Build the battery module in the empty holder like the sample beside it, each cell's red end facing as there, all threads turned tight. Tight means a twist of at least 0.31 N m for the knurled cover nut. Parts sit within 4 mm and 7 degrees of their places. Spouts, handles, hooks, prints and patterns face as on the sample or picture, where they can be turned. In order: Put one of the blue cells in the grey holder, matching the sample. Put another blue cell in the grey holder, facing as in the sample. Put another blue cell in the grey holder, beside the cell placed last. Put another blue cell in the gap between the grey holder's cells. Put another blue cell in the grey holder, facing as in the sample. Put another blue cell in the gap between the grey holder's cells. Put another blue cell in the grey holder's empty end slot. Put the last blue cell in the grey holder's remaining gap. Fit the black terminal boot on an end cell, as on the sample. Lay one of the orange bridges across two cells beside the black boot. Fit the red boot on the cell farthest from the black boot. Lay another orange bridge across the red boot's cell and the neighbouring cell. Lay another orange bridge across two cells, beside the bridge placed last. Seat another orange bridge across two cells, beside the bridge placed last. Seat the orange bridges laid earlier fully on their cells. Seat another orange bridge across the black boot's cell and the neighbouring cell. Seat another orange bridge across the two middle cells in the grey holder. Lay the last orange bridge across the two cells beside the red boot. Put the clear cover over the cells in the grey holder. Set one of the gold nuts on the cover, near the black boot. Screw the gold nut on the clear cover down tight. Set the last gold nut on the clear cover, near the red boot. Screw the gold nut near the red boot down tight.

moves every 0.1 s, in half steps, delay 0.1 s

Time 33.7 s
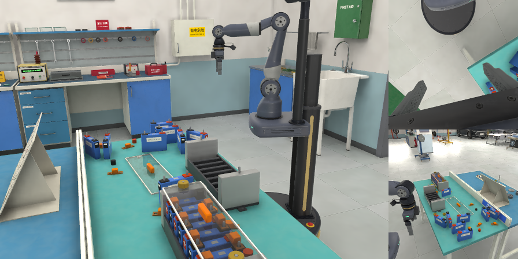C517 R536570746500600500502500400110e618499733

hold
B502503502
B506509506
B511519511
B516528516
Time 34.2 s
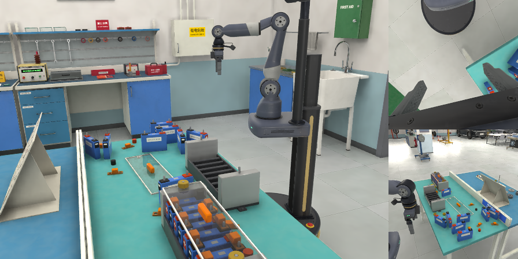C517 R535570742500600500504500400110e617499731

B521537522
B525543526
B529549529
B531553531
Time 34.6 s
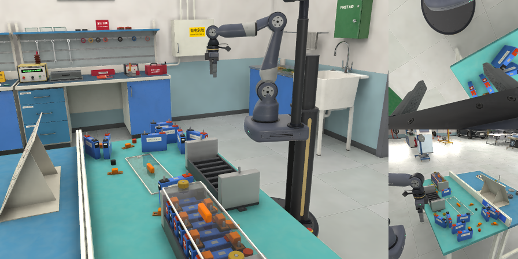C517 R523570714500600500512500401110e606499709

R500500498 B531556533
B531556534
B532557534
B530553531
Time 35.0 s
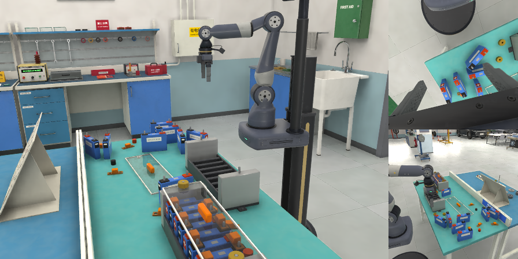C517 R513570678500600500522500402110e595499682

B528549529
B525543526
B521536522
B517529517
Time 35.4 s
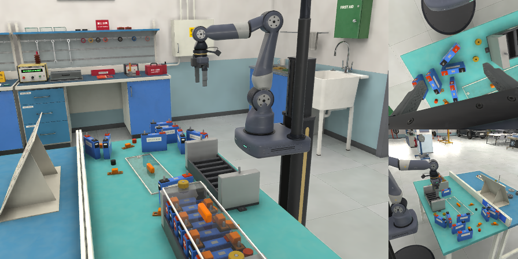C517 R508570652500600500529500404110e590499664

B512520512
B506510506
hold
hold
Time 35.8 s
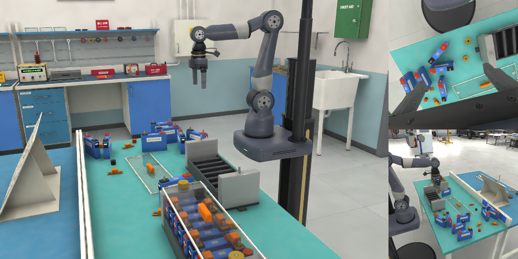C517 R506570641500600500532500405110e588499654

hold
hold
R499504506500494500500
R497514515500488500500
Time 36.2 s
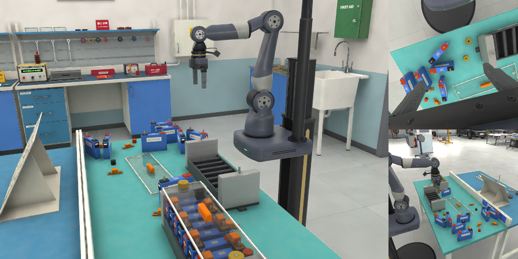C517 R506570642500600500533500405110e588499654

R494544524500482500500
R492574530500476500500
R492588534500472500500
R492592534500472500500
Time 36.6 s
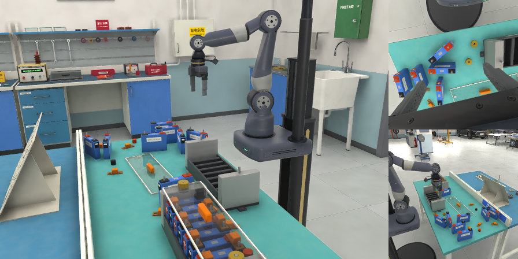C517 R505581647500600500547500412110e585499653

R492596534500472500500
R492596534500474502500
R494596532500474502500
R494594530500476500500
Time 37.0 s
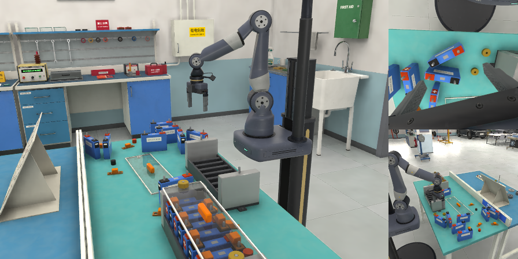C517 R503605655500600500566500425110e572499653

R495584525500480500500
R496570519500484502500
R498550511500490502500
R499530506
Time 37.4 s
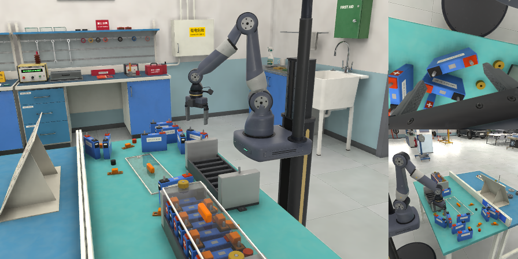C517 R502621659500600500575500434110e559501654

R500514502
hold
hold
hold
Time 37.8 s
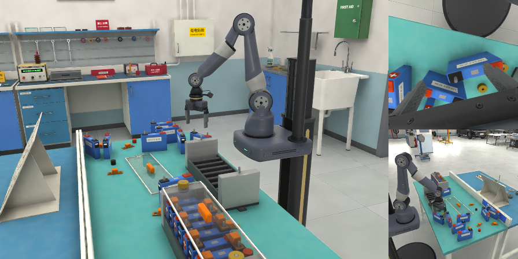C517 R502623659499600500575500434110e557502655

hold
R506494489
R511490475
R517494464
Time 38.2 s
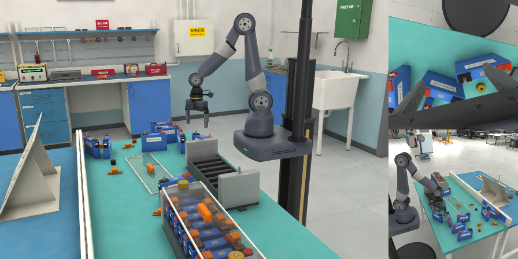C517 R503622657499600500575500434110e559501654

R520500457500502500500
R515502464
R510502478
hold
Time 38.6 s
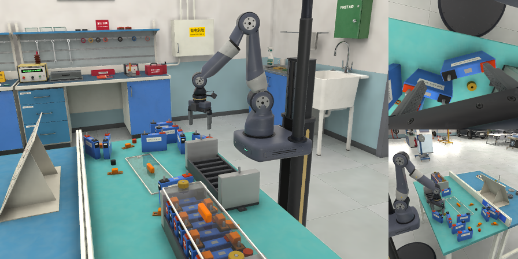C517 R506622649499600500574501433110e562501652

R502500498
hold
hold
R507500484500502498500
R513500471500504498500
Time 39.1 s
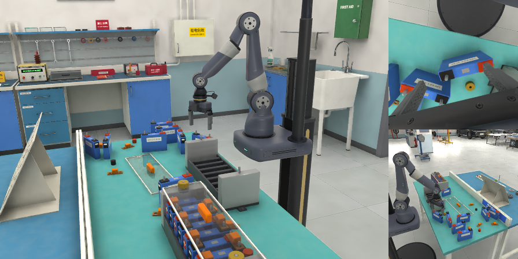C517 R507622648500600500574500433110e562501651

R514500469500504500500
R510500478
R506500489500502500500
hold
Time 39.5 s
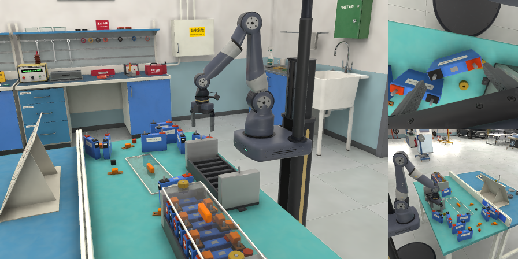C517 R509622643500600500572500431110e563500650

hold
R500500500
R500502500
R500518500
R500532500500498500493
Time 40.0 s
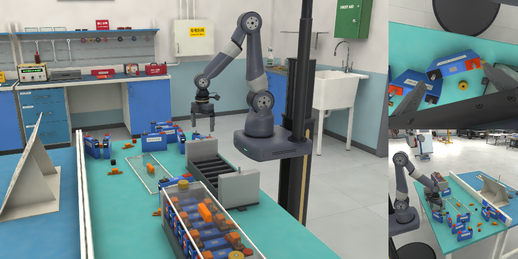C517 R509624642500600500572500431110e561501650

R500534500
R500526502
R500514502
hold
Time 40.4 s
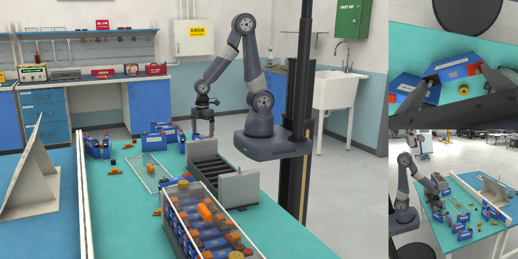C517 R509630642500600500573500431103e556502649

R500500500
R500500500500500500460
R500500500500500500460
R500498500500500500460
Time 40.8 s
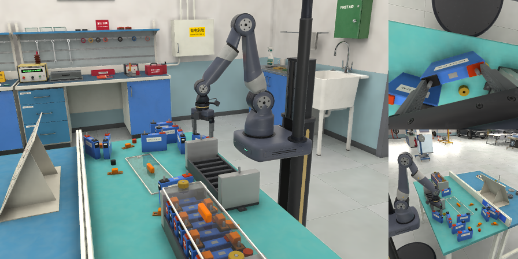C517 R509630642500600500573500431097e556502649

R500498502500500500490
R500498502500500500490
R500498502500500500490
hold
hold
R500498500
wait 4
R500498502
hold
hold
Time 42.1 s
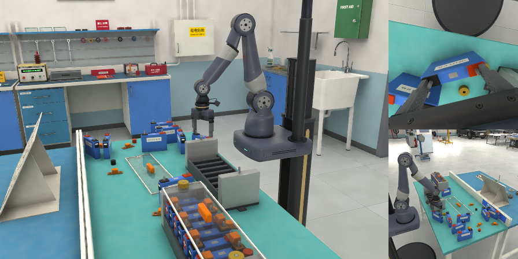C517 R509630642500600500573500431096e556502649

R500476500
R500450500500502500500
R500422498498506500500
R500396492498510500500
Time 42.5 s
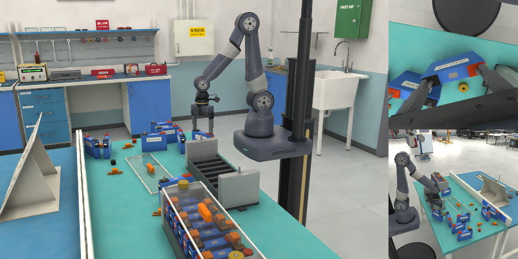C517 R509620642500600500571499430096e565500650

R501386484500520502500
R501390473500532502500
R500398457500548500500
R499408443500564500500
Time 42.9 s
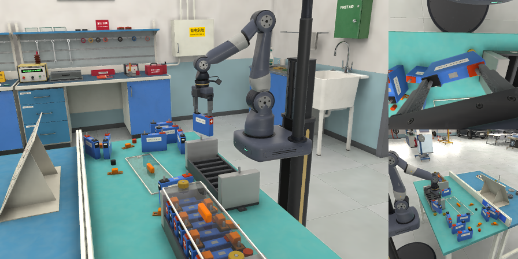C517 R509597636500600500552500415096e581499653

R499428433500576500500
R500452429498584500500
R500474427498586500500
R500486429500584500500
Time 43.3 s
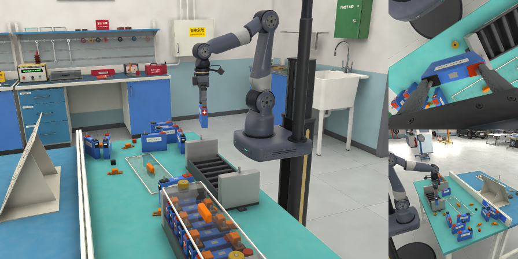C517 R510586621500600499493500400096e581499653

R500494427500586500500
R500500427500586500500
R502506428500586500500
R502512428498584500500
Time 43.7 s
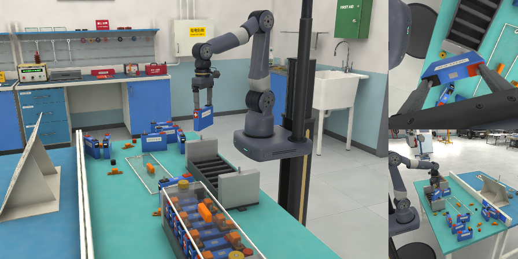C517 R510587605500600500434500425096e574499649

R501522435498578500500
R500530447500566500500
R500530467500542500500
R499524486500520500500
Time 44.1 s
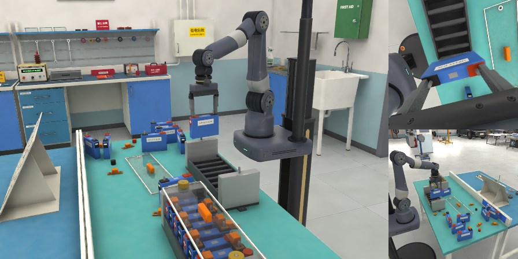C517 R510593593500600499407500464096e568500643

R502512500
hold
R500496502
hold
R500498502
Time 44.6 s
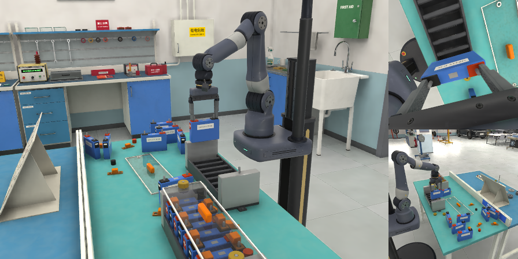C517 R510595593500600500406500466096e567500642

R501514504498500500500
R501536506
R500558510
R498570513
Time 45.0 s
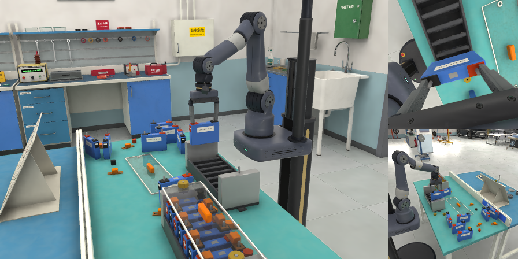C517 R510602593500600499406499466096e564501640

R498562511
R499548506
R501530504
R500520502
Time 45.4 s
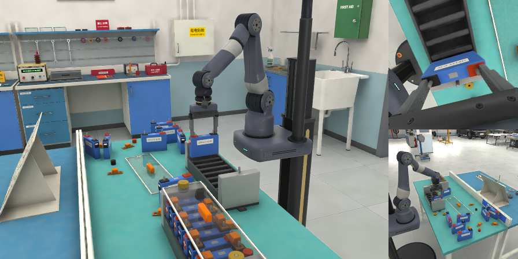C517 R509615595500600499406500466096e558503636

R500520502
R502528502
R502532502
R500534502
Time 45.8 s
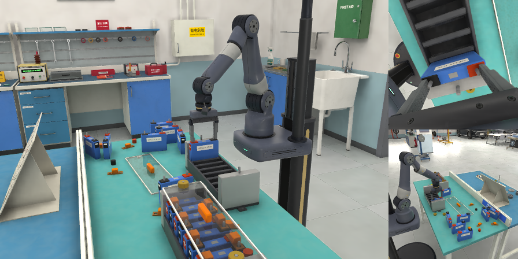C517 R509621594500600499406499466096e555505633

R501526504
R500514502
R502504502
hold
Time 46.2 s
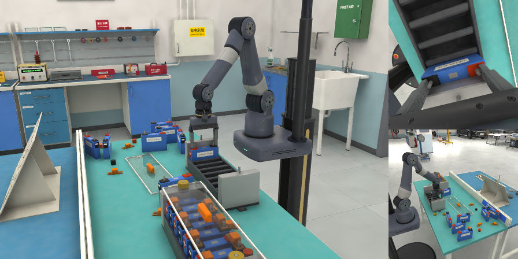C517 R509627594500600499406500466096e552506631

hold
R500496502
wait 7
R500498502500500500510
hold
hold
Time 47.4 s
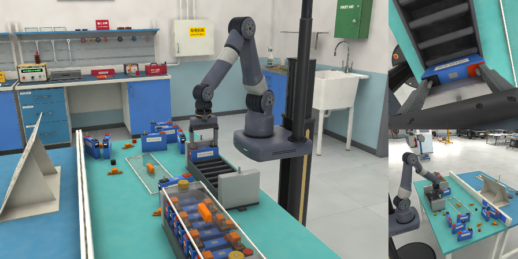C517 R509627594500600499406500466103e552506631

hold
hold
hold
hold
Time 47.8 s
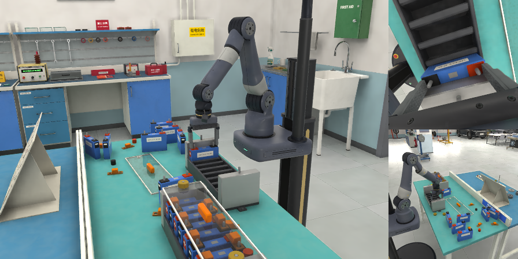C517 R509627594500600499406500466106e552506631

R500484502
R501466504
R498452511
R492446520500502500500
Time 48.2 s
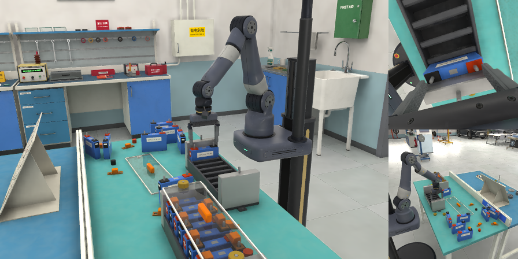C517 R509622595500600499406500466106e554505632

R481456547500504500500
R470470573500506500460
R463484591500506500460
R460496596502506500460
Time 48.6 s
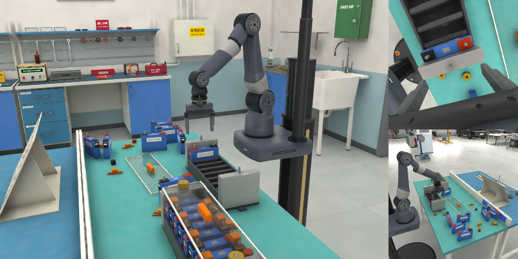C517 R503613609500600498405499470093e559502642

R460504596502506502460
R460508596502506502460
R460510596502508500500
R458514596500508500500
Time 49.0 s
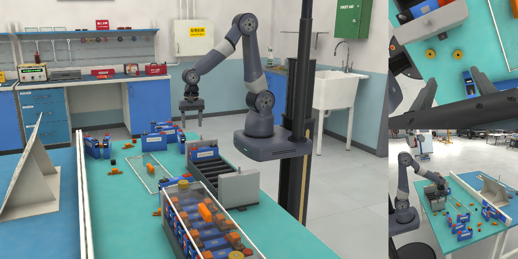C517 R494615630500600499403500475057e556502646

R458516596500506502500
R459518594502506502500
R464522585502506500500
R471526569502506500500
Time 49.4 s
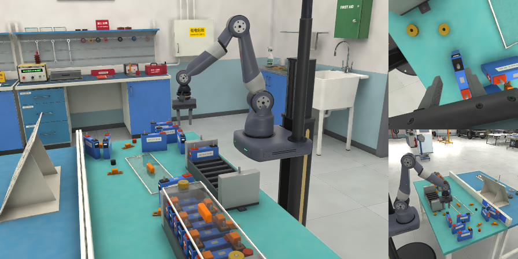C517 R486618647499600499402499479044e550504650

R482524544
R492518522
R498510509
hold
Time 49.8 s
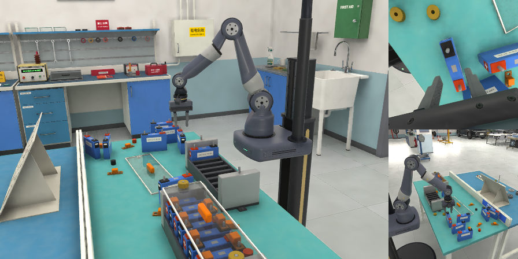C517 R482623656500600500402500481044e543506654

R500500500
hold
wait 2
R500518500
R500536500
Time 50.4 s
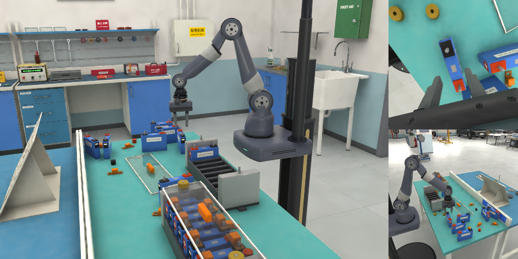C517 R482623656499600500402499481044e543506654

R502548500
R502550500500500500490
R500540500
R500526500
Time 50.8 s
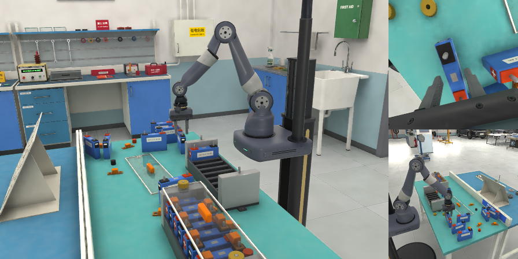C517 R482634656500600500402500481038e536510654

R502512500
hold
hold
R500500500500500500466
hold
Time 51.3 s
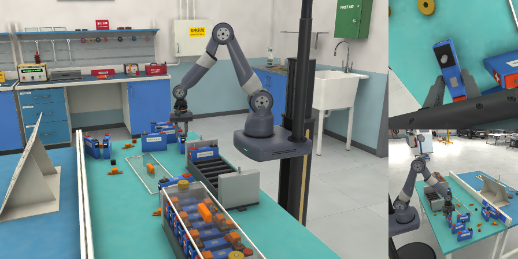C517 R482636655500600500402500481034e533511654

hold
hold
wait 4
R504500501
hold
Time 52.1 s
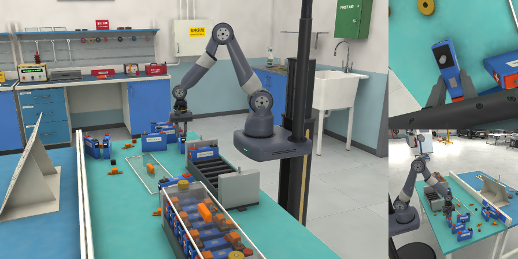C517 R482636655500600500402500481027e533511654

hold
hold
R500480500
R502458500
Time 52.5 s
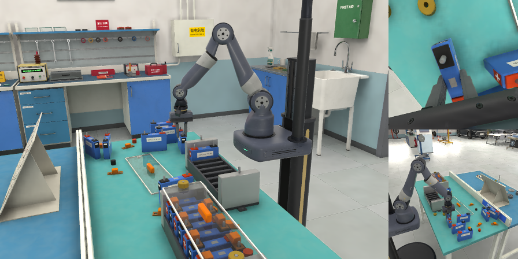C517 R482636655500600500402500481027e534511654

R503426493498496502500
R506400487498492502500
R509392476500486502500
R515400462500478500500
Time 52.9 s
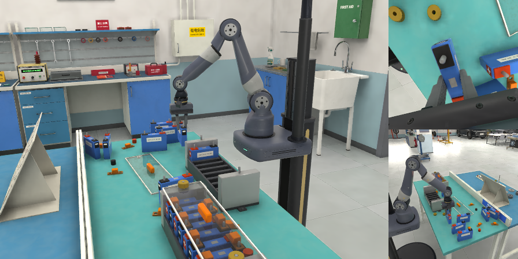C517 R483620653499600500403499477027e548504653

R520408447500468500500
R526420436500462500500
R532432424500454500500
R534444416500450500500
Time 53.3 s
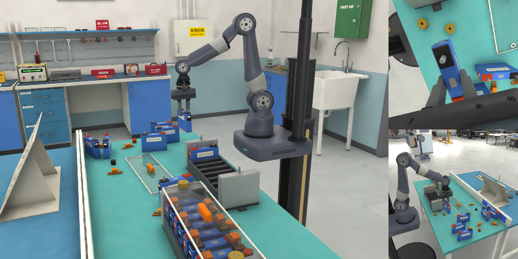C517 R489602641500600500412500453027e562501650

R536458411500448500500
R537466407498444500500
R538476405498442500500
R540482402498442500500
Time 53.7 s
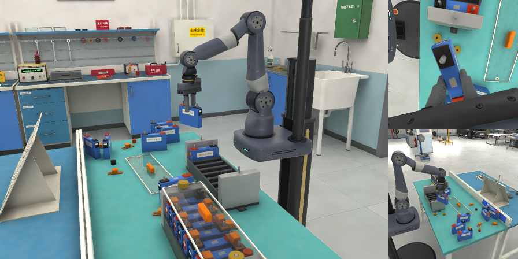C517 R496594624500600500434500425027e567500648

R540488402500442500500
R540492402500440500500
R540502401498440500500
R540512402498442500500
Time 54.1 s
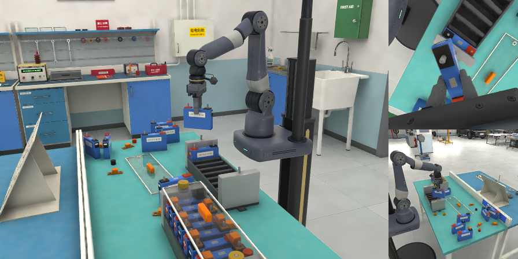C517 R504592603499600500472500404027e568500645

R539526407500444500500
R534540414500448500500
R528560427498456500500
R523574442498466498500
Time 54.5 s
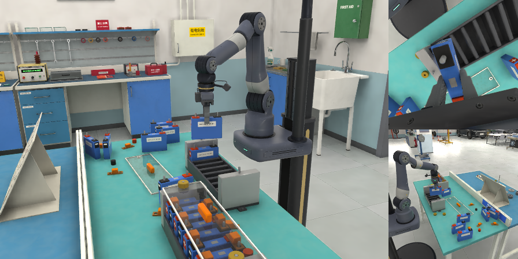C517 R513598583499600500514500401027e564502637

R517578464500478498500
R508572480500486500500
R505554493
R502530500
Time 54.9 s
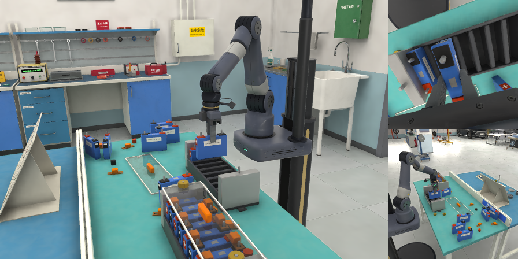C517 R516617573499600500533500406027e556506624

R500510502
hold
hold
hold
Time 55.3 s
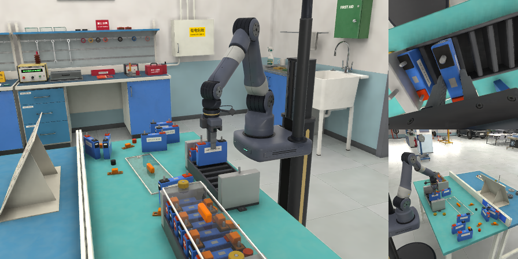C517 R516620573499600500533500406027e556507623

hold
hold
R499492504
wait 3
R500504502
R500514502
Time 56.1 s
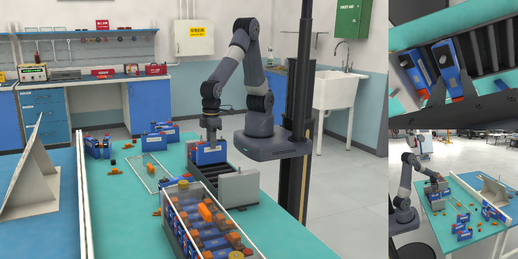C517 R516620573499600500533500406027e556507624

R500516502
R500516502
R500522502
R502528502
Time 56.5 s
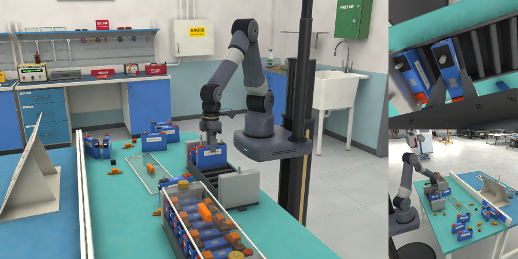C517 R516624573499600500533500406027e554508621

R503530504
R500530502
R500522502
R500512502
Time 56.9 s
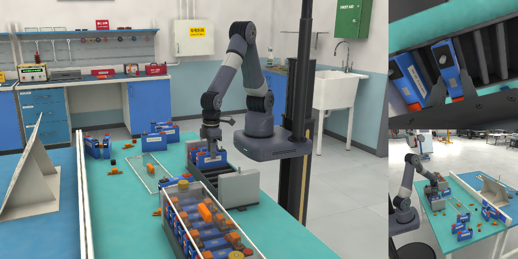C517 R516632573499600500533500406027e551511617

hold
hold
R500494502
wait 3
R500498502500500500510
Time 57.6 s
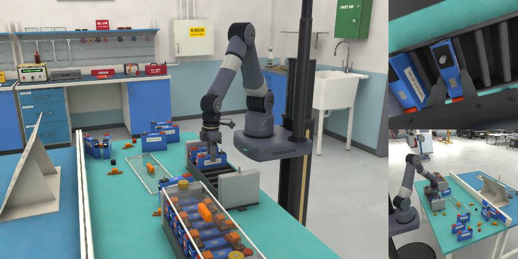C517 R516634573499600500533500406027e550512616

R500498502500500500506
hold
hold
hold
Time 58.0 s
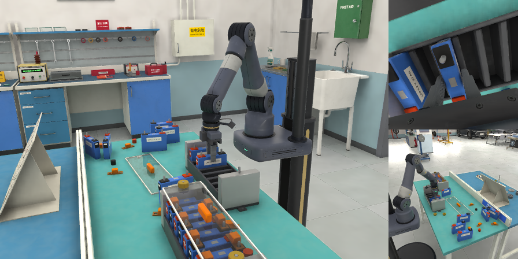C517 R516633573499600500533500406033e550512616

hold
R501480504
R501458506
R496432513
R489416527
R476422554500502500500
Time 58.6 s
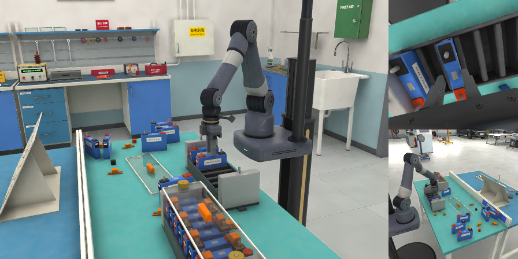C517 R515623575499600500533500406033e555507625

R464440576500502500511
R457460592500502500500
R454476599500502500500
R453490601502504500500
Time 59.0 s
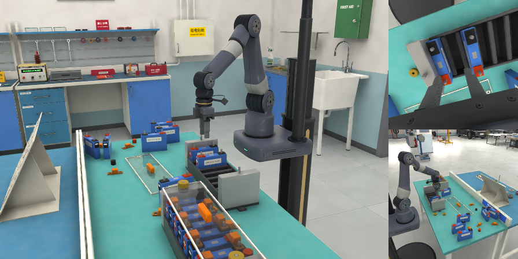C517 R508612589499600499532499405044e559503634

R451498601
R453504601
R453506603500502500500
R453508601500504502500
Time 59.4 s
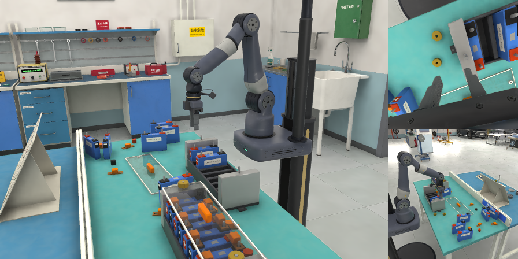C517 R498611611500600499530500405044e558502642

R450508599
R450508599502502500500
R451510601502504500500
R453510601
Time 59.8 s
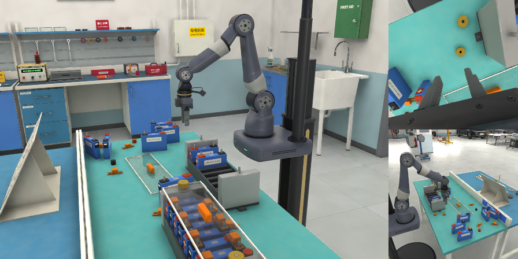C517 R486612635500600499528499404044e550504648

R453510601
R450508599500502502500
R451508601502504500500
R451510603502504500500
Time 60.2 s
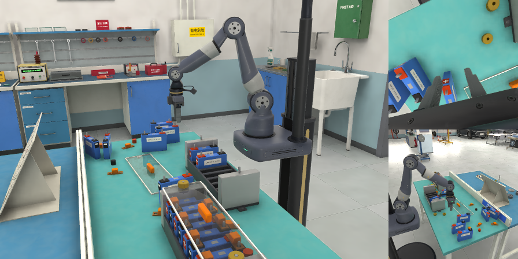C517 R477614654499600499526499404044e544506653

R452510599
R452510599500502502500
R452510599
R453512601502504500500
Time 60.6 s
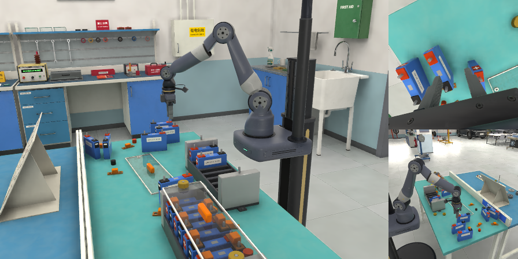C517 R464616679500600499524499403044e532513665

R454516599
R458518588
R464520574500502502500
R477520549
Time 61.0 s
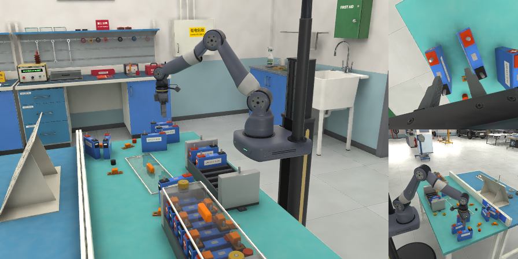C517 R455619697500600500522500403044e524520673

R489518527
R498510509
R500502502
hold
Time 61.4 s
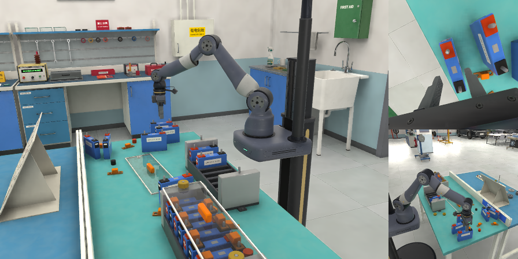C517 R452623705500600499522500402044e520525677

hold
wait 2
R504498497
R503498495
hold
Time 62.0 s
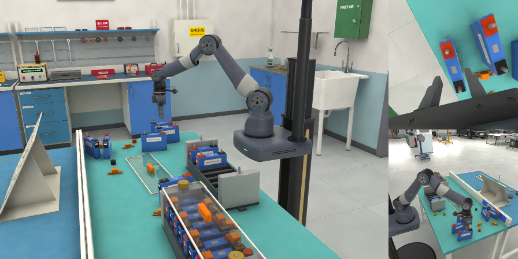C517 R452623704499600500522500402044e520525677

hold
hold
R500516500
R500534500
R500548500
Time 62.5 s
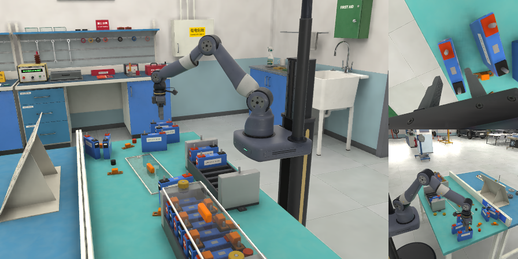C517 R452625704499600500522500402044e520525677

R500550500500500500490
R500538500
R502524500
R502510500
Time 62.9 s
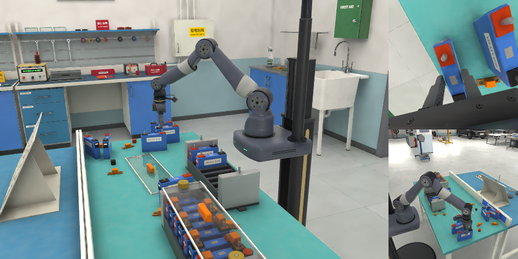C517 R451635704500600500522500402034e516529678

R502504500
hold
R502498500500500500466
hold
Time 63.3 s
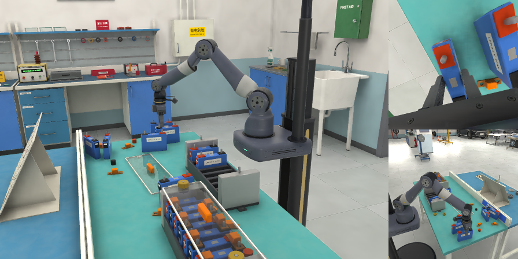C517 R451636704500600500522500402034e515530679

hold
hold
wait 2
R502478500
R502452498
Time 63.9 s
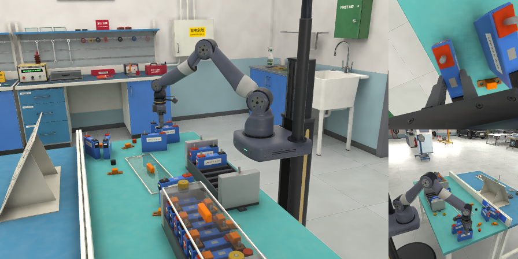C517 R451636704500600500522500402027e515530679

R504418491
R509394482
R516390468
R523398453
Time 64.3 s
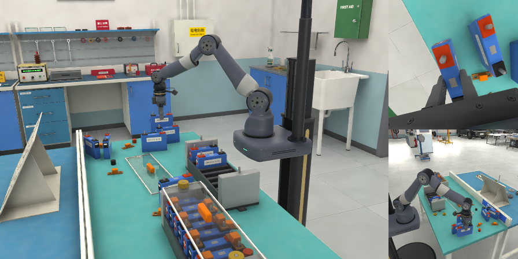C517 R452621702500600500522500402027e521523676

R532416435500498500500
R538426421
R542444414500498500500
R547456407500496500500
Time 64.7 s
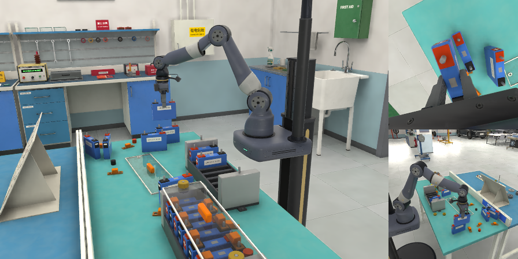C517 R460601686500600500523500403027e536510664

R548470403
R547478399500498500500
R546486403500498500500
R548488403498498500500
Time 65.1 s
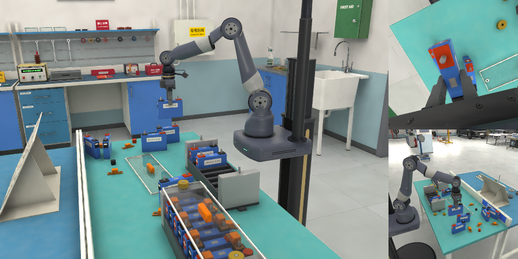C517 R469596668500600500524500403027e546505657

R550490401498496500500
R548490401
R547490399500498500500
R547490399500498500500
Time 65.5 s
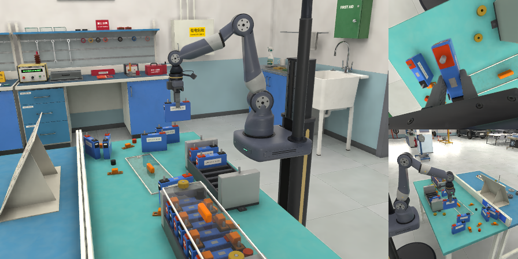C517 R480595646499600500526500404027e556502651

R548490401
R547490399498496498500
R547490399
R548490401500498500500
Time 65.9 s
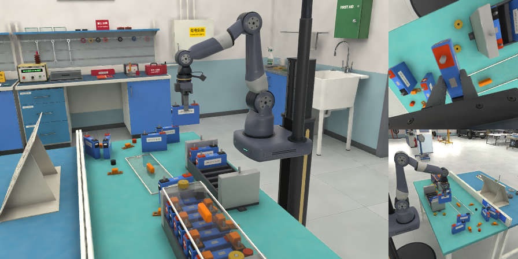C517 R490594624500600500528500404027e563501647

R549490399500498500500
R547490397
R547492399498498500500
R547494399498496500500
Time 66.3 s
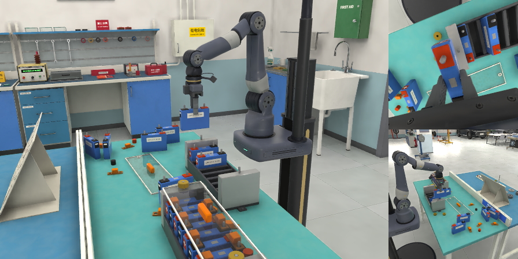C517 R502592600500600500530500404027e565501643

R547498399
R546506401500498498500
R546518403500498500500
R543530408500496500500
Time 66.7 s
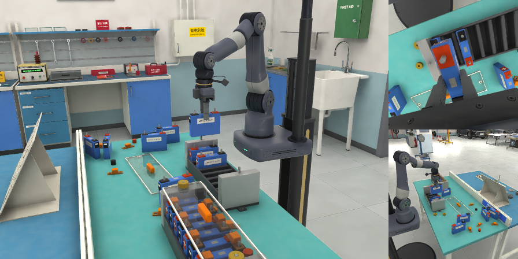C517 R511593581500600500532500405027e564502637

R536544424
R524554446
R513546471
R504530491
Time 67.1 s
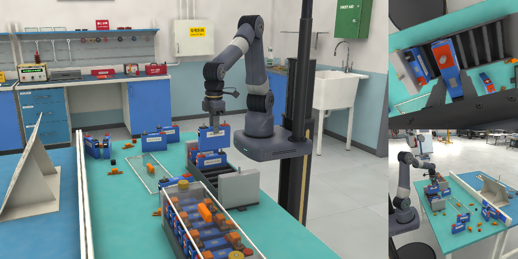C517 R519603564500600500533500406027e561505626

R500514500
hold
hold
hold
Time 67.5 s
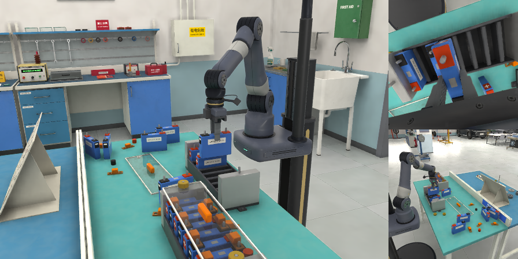C517 R520607562500600500533500406027e559506623

hold
hold
R501494506
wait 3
R500512502
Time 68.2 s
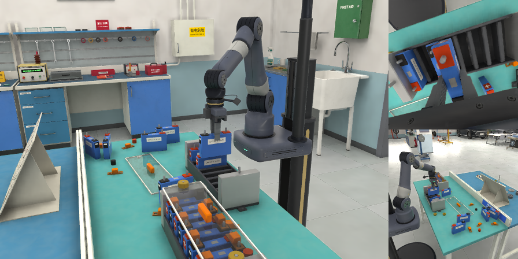C517 R520607563500600500533500406027e559506623

R500532502
R500548502
R501552504
R501544504
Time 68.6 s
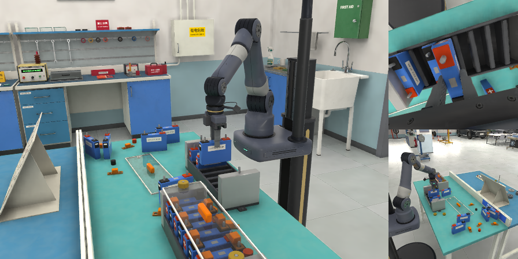C517 R520618563500600500533500406027e556509619

R501528504
R500516502
R500516502
R500522502
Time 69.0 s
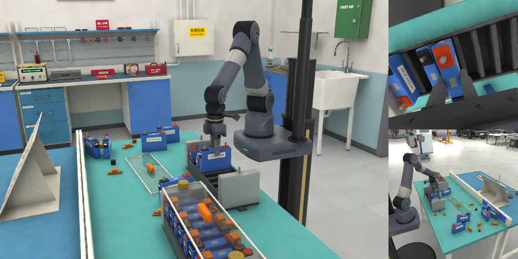C517 R519624563500600500533500406027e554511615

R500526502
R500528502
R501530504
R501522504
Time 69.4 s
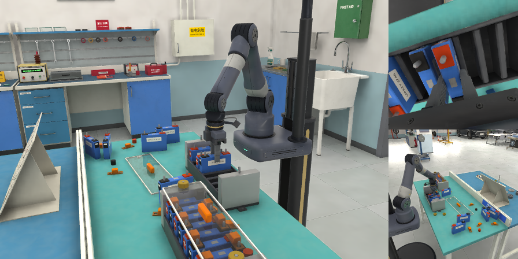C517 R519631563500600500533500406027e552512613

R500512502
hold
hold
R500494502
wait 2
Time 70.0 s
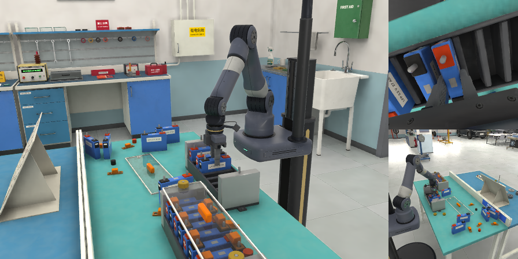C517 R519633563500600500533500406027e551514611

hold
R500498502500500500510
R500498502500500500506
hold
hold
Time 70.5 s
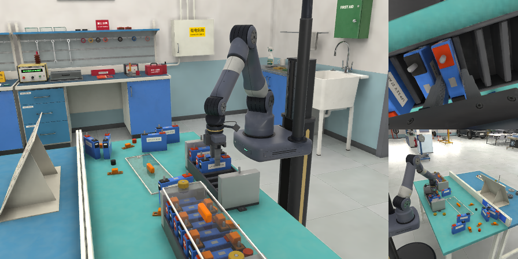C517 R519633563500600500533500406033e551514611

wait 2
R501480504
R501458504498500500500
R494434513
R487420529
R476428556
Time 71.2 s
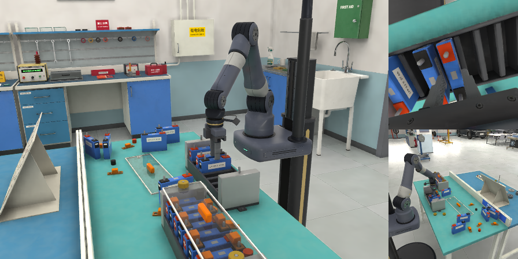C517 R519625564500600499533499406033e554510616

R465444580500500500511
R457462594
R454476599
R453488601502498500500
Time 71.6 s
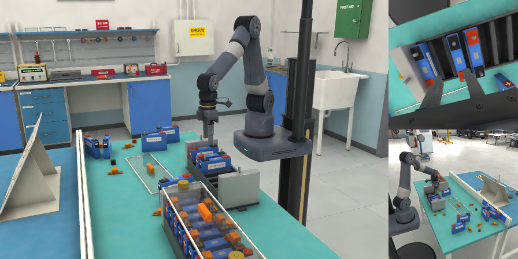C517 R511612582500600499533499406044e558504632

R453494603
R453500601
R453502601
R453502603
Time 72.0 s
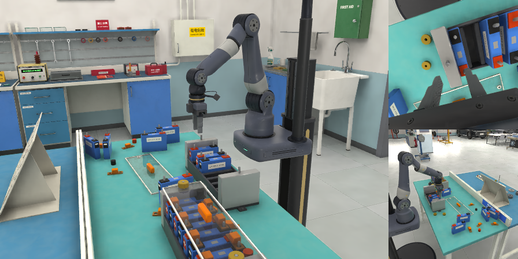C517 R502611601500600499534499406044e558503639

R451504605
R451504603
R453504601502498502500
R451504603
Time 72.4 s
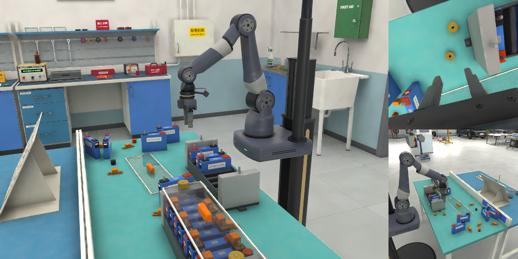C517 R491611623500600499534499406044e554503645

R451504603
R451506603
R451506601
R452508599500498500500
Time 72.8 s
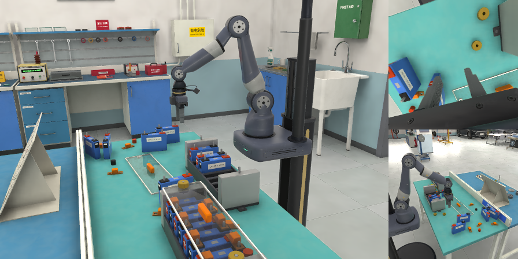C517 R479612648500600500535500406044e546505652

R453510601
R453514601
R454518599
R460528585
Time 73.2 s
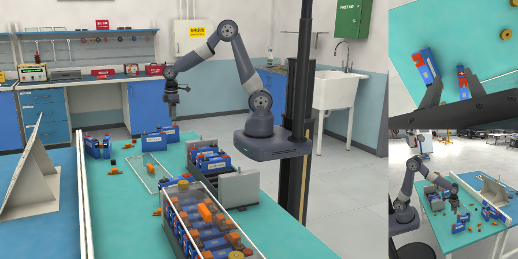C517 R470614667500600499536499407044e538509658

R467536572
R480534545
R492526520
R497512505
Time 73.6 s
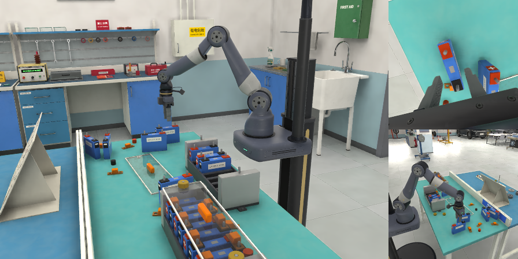C517 R462622683500600499536499407044e528516666

hold
R502500500
hold
hold
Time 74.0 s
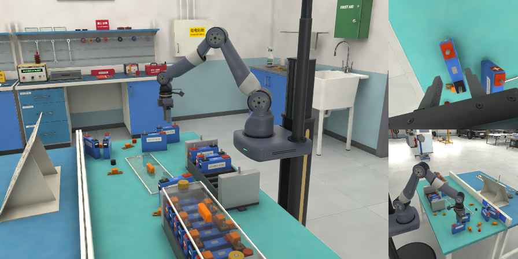C517 R462623683500600500536500407044e528516666

hold
R502498498
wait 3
R502516498
R500534498
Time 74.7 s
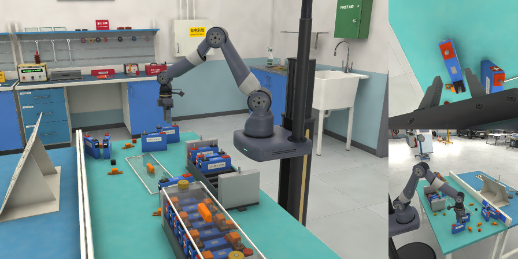C517 R462623683500600500536500407044e527516666

R500548498
R500550498500498500490
R502540498
R502524500
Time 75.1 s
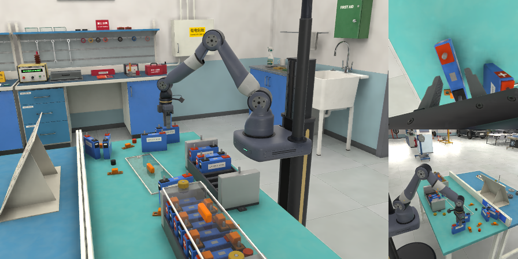C517 R462632682500600500536500407041e523520667

R502512500
hold
hold
R500498500500500502466
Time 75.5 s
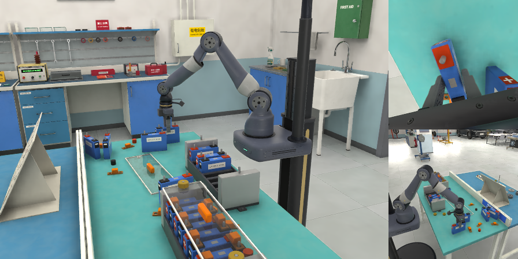C517 R462636682500600500536500407034e521521667

hold
hold
hold
hold
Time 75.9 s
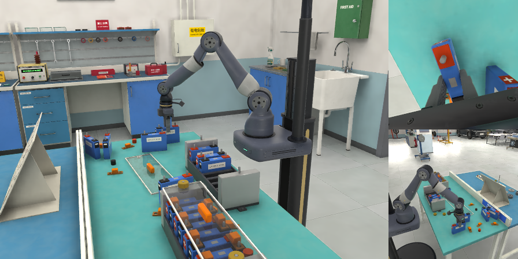C517 R461636682499600500536500407027e522521667

hold
R502478500
R502456500
R503426495
R509402486
R515396473
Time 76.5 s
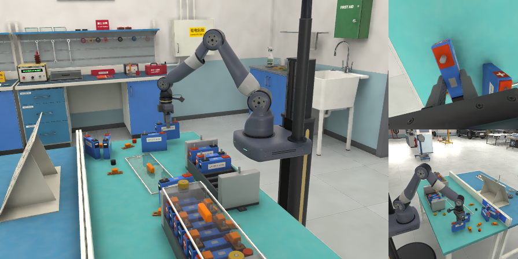C517 R462628682499600500536500407027e526517666

R522402459500502500500
R530414445
R536424432
R540438423
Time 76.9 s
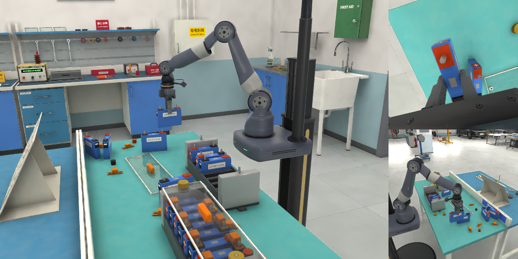C517 R467607673499600500536500407027e539509660

R543450416
R546462412
R547470409
R549478407
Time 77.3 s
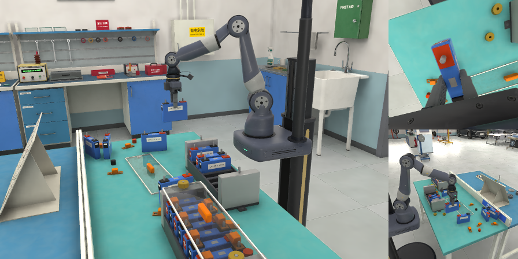C517 R476597655499600500536500407027e552503653

R547484407500502500500
R549486407
R549486407
R547486407
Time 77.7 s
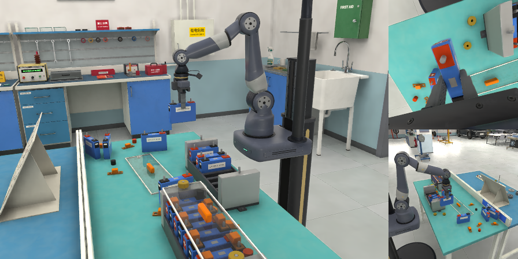C517 R488593632499600500535501406027e564500649

R547488405
R547490405498502500500
R549494407
R549500407
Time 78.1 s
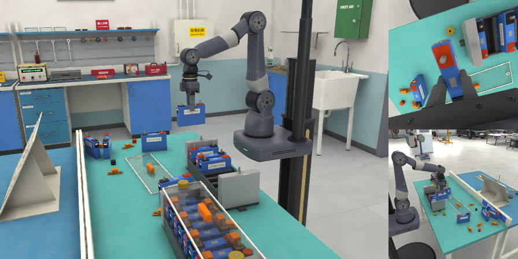C517 R497591614499600500534501406027e567500647

R547508407
R543522410
R541536417
R532550435
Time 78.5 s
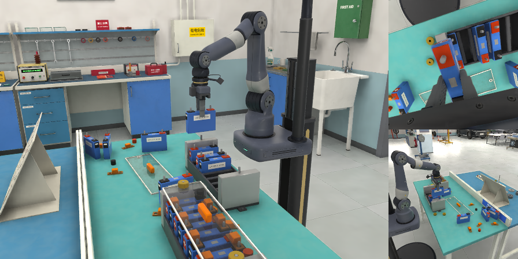C517 R508595592499600500534500406027e565501640

R522556459
R510546480500502498500
R503530493
R500512500
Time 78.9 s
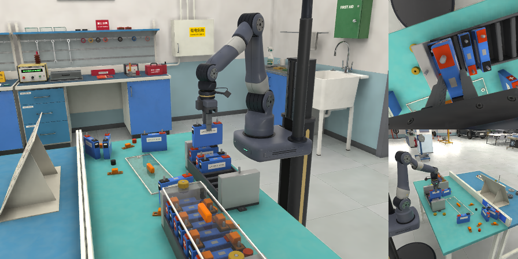C517 R512606584500600500533500406027e561503634

hold
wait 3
R501496504
R499496504
hold
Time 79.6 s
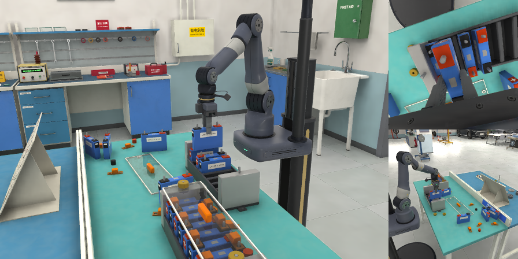C517 R512608584500600500533500406027e561503634

hold
hold
R502512502
R502532502498500500500
R502548502
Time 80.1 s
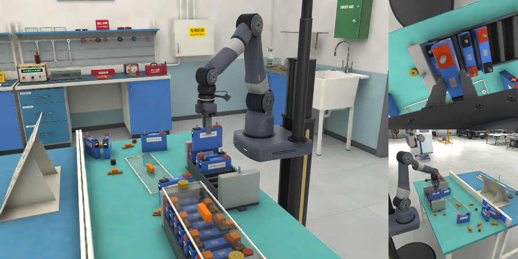C517 R512609584500600500533500406027e560503634

R500552502
R500542502
R500528502
R501520504
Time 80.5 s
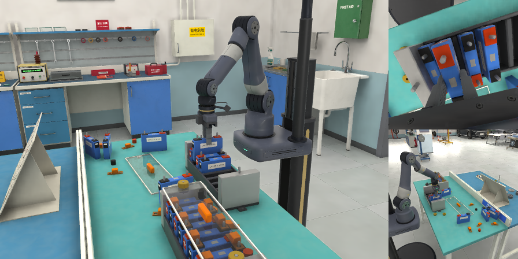C517 R512621584499600499533499406027e555506628

R501516504
R500520502
R500528502
R500532502
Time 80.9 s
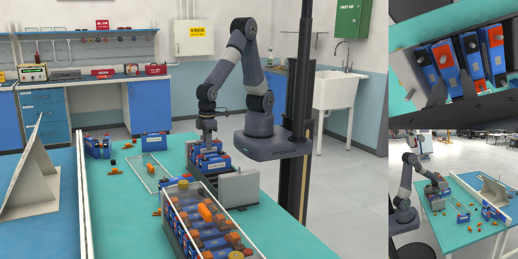C517 R512626584499600499533499406027e553507626

R500530502
R502522502
R502512502
hold
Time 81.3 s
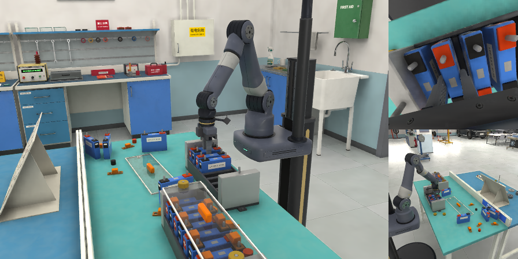C517 R512633584500600499533499406027e549510622

R500498502
hold
hold
R500496502
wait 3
R500498502500500500510
R500498502500500500506
hold
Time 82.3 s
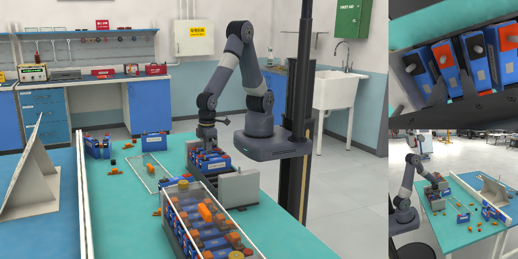C517 R512634584499600499533499406034e549510622

hold
hold
hold
R500480502
R501456504
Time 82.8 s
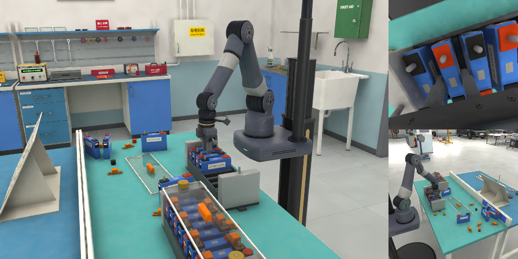C517 R512633584500600499533499406033e550509623

R494428511
R484414522
R465420541500502500500
R445438562500504500511
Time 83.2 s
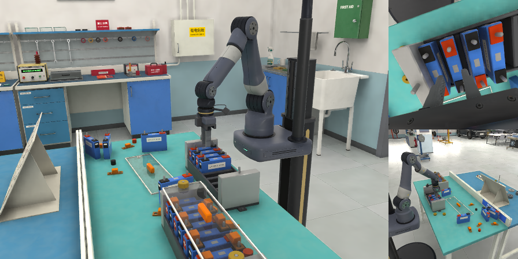C517 R510617587499600499533499406033e557504633

R433462574500504500500
R428478581500506500500
R426492582502506500500
R425502584502504500500
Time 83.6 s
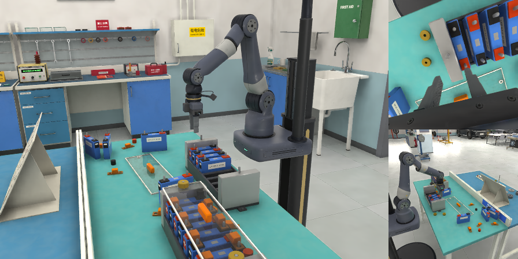C517 R495610603500600498529499404044e553504639

R424510582500504502500
R425514584500506502500
R428514581502506502500
R427514584502504500500
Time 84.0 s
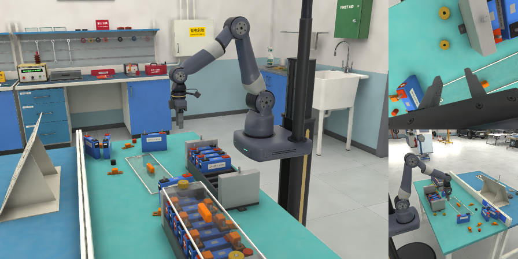C517 R478612621499600499525499403044e543507643

R427516584502504500500
R426518582500506502500
R426518582500506502500
R430520579
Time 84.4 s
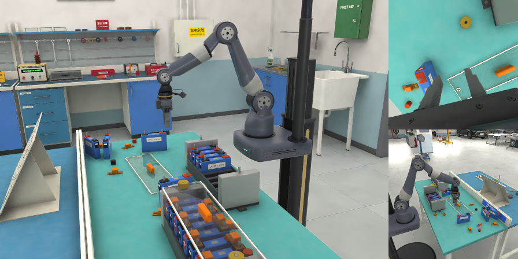C517 R464615636500600499522499403044e534511647

R435524572502504500500
R445526562
R465522541500502502500
R482518522500502502500
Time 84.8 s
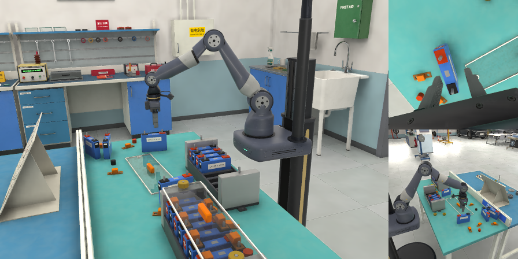C517 R448620653500600500519500402044e520521653

R493510507
hold
hold
hold
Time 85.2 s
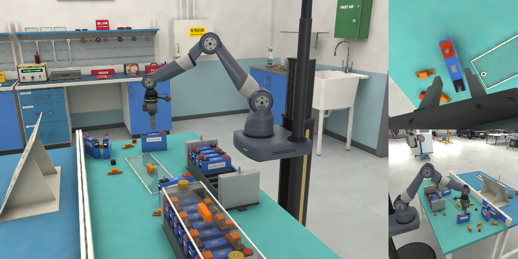C517 R446622655500600500519500402044e519522654

hold
hold
R504498499
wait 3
R502518500
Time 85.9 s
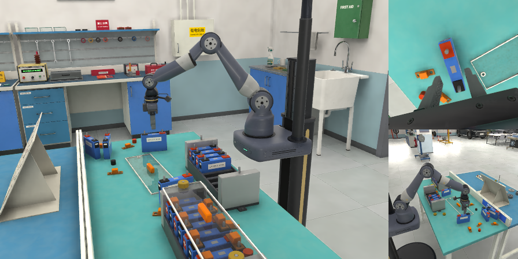C517 R447622655500600500519500402044e519521654

R502536500
R500548500
R500550500500500500490
R502542500
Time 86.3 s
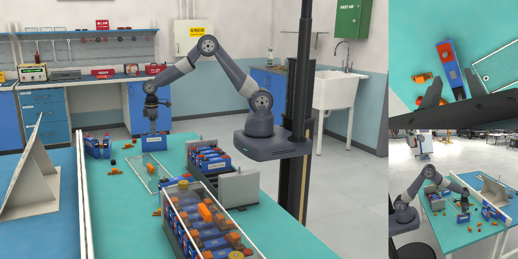C517 R446632654500600500519500402040e515525654

R502524500
R502510502
R500502502
hold
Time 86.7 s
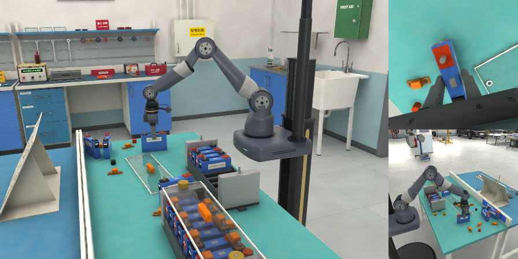C517 R447636654500600500519500402034e513527654

R502498500500500502466
hold
R502498500500500500500
hold
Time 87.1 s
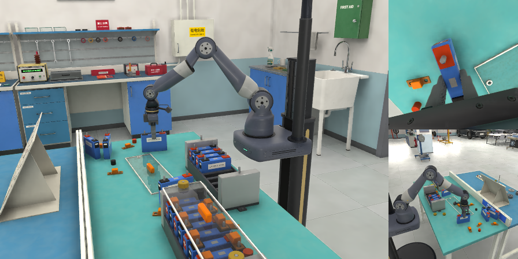C517 R446636654499600500519500402027e513527654

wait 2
R502478502
R502454500
R503424495
R508400490
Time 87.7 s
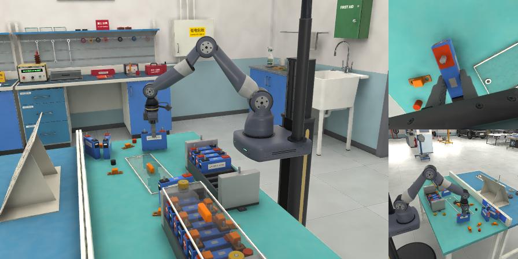C517 R447632654500600500519500402027e515525654

R515392481
R523396471
R532408457500498500500
R540416445500496500500
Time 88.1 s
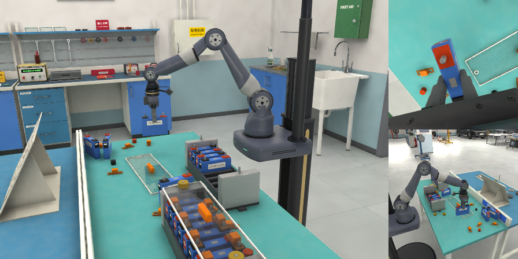C517 R450611650499600500519500402027e526516652

R548430435
R553444428498498500500
R558460419498496500500
R561474417500496500500
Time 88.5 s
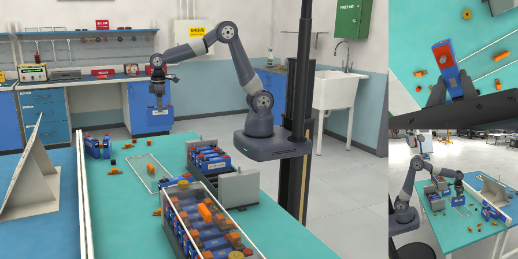C517 R460596636499600500521500402027e538509647

R563482414500496500500
R561490417
R562494412500496500500
R563496414
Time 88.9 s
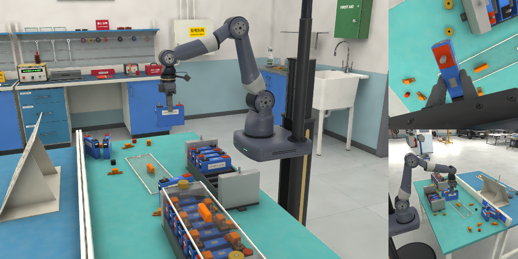C517 R473592618499600500523500403027e548505642

R563496414498496500500
R563496414
R563494414500498500500
R563496414500496500500
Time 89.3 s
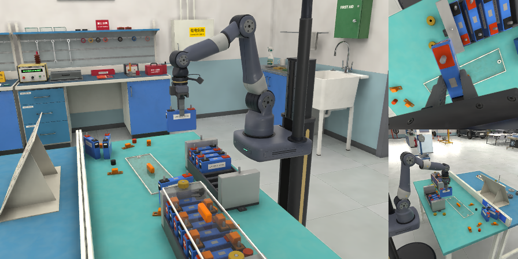C517 R487592598499600500526500403027e555503638

R563496414
R563496414498496498500
R561498415
R561500415500496500500
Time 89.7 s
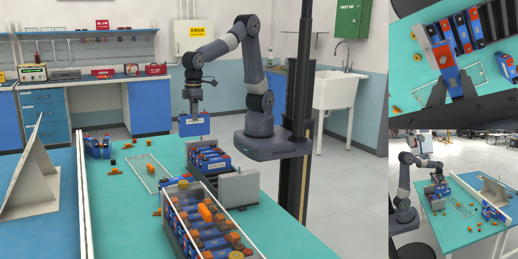C517 R502592577499600499529500404027e558504631

R561506417500496500500
R561514415
R558524419500496500500
R554536424
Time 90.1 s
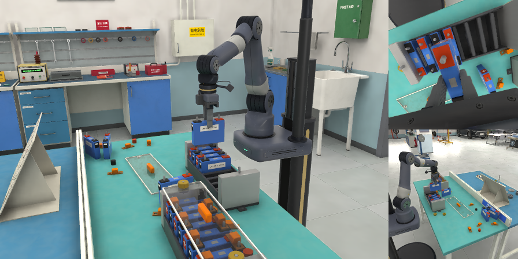C517 R516595558499600500531500405027e559507622

R548554433498498500500
R540568445498498500500
R528574464
R515570481
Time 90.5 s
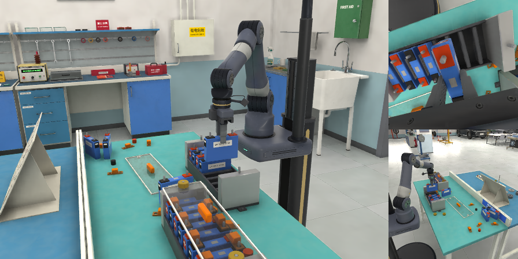C517 R525607545499600500533500406027e559511612

R507552493
R502530500
hold
R499500504
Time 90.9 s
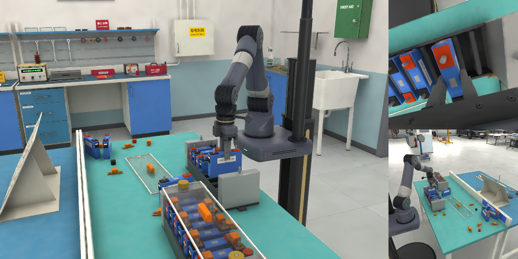C517 R527619542499600499533500406027e557515606

hold
hold
R500494502
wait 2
R499494504
hold
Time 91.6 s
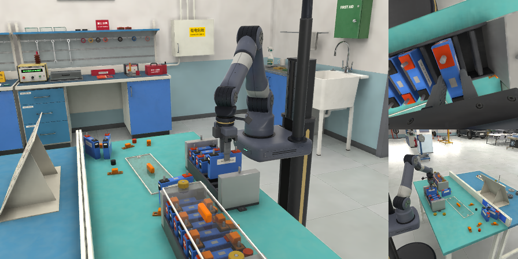C517 R527620542499600499533500406027e557515606

hold
hold
R502504502
R502514500
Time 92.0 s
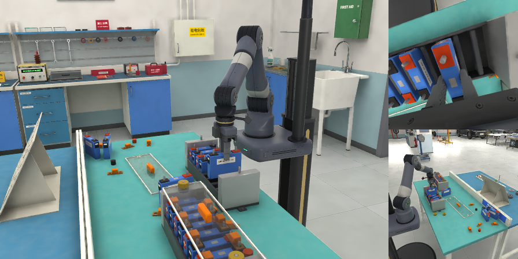C517 R527620542499600499533500406027e557515606

R502518500500498498500
R500516502
R501522504
R501528504
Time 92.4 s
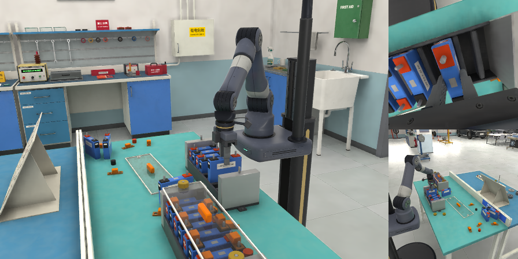C517 R527624542500600499534499406027e556517604

R500530502
R500530502
R500522502
R500512502
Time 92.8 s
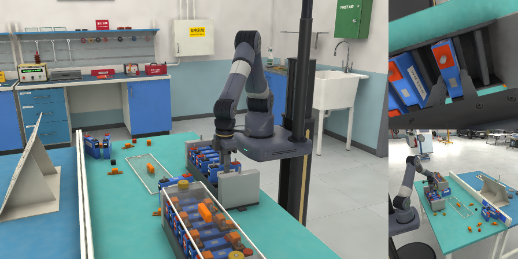C517 R527633542500600499534500406027e554520600

R500504502
hold
hold
R500496502
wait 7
R500498502500500500510
R500498502500500500506
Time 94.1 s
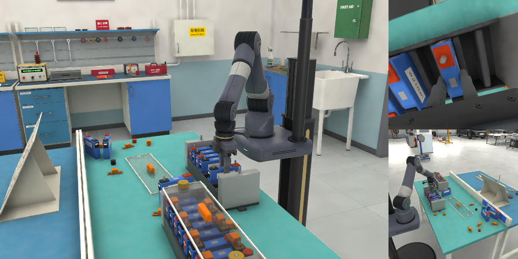C517 R527633541500600499534500406027e554520600

hold
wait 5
R501500504
hold
hold
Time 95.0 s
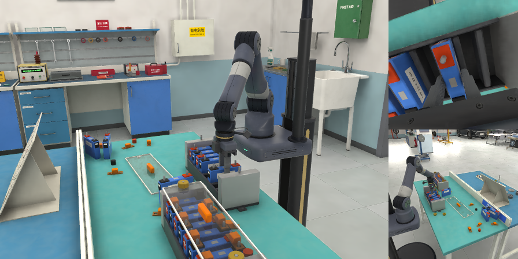C517 R527633542500600499534500406033e554520600

R500496502
R502480502
R501460504
R492446510
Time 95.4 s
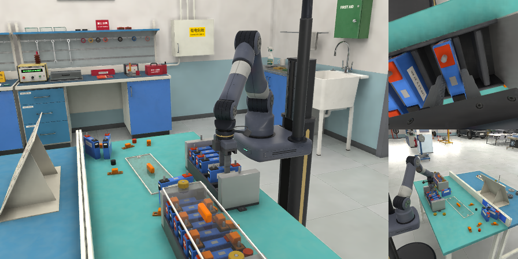C517 R527629542499600499534500406033e555518602

R479438518498502502500
R452446536499502504500
R429460555499502504540
R417472565499504504540
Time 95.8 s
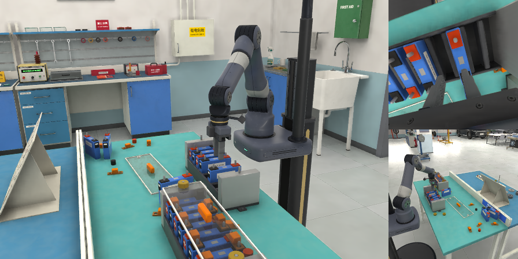C517 R517618549497600498533499405037e554513610

R413482568497504507540
R412490568497504507540
R412494568499504506540
R413498568499502506540
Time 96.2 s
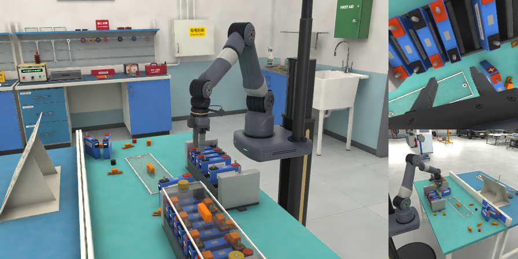C517 R500616562494600497530499405068e550512616

R413500568500502508537
R412500568500504508500
R412500568499504506500
R412500568499504506500
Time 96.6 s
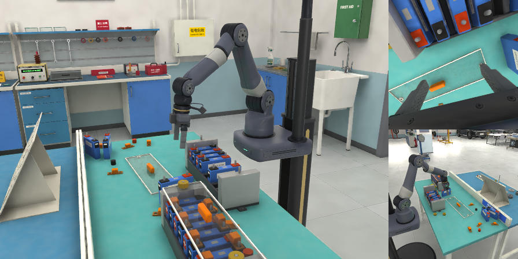C517 R478616578488599496528499404109e541513623

R413500566498504509500
R413500568498504509500
R415498568499504506500
R413498566499502506500
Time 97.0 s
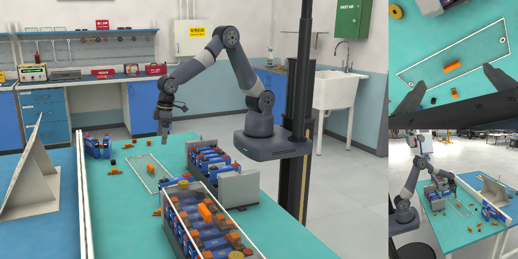C517 R459616593483598495525499403110e532516629

R413500566500502508500
R413500568500504508500
R413500566497504507500
R413500566497504507500
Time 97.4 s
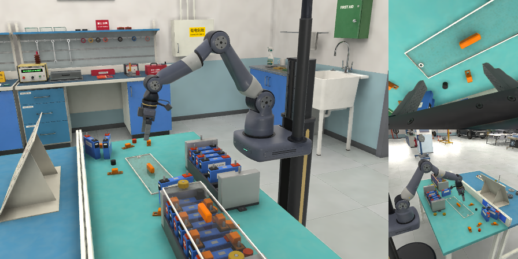C517 R439616607478597494523499403110e522521634

R413500568500504508500
R415498568500504508500
R413500568499504506500
R413502568499504506500
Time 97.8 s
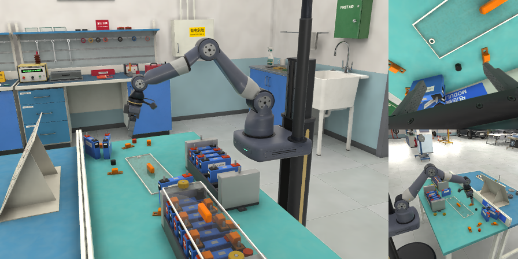C517 R419616621474596494520500402110e511530640

R415502566500504508500
R413502568500504508500
R415506566500502508500
R424512560499502506500
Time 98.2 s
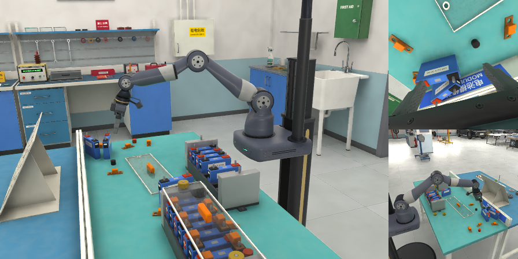C517 R400617636469595494518500402110e500545646

R435514552499504506500
R456516535
R477514519
hold
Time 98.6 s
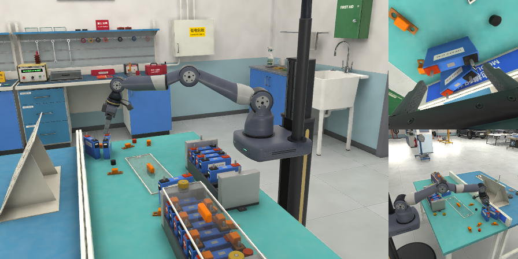C517 R389621644467594495516500401110e493560650

R500500500
hold
hold
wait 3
R502496500
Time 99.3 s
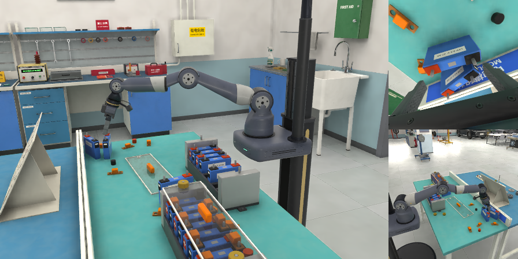C517 R389621644466594495516500401110e493560650

hold
R502498500
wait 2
R502514500
R500528498498500502494
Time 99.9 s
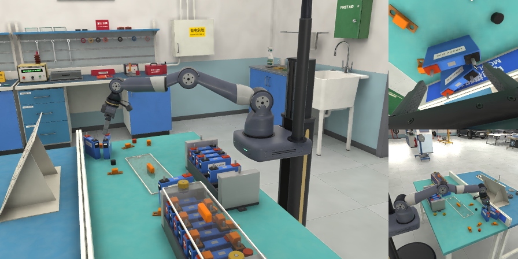C517 R389621644466594495516500401110e493560650

R500530498
R502524502500500500500
R502512502
hold
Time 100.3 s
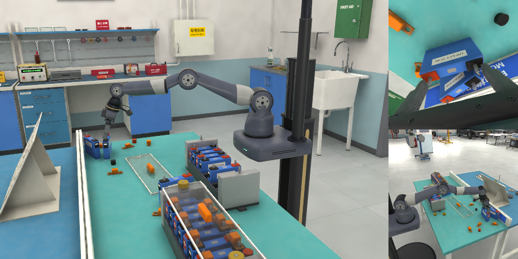C517 R389628643466594494516500401104e492562650

hold
R502498500500500500460
R502498500500500500460
R502498500500500500460
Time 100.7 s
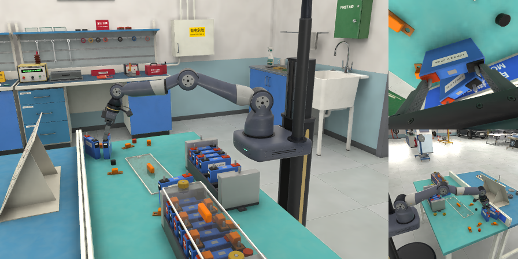C517 R388628643466594494516500401096e492562650

R502498500500500500490
R502498500500500500490
R502498502500500500490
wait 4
R506480497
R515462491500496500500
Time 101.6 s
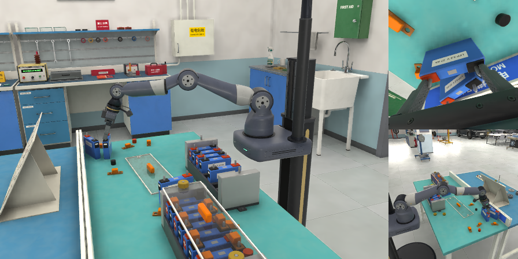C517 R389628643466594494516500401096e492562650

R538444474500486502500
R563438457500476502500
R581442445500472500500
R586452440500468500500
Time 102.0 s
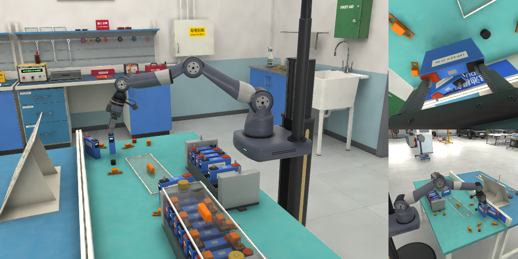C517 R401617635467594490531500405096e502542647

R590460438500466500500
R592462437500466500500
R592464437500466500500
R590466438500466500500
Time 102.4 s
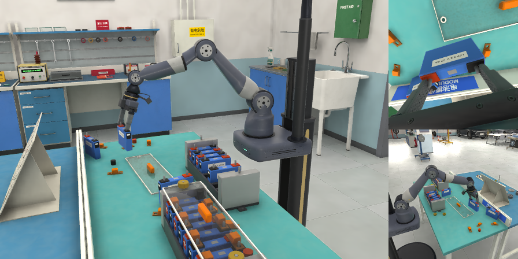C517 R421609621471594481555501416096e516525643

R590468438500466500500
R594468437500466500500
R592468439500466500500
R590468440498466500500
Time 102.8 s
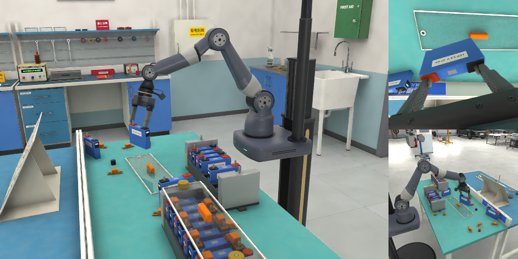C517 R439604609475594476572501431096e526517641

R592468437498466500500
R594468437500466500500
R592470437500466500500
R592470439500466500500
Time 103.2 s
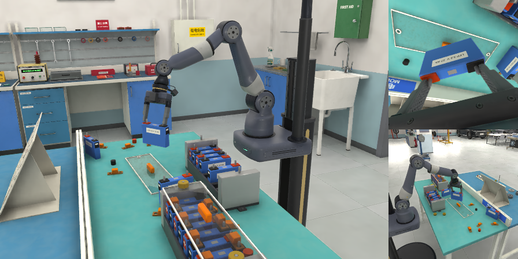C517 R461598593483594469589501455096e542508638

R594468439500466498500
R592466439500466498500
R592468437500466500500
R592470439500466500500
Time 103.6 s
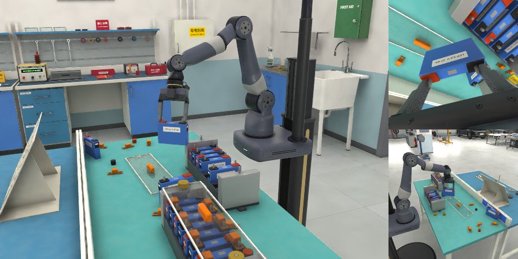C517 R482593580492594467598501479096e553504637

R592470439498466500500
R590472440498466500500
R594478439500464500500
R594486439500464500500
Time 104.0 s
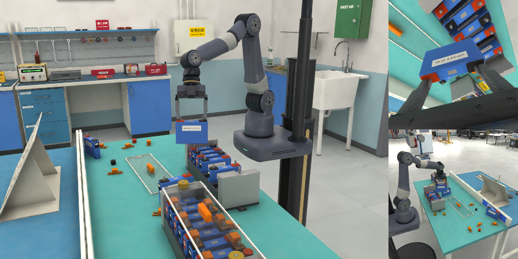C517 R500588568500594466600501502096e559503637

R592498439500466500500
R589512444500468500500
R571534456500474498500
R549550468498482498500
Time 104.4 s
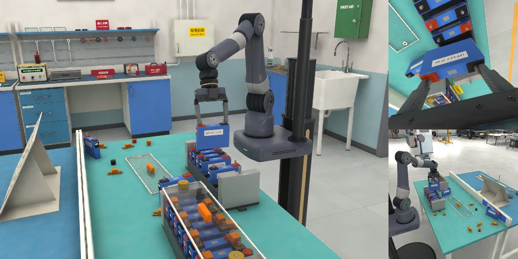C517 R521592554509594467596501529096e563503633

R524546485500490500500
R507530496
R500512502
hold
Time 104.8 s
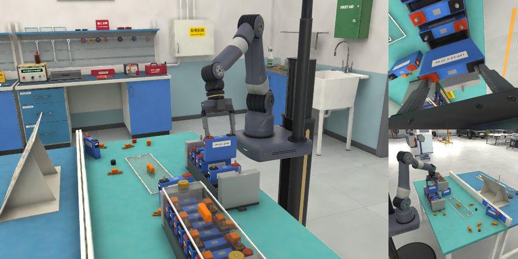C517 R524600552511594468594501534096e561504629

hold
hold
hold
R499496504
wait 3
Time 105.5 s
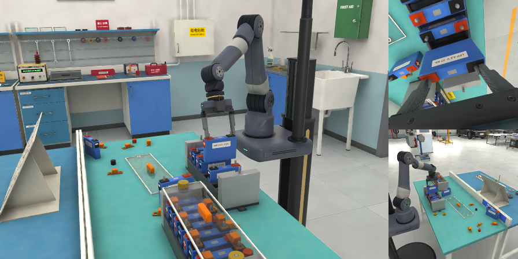C517 R524600552511594468594501533096e561504629

R500512502
R502530502498500498500
R502546502
R501550504
R501542504
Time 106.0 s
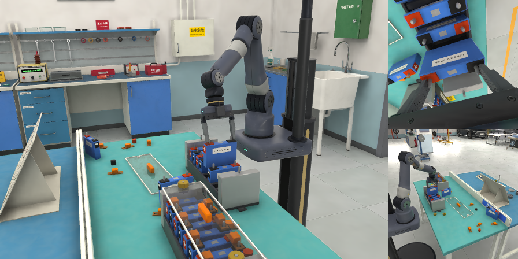C517 R524609551511594467594501533096e558506625

R501526504
R501516504
R501514504
R501520504
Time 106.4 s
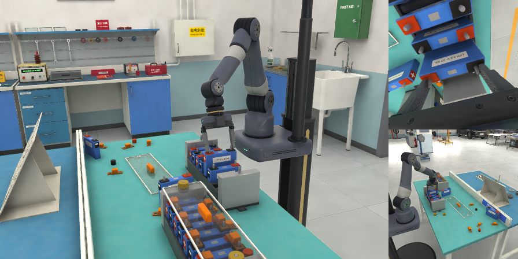C517 R524615551511594467594500533096e556507622

R500528502
R500532502
R501528504
R501522504500500500500
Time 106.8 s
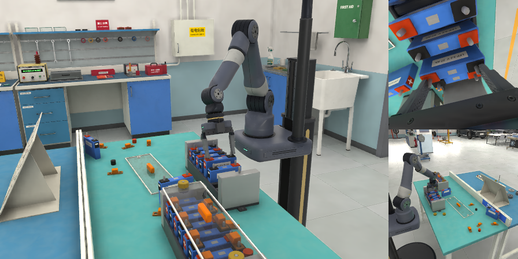C517 R524622551511594467594500533096e553509619

R499510504
R501502504
hold
hold
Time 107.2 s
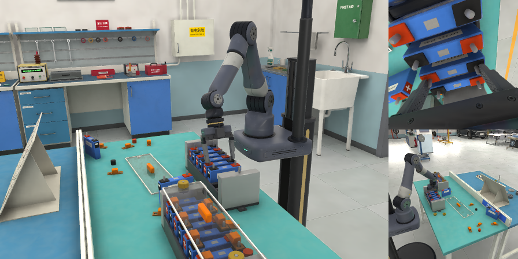C517 R524626551511594467594500533096e552511617

R500496502
hold
hold
R500498502
hold
hold
R500494502
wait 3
R500498502500500500511
hold
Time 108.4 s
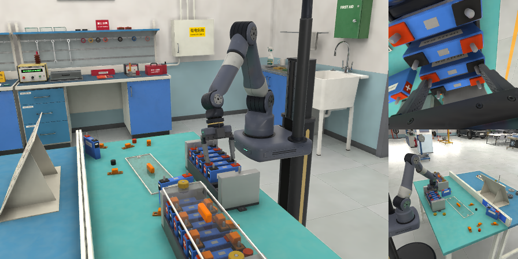C517 R524626551511594468594500533101e552511617

R501500504
hold
hold
hold
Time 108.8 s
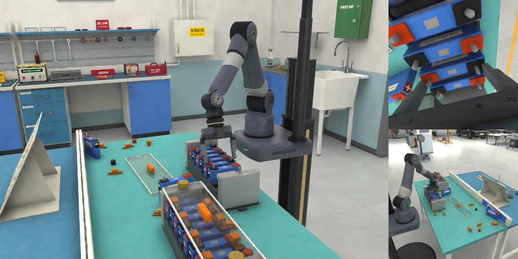C517 R524626551511594468594500533107e552511617

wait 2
R500480502
R500460500
R489452494502498502500
R472456483507496503500
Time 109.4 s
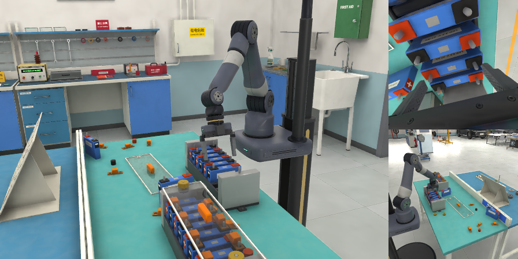C517 R524622551511594468594500533107e553509619

R444468466513496504500
R421484452518494507503
R410496446520492508500
R410504444518490509500
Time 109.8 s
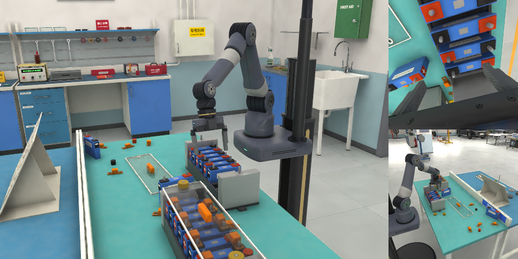C517 R513615544509597477593500537110e549513614

R412508444518490509500
R412512446518492511500
R421516452516492509500
R433520460512494508500
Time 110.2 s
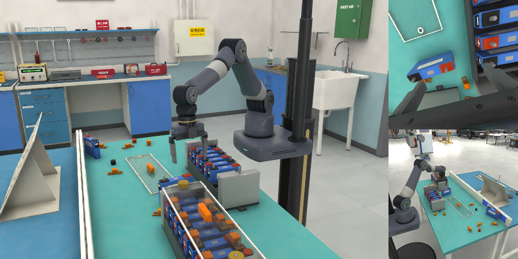C517 R490617530503600494590500544110e535534595

R456522474507496507500
R479518488
R493508497500500502500
R498500500500500502500
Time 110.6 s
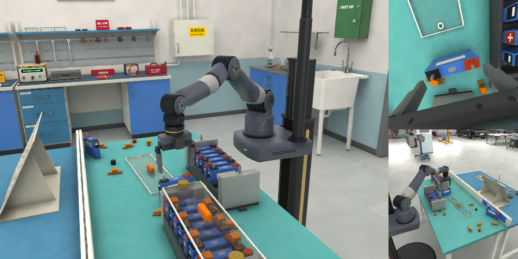C517 R482622525500600499589500546110e531543590

hold
R502498502
hold
hold
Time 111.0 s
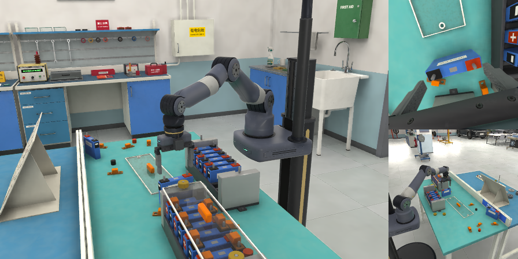C517 R482622524500600500589501546110e531544590

hold
R503496504
hold
R500496502
hold
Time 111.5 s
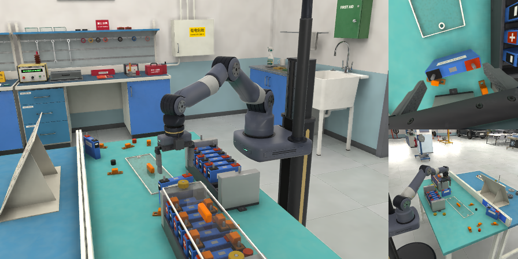C517 R482622524499600500589501546110e531544590

hold
R502514502
R502532500500500500494
R502534500
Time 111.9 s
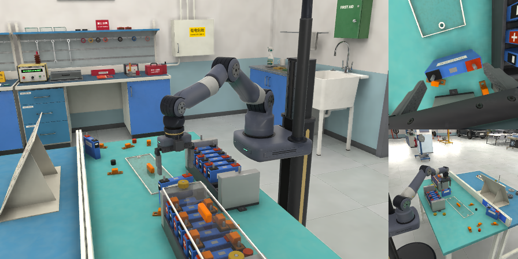C517 R482625524500600500589500546105e531545589

R500524502
R501512504
hold
hold
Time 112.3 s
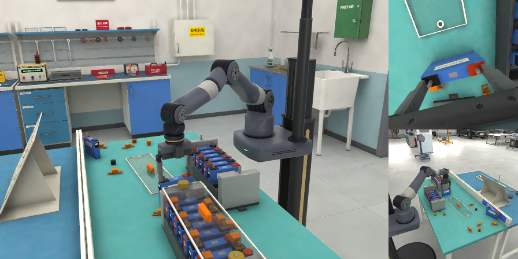C517 R482629524500600500589500546104e530546589

R502498502498500500460
R502498502498500500460
R500496502500500500460
R500496502500500500490
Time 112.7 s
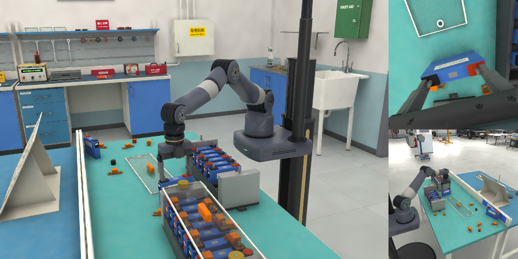C517 R482629524500600499589501546096e530546589

R501496504500500500490
R503496504500500500490
hold
hold
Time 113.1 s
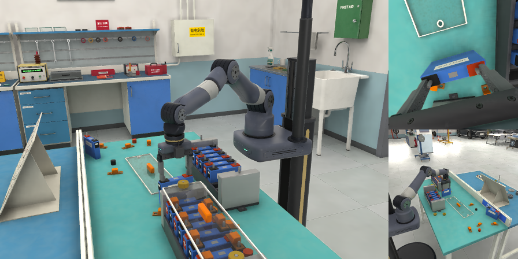C517 R482629524500600499589501546096e530546589

R500496502
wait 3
R500480502
R502458502
R504428501
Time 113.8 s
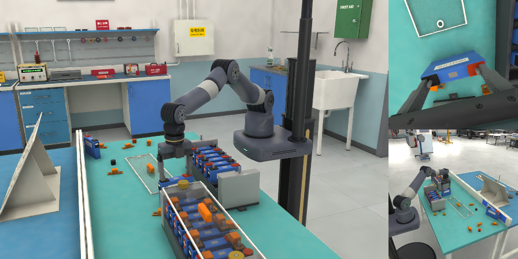C517 R482627524500600500589500546096e531545589

R511406502
R519398502500502500500
R529400500
R545410499498504500500
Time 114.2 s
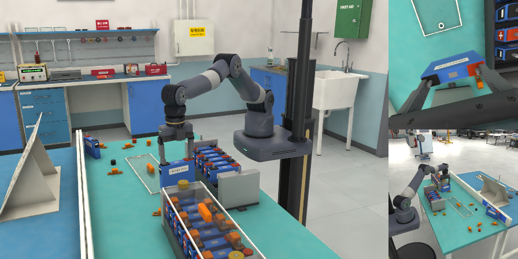C517 R484611524500600500589500546096e533540591

R559420499498504500500
R577432499500506500500
R586452499500506500500
R593470498500506500500
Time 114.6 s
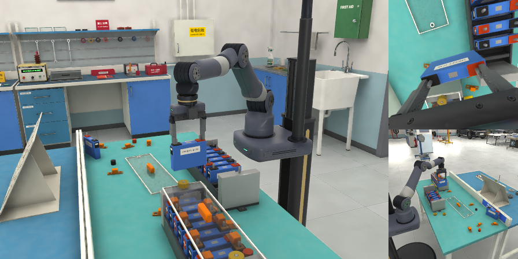C517 R499593524500600500591500542096e545527596

R597484497500508500500
R601494496500508500500
R599498497500508500500
R586504499500506500500
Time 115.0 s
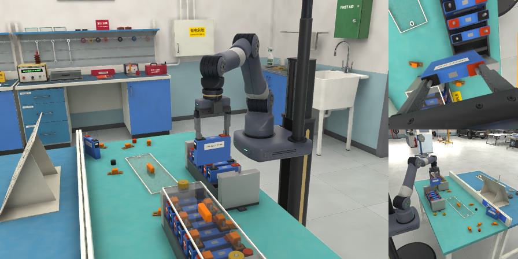C517 R518591523499600499593501538096e553521598

R571508500500506500500
R545512501
R521512502
R507506503
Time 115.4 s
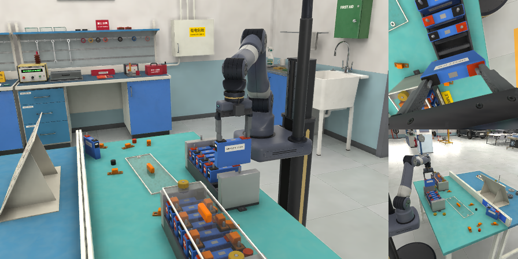C517 R534594522499600499594501534096e560518600

R502498502
hold
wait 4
R498496502
hold
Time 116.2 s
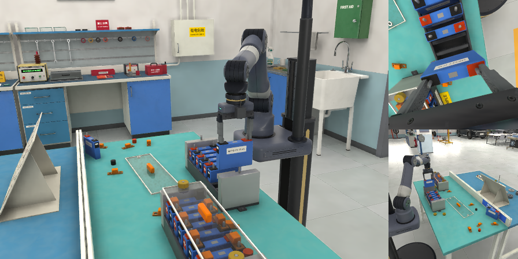C517 R534595522499600500594501534096e560518600

hold
hold
R502514502
R504536501
R506558497
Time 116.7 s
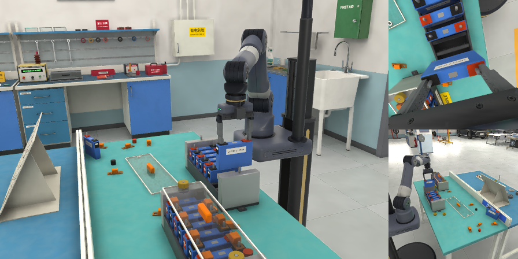C517 R534598522499600499594501534096e560519599

R505568493
R505562495
R502544500
R500530502
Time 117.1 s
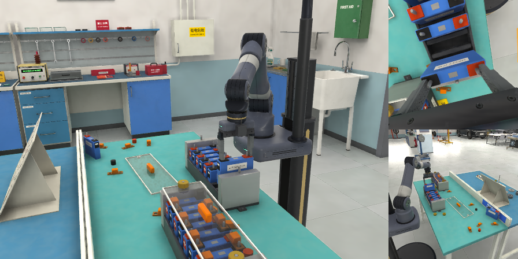C517 R535611520499600499594501534096e559522595

R500520502
R502522502
R502526502
R500532502
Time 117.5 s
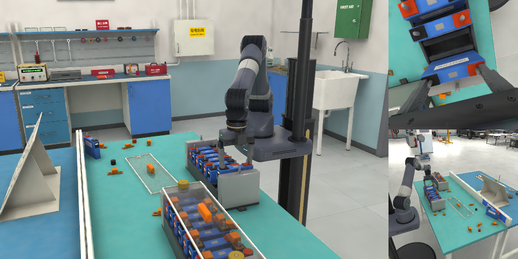C517 R535619520499600500594501534096e559525592

R500532502
R500526502
R500514502
R501504504
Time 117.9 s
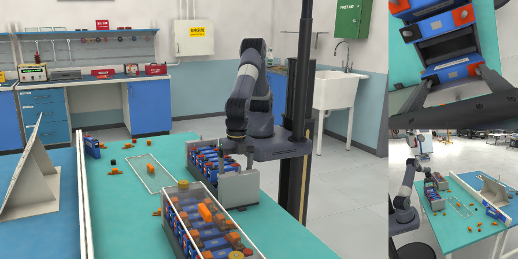C517 R535626520499600500594501534096e558527590

hold
hold
R500500502500500500511
hold
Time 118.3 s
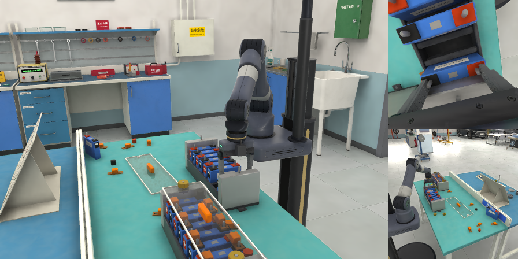C517 R535627520500600499594501534096e558527590

hold
hold
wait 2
R500484502
R500468502
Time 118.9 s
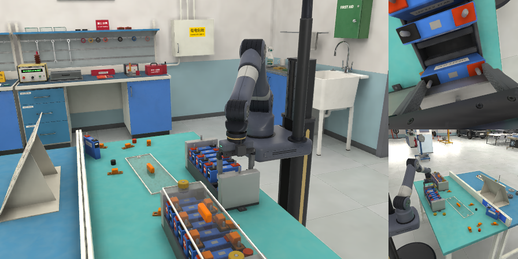C517 R535627520500600500594501534107e558527590

R500454502
R500450502
R500460502
R500476502
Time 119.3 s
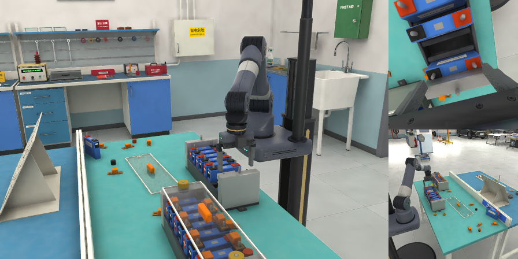C517 R535617520499600499594501534107e559524593

R500488502
hold
hold
hold
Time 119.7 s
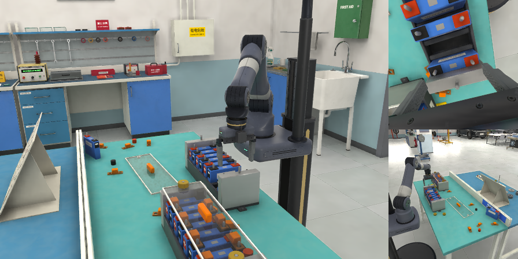C517 R535615520500600499594501534107e559523594

B504499500
B516495500
B531491500
B542487500
B546486500
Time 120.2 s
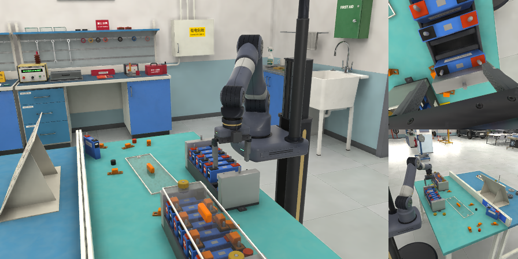C517 R526615520499600499594501534107e547523593

B543487500
B531491500
B515496500
hold
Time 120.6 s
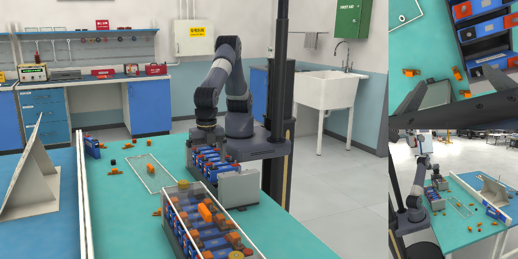C517 R507615519500600500594500534107e532523593

hold
R501498504
hold
hold
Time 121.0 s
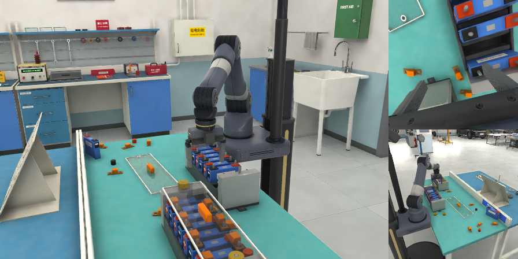C517 R508615519500600500594501534107e532523593

hold
R490484512500502500500
R476472525498506500500
R454472546496512499500
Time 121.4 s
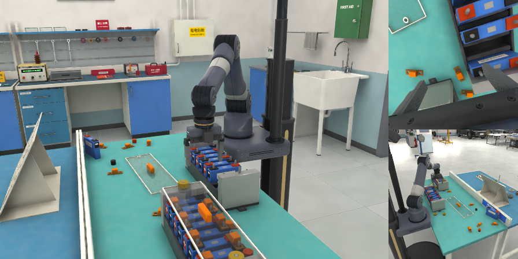C517 R506612522499600499595501532107e532521595

R435478562495518497503
R422486570494520499500
R421492573494520499500
R421498575494520499500
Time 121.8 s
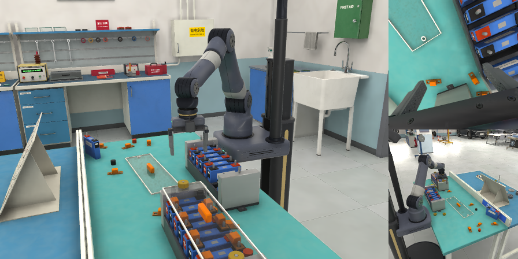C517 R490609536501600494598501518110e526516606

R419500575494522499500
R417502575496522501500
R421504575496520501500
R421504575494520501500
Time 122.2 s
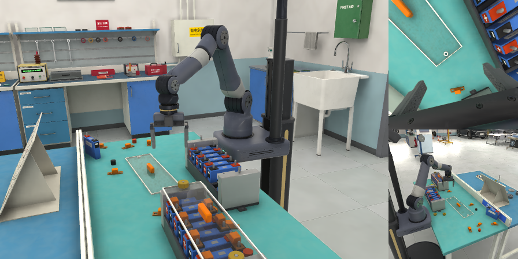C517 R474610550500600491600500504110e522514612

R419502575494520501500
R419504575494520501500
R419504575494522501500
R419504575494522501500
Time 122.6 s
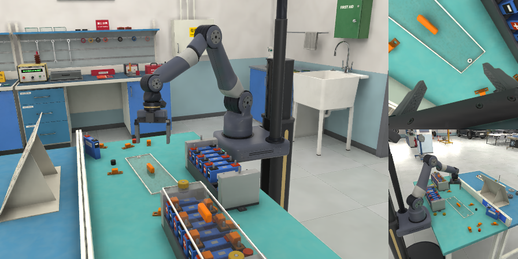C517 R454611568498599486599500486110e513514622

R419504575494520501500
R419502575494520503500
R419502573494520503500
R421504575494520503500
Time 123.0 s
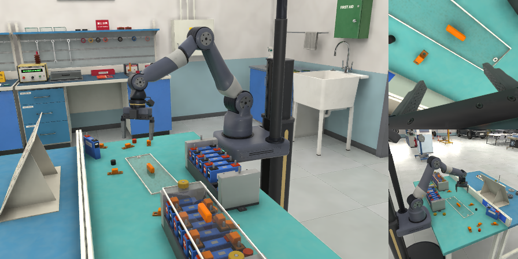C517 R435612584494598482596500470110e505516628

R421504575494522503500
R417504575494522503500
R417504575494520503500
R419504573496520503500
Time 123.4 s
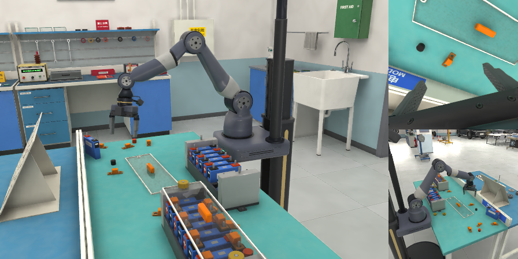C517 R419613598490597479590500457110e498519633

R421502575496522503500
R419504575495522505500
R417504575495522505500
R419504575495520505500
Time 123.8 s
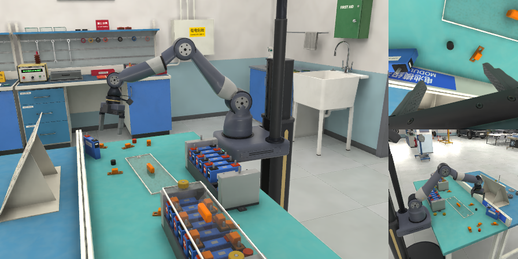C517 R398614616484596477581500441110e485529642

R421506575495520505500
R421508575497520505500
R421510573497520505500
R427514565497520505500
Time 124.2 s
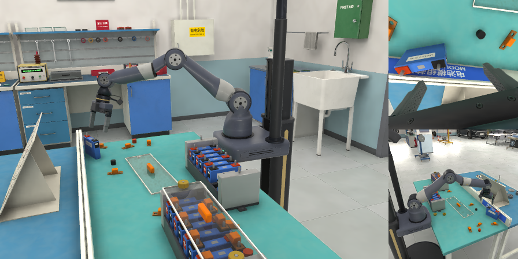C517 R382616630478595477573500431110e478538647

R440518557497516505500
R459518539497510505500
R480516520498506502500
R493508507
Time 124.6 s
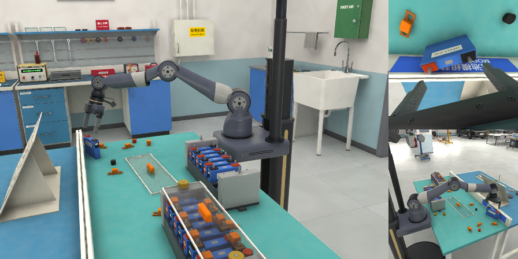C517 R370620641474594477565500424110e469552653

hold
hold
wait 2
R504498499
R504498497
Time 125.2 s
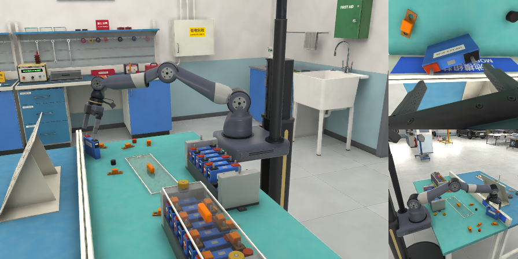C517 R370621641473594478564500424110e469554653

hold
hold
hold
R503516504
R503532504500500500494
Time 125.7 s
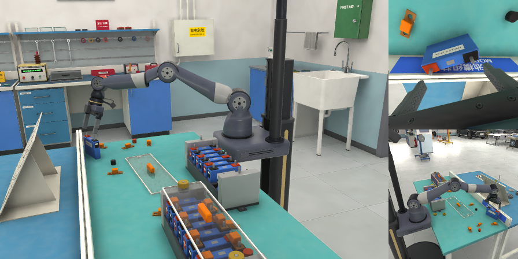C517 R370621641473594478565500424110e469553653

R502534502
R502526500
R502512500
R502502502
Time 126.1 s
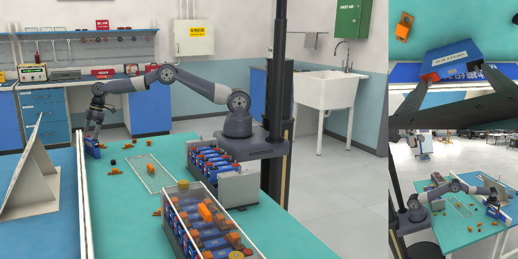C517 R370628641474594478564500424104e468555653

hold
R502498502500500500460
R502498500500500500460
R502498500500500500460
R500498500500500502490
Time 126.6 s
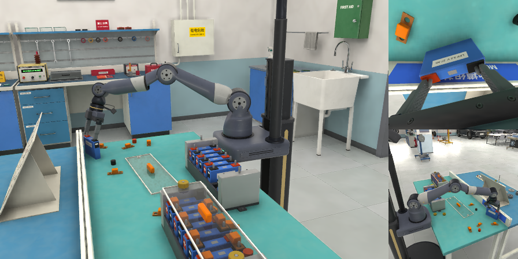C517 R370628641474594478565500424096e468556653

R500498500500500502490
R500498500500500500490
hold
hold
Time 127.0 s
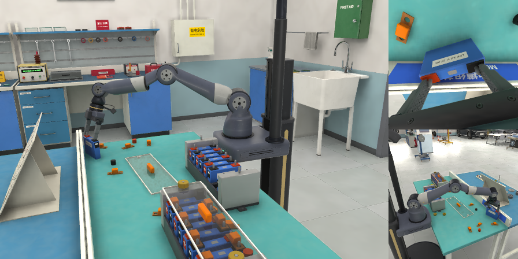C517 R370628641474594478565500424096e468556653

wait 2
R502478500
R502454500
R500416500
R502394502
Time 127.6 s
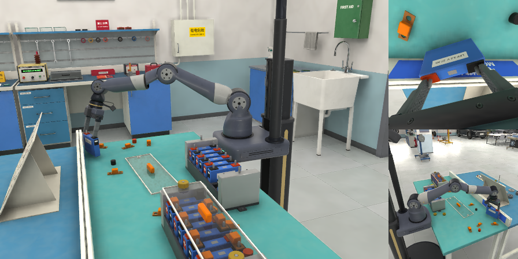C517 R370620641474594478565500424096e469554653

R502394502
R506410499
R518430490500496502500
R534446477500492502500
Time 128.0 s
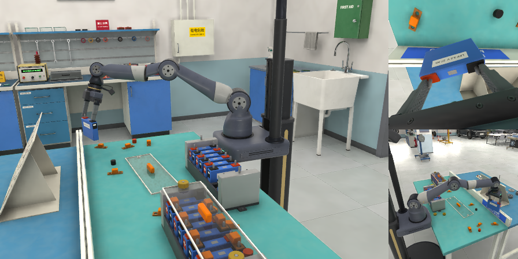C517 R372601640474594478565500424096e471548653

R559458458500488502500
R581470445500484500500
R592476439500482500500
R594482439500480500500
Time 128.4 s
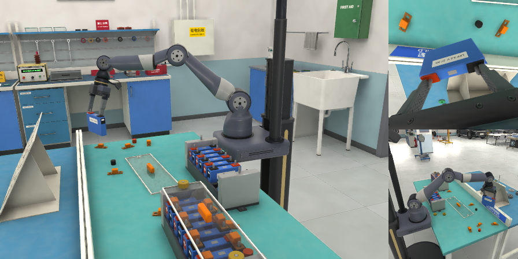C517 R385596631476594476572501431096e481534650

R594486437500480498500
R592488437500480498500
R590490438500480500500
R592490439500480500500
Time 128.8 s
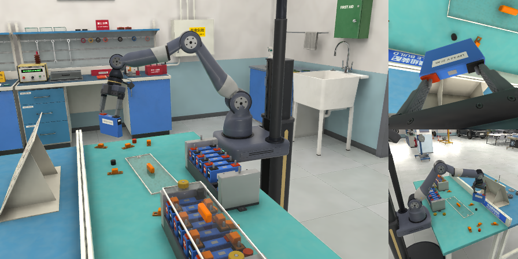C517 R407594615480594472583501444096e499517644

R594492439500480500500
R592492439498480500500
R590492440498480498500
R590490440500480498500
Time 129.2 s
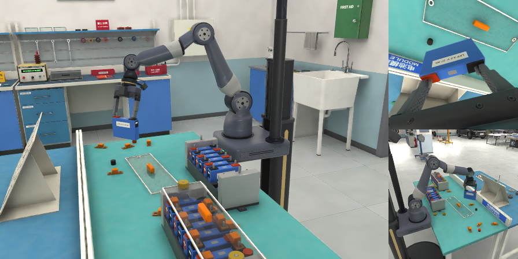C517 R428594602485594469591500458096e512509641

R590490440500482500500
R590492440500482500500
R590492440500480500500
R588492440500480500500
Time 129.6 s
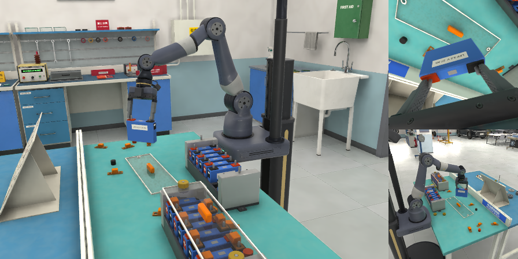C517 R447593588489594468596501471096e523505639

R592492439500480500500
R592492441500480500500
R590490441498480500500
R590490440498480498500
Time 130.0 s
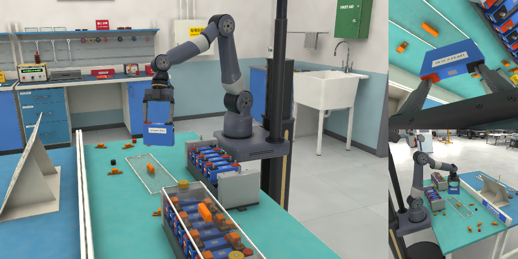C517 R467593574494594466599501486096e533502638

R590492440500480498500
R588492442500482500500
R590492440500482500500
R588492440500480500500
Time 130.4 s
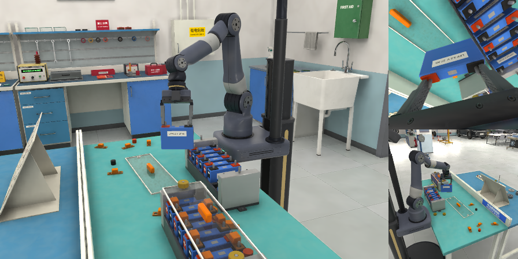C517 R487592561500594466600501500096e538501636

R590492440498480500500
R590492440498480500500
R590494441500480500500
R588498440500480500500
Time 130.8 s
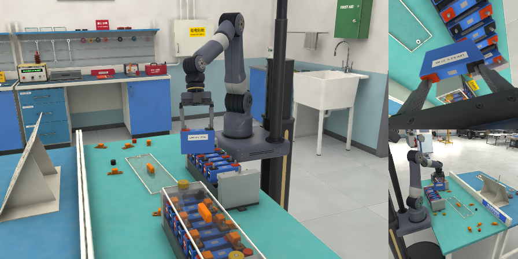C517 R507592547504594467599501516096e542502633

R588502440498480498500
R586508440498482498500
R576518450500484500500
R561524459500486500500
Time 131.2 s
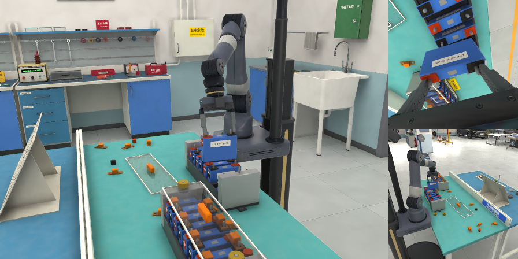C517 R526595534509594467595501530096e544503625

R536524475500492500500
R514520489
R504510499
hold
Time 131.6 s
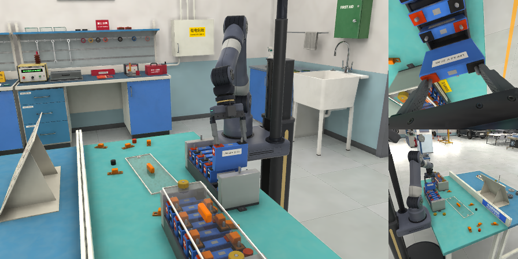C517 R531600531510594468594501533096e544505620

hold
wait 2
R496496503
hold
R497494505
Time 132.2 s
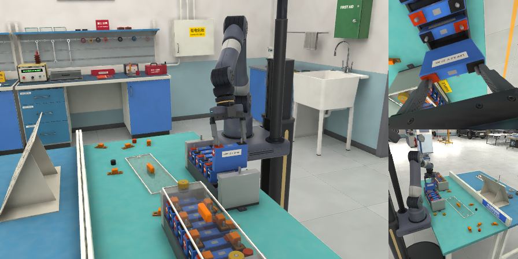C517 R531600531510594468594501533096e544505620

R499494504
hold
hold
R502516502498498498500
R503540504
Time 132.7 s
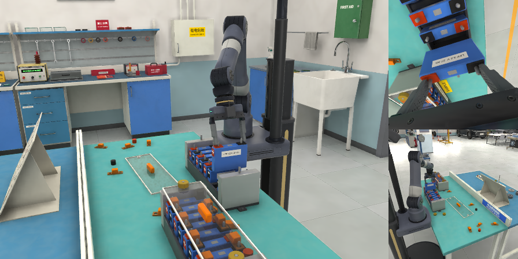C517 R531601531510594468594501533096e543505620

R501552504
R500550502
R501540504
R501526504
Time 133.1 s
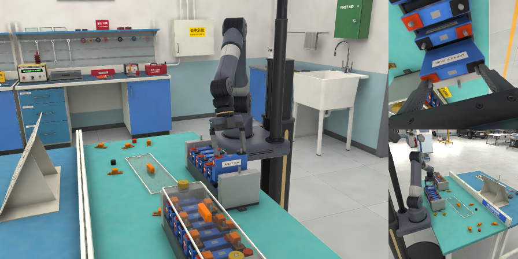C517 R531613531511594467594501534096e542508614

R499520504
R498524502
R500532502
R501536504
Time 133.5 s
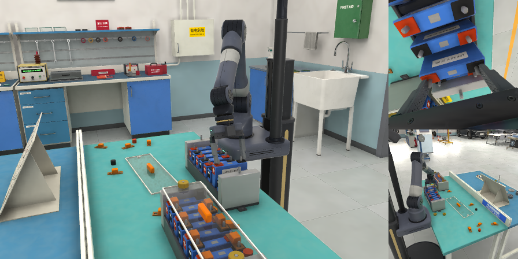C517 R531619531511594467594501534096e541509611

R501528504
R498516502
R498504502
hold
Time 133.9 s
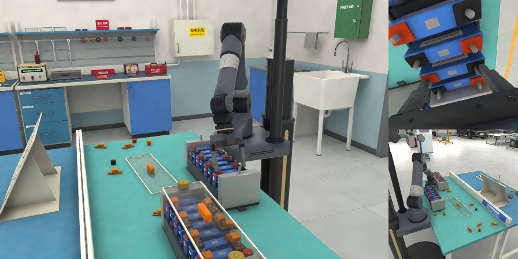C517 R531626531512594467594500534096e540512607

hold
R500500502500500500511
hold
hold
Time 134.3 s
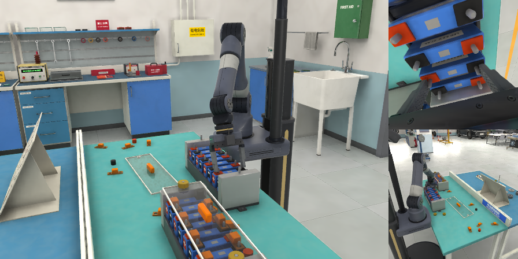C517 R531626531512594467594500534106e540512607

hold
hold
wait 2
R500480502
R498460502
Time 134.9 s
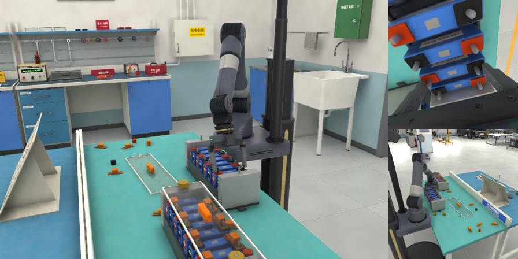C517 R531626531512594467594500534107e540512607

R490446510502500502500
R473442520
R448452537504500501500
R424472550506500501460
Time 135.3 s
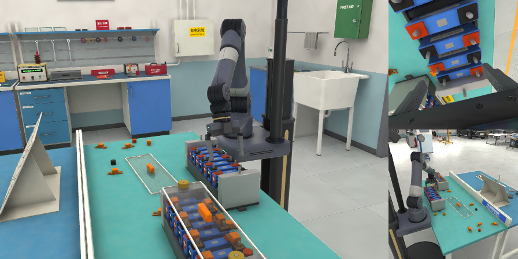C517 R525613535511595469594500534107e540507616

R413490556507500503460
R412500558507500503460
R410508560507500503460
R410514560507500503460
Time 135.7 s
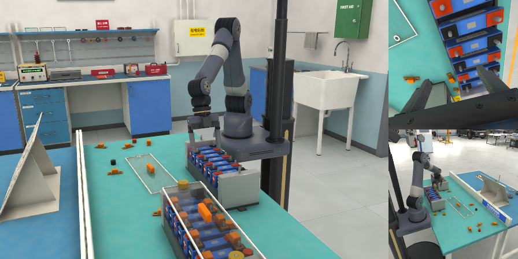C517 R505613547509596474594500534078e533507620

R412516560507500503462
R412516560507500503500
R412518558507500503500
R412520558507500505500
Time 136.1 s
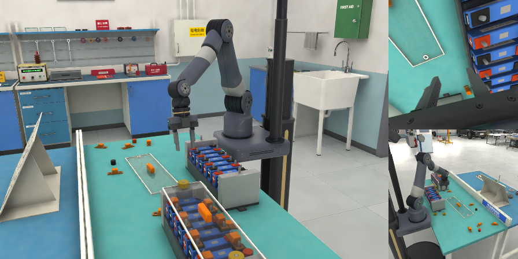C517 R488616558508597478594500534047e527508621

R412520560507500505500
R414518558507502503500
R412518558507502503500
R412518558507500503500
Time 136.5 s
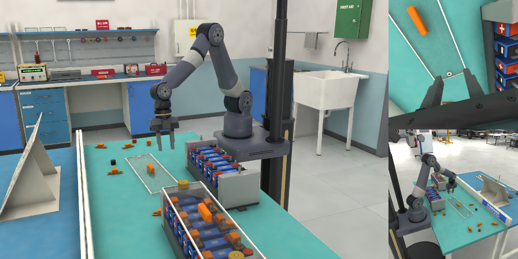C517 R466621572506598483594500534040e514512623

R412518560507500505500
R414518560507500505500
R412518560507500503500
R412520560507500503500
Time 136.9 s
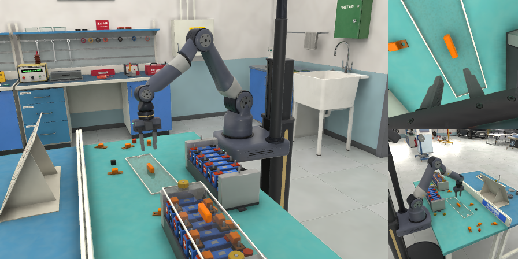C517 R446625585504599488594500534040e503518625

R412520558507500505500
R414520558509500504500
R414522558507500503500
R414524558507500503500
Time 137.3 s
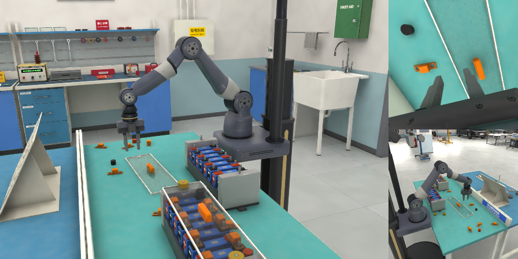C517 R426630597502600494594500534040e491527627

R415528557507500503500
R417534555507502503500
R430540548505502503500
R446542537505500503500
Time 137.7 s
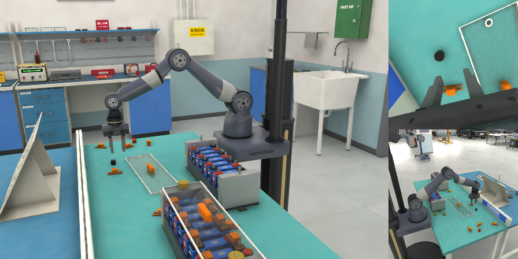C517 R408638609501600498594500533040e479540631

R468536523
R486526511
R496512503500500502500
hold
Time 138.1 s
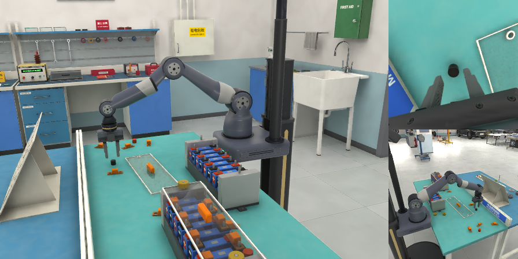C517 R403644612500600500594500534040e475546631

hold
hold
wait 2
R504498501
hold
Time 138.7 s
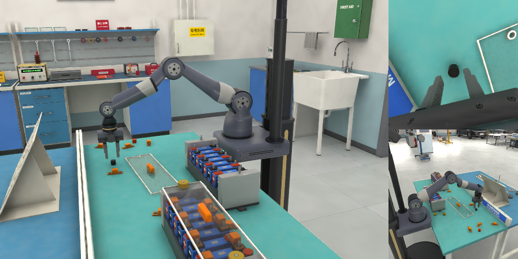C517 R403644612500600500594500534040e475546631

R504498499
R502498500
hold
hold
R500518502
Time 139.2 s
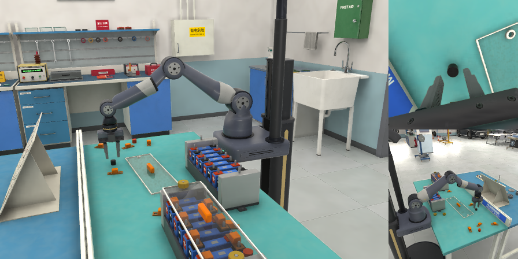C517 R404644611500600500594500534040e475546631

R500536502500500500490
R500538502
R500526502
R500514502
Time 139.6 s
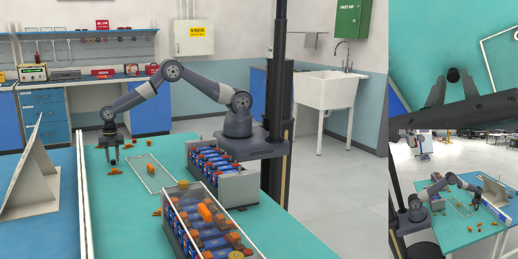C517 R403651612500600500594500534030e473550631

hold
hold
R502500502500500500470
hold
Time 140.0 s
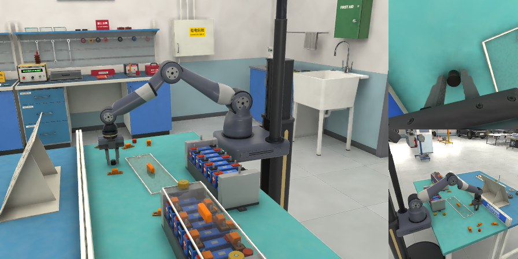C517 R403652612500600500594500534030e473551631

hold
hold
hold
hold
R506478501
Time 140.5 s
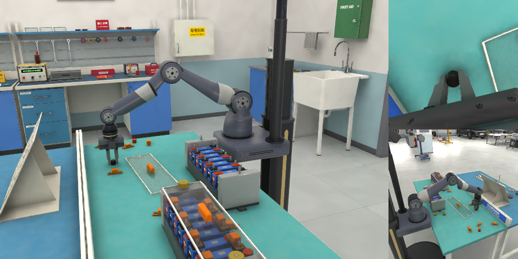C517 R403652612500600500594500534022e473551631

R514458499
R538442495
R566438493
R586440491
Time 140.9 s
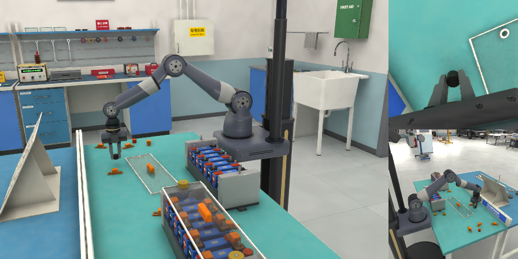C517 R409643611499600500594501534022e477543631

R596448489500500500500
R598454489
R598458489
R600460489
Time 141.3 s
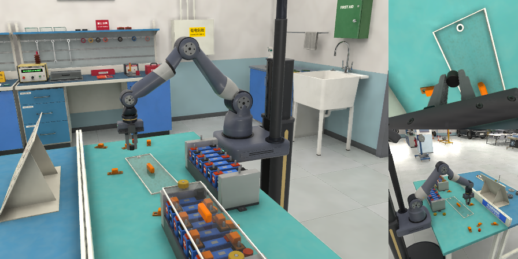C517 R433631608499600500594501533022e495522631

R602460488
R602462488
R602464488
R600466489
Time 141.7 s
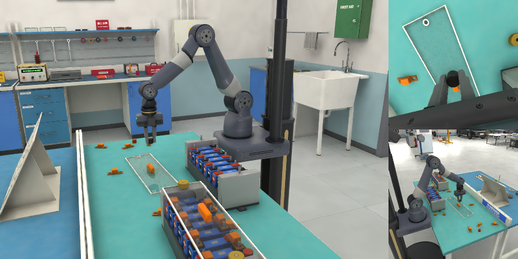C517 R452624606499600500594501533022e508513632

R602464488
R604464490
R602464490
R604466488
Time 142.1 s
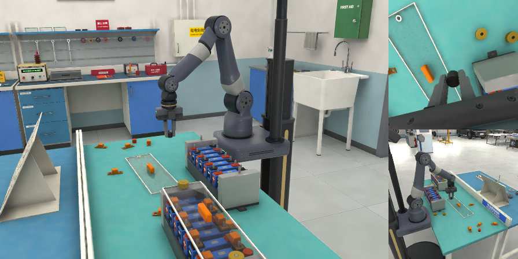C517 R478616603499600500594501533022e531503638

R602468488
R604472488
R606478487
R604490488
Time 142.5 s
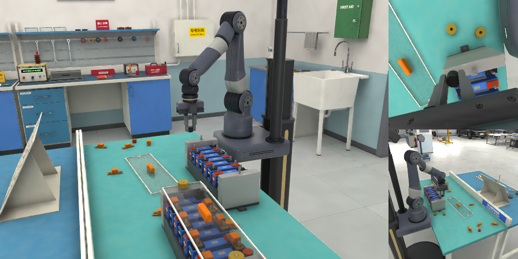C517 R498611601499600500594501533022e544500644

R601502486
R579522488
R558540493
R529540494
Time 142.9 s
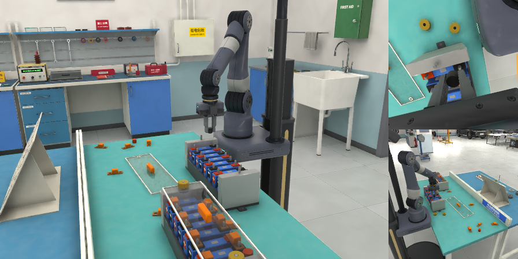C517 R518615599499600500594501533022e551499650

R512530498
hold
R498504500
R498500500
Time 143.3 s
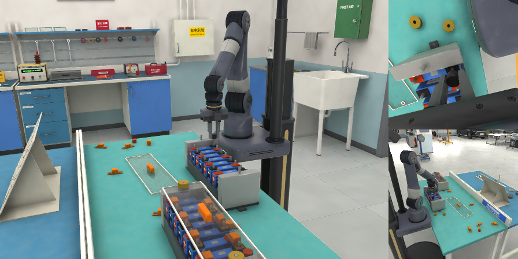C517 R520619598499600500594501534022e550499647

hold
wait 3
R496500501
hold
hold
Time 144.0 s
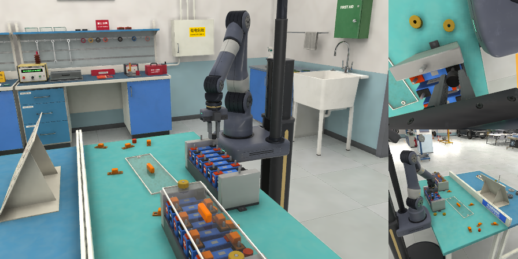C517 R520619598499600500594501534022e549499647

R500500502
hold
R500506502
R500514502
R502522502
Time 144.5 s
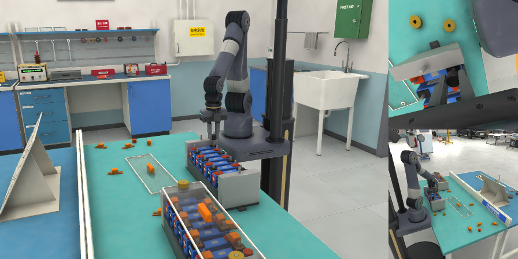C517 R520621598499600500594500534022e549499646

R500524502
R500524502
R500522502
R500520502
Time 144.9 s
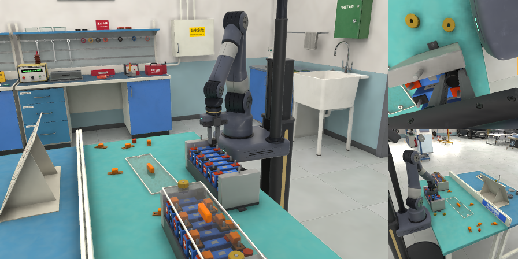C517 R520626598499600500594501533022e546500641

R500518500
R500514502
R500514502
hold
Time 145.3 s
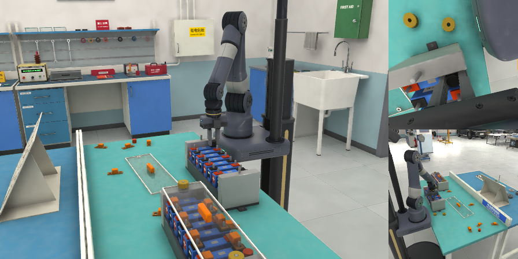C517 R520627598500600500594500534022e545500640

hold
R500512502
R500506502
R500502502
R500498502
hold
hold
R500502500
R500506502
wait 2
R500504502
R500500502500500500511
hold
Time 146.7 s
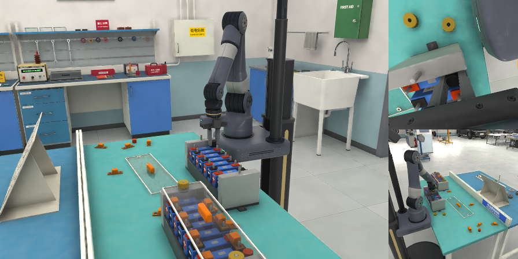C517 R520627598499600500594501534022e545500640

hold
R500498500
hold
hold
hold
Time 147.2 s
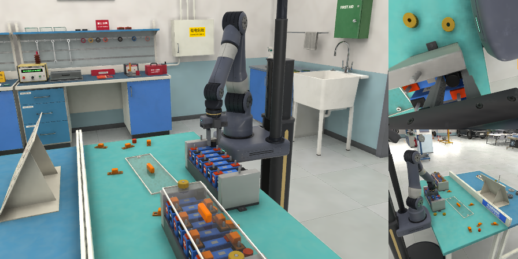C517 R520627598499600500594501534033e545500640

R500480502
R498456502
R490436510
R480432522500502500500
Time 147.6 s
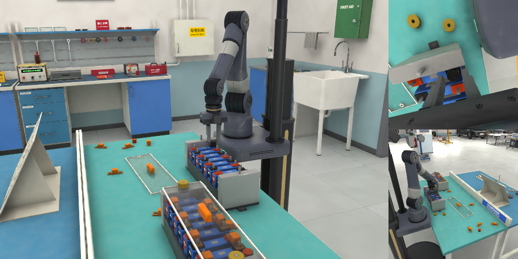C517 R519618599499600500594501533033e550499648

R459448543500504500500
R439468561500504500505
R426492572500504500500
R422508579500506500500
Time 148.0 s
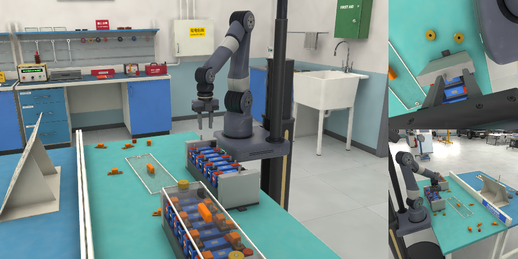C517 R507611611500600499595501531038e555499654

R422520579502506500500
R421528577502506502500
R421532577500506502500
R423534576500506502500
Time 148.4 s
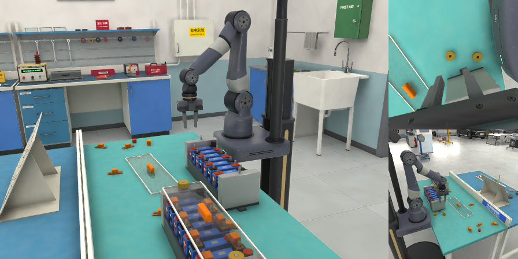C517 R490616627500600499597500526038e546499649

R423534576502506502500
R423536576502506502500
R423536576
R425536576502504502500
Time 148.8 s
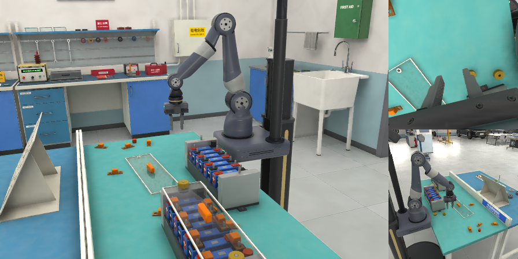C517 R474623643500600499598500522038e529502649

R423536576502506502500
R423536576500506500500
R425536574500506500500
R425538574502506502500
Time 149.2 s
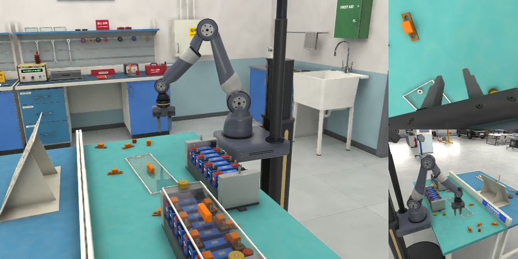C517 R459629657500600499598500518038e516507653

R427540573502506502500
R428542571500506502500
R435544564500504502500
R445542554500504500500
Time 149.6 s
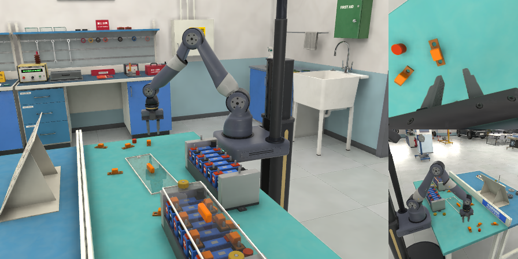C517 R443638673500600499599500514038e500516662

R465534538
R481524520
R493512505502500502500
hold
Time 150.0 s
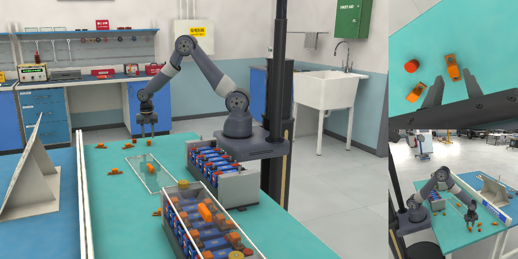C517 R435644680500600499599500512038e491524667

hold
hold
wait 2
R504498499
hold
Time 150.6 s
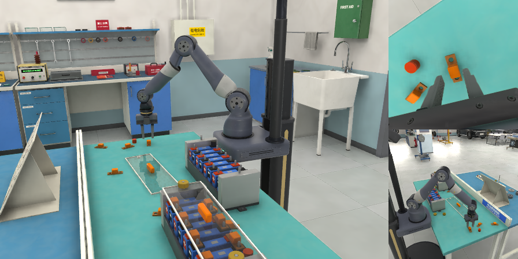C517 R436644680500600500599500513038e491525667

hold
hold
R502518502
R502536502500500500490
R502536500
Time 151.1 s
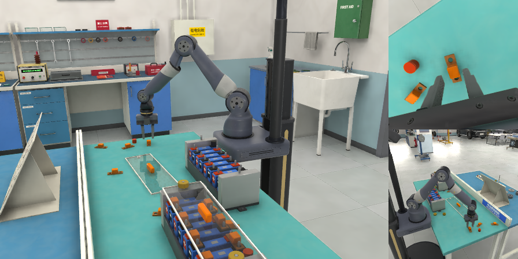C517 R436646680500600500599500513038e490525667

R500528500
R502516500
hold
hold
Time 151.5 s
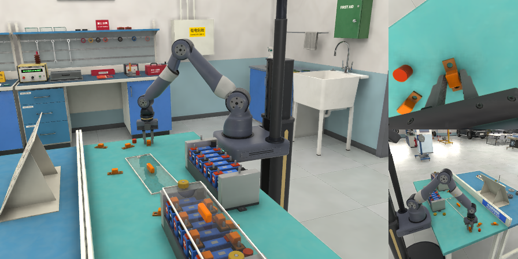C517 R436653680500600500599500513028e487529668

R500498500500500502472
hold
hold
hold
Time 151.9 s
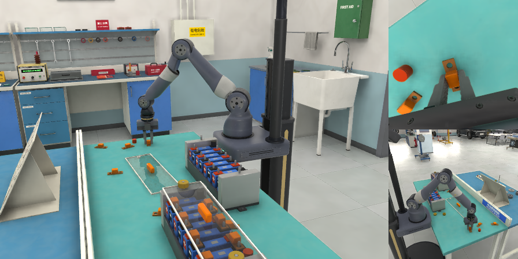C517 R436652680499600500599501513021e487529668

hold
hold
R504482497
R509462492
R527448472500498500500
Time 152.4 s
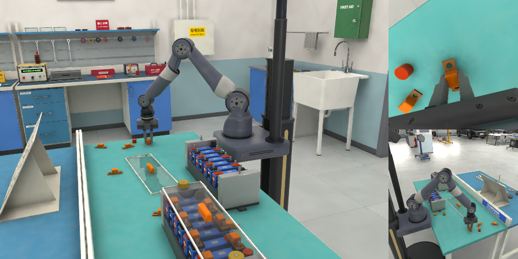C517 R436650679499600500599501513020e488528667

R546444452
R557446438500496500500
R562450433
R565454428498496498500
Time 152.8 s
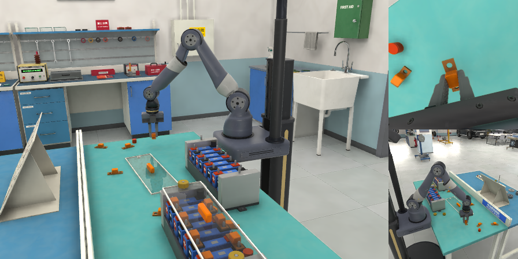C517 R448637666499600501599501515020e502515659

R565458428498494498500
R567460428
R567462428500496500500
R567462426500494500500
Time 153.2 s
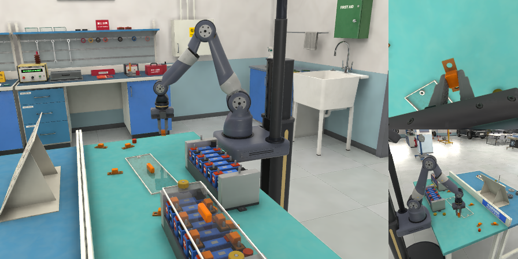C517 R463628650499600500598501518020e517506651

R567462426500494498500
R567462426500496498500
R567462426498496498500
R567462426498496500500
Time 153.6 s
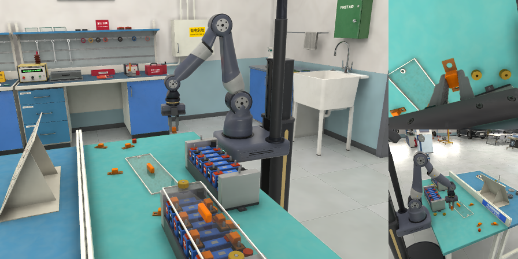C517 R478621634499600500598501522020e534501647

R567462426498494500500
R565464426500494498500
R565464426500496498500
R567462426498496498500
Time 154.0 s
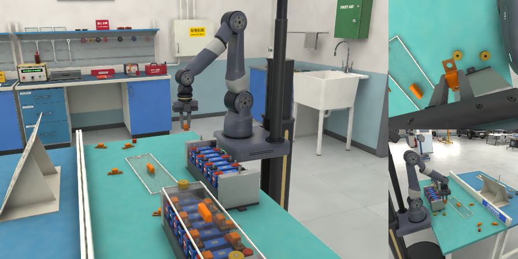C517 R492613618499600500597501526020e548499649

R567464426498496498500
R567468424500496498500
R568472421500494498500
R568480421
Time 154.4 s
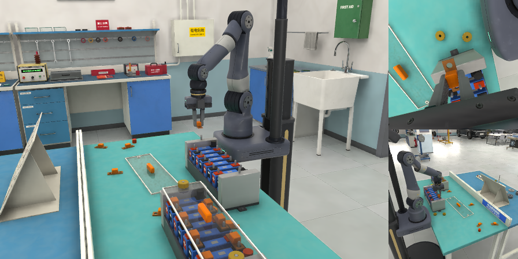C517 R508606602499600500596501529020e553499653

R568492421498496498500
R567514424498494498500
R556534434
R539554451500498498500
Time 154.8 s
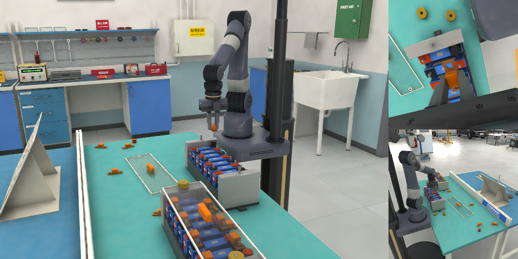C517 R520607588499600500595501532020e551499650

R524564469
R509552486
R503532495
R500514500
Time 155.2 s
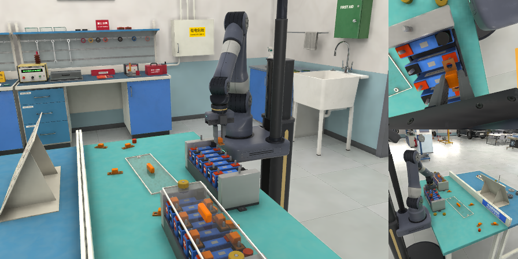C517 R525619582500600500595500533020e546501636

R500504502
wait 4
R498500502
R496500503
hold
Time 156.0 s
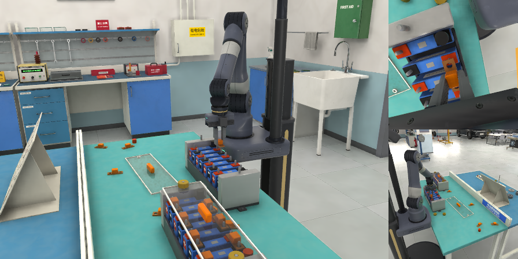C517 R525620582500600500595500533020e546501636

hold
hold
R500506502
R502516502
R502520502
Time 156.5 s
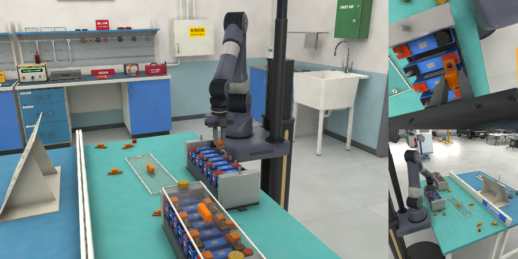C517 R525621582500600500595500533020e545501634

R500520502
R498520502
R498528502
R500534502
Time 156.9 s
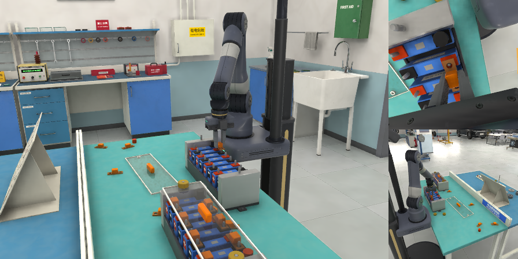C517 R525624582500600499595500533020e544501632

R501534504
R501532504
R498526502
hold
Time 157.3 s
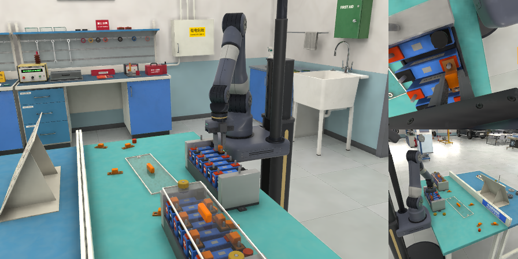C517 R525627582500600498595500532020e544502630

R500524502
R500516502
R501506504
R500502502
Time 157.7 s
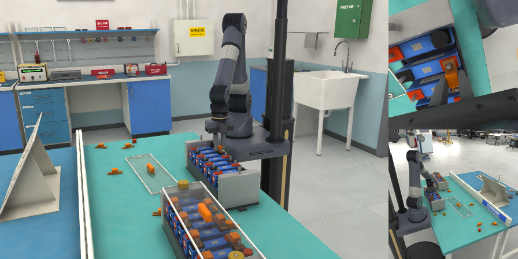C517 R525627582500600499595500532020e544502630

R500498502
hold
hold
R500504502
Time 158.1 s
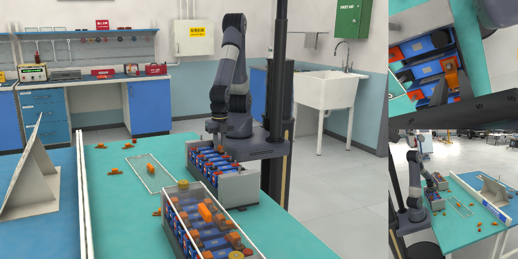C517 R525627582500600500595500532020e544502630

R500510502
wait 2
R500506502
R500504502500500500511
R500502502
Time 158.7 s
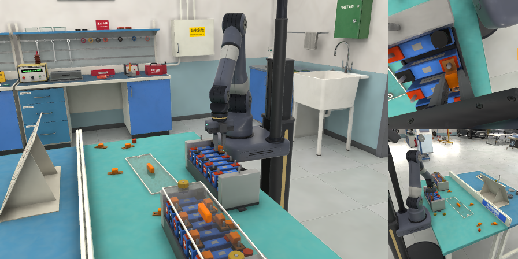C517 R525627582500600500595500532020e544502630

hold
hold
hold
hold
R498478502
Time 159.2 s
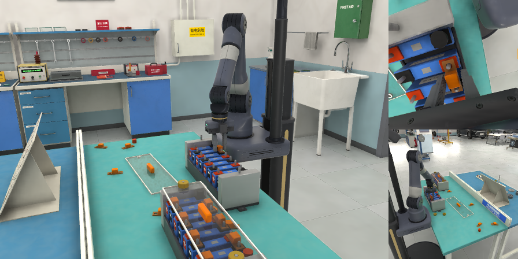C517 R525627582500600500595500533031e544502630

R499456504
R492434510
R481424518
R461436538
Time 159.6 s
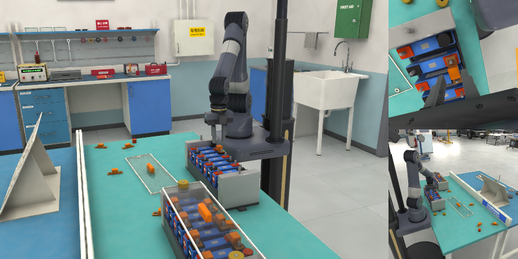C517 R523614584500600499595500533031e548500642

R440454559500500500509
R426478572
R423498574
R421510577
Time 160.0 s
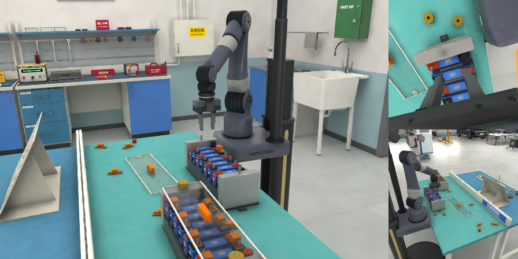C517 R508608598500600499595500532040e551499650

R423518576
R421524577
R421528577
R421530575
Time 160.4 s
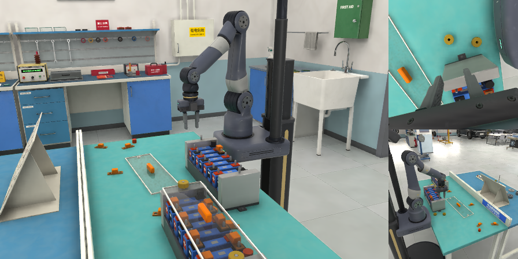C517 R494612612500600499595500532040e548499648

R421530575502498502500
R421530577
R421530577
R423528574
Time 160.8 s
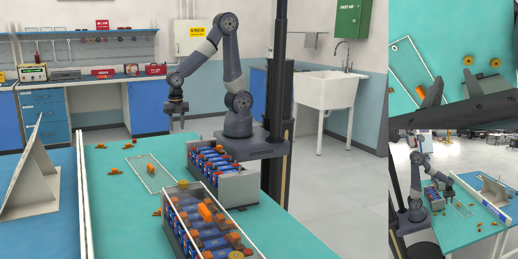C517 R475618630500600499594500533040e532501646

R423530574
R421530577
R421530577
R423530574
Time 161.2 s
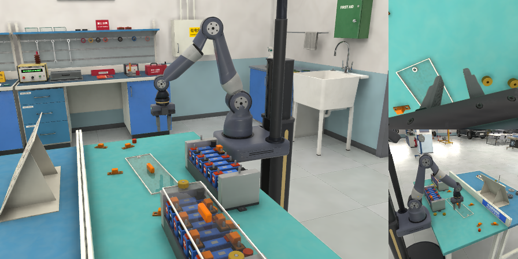C517 R459624644500600499594500533040e520505648

R425530574
R423530574
R425530574
R425530574
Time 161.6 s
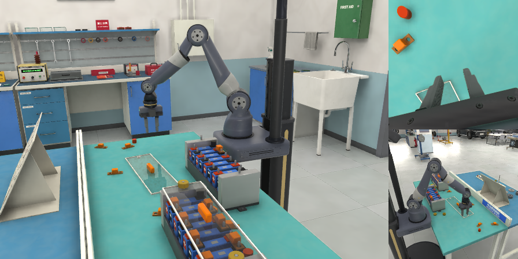C517 R441630662500600500594500533040e501515657

R423530574
R424532572
R428536569
R437536561
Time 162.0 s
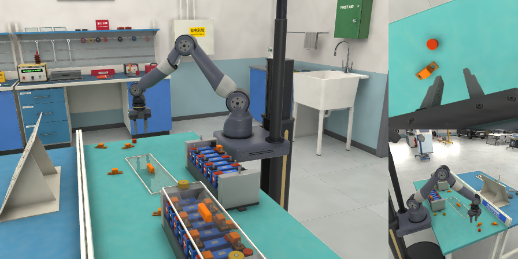C517 R423637677500600500594500533040e488527665

R447534553
R466528535
R481522518
R493510505
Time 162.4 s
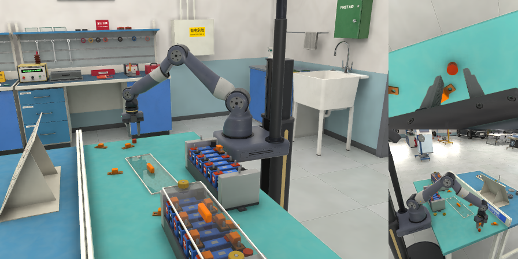C517 R415644686500600500594500533040e481537670

hold
hold
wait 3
R504498497
hold
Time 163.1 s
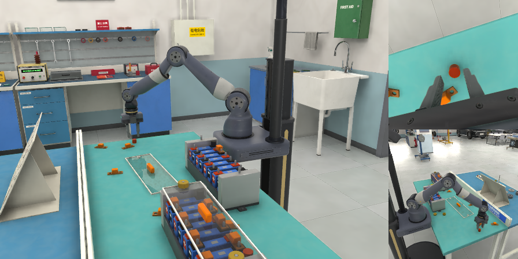C517 R414644686500600500594500533040e481537670

hold
hold
R504518501
R505536503500498500490
R502538502
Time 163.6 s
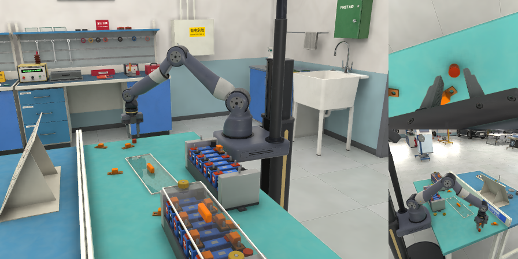C517 R415646686500600500594500533040e480537670

R502528500
R502514500
hold
hold
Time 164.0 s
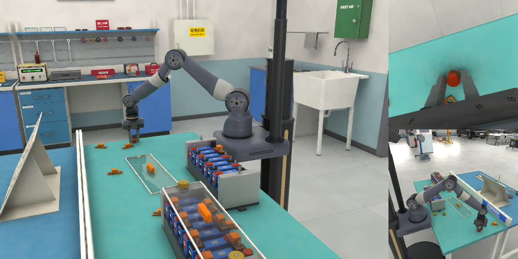C517 R415652686500600500594500534030e478541670

R502498500500500500470
hold
hold
hold
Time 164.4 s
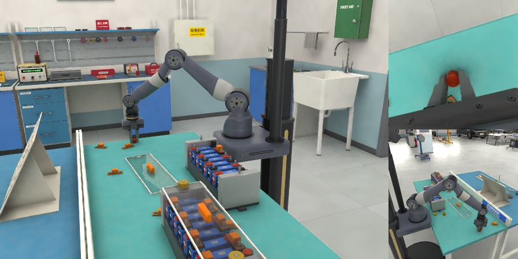C517 R415652686500600500594500534022e478541670

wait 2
R502478500
R504456497
R512430487
R522414475
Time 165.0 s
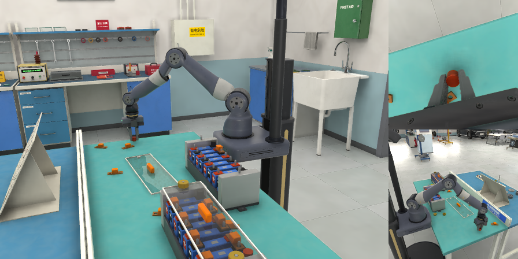C517 R415646685500600500594500534022e482535669

R537412458
R548424444
R556440432
R561454425
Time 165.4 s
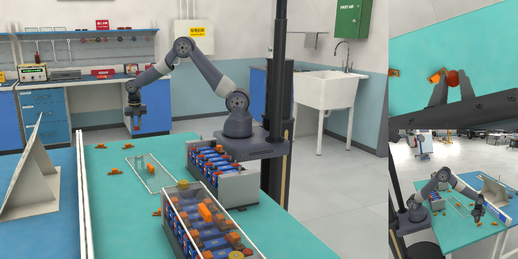C517 R424629675499600500594500534022e494521662

R564464422
R567472417
R567480417
R565486418
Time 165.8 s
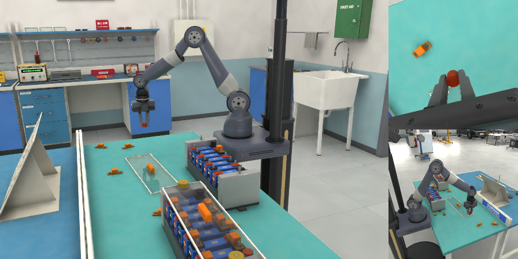C517 R438622658499600501594500534022e506511653

R567488417
R569488415
R567488417
R565490418
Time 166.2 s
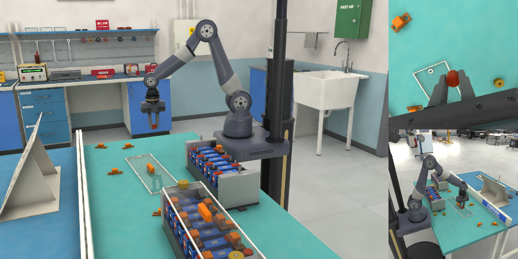C517 R451619641499600501594500534022e515507648

R567490415
R567490417
R567488417
R567488417
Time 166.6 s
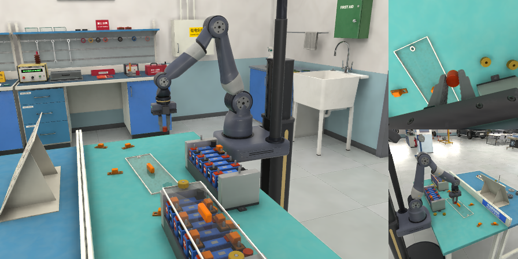C517 R468617621499600500594500534022e528503642

R565488418
R567488415
R567490415
R565490418
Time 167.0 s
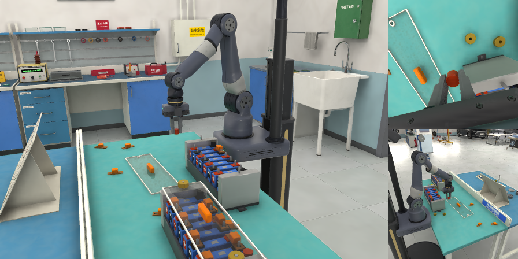C517 R483615603499600500594500534022e535502639

R565488416
R565488416
R567488415
R565488416
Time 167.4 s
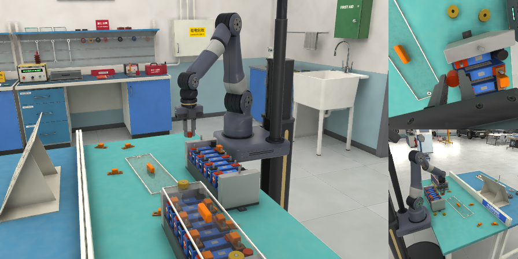C517 R496613587499600500594500534022e538501636

R565490416
R565490416
R565488414
R565488416
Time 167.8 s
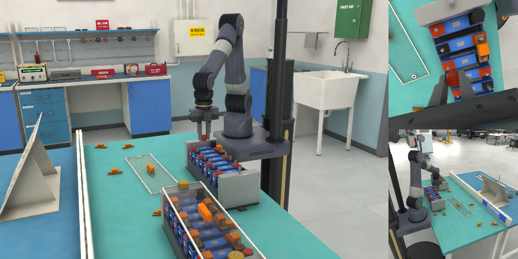C517 R512610566499600500594500534022e541503627

R565490416
R567492415
R565496416
R565498418
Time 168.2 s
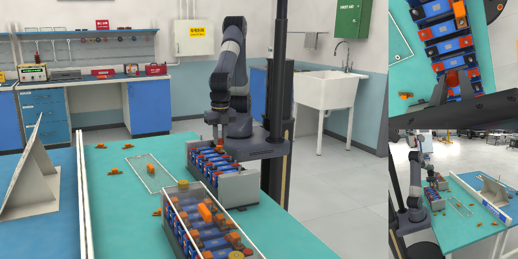C517 R527608548500600500594500534022e544507615

R566506420
R564516422498500500500
R554530432
R541540449
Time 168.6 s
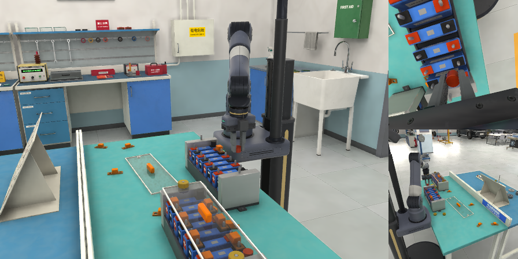C517 R541611530499600500594501534022e548514602

R523538471
R508526490
R500512500
R498504502
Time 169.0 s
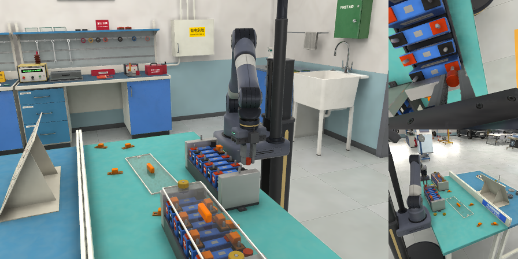C517 R546618524500600500594501534022e549517597

hold
hold
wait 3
R499498504
hold
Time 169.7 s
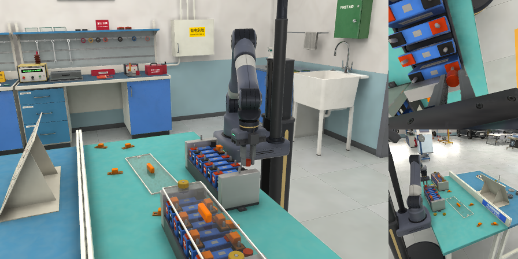C517 R545618524500600500594501534022e549517597

R498498502
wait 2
R498510502
R498520502
R498524502
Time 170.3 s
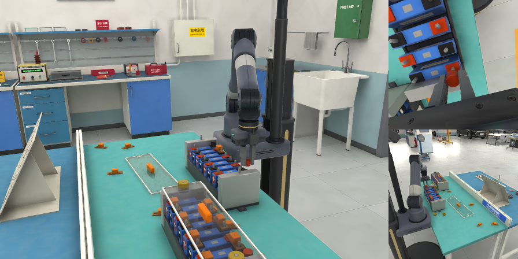C517 R545619524500600500594501534022e549518596

R498524502
R498524502
R498522502
R498520502
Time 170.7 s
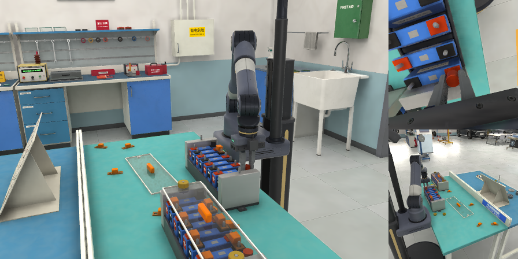C517 R545624524500600500594500534022e549519594

R498516502
R498512502
R498514502
hold
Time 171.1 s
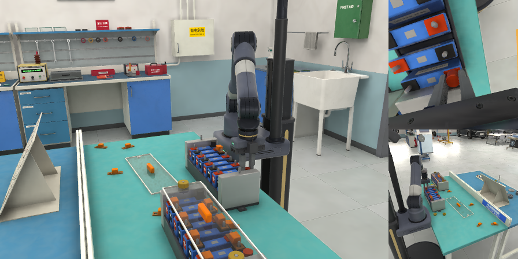C517 R545626524500600500594500534022e549520593

hold
R498508502
R498502502
R498498502
R498496502
hold
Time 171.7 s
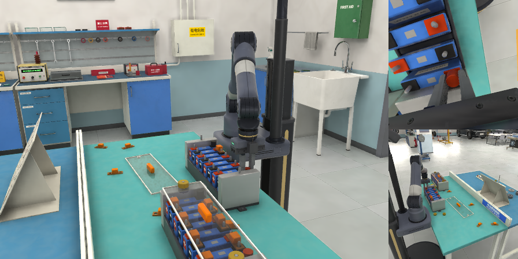C517 R545626524500600500594500534022e549520593

hold
R500502500
R500508500
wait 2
R500506502
R498502502500502500511
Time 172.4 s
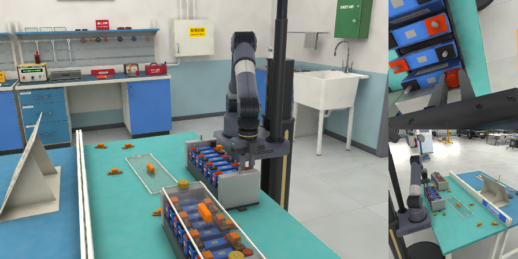C517 R545626524500600500594500534022e549520593

hold
hold
R500498502
hold
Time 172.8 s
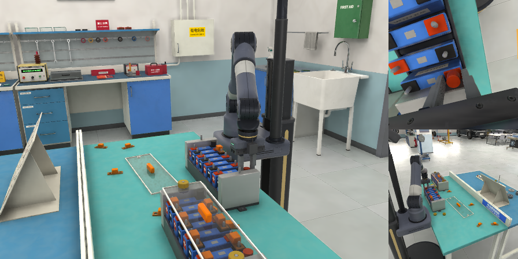C517 R545627524500600500594500533033e549520593

hold
hold
R500480502
R500458500500498500500
R496444493500492500500
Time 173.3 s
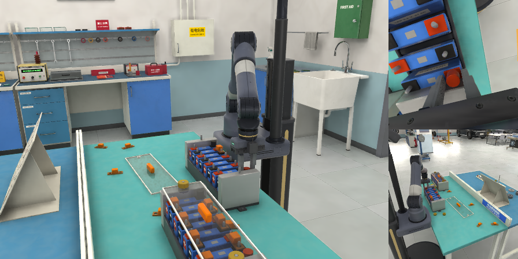C517 R545624524500600500594500533033e549519595

R490438480500482500500
R476446452500460500500
R465462427500438500505
R458478410500426500500
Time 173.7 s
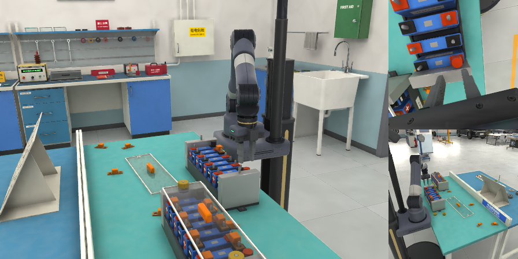C517 R542613518500600500588501548033e548519594

R456490409500422500500
R456508409500422500500
R458526410498426500500
R467550423498436500500
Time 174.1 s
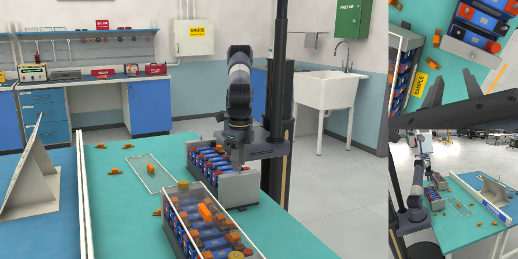C517 R533610498500600500546500589038e543535579

R471570436498446500500
R479586455498462500500
R486596470498474500500
R493590483498484500500
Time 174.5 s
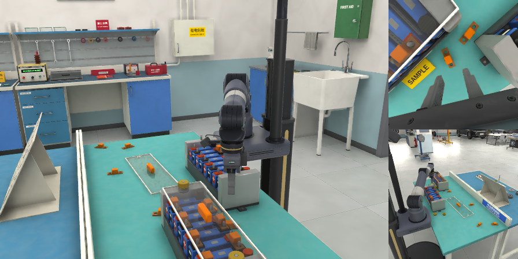C517 R527625483500600500508500600038e539560567

R496576493498492500500
R498556498
R500532500
R500514502
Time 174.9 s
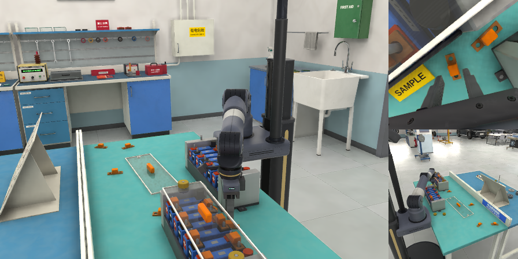C517 R525643480500600500499500600038e538572563

hold
hold
hold
R502516502
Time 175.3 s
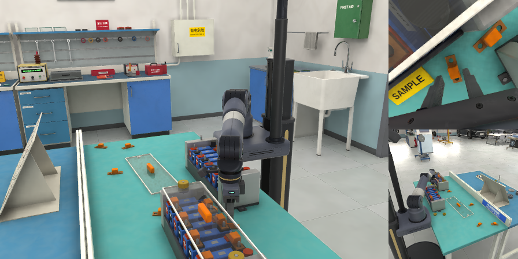C517 R525644480500600499500501600038e538572563

R505534503500500500490
R503538504
R501526504
R501514504
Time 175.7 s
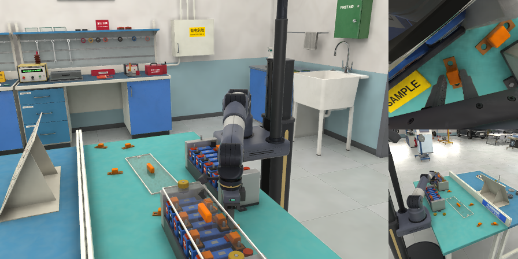C517 R526651480500600500500500600028e538575563

hold
hold
R502500502500500500472
hold
hold
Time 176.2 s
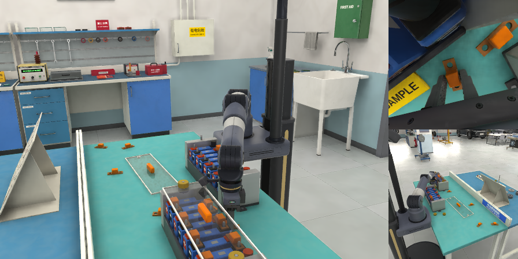C517 R526652480499600500500500600026e538576562

R500500502
hold
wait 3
R501482504
R501458504
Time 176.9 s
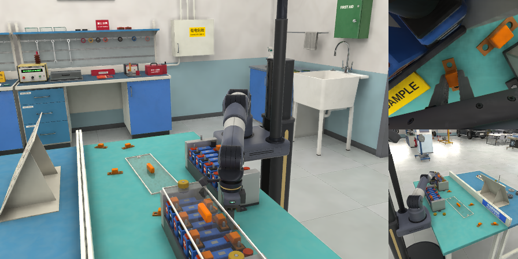C517 R526652480499600500500500600019e538577562

R499428506500504500500
R500410510500508500500
R500398518500514500500
R498400531500522500500
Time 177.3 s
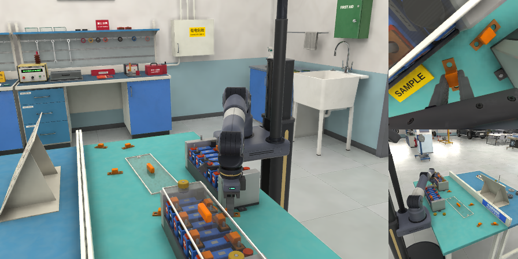C517 R526638481499600499503501600019e538568564

R495406546500536500500
R494418562500550500500
R495442578500564500500
R493462591500576500500
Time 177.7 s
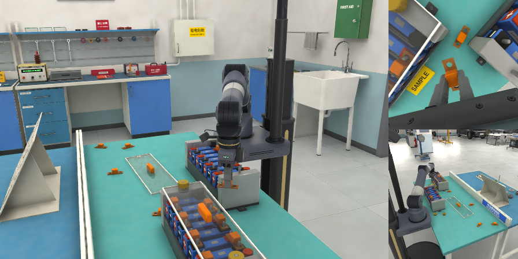C517 R525618491499600499529501596019e539546573

R492482595502580500500
R492496593502578500500
R492506585502570500500
R494512575500562500500
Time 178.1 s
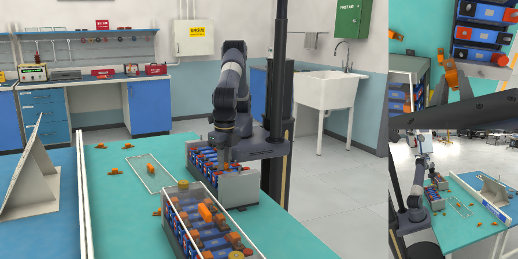C517 R523614513499600500581501558019e539524591

R497516549500542500500
R499516525502520500500
R498510509
R499504504500502500500
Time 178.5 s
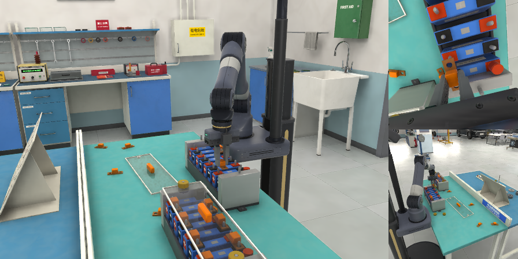C517 R522618522500600500594500535019e539521594

hold
hold
R500508500
R500518500
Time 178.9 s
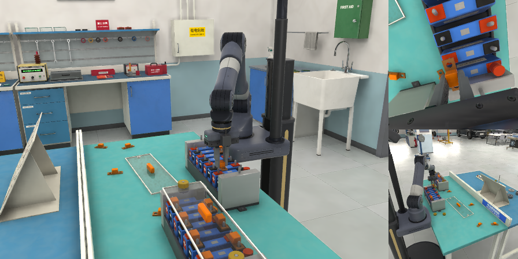C517 R522618522500600500594500535019e539521594

R500522502
R501522504
R500522502
R500526502
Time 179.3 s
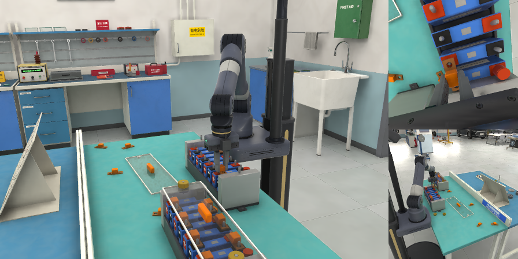C517 R522622522500600500594500535019e538522592

R500536502498502498500
R500542502
R501544504
R501540504
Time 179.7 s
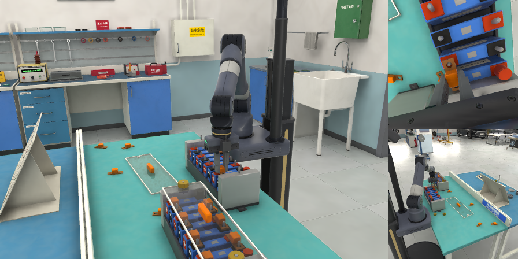C517 R522624522499600500594501534019e538523591

hold
R500530502
R500520502
R500512502
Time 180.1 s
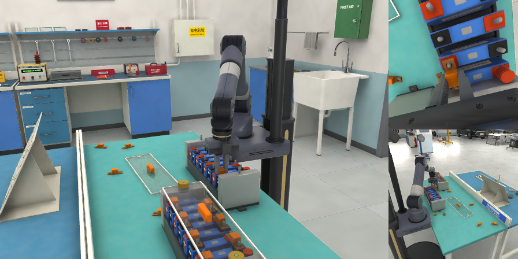C517 R522625522499600501594501534019e538524591

R500506502
R500504502
R500502502
hold
hold
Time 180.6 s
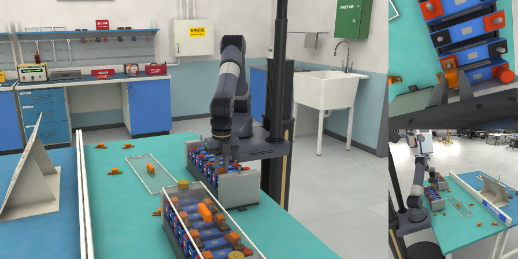C517 R522625522500600500594500534019e538523591

R500506502
R500512502
R500518502
R500524502
R500530502
R500534502
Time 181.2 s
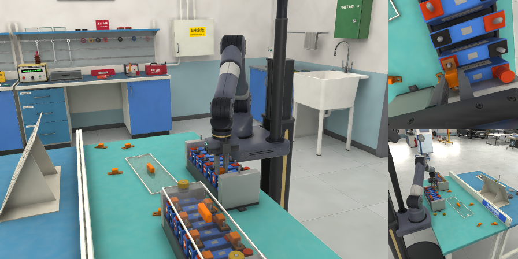C517 R522625522499600501594501534019e538523591

R500536502
R500538502
hold
R500536502
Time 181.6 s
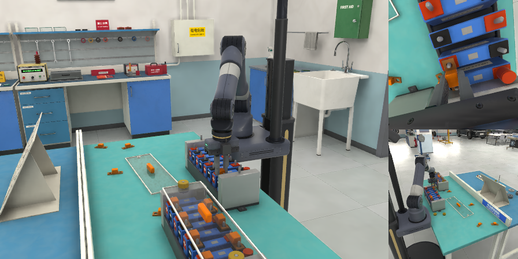C517 R522626522499600501594501534019e538524590

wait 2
R500526502
R500518502
R500512502
R500508502
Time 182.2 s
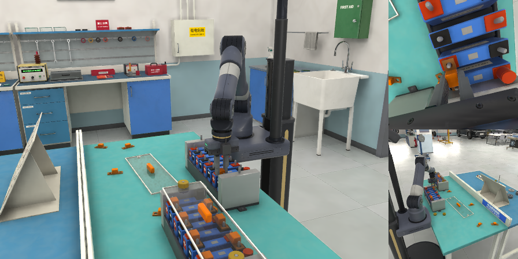C517 R522626522499600501594501534019e538524591

R500506502
hold
hold
R500500502
R500496502
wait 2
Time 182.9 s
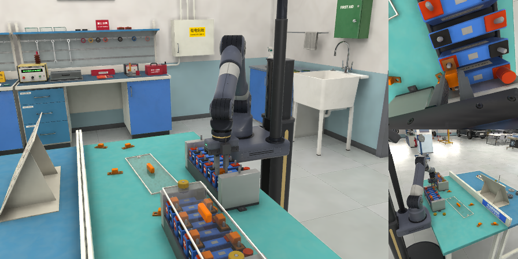C517 R522626522500600500594500534019e538523591

R500502502
R500508502
R500510502
hold
R500506502
R500502502500500500512
hold
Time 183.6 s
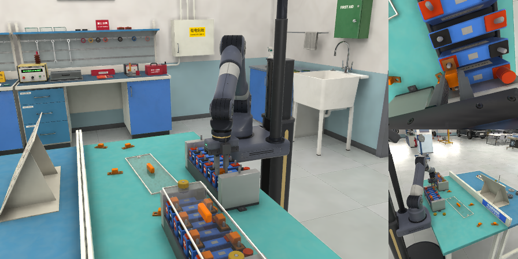C517 R522626522500600500594500534021e538523591

hold
hold
hold
hold
R500478502
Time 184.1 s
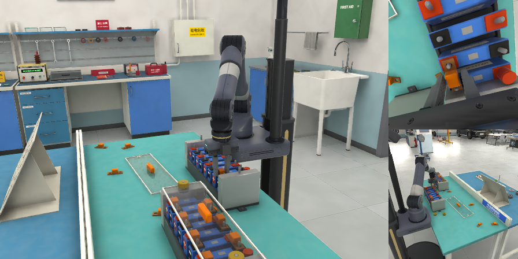C517 R522626522500600500594500534031e538523591

R498458502500498500500
R489450498500492500500
R474454493500482500500
R446474482500464500500
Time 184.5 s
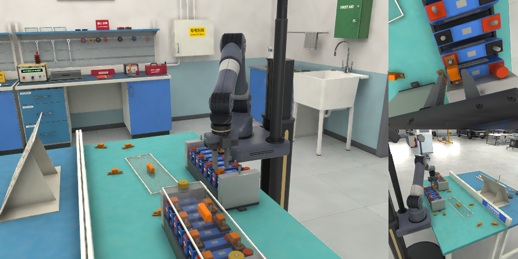C517 R521618521500600500592500538031e538521594

R421496471500448500507
R406518468500438500500
R404528466500436500500
R404536466498434500500
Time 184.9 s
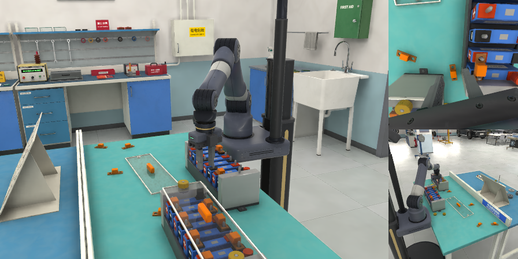C517 R503618514500600500570500571038e528531587

R406540466498436500500
R410542467498438500500
R412546468498440500500
R423552472498446500500
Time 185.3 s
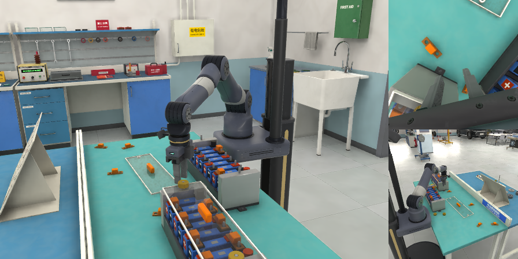C517 R482627506501600500529500596038e515550579

R440550477498458502500
R463540487500474502500
R485528495500488500500
R496514501498496500500
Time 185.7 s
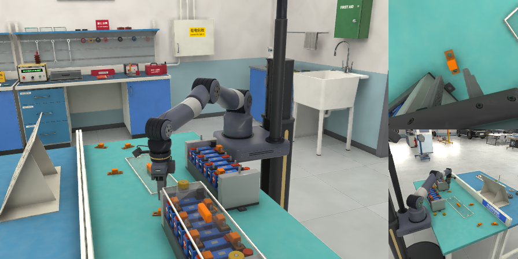C517 R471636502500600500503500600038e510564575

R500502502
hold
hold
hold
hold
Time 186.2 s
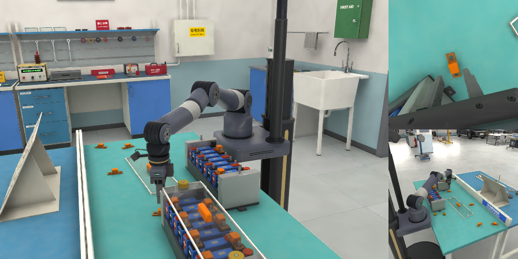C517 R470638501500600499502501600038e510565575

hold
R502496502
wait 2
R503498504
hold
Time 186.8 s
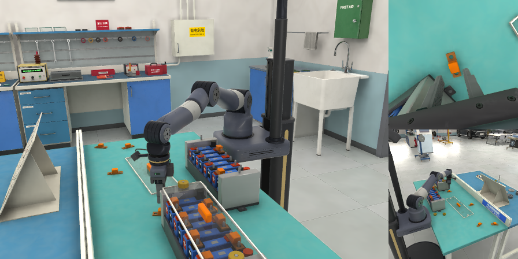C517 R471638501500600499502501600038e510565575

R503508504
R503526504
R503542504
R503552504
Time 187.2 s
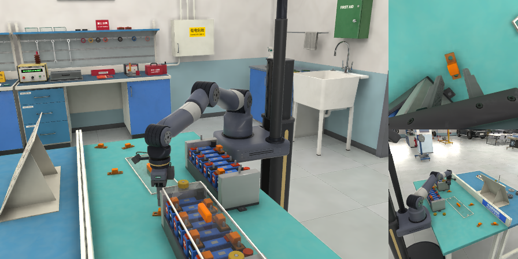C517 R471642501500600499502501600038e510565575

R500548502500500500490
R500536502
R500516502
R503506504
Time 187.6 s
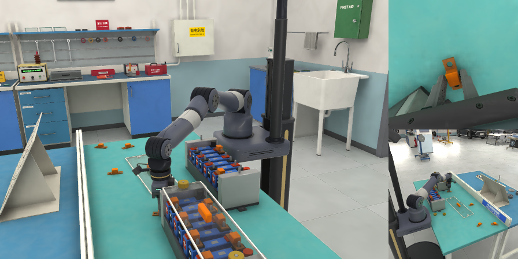C517 R471652501500600500502500600028e509571573

hold
hold
R500496502500500502472
hold
hold
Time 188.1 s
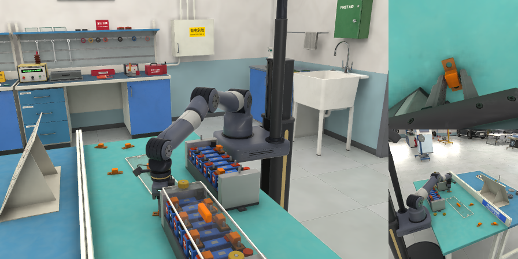C517 R471652501500600500502500600021e509571573

hold
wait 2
R500478502
R500458502
R502438502
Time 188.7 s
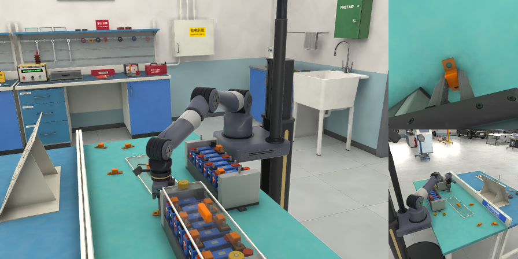C517 R471649501500600500502500600020e510569574

R505428505500502500500
R516426517500512500500
R530436531500524498500
R550444547500540498500
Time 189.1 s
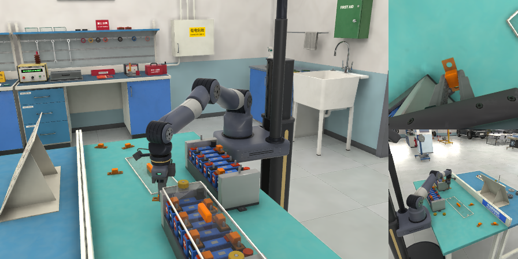C517 R472637503500600500506500600020e511560576

R565450561500552500500
R572458567500556500500
R573464571502558500500
R573468571502558500500
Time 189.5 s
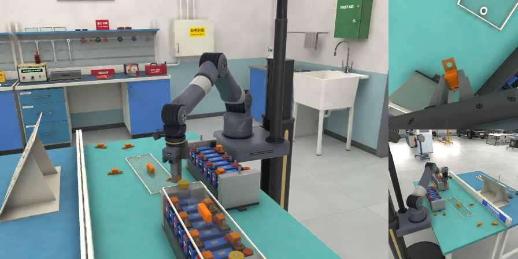C517 R485626515500600499541501591020e519536586

R575470571502558500500
R577472570502560498500
R575476571500560498500
R568484564500554500500
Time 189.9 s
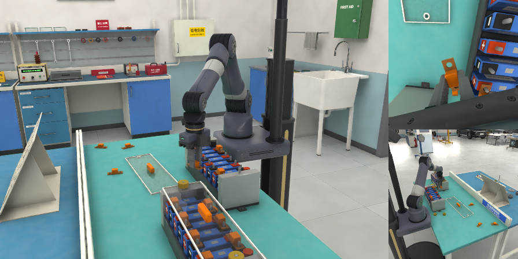C517 R504619532500600499580501560020e532517601

R556492554502546500500
R538502537502532500500
R520510520500518500500
R508508509
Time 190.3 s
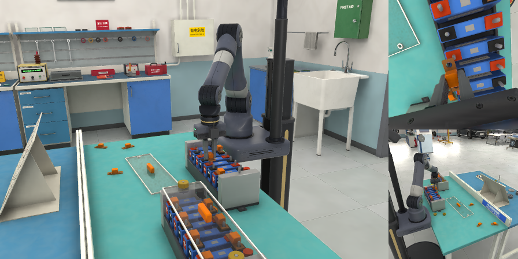C517 R514619542499600500594501534020e537512607

hold
R500498502
R500498502
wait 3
R498500502
hold
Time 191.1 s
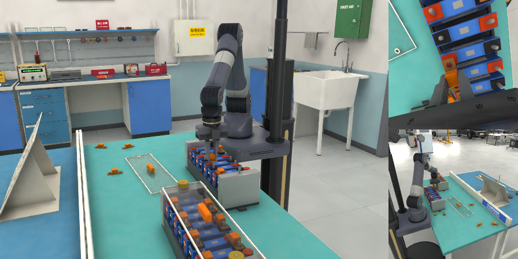C517 R515620543500600500595501532020e537512607

hold
hold
R500506502
R500514502
R500518502
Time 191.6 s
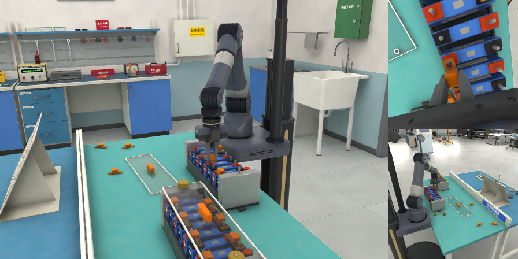C517 R515621543500600500595501532020e537512607

R500518502
R500520502
R500528502500500498500
R498538502
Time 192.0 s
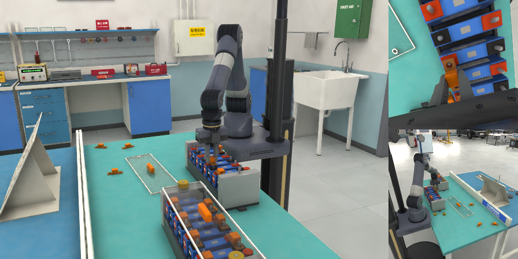C517 R515623543499600499595501532020e536513605

R499546504
R499544504
R500538502
hold
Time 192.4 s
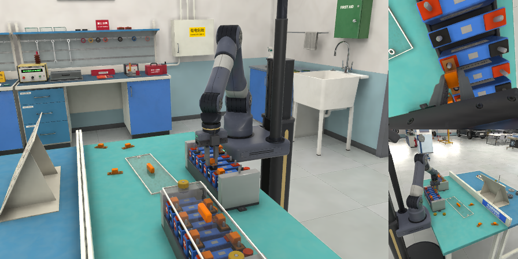C517 R515626543500600498595500532020e535514604

R499534504
R499524504
R499512504
R500506502
R500504502
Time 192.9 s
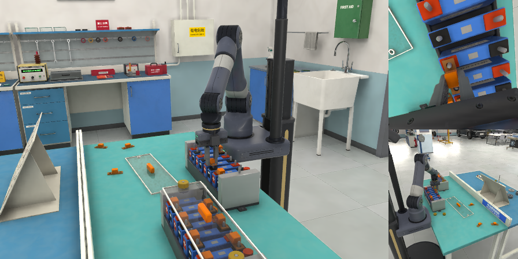C517 R515626543500600499595500532020e536514604

R498502502
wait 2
R500504502
R500508502
R500514502
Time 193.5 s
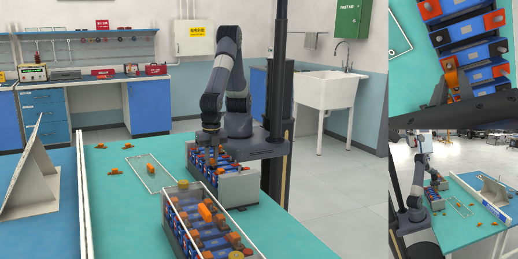C517 R515626543500600499595500532020e535514604

R498520502
R498526502
R498530502
R501534504
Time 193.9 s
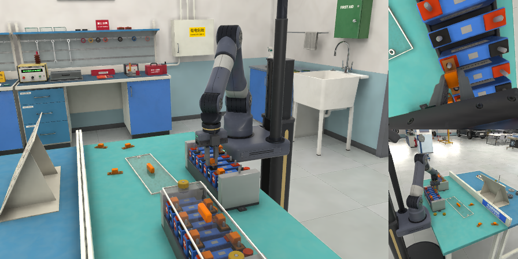C517 R515626543500600499595500532020e535514604

R501536504
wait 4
R500526502
R500518502
R500512502
R500506502
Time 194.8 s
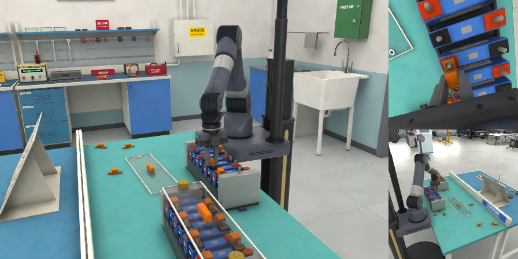C517 R515626543500600499595500532020e535514604

hold
hold
R500500502
R500494502
hold
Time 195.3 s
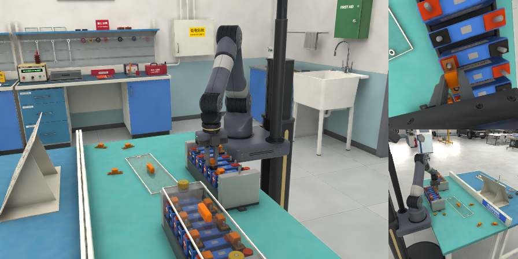C517 R515626543500600500595500532020e536514604

hold
hold
R498504502
R498512502
R500514502
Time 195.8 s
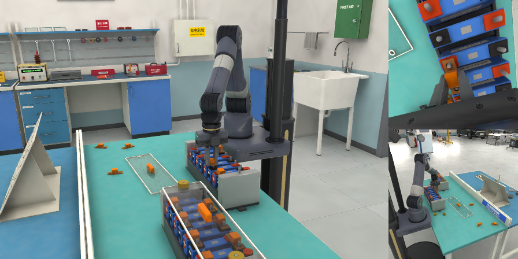C517 R515626543500600500595500532020e536514604

R500512502
R500508502
R500504502502500500511
hold
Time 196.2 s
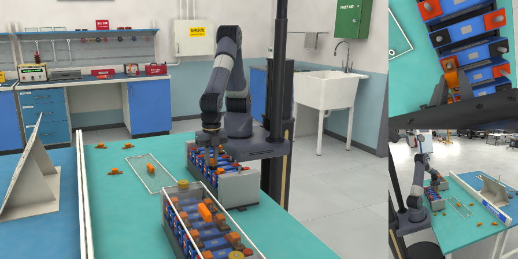C517 R515626543500600499595500532020e535514604

hold
hold
hold
hold
R500480502
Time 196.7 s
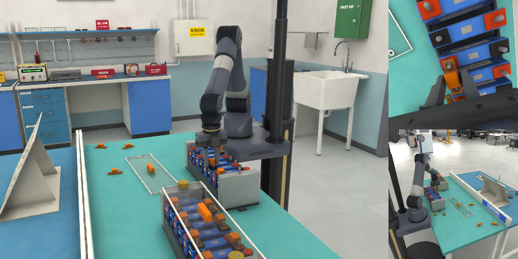C517 R515626543500600500595500532031e535514604

R498462502500502500500
R491456506500504500500
R480462512500510500500
R454476523500522500500
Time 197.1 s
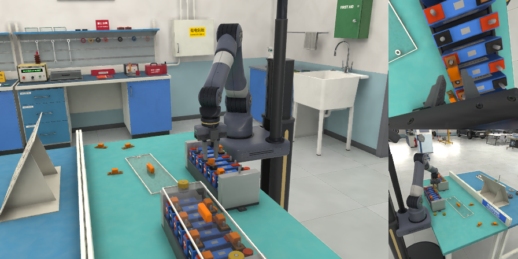C517 R513618544500600500596500528031e536512608

R427490535500534500507
R412504540500540500500
R405512543500544502500
R405518543500544502500
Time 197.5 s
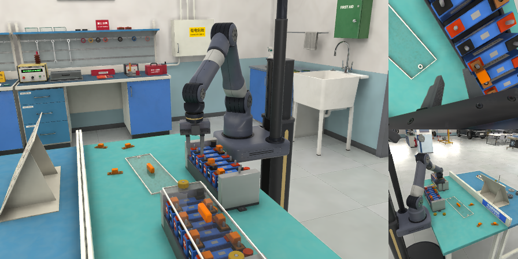C517 R497618550500600500600500504038e531512611

R405520543500544500500
R407520543500544500500
R407522545500544502500
R407522543500542502500
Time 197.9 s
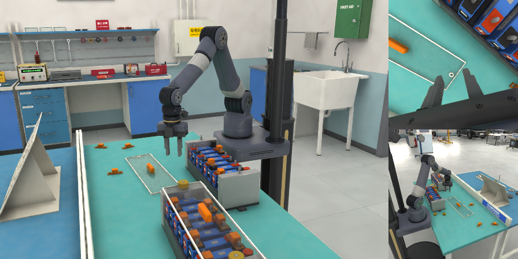C517 R476622559501600500595499470038e520515612

R405524543500544502500
R408524542500544502500
R407524545500544500500
R407524545498542500500
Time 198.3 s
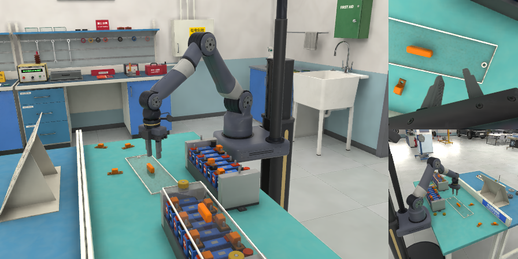C517 R455628568500600500580500441038e508520613

R407524543498542502500
R408524542500542502500
R410526542500542502500
R408530542500544502500
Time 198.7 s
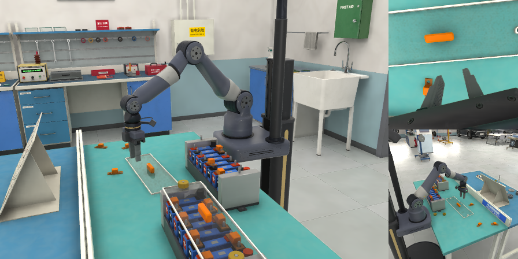C517 R434633577500600500557500418038e496529615

R412530542500542500500
R420532538500538500500
R436530529500530502500
R457526521500520502500
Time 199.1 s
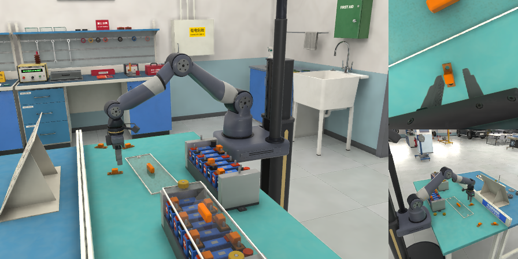C517 R416640585500600500530500404038e483541618

R478520511500510502500
R493510505
hold
hold
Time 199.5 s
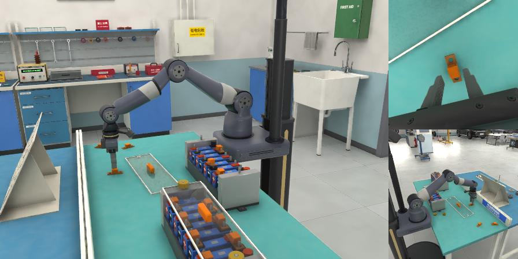C517 R411644587500600500523500403038e479547618

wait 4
R502498502
hold
hold
hold
R500516500498502500500
R500534500498502500490
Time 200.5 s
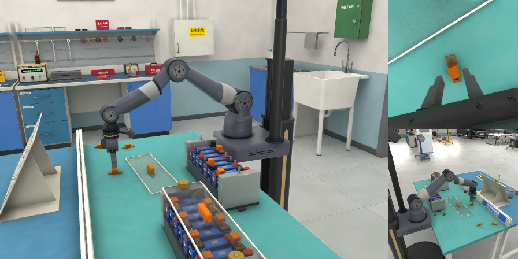C517 R411644587500600500523501403038e479547618

R500538500
R500530500
R500516502500500500500
hold
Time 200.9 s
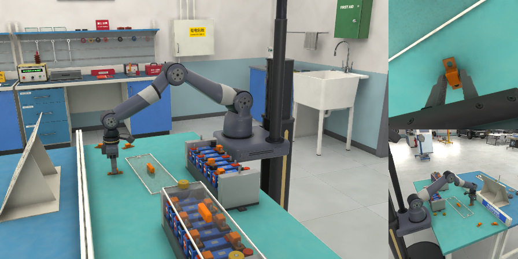C517 R411652587500600500522500402028e477552617

R502498502
R502498502500500500472
hold
hold
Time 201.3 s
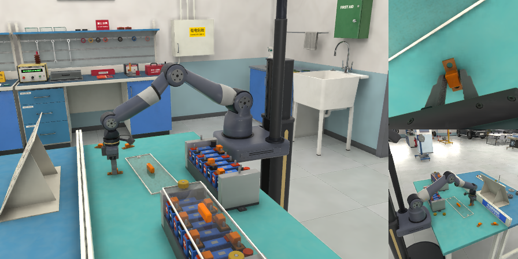C517 R411652587500600500522500402022e477552617

hold
hold
hold
R504482499500502500500
R512464498500506500500
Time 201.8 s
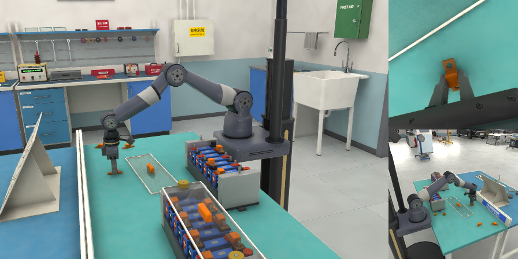C517 R411651587500600500521500402020e477551617

R539450492500516500500
R566446485500528500500
R584450479500536500500
R592456480500540500500
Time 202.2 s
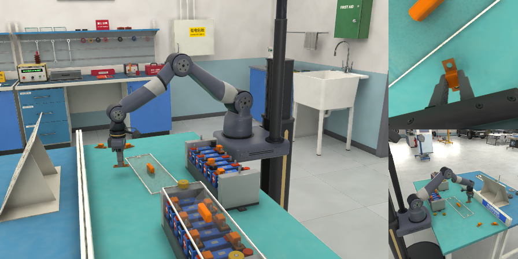C517 R421642584499600500506500400020e483541617

R596462479500540498500
R600462478500542498500
R599464476500544500500
R598468479500542500500
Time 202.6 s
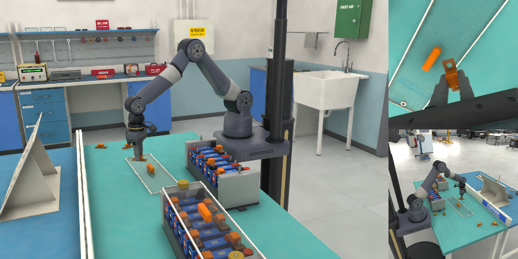C517 R443633579499600500474500403020e497527617

R600470478500542498500
R602468478500544498500
R599468476500544500500
R599470476500544500500
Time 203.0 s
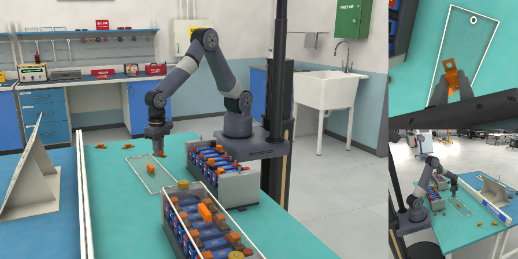C517 R467626573499600500441500419020e515514617

R600472478500544498500
R600472478500544498500
R597474477500544500500
R599476476500544500500
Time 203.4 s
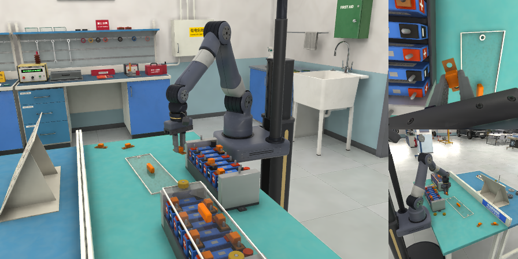C517 R489621568499600500418500443020e528508619

R592482480498540498500
R576490483498534498500
R553500490500524500500
R529508494500514500500
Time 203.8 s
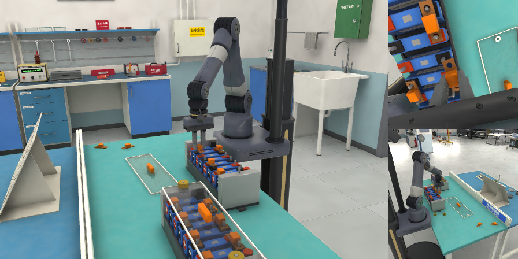C517 R505619565499600500407499464020e535506621

R512506498
hold
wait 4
R498500502
hold
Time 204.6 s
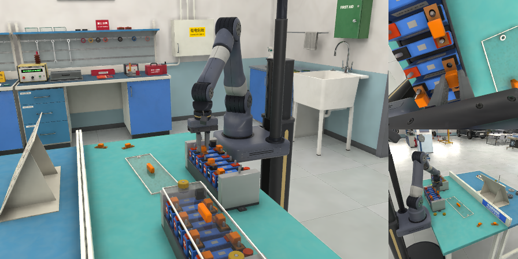C517 R507620564500600500405499468020e536506620

R498498502
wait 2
R501506506
R502514508
R502520508
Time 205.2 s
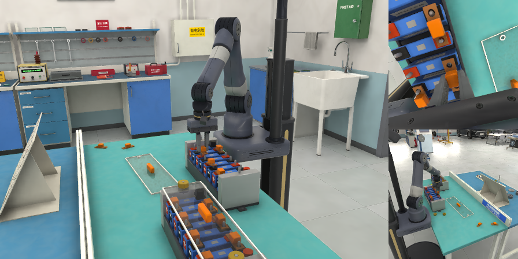C517 R507621564500600500405499468020e536506620

R501520504
R498520502
R498528502
R499538504
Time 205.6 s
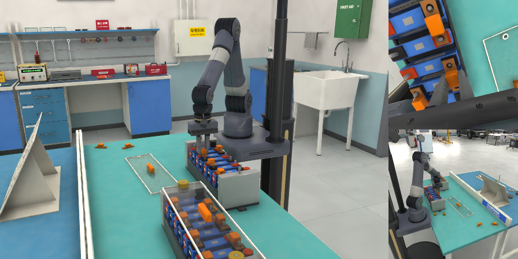C517 R507623565499600499405499468020e535507619

R501544504
R501540504
R501536504
hold
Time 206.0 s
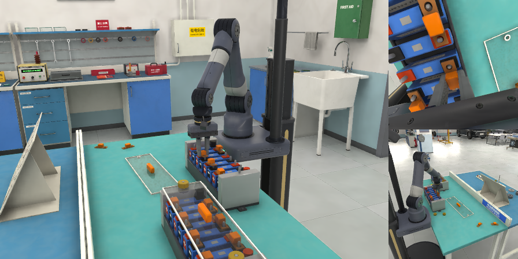C517 R507626565500600498405499468020e534507617

hold
R501524504
R501514504
R501508504
R501504504
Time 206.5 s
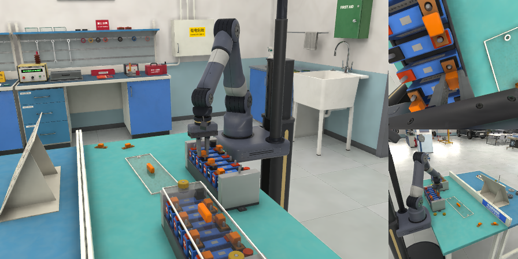C517 R507626565500600498405499468020e534508618

hold
hold
R501508504
R501512504
R501518504
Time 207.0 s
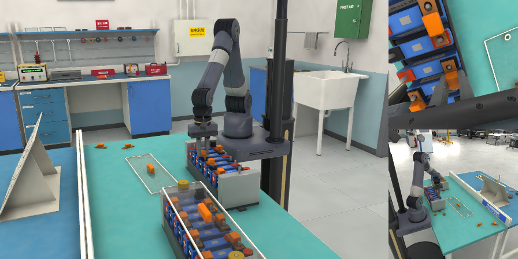C517 R507626565500600498405499468020e534507618

R501524504
R501530504
R501532504
hold
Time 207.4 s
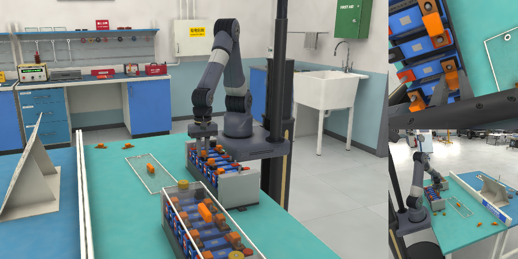C517 R507626565499600498405499468020e534508617

R501534504
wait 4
R501524504
R501514504
R501508504
R501502504
hold
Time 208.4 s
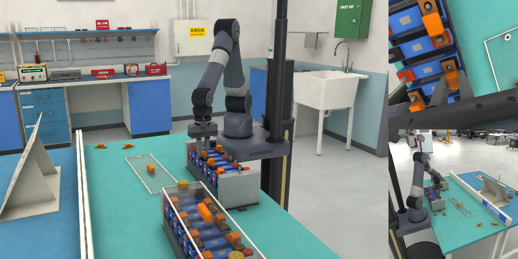C517 R507626565500600499405499468020e534508618

hold
R501500504
R500500502502500500511
hold
hold
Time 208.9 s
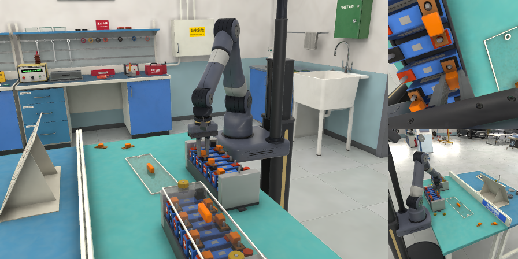C517 R507626565500600499405499468024e534508617

hold
R498496502
R501480504
R501466504
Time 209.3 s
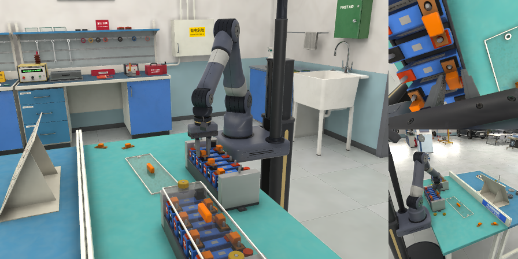C517 R507625565500600500405500468031e534508617

R500464502
R500472502
R500486502
R500496502
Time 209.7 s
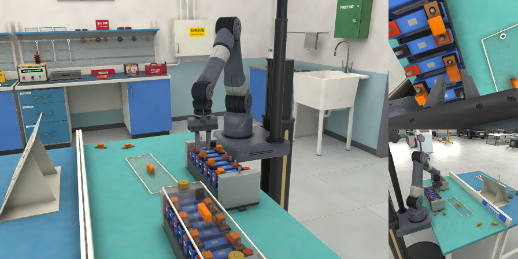C517 R507619565500600500405500468031e537506622

hold
R500500502500500500469
hold
hold
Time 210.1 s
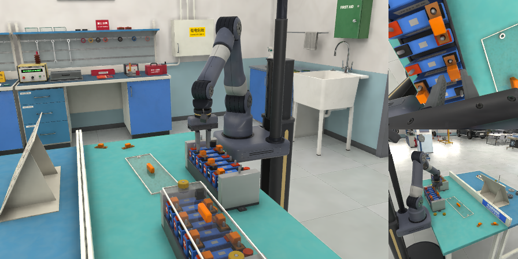C517 R507618565500600500405500468020e537505622

hold
hold
hold
hold
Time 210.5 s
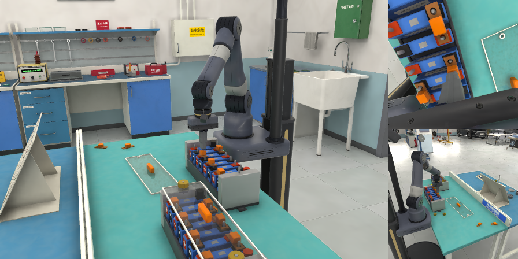C517 R507618565500600500405500468000e537505622

hold
R500504502
R500512502
R500518502
R500516502
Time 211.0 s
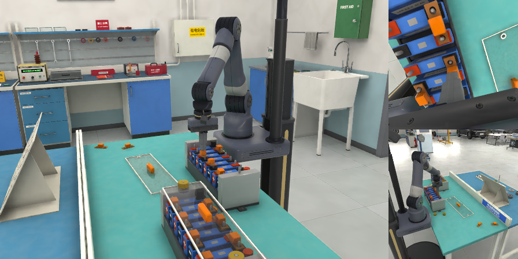C517 R507620565500600500405499468000e536506621

R501518504
R501524504
R501530504
R501532504
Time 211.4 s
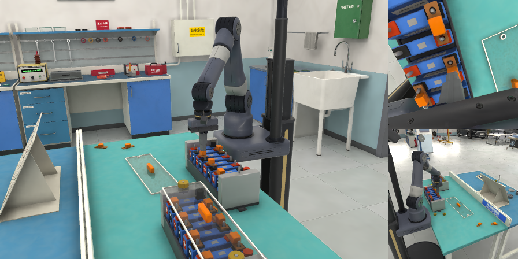C517 R507620565499600499405499468000e536506621

R501532504504500499500
R501534504
hold
hold
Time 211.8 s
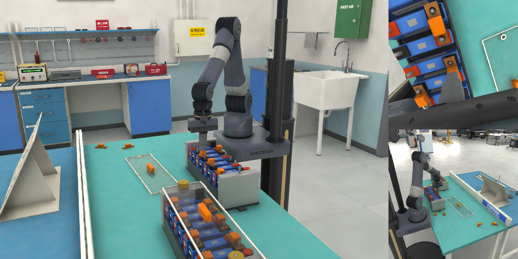C517 R507620565500600498405499468000e536506621

hold
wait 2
R499534504
hold
hold
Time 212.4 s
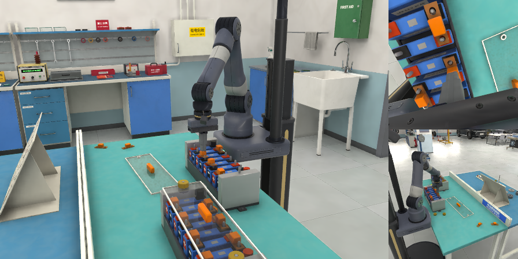C517 R507620565500600498405499468000e536506621

hold
hold
R501536504
R501538504
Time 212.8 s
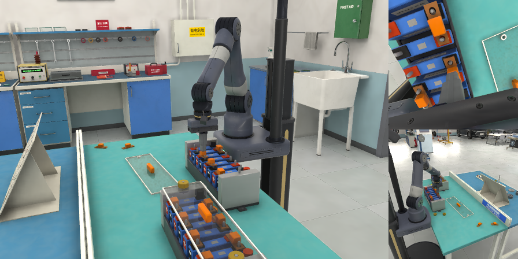C517 R507620565500600498405499468000e536506620

R499538506
R499538506
hold
hold
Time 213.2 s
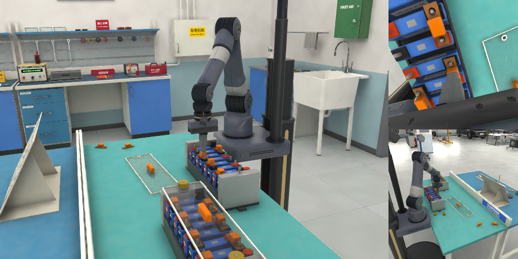C517 R507621564500600498405499468000e535506620

hold
hold
hold
R500536508
R500540508
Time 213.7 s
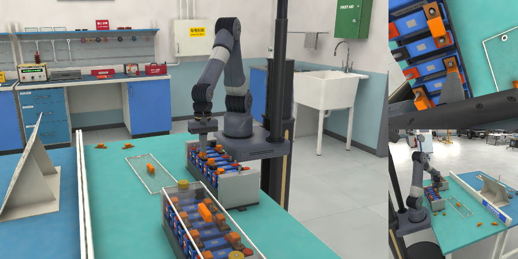C517 R507621564500600498405499468000e535506620

R500542508
R500542508
hold
R500542508
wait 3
R500530508
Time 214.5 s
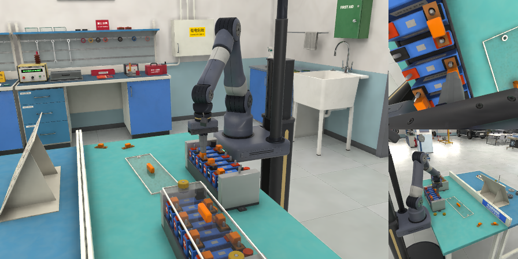C517 R508622564500600498405499468000e535507619

R500516508504500499500
R500506508
R500498508
R501486504
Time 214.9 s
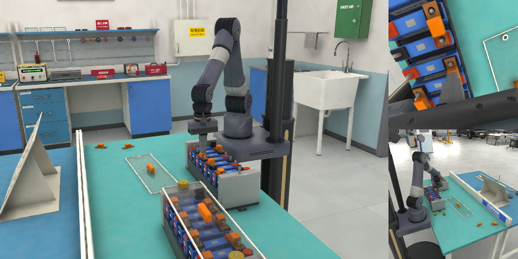C517 R508622565500600499405500468000e536507620

R503476493
R509482472
R517494450
R524500436500498500500
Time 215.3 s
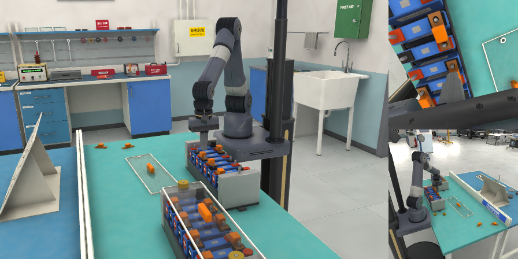C517 R509618560500600500405500468000e536506620

R524500436
R521502443
R517506454
R509514476
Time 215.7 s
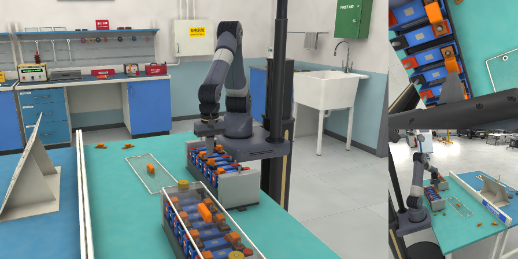C517 R514619547500600500406500467000e537510611

R503520493500498500500
R500518502
R500520502
R500522502
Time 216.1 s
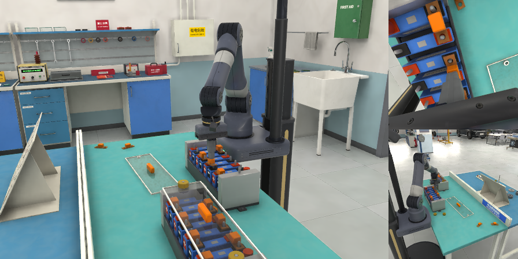C517 R515620544500600499406500466000e537512608

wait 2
R500528502
R500534502
R500538502
R500540502
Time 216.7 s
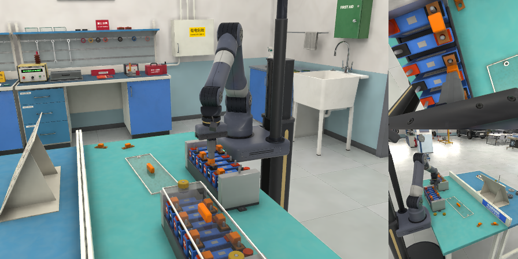C517 R515620544500600498406499466000e537512608

R499542504
R499544504
hold
hold
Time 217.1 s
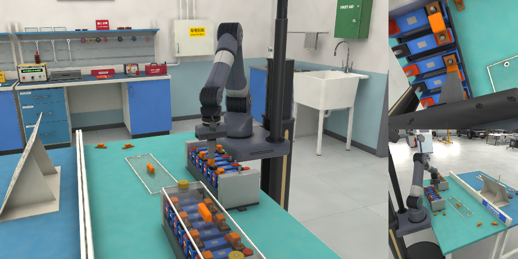C517 R515620544500600498406499466000e536512608

hold
R499542506
R499544506
R499546506
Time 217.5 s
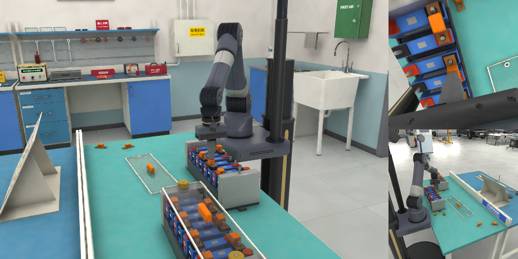C517 R515621544500600497406499466000e536512608

R500548508
R500546508
hold
hold
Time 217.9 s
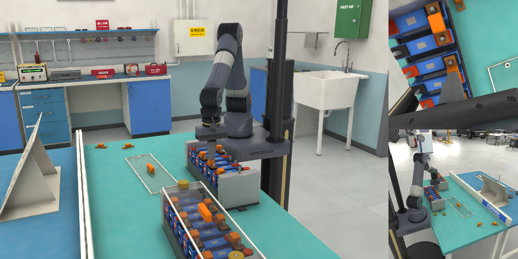C517 R515621544500600497406499466000e536512607

R500544508
R500546508
R500546510
R500548510
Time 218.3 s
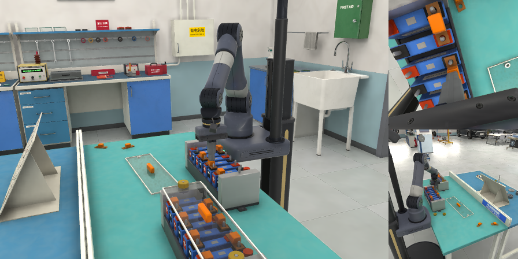C517 R515622544500600497406499466000e536512607

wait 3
R500534508
R499520506
R501510506
R501500504
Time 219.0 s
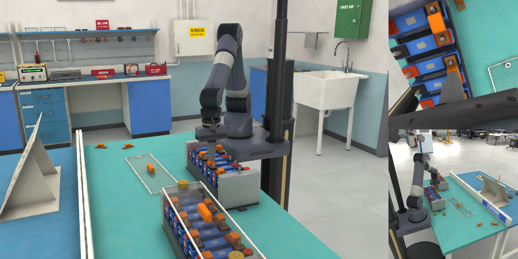C517 R515622544500600499406500466000e536512607

R500488502
R503478493
R511482471
R519494449
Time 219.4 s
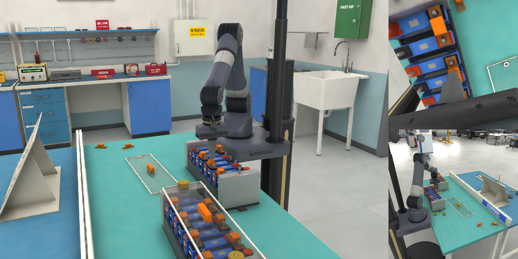C517 R516618541500600500406500466000e537513606

R522500437
R524500434
R523502438
R519506449
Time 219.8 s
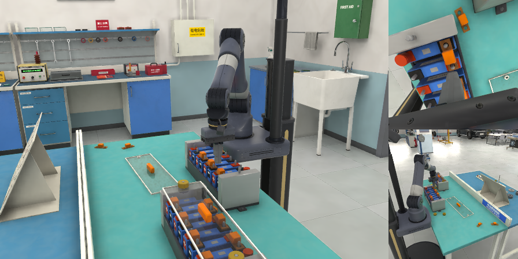C517 R520618528500600500406500466000e538517599

R509514474
R503520493
R500522502
R499518504
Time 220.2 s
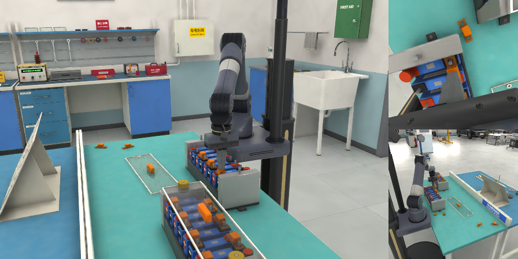C517 R522621523500600500406500466000e538521593

R499518504
hold
hold
R499526506
R499534506
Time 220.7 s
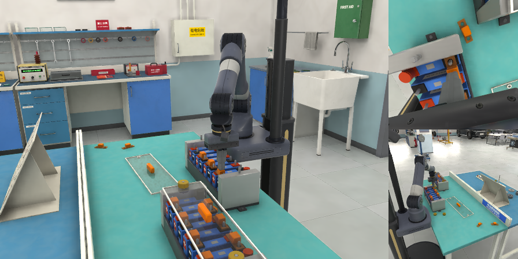C517 R522621523500600500406500466000e538521593

R500540508
R500544508
R500546508
R500548508
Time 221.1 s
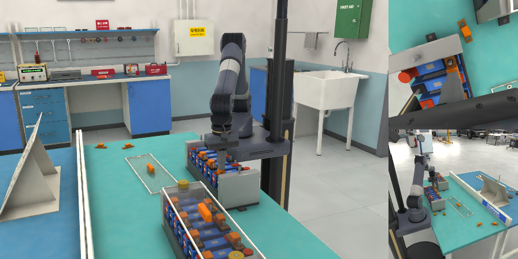C517 R522622523499600499406499466000e538521593

hold
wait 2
R501530504
R501510504
R500480502
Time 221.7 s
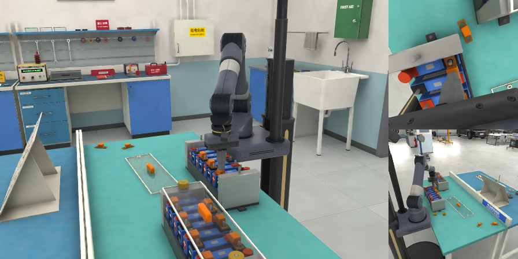C517 R522622523500600500406500466000e538522593

R500450502
R500452502
hold
hold
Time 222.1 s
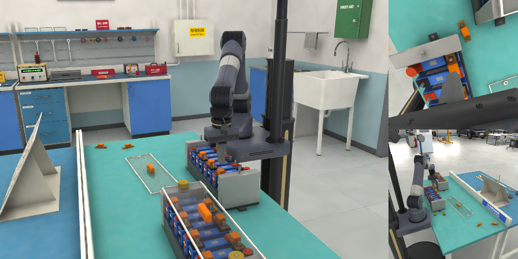C517 R522615523500600500406500466000e539519596

hold
R488486513500498500538
R475476527500496500500
R453480550500490500500
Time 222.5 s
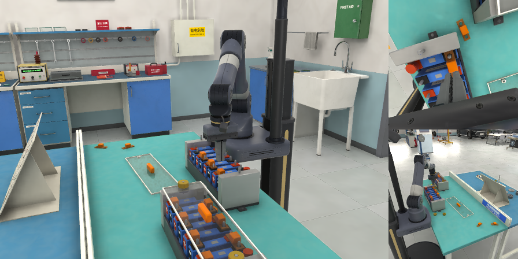C517 R520613524500600500406500465007e539519597

R436492570502486502500
R424498578502484502500
R422504581502484502500
R422510581502484502500
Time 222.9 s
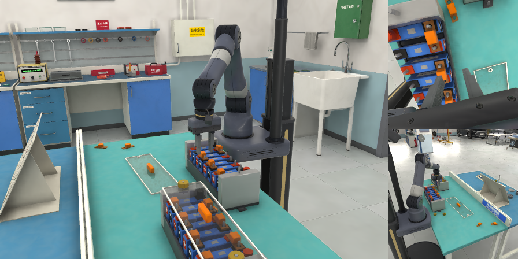C517 R506611539499600501410500456038e535514605

R422514581504484501500
R422516581504484501500
R422516581502484502500
R422516583502484502500
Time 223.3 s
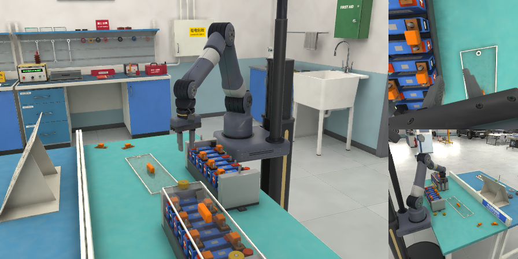C517 R487615558498600503417500444038e527511614

R424516580503484504500
R422516581503482504500
R422516581503482504500
R422516583502484502500
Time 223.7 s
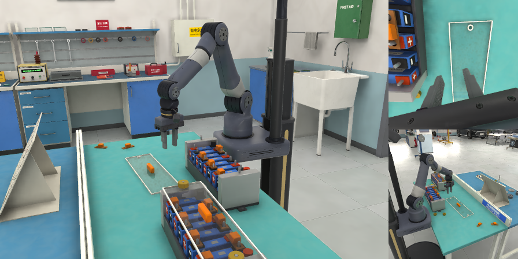C517 R469619576496600505425500433038e520511620

R424516582502484502500
R422516581503484504500
R424516578503484504500
R424516578503484504500
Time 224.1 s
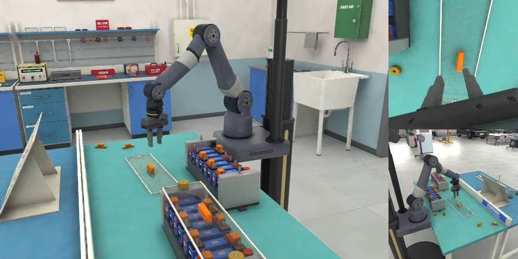C517 R452623593494600506434500425038e511513625

R422516581501484504500
R424516578500484502500
R424516578502484502500
R424516578503484504500
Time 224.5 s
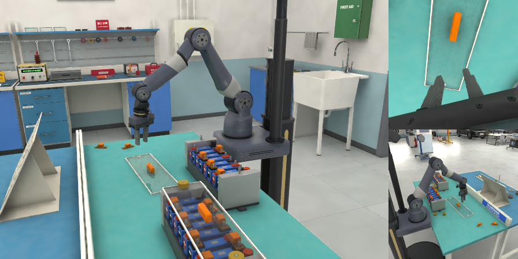C517 R437626608492600505443500418038e504516630

R422516581503484504500
R424516578501484504500
R422516581501484504500
R424514580501484504500
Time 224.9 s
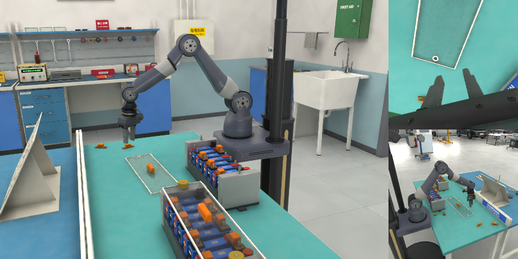C517 R417630627489599505455500411038e491524639

R424516578503484504500
R424516578503484504500
R426516578501484504500
R424516580501484504500
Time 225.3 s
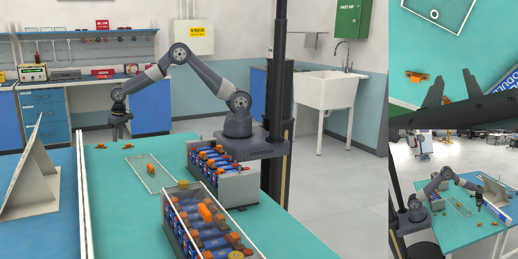C517 R402633642487599505465500406038e483532645

R424518578501484504500
R425520576501484504500
R427522575501484504500
R434526570500486502500
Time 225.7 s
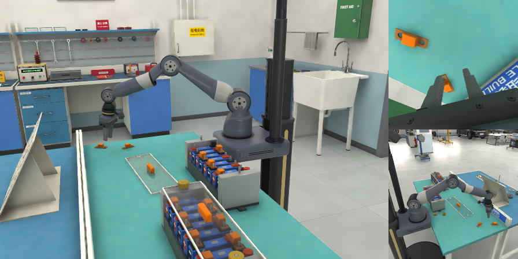C517 R385638659485599504477500403038e473546654

R442526558500488502500
R461524538501492504500
R480518520501496504500
R491508508
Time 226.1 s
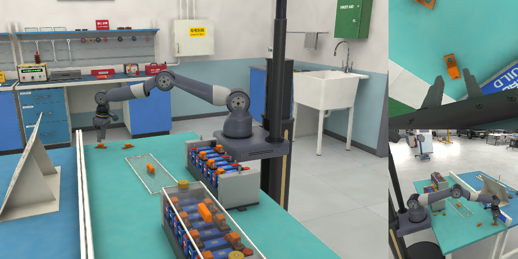C517 R374643670483599502485500401038e465564660

hold
hold
hold
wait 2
R504498499
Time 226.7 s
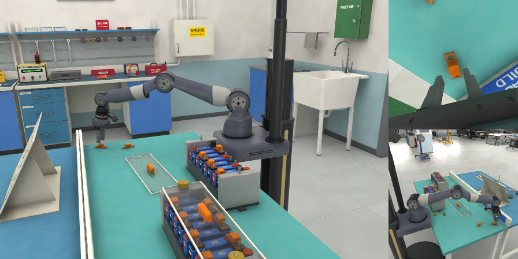C517 R373644670483598503485500401038e465567661

hold
hold
hold
R500514498
R499530494500498500490
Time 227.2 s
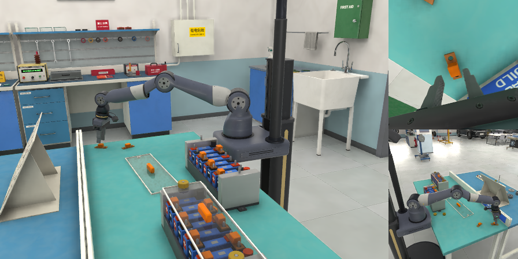C517 R373644670483598503485500401038e465566661

R499534496
R500524500500500500500
R502514500
R502504500
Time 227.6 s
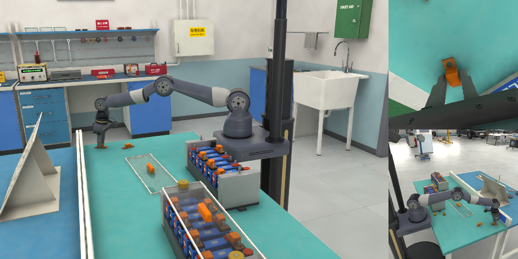C517 R373651670483599502485500401028e463571661

hold
R502498500500500500472
hold
hold
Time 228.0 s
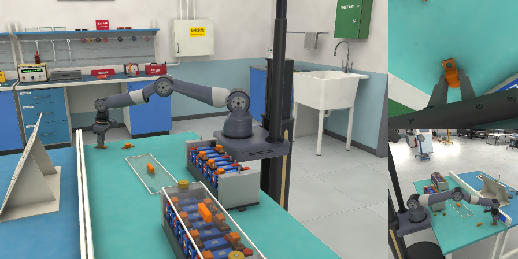C517 R373651670483599503485500401021e463572661

hold
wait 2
R506480499
R513462493500504500500
R536450477500510502500
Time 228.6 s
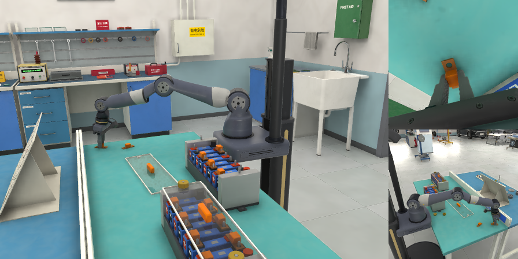C517 R373649669483599503485500401019e464567660

R561452459500514500500
R581452447500518500500
R587460444500522500500
R588466442500522498500
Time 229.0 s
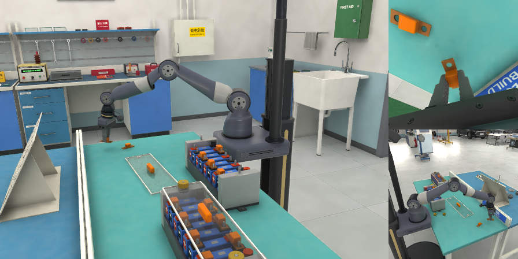C517 R387639660482598505473500404019e474543654

R592470441500522498500
R592472441500524498500
R592472441500524498500
R590474441500522498500
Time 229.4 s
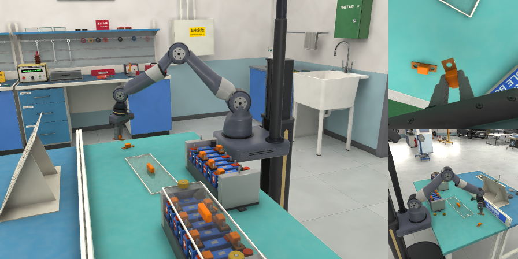C517 R407633647484598508456500410019e487527647

R590474441500522498500
R592474441500522498500
R590476441500522498500
R590474441500522498500
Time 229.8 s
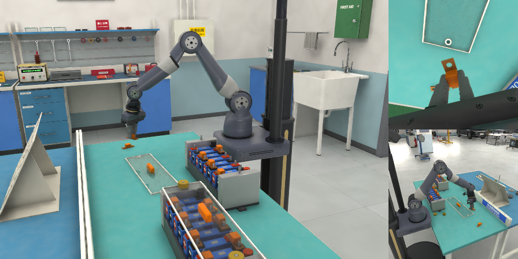C517 R427628634486598510442500419019e500516640

R590474441500522500500
R590474441498524500500
R590476441498524498500
R590474441500522498500
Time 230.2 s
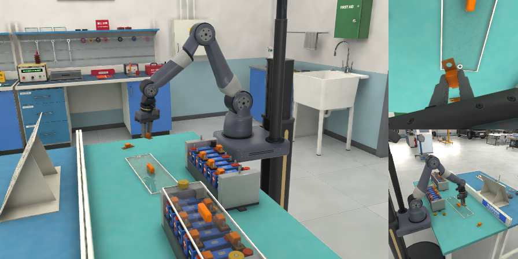C517 R447622621488599512428499430019e514509636

R590474441500522500500
R590476441500522500500
R590476440500524498500
R590478440500524498500
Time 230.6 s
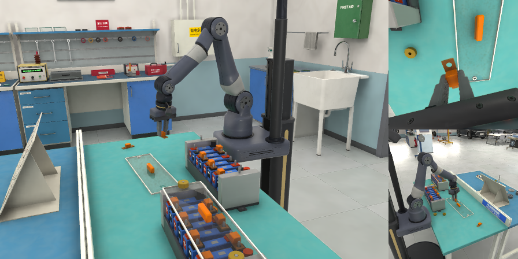C517 R465618610489598514419499442019e524505635

R592480439498524498500
R592482439498522498500
R588490442500522498500
R581502445500522498500
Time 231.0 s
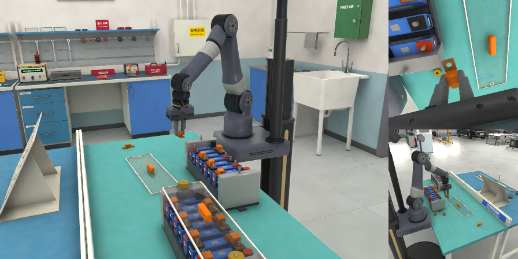C517 R487613595493599515409500459019e536502633

R570512452500518498500
R543520471500512498500
R520522488
R506514497
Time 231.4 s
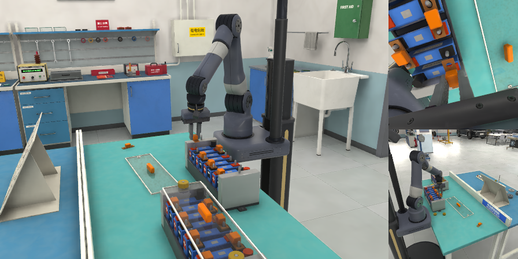C517 R500617587495599516405500470019e537503629

R502504500498500500500
hold
hold
hold
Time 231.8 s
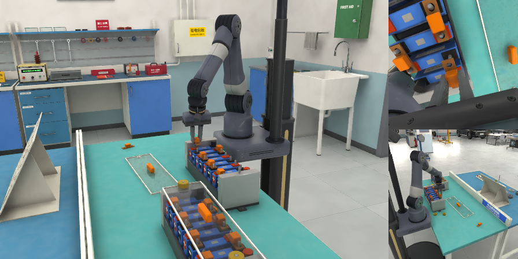C517 R500618586495599516405500470019e537503629

hold
R498498502
R496500503
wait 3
R500510500
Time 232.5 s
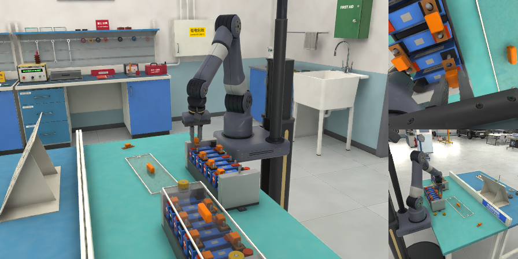C517 R500618587495599516405500470019e537503628

R502522500502500502500
R502524500
R500522502
R498522502
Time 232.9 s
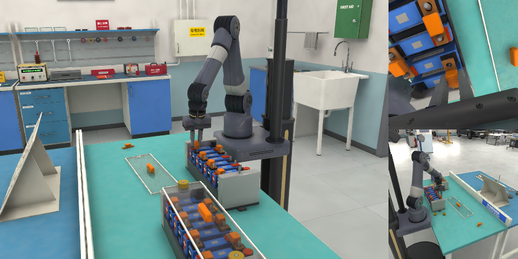C517 R500622586494598517405500470019e535504626

R498528502
R498538502
R501544504
R501540504
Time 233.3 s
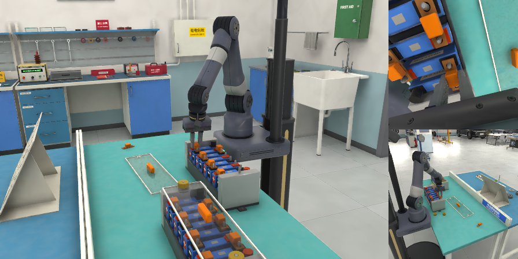C517 R500625586494598518405499470020e534506623

R499538506
hold
R499536506
R499526506
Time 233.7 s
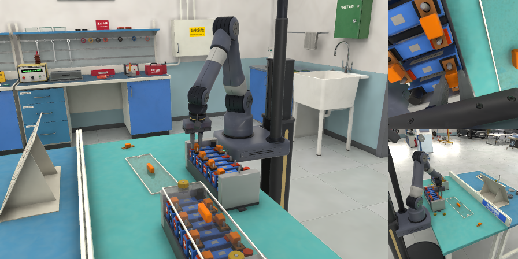C517 R500625586494598517405499470019e534506623

R499516506
R499510506
R499506506
hold
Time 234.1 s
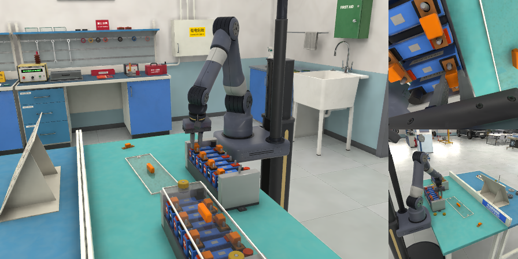C517 R500625586494598517405499470019e534506623

hold
R499502504
R499500504500500500512
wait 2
R500498502
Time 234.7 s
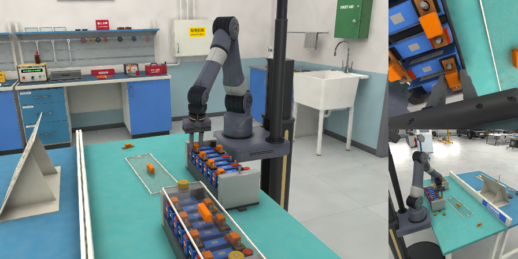C517 R500625586494598517405499470031e534505624

hold
R500490502491498498500
R501482504482498493500
R501476504476498492500
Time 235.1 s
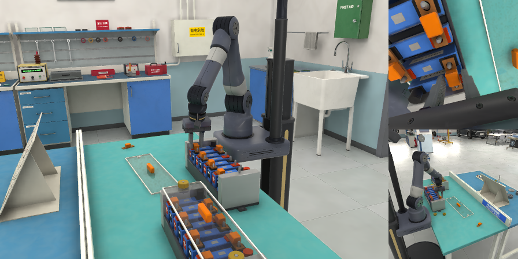C517 R500624586495599513405500469031e535504627

R498474502474496493500
R501478504478496492500
R501484504485498495500
R500492502
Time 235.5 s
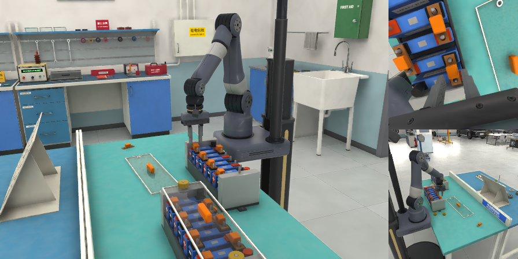C517 R500619587501600496406500467031e538502635

hold
hold
R500500502500500498469
hold
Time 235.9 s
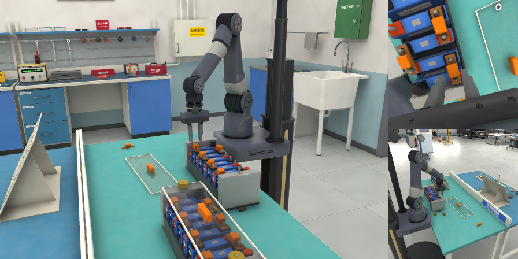C517 R500618587501600494406499467031e538501636

hold
hold
hold
hold
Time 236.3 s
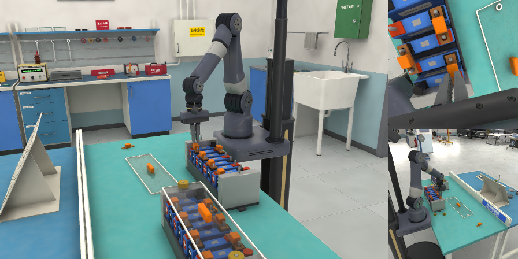C517 R500618587502600494406500467000e538501636

hold
R500510502
R500520502
R500522502
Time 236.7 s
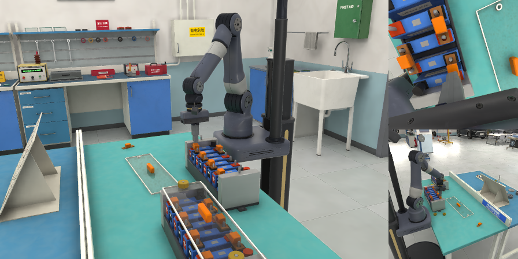C517 R500619587502600494406500467000e538502635

R500520502
R501528504
R501538504
R501544506
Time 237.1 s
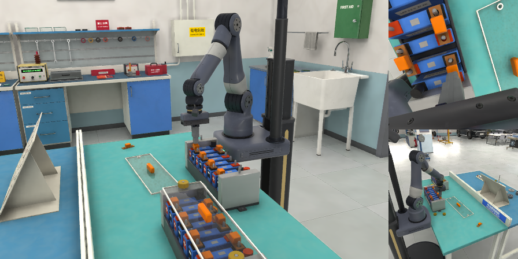C517 R500620587502600493406499467000e537502634

R503546506
R503544504
R498500500500500500510
R498500500500500500505
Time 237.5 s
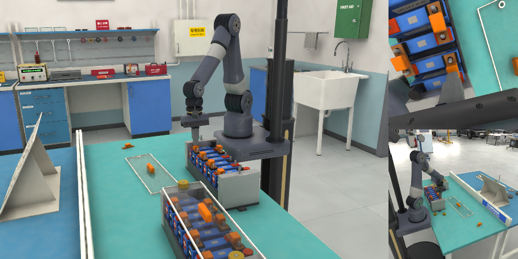C517 R500622587502600494406500467000e536502633

hold
hold
hold
R502496498506500501500
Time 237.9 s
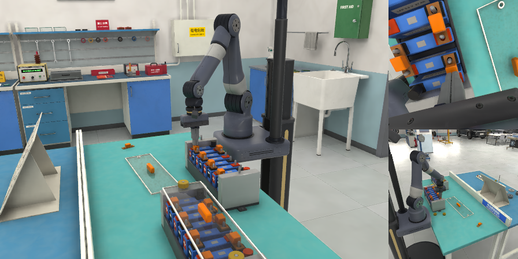C517 R500622587502600494406499467000e536502633

R503494495513500504500
R503496495515500505500
R502500498513500506500
R502512500509500504500
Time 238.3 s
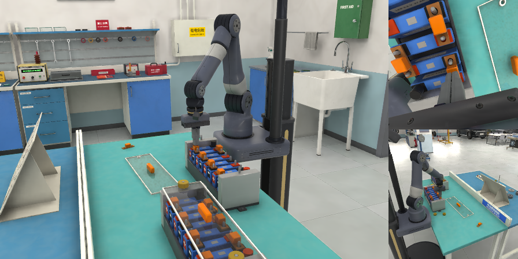C517 R500621586499600502406500467000e536503631

R502524502
R501528504
R503534504
R503536506
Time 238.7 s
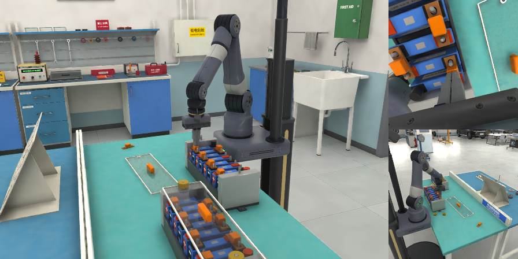C517 R501622586497600505406499467000e536503629

R503540506
hold
hold
hold
R501528504502500500500
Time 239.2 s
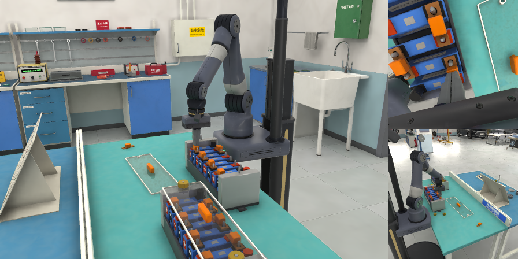C517 R501622586497600504406498467000e536503629

R500516502500500500500
R500506502
R500496500
R500486498
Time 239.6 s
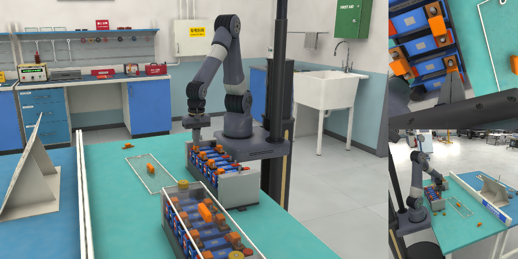C517 R501622585497600504406499467000e536503630

R502476491
R510482469
R519494449502500500500
R522500437
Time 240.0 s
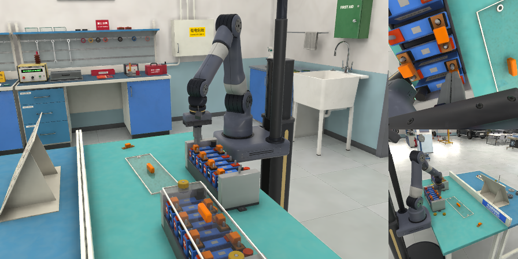C517 R503619579497600505406499467000e537503628

R522500435
R521500439500500498500
R517504452
R509512474500500500500
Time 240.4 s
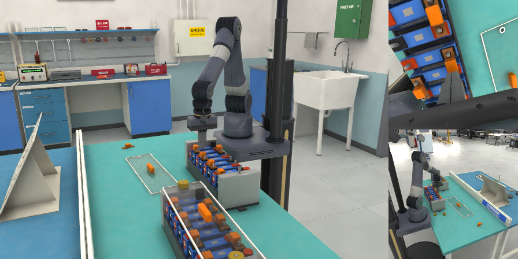C517 R507619567498600505406500467000e537506621

R503520493
R500524502
R501524504
R501526506
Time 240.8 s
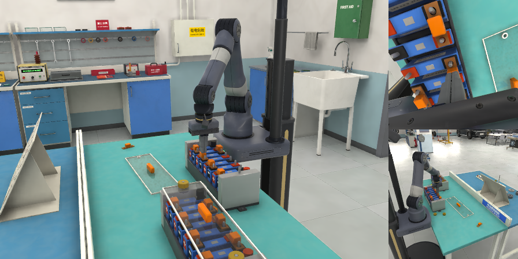C517 R507622564497600505406499467000e536507617

R501532506
R501536506
R501538506
R502538508
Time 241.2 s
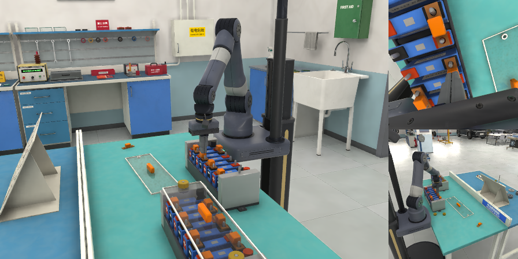C517 R508622564497600503406499466000e535507617

hold
hold
R499526506502500500500
R499514504
R499506504502500500500
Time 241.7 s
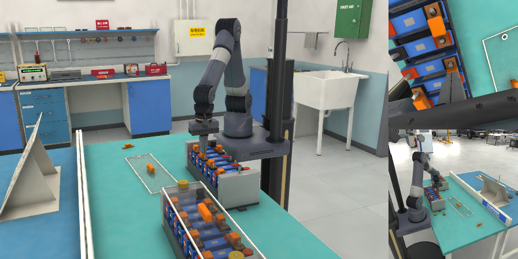C517 R508622564498600502406499466000e536507618

R498496502
R500486500
R503478493
R511482471
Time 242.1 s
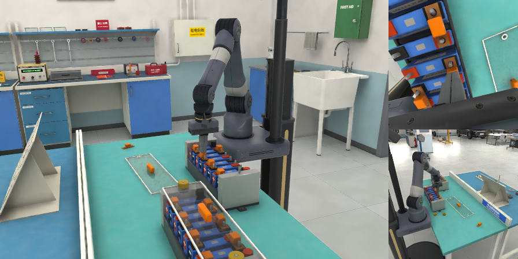C517 R508620564498600503406499466000e536507619

R519492449
R523498438502500500500
R522500437
R521502441502500500500
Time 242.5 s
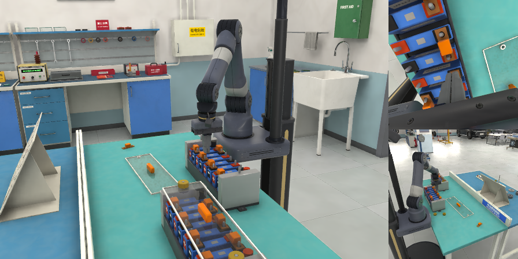C517 R512618552498600505406499467000e537510611

R519504451
R511512473
R503520493
R499524504
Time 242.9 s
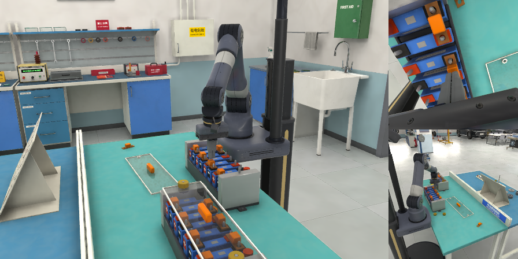C517 R515620543498600505406500466000e537514605

R499526504
R501530506
R501536506
R501540506
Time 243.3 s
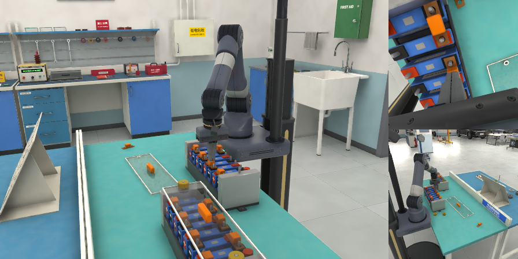C517 R515622543498600504406499466000e537513604

R499544506
hold
R500542508
hold
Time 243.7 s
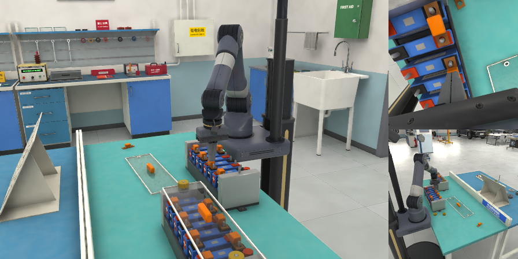C517 R515622543498600503406499466000e536514605

hold
R499526506504500499500
R499508504500500500500
R500488502498500498500
R500472500495500497500
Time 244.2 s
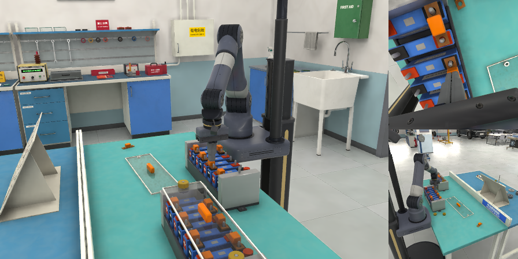C517 R515621543499600502406500466000e537513606

R498474502
hold
R500498502
hold
R499498504498500500538
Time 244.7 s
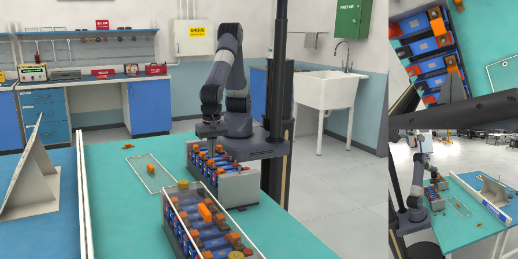C517 R515618543500600500406500466000e537512608

R492488512498504500500
R481478526500508500500
R461480549500512500500
R442490570500518500500
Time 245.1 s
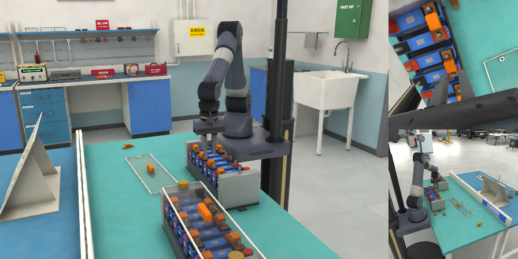C517 R512615547500600500405500470026e537510611

R435498582500522500500
R433506585500524500500
R435512582500524500500
R433514585500524500500
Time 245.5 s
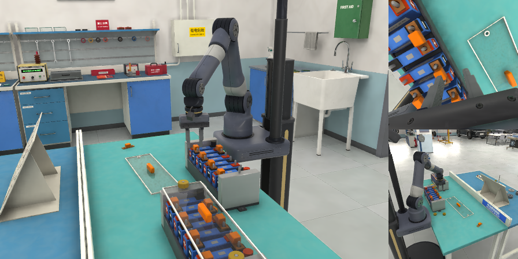C517 R495616566500600499401500489038e532506622

R433514585502522500500
R433516585502522502500
R433516583500524502500
R435516582500524500500
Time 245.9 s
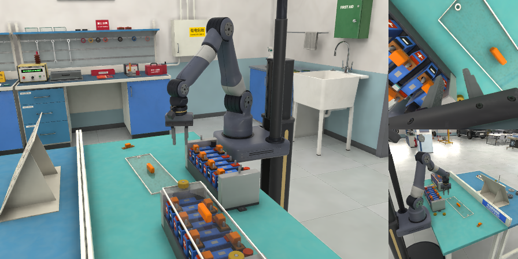C517 R481619584500600499400500507038e526506628

R433516583500522500500
R433518583502522502500
R435518582502522502500
R433516583500522502500
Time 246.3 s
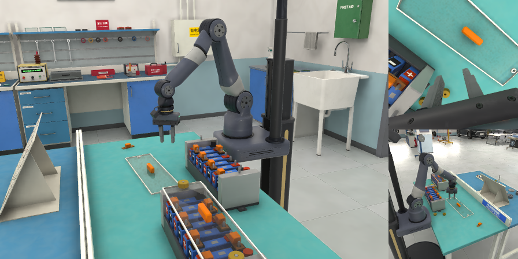C517 R466623602500600500403500524038e518508633

R433516583500524502500
R435516582500524500500
R435516582500522500500
R433516583502522502500
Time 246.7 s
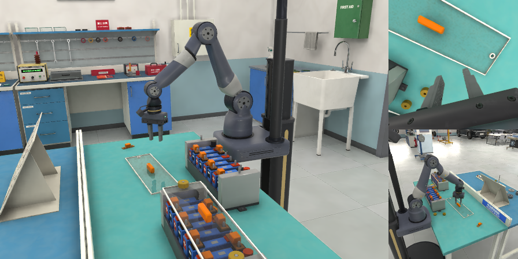C517 R451627620500600499409501541038e509511639

R433518583502524502500
R435518582500524500500
R435516582500522500500
R435516582500522502500
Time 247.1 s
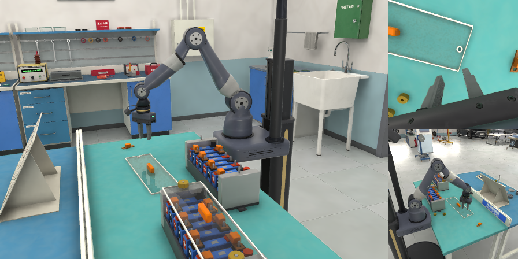C517 R436631638501600499418501557038e498517646

R435520582502524502500
R434522580502522502500
R434526580500522502500
R438528577500522502500
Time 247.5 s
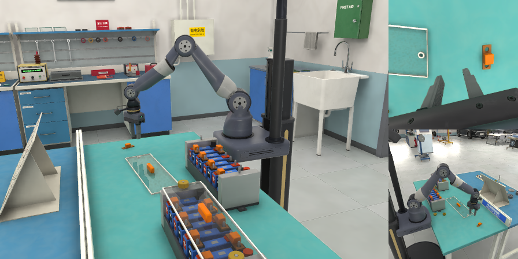C517 R423635653500600500427500568038e490524652

R444532570500520500500
R454534556500516500500
R472530536500510502500
R489522516
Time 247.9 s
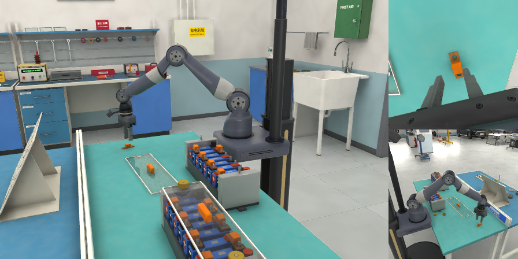C517 R411642667500600499437501578038e480535660

R499512504
hold
hold
R502498500500502500500
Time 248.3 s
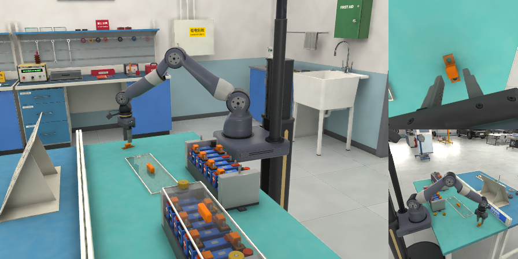C517 R410645669500600500438500578038e478538661

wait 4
R502498500
R504498499
hold
hold
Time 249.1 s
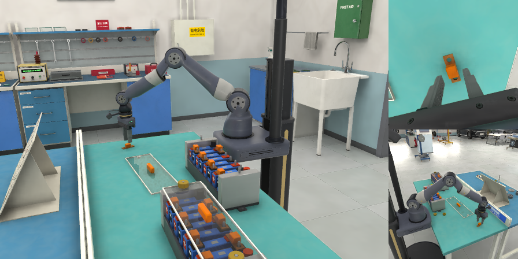C517 R410645669500600500439500579038e478538661

hold
R502516498
R501532496500498500490
R502536498
R502528500
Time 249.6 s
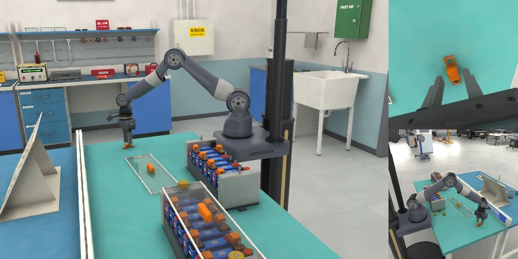C517 R410649668500600500438500579029e476541661

R502514500
hold
hold
R502498500500500500472
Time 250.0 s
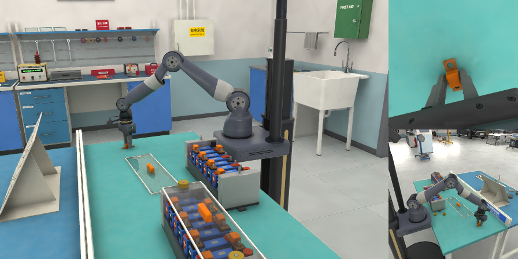C517 R410652668500600500438500578028e475542661

hold
hold
hold
hold
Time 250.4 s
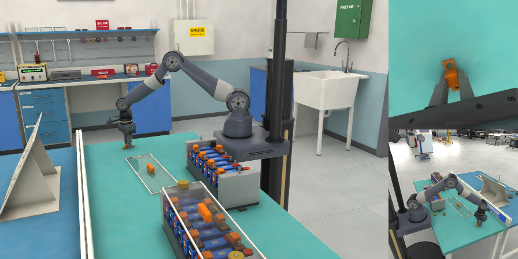C517 R410652668500600500438500578020e475542661

hold
R504480499
R511462494500498500500
R531452473500492500500
R554448455500484500500
R568448442500480500500
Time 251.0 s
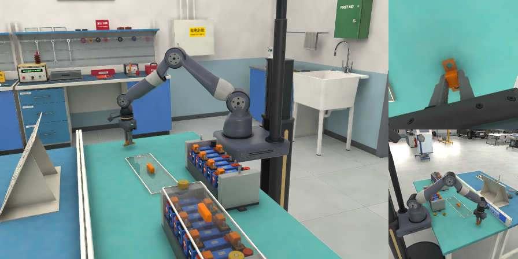C517 R415644664500600500435500576020e482532657

R573456437500478500500
R576462432500478500500
R579464434500478500500
R579464434500478498500
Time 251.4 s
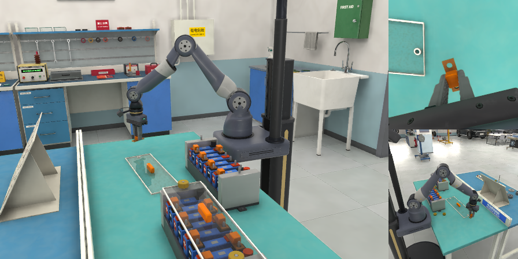C517 R431635650499600500423499564020e495519650

R578466432500476498500
R578468432500476498500
R580468431500476498500
R580470431498478498500
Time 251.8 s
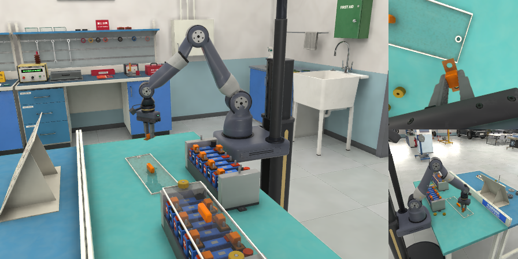C517 R448628635500600501413499549020e509510644

R578470432498478500500
R576470432500476500500
R578468432500476498500
R578468432500478498500
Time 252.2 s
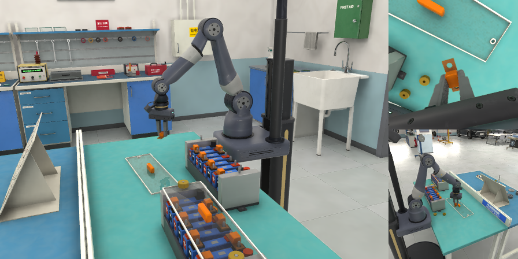C517 R466622620499600501405499532020e524504640

R578468432500478498500
R577470434498478498500
R576470432498476500500
R576468432500478500500
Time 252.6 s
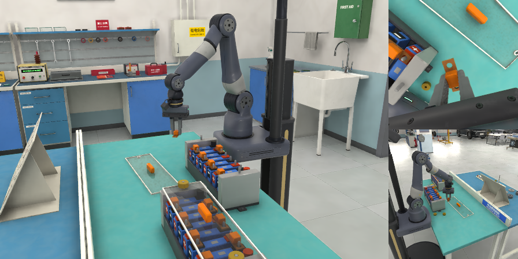C517 R483616605499600500401499516020e536501640

R578468430500478498500
R578470430500476498500
R578470430500476498500
R578472430498478498500
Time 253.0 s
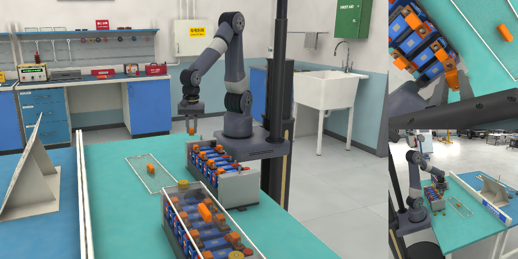C517 R501609590499600501400499497020e544500641

R578476430498478498500
R578484428500476498500
R579494427500476498500
R576514430498478498500
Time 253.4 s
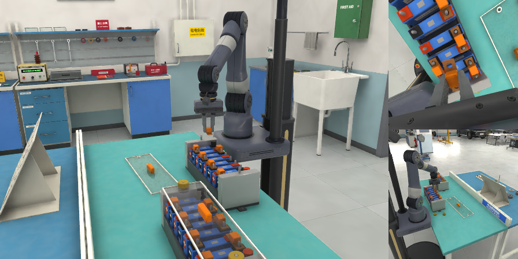C517 R518605575499600501402500480020e546500637

R569532437498480500500
R552552451500484500500
R531562470500490498500
R515552485
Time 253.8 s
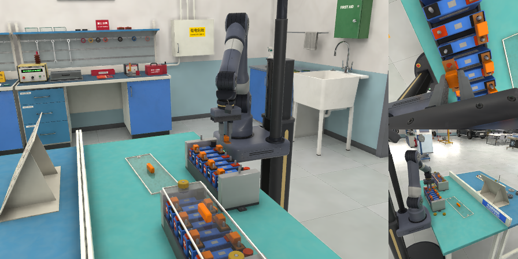C517 R531614563499600501406499466020e546503625

R505532495
R500514500
hold
hold
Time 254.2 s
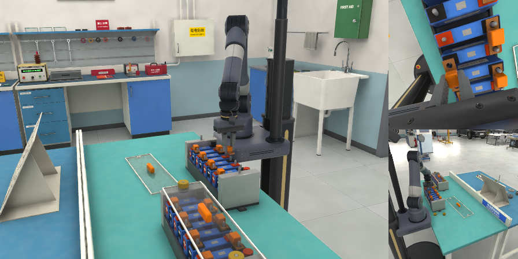C517 R532620561500600500406500466020e545504621

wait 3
R498500502
hold
hold
R499498504
hold
R498500502
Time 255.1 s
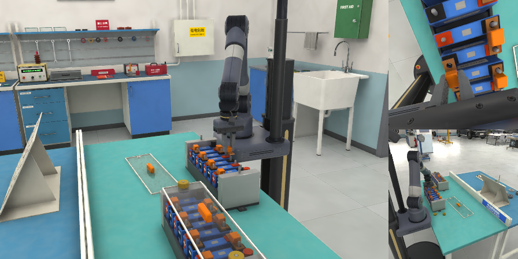C517 R532620562500600500406500466020e545504621

R498506502
R499514504
R499518504
R498518502
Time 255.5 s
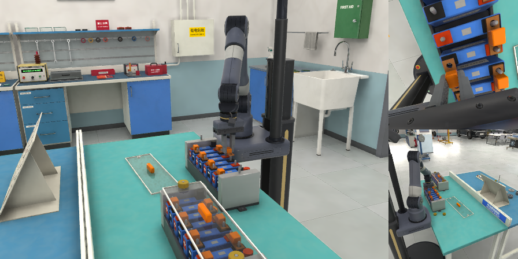C517 R532622562500600500406500466020e545505620

R498520502
R500528502498498500500
R500538502
R500532502
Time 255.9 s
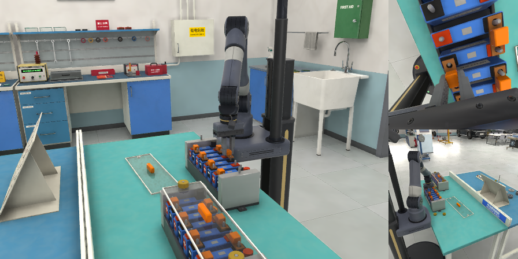C517 R532625562499600500406499465020e544506617

R500534502
R498532502
hold
hold
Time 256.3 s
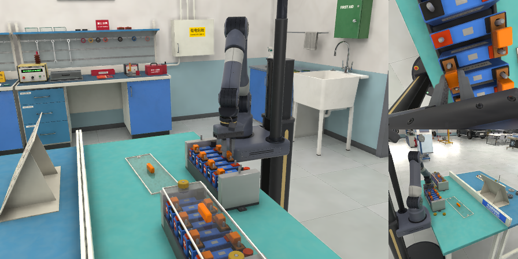C517 R532626562500600499406499465020e544506617

R501522504
R501512504
R501506504
R500504502
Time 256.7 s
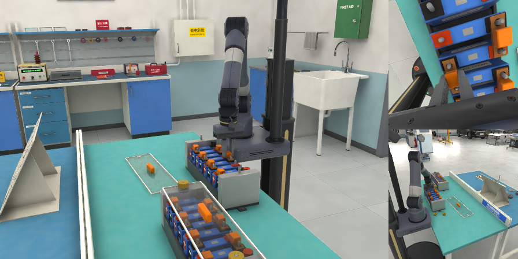C517 R532626562499600499406499465020e544506618

hold
R498502502
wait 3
R500500502500500500511
hold
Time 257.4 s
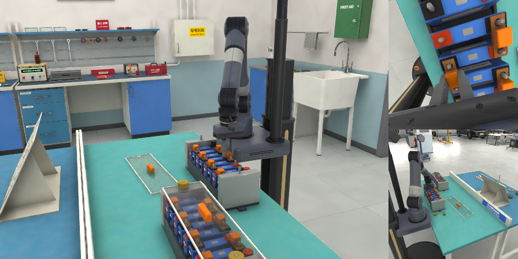C517 R532626562500600499406500465021e544506618

hold
hold
R498496502
R499482504496502499500
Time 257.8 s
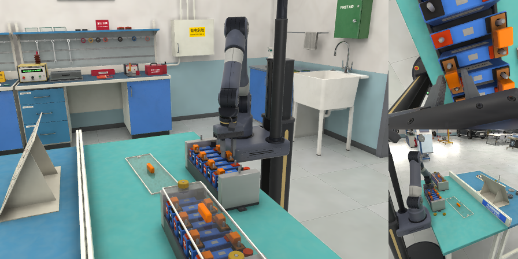C517 R532626562500600500406500465031e544506618

R501466504493502497500
R501466504493502497500
R500474502493502497500
R500484502
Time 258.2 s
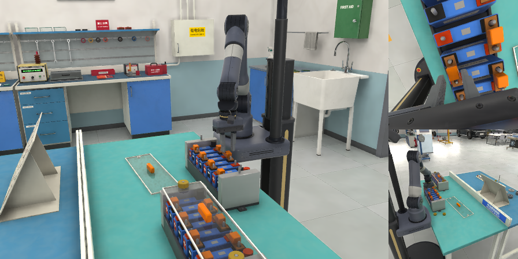C517 R532619562502600495406500467031e545503625

hold
hold
R498500502500500500469
hold
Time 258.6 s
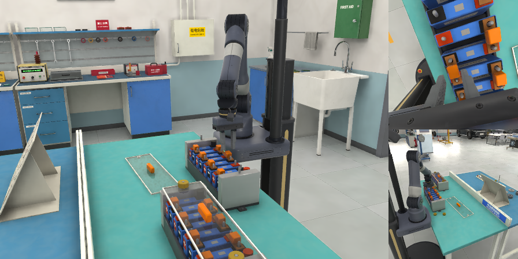C517 R532618562502600494406500467026e546503625

hold
hold
hold
hold
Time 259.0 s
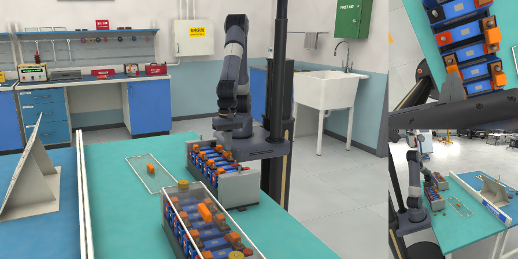C517 R532619562502600494406500467000e545503625

R500500502
R500508502
R500518502
R498520502
R499518504
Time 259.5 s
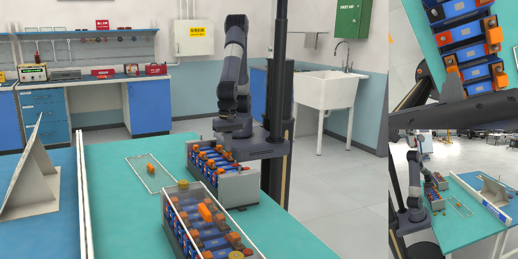C517 R532620562502600494406500467000e545504624

R501526504
R501534504
R499540506
R499546506
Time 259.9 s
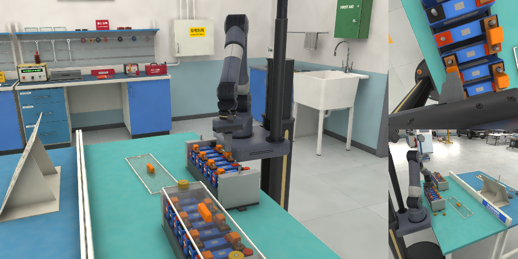C517 R532621562502600494406499467000e545504623

R501544504
R502540502
hold
hold
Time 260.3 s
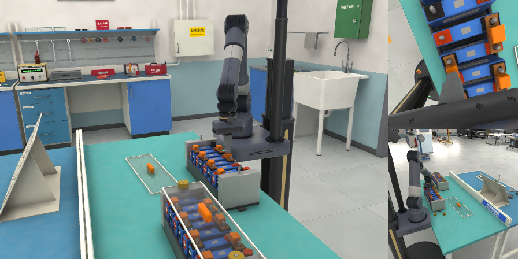C517 R532622563501600494406499467000e545504622

hold
R502540502506500501500
R502540500515500503500
R504540497515500505500
R504538497511500504500
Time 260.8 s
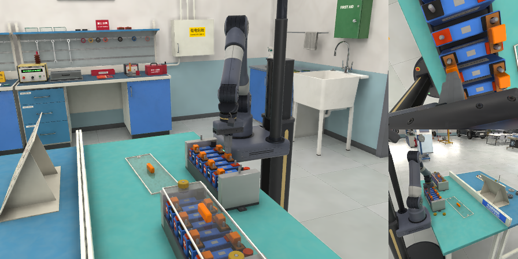C517 R532622563499600500406499467000e545505620

R504540497508500500500
R502540498504500499500
hold
hold
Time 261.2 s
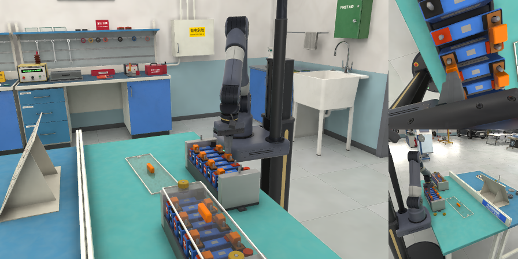C517 R532622563497600505406499467000e545506618

R503526495
R503514495
R501504496500500500500
R501496496
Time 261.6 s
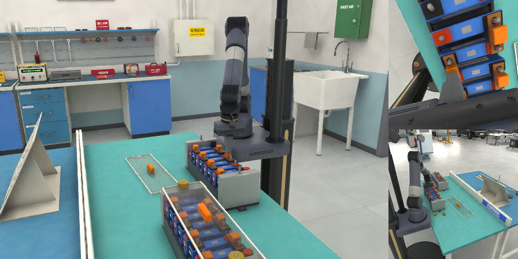C517 R532622562498600505406499467000e545506618

R498484502
R496476511
R490482531
R482494552
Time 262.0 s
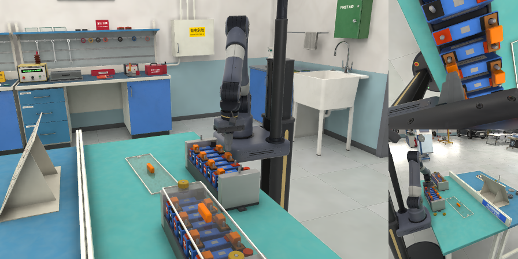C517 R532619563498600505406499467000e546505620

R478500565
R477500568502500500500
R479502559
R483504550
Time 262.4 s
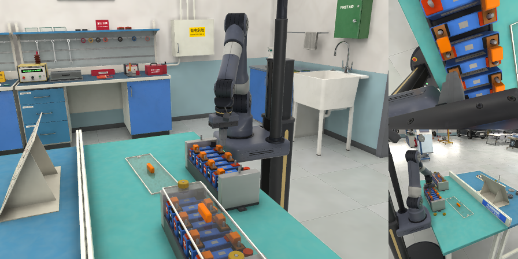C517 R526619578498600505406500467000e546501631

R491512528
R496520511
R499524504
R501522504
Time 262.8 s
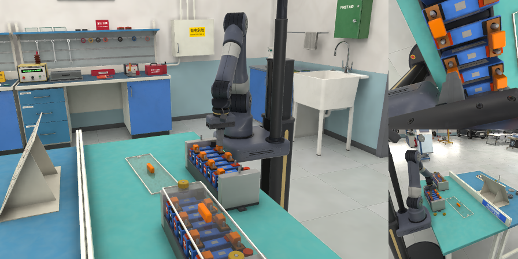C517 R525622581498600505406500467000e545501631

R501524504
R501530504
R501532504
R501532506
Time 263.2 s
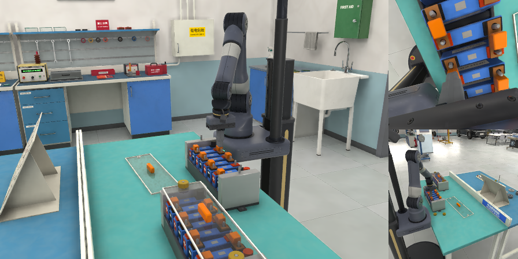C517 R525622581498600504406499467000e545501631

hold
hold
hold
R502532508495500497500
R500532508489500494500
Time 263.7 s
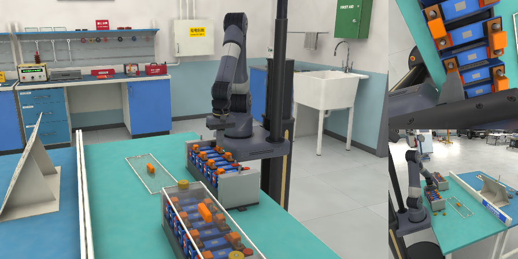C517 R525622581498600504406499467000e545502631

R500532510489500494500
R498532511491500498500
hold
R500532510502500498500
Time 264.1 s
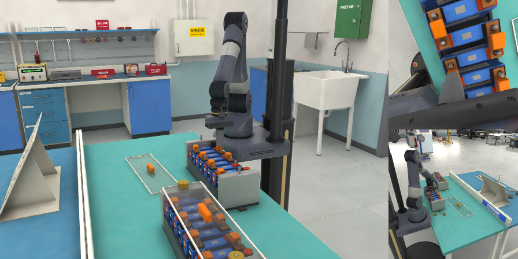C517 R525622581501600493406498467000e546501636

hold
hold
R500520508502500500500
R500506508
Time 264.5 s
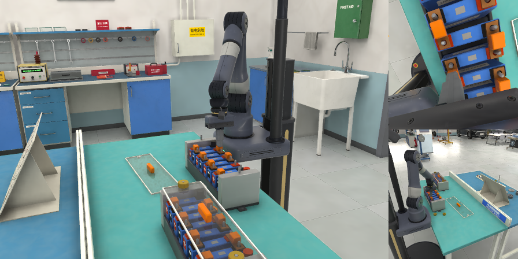C517 R525622581501600493406499467000e545501636

R498490509507500503500
R497474507513500504500
R498476502
hold
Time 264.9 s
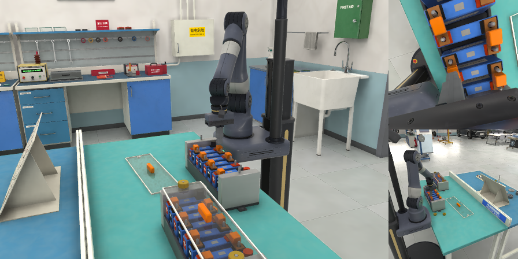C517 R525619582500600499406500467000e546500637

hold
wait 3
R500502502
R502502502
hold
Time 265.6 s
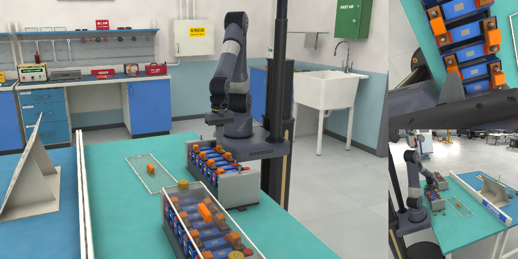C517 R525619582500600499406500467000e546500637

hold
hold
R496488491498498500535
R491474475494496499500
R485472446487490494500
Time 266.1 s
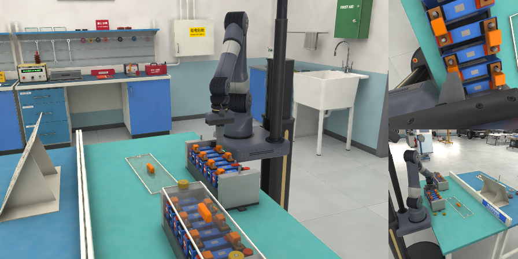C517 R525617581500600498406499466007e547500638

R478478419482486491500
R472486401478484490500
R472494398475484489500
R472498399475484489500
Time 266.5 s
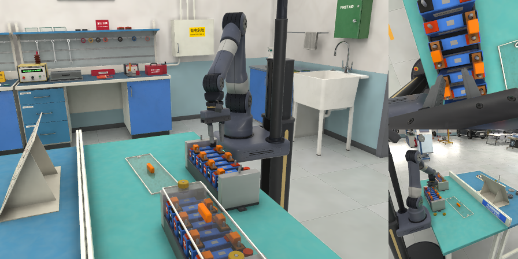C517 R520613562507598484410500456035e541503629

R474500401475484489500
R474502401477484486500
R474508399477484486500
R474516401477484486500
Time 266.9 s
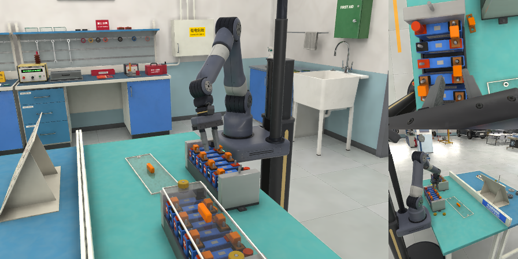C517 R515612542518594471416500446035e535507618

R478524407477484484500
R479536412479486486500
R480552420481486485500
R485568434486488489500
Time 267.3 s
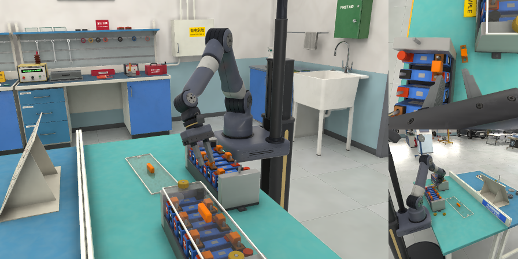C517 R509619518534585459423499436035e521522599

R488580449488492490500
R492580469493496493500
R495570485495498497500
R501550496
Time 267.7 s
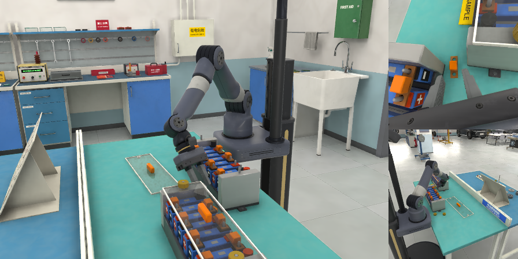C517 R507634509541579456427500431035e515534590

R502532500
R500514502500500500500
hold
hold
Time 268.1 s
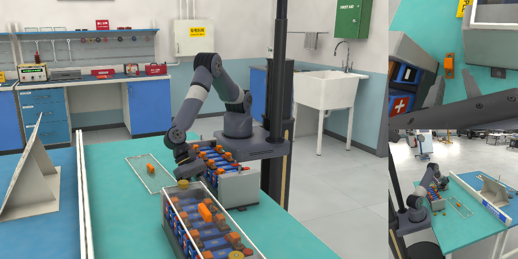C517 R506642507542579455428499431035e513539587

hold
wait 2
R503496504
hold
R500496502
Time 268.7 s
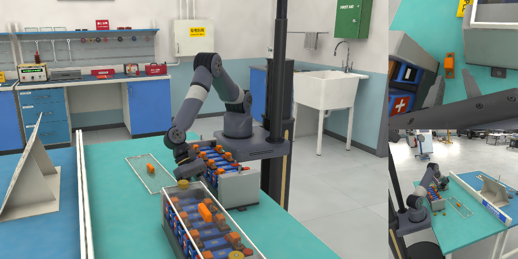C517 R507642508542579455428499431035e513539587

hold
hold
R510508500
R520518496
R523526491
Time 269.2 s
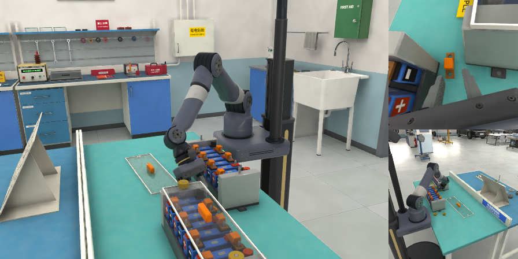C517 R508643507542579455428500431035e514540586

R520524488
R514522489
R511518492
R509514492
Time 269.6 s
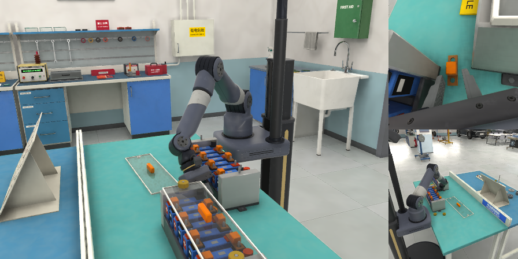C517 R511648505542579455428500431035e514543583

R509510494
R506506497
hold
hold
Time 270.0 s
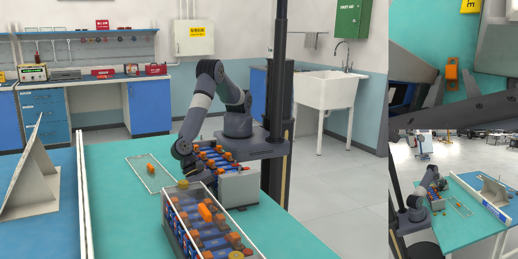C517 R513651503542579455428500431035e515545582

R500496502500500500465
hold
R500498502
hold
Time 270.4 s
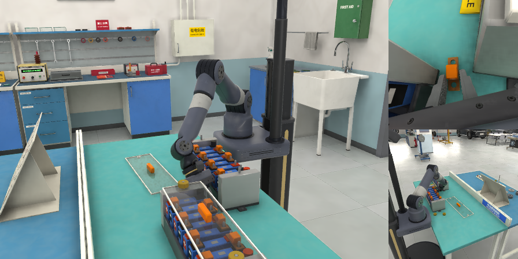C517 R513651503542579455428500431021e515545582

hold
hold
hold
hold
R490484512
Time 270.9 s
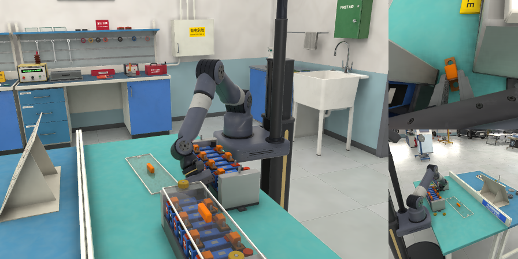C517 R513651503542579455428500431019e515545582

R480464520
R478438521
R481420520
R491402516
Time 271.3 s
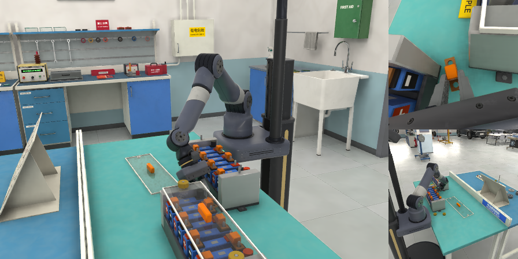C517 R508639507542579455427499431019e515537588

R504392511500502500500
R515392515500506500500
R523402526500508500500
R536428540500512500500
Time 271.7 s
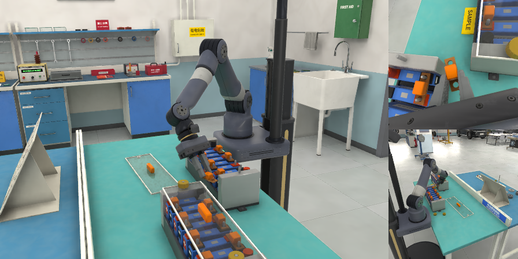C517 R511616511540579453425499434019e521523598

R547456552500518500500
R557484564500522500500
R568500576500526500500
R571506580500526500500
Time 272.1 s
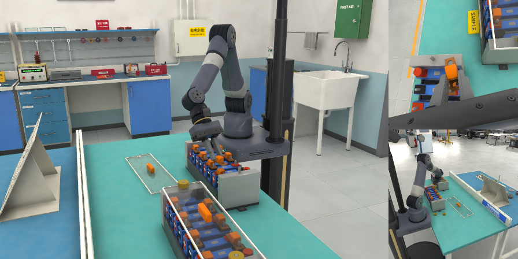C517 R523612524532579447415499448019e532510612

R571508580500526500500
R563516571500524500500
R550524559500520500500
R532526541500512500500
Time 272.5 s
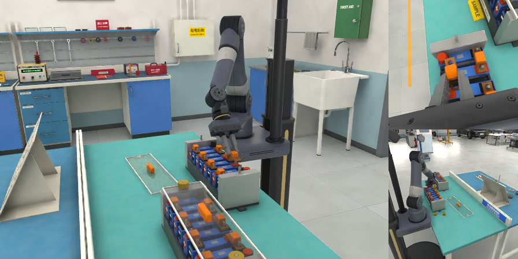C517 R537615540521579442407499464019e542504623

R514522522500506500500
R506512509
R501504504
hold
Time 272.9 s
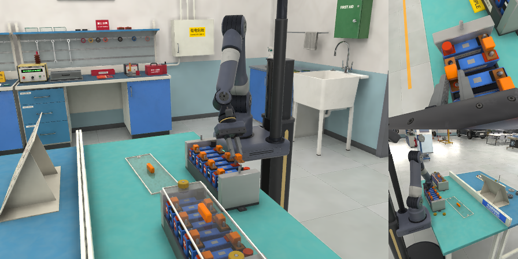C517 R539619543520579442406499467019e542504623

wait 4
R498498500
hold
hold
R500498502
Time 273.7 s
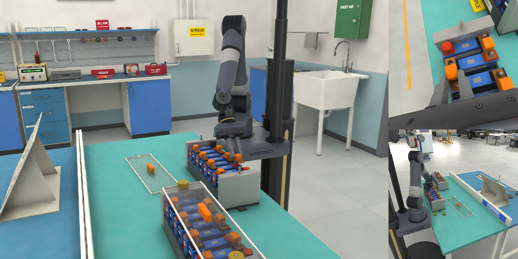C517 R538619542520579442406499467019e542504623

hold
R500502502
R500510502502500500500
R502516502
R500516502
R500516502
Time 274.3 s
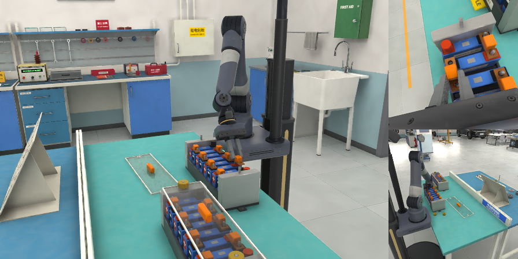C517 R539621542520579442406499467019e542505621

R498518502
R498522502
hold
hold
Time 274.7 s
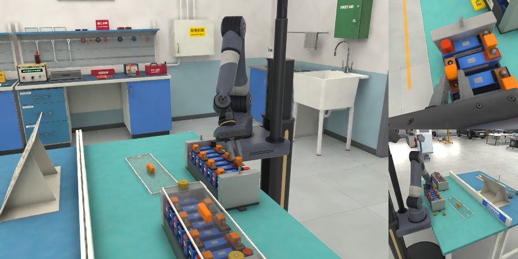C517 R539622542520578441406499467019e541505619

hold
R500522502
R500526502
R500526502
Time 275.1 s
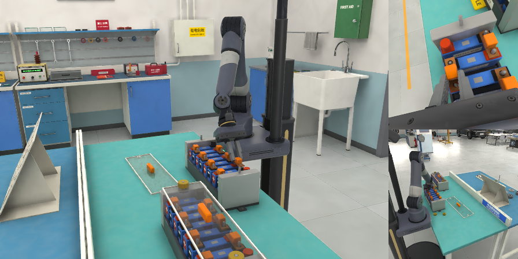C517 R539623542520578441406499467019e541506619

R500524502
hold
hold
hold
R500524502
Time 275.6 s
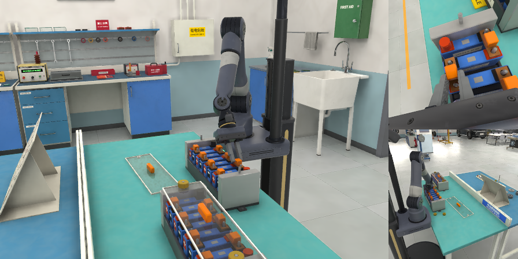C517 R539623542520578441406499467019e541506618

R500530502
R500530502
R500528502
R500528502
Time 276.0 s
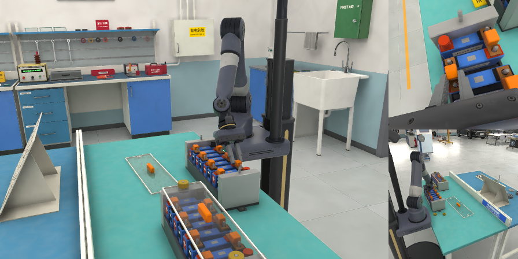C517 R539625542520578441406499467019e540507617

hold
hold
R501518504
R501508504
R500502502
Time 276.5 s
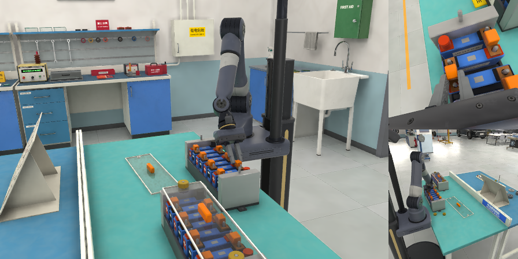C517 R539625542520578441406499467019e540507617

R500498502
R500496502
hold
hold
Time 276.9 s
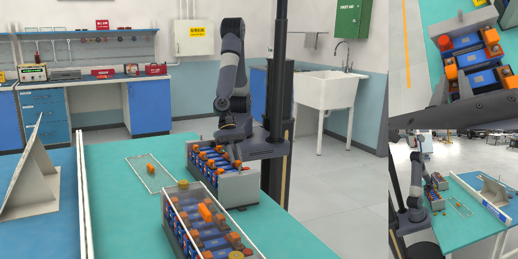C517 R539625542520579442406499467019e541507617

hold
R500498502
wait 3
R498498502500500500512
hold
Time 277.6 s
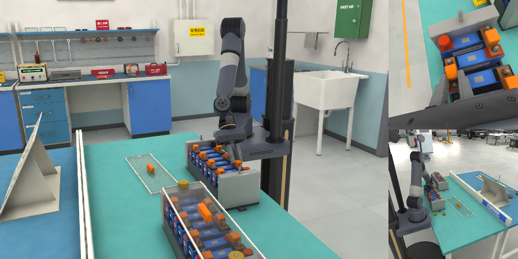C517 R539625542520579442406499467019e541507617

hold
hold
hold
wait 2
R501480504
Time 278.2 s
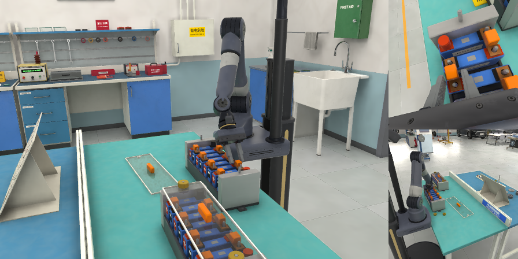C517 R539625542520579442406499467031e541507617

R499460504
R488450511502498502500
R472452516506498501500
R445466529511498504500
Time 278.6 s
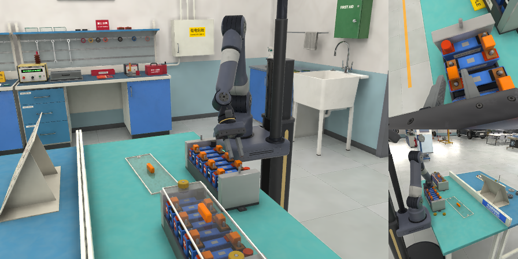C517 R538618543520580443406499466031e542504624

R421480544515498505503
R406490553518498507500
R405500553520496508500
R403506554520496508500
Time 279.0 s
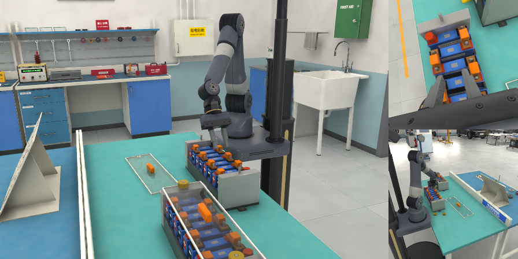C517 R520613553517587454407499464034e539502631

R401510554520498508500
R403512554520498508500
R403514554520496508500
R403516554520496508500
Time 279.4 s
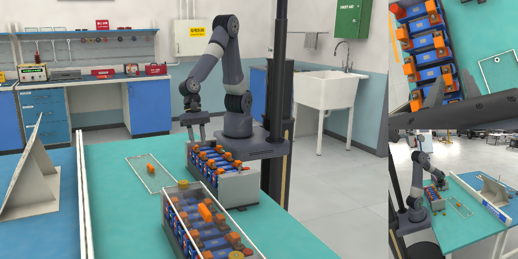C517 R501614563513593466407499463034e533504630

R403516554520496508500
R405518553520496508500
R405522553518496509500
R406530551518496509500
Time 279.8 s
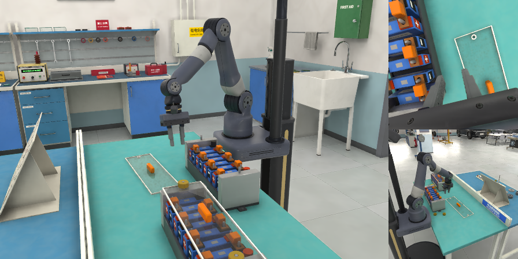C517 R479617574508598481408500460034e523507627

R408540551518496509500
R417552545516498509500
R425562541516498507500
R445570529511498506500
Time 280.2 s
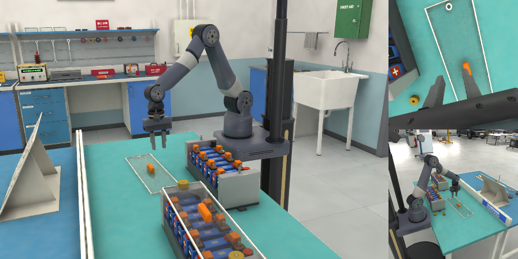C517 R457627586502600495409500458034e507516623

R465570519507498505500
R486554511
R495534505
R500514502
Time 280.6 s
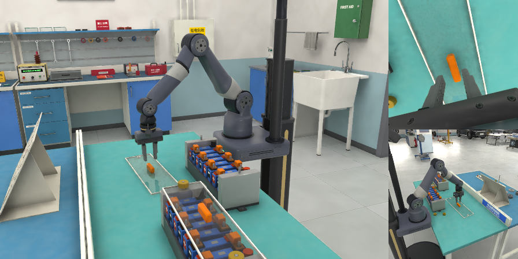C517 R450640589500600500410500457034e500522620

hold
hold
hold
hold
R502522500
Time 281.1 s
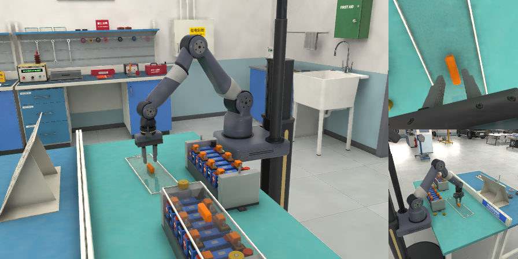C517 R450642589500600500410500457034e500523620

R502542500500500500490
R502542502
R500532502
R500516502
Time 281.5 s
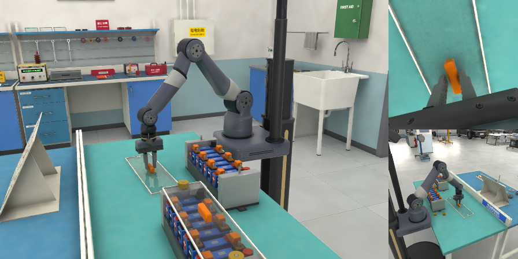C517 R450650589500600500410500457024e496527618

hold
hold
R500498502500500500476
hold
hold
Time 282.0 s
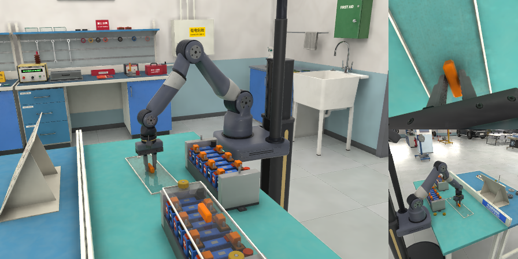C517 R450651589500600500410500457020e495528617

R502500502
hold
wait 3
R502482502
R504460501
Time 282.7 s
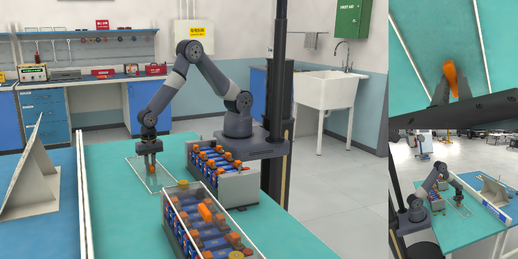C517 R450651589500600500410500457016e495528617

R508430498
R513408495
R524400489
R540406484500502500500
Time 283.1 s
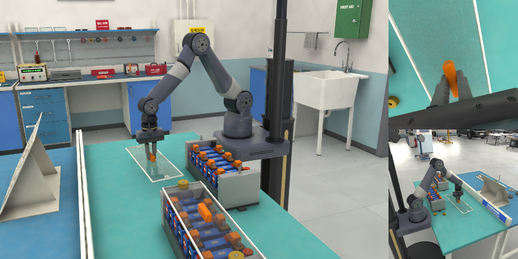C517 R453633588500600500410500457016e505518622

R555414477
R564426475500502500500
R573438469500504500500
R579450466
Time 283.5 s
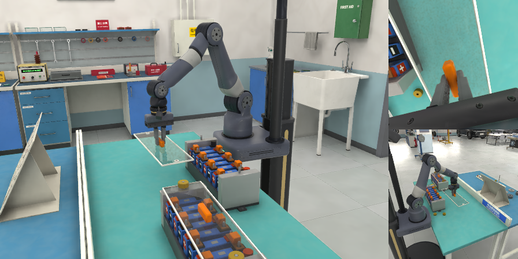C517 R467617582499600500409499459016e520509625

R587460465500502498500
R589468464498504500500
R592474461498504500500
R592480461500504498500
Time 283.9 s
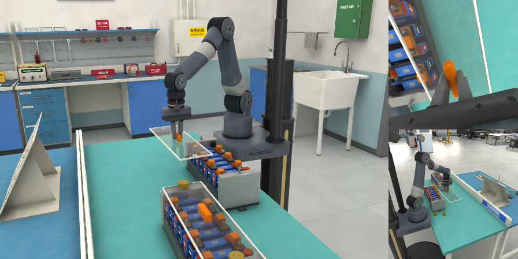C517 R487610574499600500408499462016e532505627

R592484460
R592486460500502500500
R592490461498504500500
R592494461
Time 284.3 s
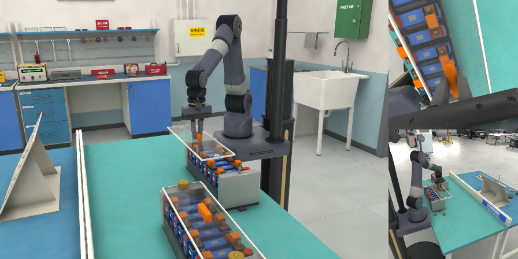C517 R504607566499600500407499464016e538504627

R581504466500502498500
R566512471500502498500
R541516482
R519514494500502500500
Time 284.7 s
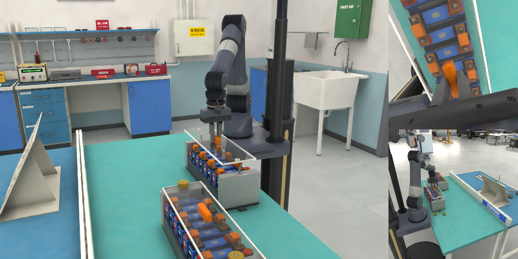C517 R521609559500600500406500466016e543504625

R506508501
hold
hold
hold
R498500500
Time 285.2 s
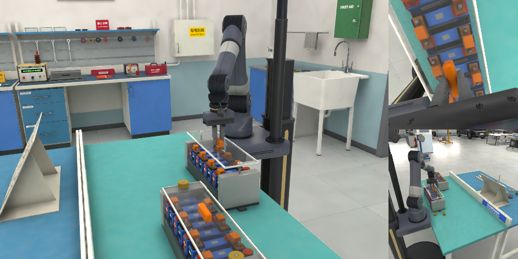C517 R522611558500600500406500467016e543504623

R496504501498498500500
R496506501
R498508502
R498508502
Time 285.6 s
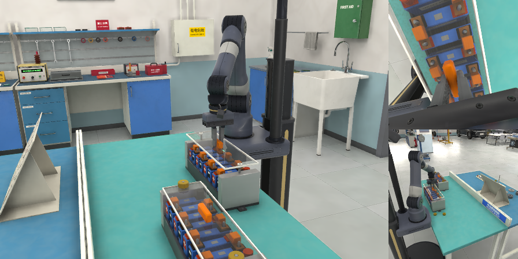C517 R522613558500600500406499466016e542505622

R498508502
R500508502
R500508502
R500506502
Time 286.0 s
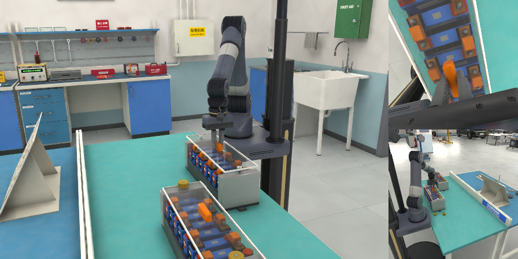C517 R521616558500600500406499466016e542505620

R500508502
R500508502
R500508502
R500508502
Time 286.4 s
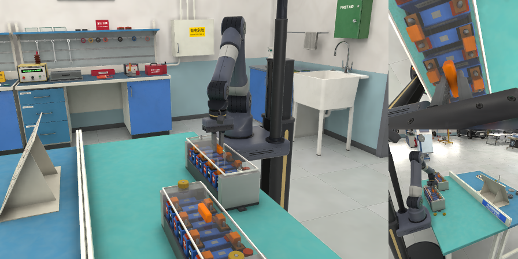C517 R521618558500600500406499466016e541506619

R498506502
R498502502
hold
hold
R500502502498500500511
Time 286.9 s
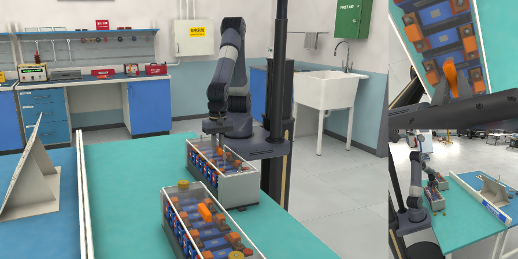C517 R521619558500600500406500466016e541506618

hold
R500500502
hold
hold
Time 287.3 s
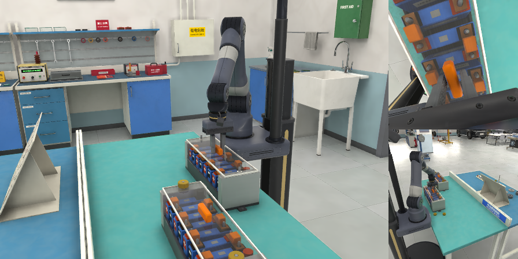C517 R521620558500600499406499466027e541506618

hold
R498478502
R499456504
R500442508500490500500
R499440516502476502500
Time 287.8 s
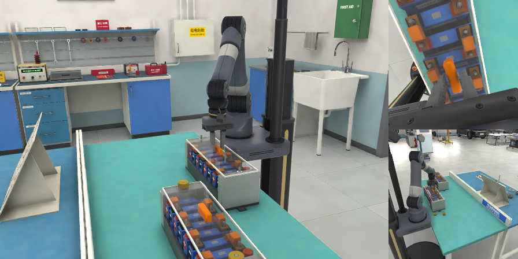C517 R521614558500600499406499465027e543504623

R496454529505454503500
R494474542505434503523
R493490548505422505500
R492500553505416505500
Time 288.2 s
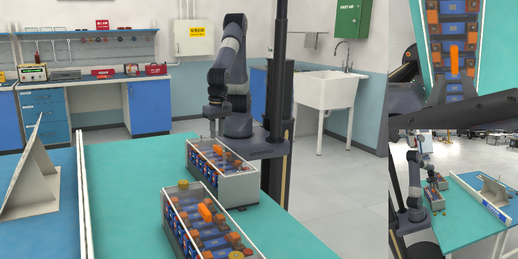C517 R521606564498600501422499437032e545502630

R492504551505416505500
R494504550504416507500
R493502548502416508500
R491502549502416508500
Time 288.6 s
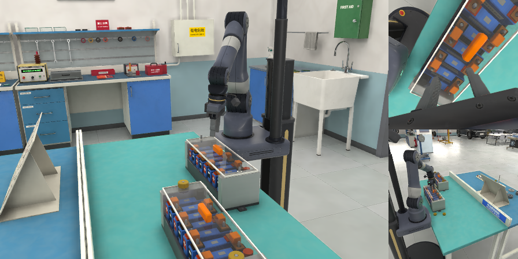C517 R519606576491600500483499401050e548500641

R491504549500416508500
R493504548500416508500
R495504546498416509500
R495504546497414507500
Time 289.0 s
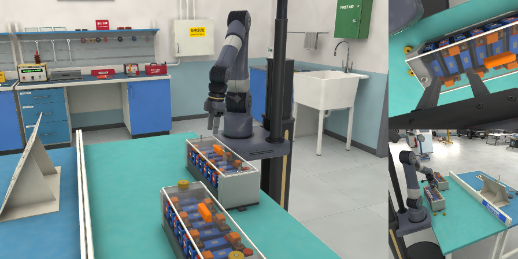C517 R517607585487599494539499408050e552499650

R495504548495414505500
R497502545495416505500
R496502544495418505500
R496504544494420503500
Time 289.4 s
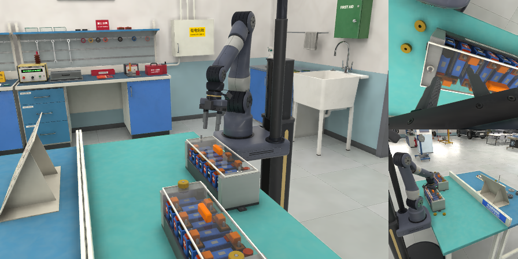C517 R517608596491598481590500456050e560500662

R498504541494422501500
R500504543494422501500
R499504545492420502500
R499504547492416500500
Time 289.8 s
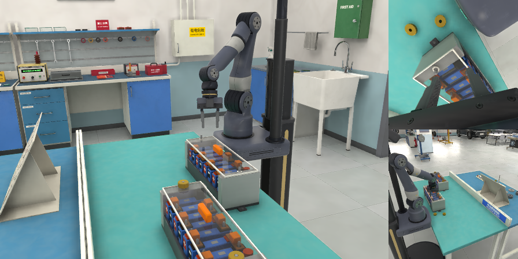C517 R516609604502597475600500506050e564500662

R499508549494416499500
R499516549495416497500
R501538547495424497500
R500566541497434496500
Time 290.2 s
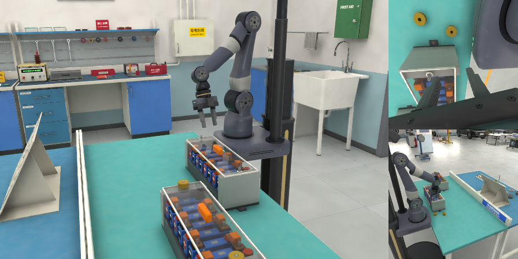C517 R517611614519595476577501564050e561499656

R500588531498450498500
R498602521500468498500
R498598513500482500500
R500588508500490500500
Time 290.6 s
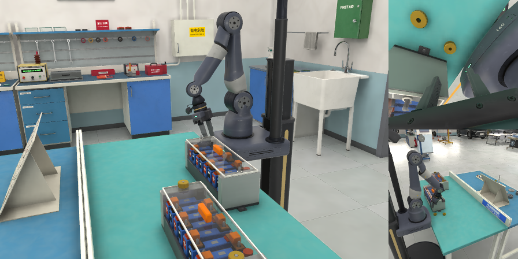C517 R516632621530594484546500589050e529502643

R501568506
R500544502500498502500
R500524502
hold
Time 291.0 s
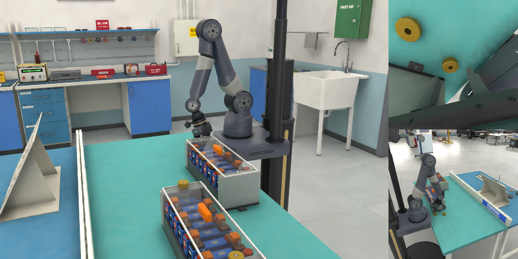C517 R516645622531594485543500590050e515508638

hold
R502502500
R501514496
R501526494500500500490
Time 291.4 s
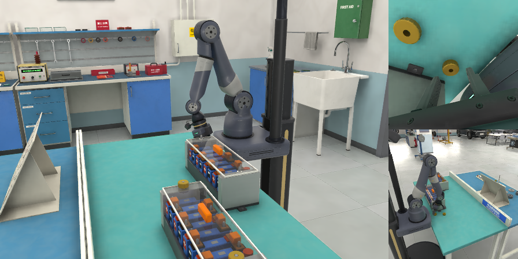C517 R516646622530594485543501590050e514509637

R501528496
R502522500
R500512502
hold
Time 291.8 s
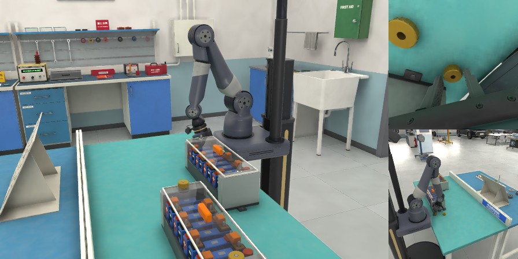C517 R517652621530594485543500590040e506514633

hold
R500500500500500500460
hold
hold
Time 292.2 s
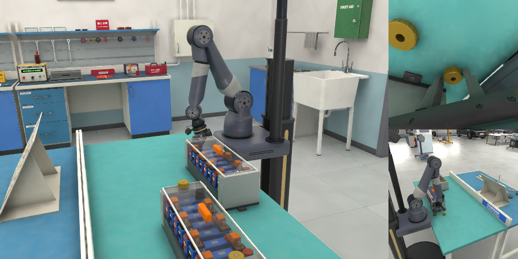C517 R516652621530594485543500590033e506514633

hold
hold
hold
R500480502
R500458502
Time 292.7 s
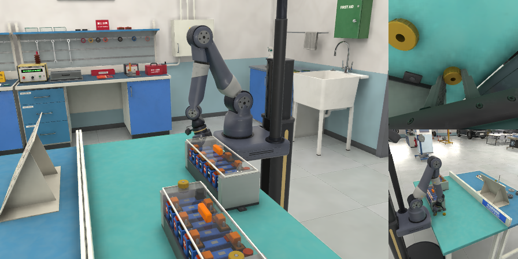C517 R516652621531594485543500590031e508512634

R502434502
R502414500
R499404496500496500500
R496400493500490498500
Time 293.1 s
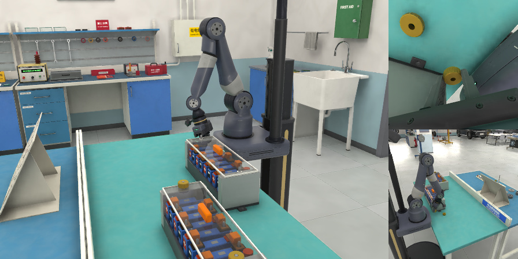C517 R517636621530594485543501590031e531502643

R490402482500480498500
R486408470500468500500
R479430455500452500500
R472454442500438498500
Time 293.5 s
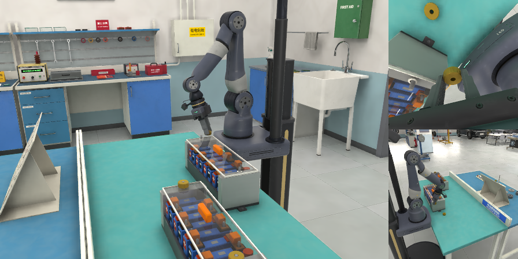C517 R514616616532594492524500597031e545499648

R470476439500438498500
R473490446498444498500
R483502465498462498500
R490508482498478500500
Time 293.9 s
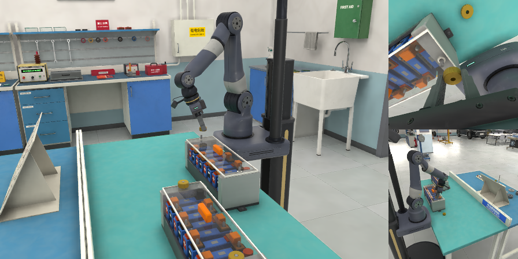C517 R509611605533594505484500599031e539501641

R495506493
R500502498500498500500
hold
hold
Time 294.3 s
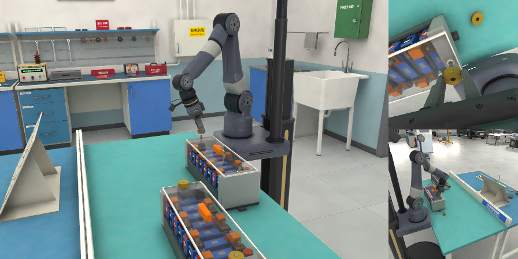C517 R508612602533594508474501597031e536502638

hold
R498504502
R498508502
R500510500
R500510500
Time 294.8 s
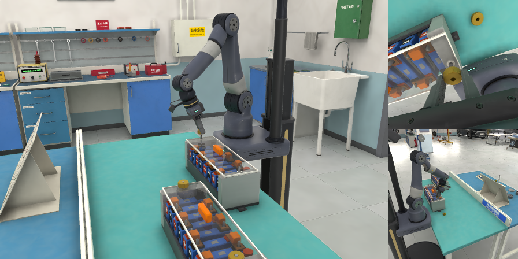C517 R507613602533594508474500597031e535502637

R500510502
R500510502
R500510502
R500510502
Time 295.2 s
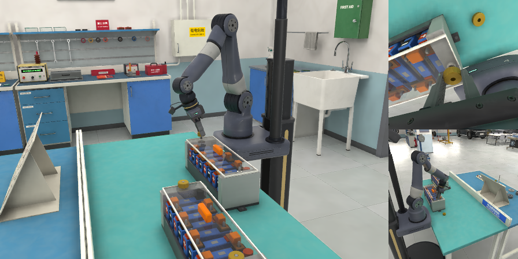C517 R508616602533594508474500597031e533502636

R498510500
R498508500
R500498502
hold
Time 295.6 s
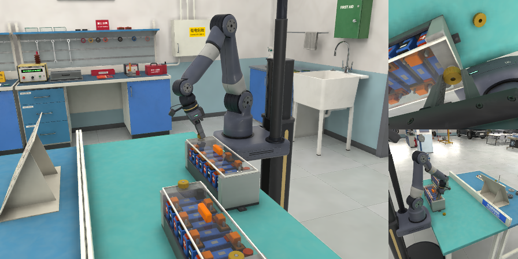C517 R507618602533594508474500597031e532503635

hold
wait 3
R500498502500500500510
R500500502500500502509
hold
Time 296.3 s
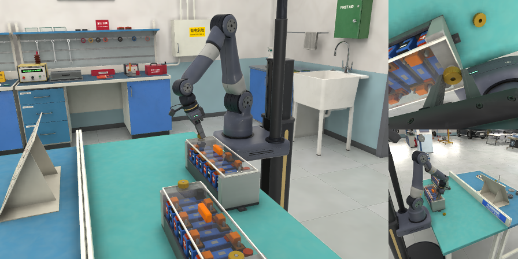C517 R507618602532594509474500597041e533503635

hold
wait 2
R498496502499496504500
R498496502498490509500
R498498502494486513500
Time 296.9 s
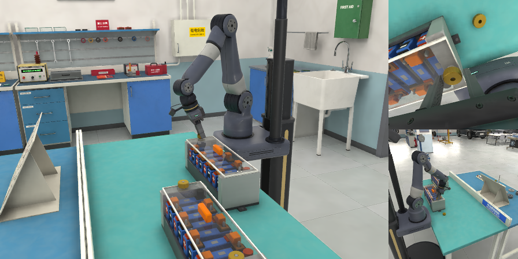C517 R507617602531595509473500596040e533502635

R498500502493482518500
R498502500493480518500
R498502500493480518500
R498502500491480518500
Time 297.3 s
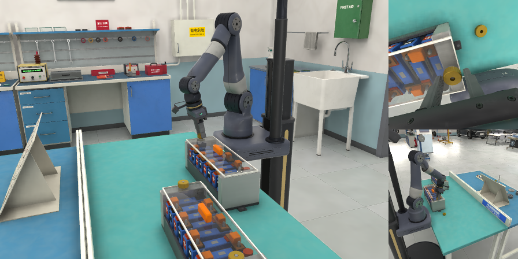C517 R507618602517598507460500591040e540501639

R498502502489480518500
R498502500491482516500
R500502500493484514500
R500500500494488509500
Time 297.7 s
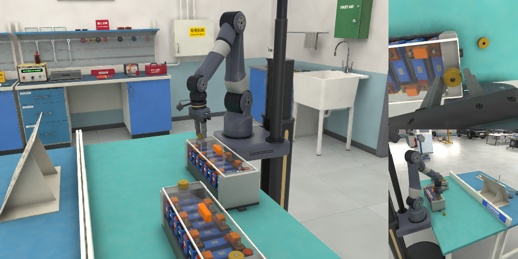C517 R507618602503600502447500585040e545500644

R500500500495492505500
hold
hold
hold
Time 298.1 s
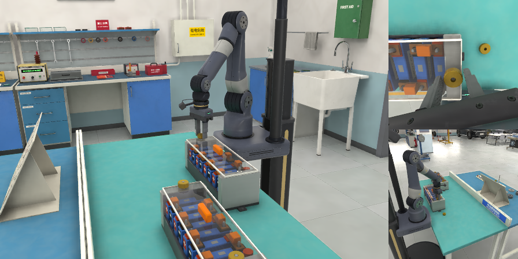C517 R507619602500600499442500582040e546499645

R498498502500500502460
hold
hold
hold
hold
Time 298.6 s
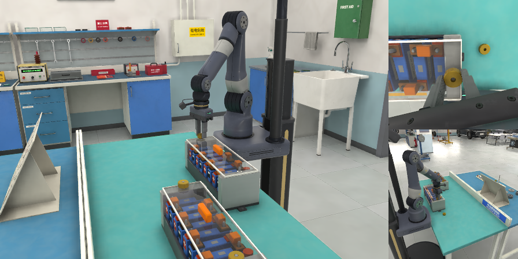C517 R506618602499600500442500582032e546499645

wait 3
R500500502500512500506
R500500502500530500500
R500500502500562498500
R500500502500592498500
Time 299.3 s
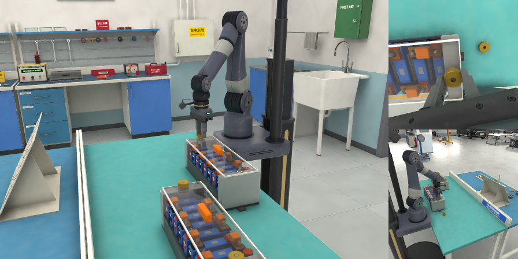C517 R506618602499600500457500590032e546499645

R500500502498606500500
R500500502498608500500
R500500502500608500500
R500500502500610500500
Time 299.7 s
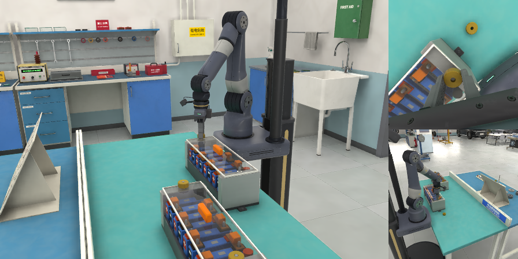C517 R506619602499600500534501594032e546499645

R500500502498610500500
R500500502498610500500
R500500502498608500500
R500500502500608500500
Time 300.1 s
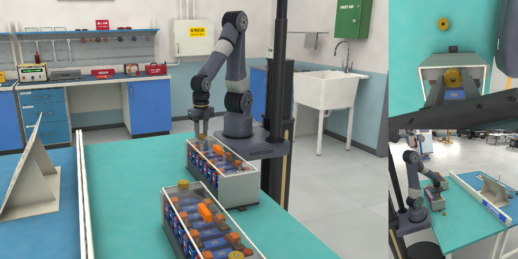C517 R506619602499600500593501538032e546499645

R500500502500608500500
R500500502498610500500
R500500502498610500500
R500500502500610498500
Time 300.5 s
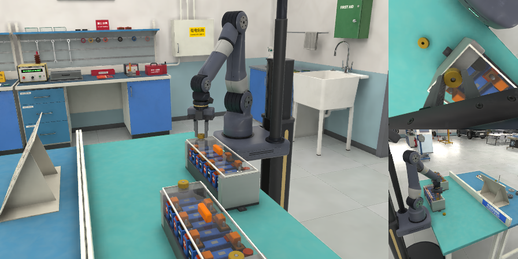C517 R506619602499600499591501458032e546499645

R500500502500610498500
R500500502500610500500
R500500502498608500500
R500500502498608500500
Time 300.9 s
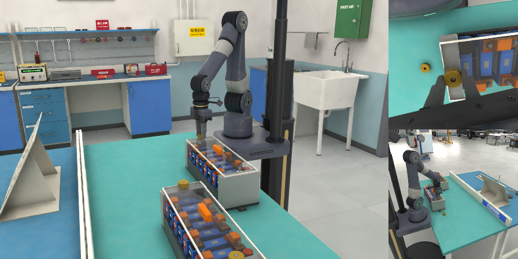C517 R506619602499600500540500408032e546500644

R500500502498608500500
R500500502498610498500
R500500502498608498500
R500500502500610500500
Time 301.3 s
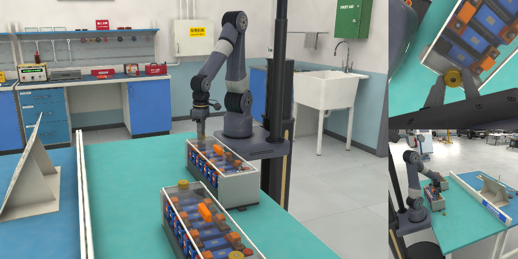C517 R506619602500600499451499413032e546499644

R500500502500610500500
R500500502500610500500
R500500502500610500500
R500500502498608500500
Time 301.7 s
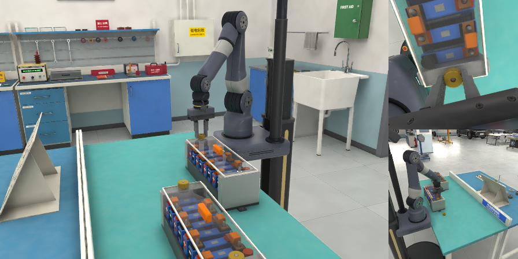C517 R506619602500600500402500478032e546500644

R500500502500610500500
R500500502500602500500
R500500502500562500500
R500500502500522500500
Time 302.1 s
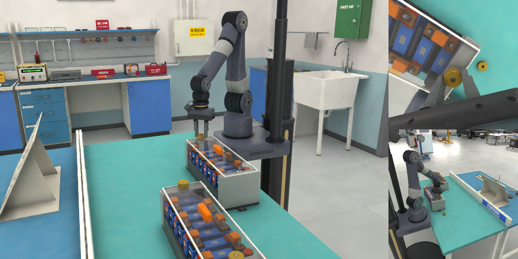C517 R506619602499600499414500551032e546499645

hold
hold
R500500502500488500510
R500500502500470500508
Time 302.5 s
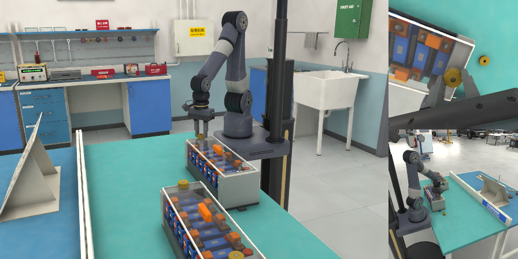C517 R506619602499600500416500555032e546499645

R500500500500436500500
R500500500500406500500
R498500502500394500500
R498498502500390500500
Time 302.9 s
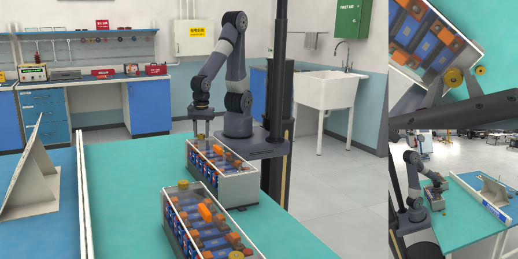C517 R507619602499600500400499503040e546500644

R500498502500390500500
R500500500500392500500
R500500500500390500500
R500500500500388500500
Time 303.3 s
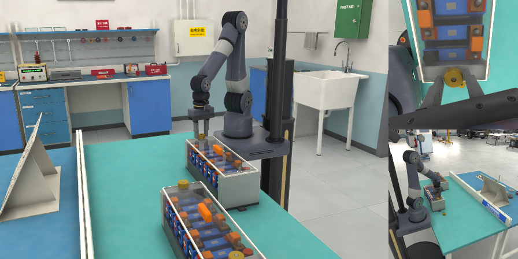C517 R506619602500600500423499436040e546500644

R500498502500390500500
R500500502500390500500
R498500502500390500500
R498500502500390500500
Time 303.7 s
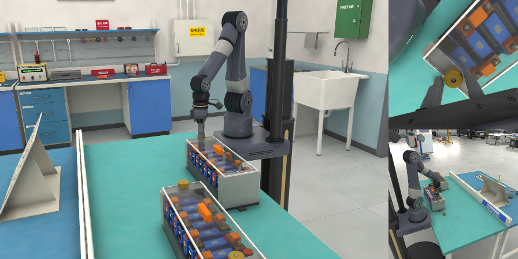C517 R507619602500600499497499400040e546499644

R500498502500390502500
R500498500500390502500
R500500500500390500500
R500500502502388500500
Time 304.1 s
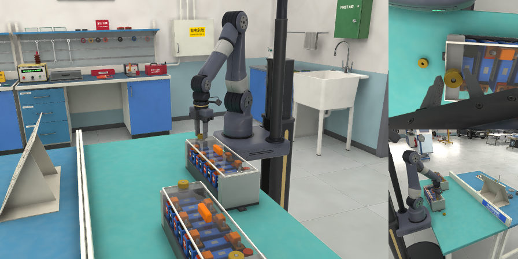C517 R506619602499600499579500439040e546499645

R500500502500390500500
R500500502500390500500
R500500502500390500500
R500498500500390500500
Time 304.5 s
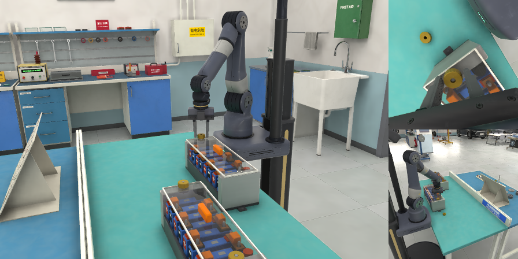C517 R506619602499600499598501518040e546499645

R498498500500390502500
R498500502500390502500
R500500502500390500500
R500500502500392500500
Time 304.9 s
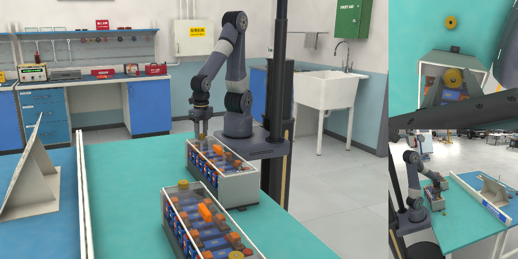C517 R506619602499600499552501585040e546499645

R500500502500392500500
R500500502500390500500
R500498500500390502500
R500498500500398502489
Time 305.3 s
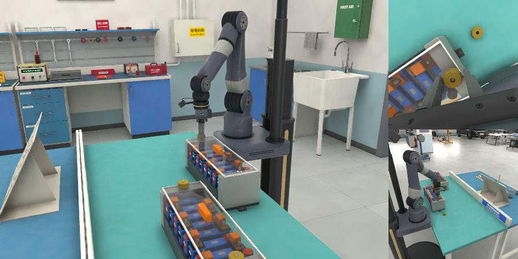C517 R506619602500600499483501599040e546500644

hold
R498500502500508500500
R500500502500560500500
R500500502500594500500
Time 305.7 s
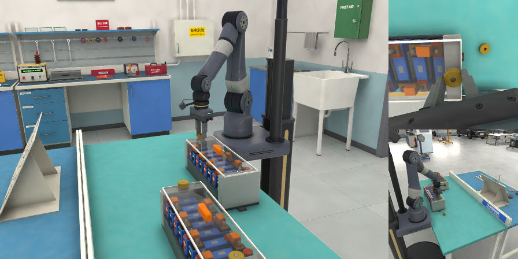C517 R506619602499600499446500584032e546499645

R500500502500608498496
R498500502498610498500
R498500502498608500500
R500500502500610500500
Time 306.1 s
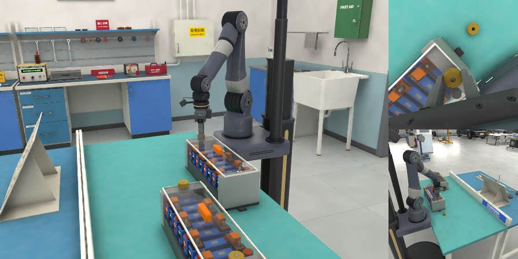C517 R506619602499600499530501596032e546499645

R500500502500610500500
R500500502500610500500
R500500502500610498500
R500500502498610500500
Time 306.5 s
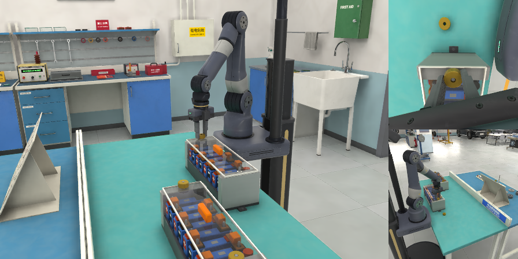C517 R506619602499600500590501543030e546500644

R500500502498612500500
R500500502500612498500
R500500502500610498500
R500500502500608500500
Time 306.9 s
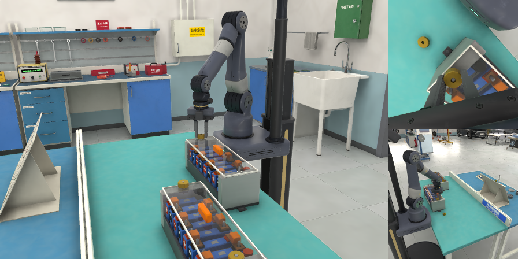C517 R506619602500600500592500461030e546500644

R500500502500612500500
R500500502498610500500
R500500502498610500500
R500500502500610498500
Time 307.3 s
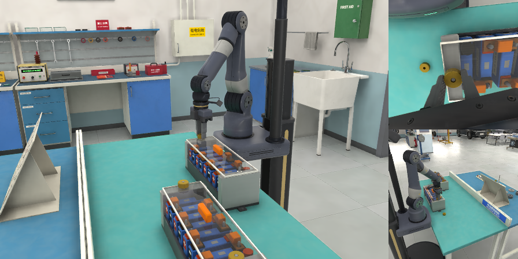C517 R506619602499600500542500409030e546499644

R500500502500610498500
R500500502498610500500
R500500502498610500500
R500500502500610500500
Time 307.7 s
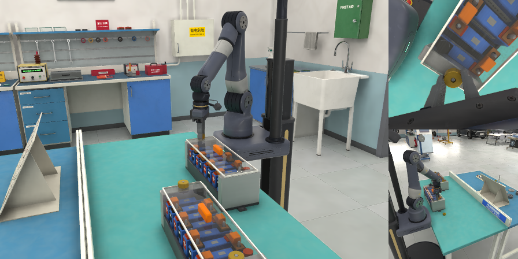C517 R506619602499600499452499412030e546500644

R500500502500610500500
R500500502498610500500
R500500502498610500500
R500500502500610500500
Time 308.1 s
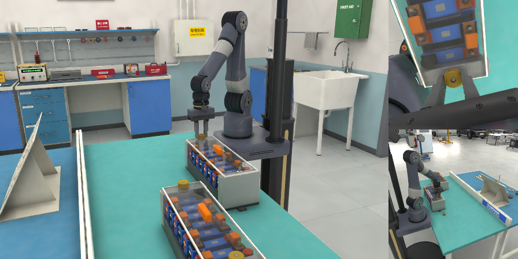C517 R506619602499600500403499477030e546500644

R500500502500610500500
R500500502498602500500
R500500502498564500500
R500500502500522500500
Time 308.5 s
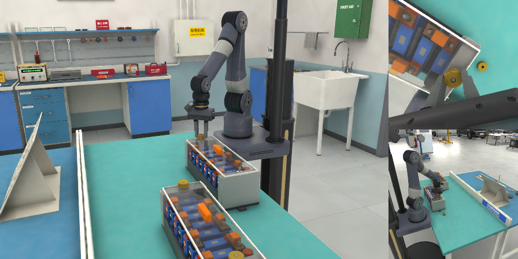C517 R506619602499600499414499551030e546500644

hold
hold
R500500502500488500510
R500500502500470500500
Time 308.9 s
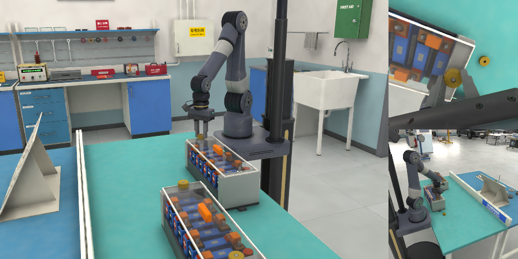C517 R506619602499600500416499555030e546500644

R500500502500438500500
R500500502500408500500
R500498500500394500500
R500498500500390500500
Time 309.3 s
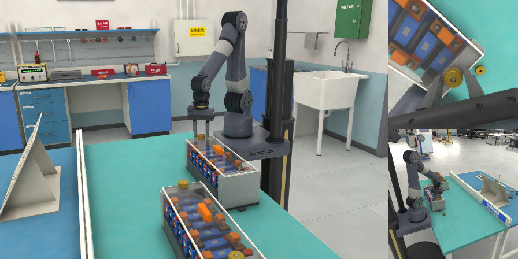C517 R507619602499600499400499503040e546500644

R498500502500388500500
R498500502500390500500
R500500502500390500500
R500500500500388500500
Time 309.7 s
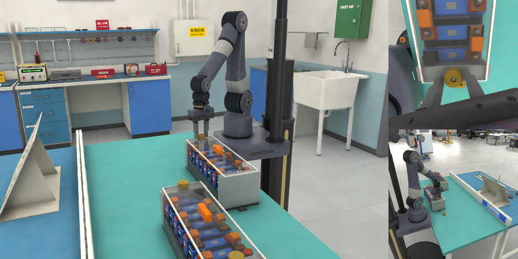C517 R506619602499600499431499427040e545500644

R500498500500392500500
R500498502500390502500
R500500502500388502500
R500500502502390500500
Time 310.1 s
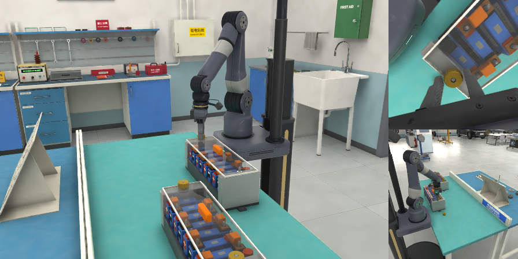C517 R506619602499600499508499400040e546499645

R498500500502390500500
R498500500500390500500
R500500502500390500500
R500498502500390500500
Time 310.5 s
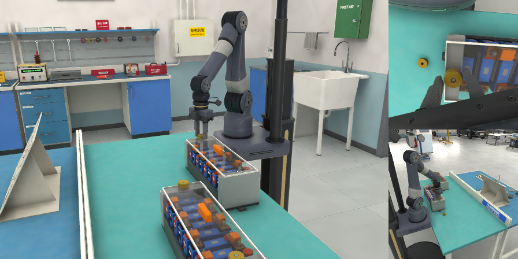C517 R506619602499600500572500431040e545500644

R500498502500390500500
R500500502500390500500
R500500502500392500500
R500500500500390502500
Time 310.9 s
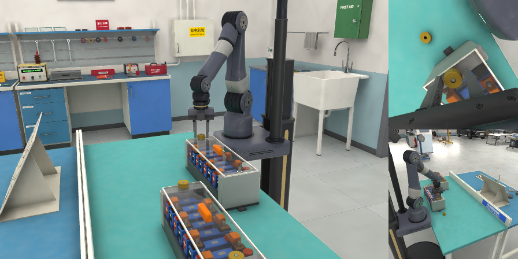C517 R506619602500600499600500507040e545500644

R500500500500390502500
R500500502500390500500
R498498502500388500500
R498498502500392500500
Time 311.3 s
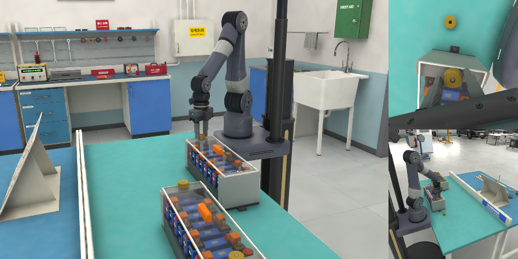C517 R507619602499600499561501579040e545500644

R500500502500390500500
R500500500500390502500
R500500500500390502500
R500500502500400500488
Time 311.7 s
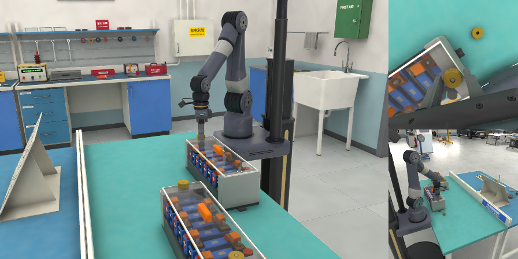C517 R506619602499600499472500596040e546500644

hold
R500498502500506500500
R500498502500558500500
R500498502500594500500
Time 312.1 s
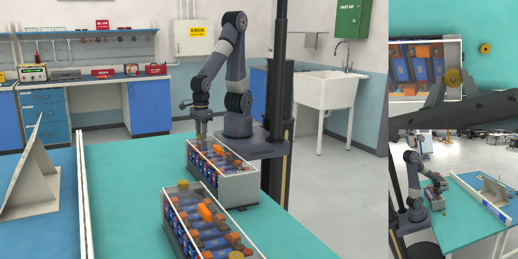C517 R506619602499600499446500584032e545500644

R500498502500606500500
R500498502500610500500
R500498502500610500500
R500498502500612500500
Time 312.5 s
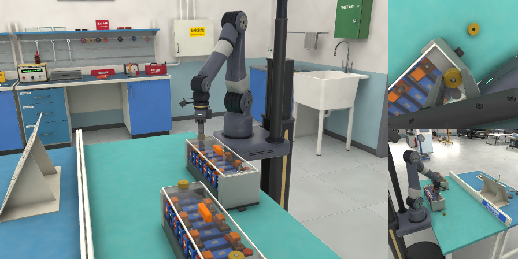C517 R506619602499600500519501598032e545500644

R500498502500610500500
R500498502498610500500
R500498502498608500500
R500498502498610500500
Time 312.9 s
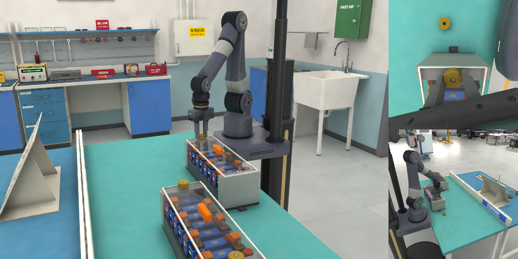C517 R506619602499600500591501542032e545500644

R500498502498612500500
R500498502498610500500
R500498502500610500500
R500498502500608500500
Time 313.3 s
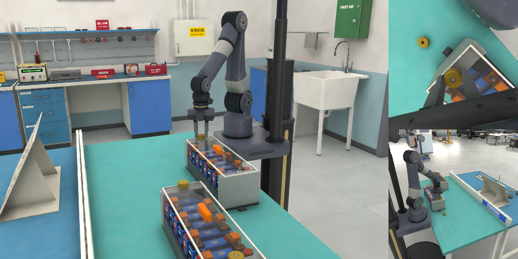C517 R506619602499600500595501470032e545500644

R500498502498610500500
R500498502498610500500
R500498502498610498500
R500498502498610498500
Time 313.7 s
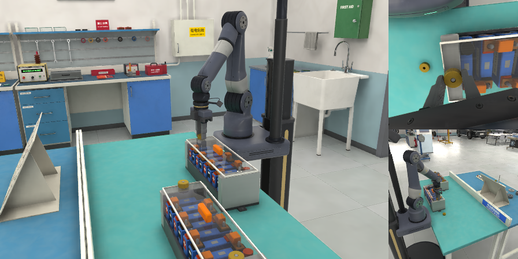C517 R506619602499600500533500405032e545500644

R500500502500610498500
R500500502498610500500
R500500502498608500500
R500498502498608500500
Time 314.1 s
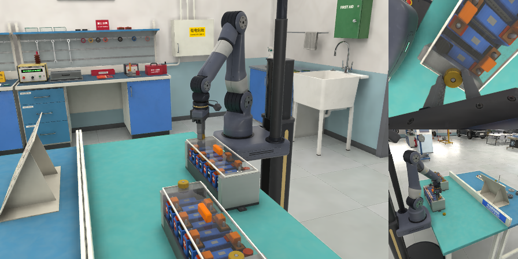C517 R506619602499600500451499413032e545500644

R500498502498610500500
R500498502498612500500
R500498502498608500500
R500498502498610500500
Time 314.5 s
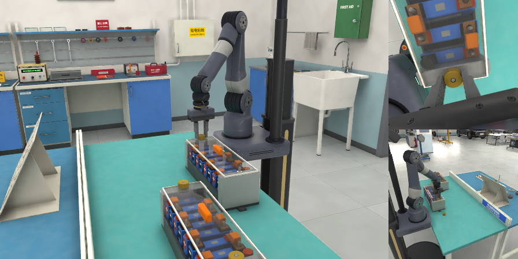C517 R506619602499600500406499467032e545500644

R500498502498612500500
R500498502500602500500
R500498502500564500500
hold
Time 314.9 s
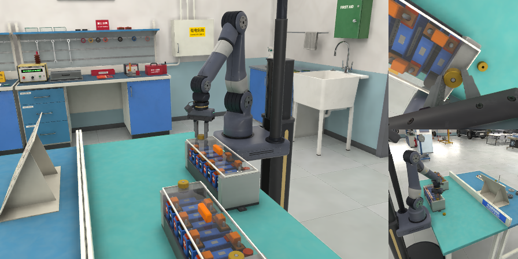C517 R506620602499600500411500546032e545500644

R500498502500504500500
hold
hold
R500498502500488500510
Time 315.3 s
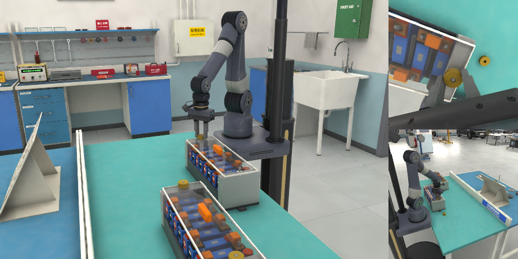C517 R506620602499600500416500555032e545500644

R500498502500470500508
R500498502500436500500
R500500500500406500500
R500500500500394500500
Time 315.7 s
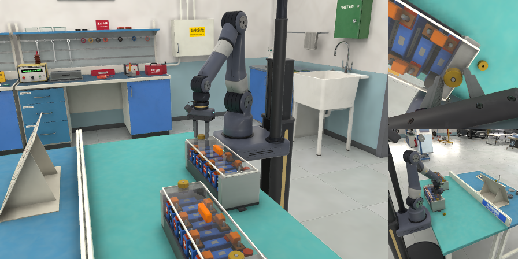C517 R506619602499600500405499532040e545500644

R498500502500392500500
R498500502500390500500
R500500502500390500500
R500500500500388500500
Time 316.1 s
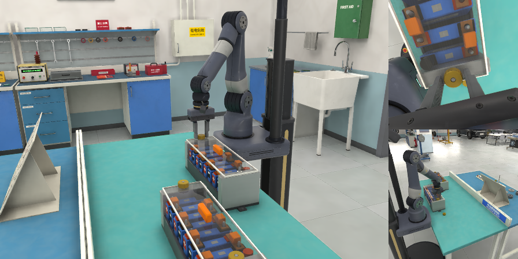C517 R506620602499600499412499453040e545500644

R500498500500388500500
R500498502500390500500
R500500502500390500500
R500500502500392502500
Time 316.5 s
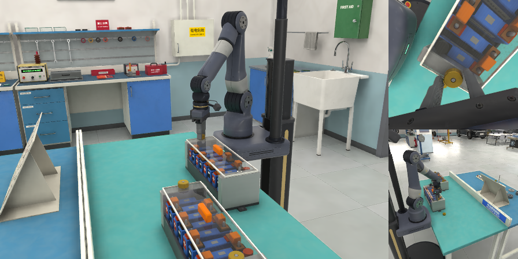C517 R506619602500600499487499401040e545500644

R500500500500390502500
R500498502500390500500
R498498502502390500500
R498500502502390500500
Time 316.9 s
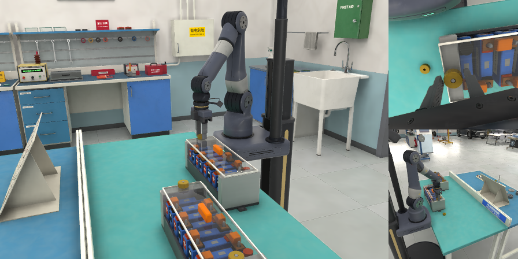C517 R506619602499600499565500424040e545500644

R500500500500392500500
R500500500500392500500
R500500502500392500500
R500500502500390500500
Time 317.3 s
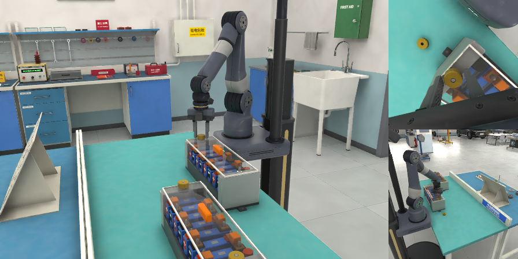C517 R506619602499600500599500487040e545500644

R500498502500388500500
R500498502500390502500
R500500500500390502500
R500500500500390500500
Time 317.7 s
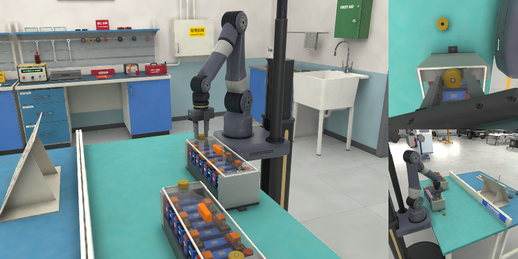C517 R507619602499600499569501573040e545500644

R498500502500392500500
R498500502500390500500
R500498502500390500500
R500498502500390500500
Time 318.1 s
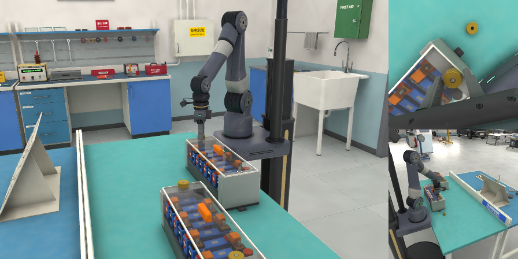C517 R506620602500600499492501600040e545500644

R500500502500400500488
R500500500500450500500
R500500500500506500500
R500500502500558500500
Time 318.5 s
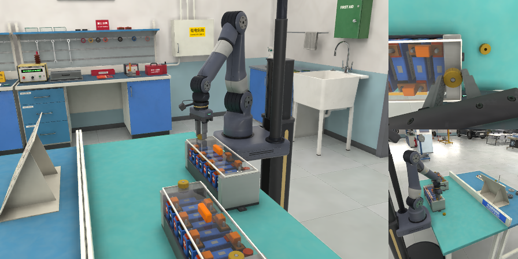C517 R506619602500600499442500581031e545500644

R500500502500594500500
R500500502500606500500
R500500502500608500500
R500500502500612500500
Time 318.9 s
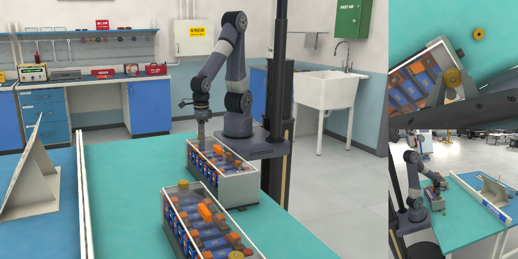C517 R506620602500600500498500600030e545500644

R500500502500610500500
R500500502500610500500
R500500502500610500500
R500500502498610500500
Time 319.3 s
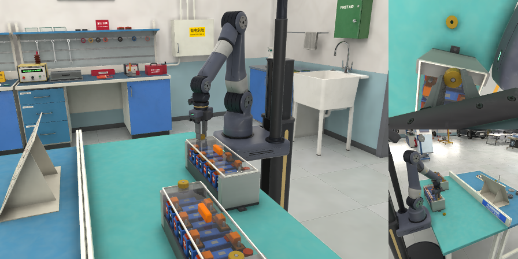C517 R506620602499600500580501560030e545500644

R500500502498610500500
R500500502500610500500
R501500504500608500500
R501500504500610500500
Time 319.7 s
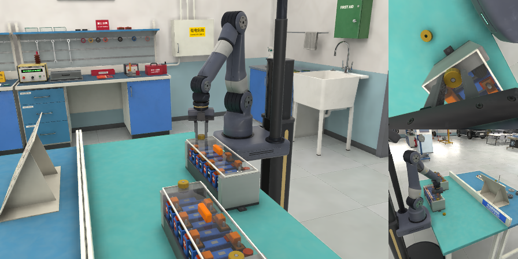C517 R506620602499600500598501481030e545500644

R501500504500610500500
R500500502498610500500
R500500502498608500500
R500500502500610498500
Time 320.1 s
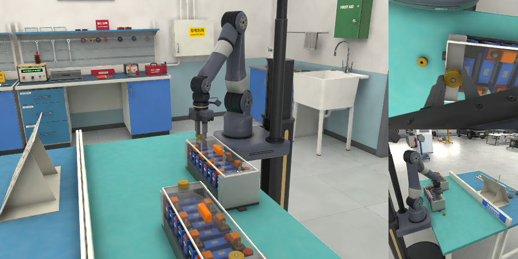C517 R506620602499600499551500414030e545500644

R500500502500610498500
R500500502498608500500
R500500502498610500500
R500500502500610500500
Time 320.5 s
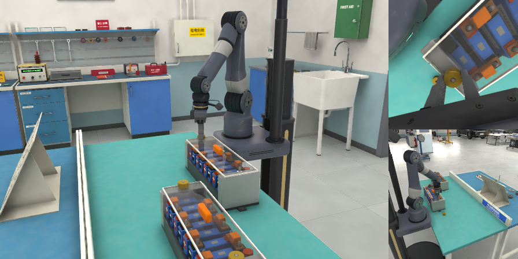C517 R506620602499600500482499402030e545500644

R500500502500610500500
R500500502498610500500
R500500502498610500500
R500500502498610500500
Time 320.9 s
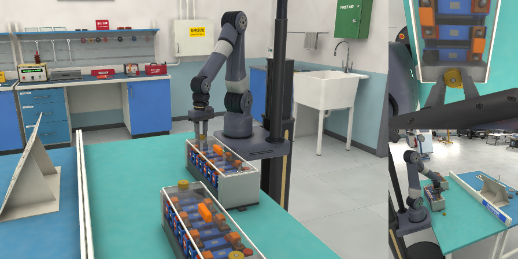C517 R506620602499600500410499457030e545500644

R500500502498610500500
R500500502498612500500
R500500502500604500500
R500500502500562500500
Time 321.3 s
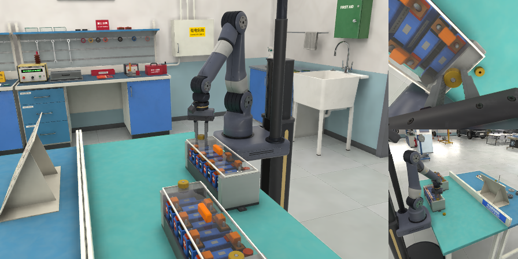C517 R506620602499600500408499538030e545500644

R500498502500522500500
R500500502500500500500
hold
R500500502500498500500
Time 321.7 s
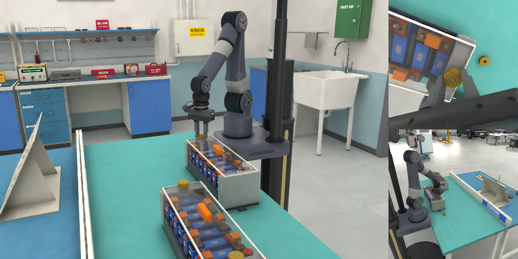C517 R506620602499600500415500553030e545500644

hold
hold
R500500500500488500510
R500500500500472500500
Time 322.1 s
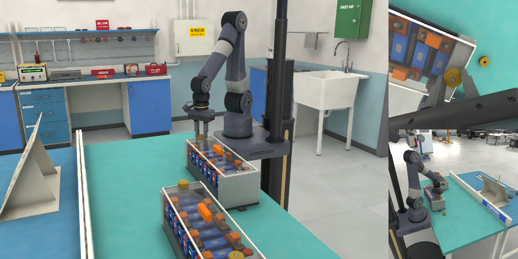C517 R507620602499600500414500551031e545500644

R498500500500440500500
R498498502500408500500
R500498502500394500500
R500500502500392500500
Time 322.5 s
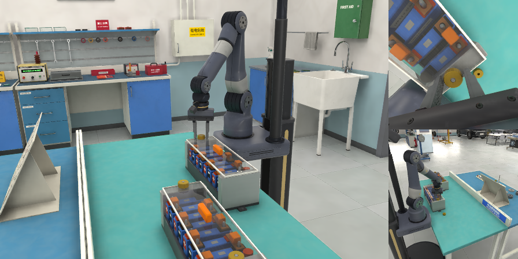C517 R506620602499600500400499501040e545500644

R500500502500392500500
R500500502500394500500
R500498500500392500500
R500498500500400500488
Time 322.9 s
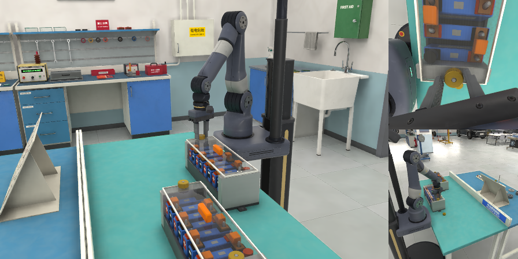C517 R507620602499600500439499421040e545500644

hold
R498500502500506500500
R501500504500558500500
R500500502500592500500
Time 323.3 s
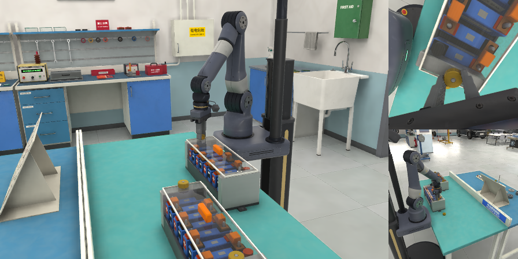C517 R506620602499600500449499414031e545500644

R500500502500606500500
R500500502500474500500
hold
hold
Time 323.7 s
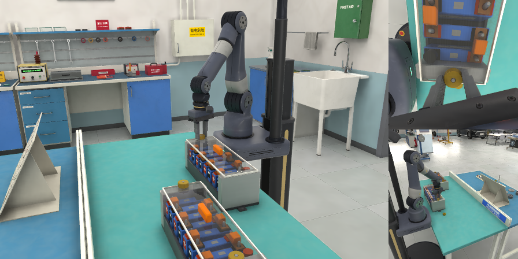C517 R506620602499600500434500425032e545500644

hold
hold
R500498502498506500490
R500498502498512500500
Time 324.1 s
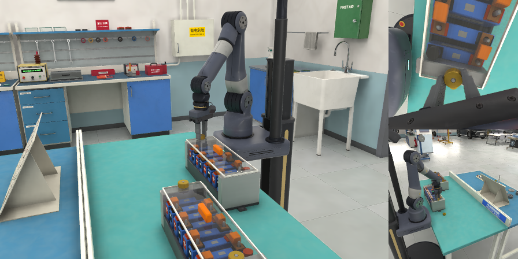C517 R506620602499600500436499423032e545500644

hold
R500498502500506500500
hold
hold
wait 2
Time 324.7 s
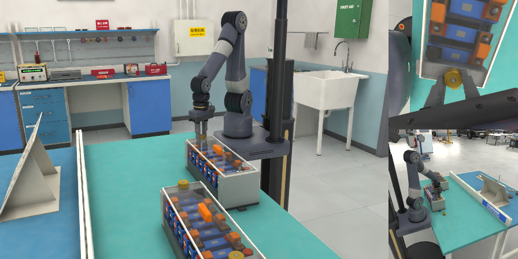C517 R506620602499600500433499426031e545500644

R500498502500504500512
hold
hold
hold
hold
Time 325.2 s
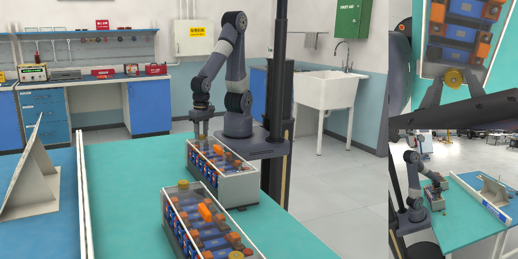C517 R506620602499600500432499427043e545500644

hold
R500482502
R498466502500498500500
R496460509500488500500
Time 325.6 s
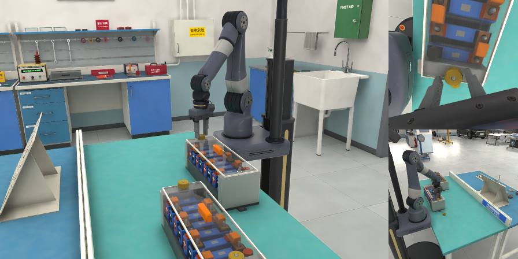C517 R506617602499600500432499427043e546499645

R489464516500474500500
R483476528500454500500
R475490538500436500507
R472504542500426500500
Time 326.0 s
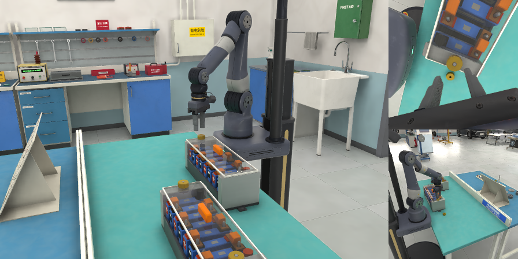C517 R503611607499600500460499409048e551499651

R472514542500424500500
R472526544500422500500
R472536544500424500500
R472556542502426502500
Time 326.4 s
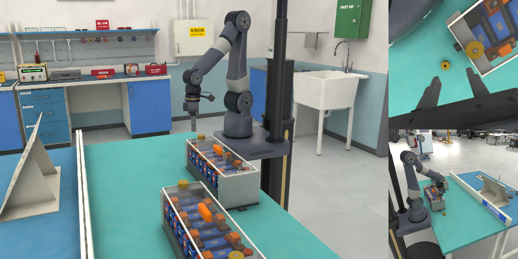C517 R497616617500600499516499401050e548499649

R475574538502434502500
R481588530500450500500
R488592521500466500500
R494584511500480502500
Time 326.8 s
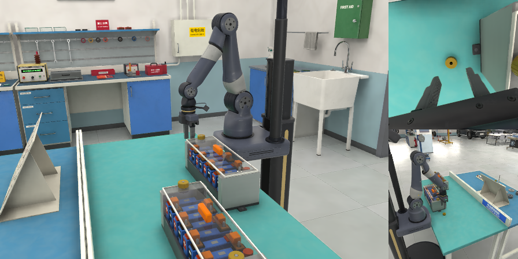C517 R492634623500600499552499415050e529503641

R497570505500490502500
R498548502
R500528502
R502512502500500500500
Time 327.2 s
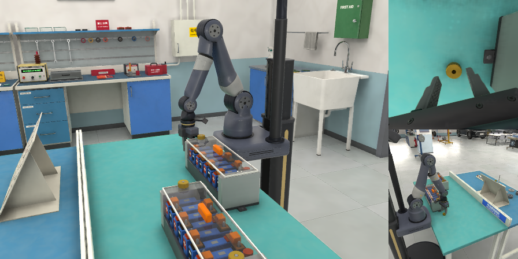C517 R492646623500600500556500417050e516508635

hold
hold
R498514500
R496528499500500500490
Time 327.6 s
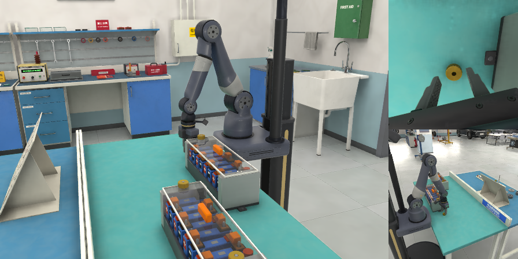C517 R492647623500600500556500417050e516508635

R498530498
R500524500
R500512500
hold
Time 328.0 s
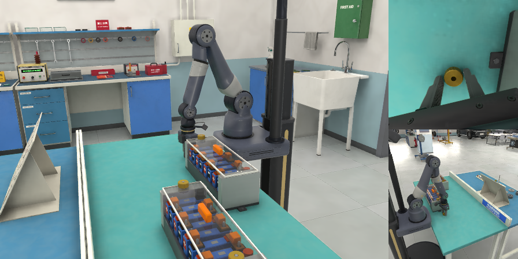C517 R491653623500600500556500417040e509512632

hold
R500500502500500500460
hold
hold
hold
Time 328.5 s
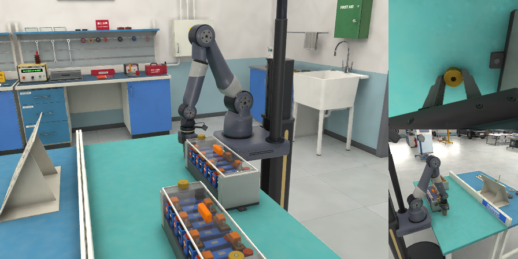C517 R491653623500600500556500417030e508513631

hold
hold
R502480502
R502456500500498500500
R504428497500496500500
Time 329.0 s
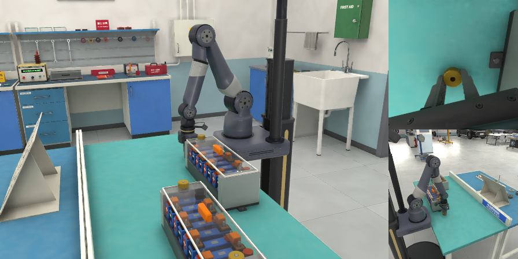C517 R491650623500600500557500418030e513510634

R503406493500492500500
R507396486500484500500
R512398477500476500500
R515402464500466500500
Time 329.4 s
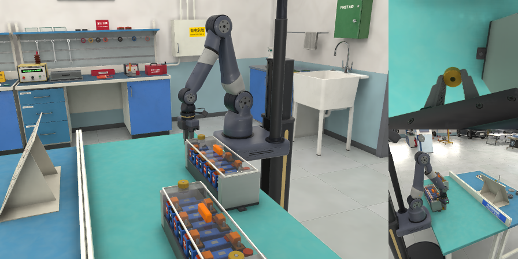C517 R493630621499600500564500423030e537501643

R519410453500454500500
R525420440500440498500
R529432429500428498500
R531448420500420500500
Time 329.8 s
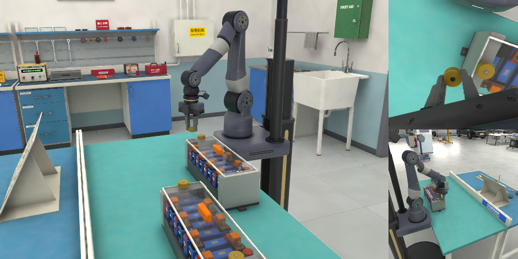C517 R498611609499600500589501454030e549499649

R533466418498418500500
R534480416500416498500
R534490416500416498500
R534500416500416498500
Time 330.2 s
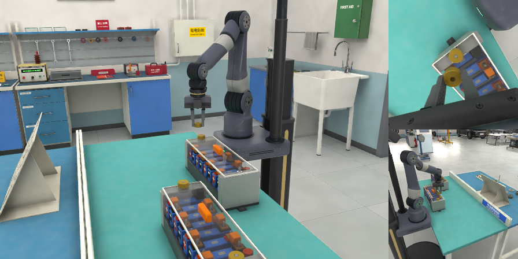C517 R504604594499600500600501506030e549499647

R535504418498418500500
R534506416498416500500
R534506416500416498500
R535506418500418498500
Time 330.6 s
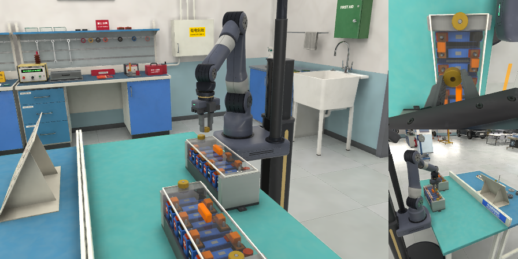C517 R513604573499600500571500571030e544501634

R535506420498418500500
R535506418498416500500
R534504416498416500500
R533504418500418498500
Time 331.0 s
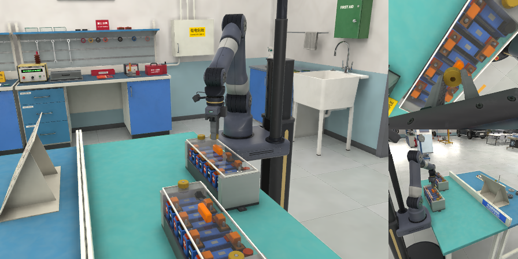C517 R520605557499600500523500597030e543504625

R533506420500418498500
R535506420498418500500
R535506420498418500500
R533508420500418500500
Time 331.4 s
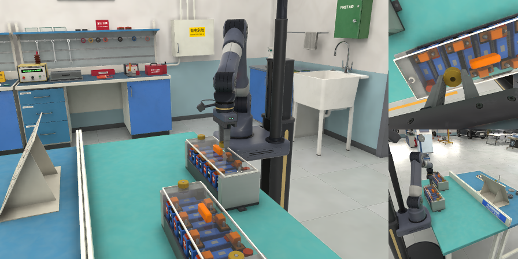C517 R528607536499600500454500589030e544511607

R533512420500418500500
R533514428498424498500
R527516440498436498500
R517516460498456500500
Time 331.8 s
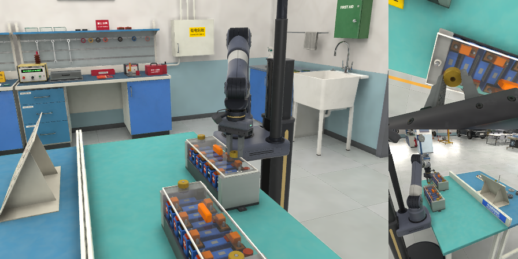C517 R536610519500600500412500547030e545519594

R510516478500476500500
R505508493500490500500
R500502500
hold
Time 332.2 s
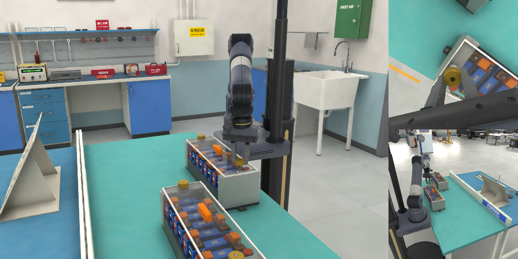C517 R538613514500600500405500532030e546522591

hold
hold
R498502502
R498506502
R498510502
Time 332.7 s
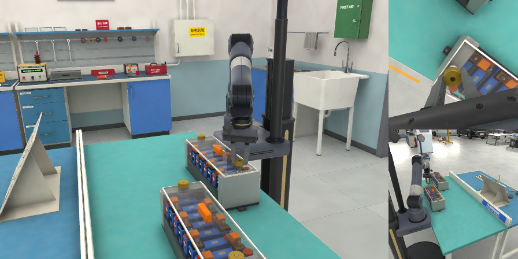C517 R537613514500600500405500532030e545522591

R498510502
R498510502
R500508502
R500508502
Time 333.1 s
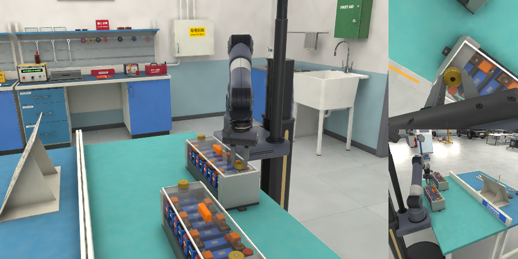C517 R537616514500600500405500532030e545523590

R500508502
R500510502
R500508502
hold
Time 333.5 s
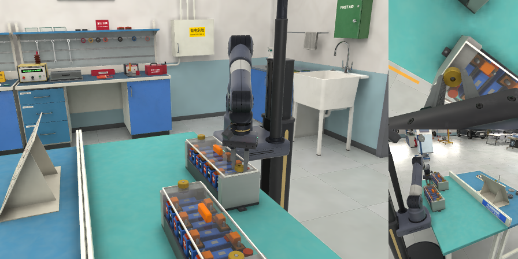C517 R537618514500600500405500532030e545524590

hold
R500498502
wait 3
R500500502500512500508
R500504502500530500500
R501504504500562500500
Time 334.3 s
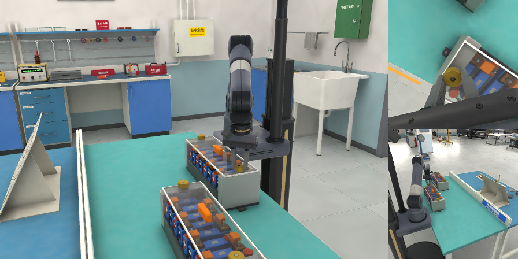C517 R537618514500600500408500538030e545524590

R499504504500592500500
R499504504500604500500
R499504504500610500500
R499504504500612500500
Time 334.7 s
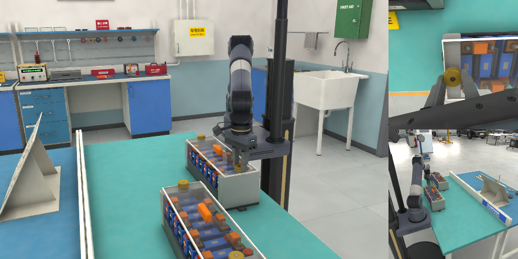C517 R537618514500600499452500588030e545524590

R497504507500610500500
R497504507500610500500
R497504507502610500500
R498504509502610500500
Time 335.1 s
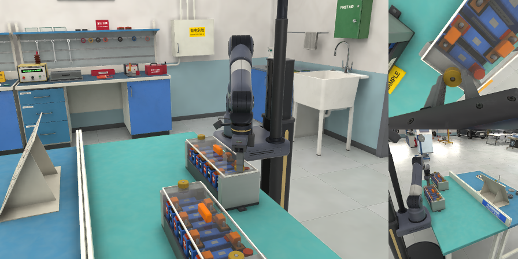C517 R537618513500600499532501595030e545524590

R498504509502612500500
R498504511502610500500
R498504511502612500500
R498504513502610500500
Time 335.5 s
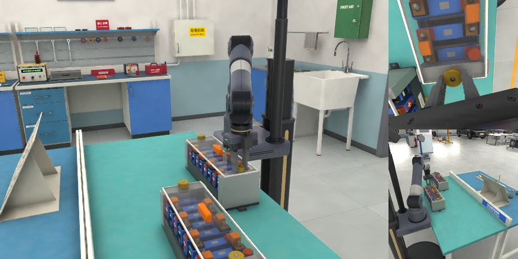C517 R537618513500600498595501530030e545524590

R500504512502610500500
R500504512502608500500
R502504512504608497500
R502504512504610497500
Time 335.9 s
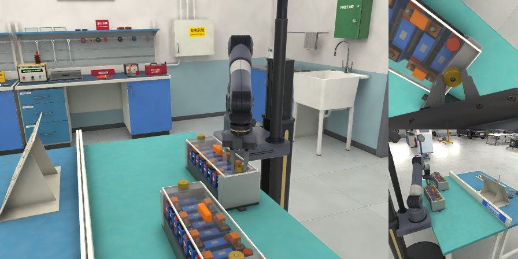C517 R537618513499600498587500450030e545524590

R502504512502610498500
R504504511502610498500
R504504509502610498500
R504504509502610498500
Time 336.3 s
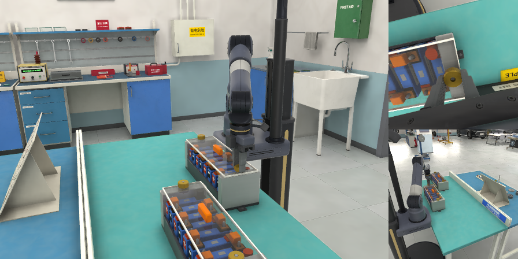C517 R536618513499600498532499405030e545523590

R506504509502612498500
R505504507502612498500
R505504507502608498500
R505504507500608498500
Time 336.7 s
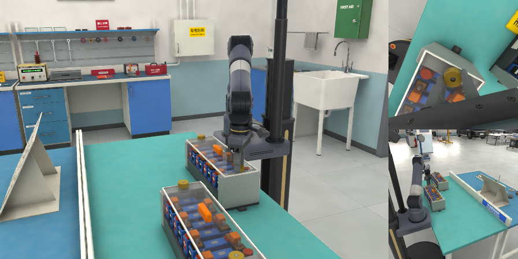C517 R536618514499600499443499418030e545524590

R505504505500610498500
R503502506500612498500
R503502506500602498500
R503502504500564500500
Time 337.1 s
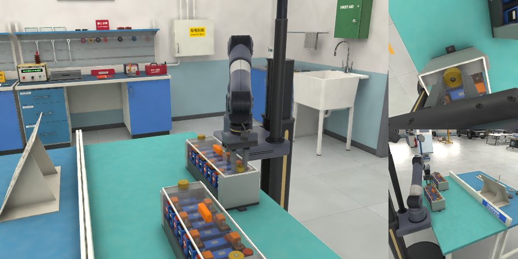C517 R537618514500600499403499476030e545524590

hold
hold
hold
R500498502
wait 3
R501500504500490500510
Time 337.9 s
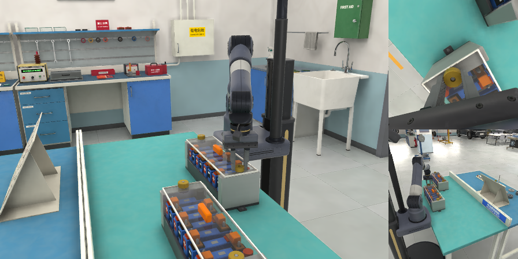C517 R537618514499600499400499494030e545524590

R501502504500472500500
R501502504502438500500
R500500502502406500500
R500500502500392500500
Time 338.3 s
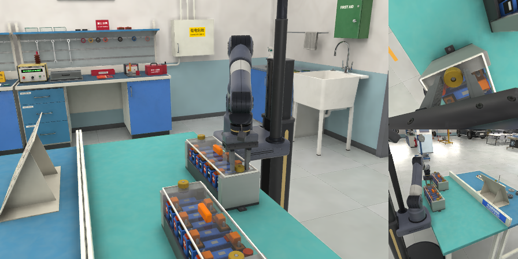C517 R537619514500600500408500461040e545524589

R500498502500392500500
R500498502500390500500
R500498502500390498500
R498498502500390498500
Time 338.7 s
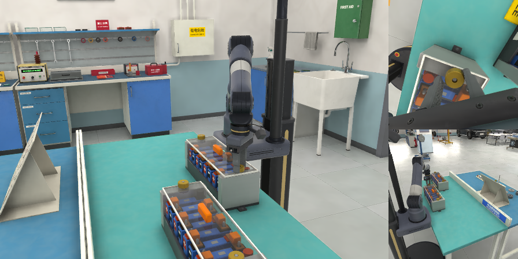C517 R537619514499600500457500410040e545524589

R498498502500390500500
R500498502500390500500
R500498502500390500500
R500500502500390500500
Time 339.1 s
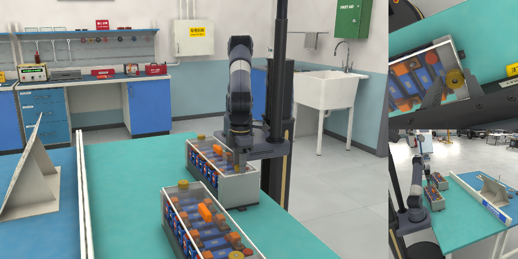C517 R537619514500600500547500412040e545524589

R500500502500390500500
R500498502500390500500
R500498502500390500500
R500498502500390500500
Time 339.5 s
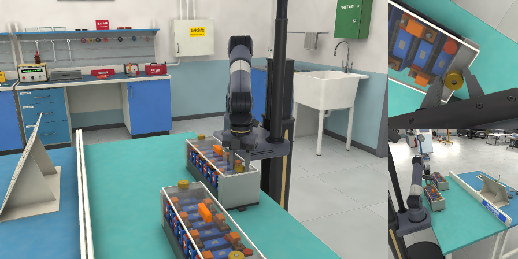C517 R537619514500600500597500477040e545524589

R500498502500390500500
R498498502500392500500
R498498502500390500500
R500498502500392500500
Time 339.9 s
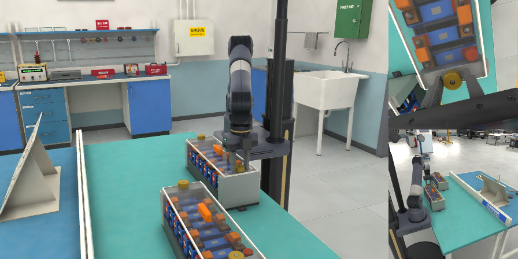C517 R537619514500600500583500556040e545524589

R500498502500390500500
R500498502498388500500
R500498502498390500500
R500498502500392500500
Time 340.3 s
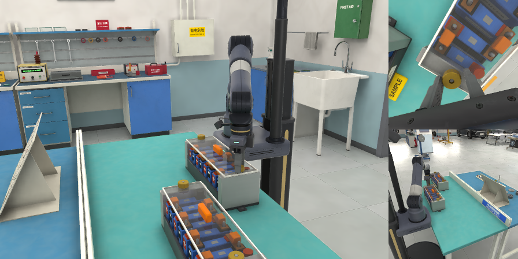C517 R537619514500600499523501597040e545524590

R498500502500390500500
R498500502500390500500
R500498502500390500500
R500498502500390500500
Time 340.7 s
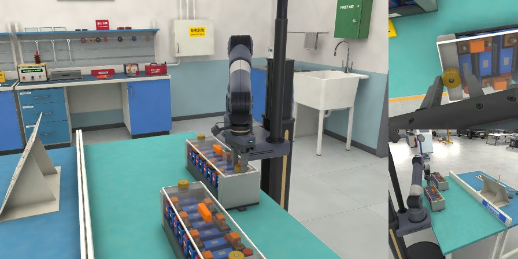C517 R537619514500600499435500576040e545524590

R500498502500400500488
R500498502500448500500
R500498502500506500500
R498498502500558500500
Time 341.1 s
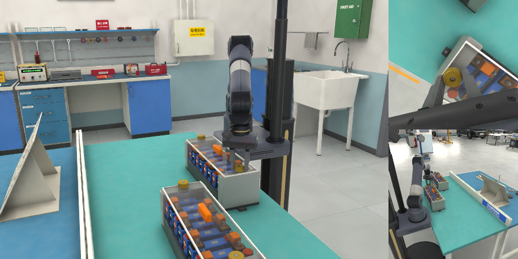C517 R537618514500600500406500533032e545524590

R498498502500594500500
R498498502500608500500
R498498502500612500500
R497498505500610500500
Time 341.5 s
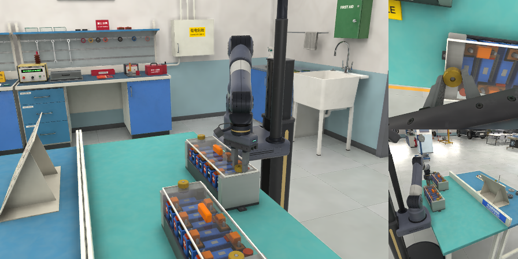C517 R537618514500600500449500586032e545524589

R497498505500610500500
R497498507500612500500
R497498507500612500500
R496498509500612500500
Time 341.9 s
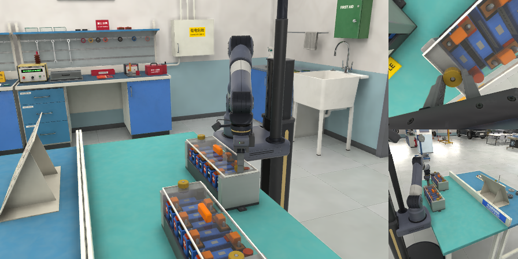C517 R538619513500600499528501596032e545524589

R496498509502612500500
R496498511502612500500
R498498511502610502500
R498498513504612499500
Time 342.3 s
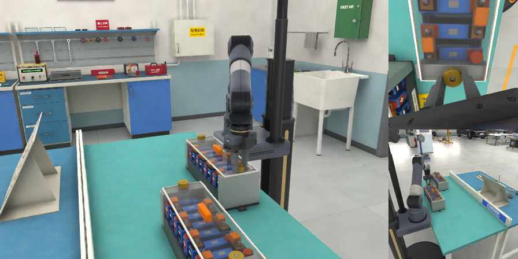C517 R537619513500600498585501552032e545524590

R500498512504610499500
R500498512504612499500
R502498512504610499500
R502498510502610498500
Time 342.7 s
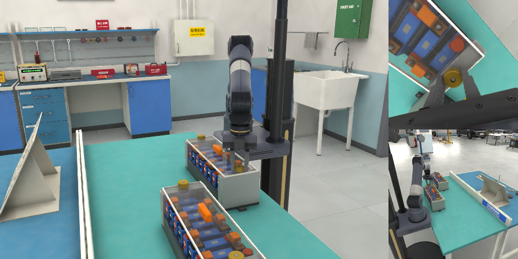C517 R537619513500600498596500471032e545524590

R499498506502612500500
R496498503500612500500
R497498505500610500500
R497498505500612500500
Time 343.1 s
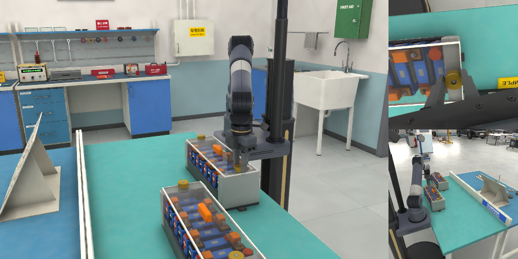C517 R538619514500600499534499406030e545524590

R495498507500612500500
R495498507500610500500
R496500509502612500500
R496498509502612500500
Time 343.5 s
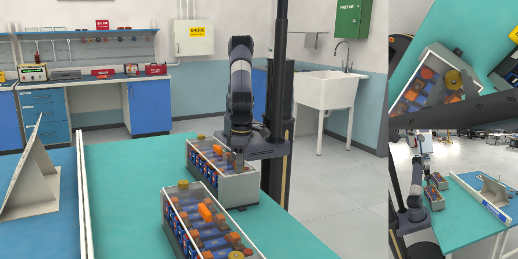C517 R538619513500600499453499412030e545524589

R496498511502610500500
R498500511502612500500
R498500511502606500500
R500500510502564502500
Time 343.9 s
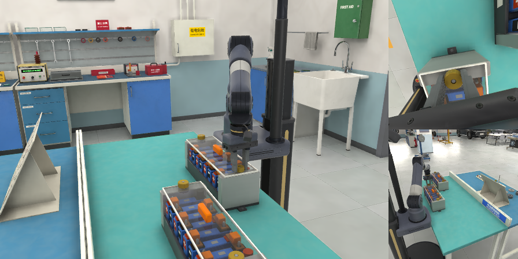C517 R537619513501600498406500467030e545524589

hold
R500500512504504499500
hold
hold
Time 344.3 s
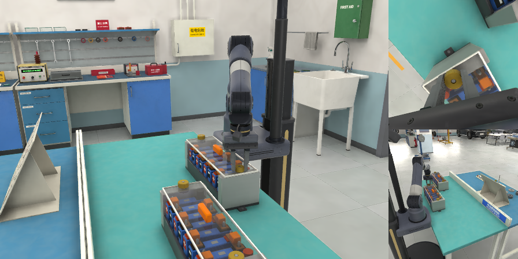C517 R537619513500600498400500495030e545524590

R500498502500500500500
hold
hold
hold
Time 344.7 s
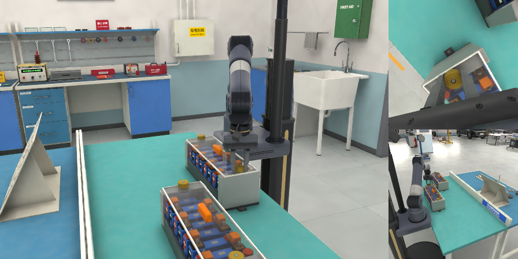C517 R537619513500600498400500495030e545524589

R502498508502488500510
R502500510502470502500
R502500510502436502500
R501498504502406500500
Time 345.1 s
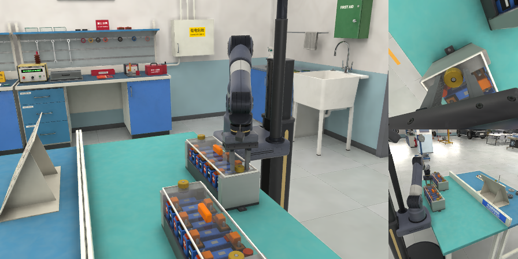C517 R537619514500600499405499470040e545524590

R498498502502392500500
R498498502500390500500
R500498502500390500500
R500498502500392500500
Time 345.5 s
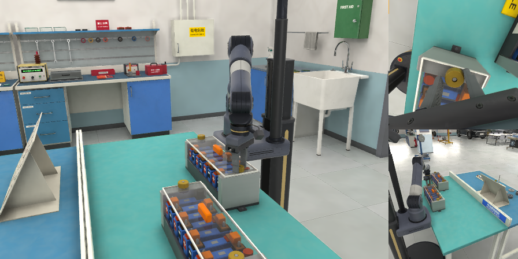C517 R537619514500600500457500410040e545524589

R500500502500390500500
R500498502500390500500
R500498502500388500500
R500498502500390500500
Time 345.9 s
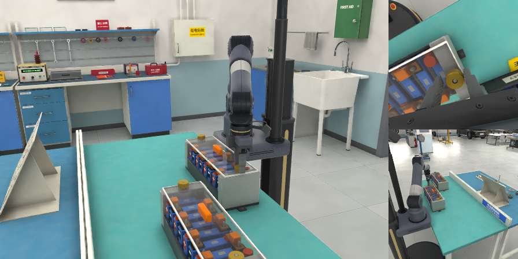C517 R537619514500600500529500404040e545524589

R498500502500390500500
R498498502500390500500
R500498502500390500500
R500498502500392500500
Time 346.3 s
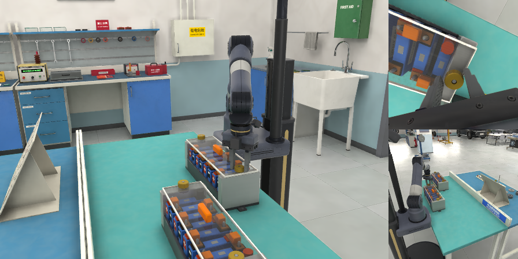C517 R537619514500600499590500457040e545524590

R500500502500390500500
R500500502500390500500
R500498502500390500500
R498498502500390500500
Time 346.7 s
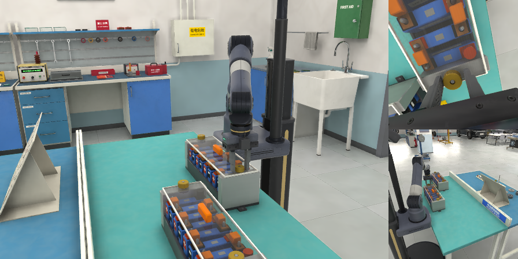C517 R537619514500600499588500548040e545524590

R498498502500392500500
R500498502500392500500
R500498502500390500500
R500500502500390500500
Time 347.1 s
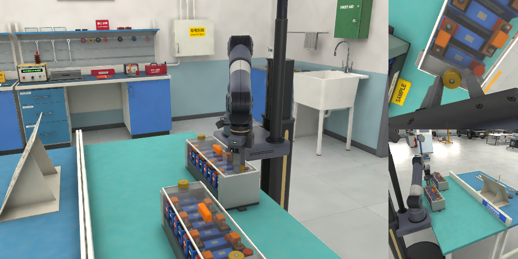C517 R537619514500600500524500597040e545524589

R500500502500388500500
R500498502498388500500
R500498502498392500500
R500498502500390500500
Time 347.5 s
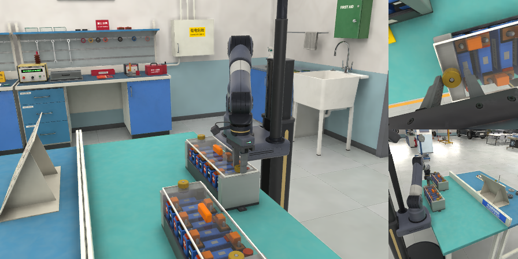C517 R537619514500600499452501588040e545524589

R500498502500390500500
R498498502500400500488
hold
R500500502498506500500
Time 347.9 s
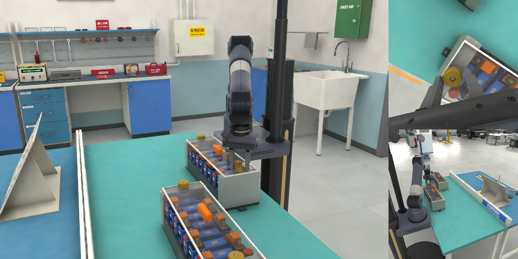C517 R537619514500600500405500532036e545524589

R500500502498558500500
R500500502500594500500
R498500502500608500500
R498500502500610500500
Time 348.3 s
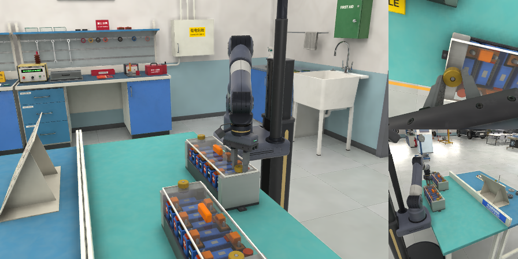C517 R537619514500600499440501580032e545524590

R497500505500610500500
R497500505500612500500
R497500507500610500500
R497498507500608500500
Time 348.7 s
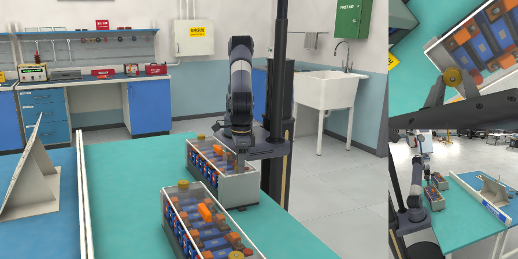C517 R538619513500600499519501598032e545524589

R498498509500610500500
R498498509502606500500
R498498511502580500500
R498498511502552500500
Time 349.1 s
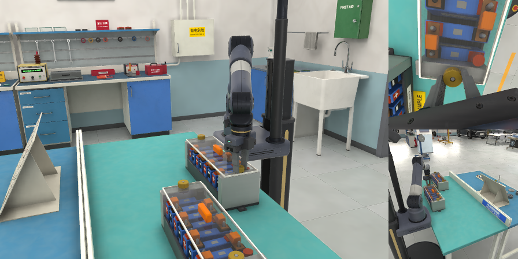C517 R537619513500600498580501560032e545524589

R498498513502540500500
R498498513502536500500
R498498513504536499500
R500500512504542499500
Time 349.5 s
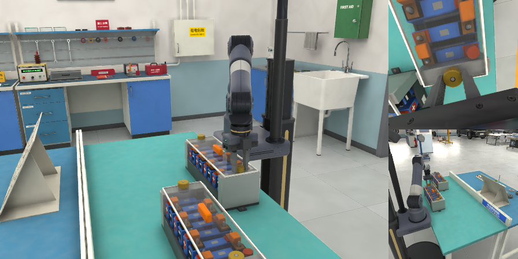C517 R537619513500600498594501534032e545524590

R500500512504568499500
R500500512504594499500
R502500510502606500500
R501498504502608500500
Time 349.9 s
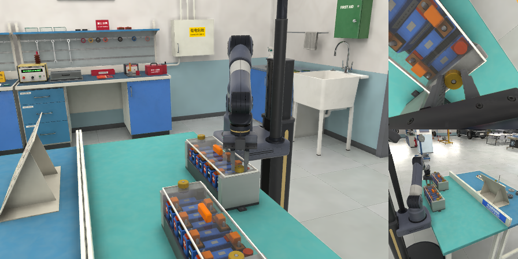C517 R537619514500600499598500481030e545524590

R500498502502610500500
R498500502500610500500
R499500504500612500500
R497500505500610500500
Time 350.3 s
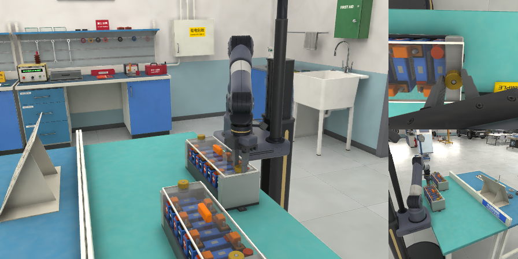C517 R538619514500600499542500409030e545524589

R497498505500608500500
R497498507500610500500
R497498507500610500500
R496498509500612500500
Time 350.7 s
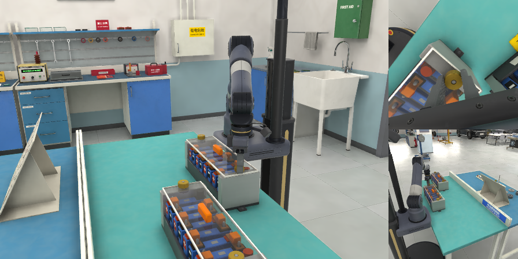C517 R538619513500600499461499408030e545524589

R496498509500610500500
R498498511502610500500
R498500511502610500500
R500500510502600500500
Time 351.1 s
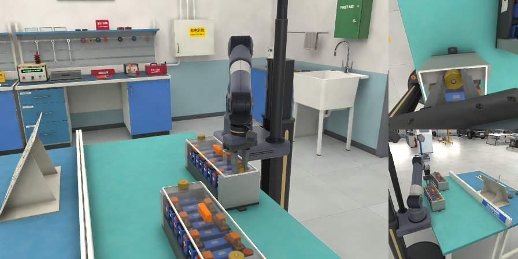C517 R537619513500600499410500457030e545524589

R500500510502564500500
hold
hold
hold
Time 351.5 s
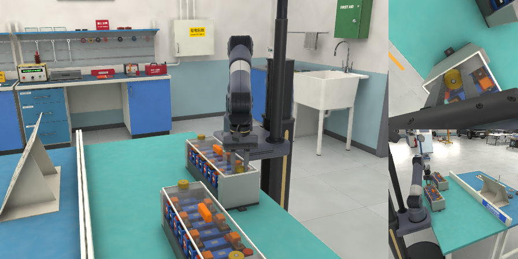C517 R537619513500600498400500495030e545524590

R500498502500500500500
hold
hold
hold
R502498508502488502510
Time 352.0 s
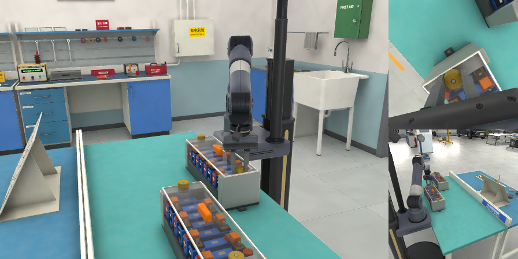C517 R537619513500600498400500495030e545524589

R502500510504470501500
R502500510502436500500
R501498504500406500500
R498498502500392500500
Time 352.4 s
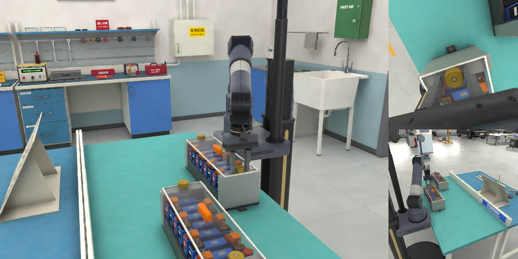C517 R537619514500600499413500451040e545524590

R500498502500392500500
R500498502500392500500
R500498502500390500500
R498500502500390500500
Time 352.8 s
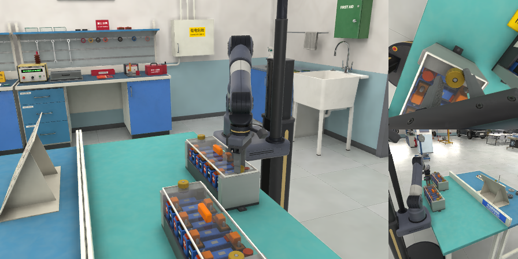C517 R537619514500600500467500406040e545524589

R498500502500392500500
R500498502500390500500
R500498502500390500500
R500498502500388500500
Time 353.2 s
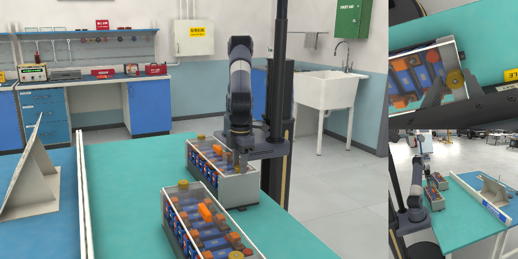C517 R537619514500600500557500418040e545524589

R500498502500390500500
R500498502500392500500
R500498502500390500500
R498498502500388500500
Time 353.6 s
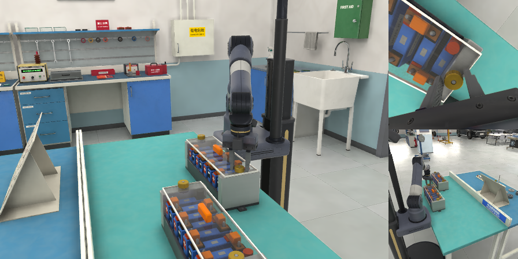C517 R537619514500600500599500487040e545524589

R498498502500390500500
R500500502500390500500
R500500502500390500500
R500498502500388500500
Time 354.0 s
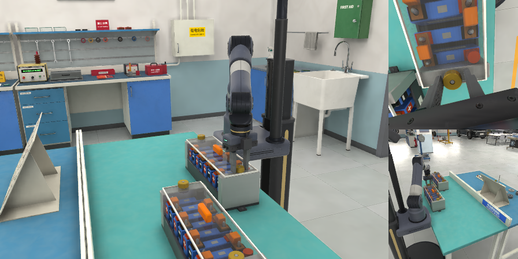C517 R537619514500600500576500565040e545524589

R500498502500390500500
R500498502500392500500
R500498502500392500500
R500498502500390500500
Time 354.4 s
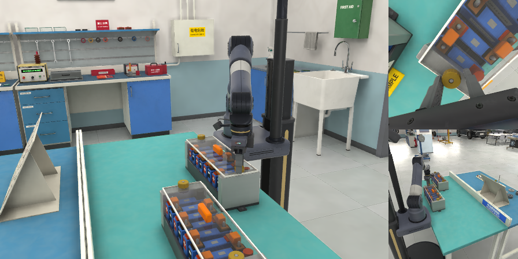C517 R537619514500600500503500600040e545524589

R498500502498390500500
R498500502498390500500
R500498502500390500500
R500498502500390500500
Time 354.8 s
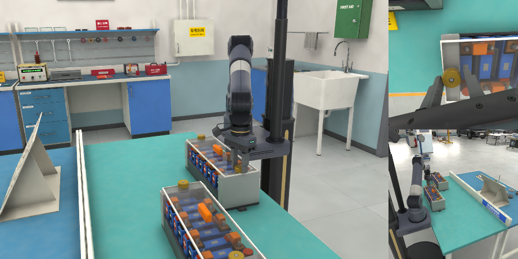C517 R537619514500600499428500570040e545524590

R500498502500398500488
R500498502500448500500
R500498502500506500500
R500500502500558500500
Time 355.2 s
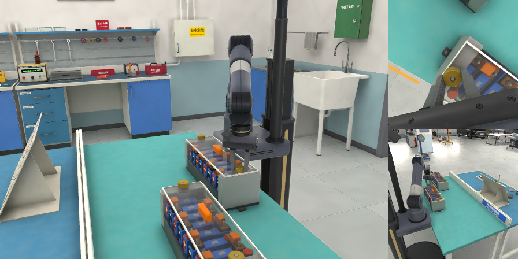C517 R537619514500600499407500536032e545524590

R500500502500594500500
R498500502500608500500
R498500502500610500500
R497500505500610500500
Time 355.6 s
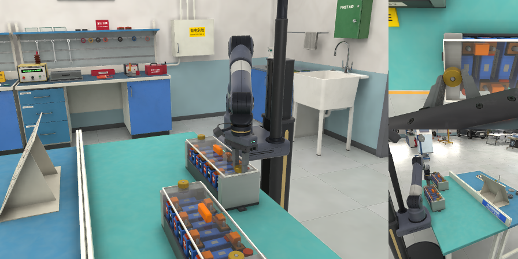C517 R538619514500600500457500590032e545524589

R497500505500612500500
R497500507500610500500
R497500507500610500500
R496500509500610500500
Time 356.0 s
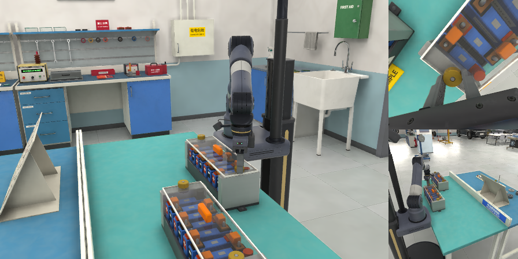C517 R538619513500600499529501596032e545524589

R496500509500612500500
R498500511502610500500
R498500513502610500500
R498500513504610499500
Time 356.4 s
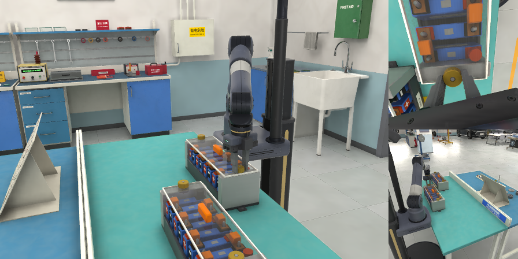C517 R537619513500600498595501532032e545524590

R500500512504610499500
R502500512504612499500
R502500508502610500500
R500500502500608500500
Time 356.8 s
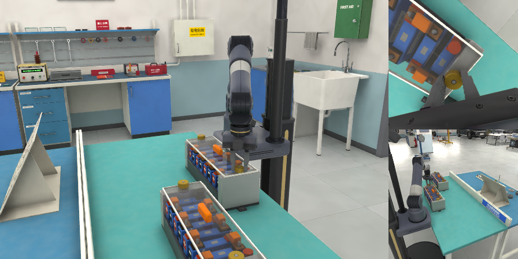C517 R537619514500600499588500452030e545524589

R499500504500610500500
R499500504500610500500
R497500505500610500500
R497500505500610500500
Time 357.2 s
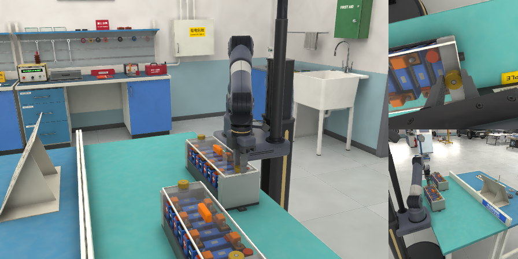C517 R538619514500600499523499403030e545524589

R497500507500610500500
R497500507500612500500
R498500509500612500500
R498500509500610500500
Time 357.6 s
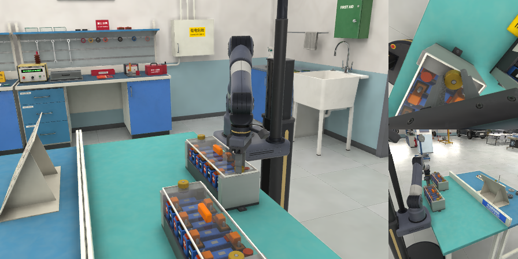C517 R537619513500600499452499412030e545524589

R498500511502610500500
R498500511502610500500
R500500512502602500500
R500500510502562500500
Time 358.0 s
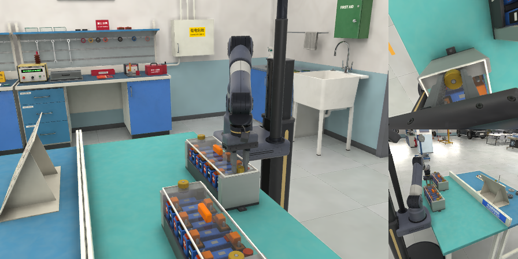C517 R537619513500600499403500477030e545524589

R502500510502520500500
hold
hold
R500498502500500500500
hold
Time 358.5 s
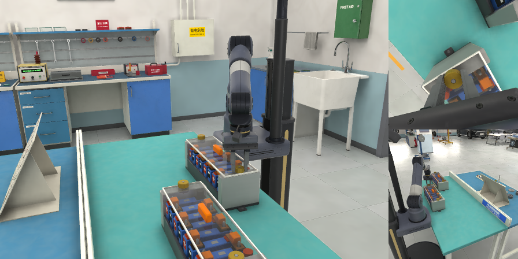C517 R537619513500600498400500495030e545524589

hold
hold
R502498508502488500510
R502500510502470502500
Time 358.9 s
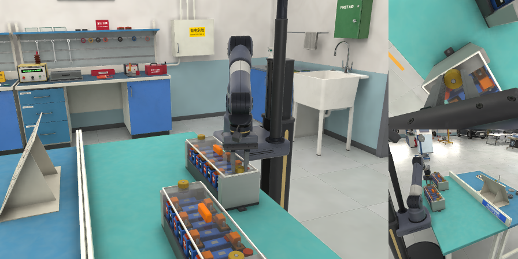C517 R537619513500600498400500494030e545524589

R502500510502440502500
R501498504502414500500
R498498502500404500500
R498498502500402500500
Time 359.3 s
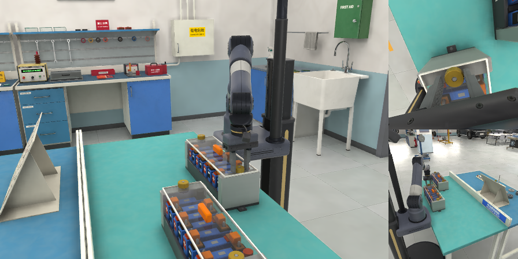C517 R537619514500600500416500446040e545524589

R500498502500400500500
R500500500500400500500
R500498502500400500500
R500498502500410500488
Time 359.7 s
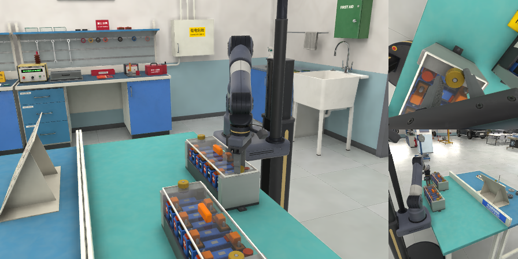C517 R537619514500600499467499406040e545524589

hold
R501500504500506500500
R502500508500554500500
R502500508502588500500
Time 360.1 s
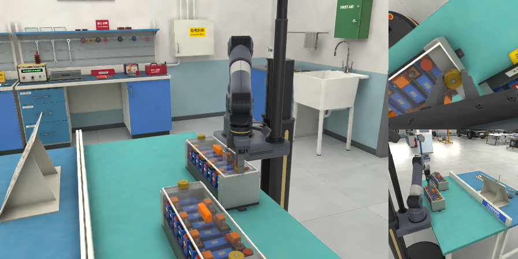C517 R537619514500600499496499400030e545524589

R502500508502602500500
R500500508500604500500
R502500508500602500500
R502500508502602498500
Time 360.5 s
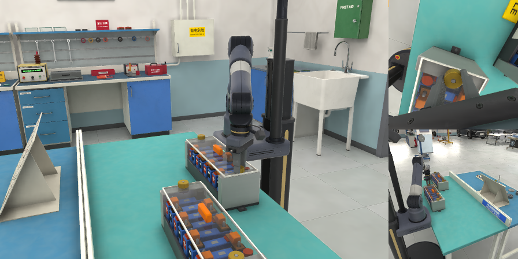C517 R537619513500600499430499429030e545524589

R502500508502602498500
R500498502500500500500
hold
hold
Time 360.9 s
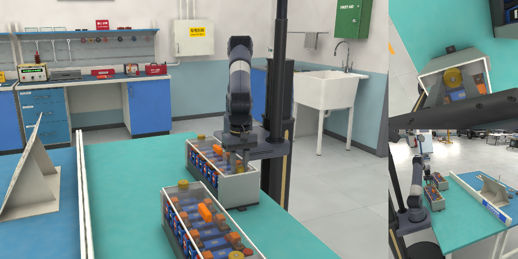C517 R537619514500600499410500457032e545524589

hold
hold
R500498502500502500490
R500498502500508500490
R500498502500514500490
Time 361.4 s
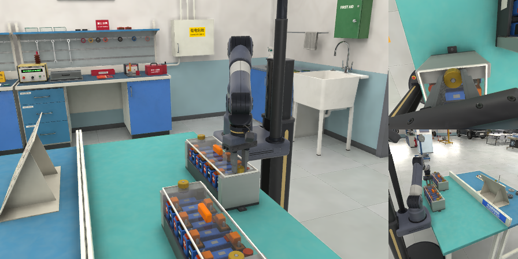C517 R537619514500600499413500450030e545524589

R500498502500512500500
hold
hold
hold
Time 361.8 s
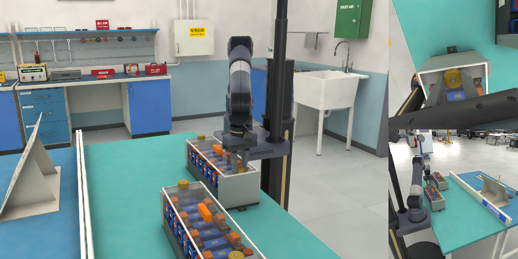C517 R537619514500600499411500454030e545524589

hold
R500498502498504500513
hold
hold
hold
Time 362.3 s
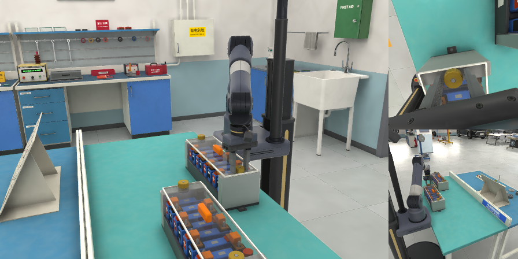C517 R537619514500600499410499456043e545524589

hold
hold
R501480504500500500540
R502458508500500500540
R502436522500500500540
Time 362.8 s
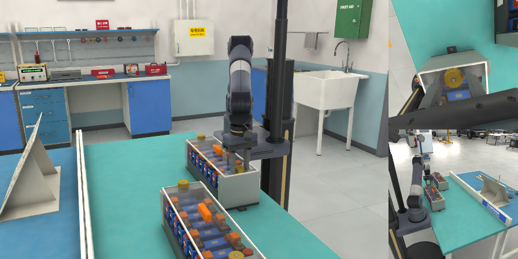C517 R537616514500600499410499456053e545522591

R503420536500500500540
R506416552500500500540
R508422562500500500535
R508436564
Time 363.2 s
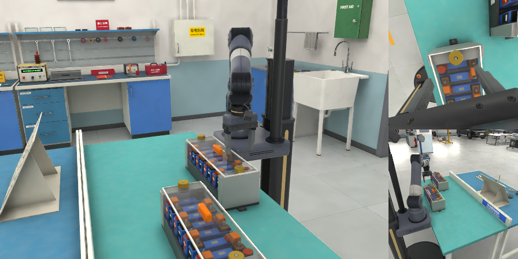C517 R538600523500600498410499456089e547512604

R505450558502500500500
R505464544
R503478528
R501490514
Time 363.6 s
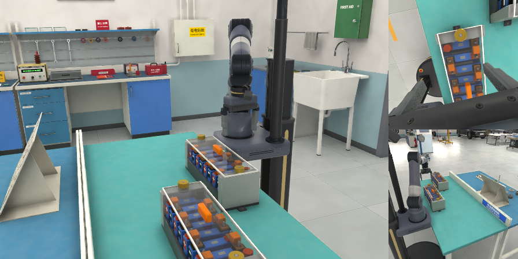C517 R539591533500600499410499456110e548508613

hold
hold
R500500502
hold
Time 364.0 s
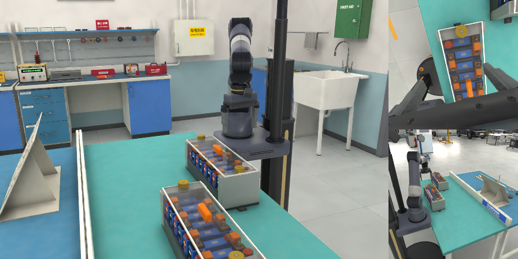C517 R539590535500600499410500456110e548507615

hold
hold
hold
hold
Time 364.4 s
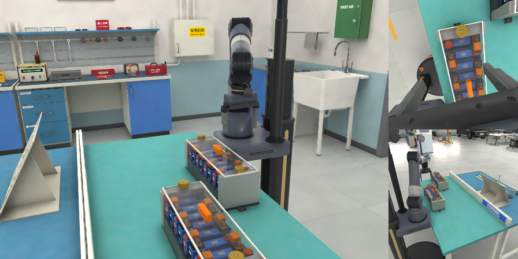C517 R539590535500600499410500456110e548507615

hold
hold
hold
hold
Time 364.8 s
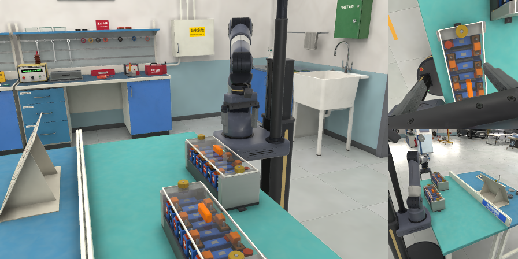C517 R539590535500600499410500456110e548507615

done
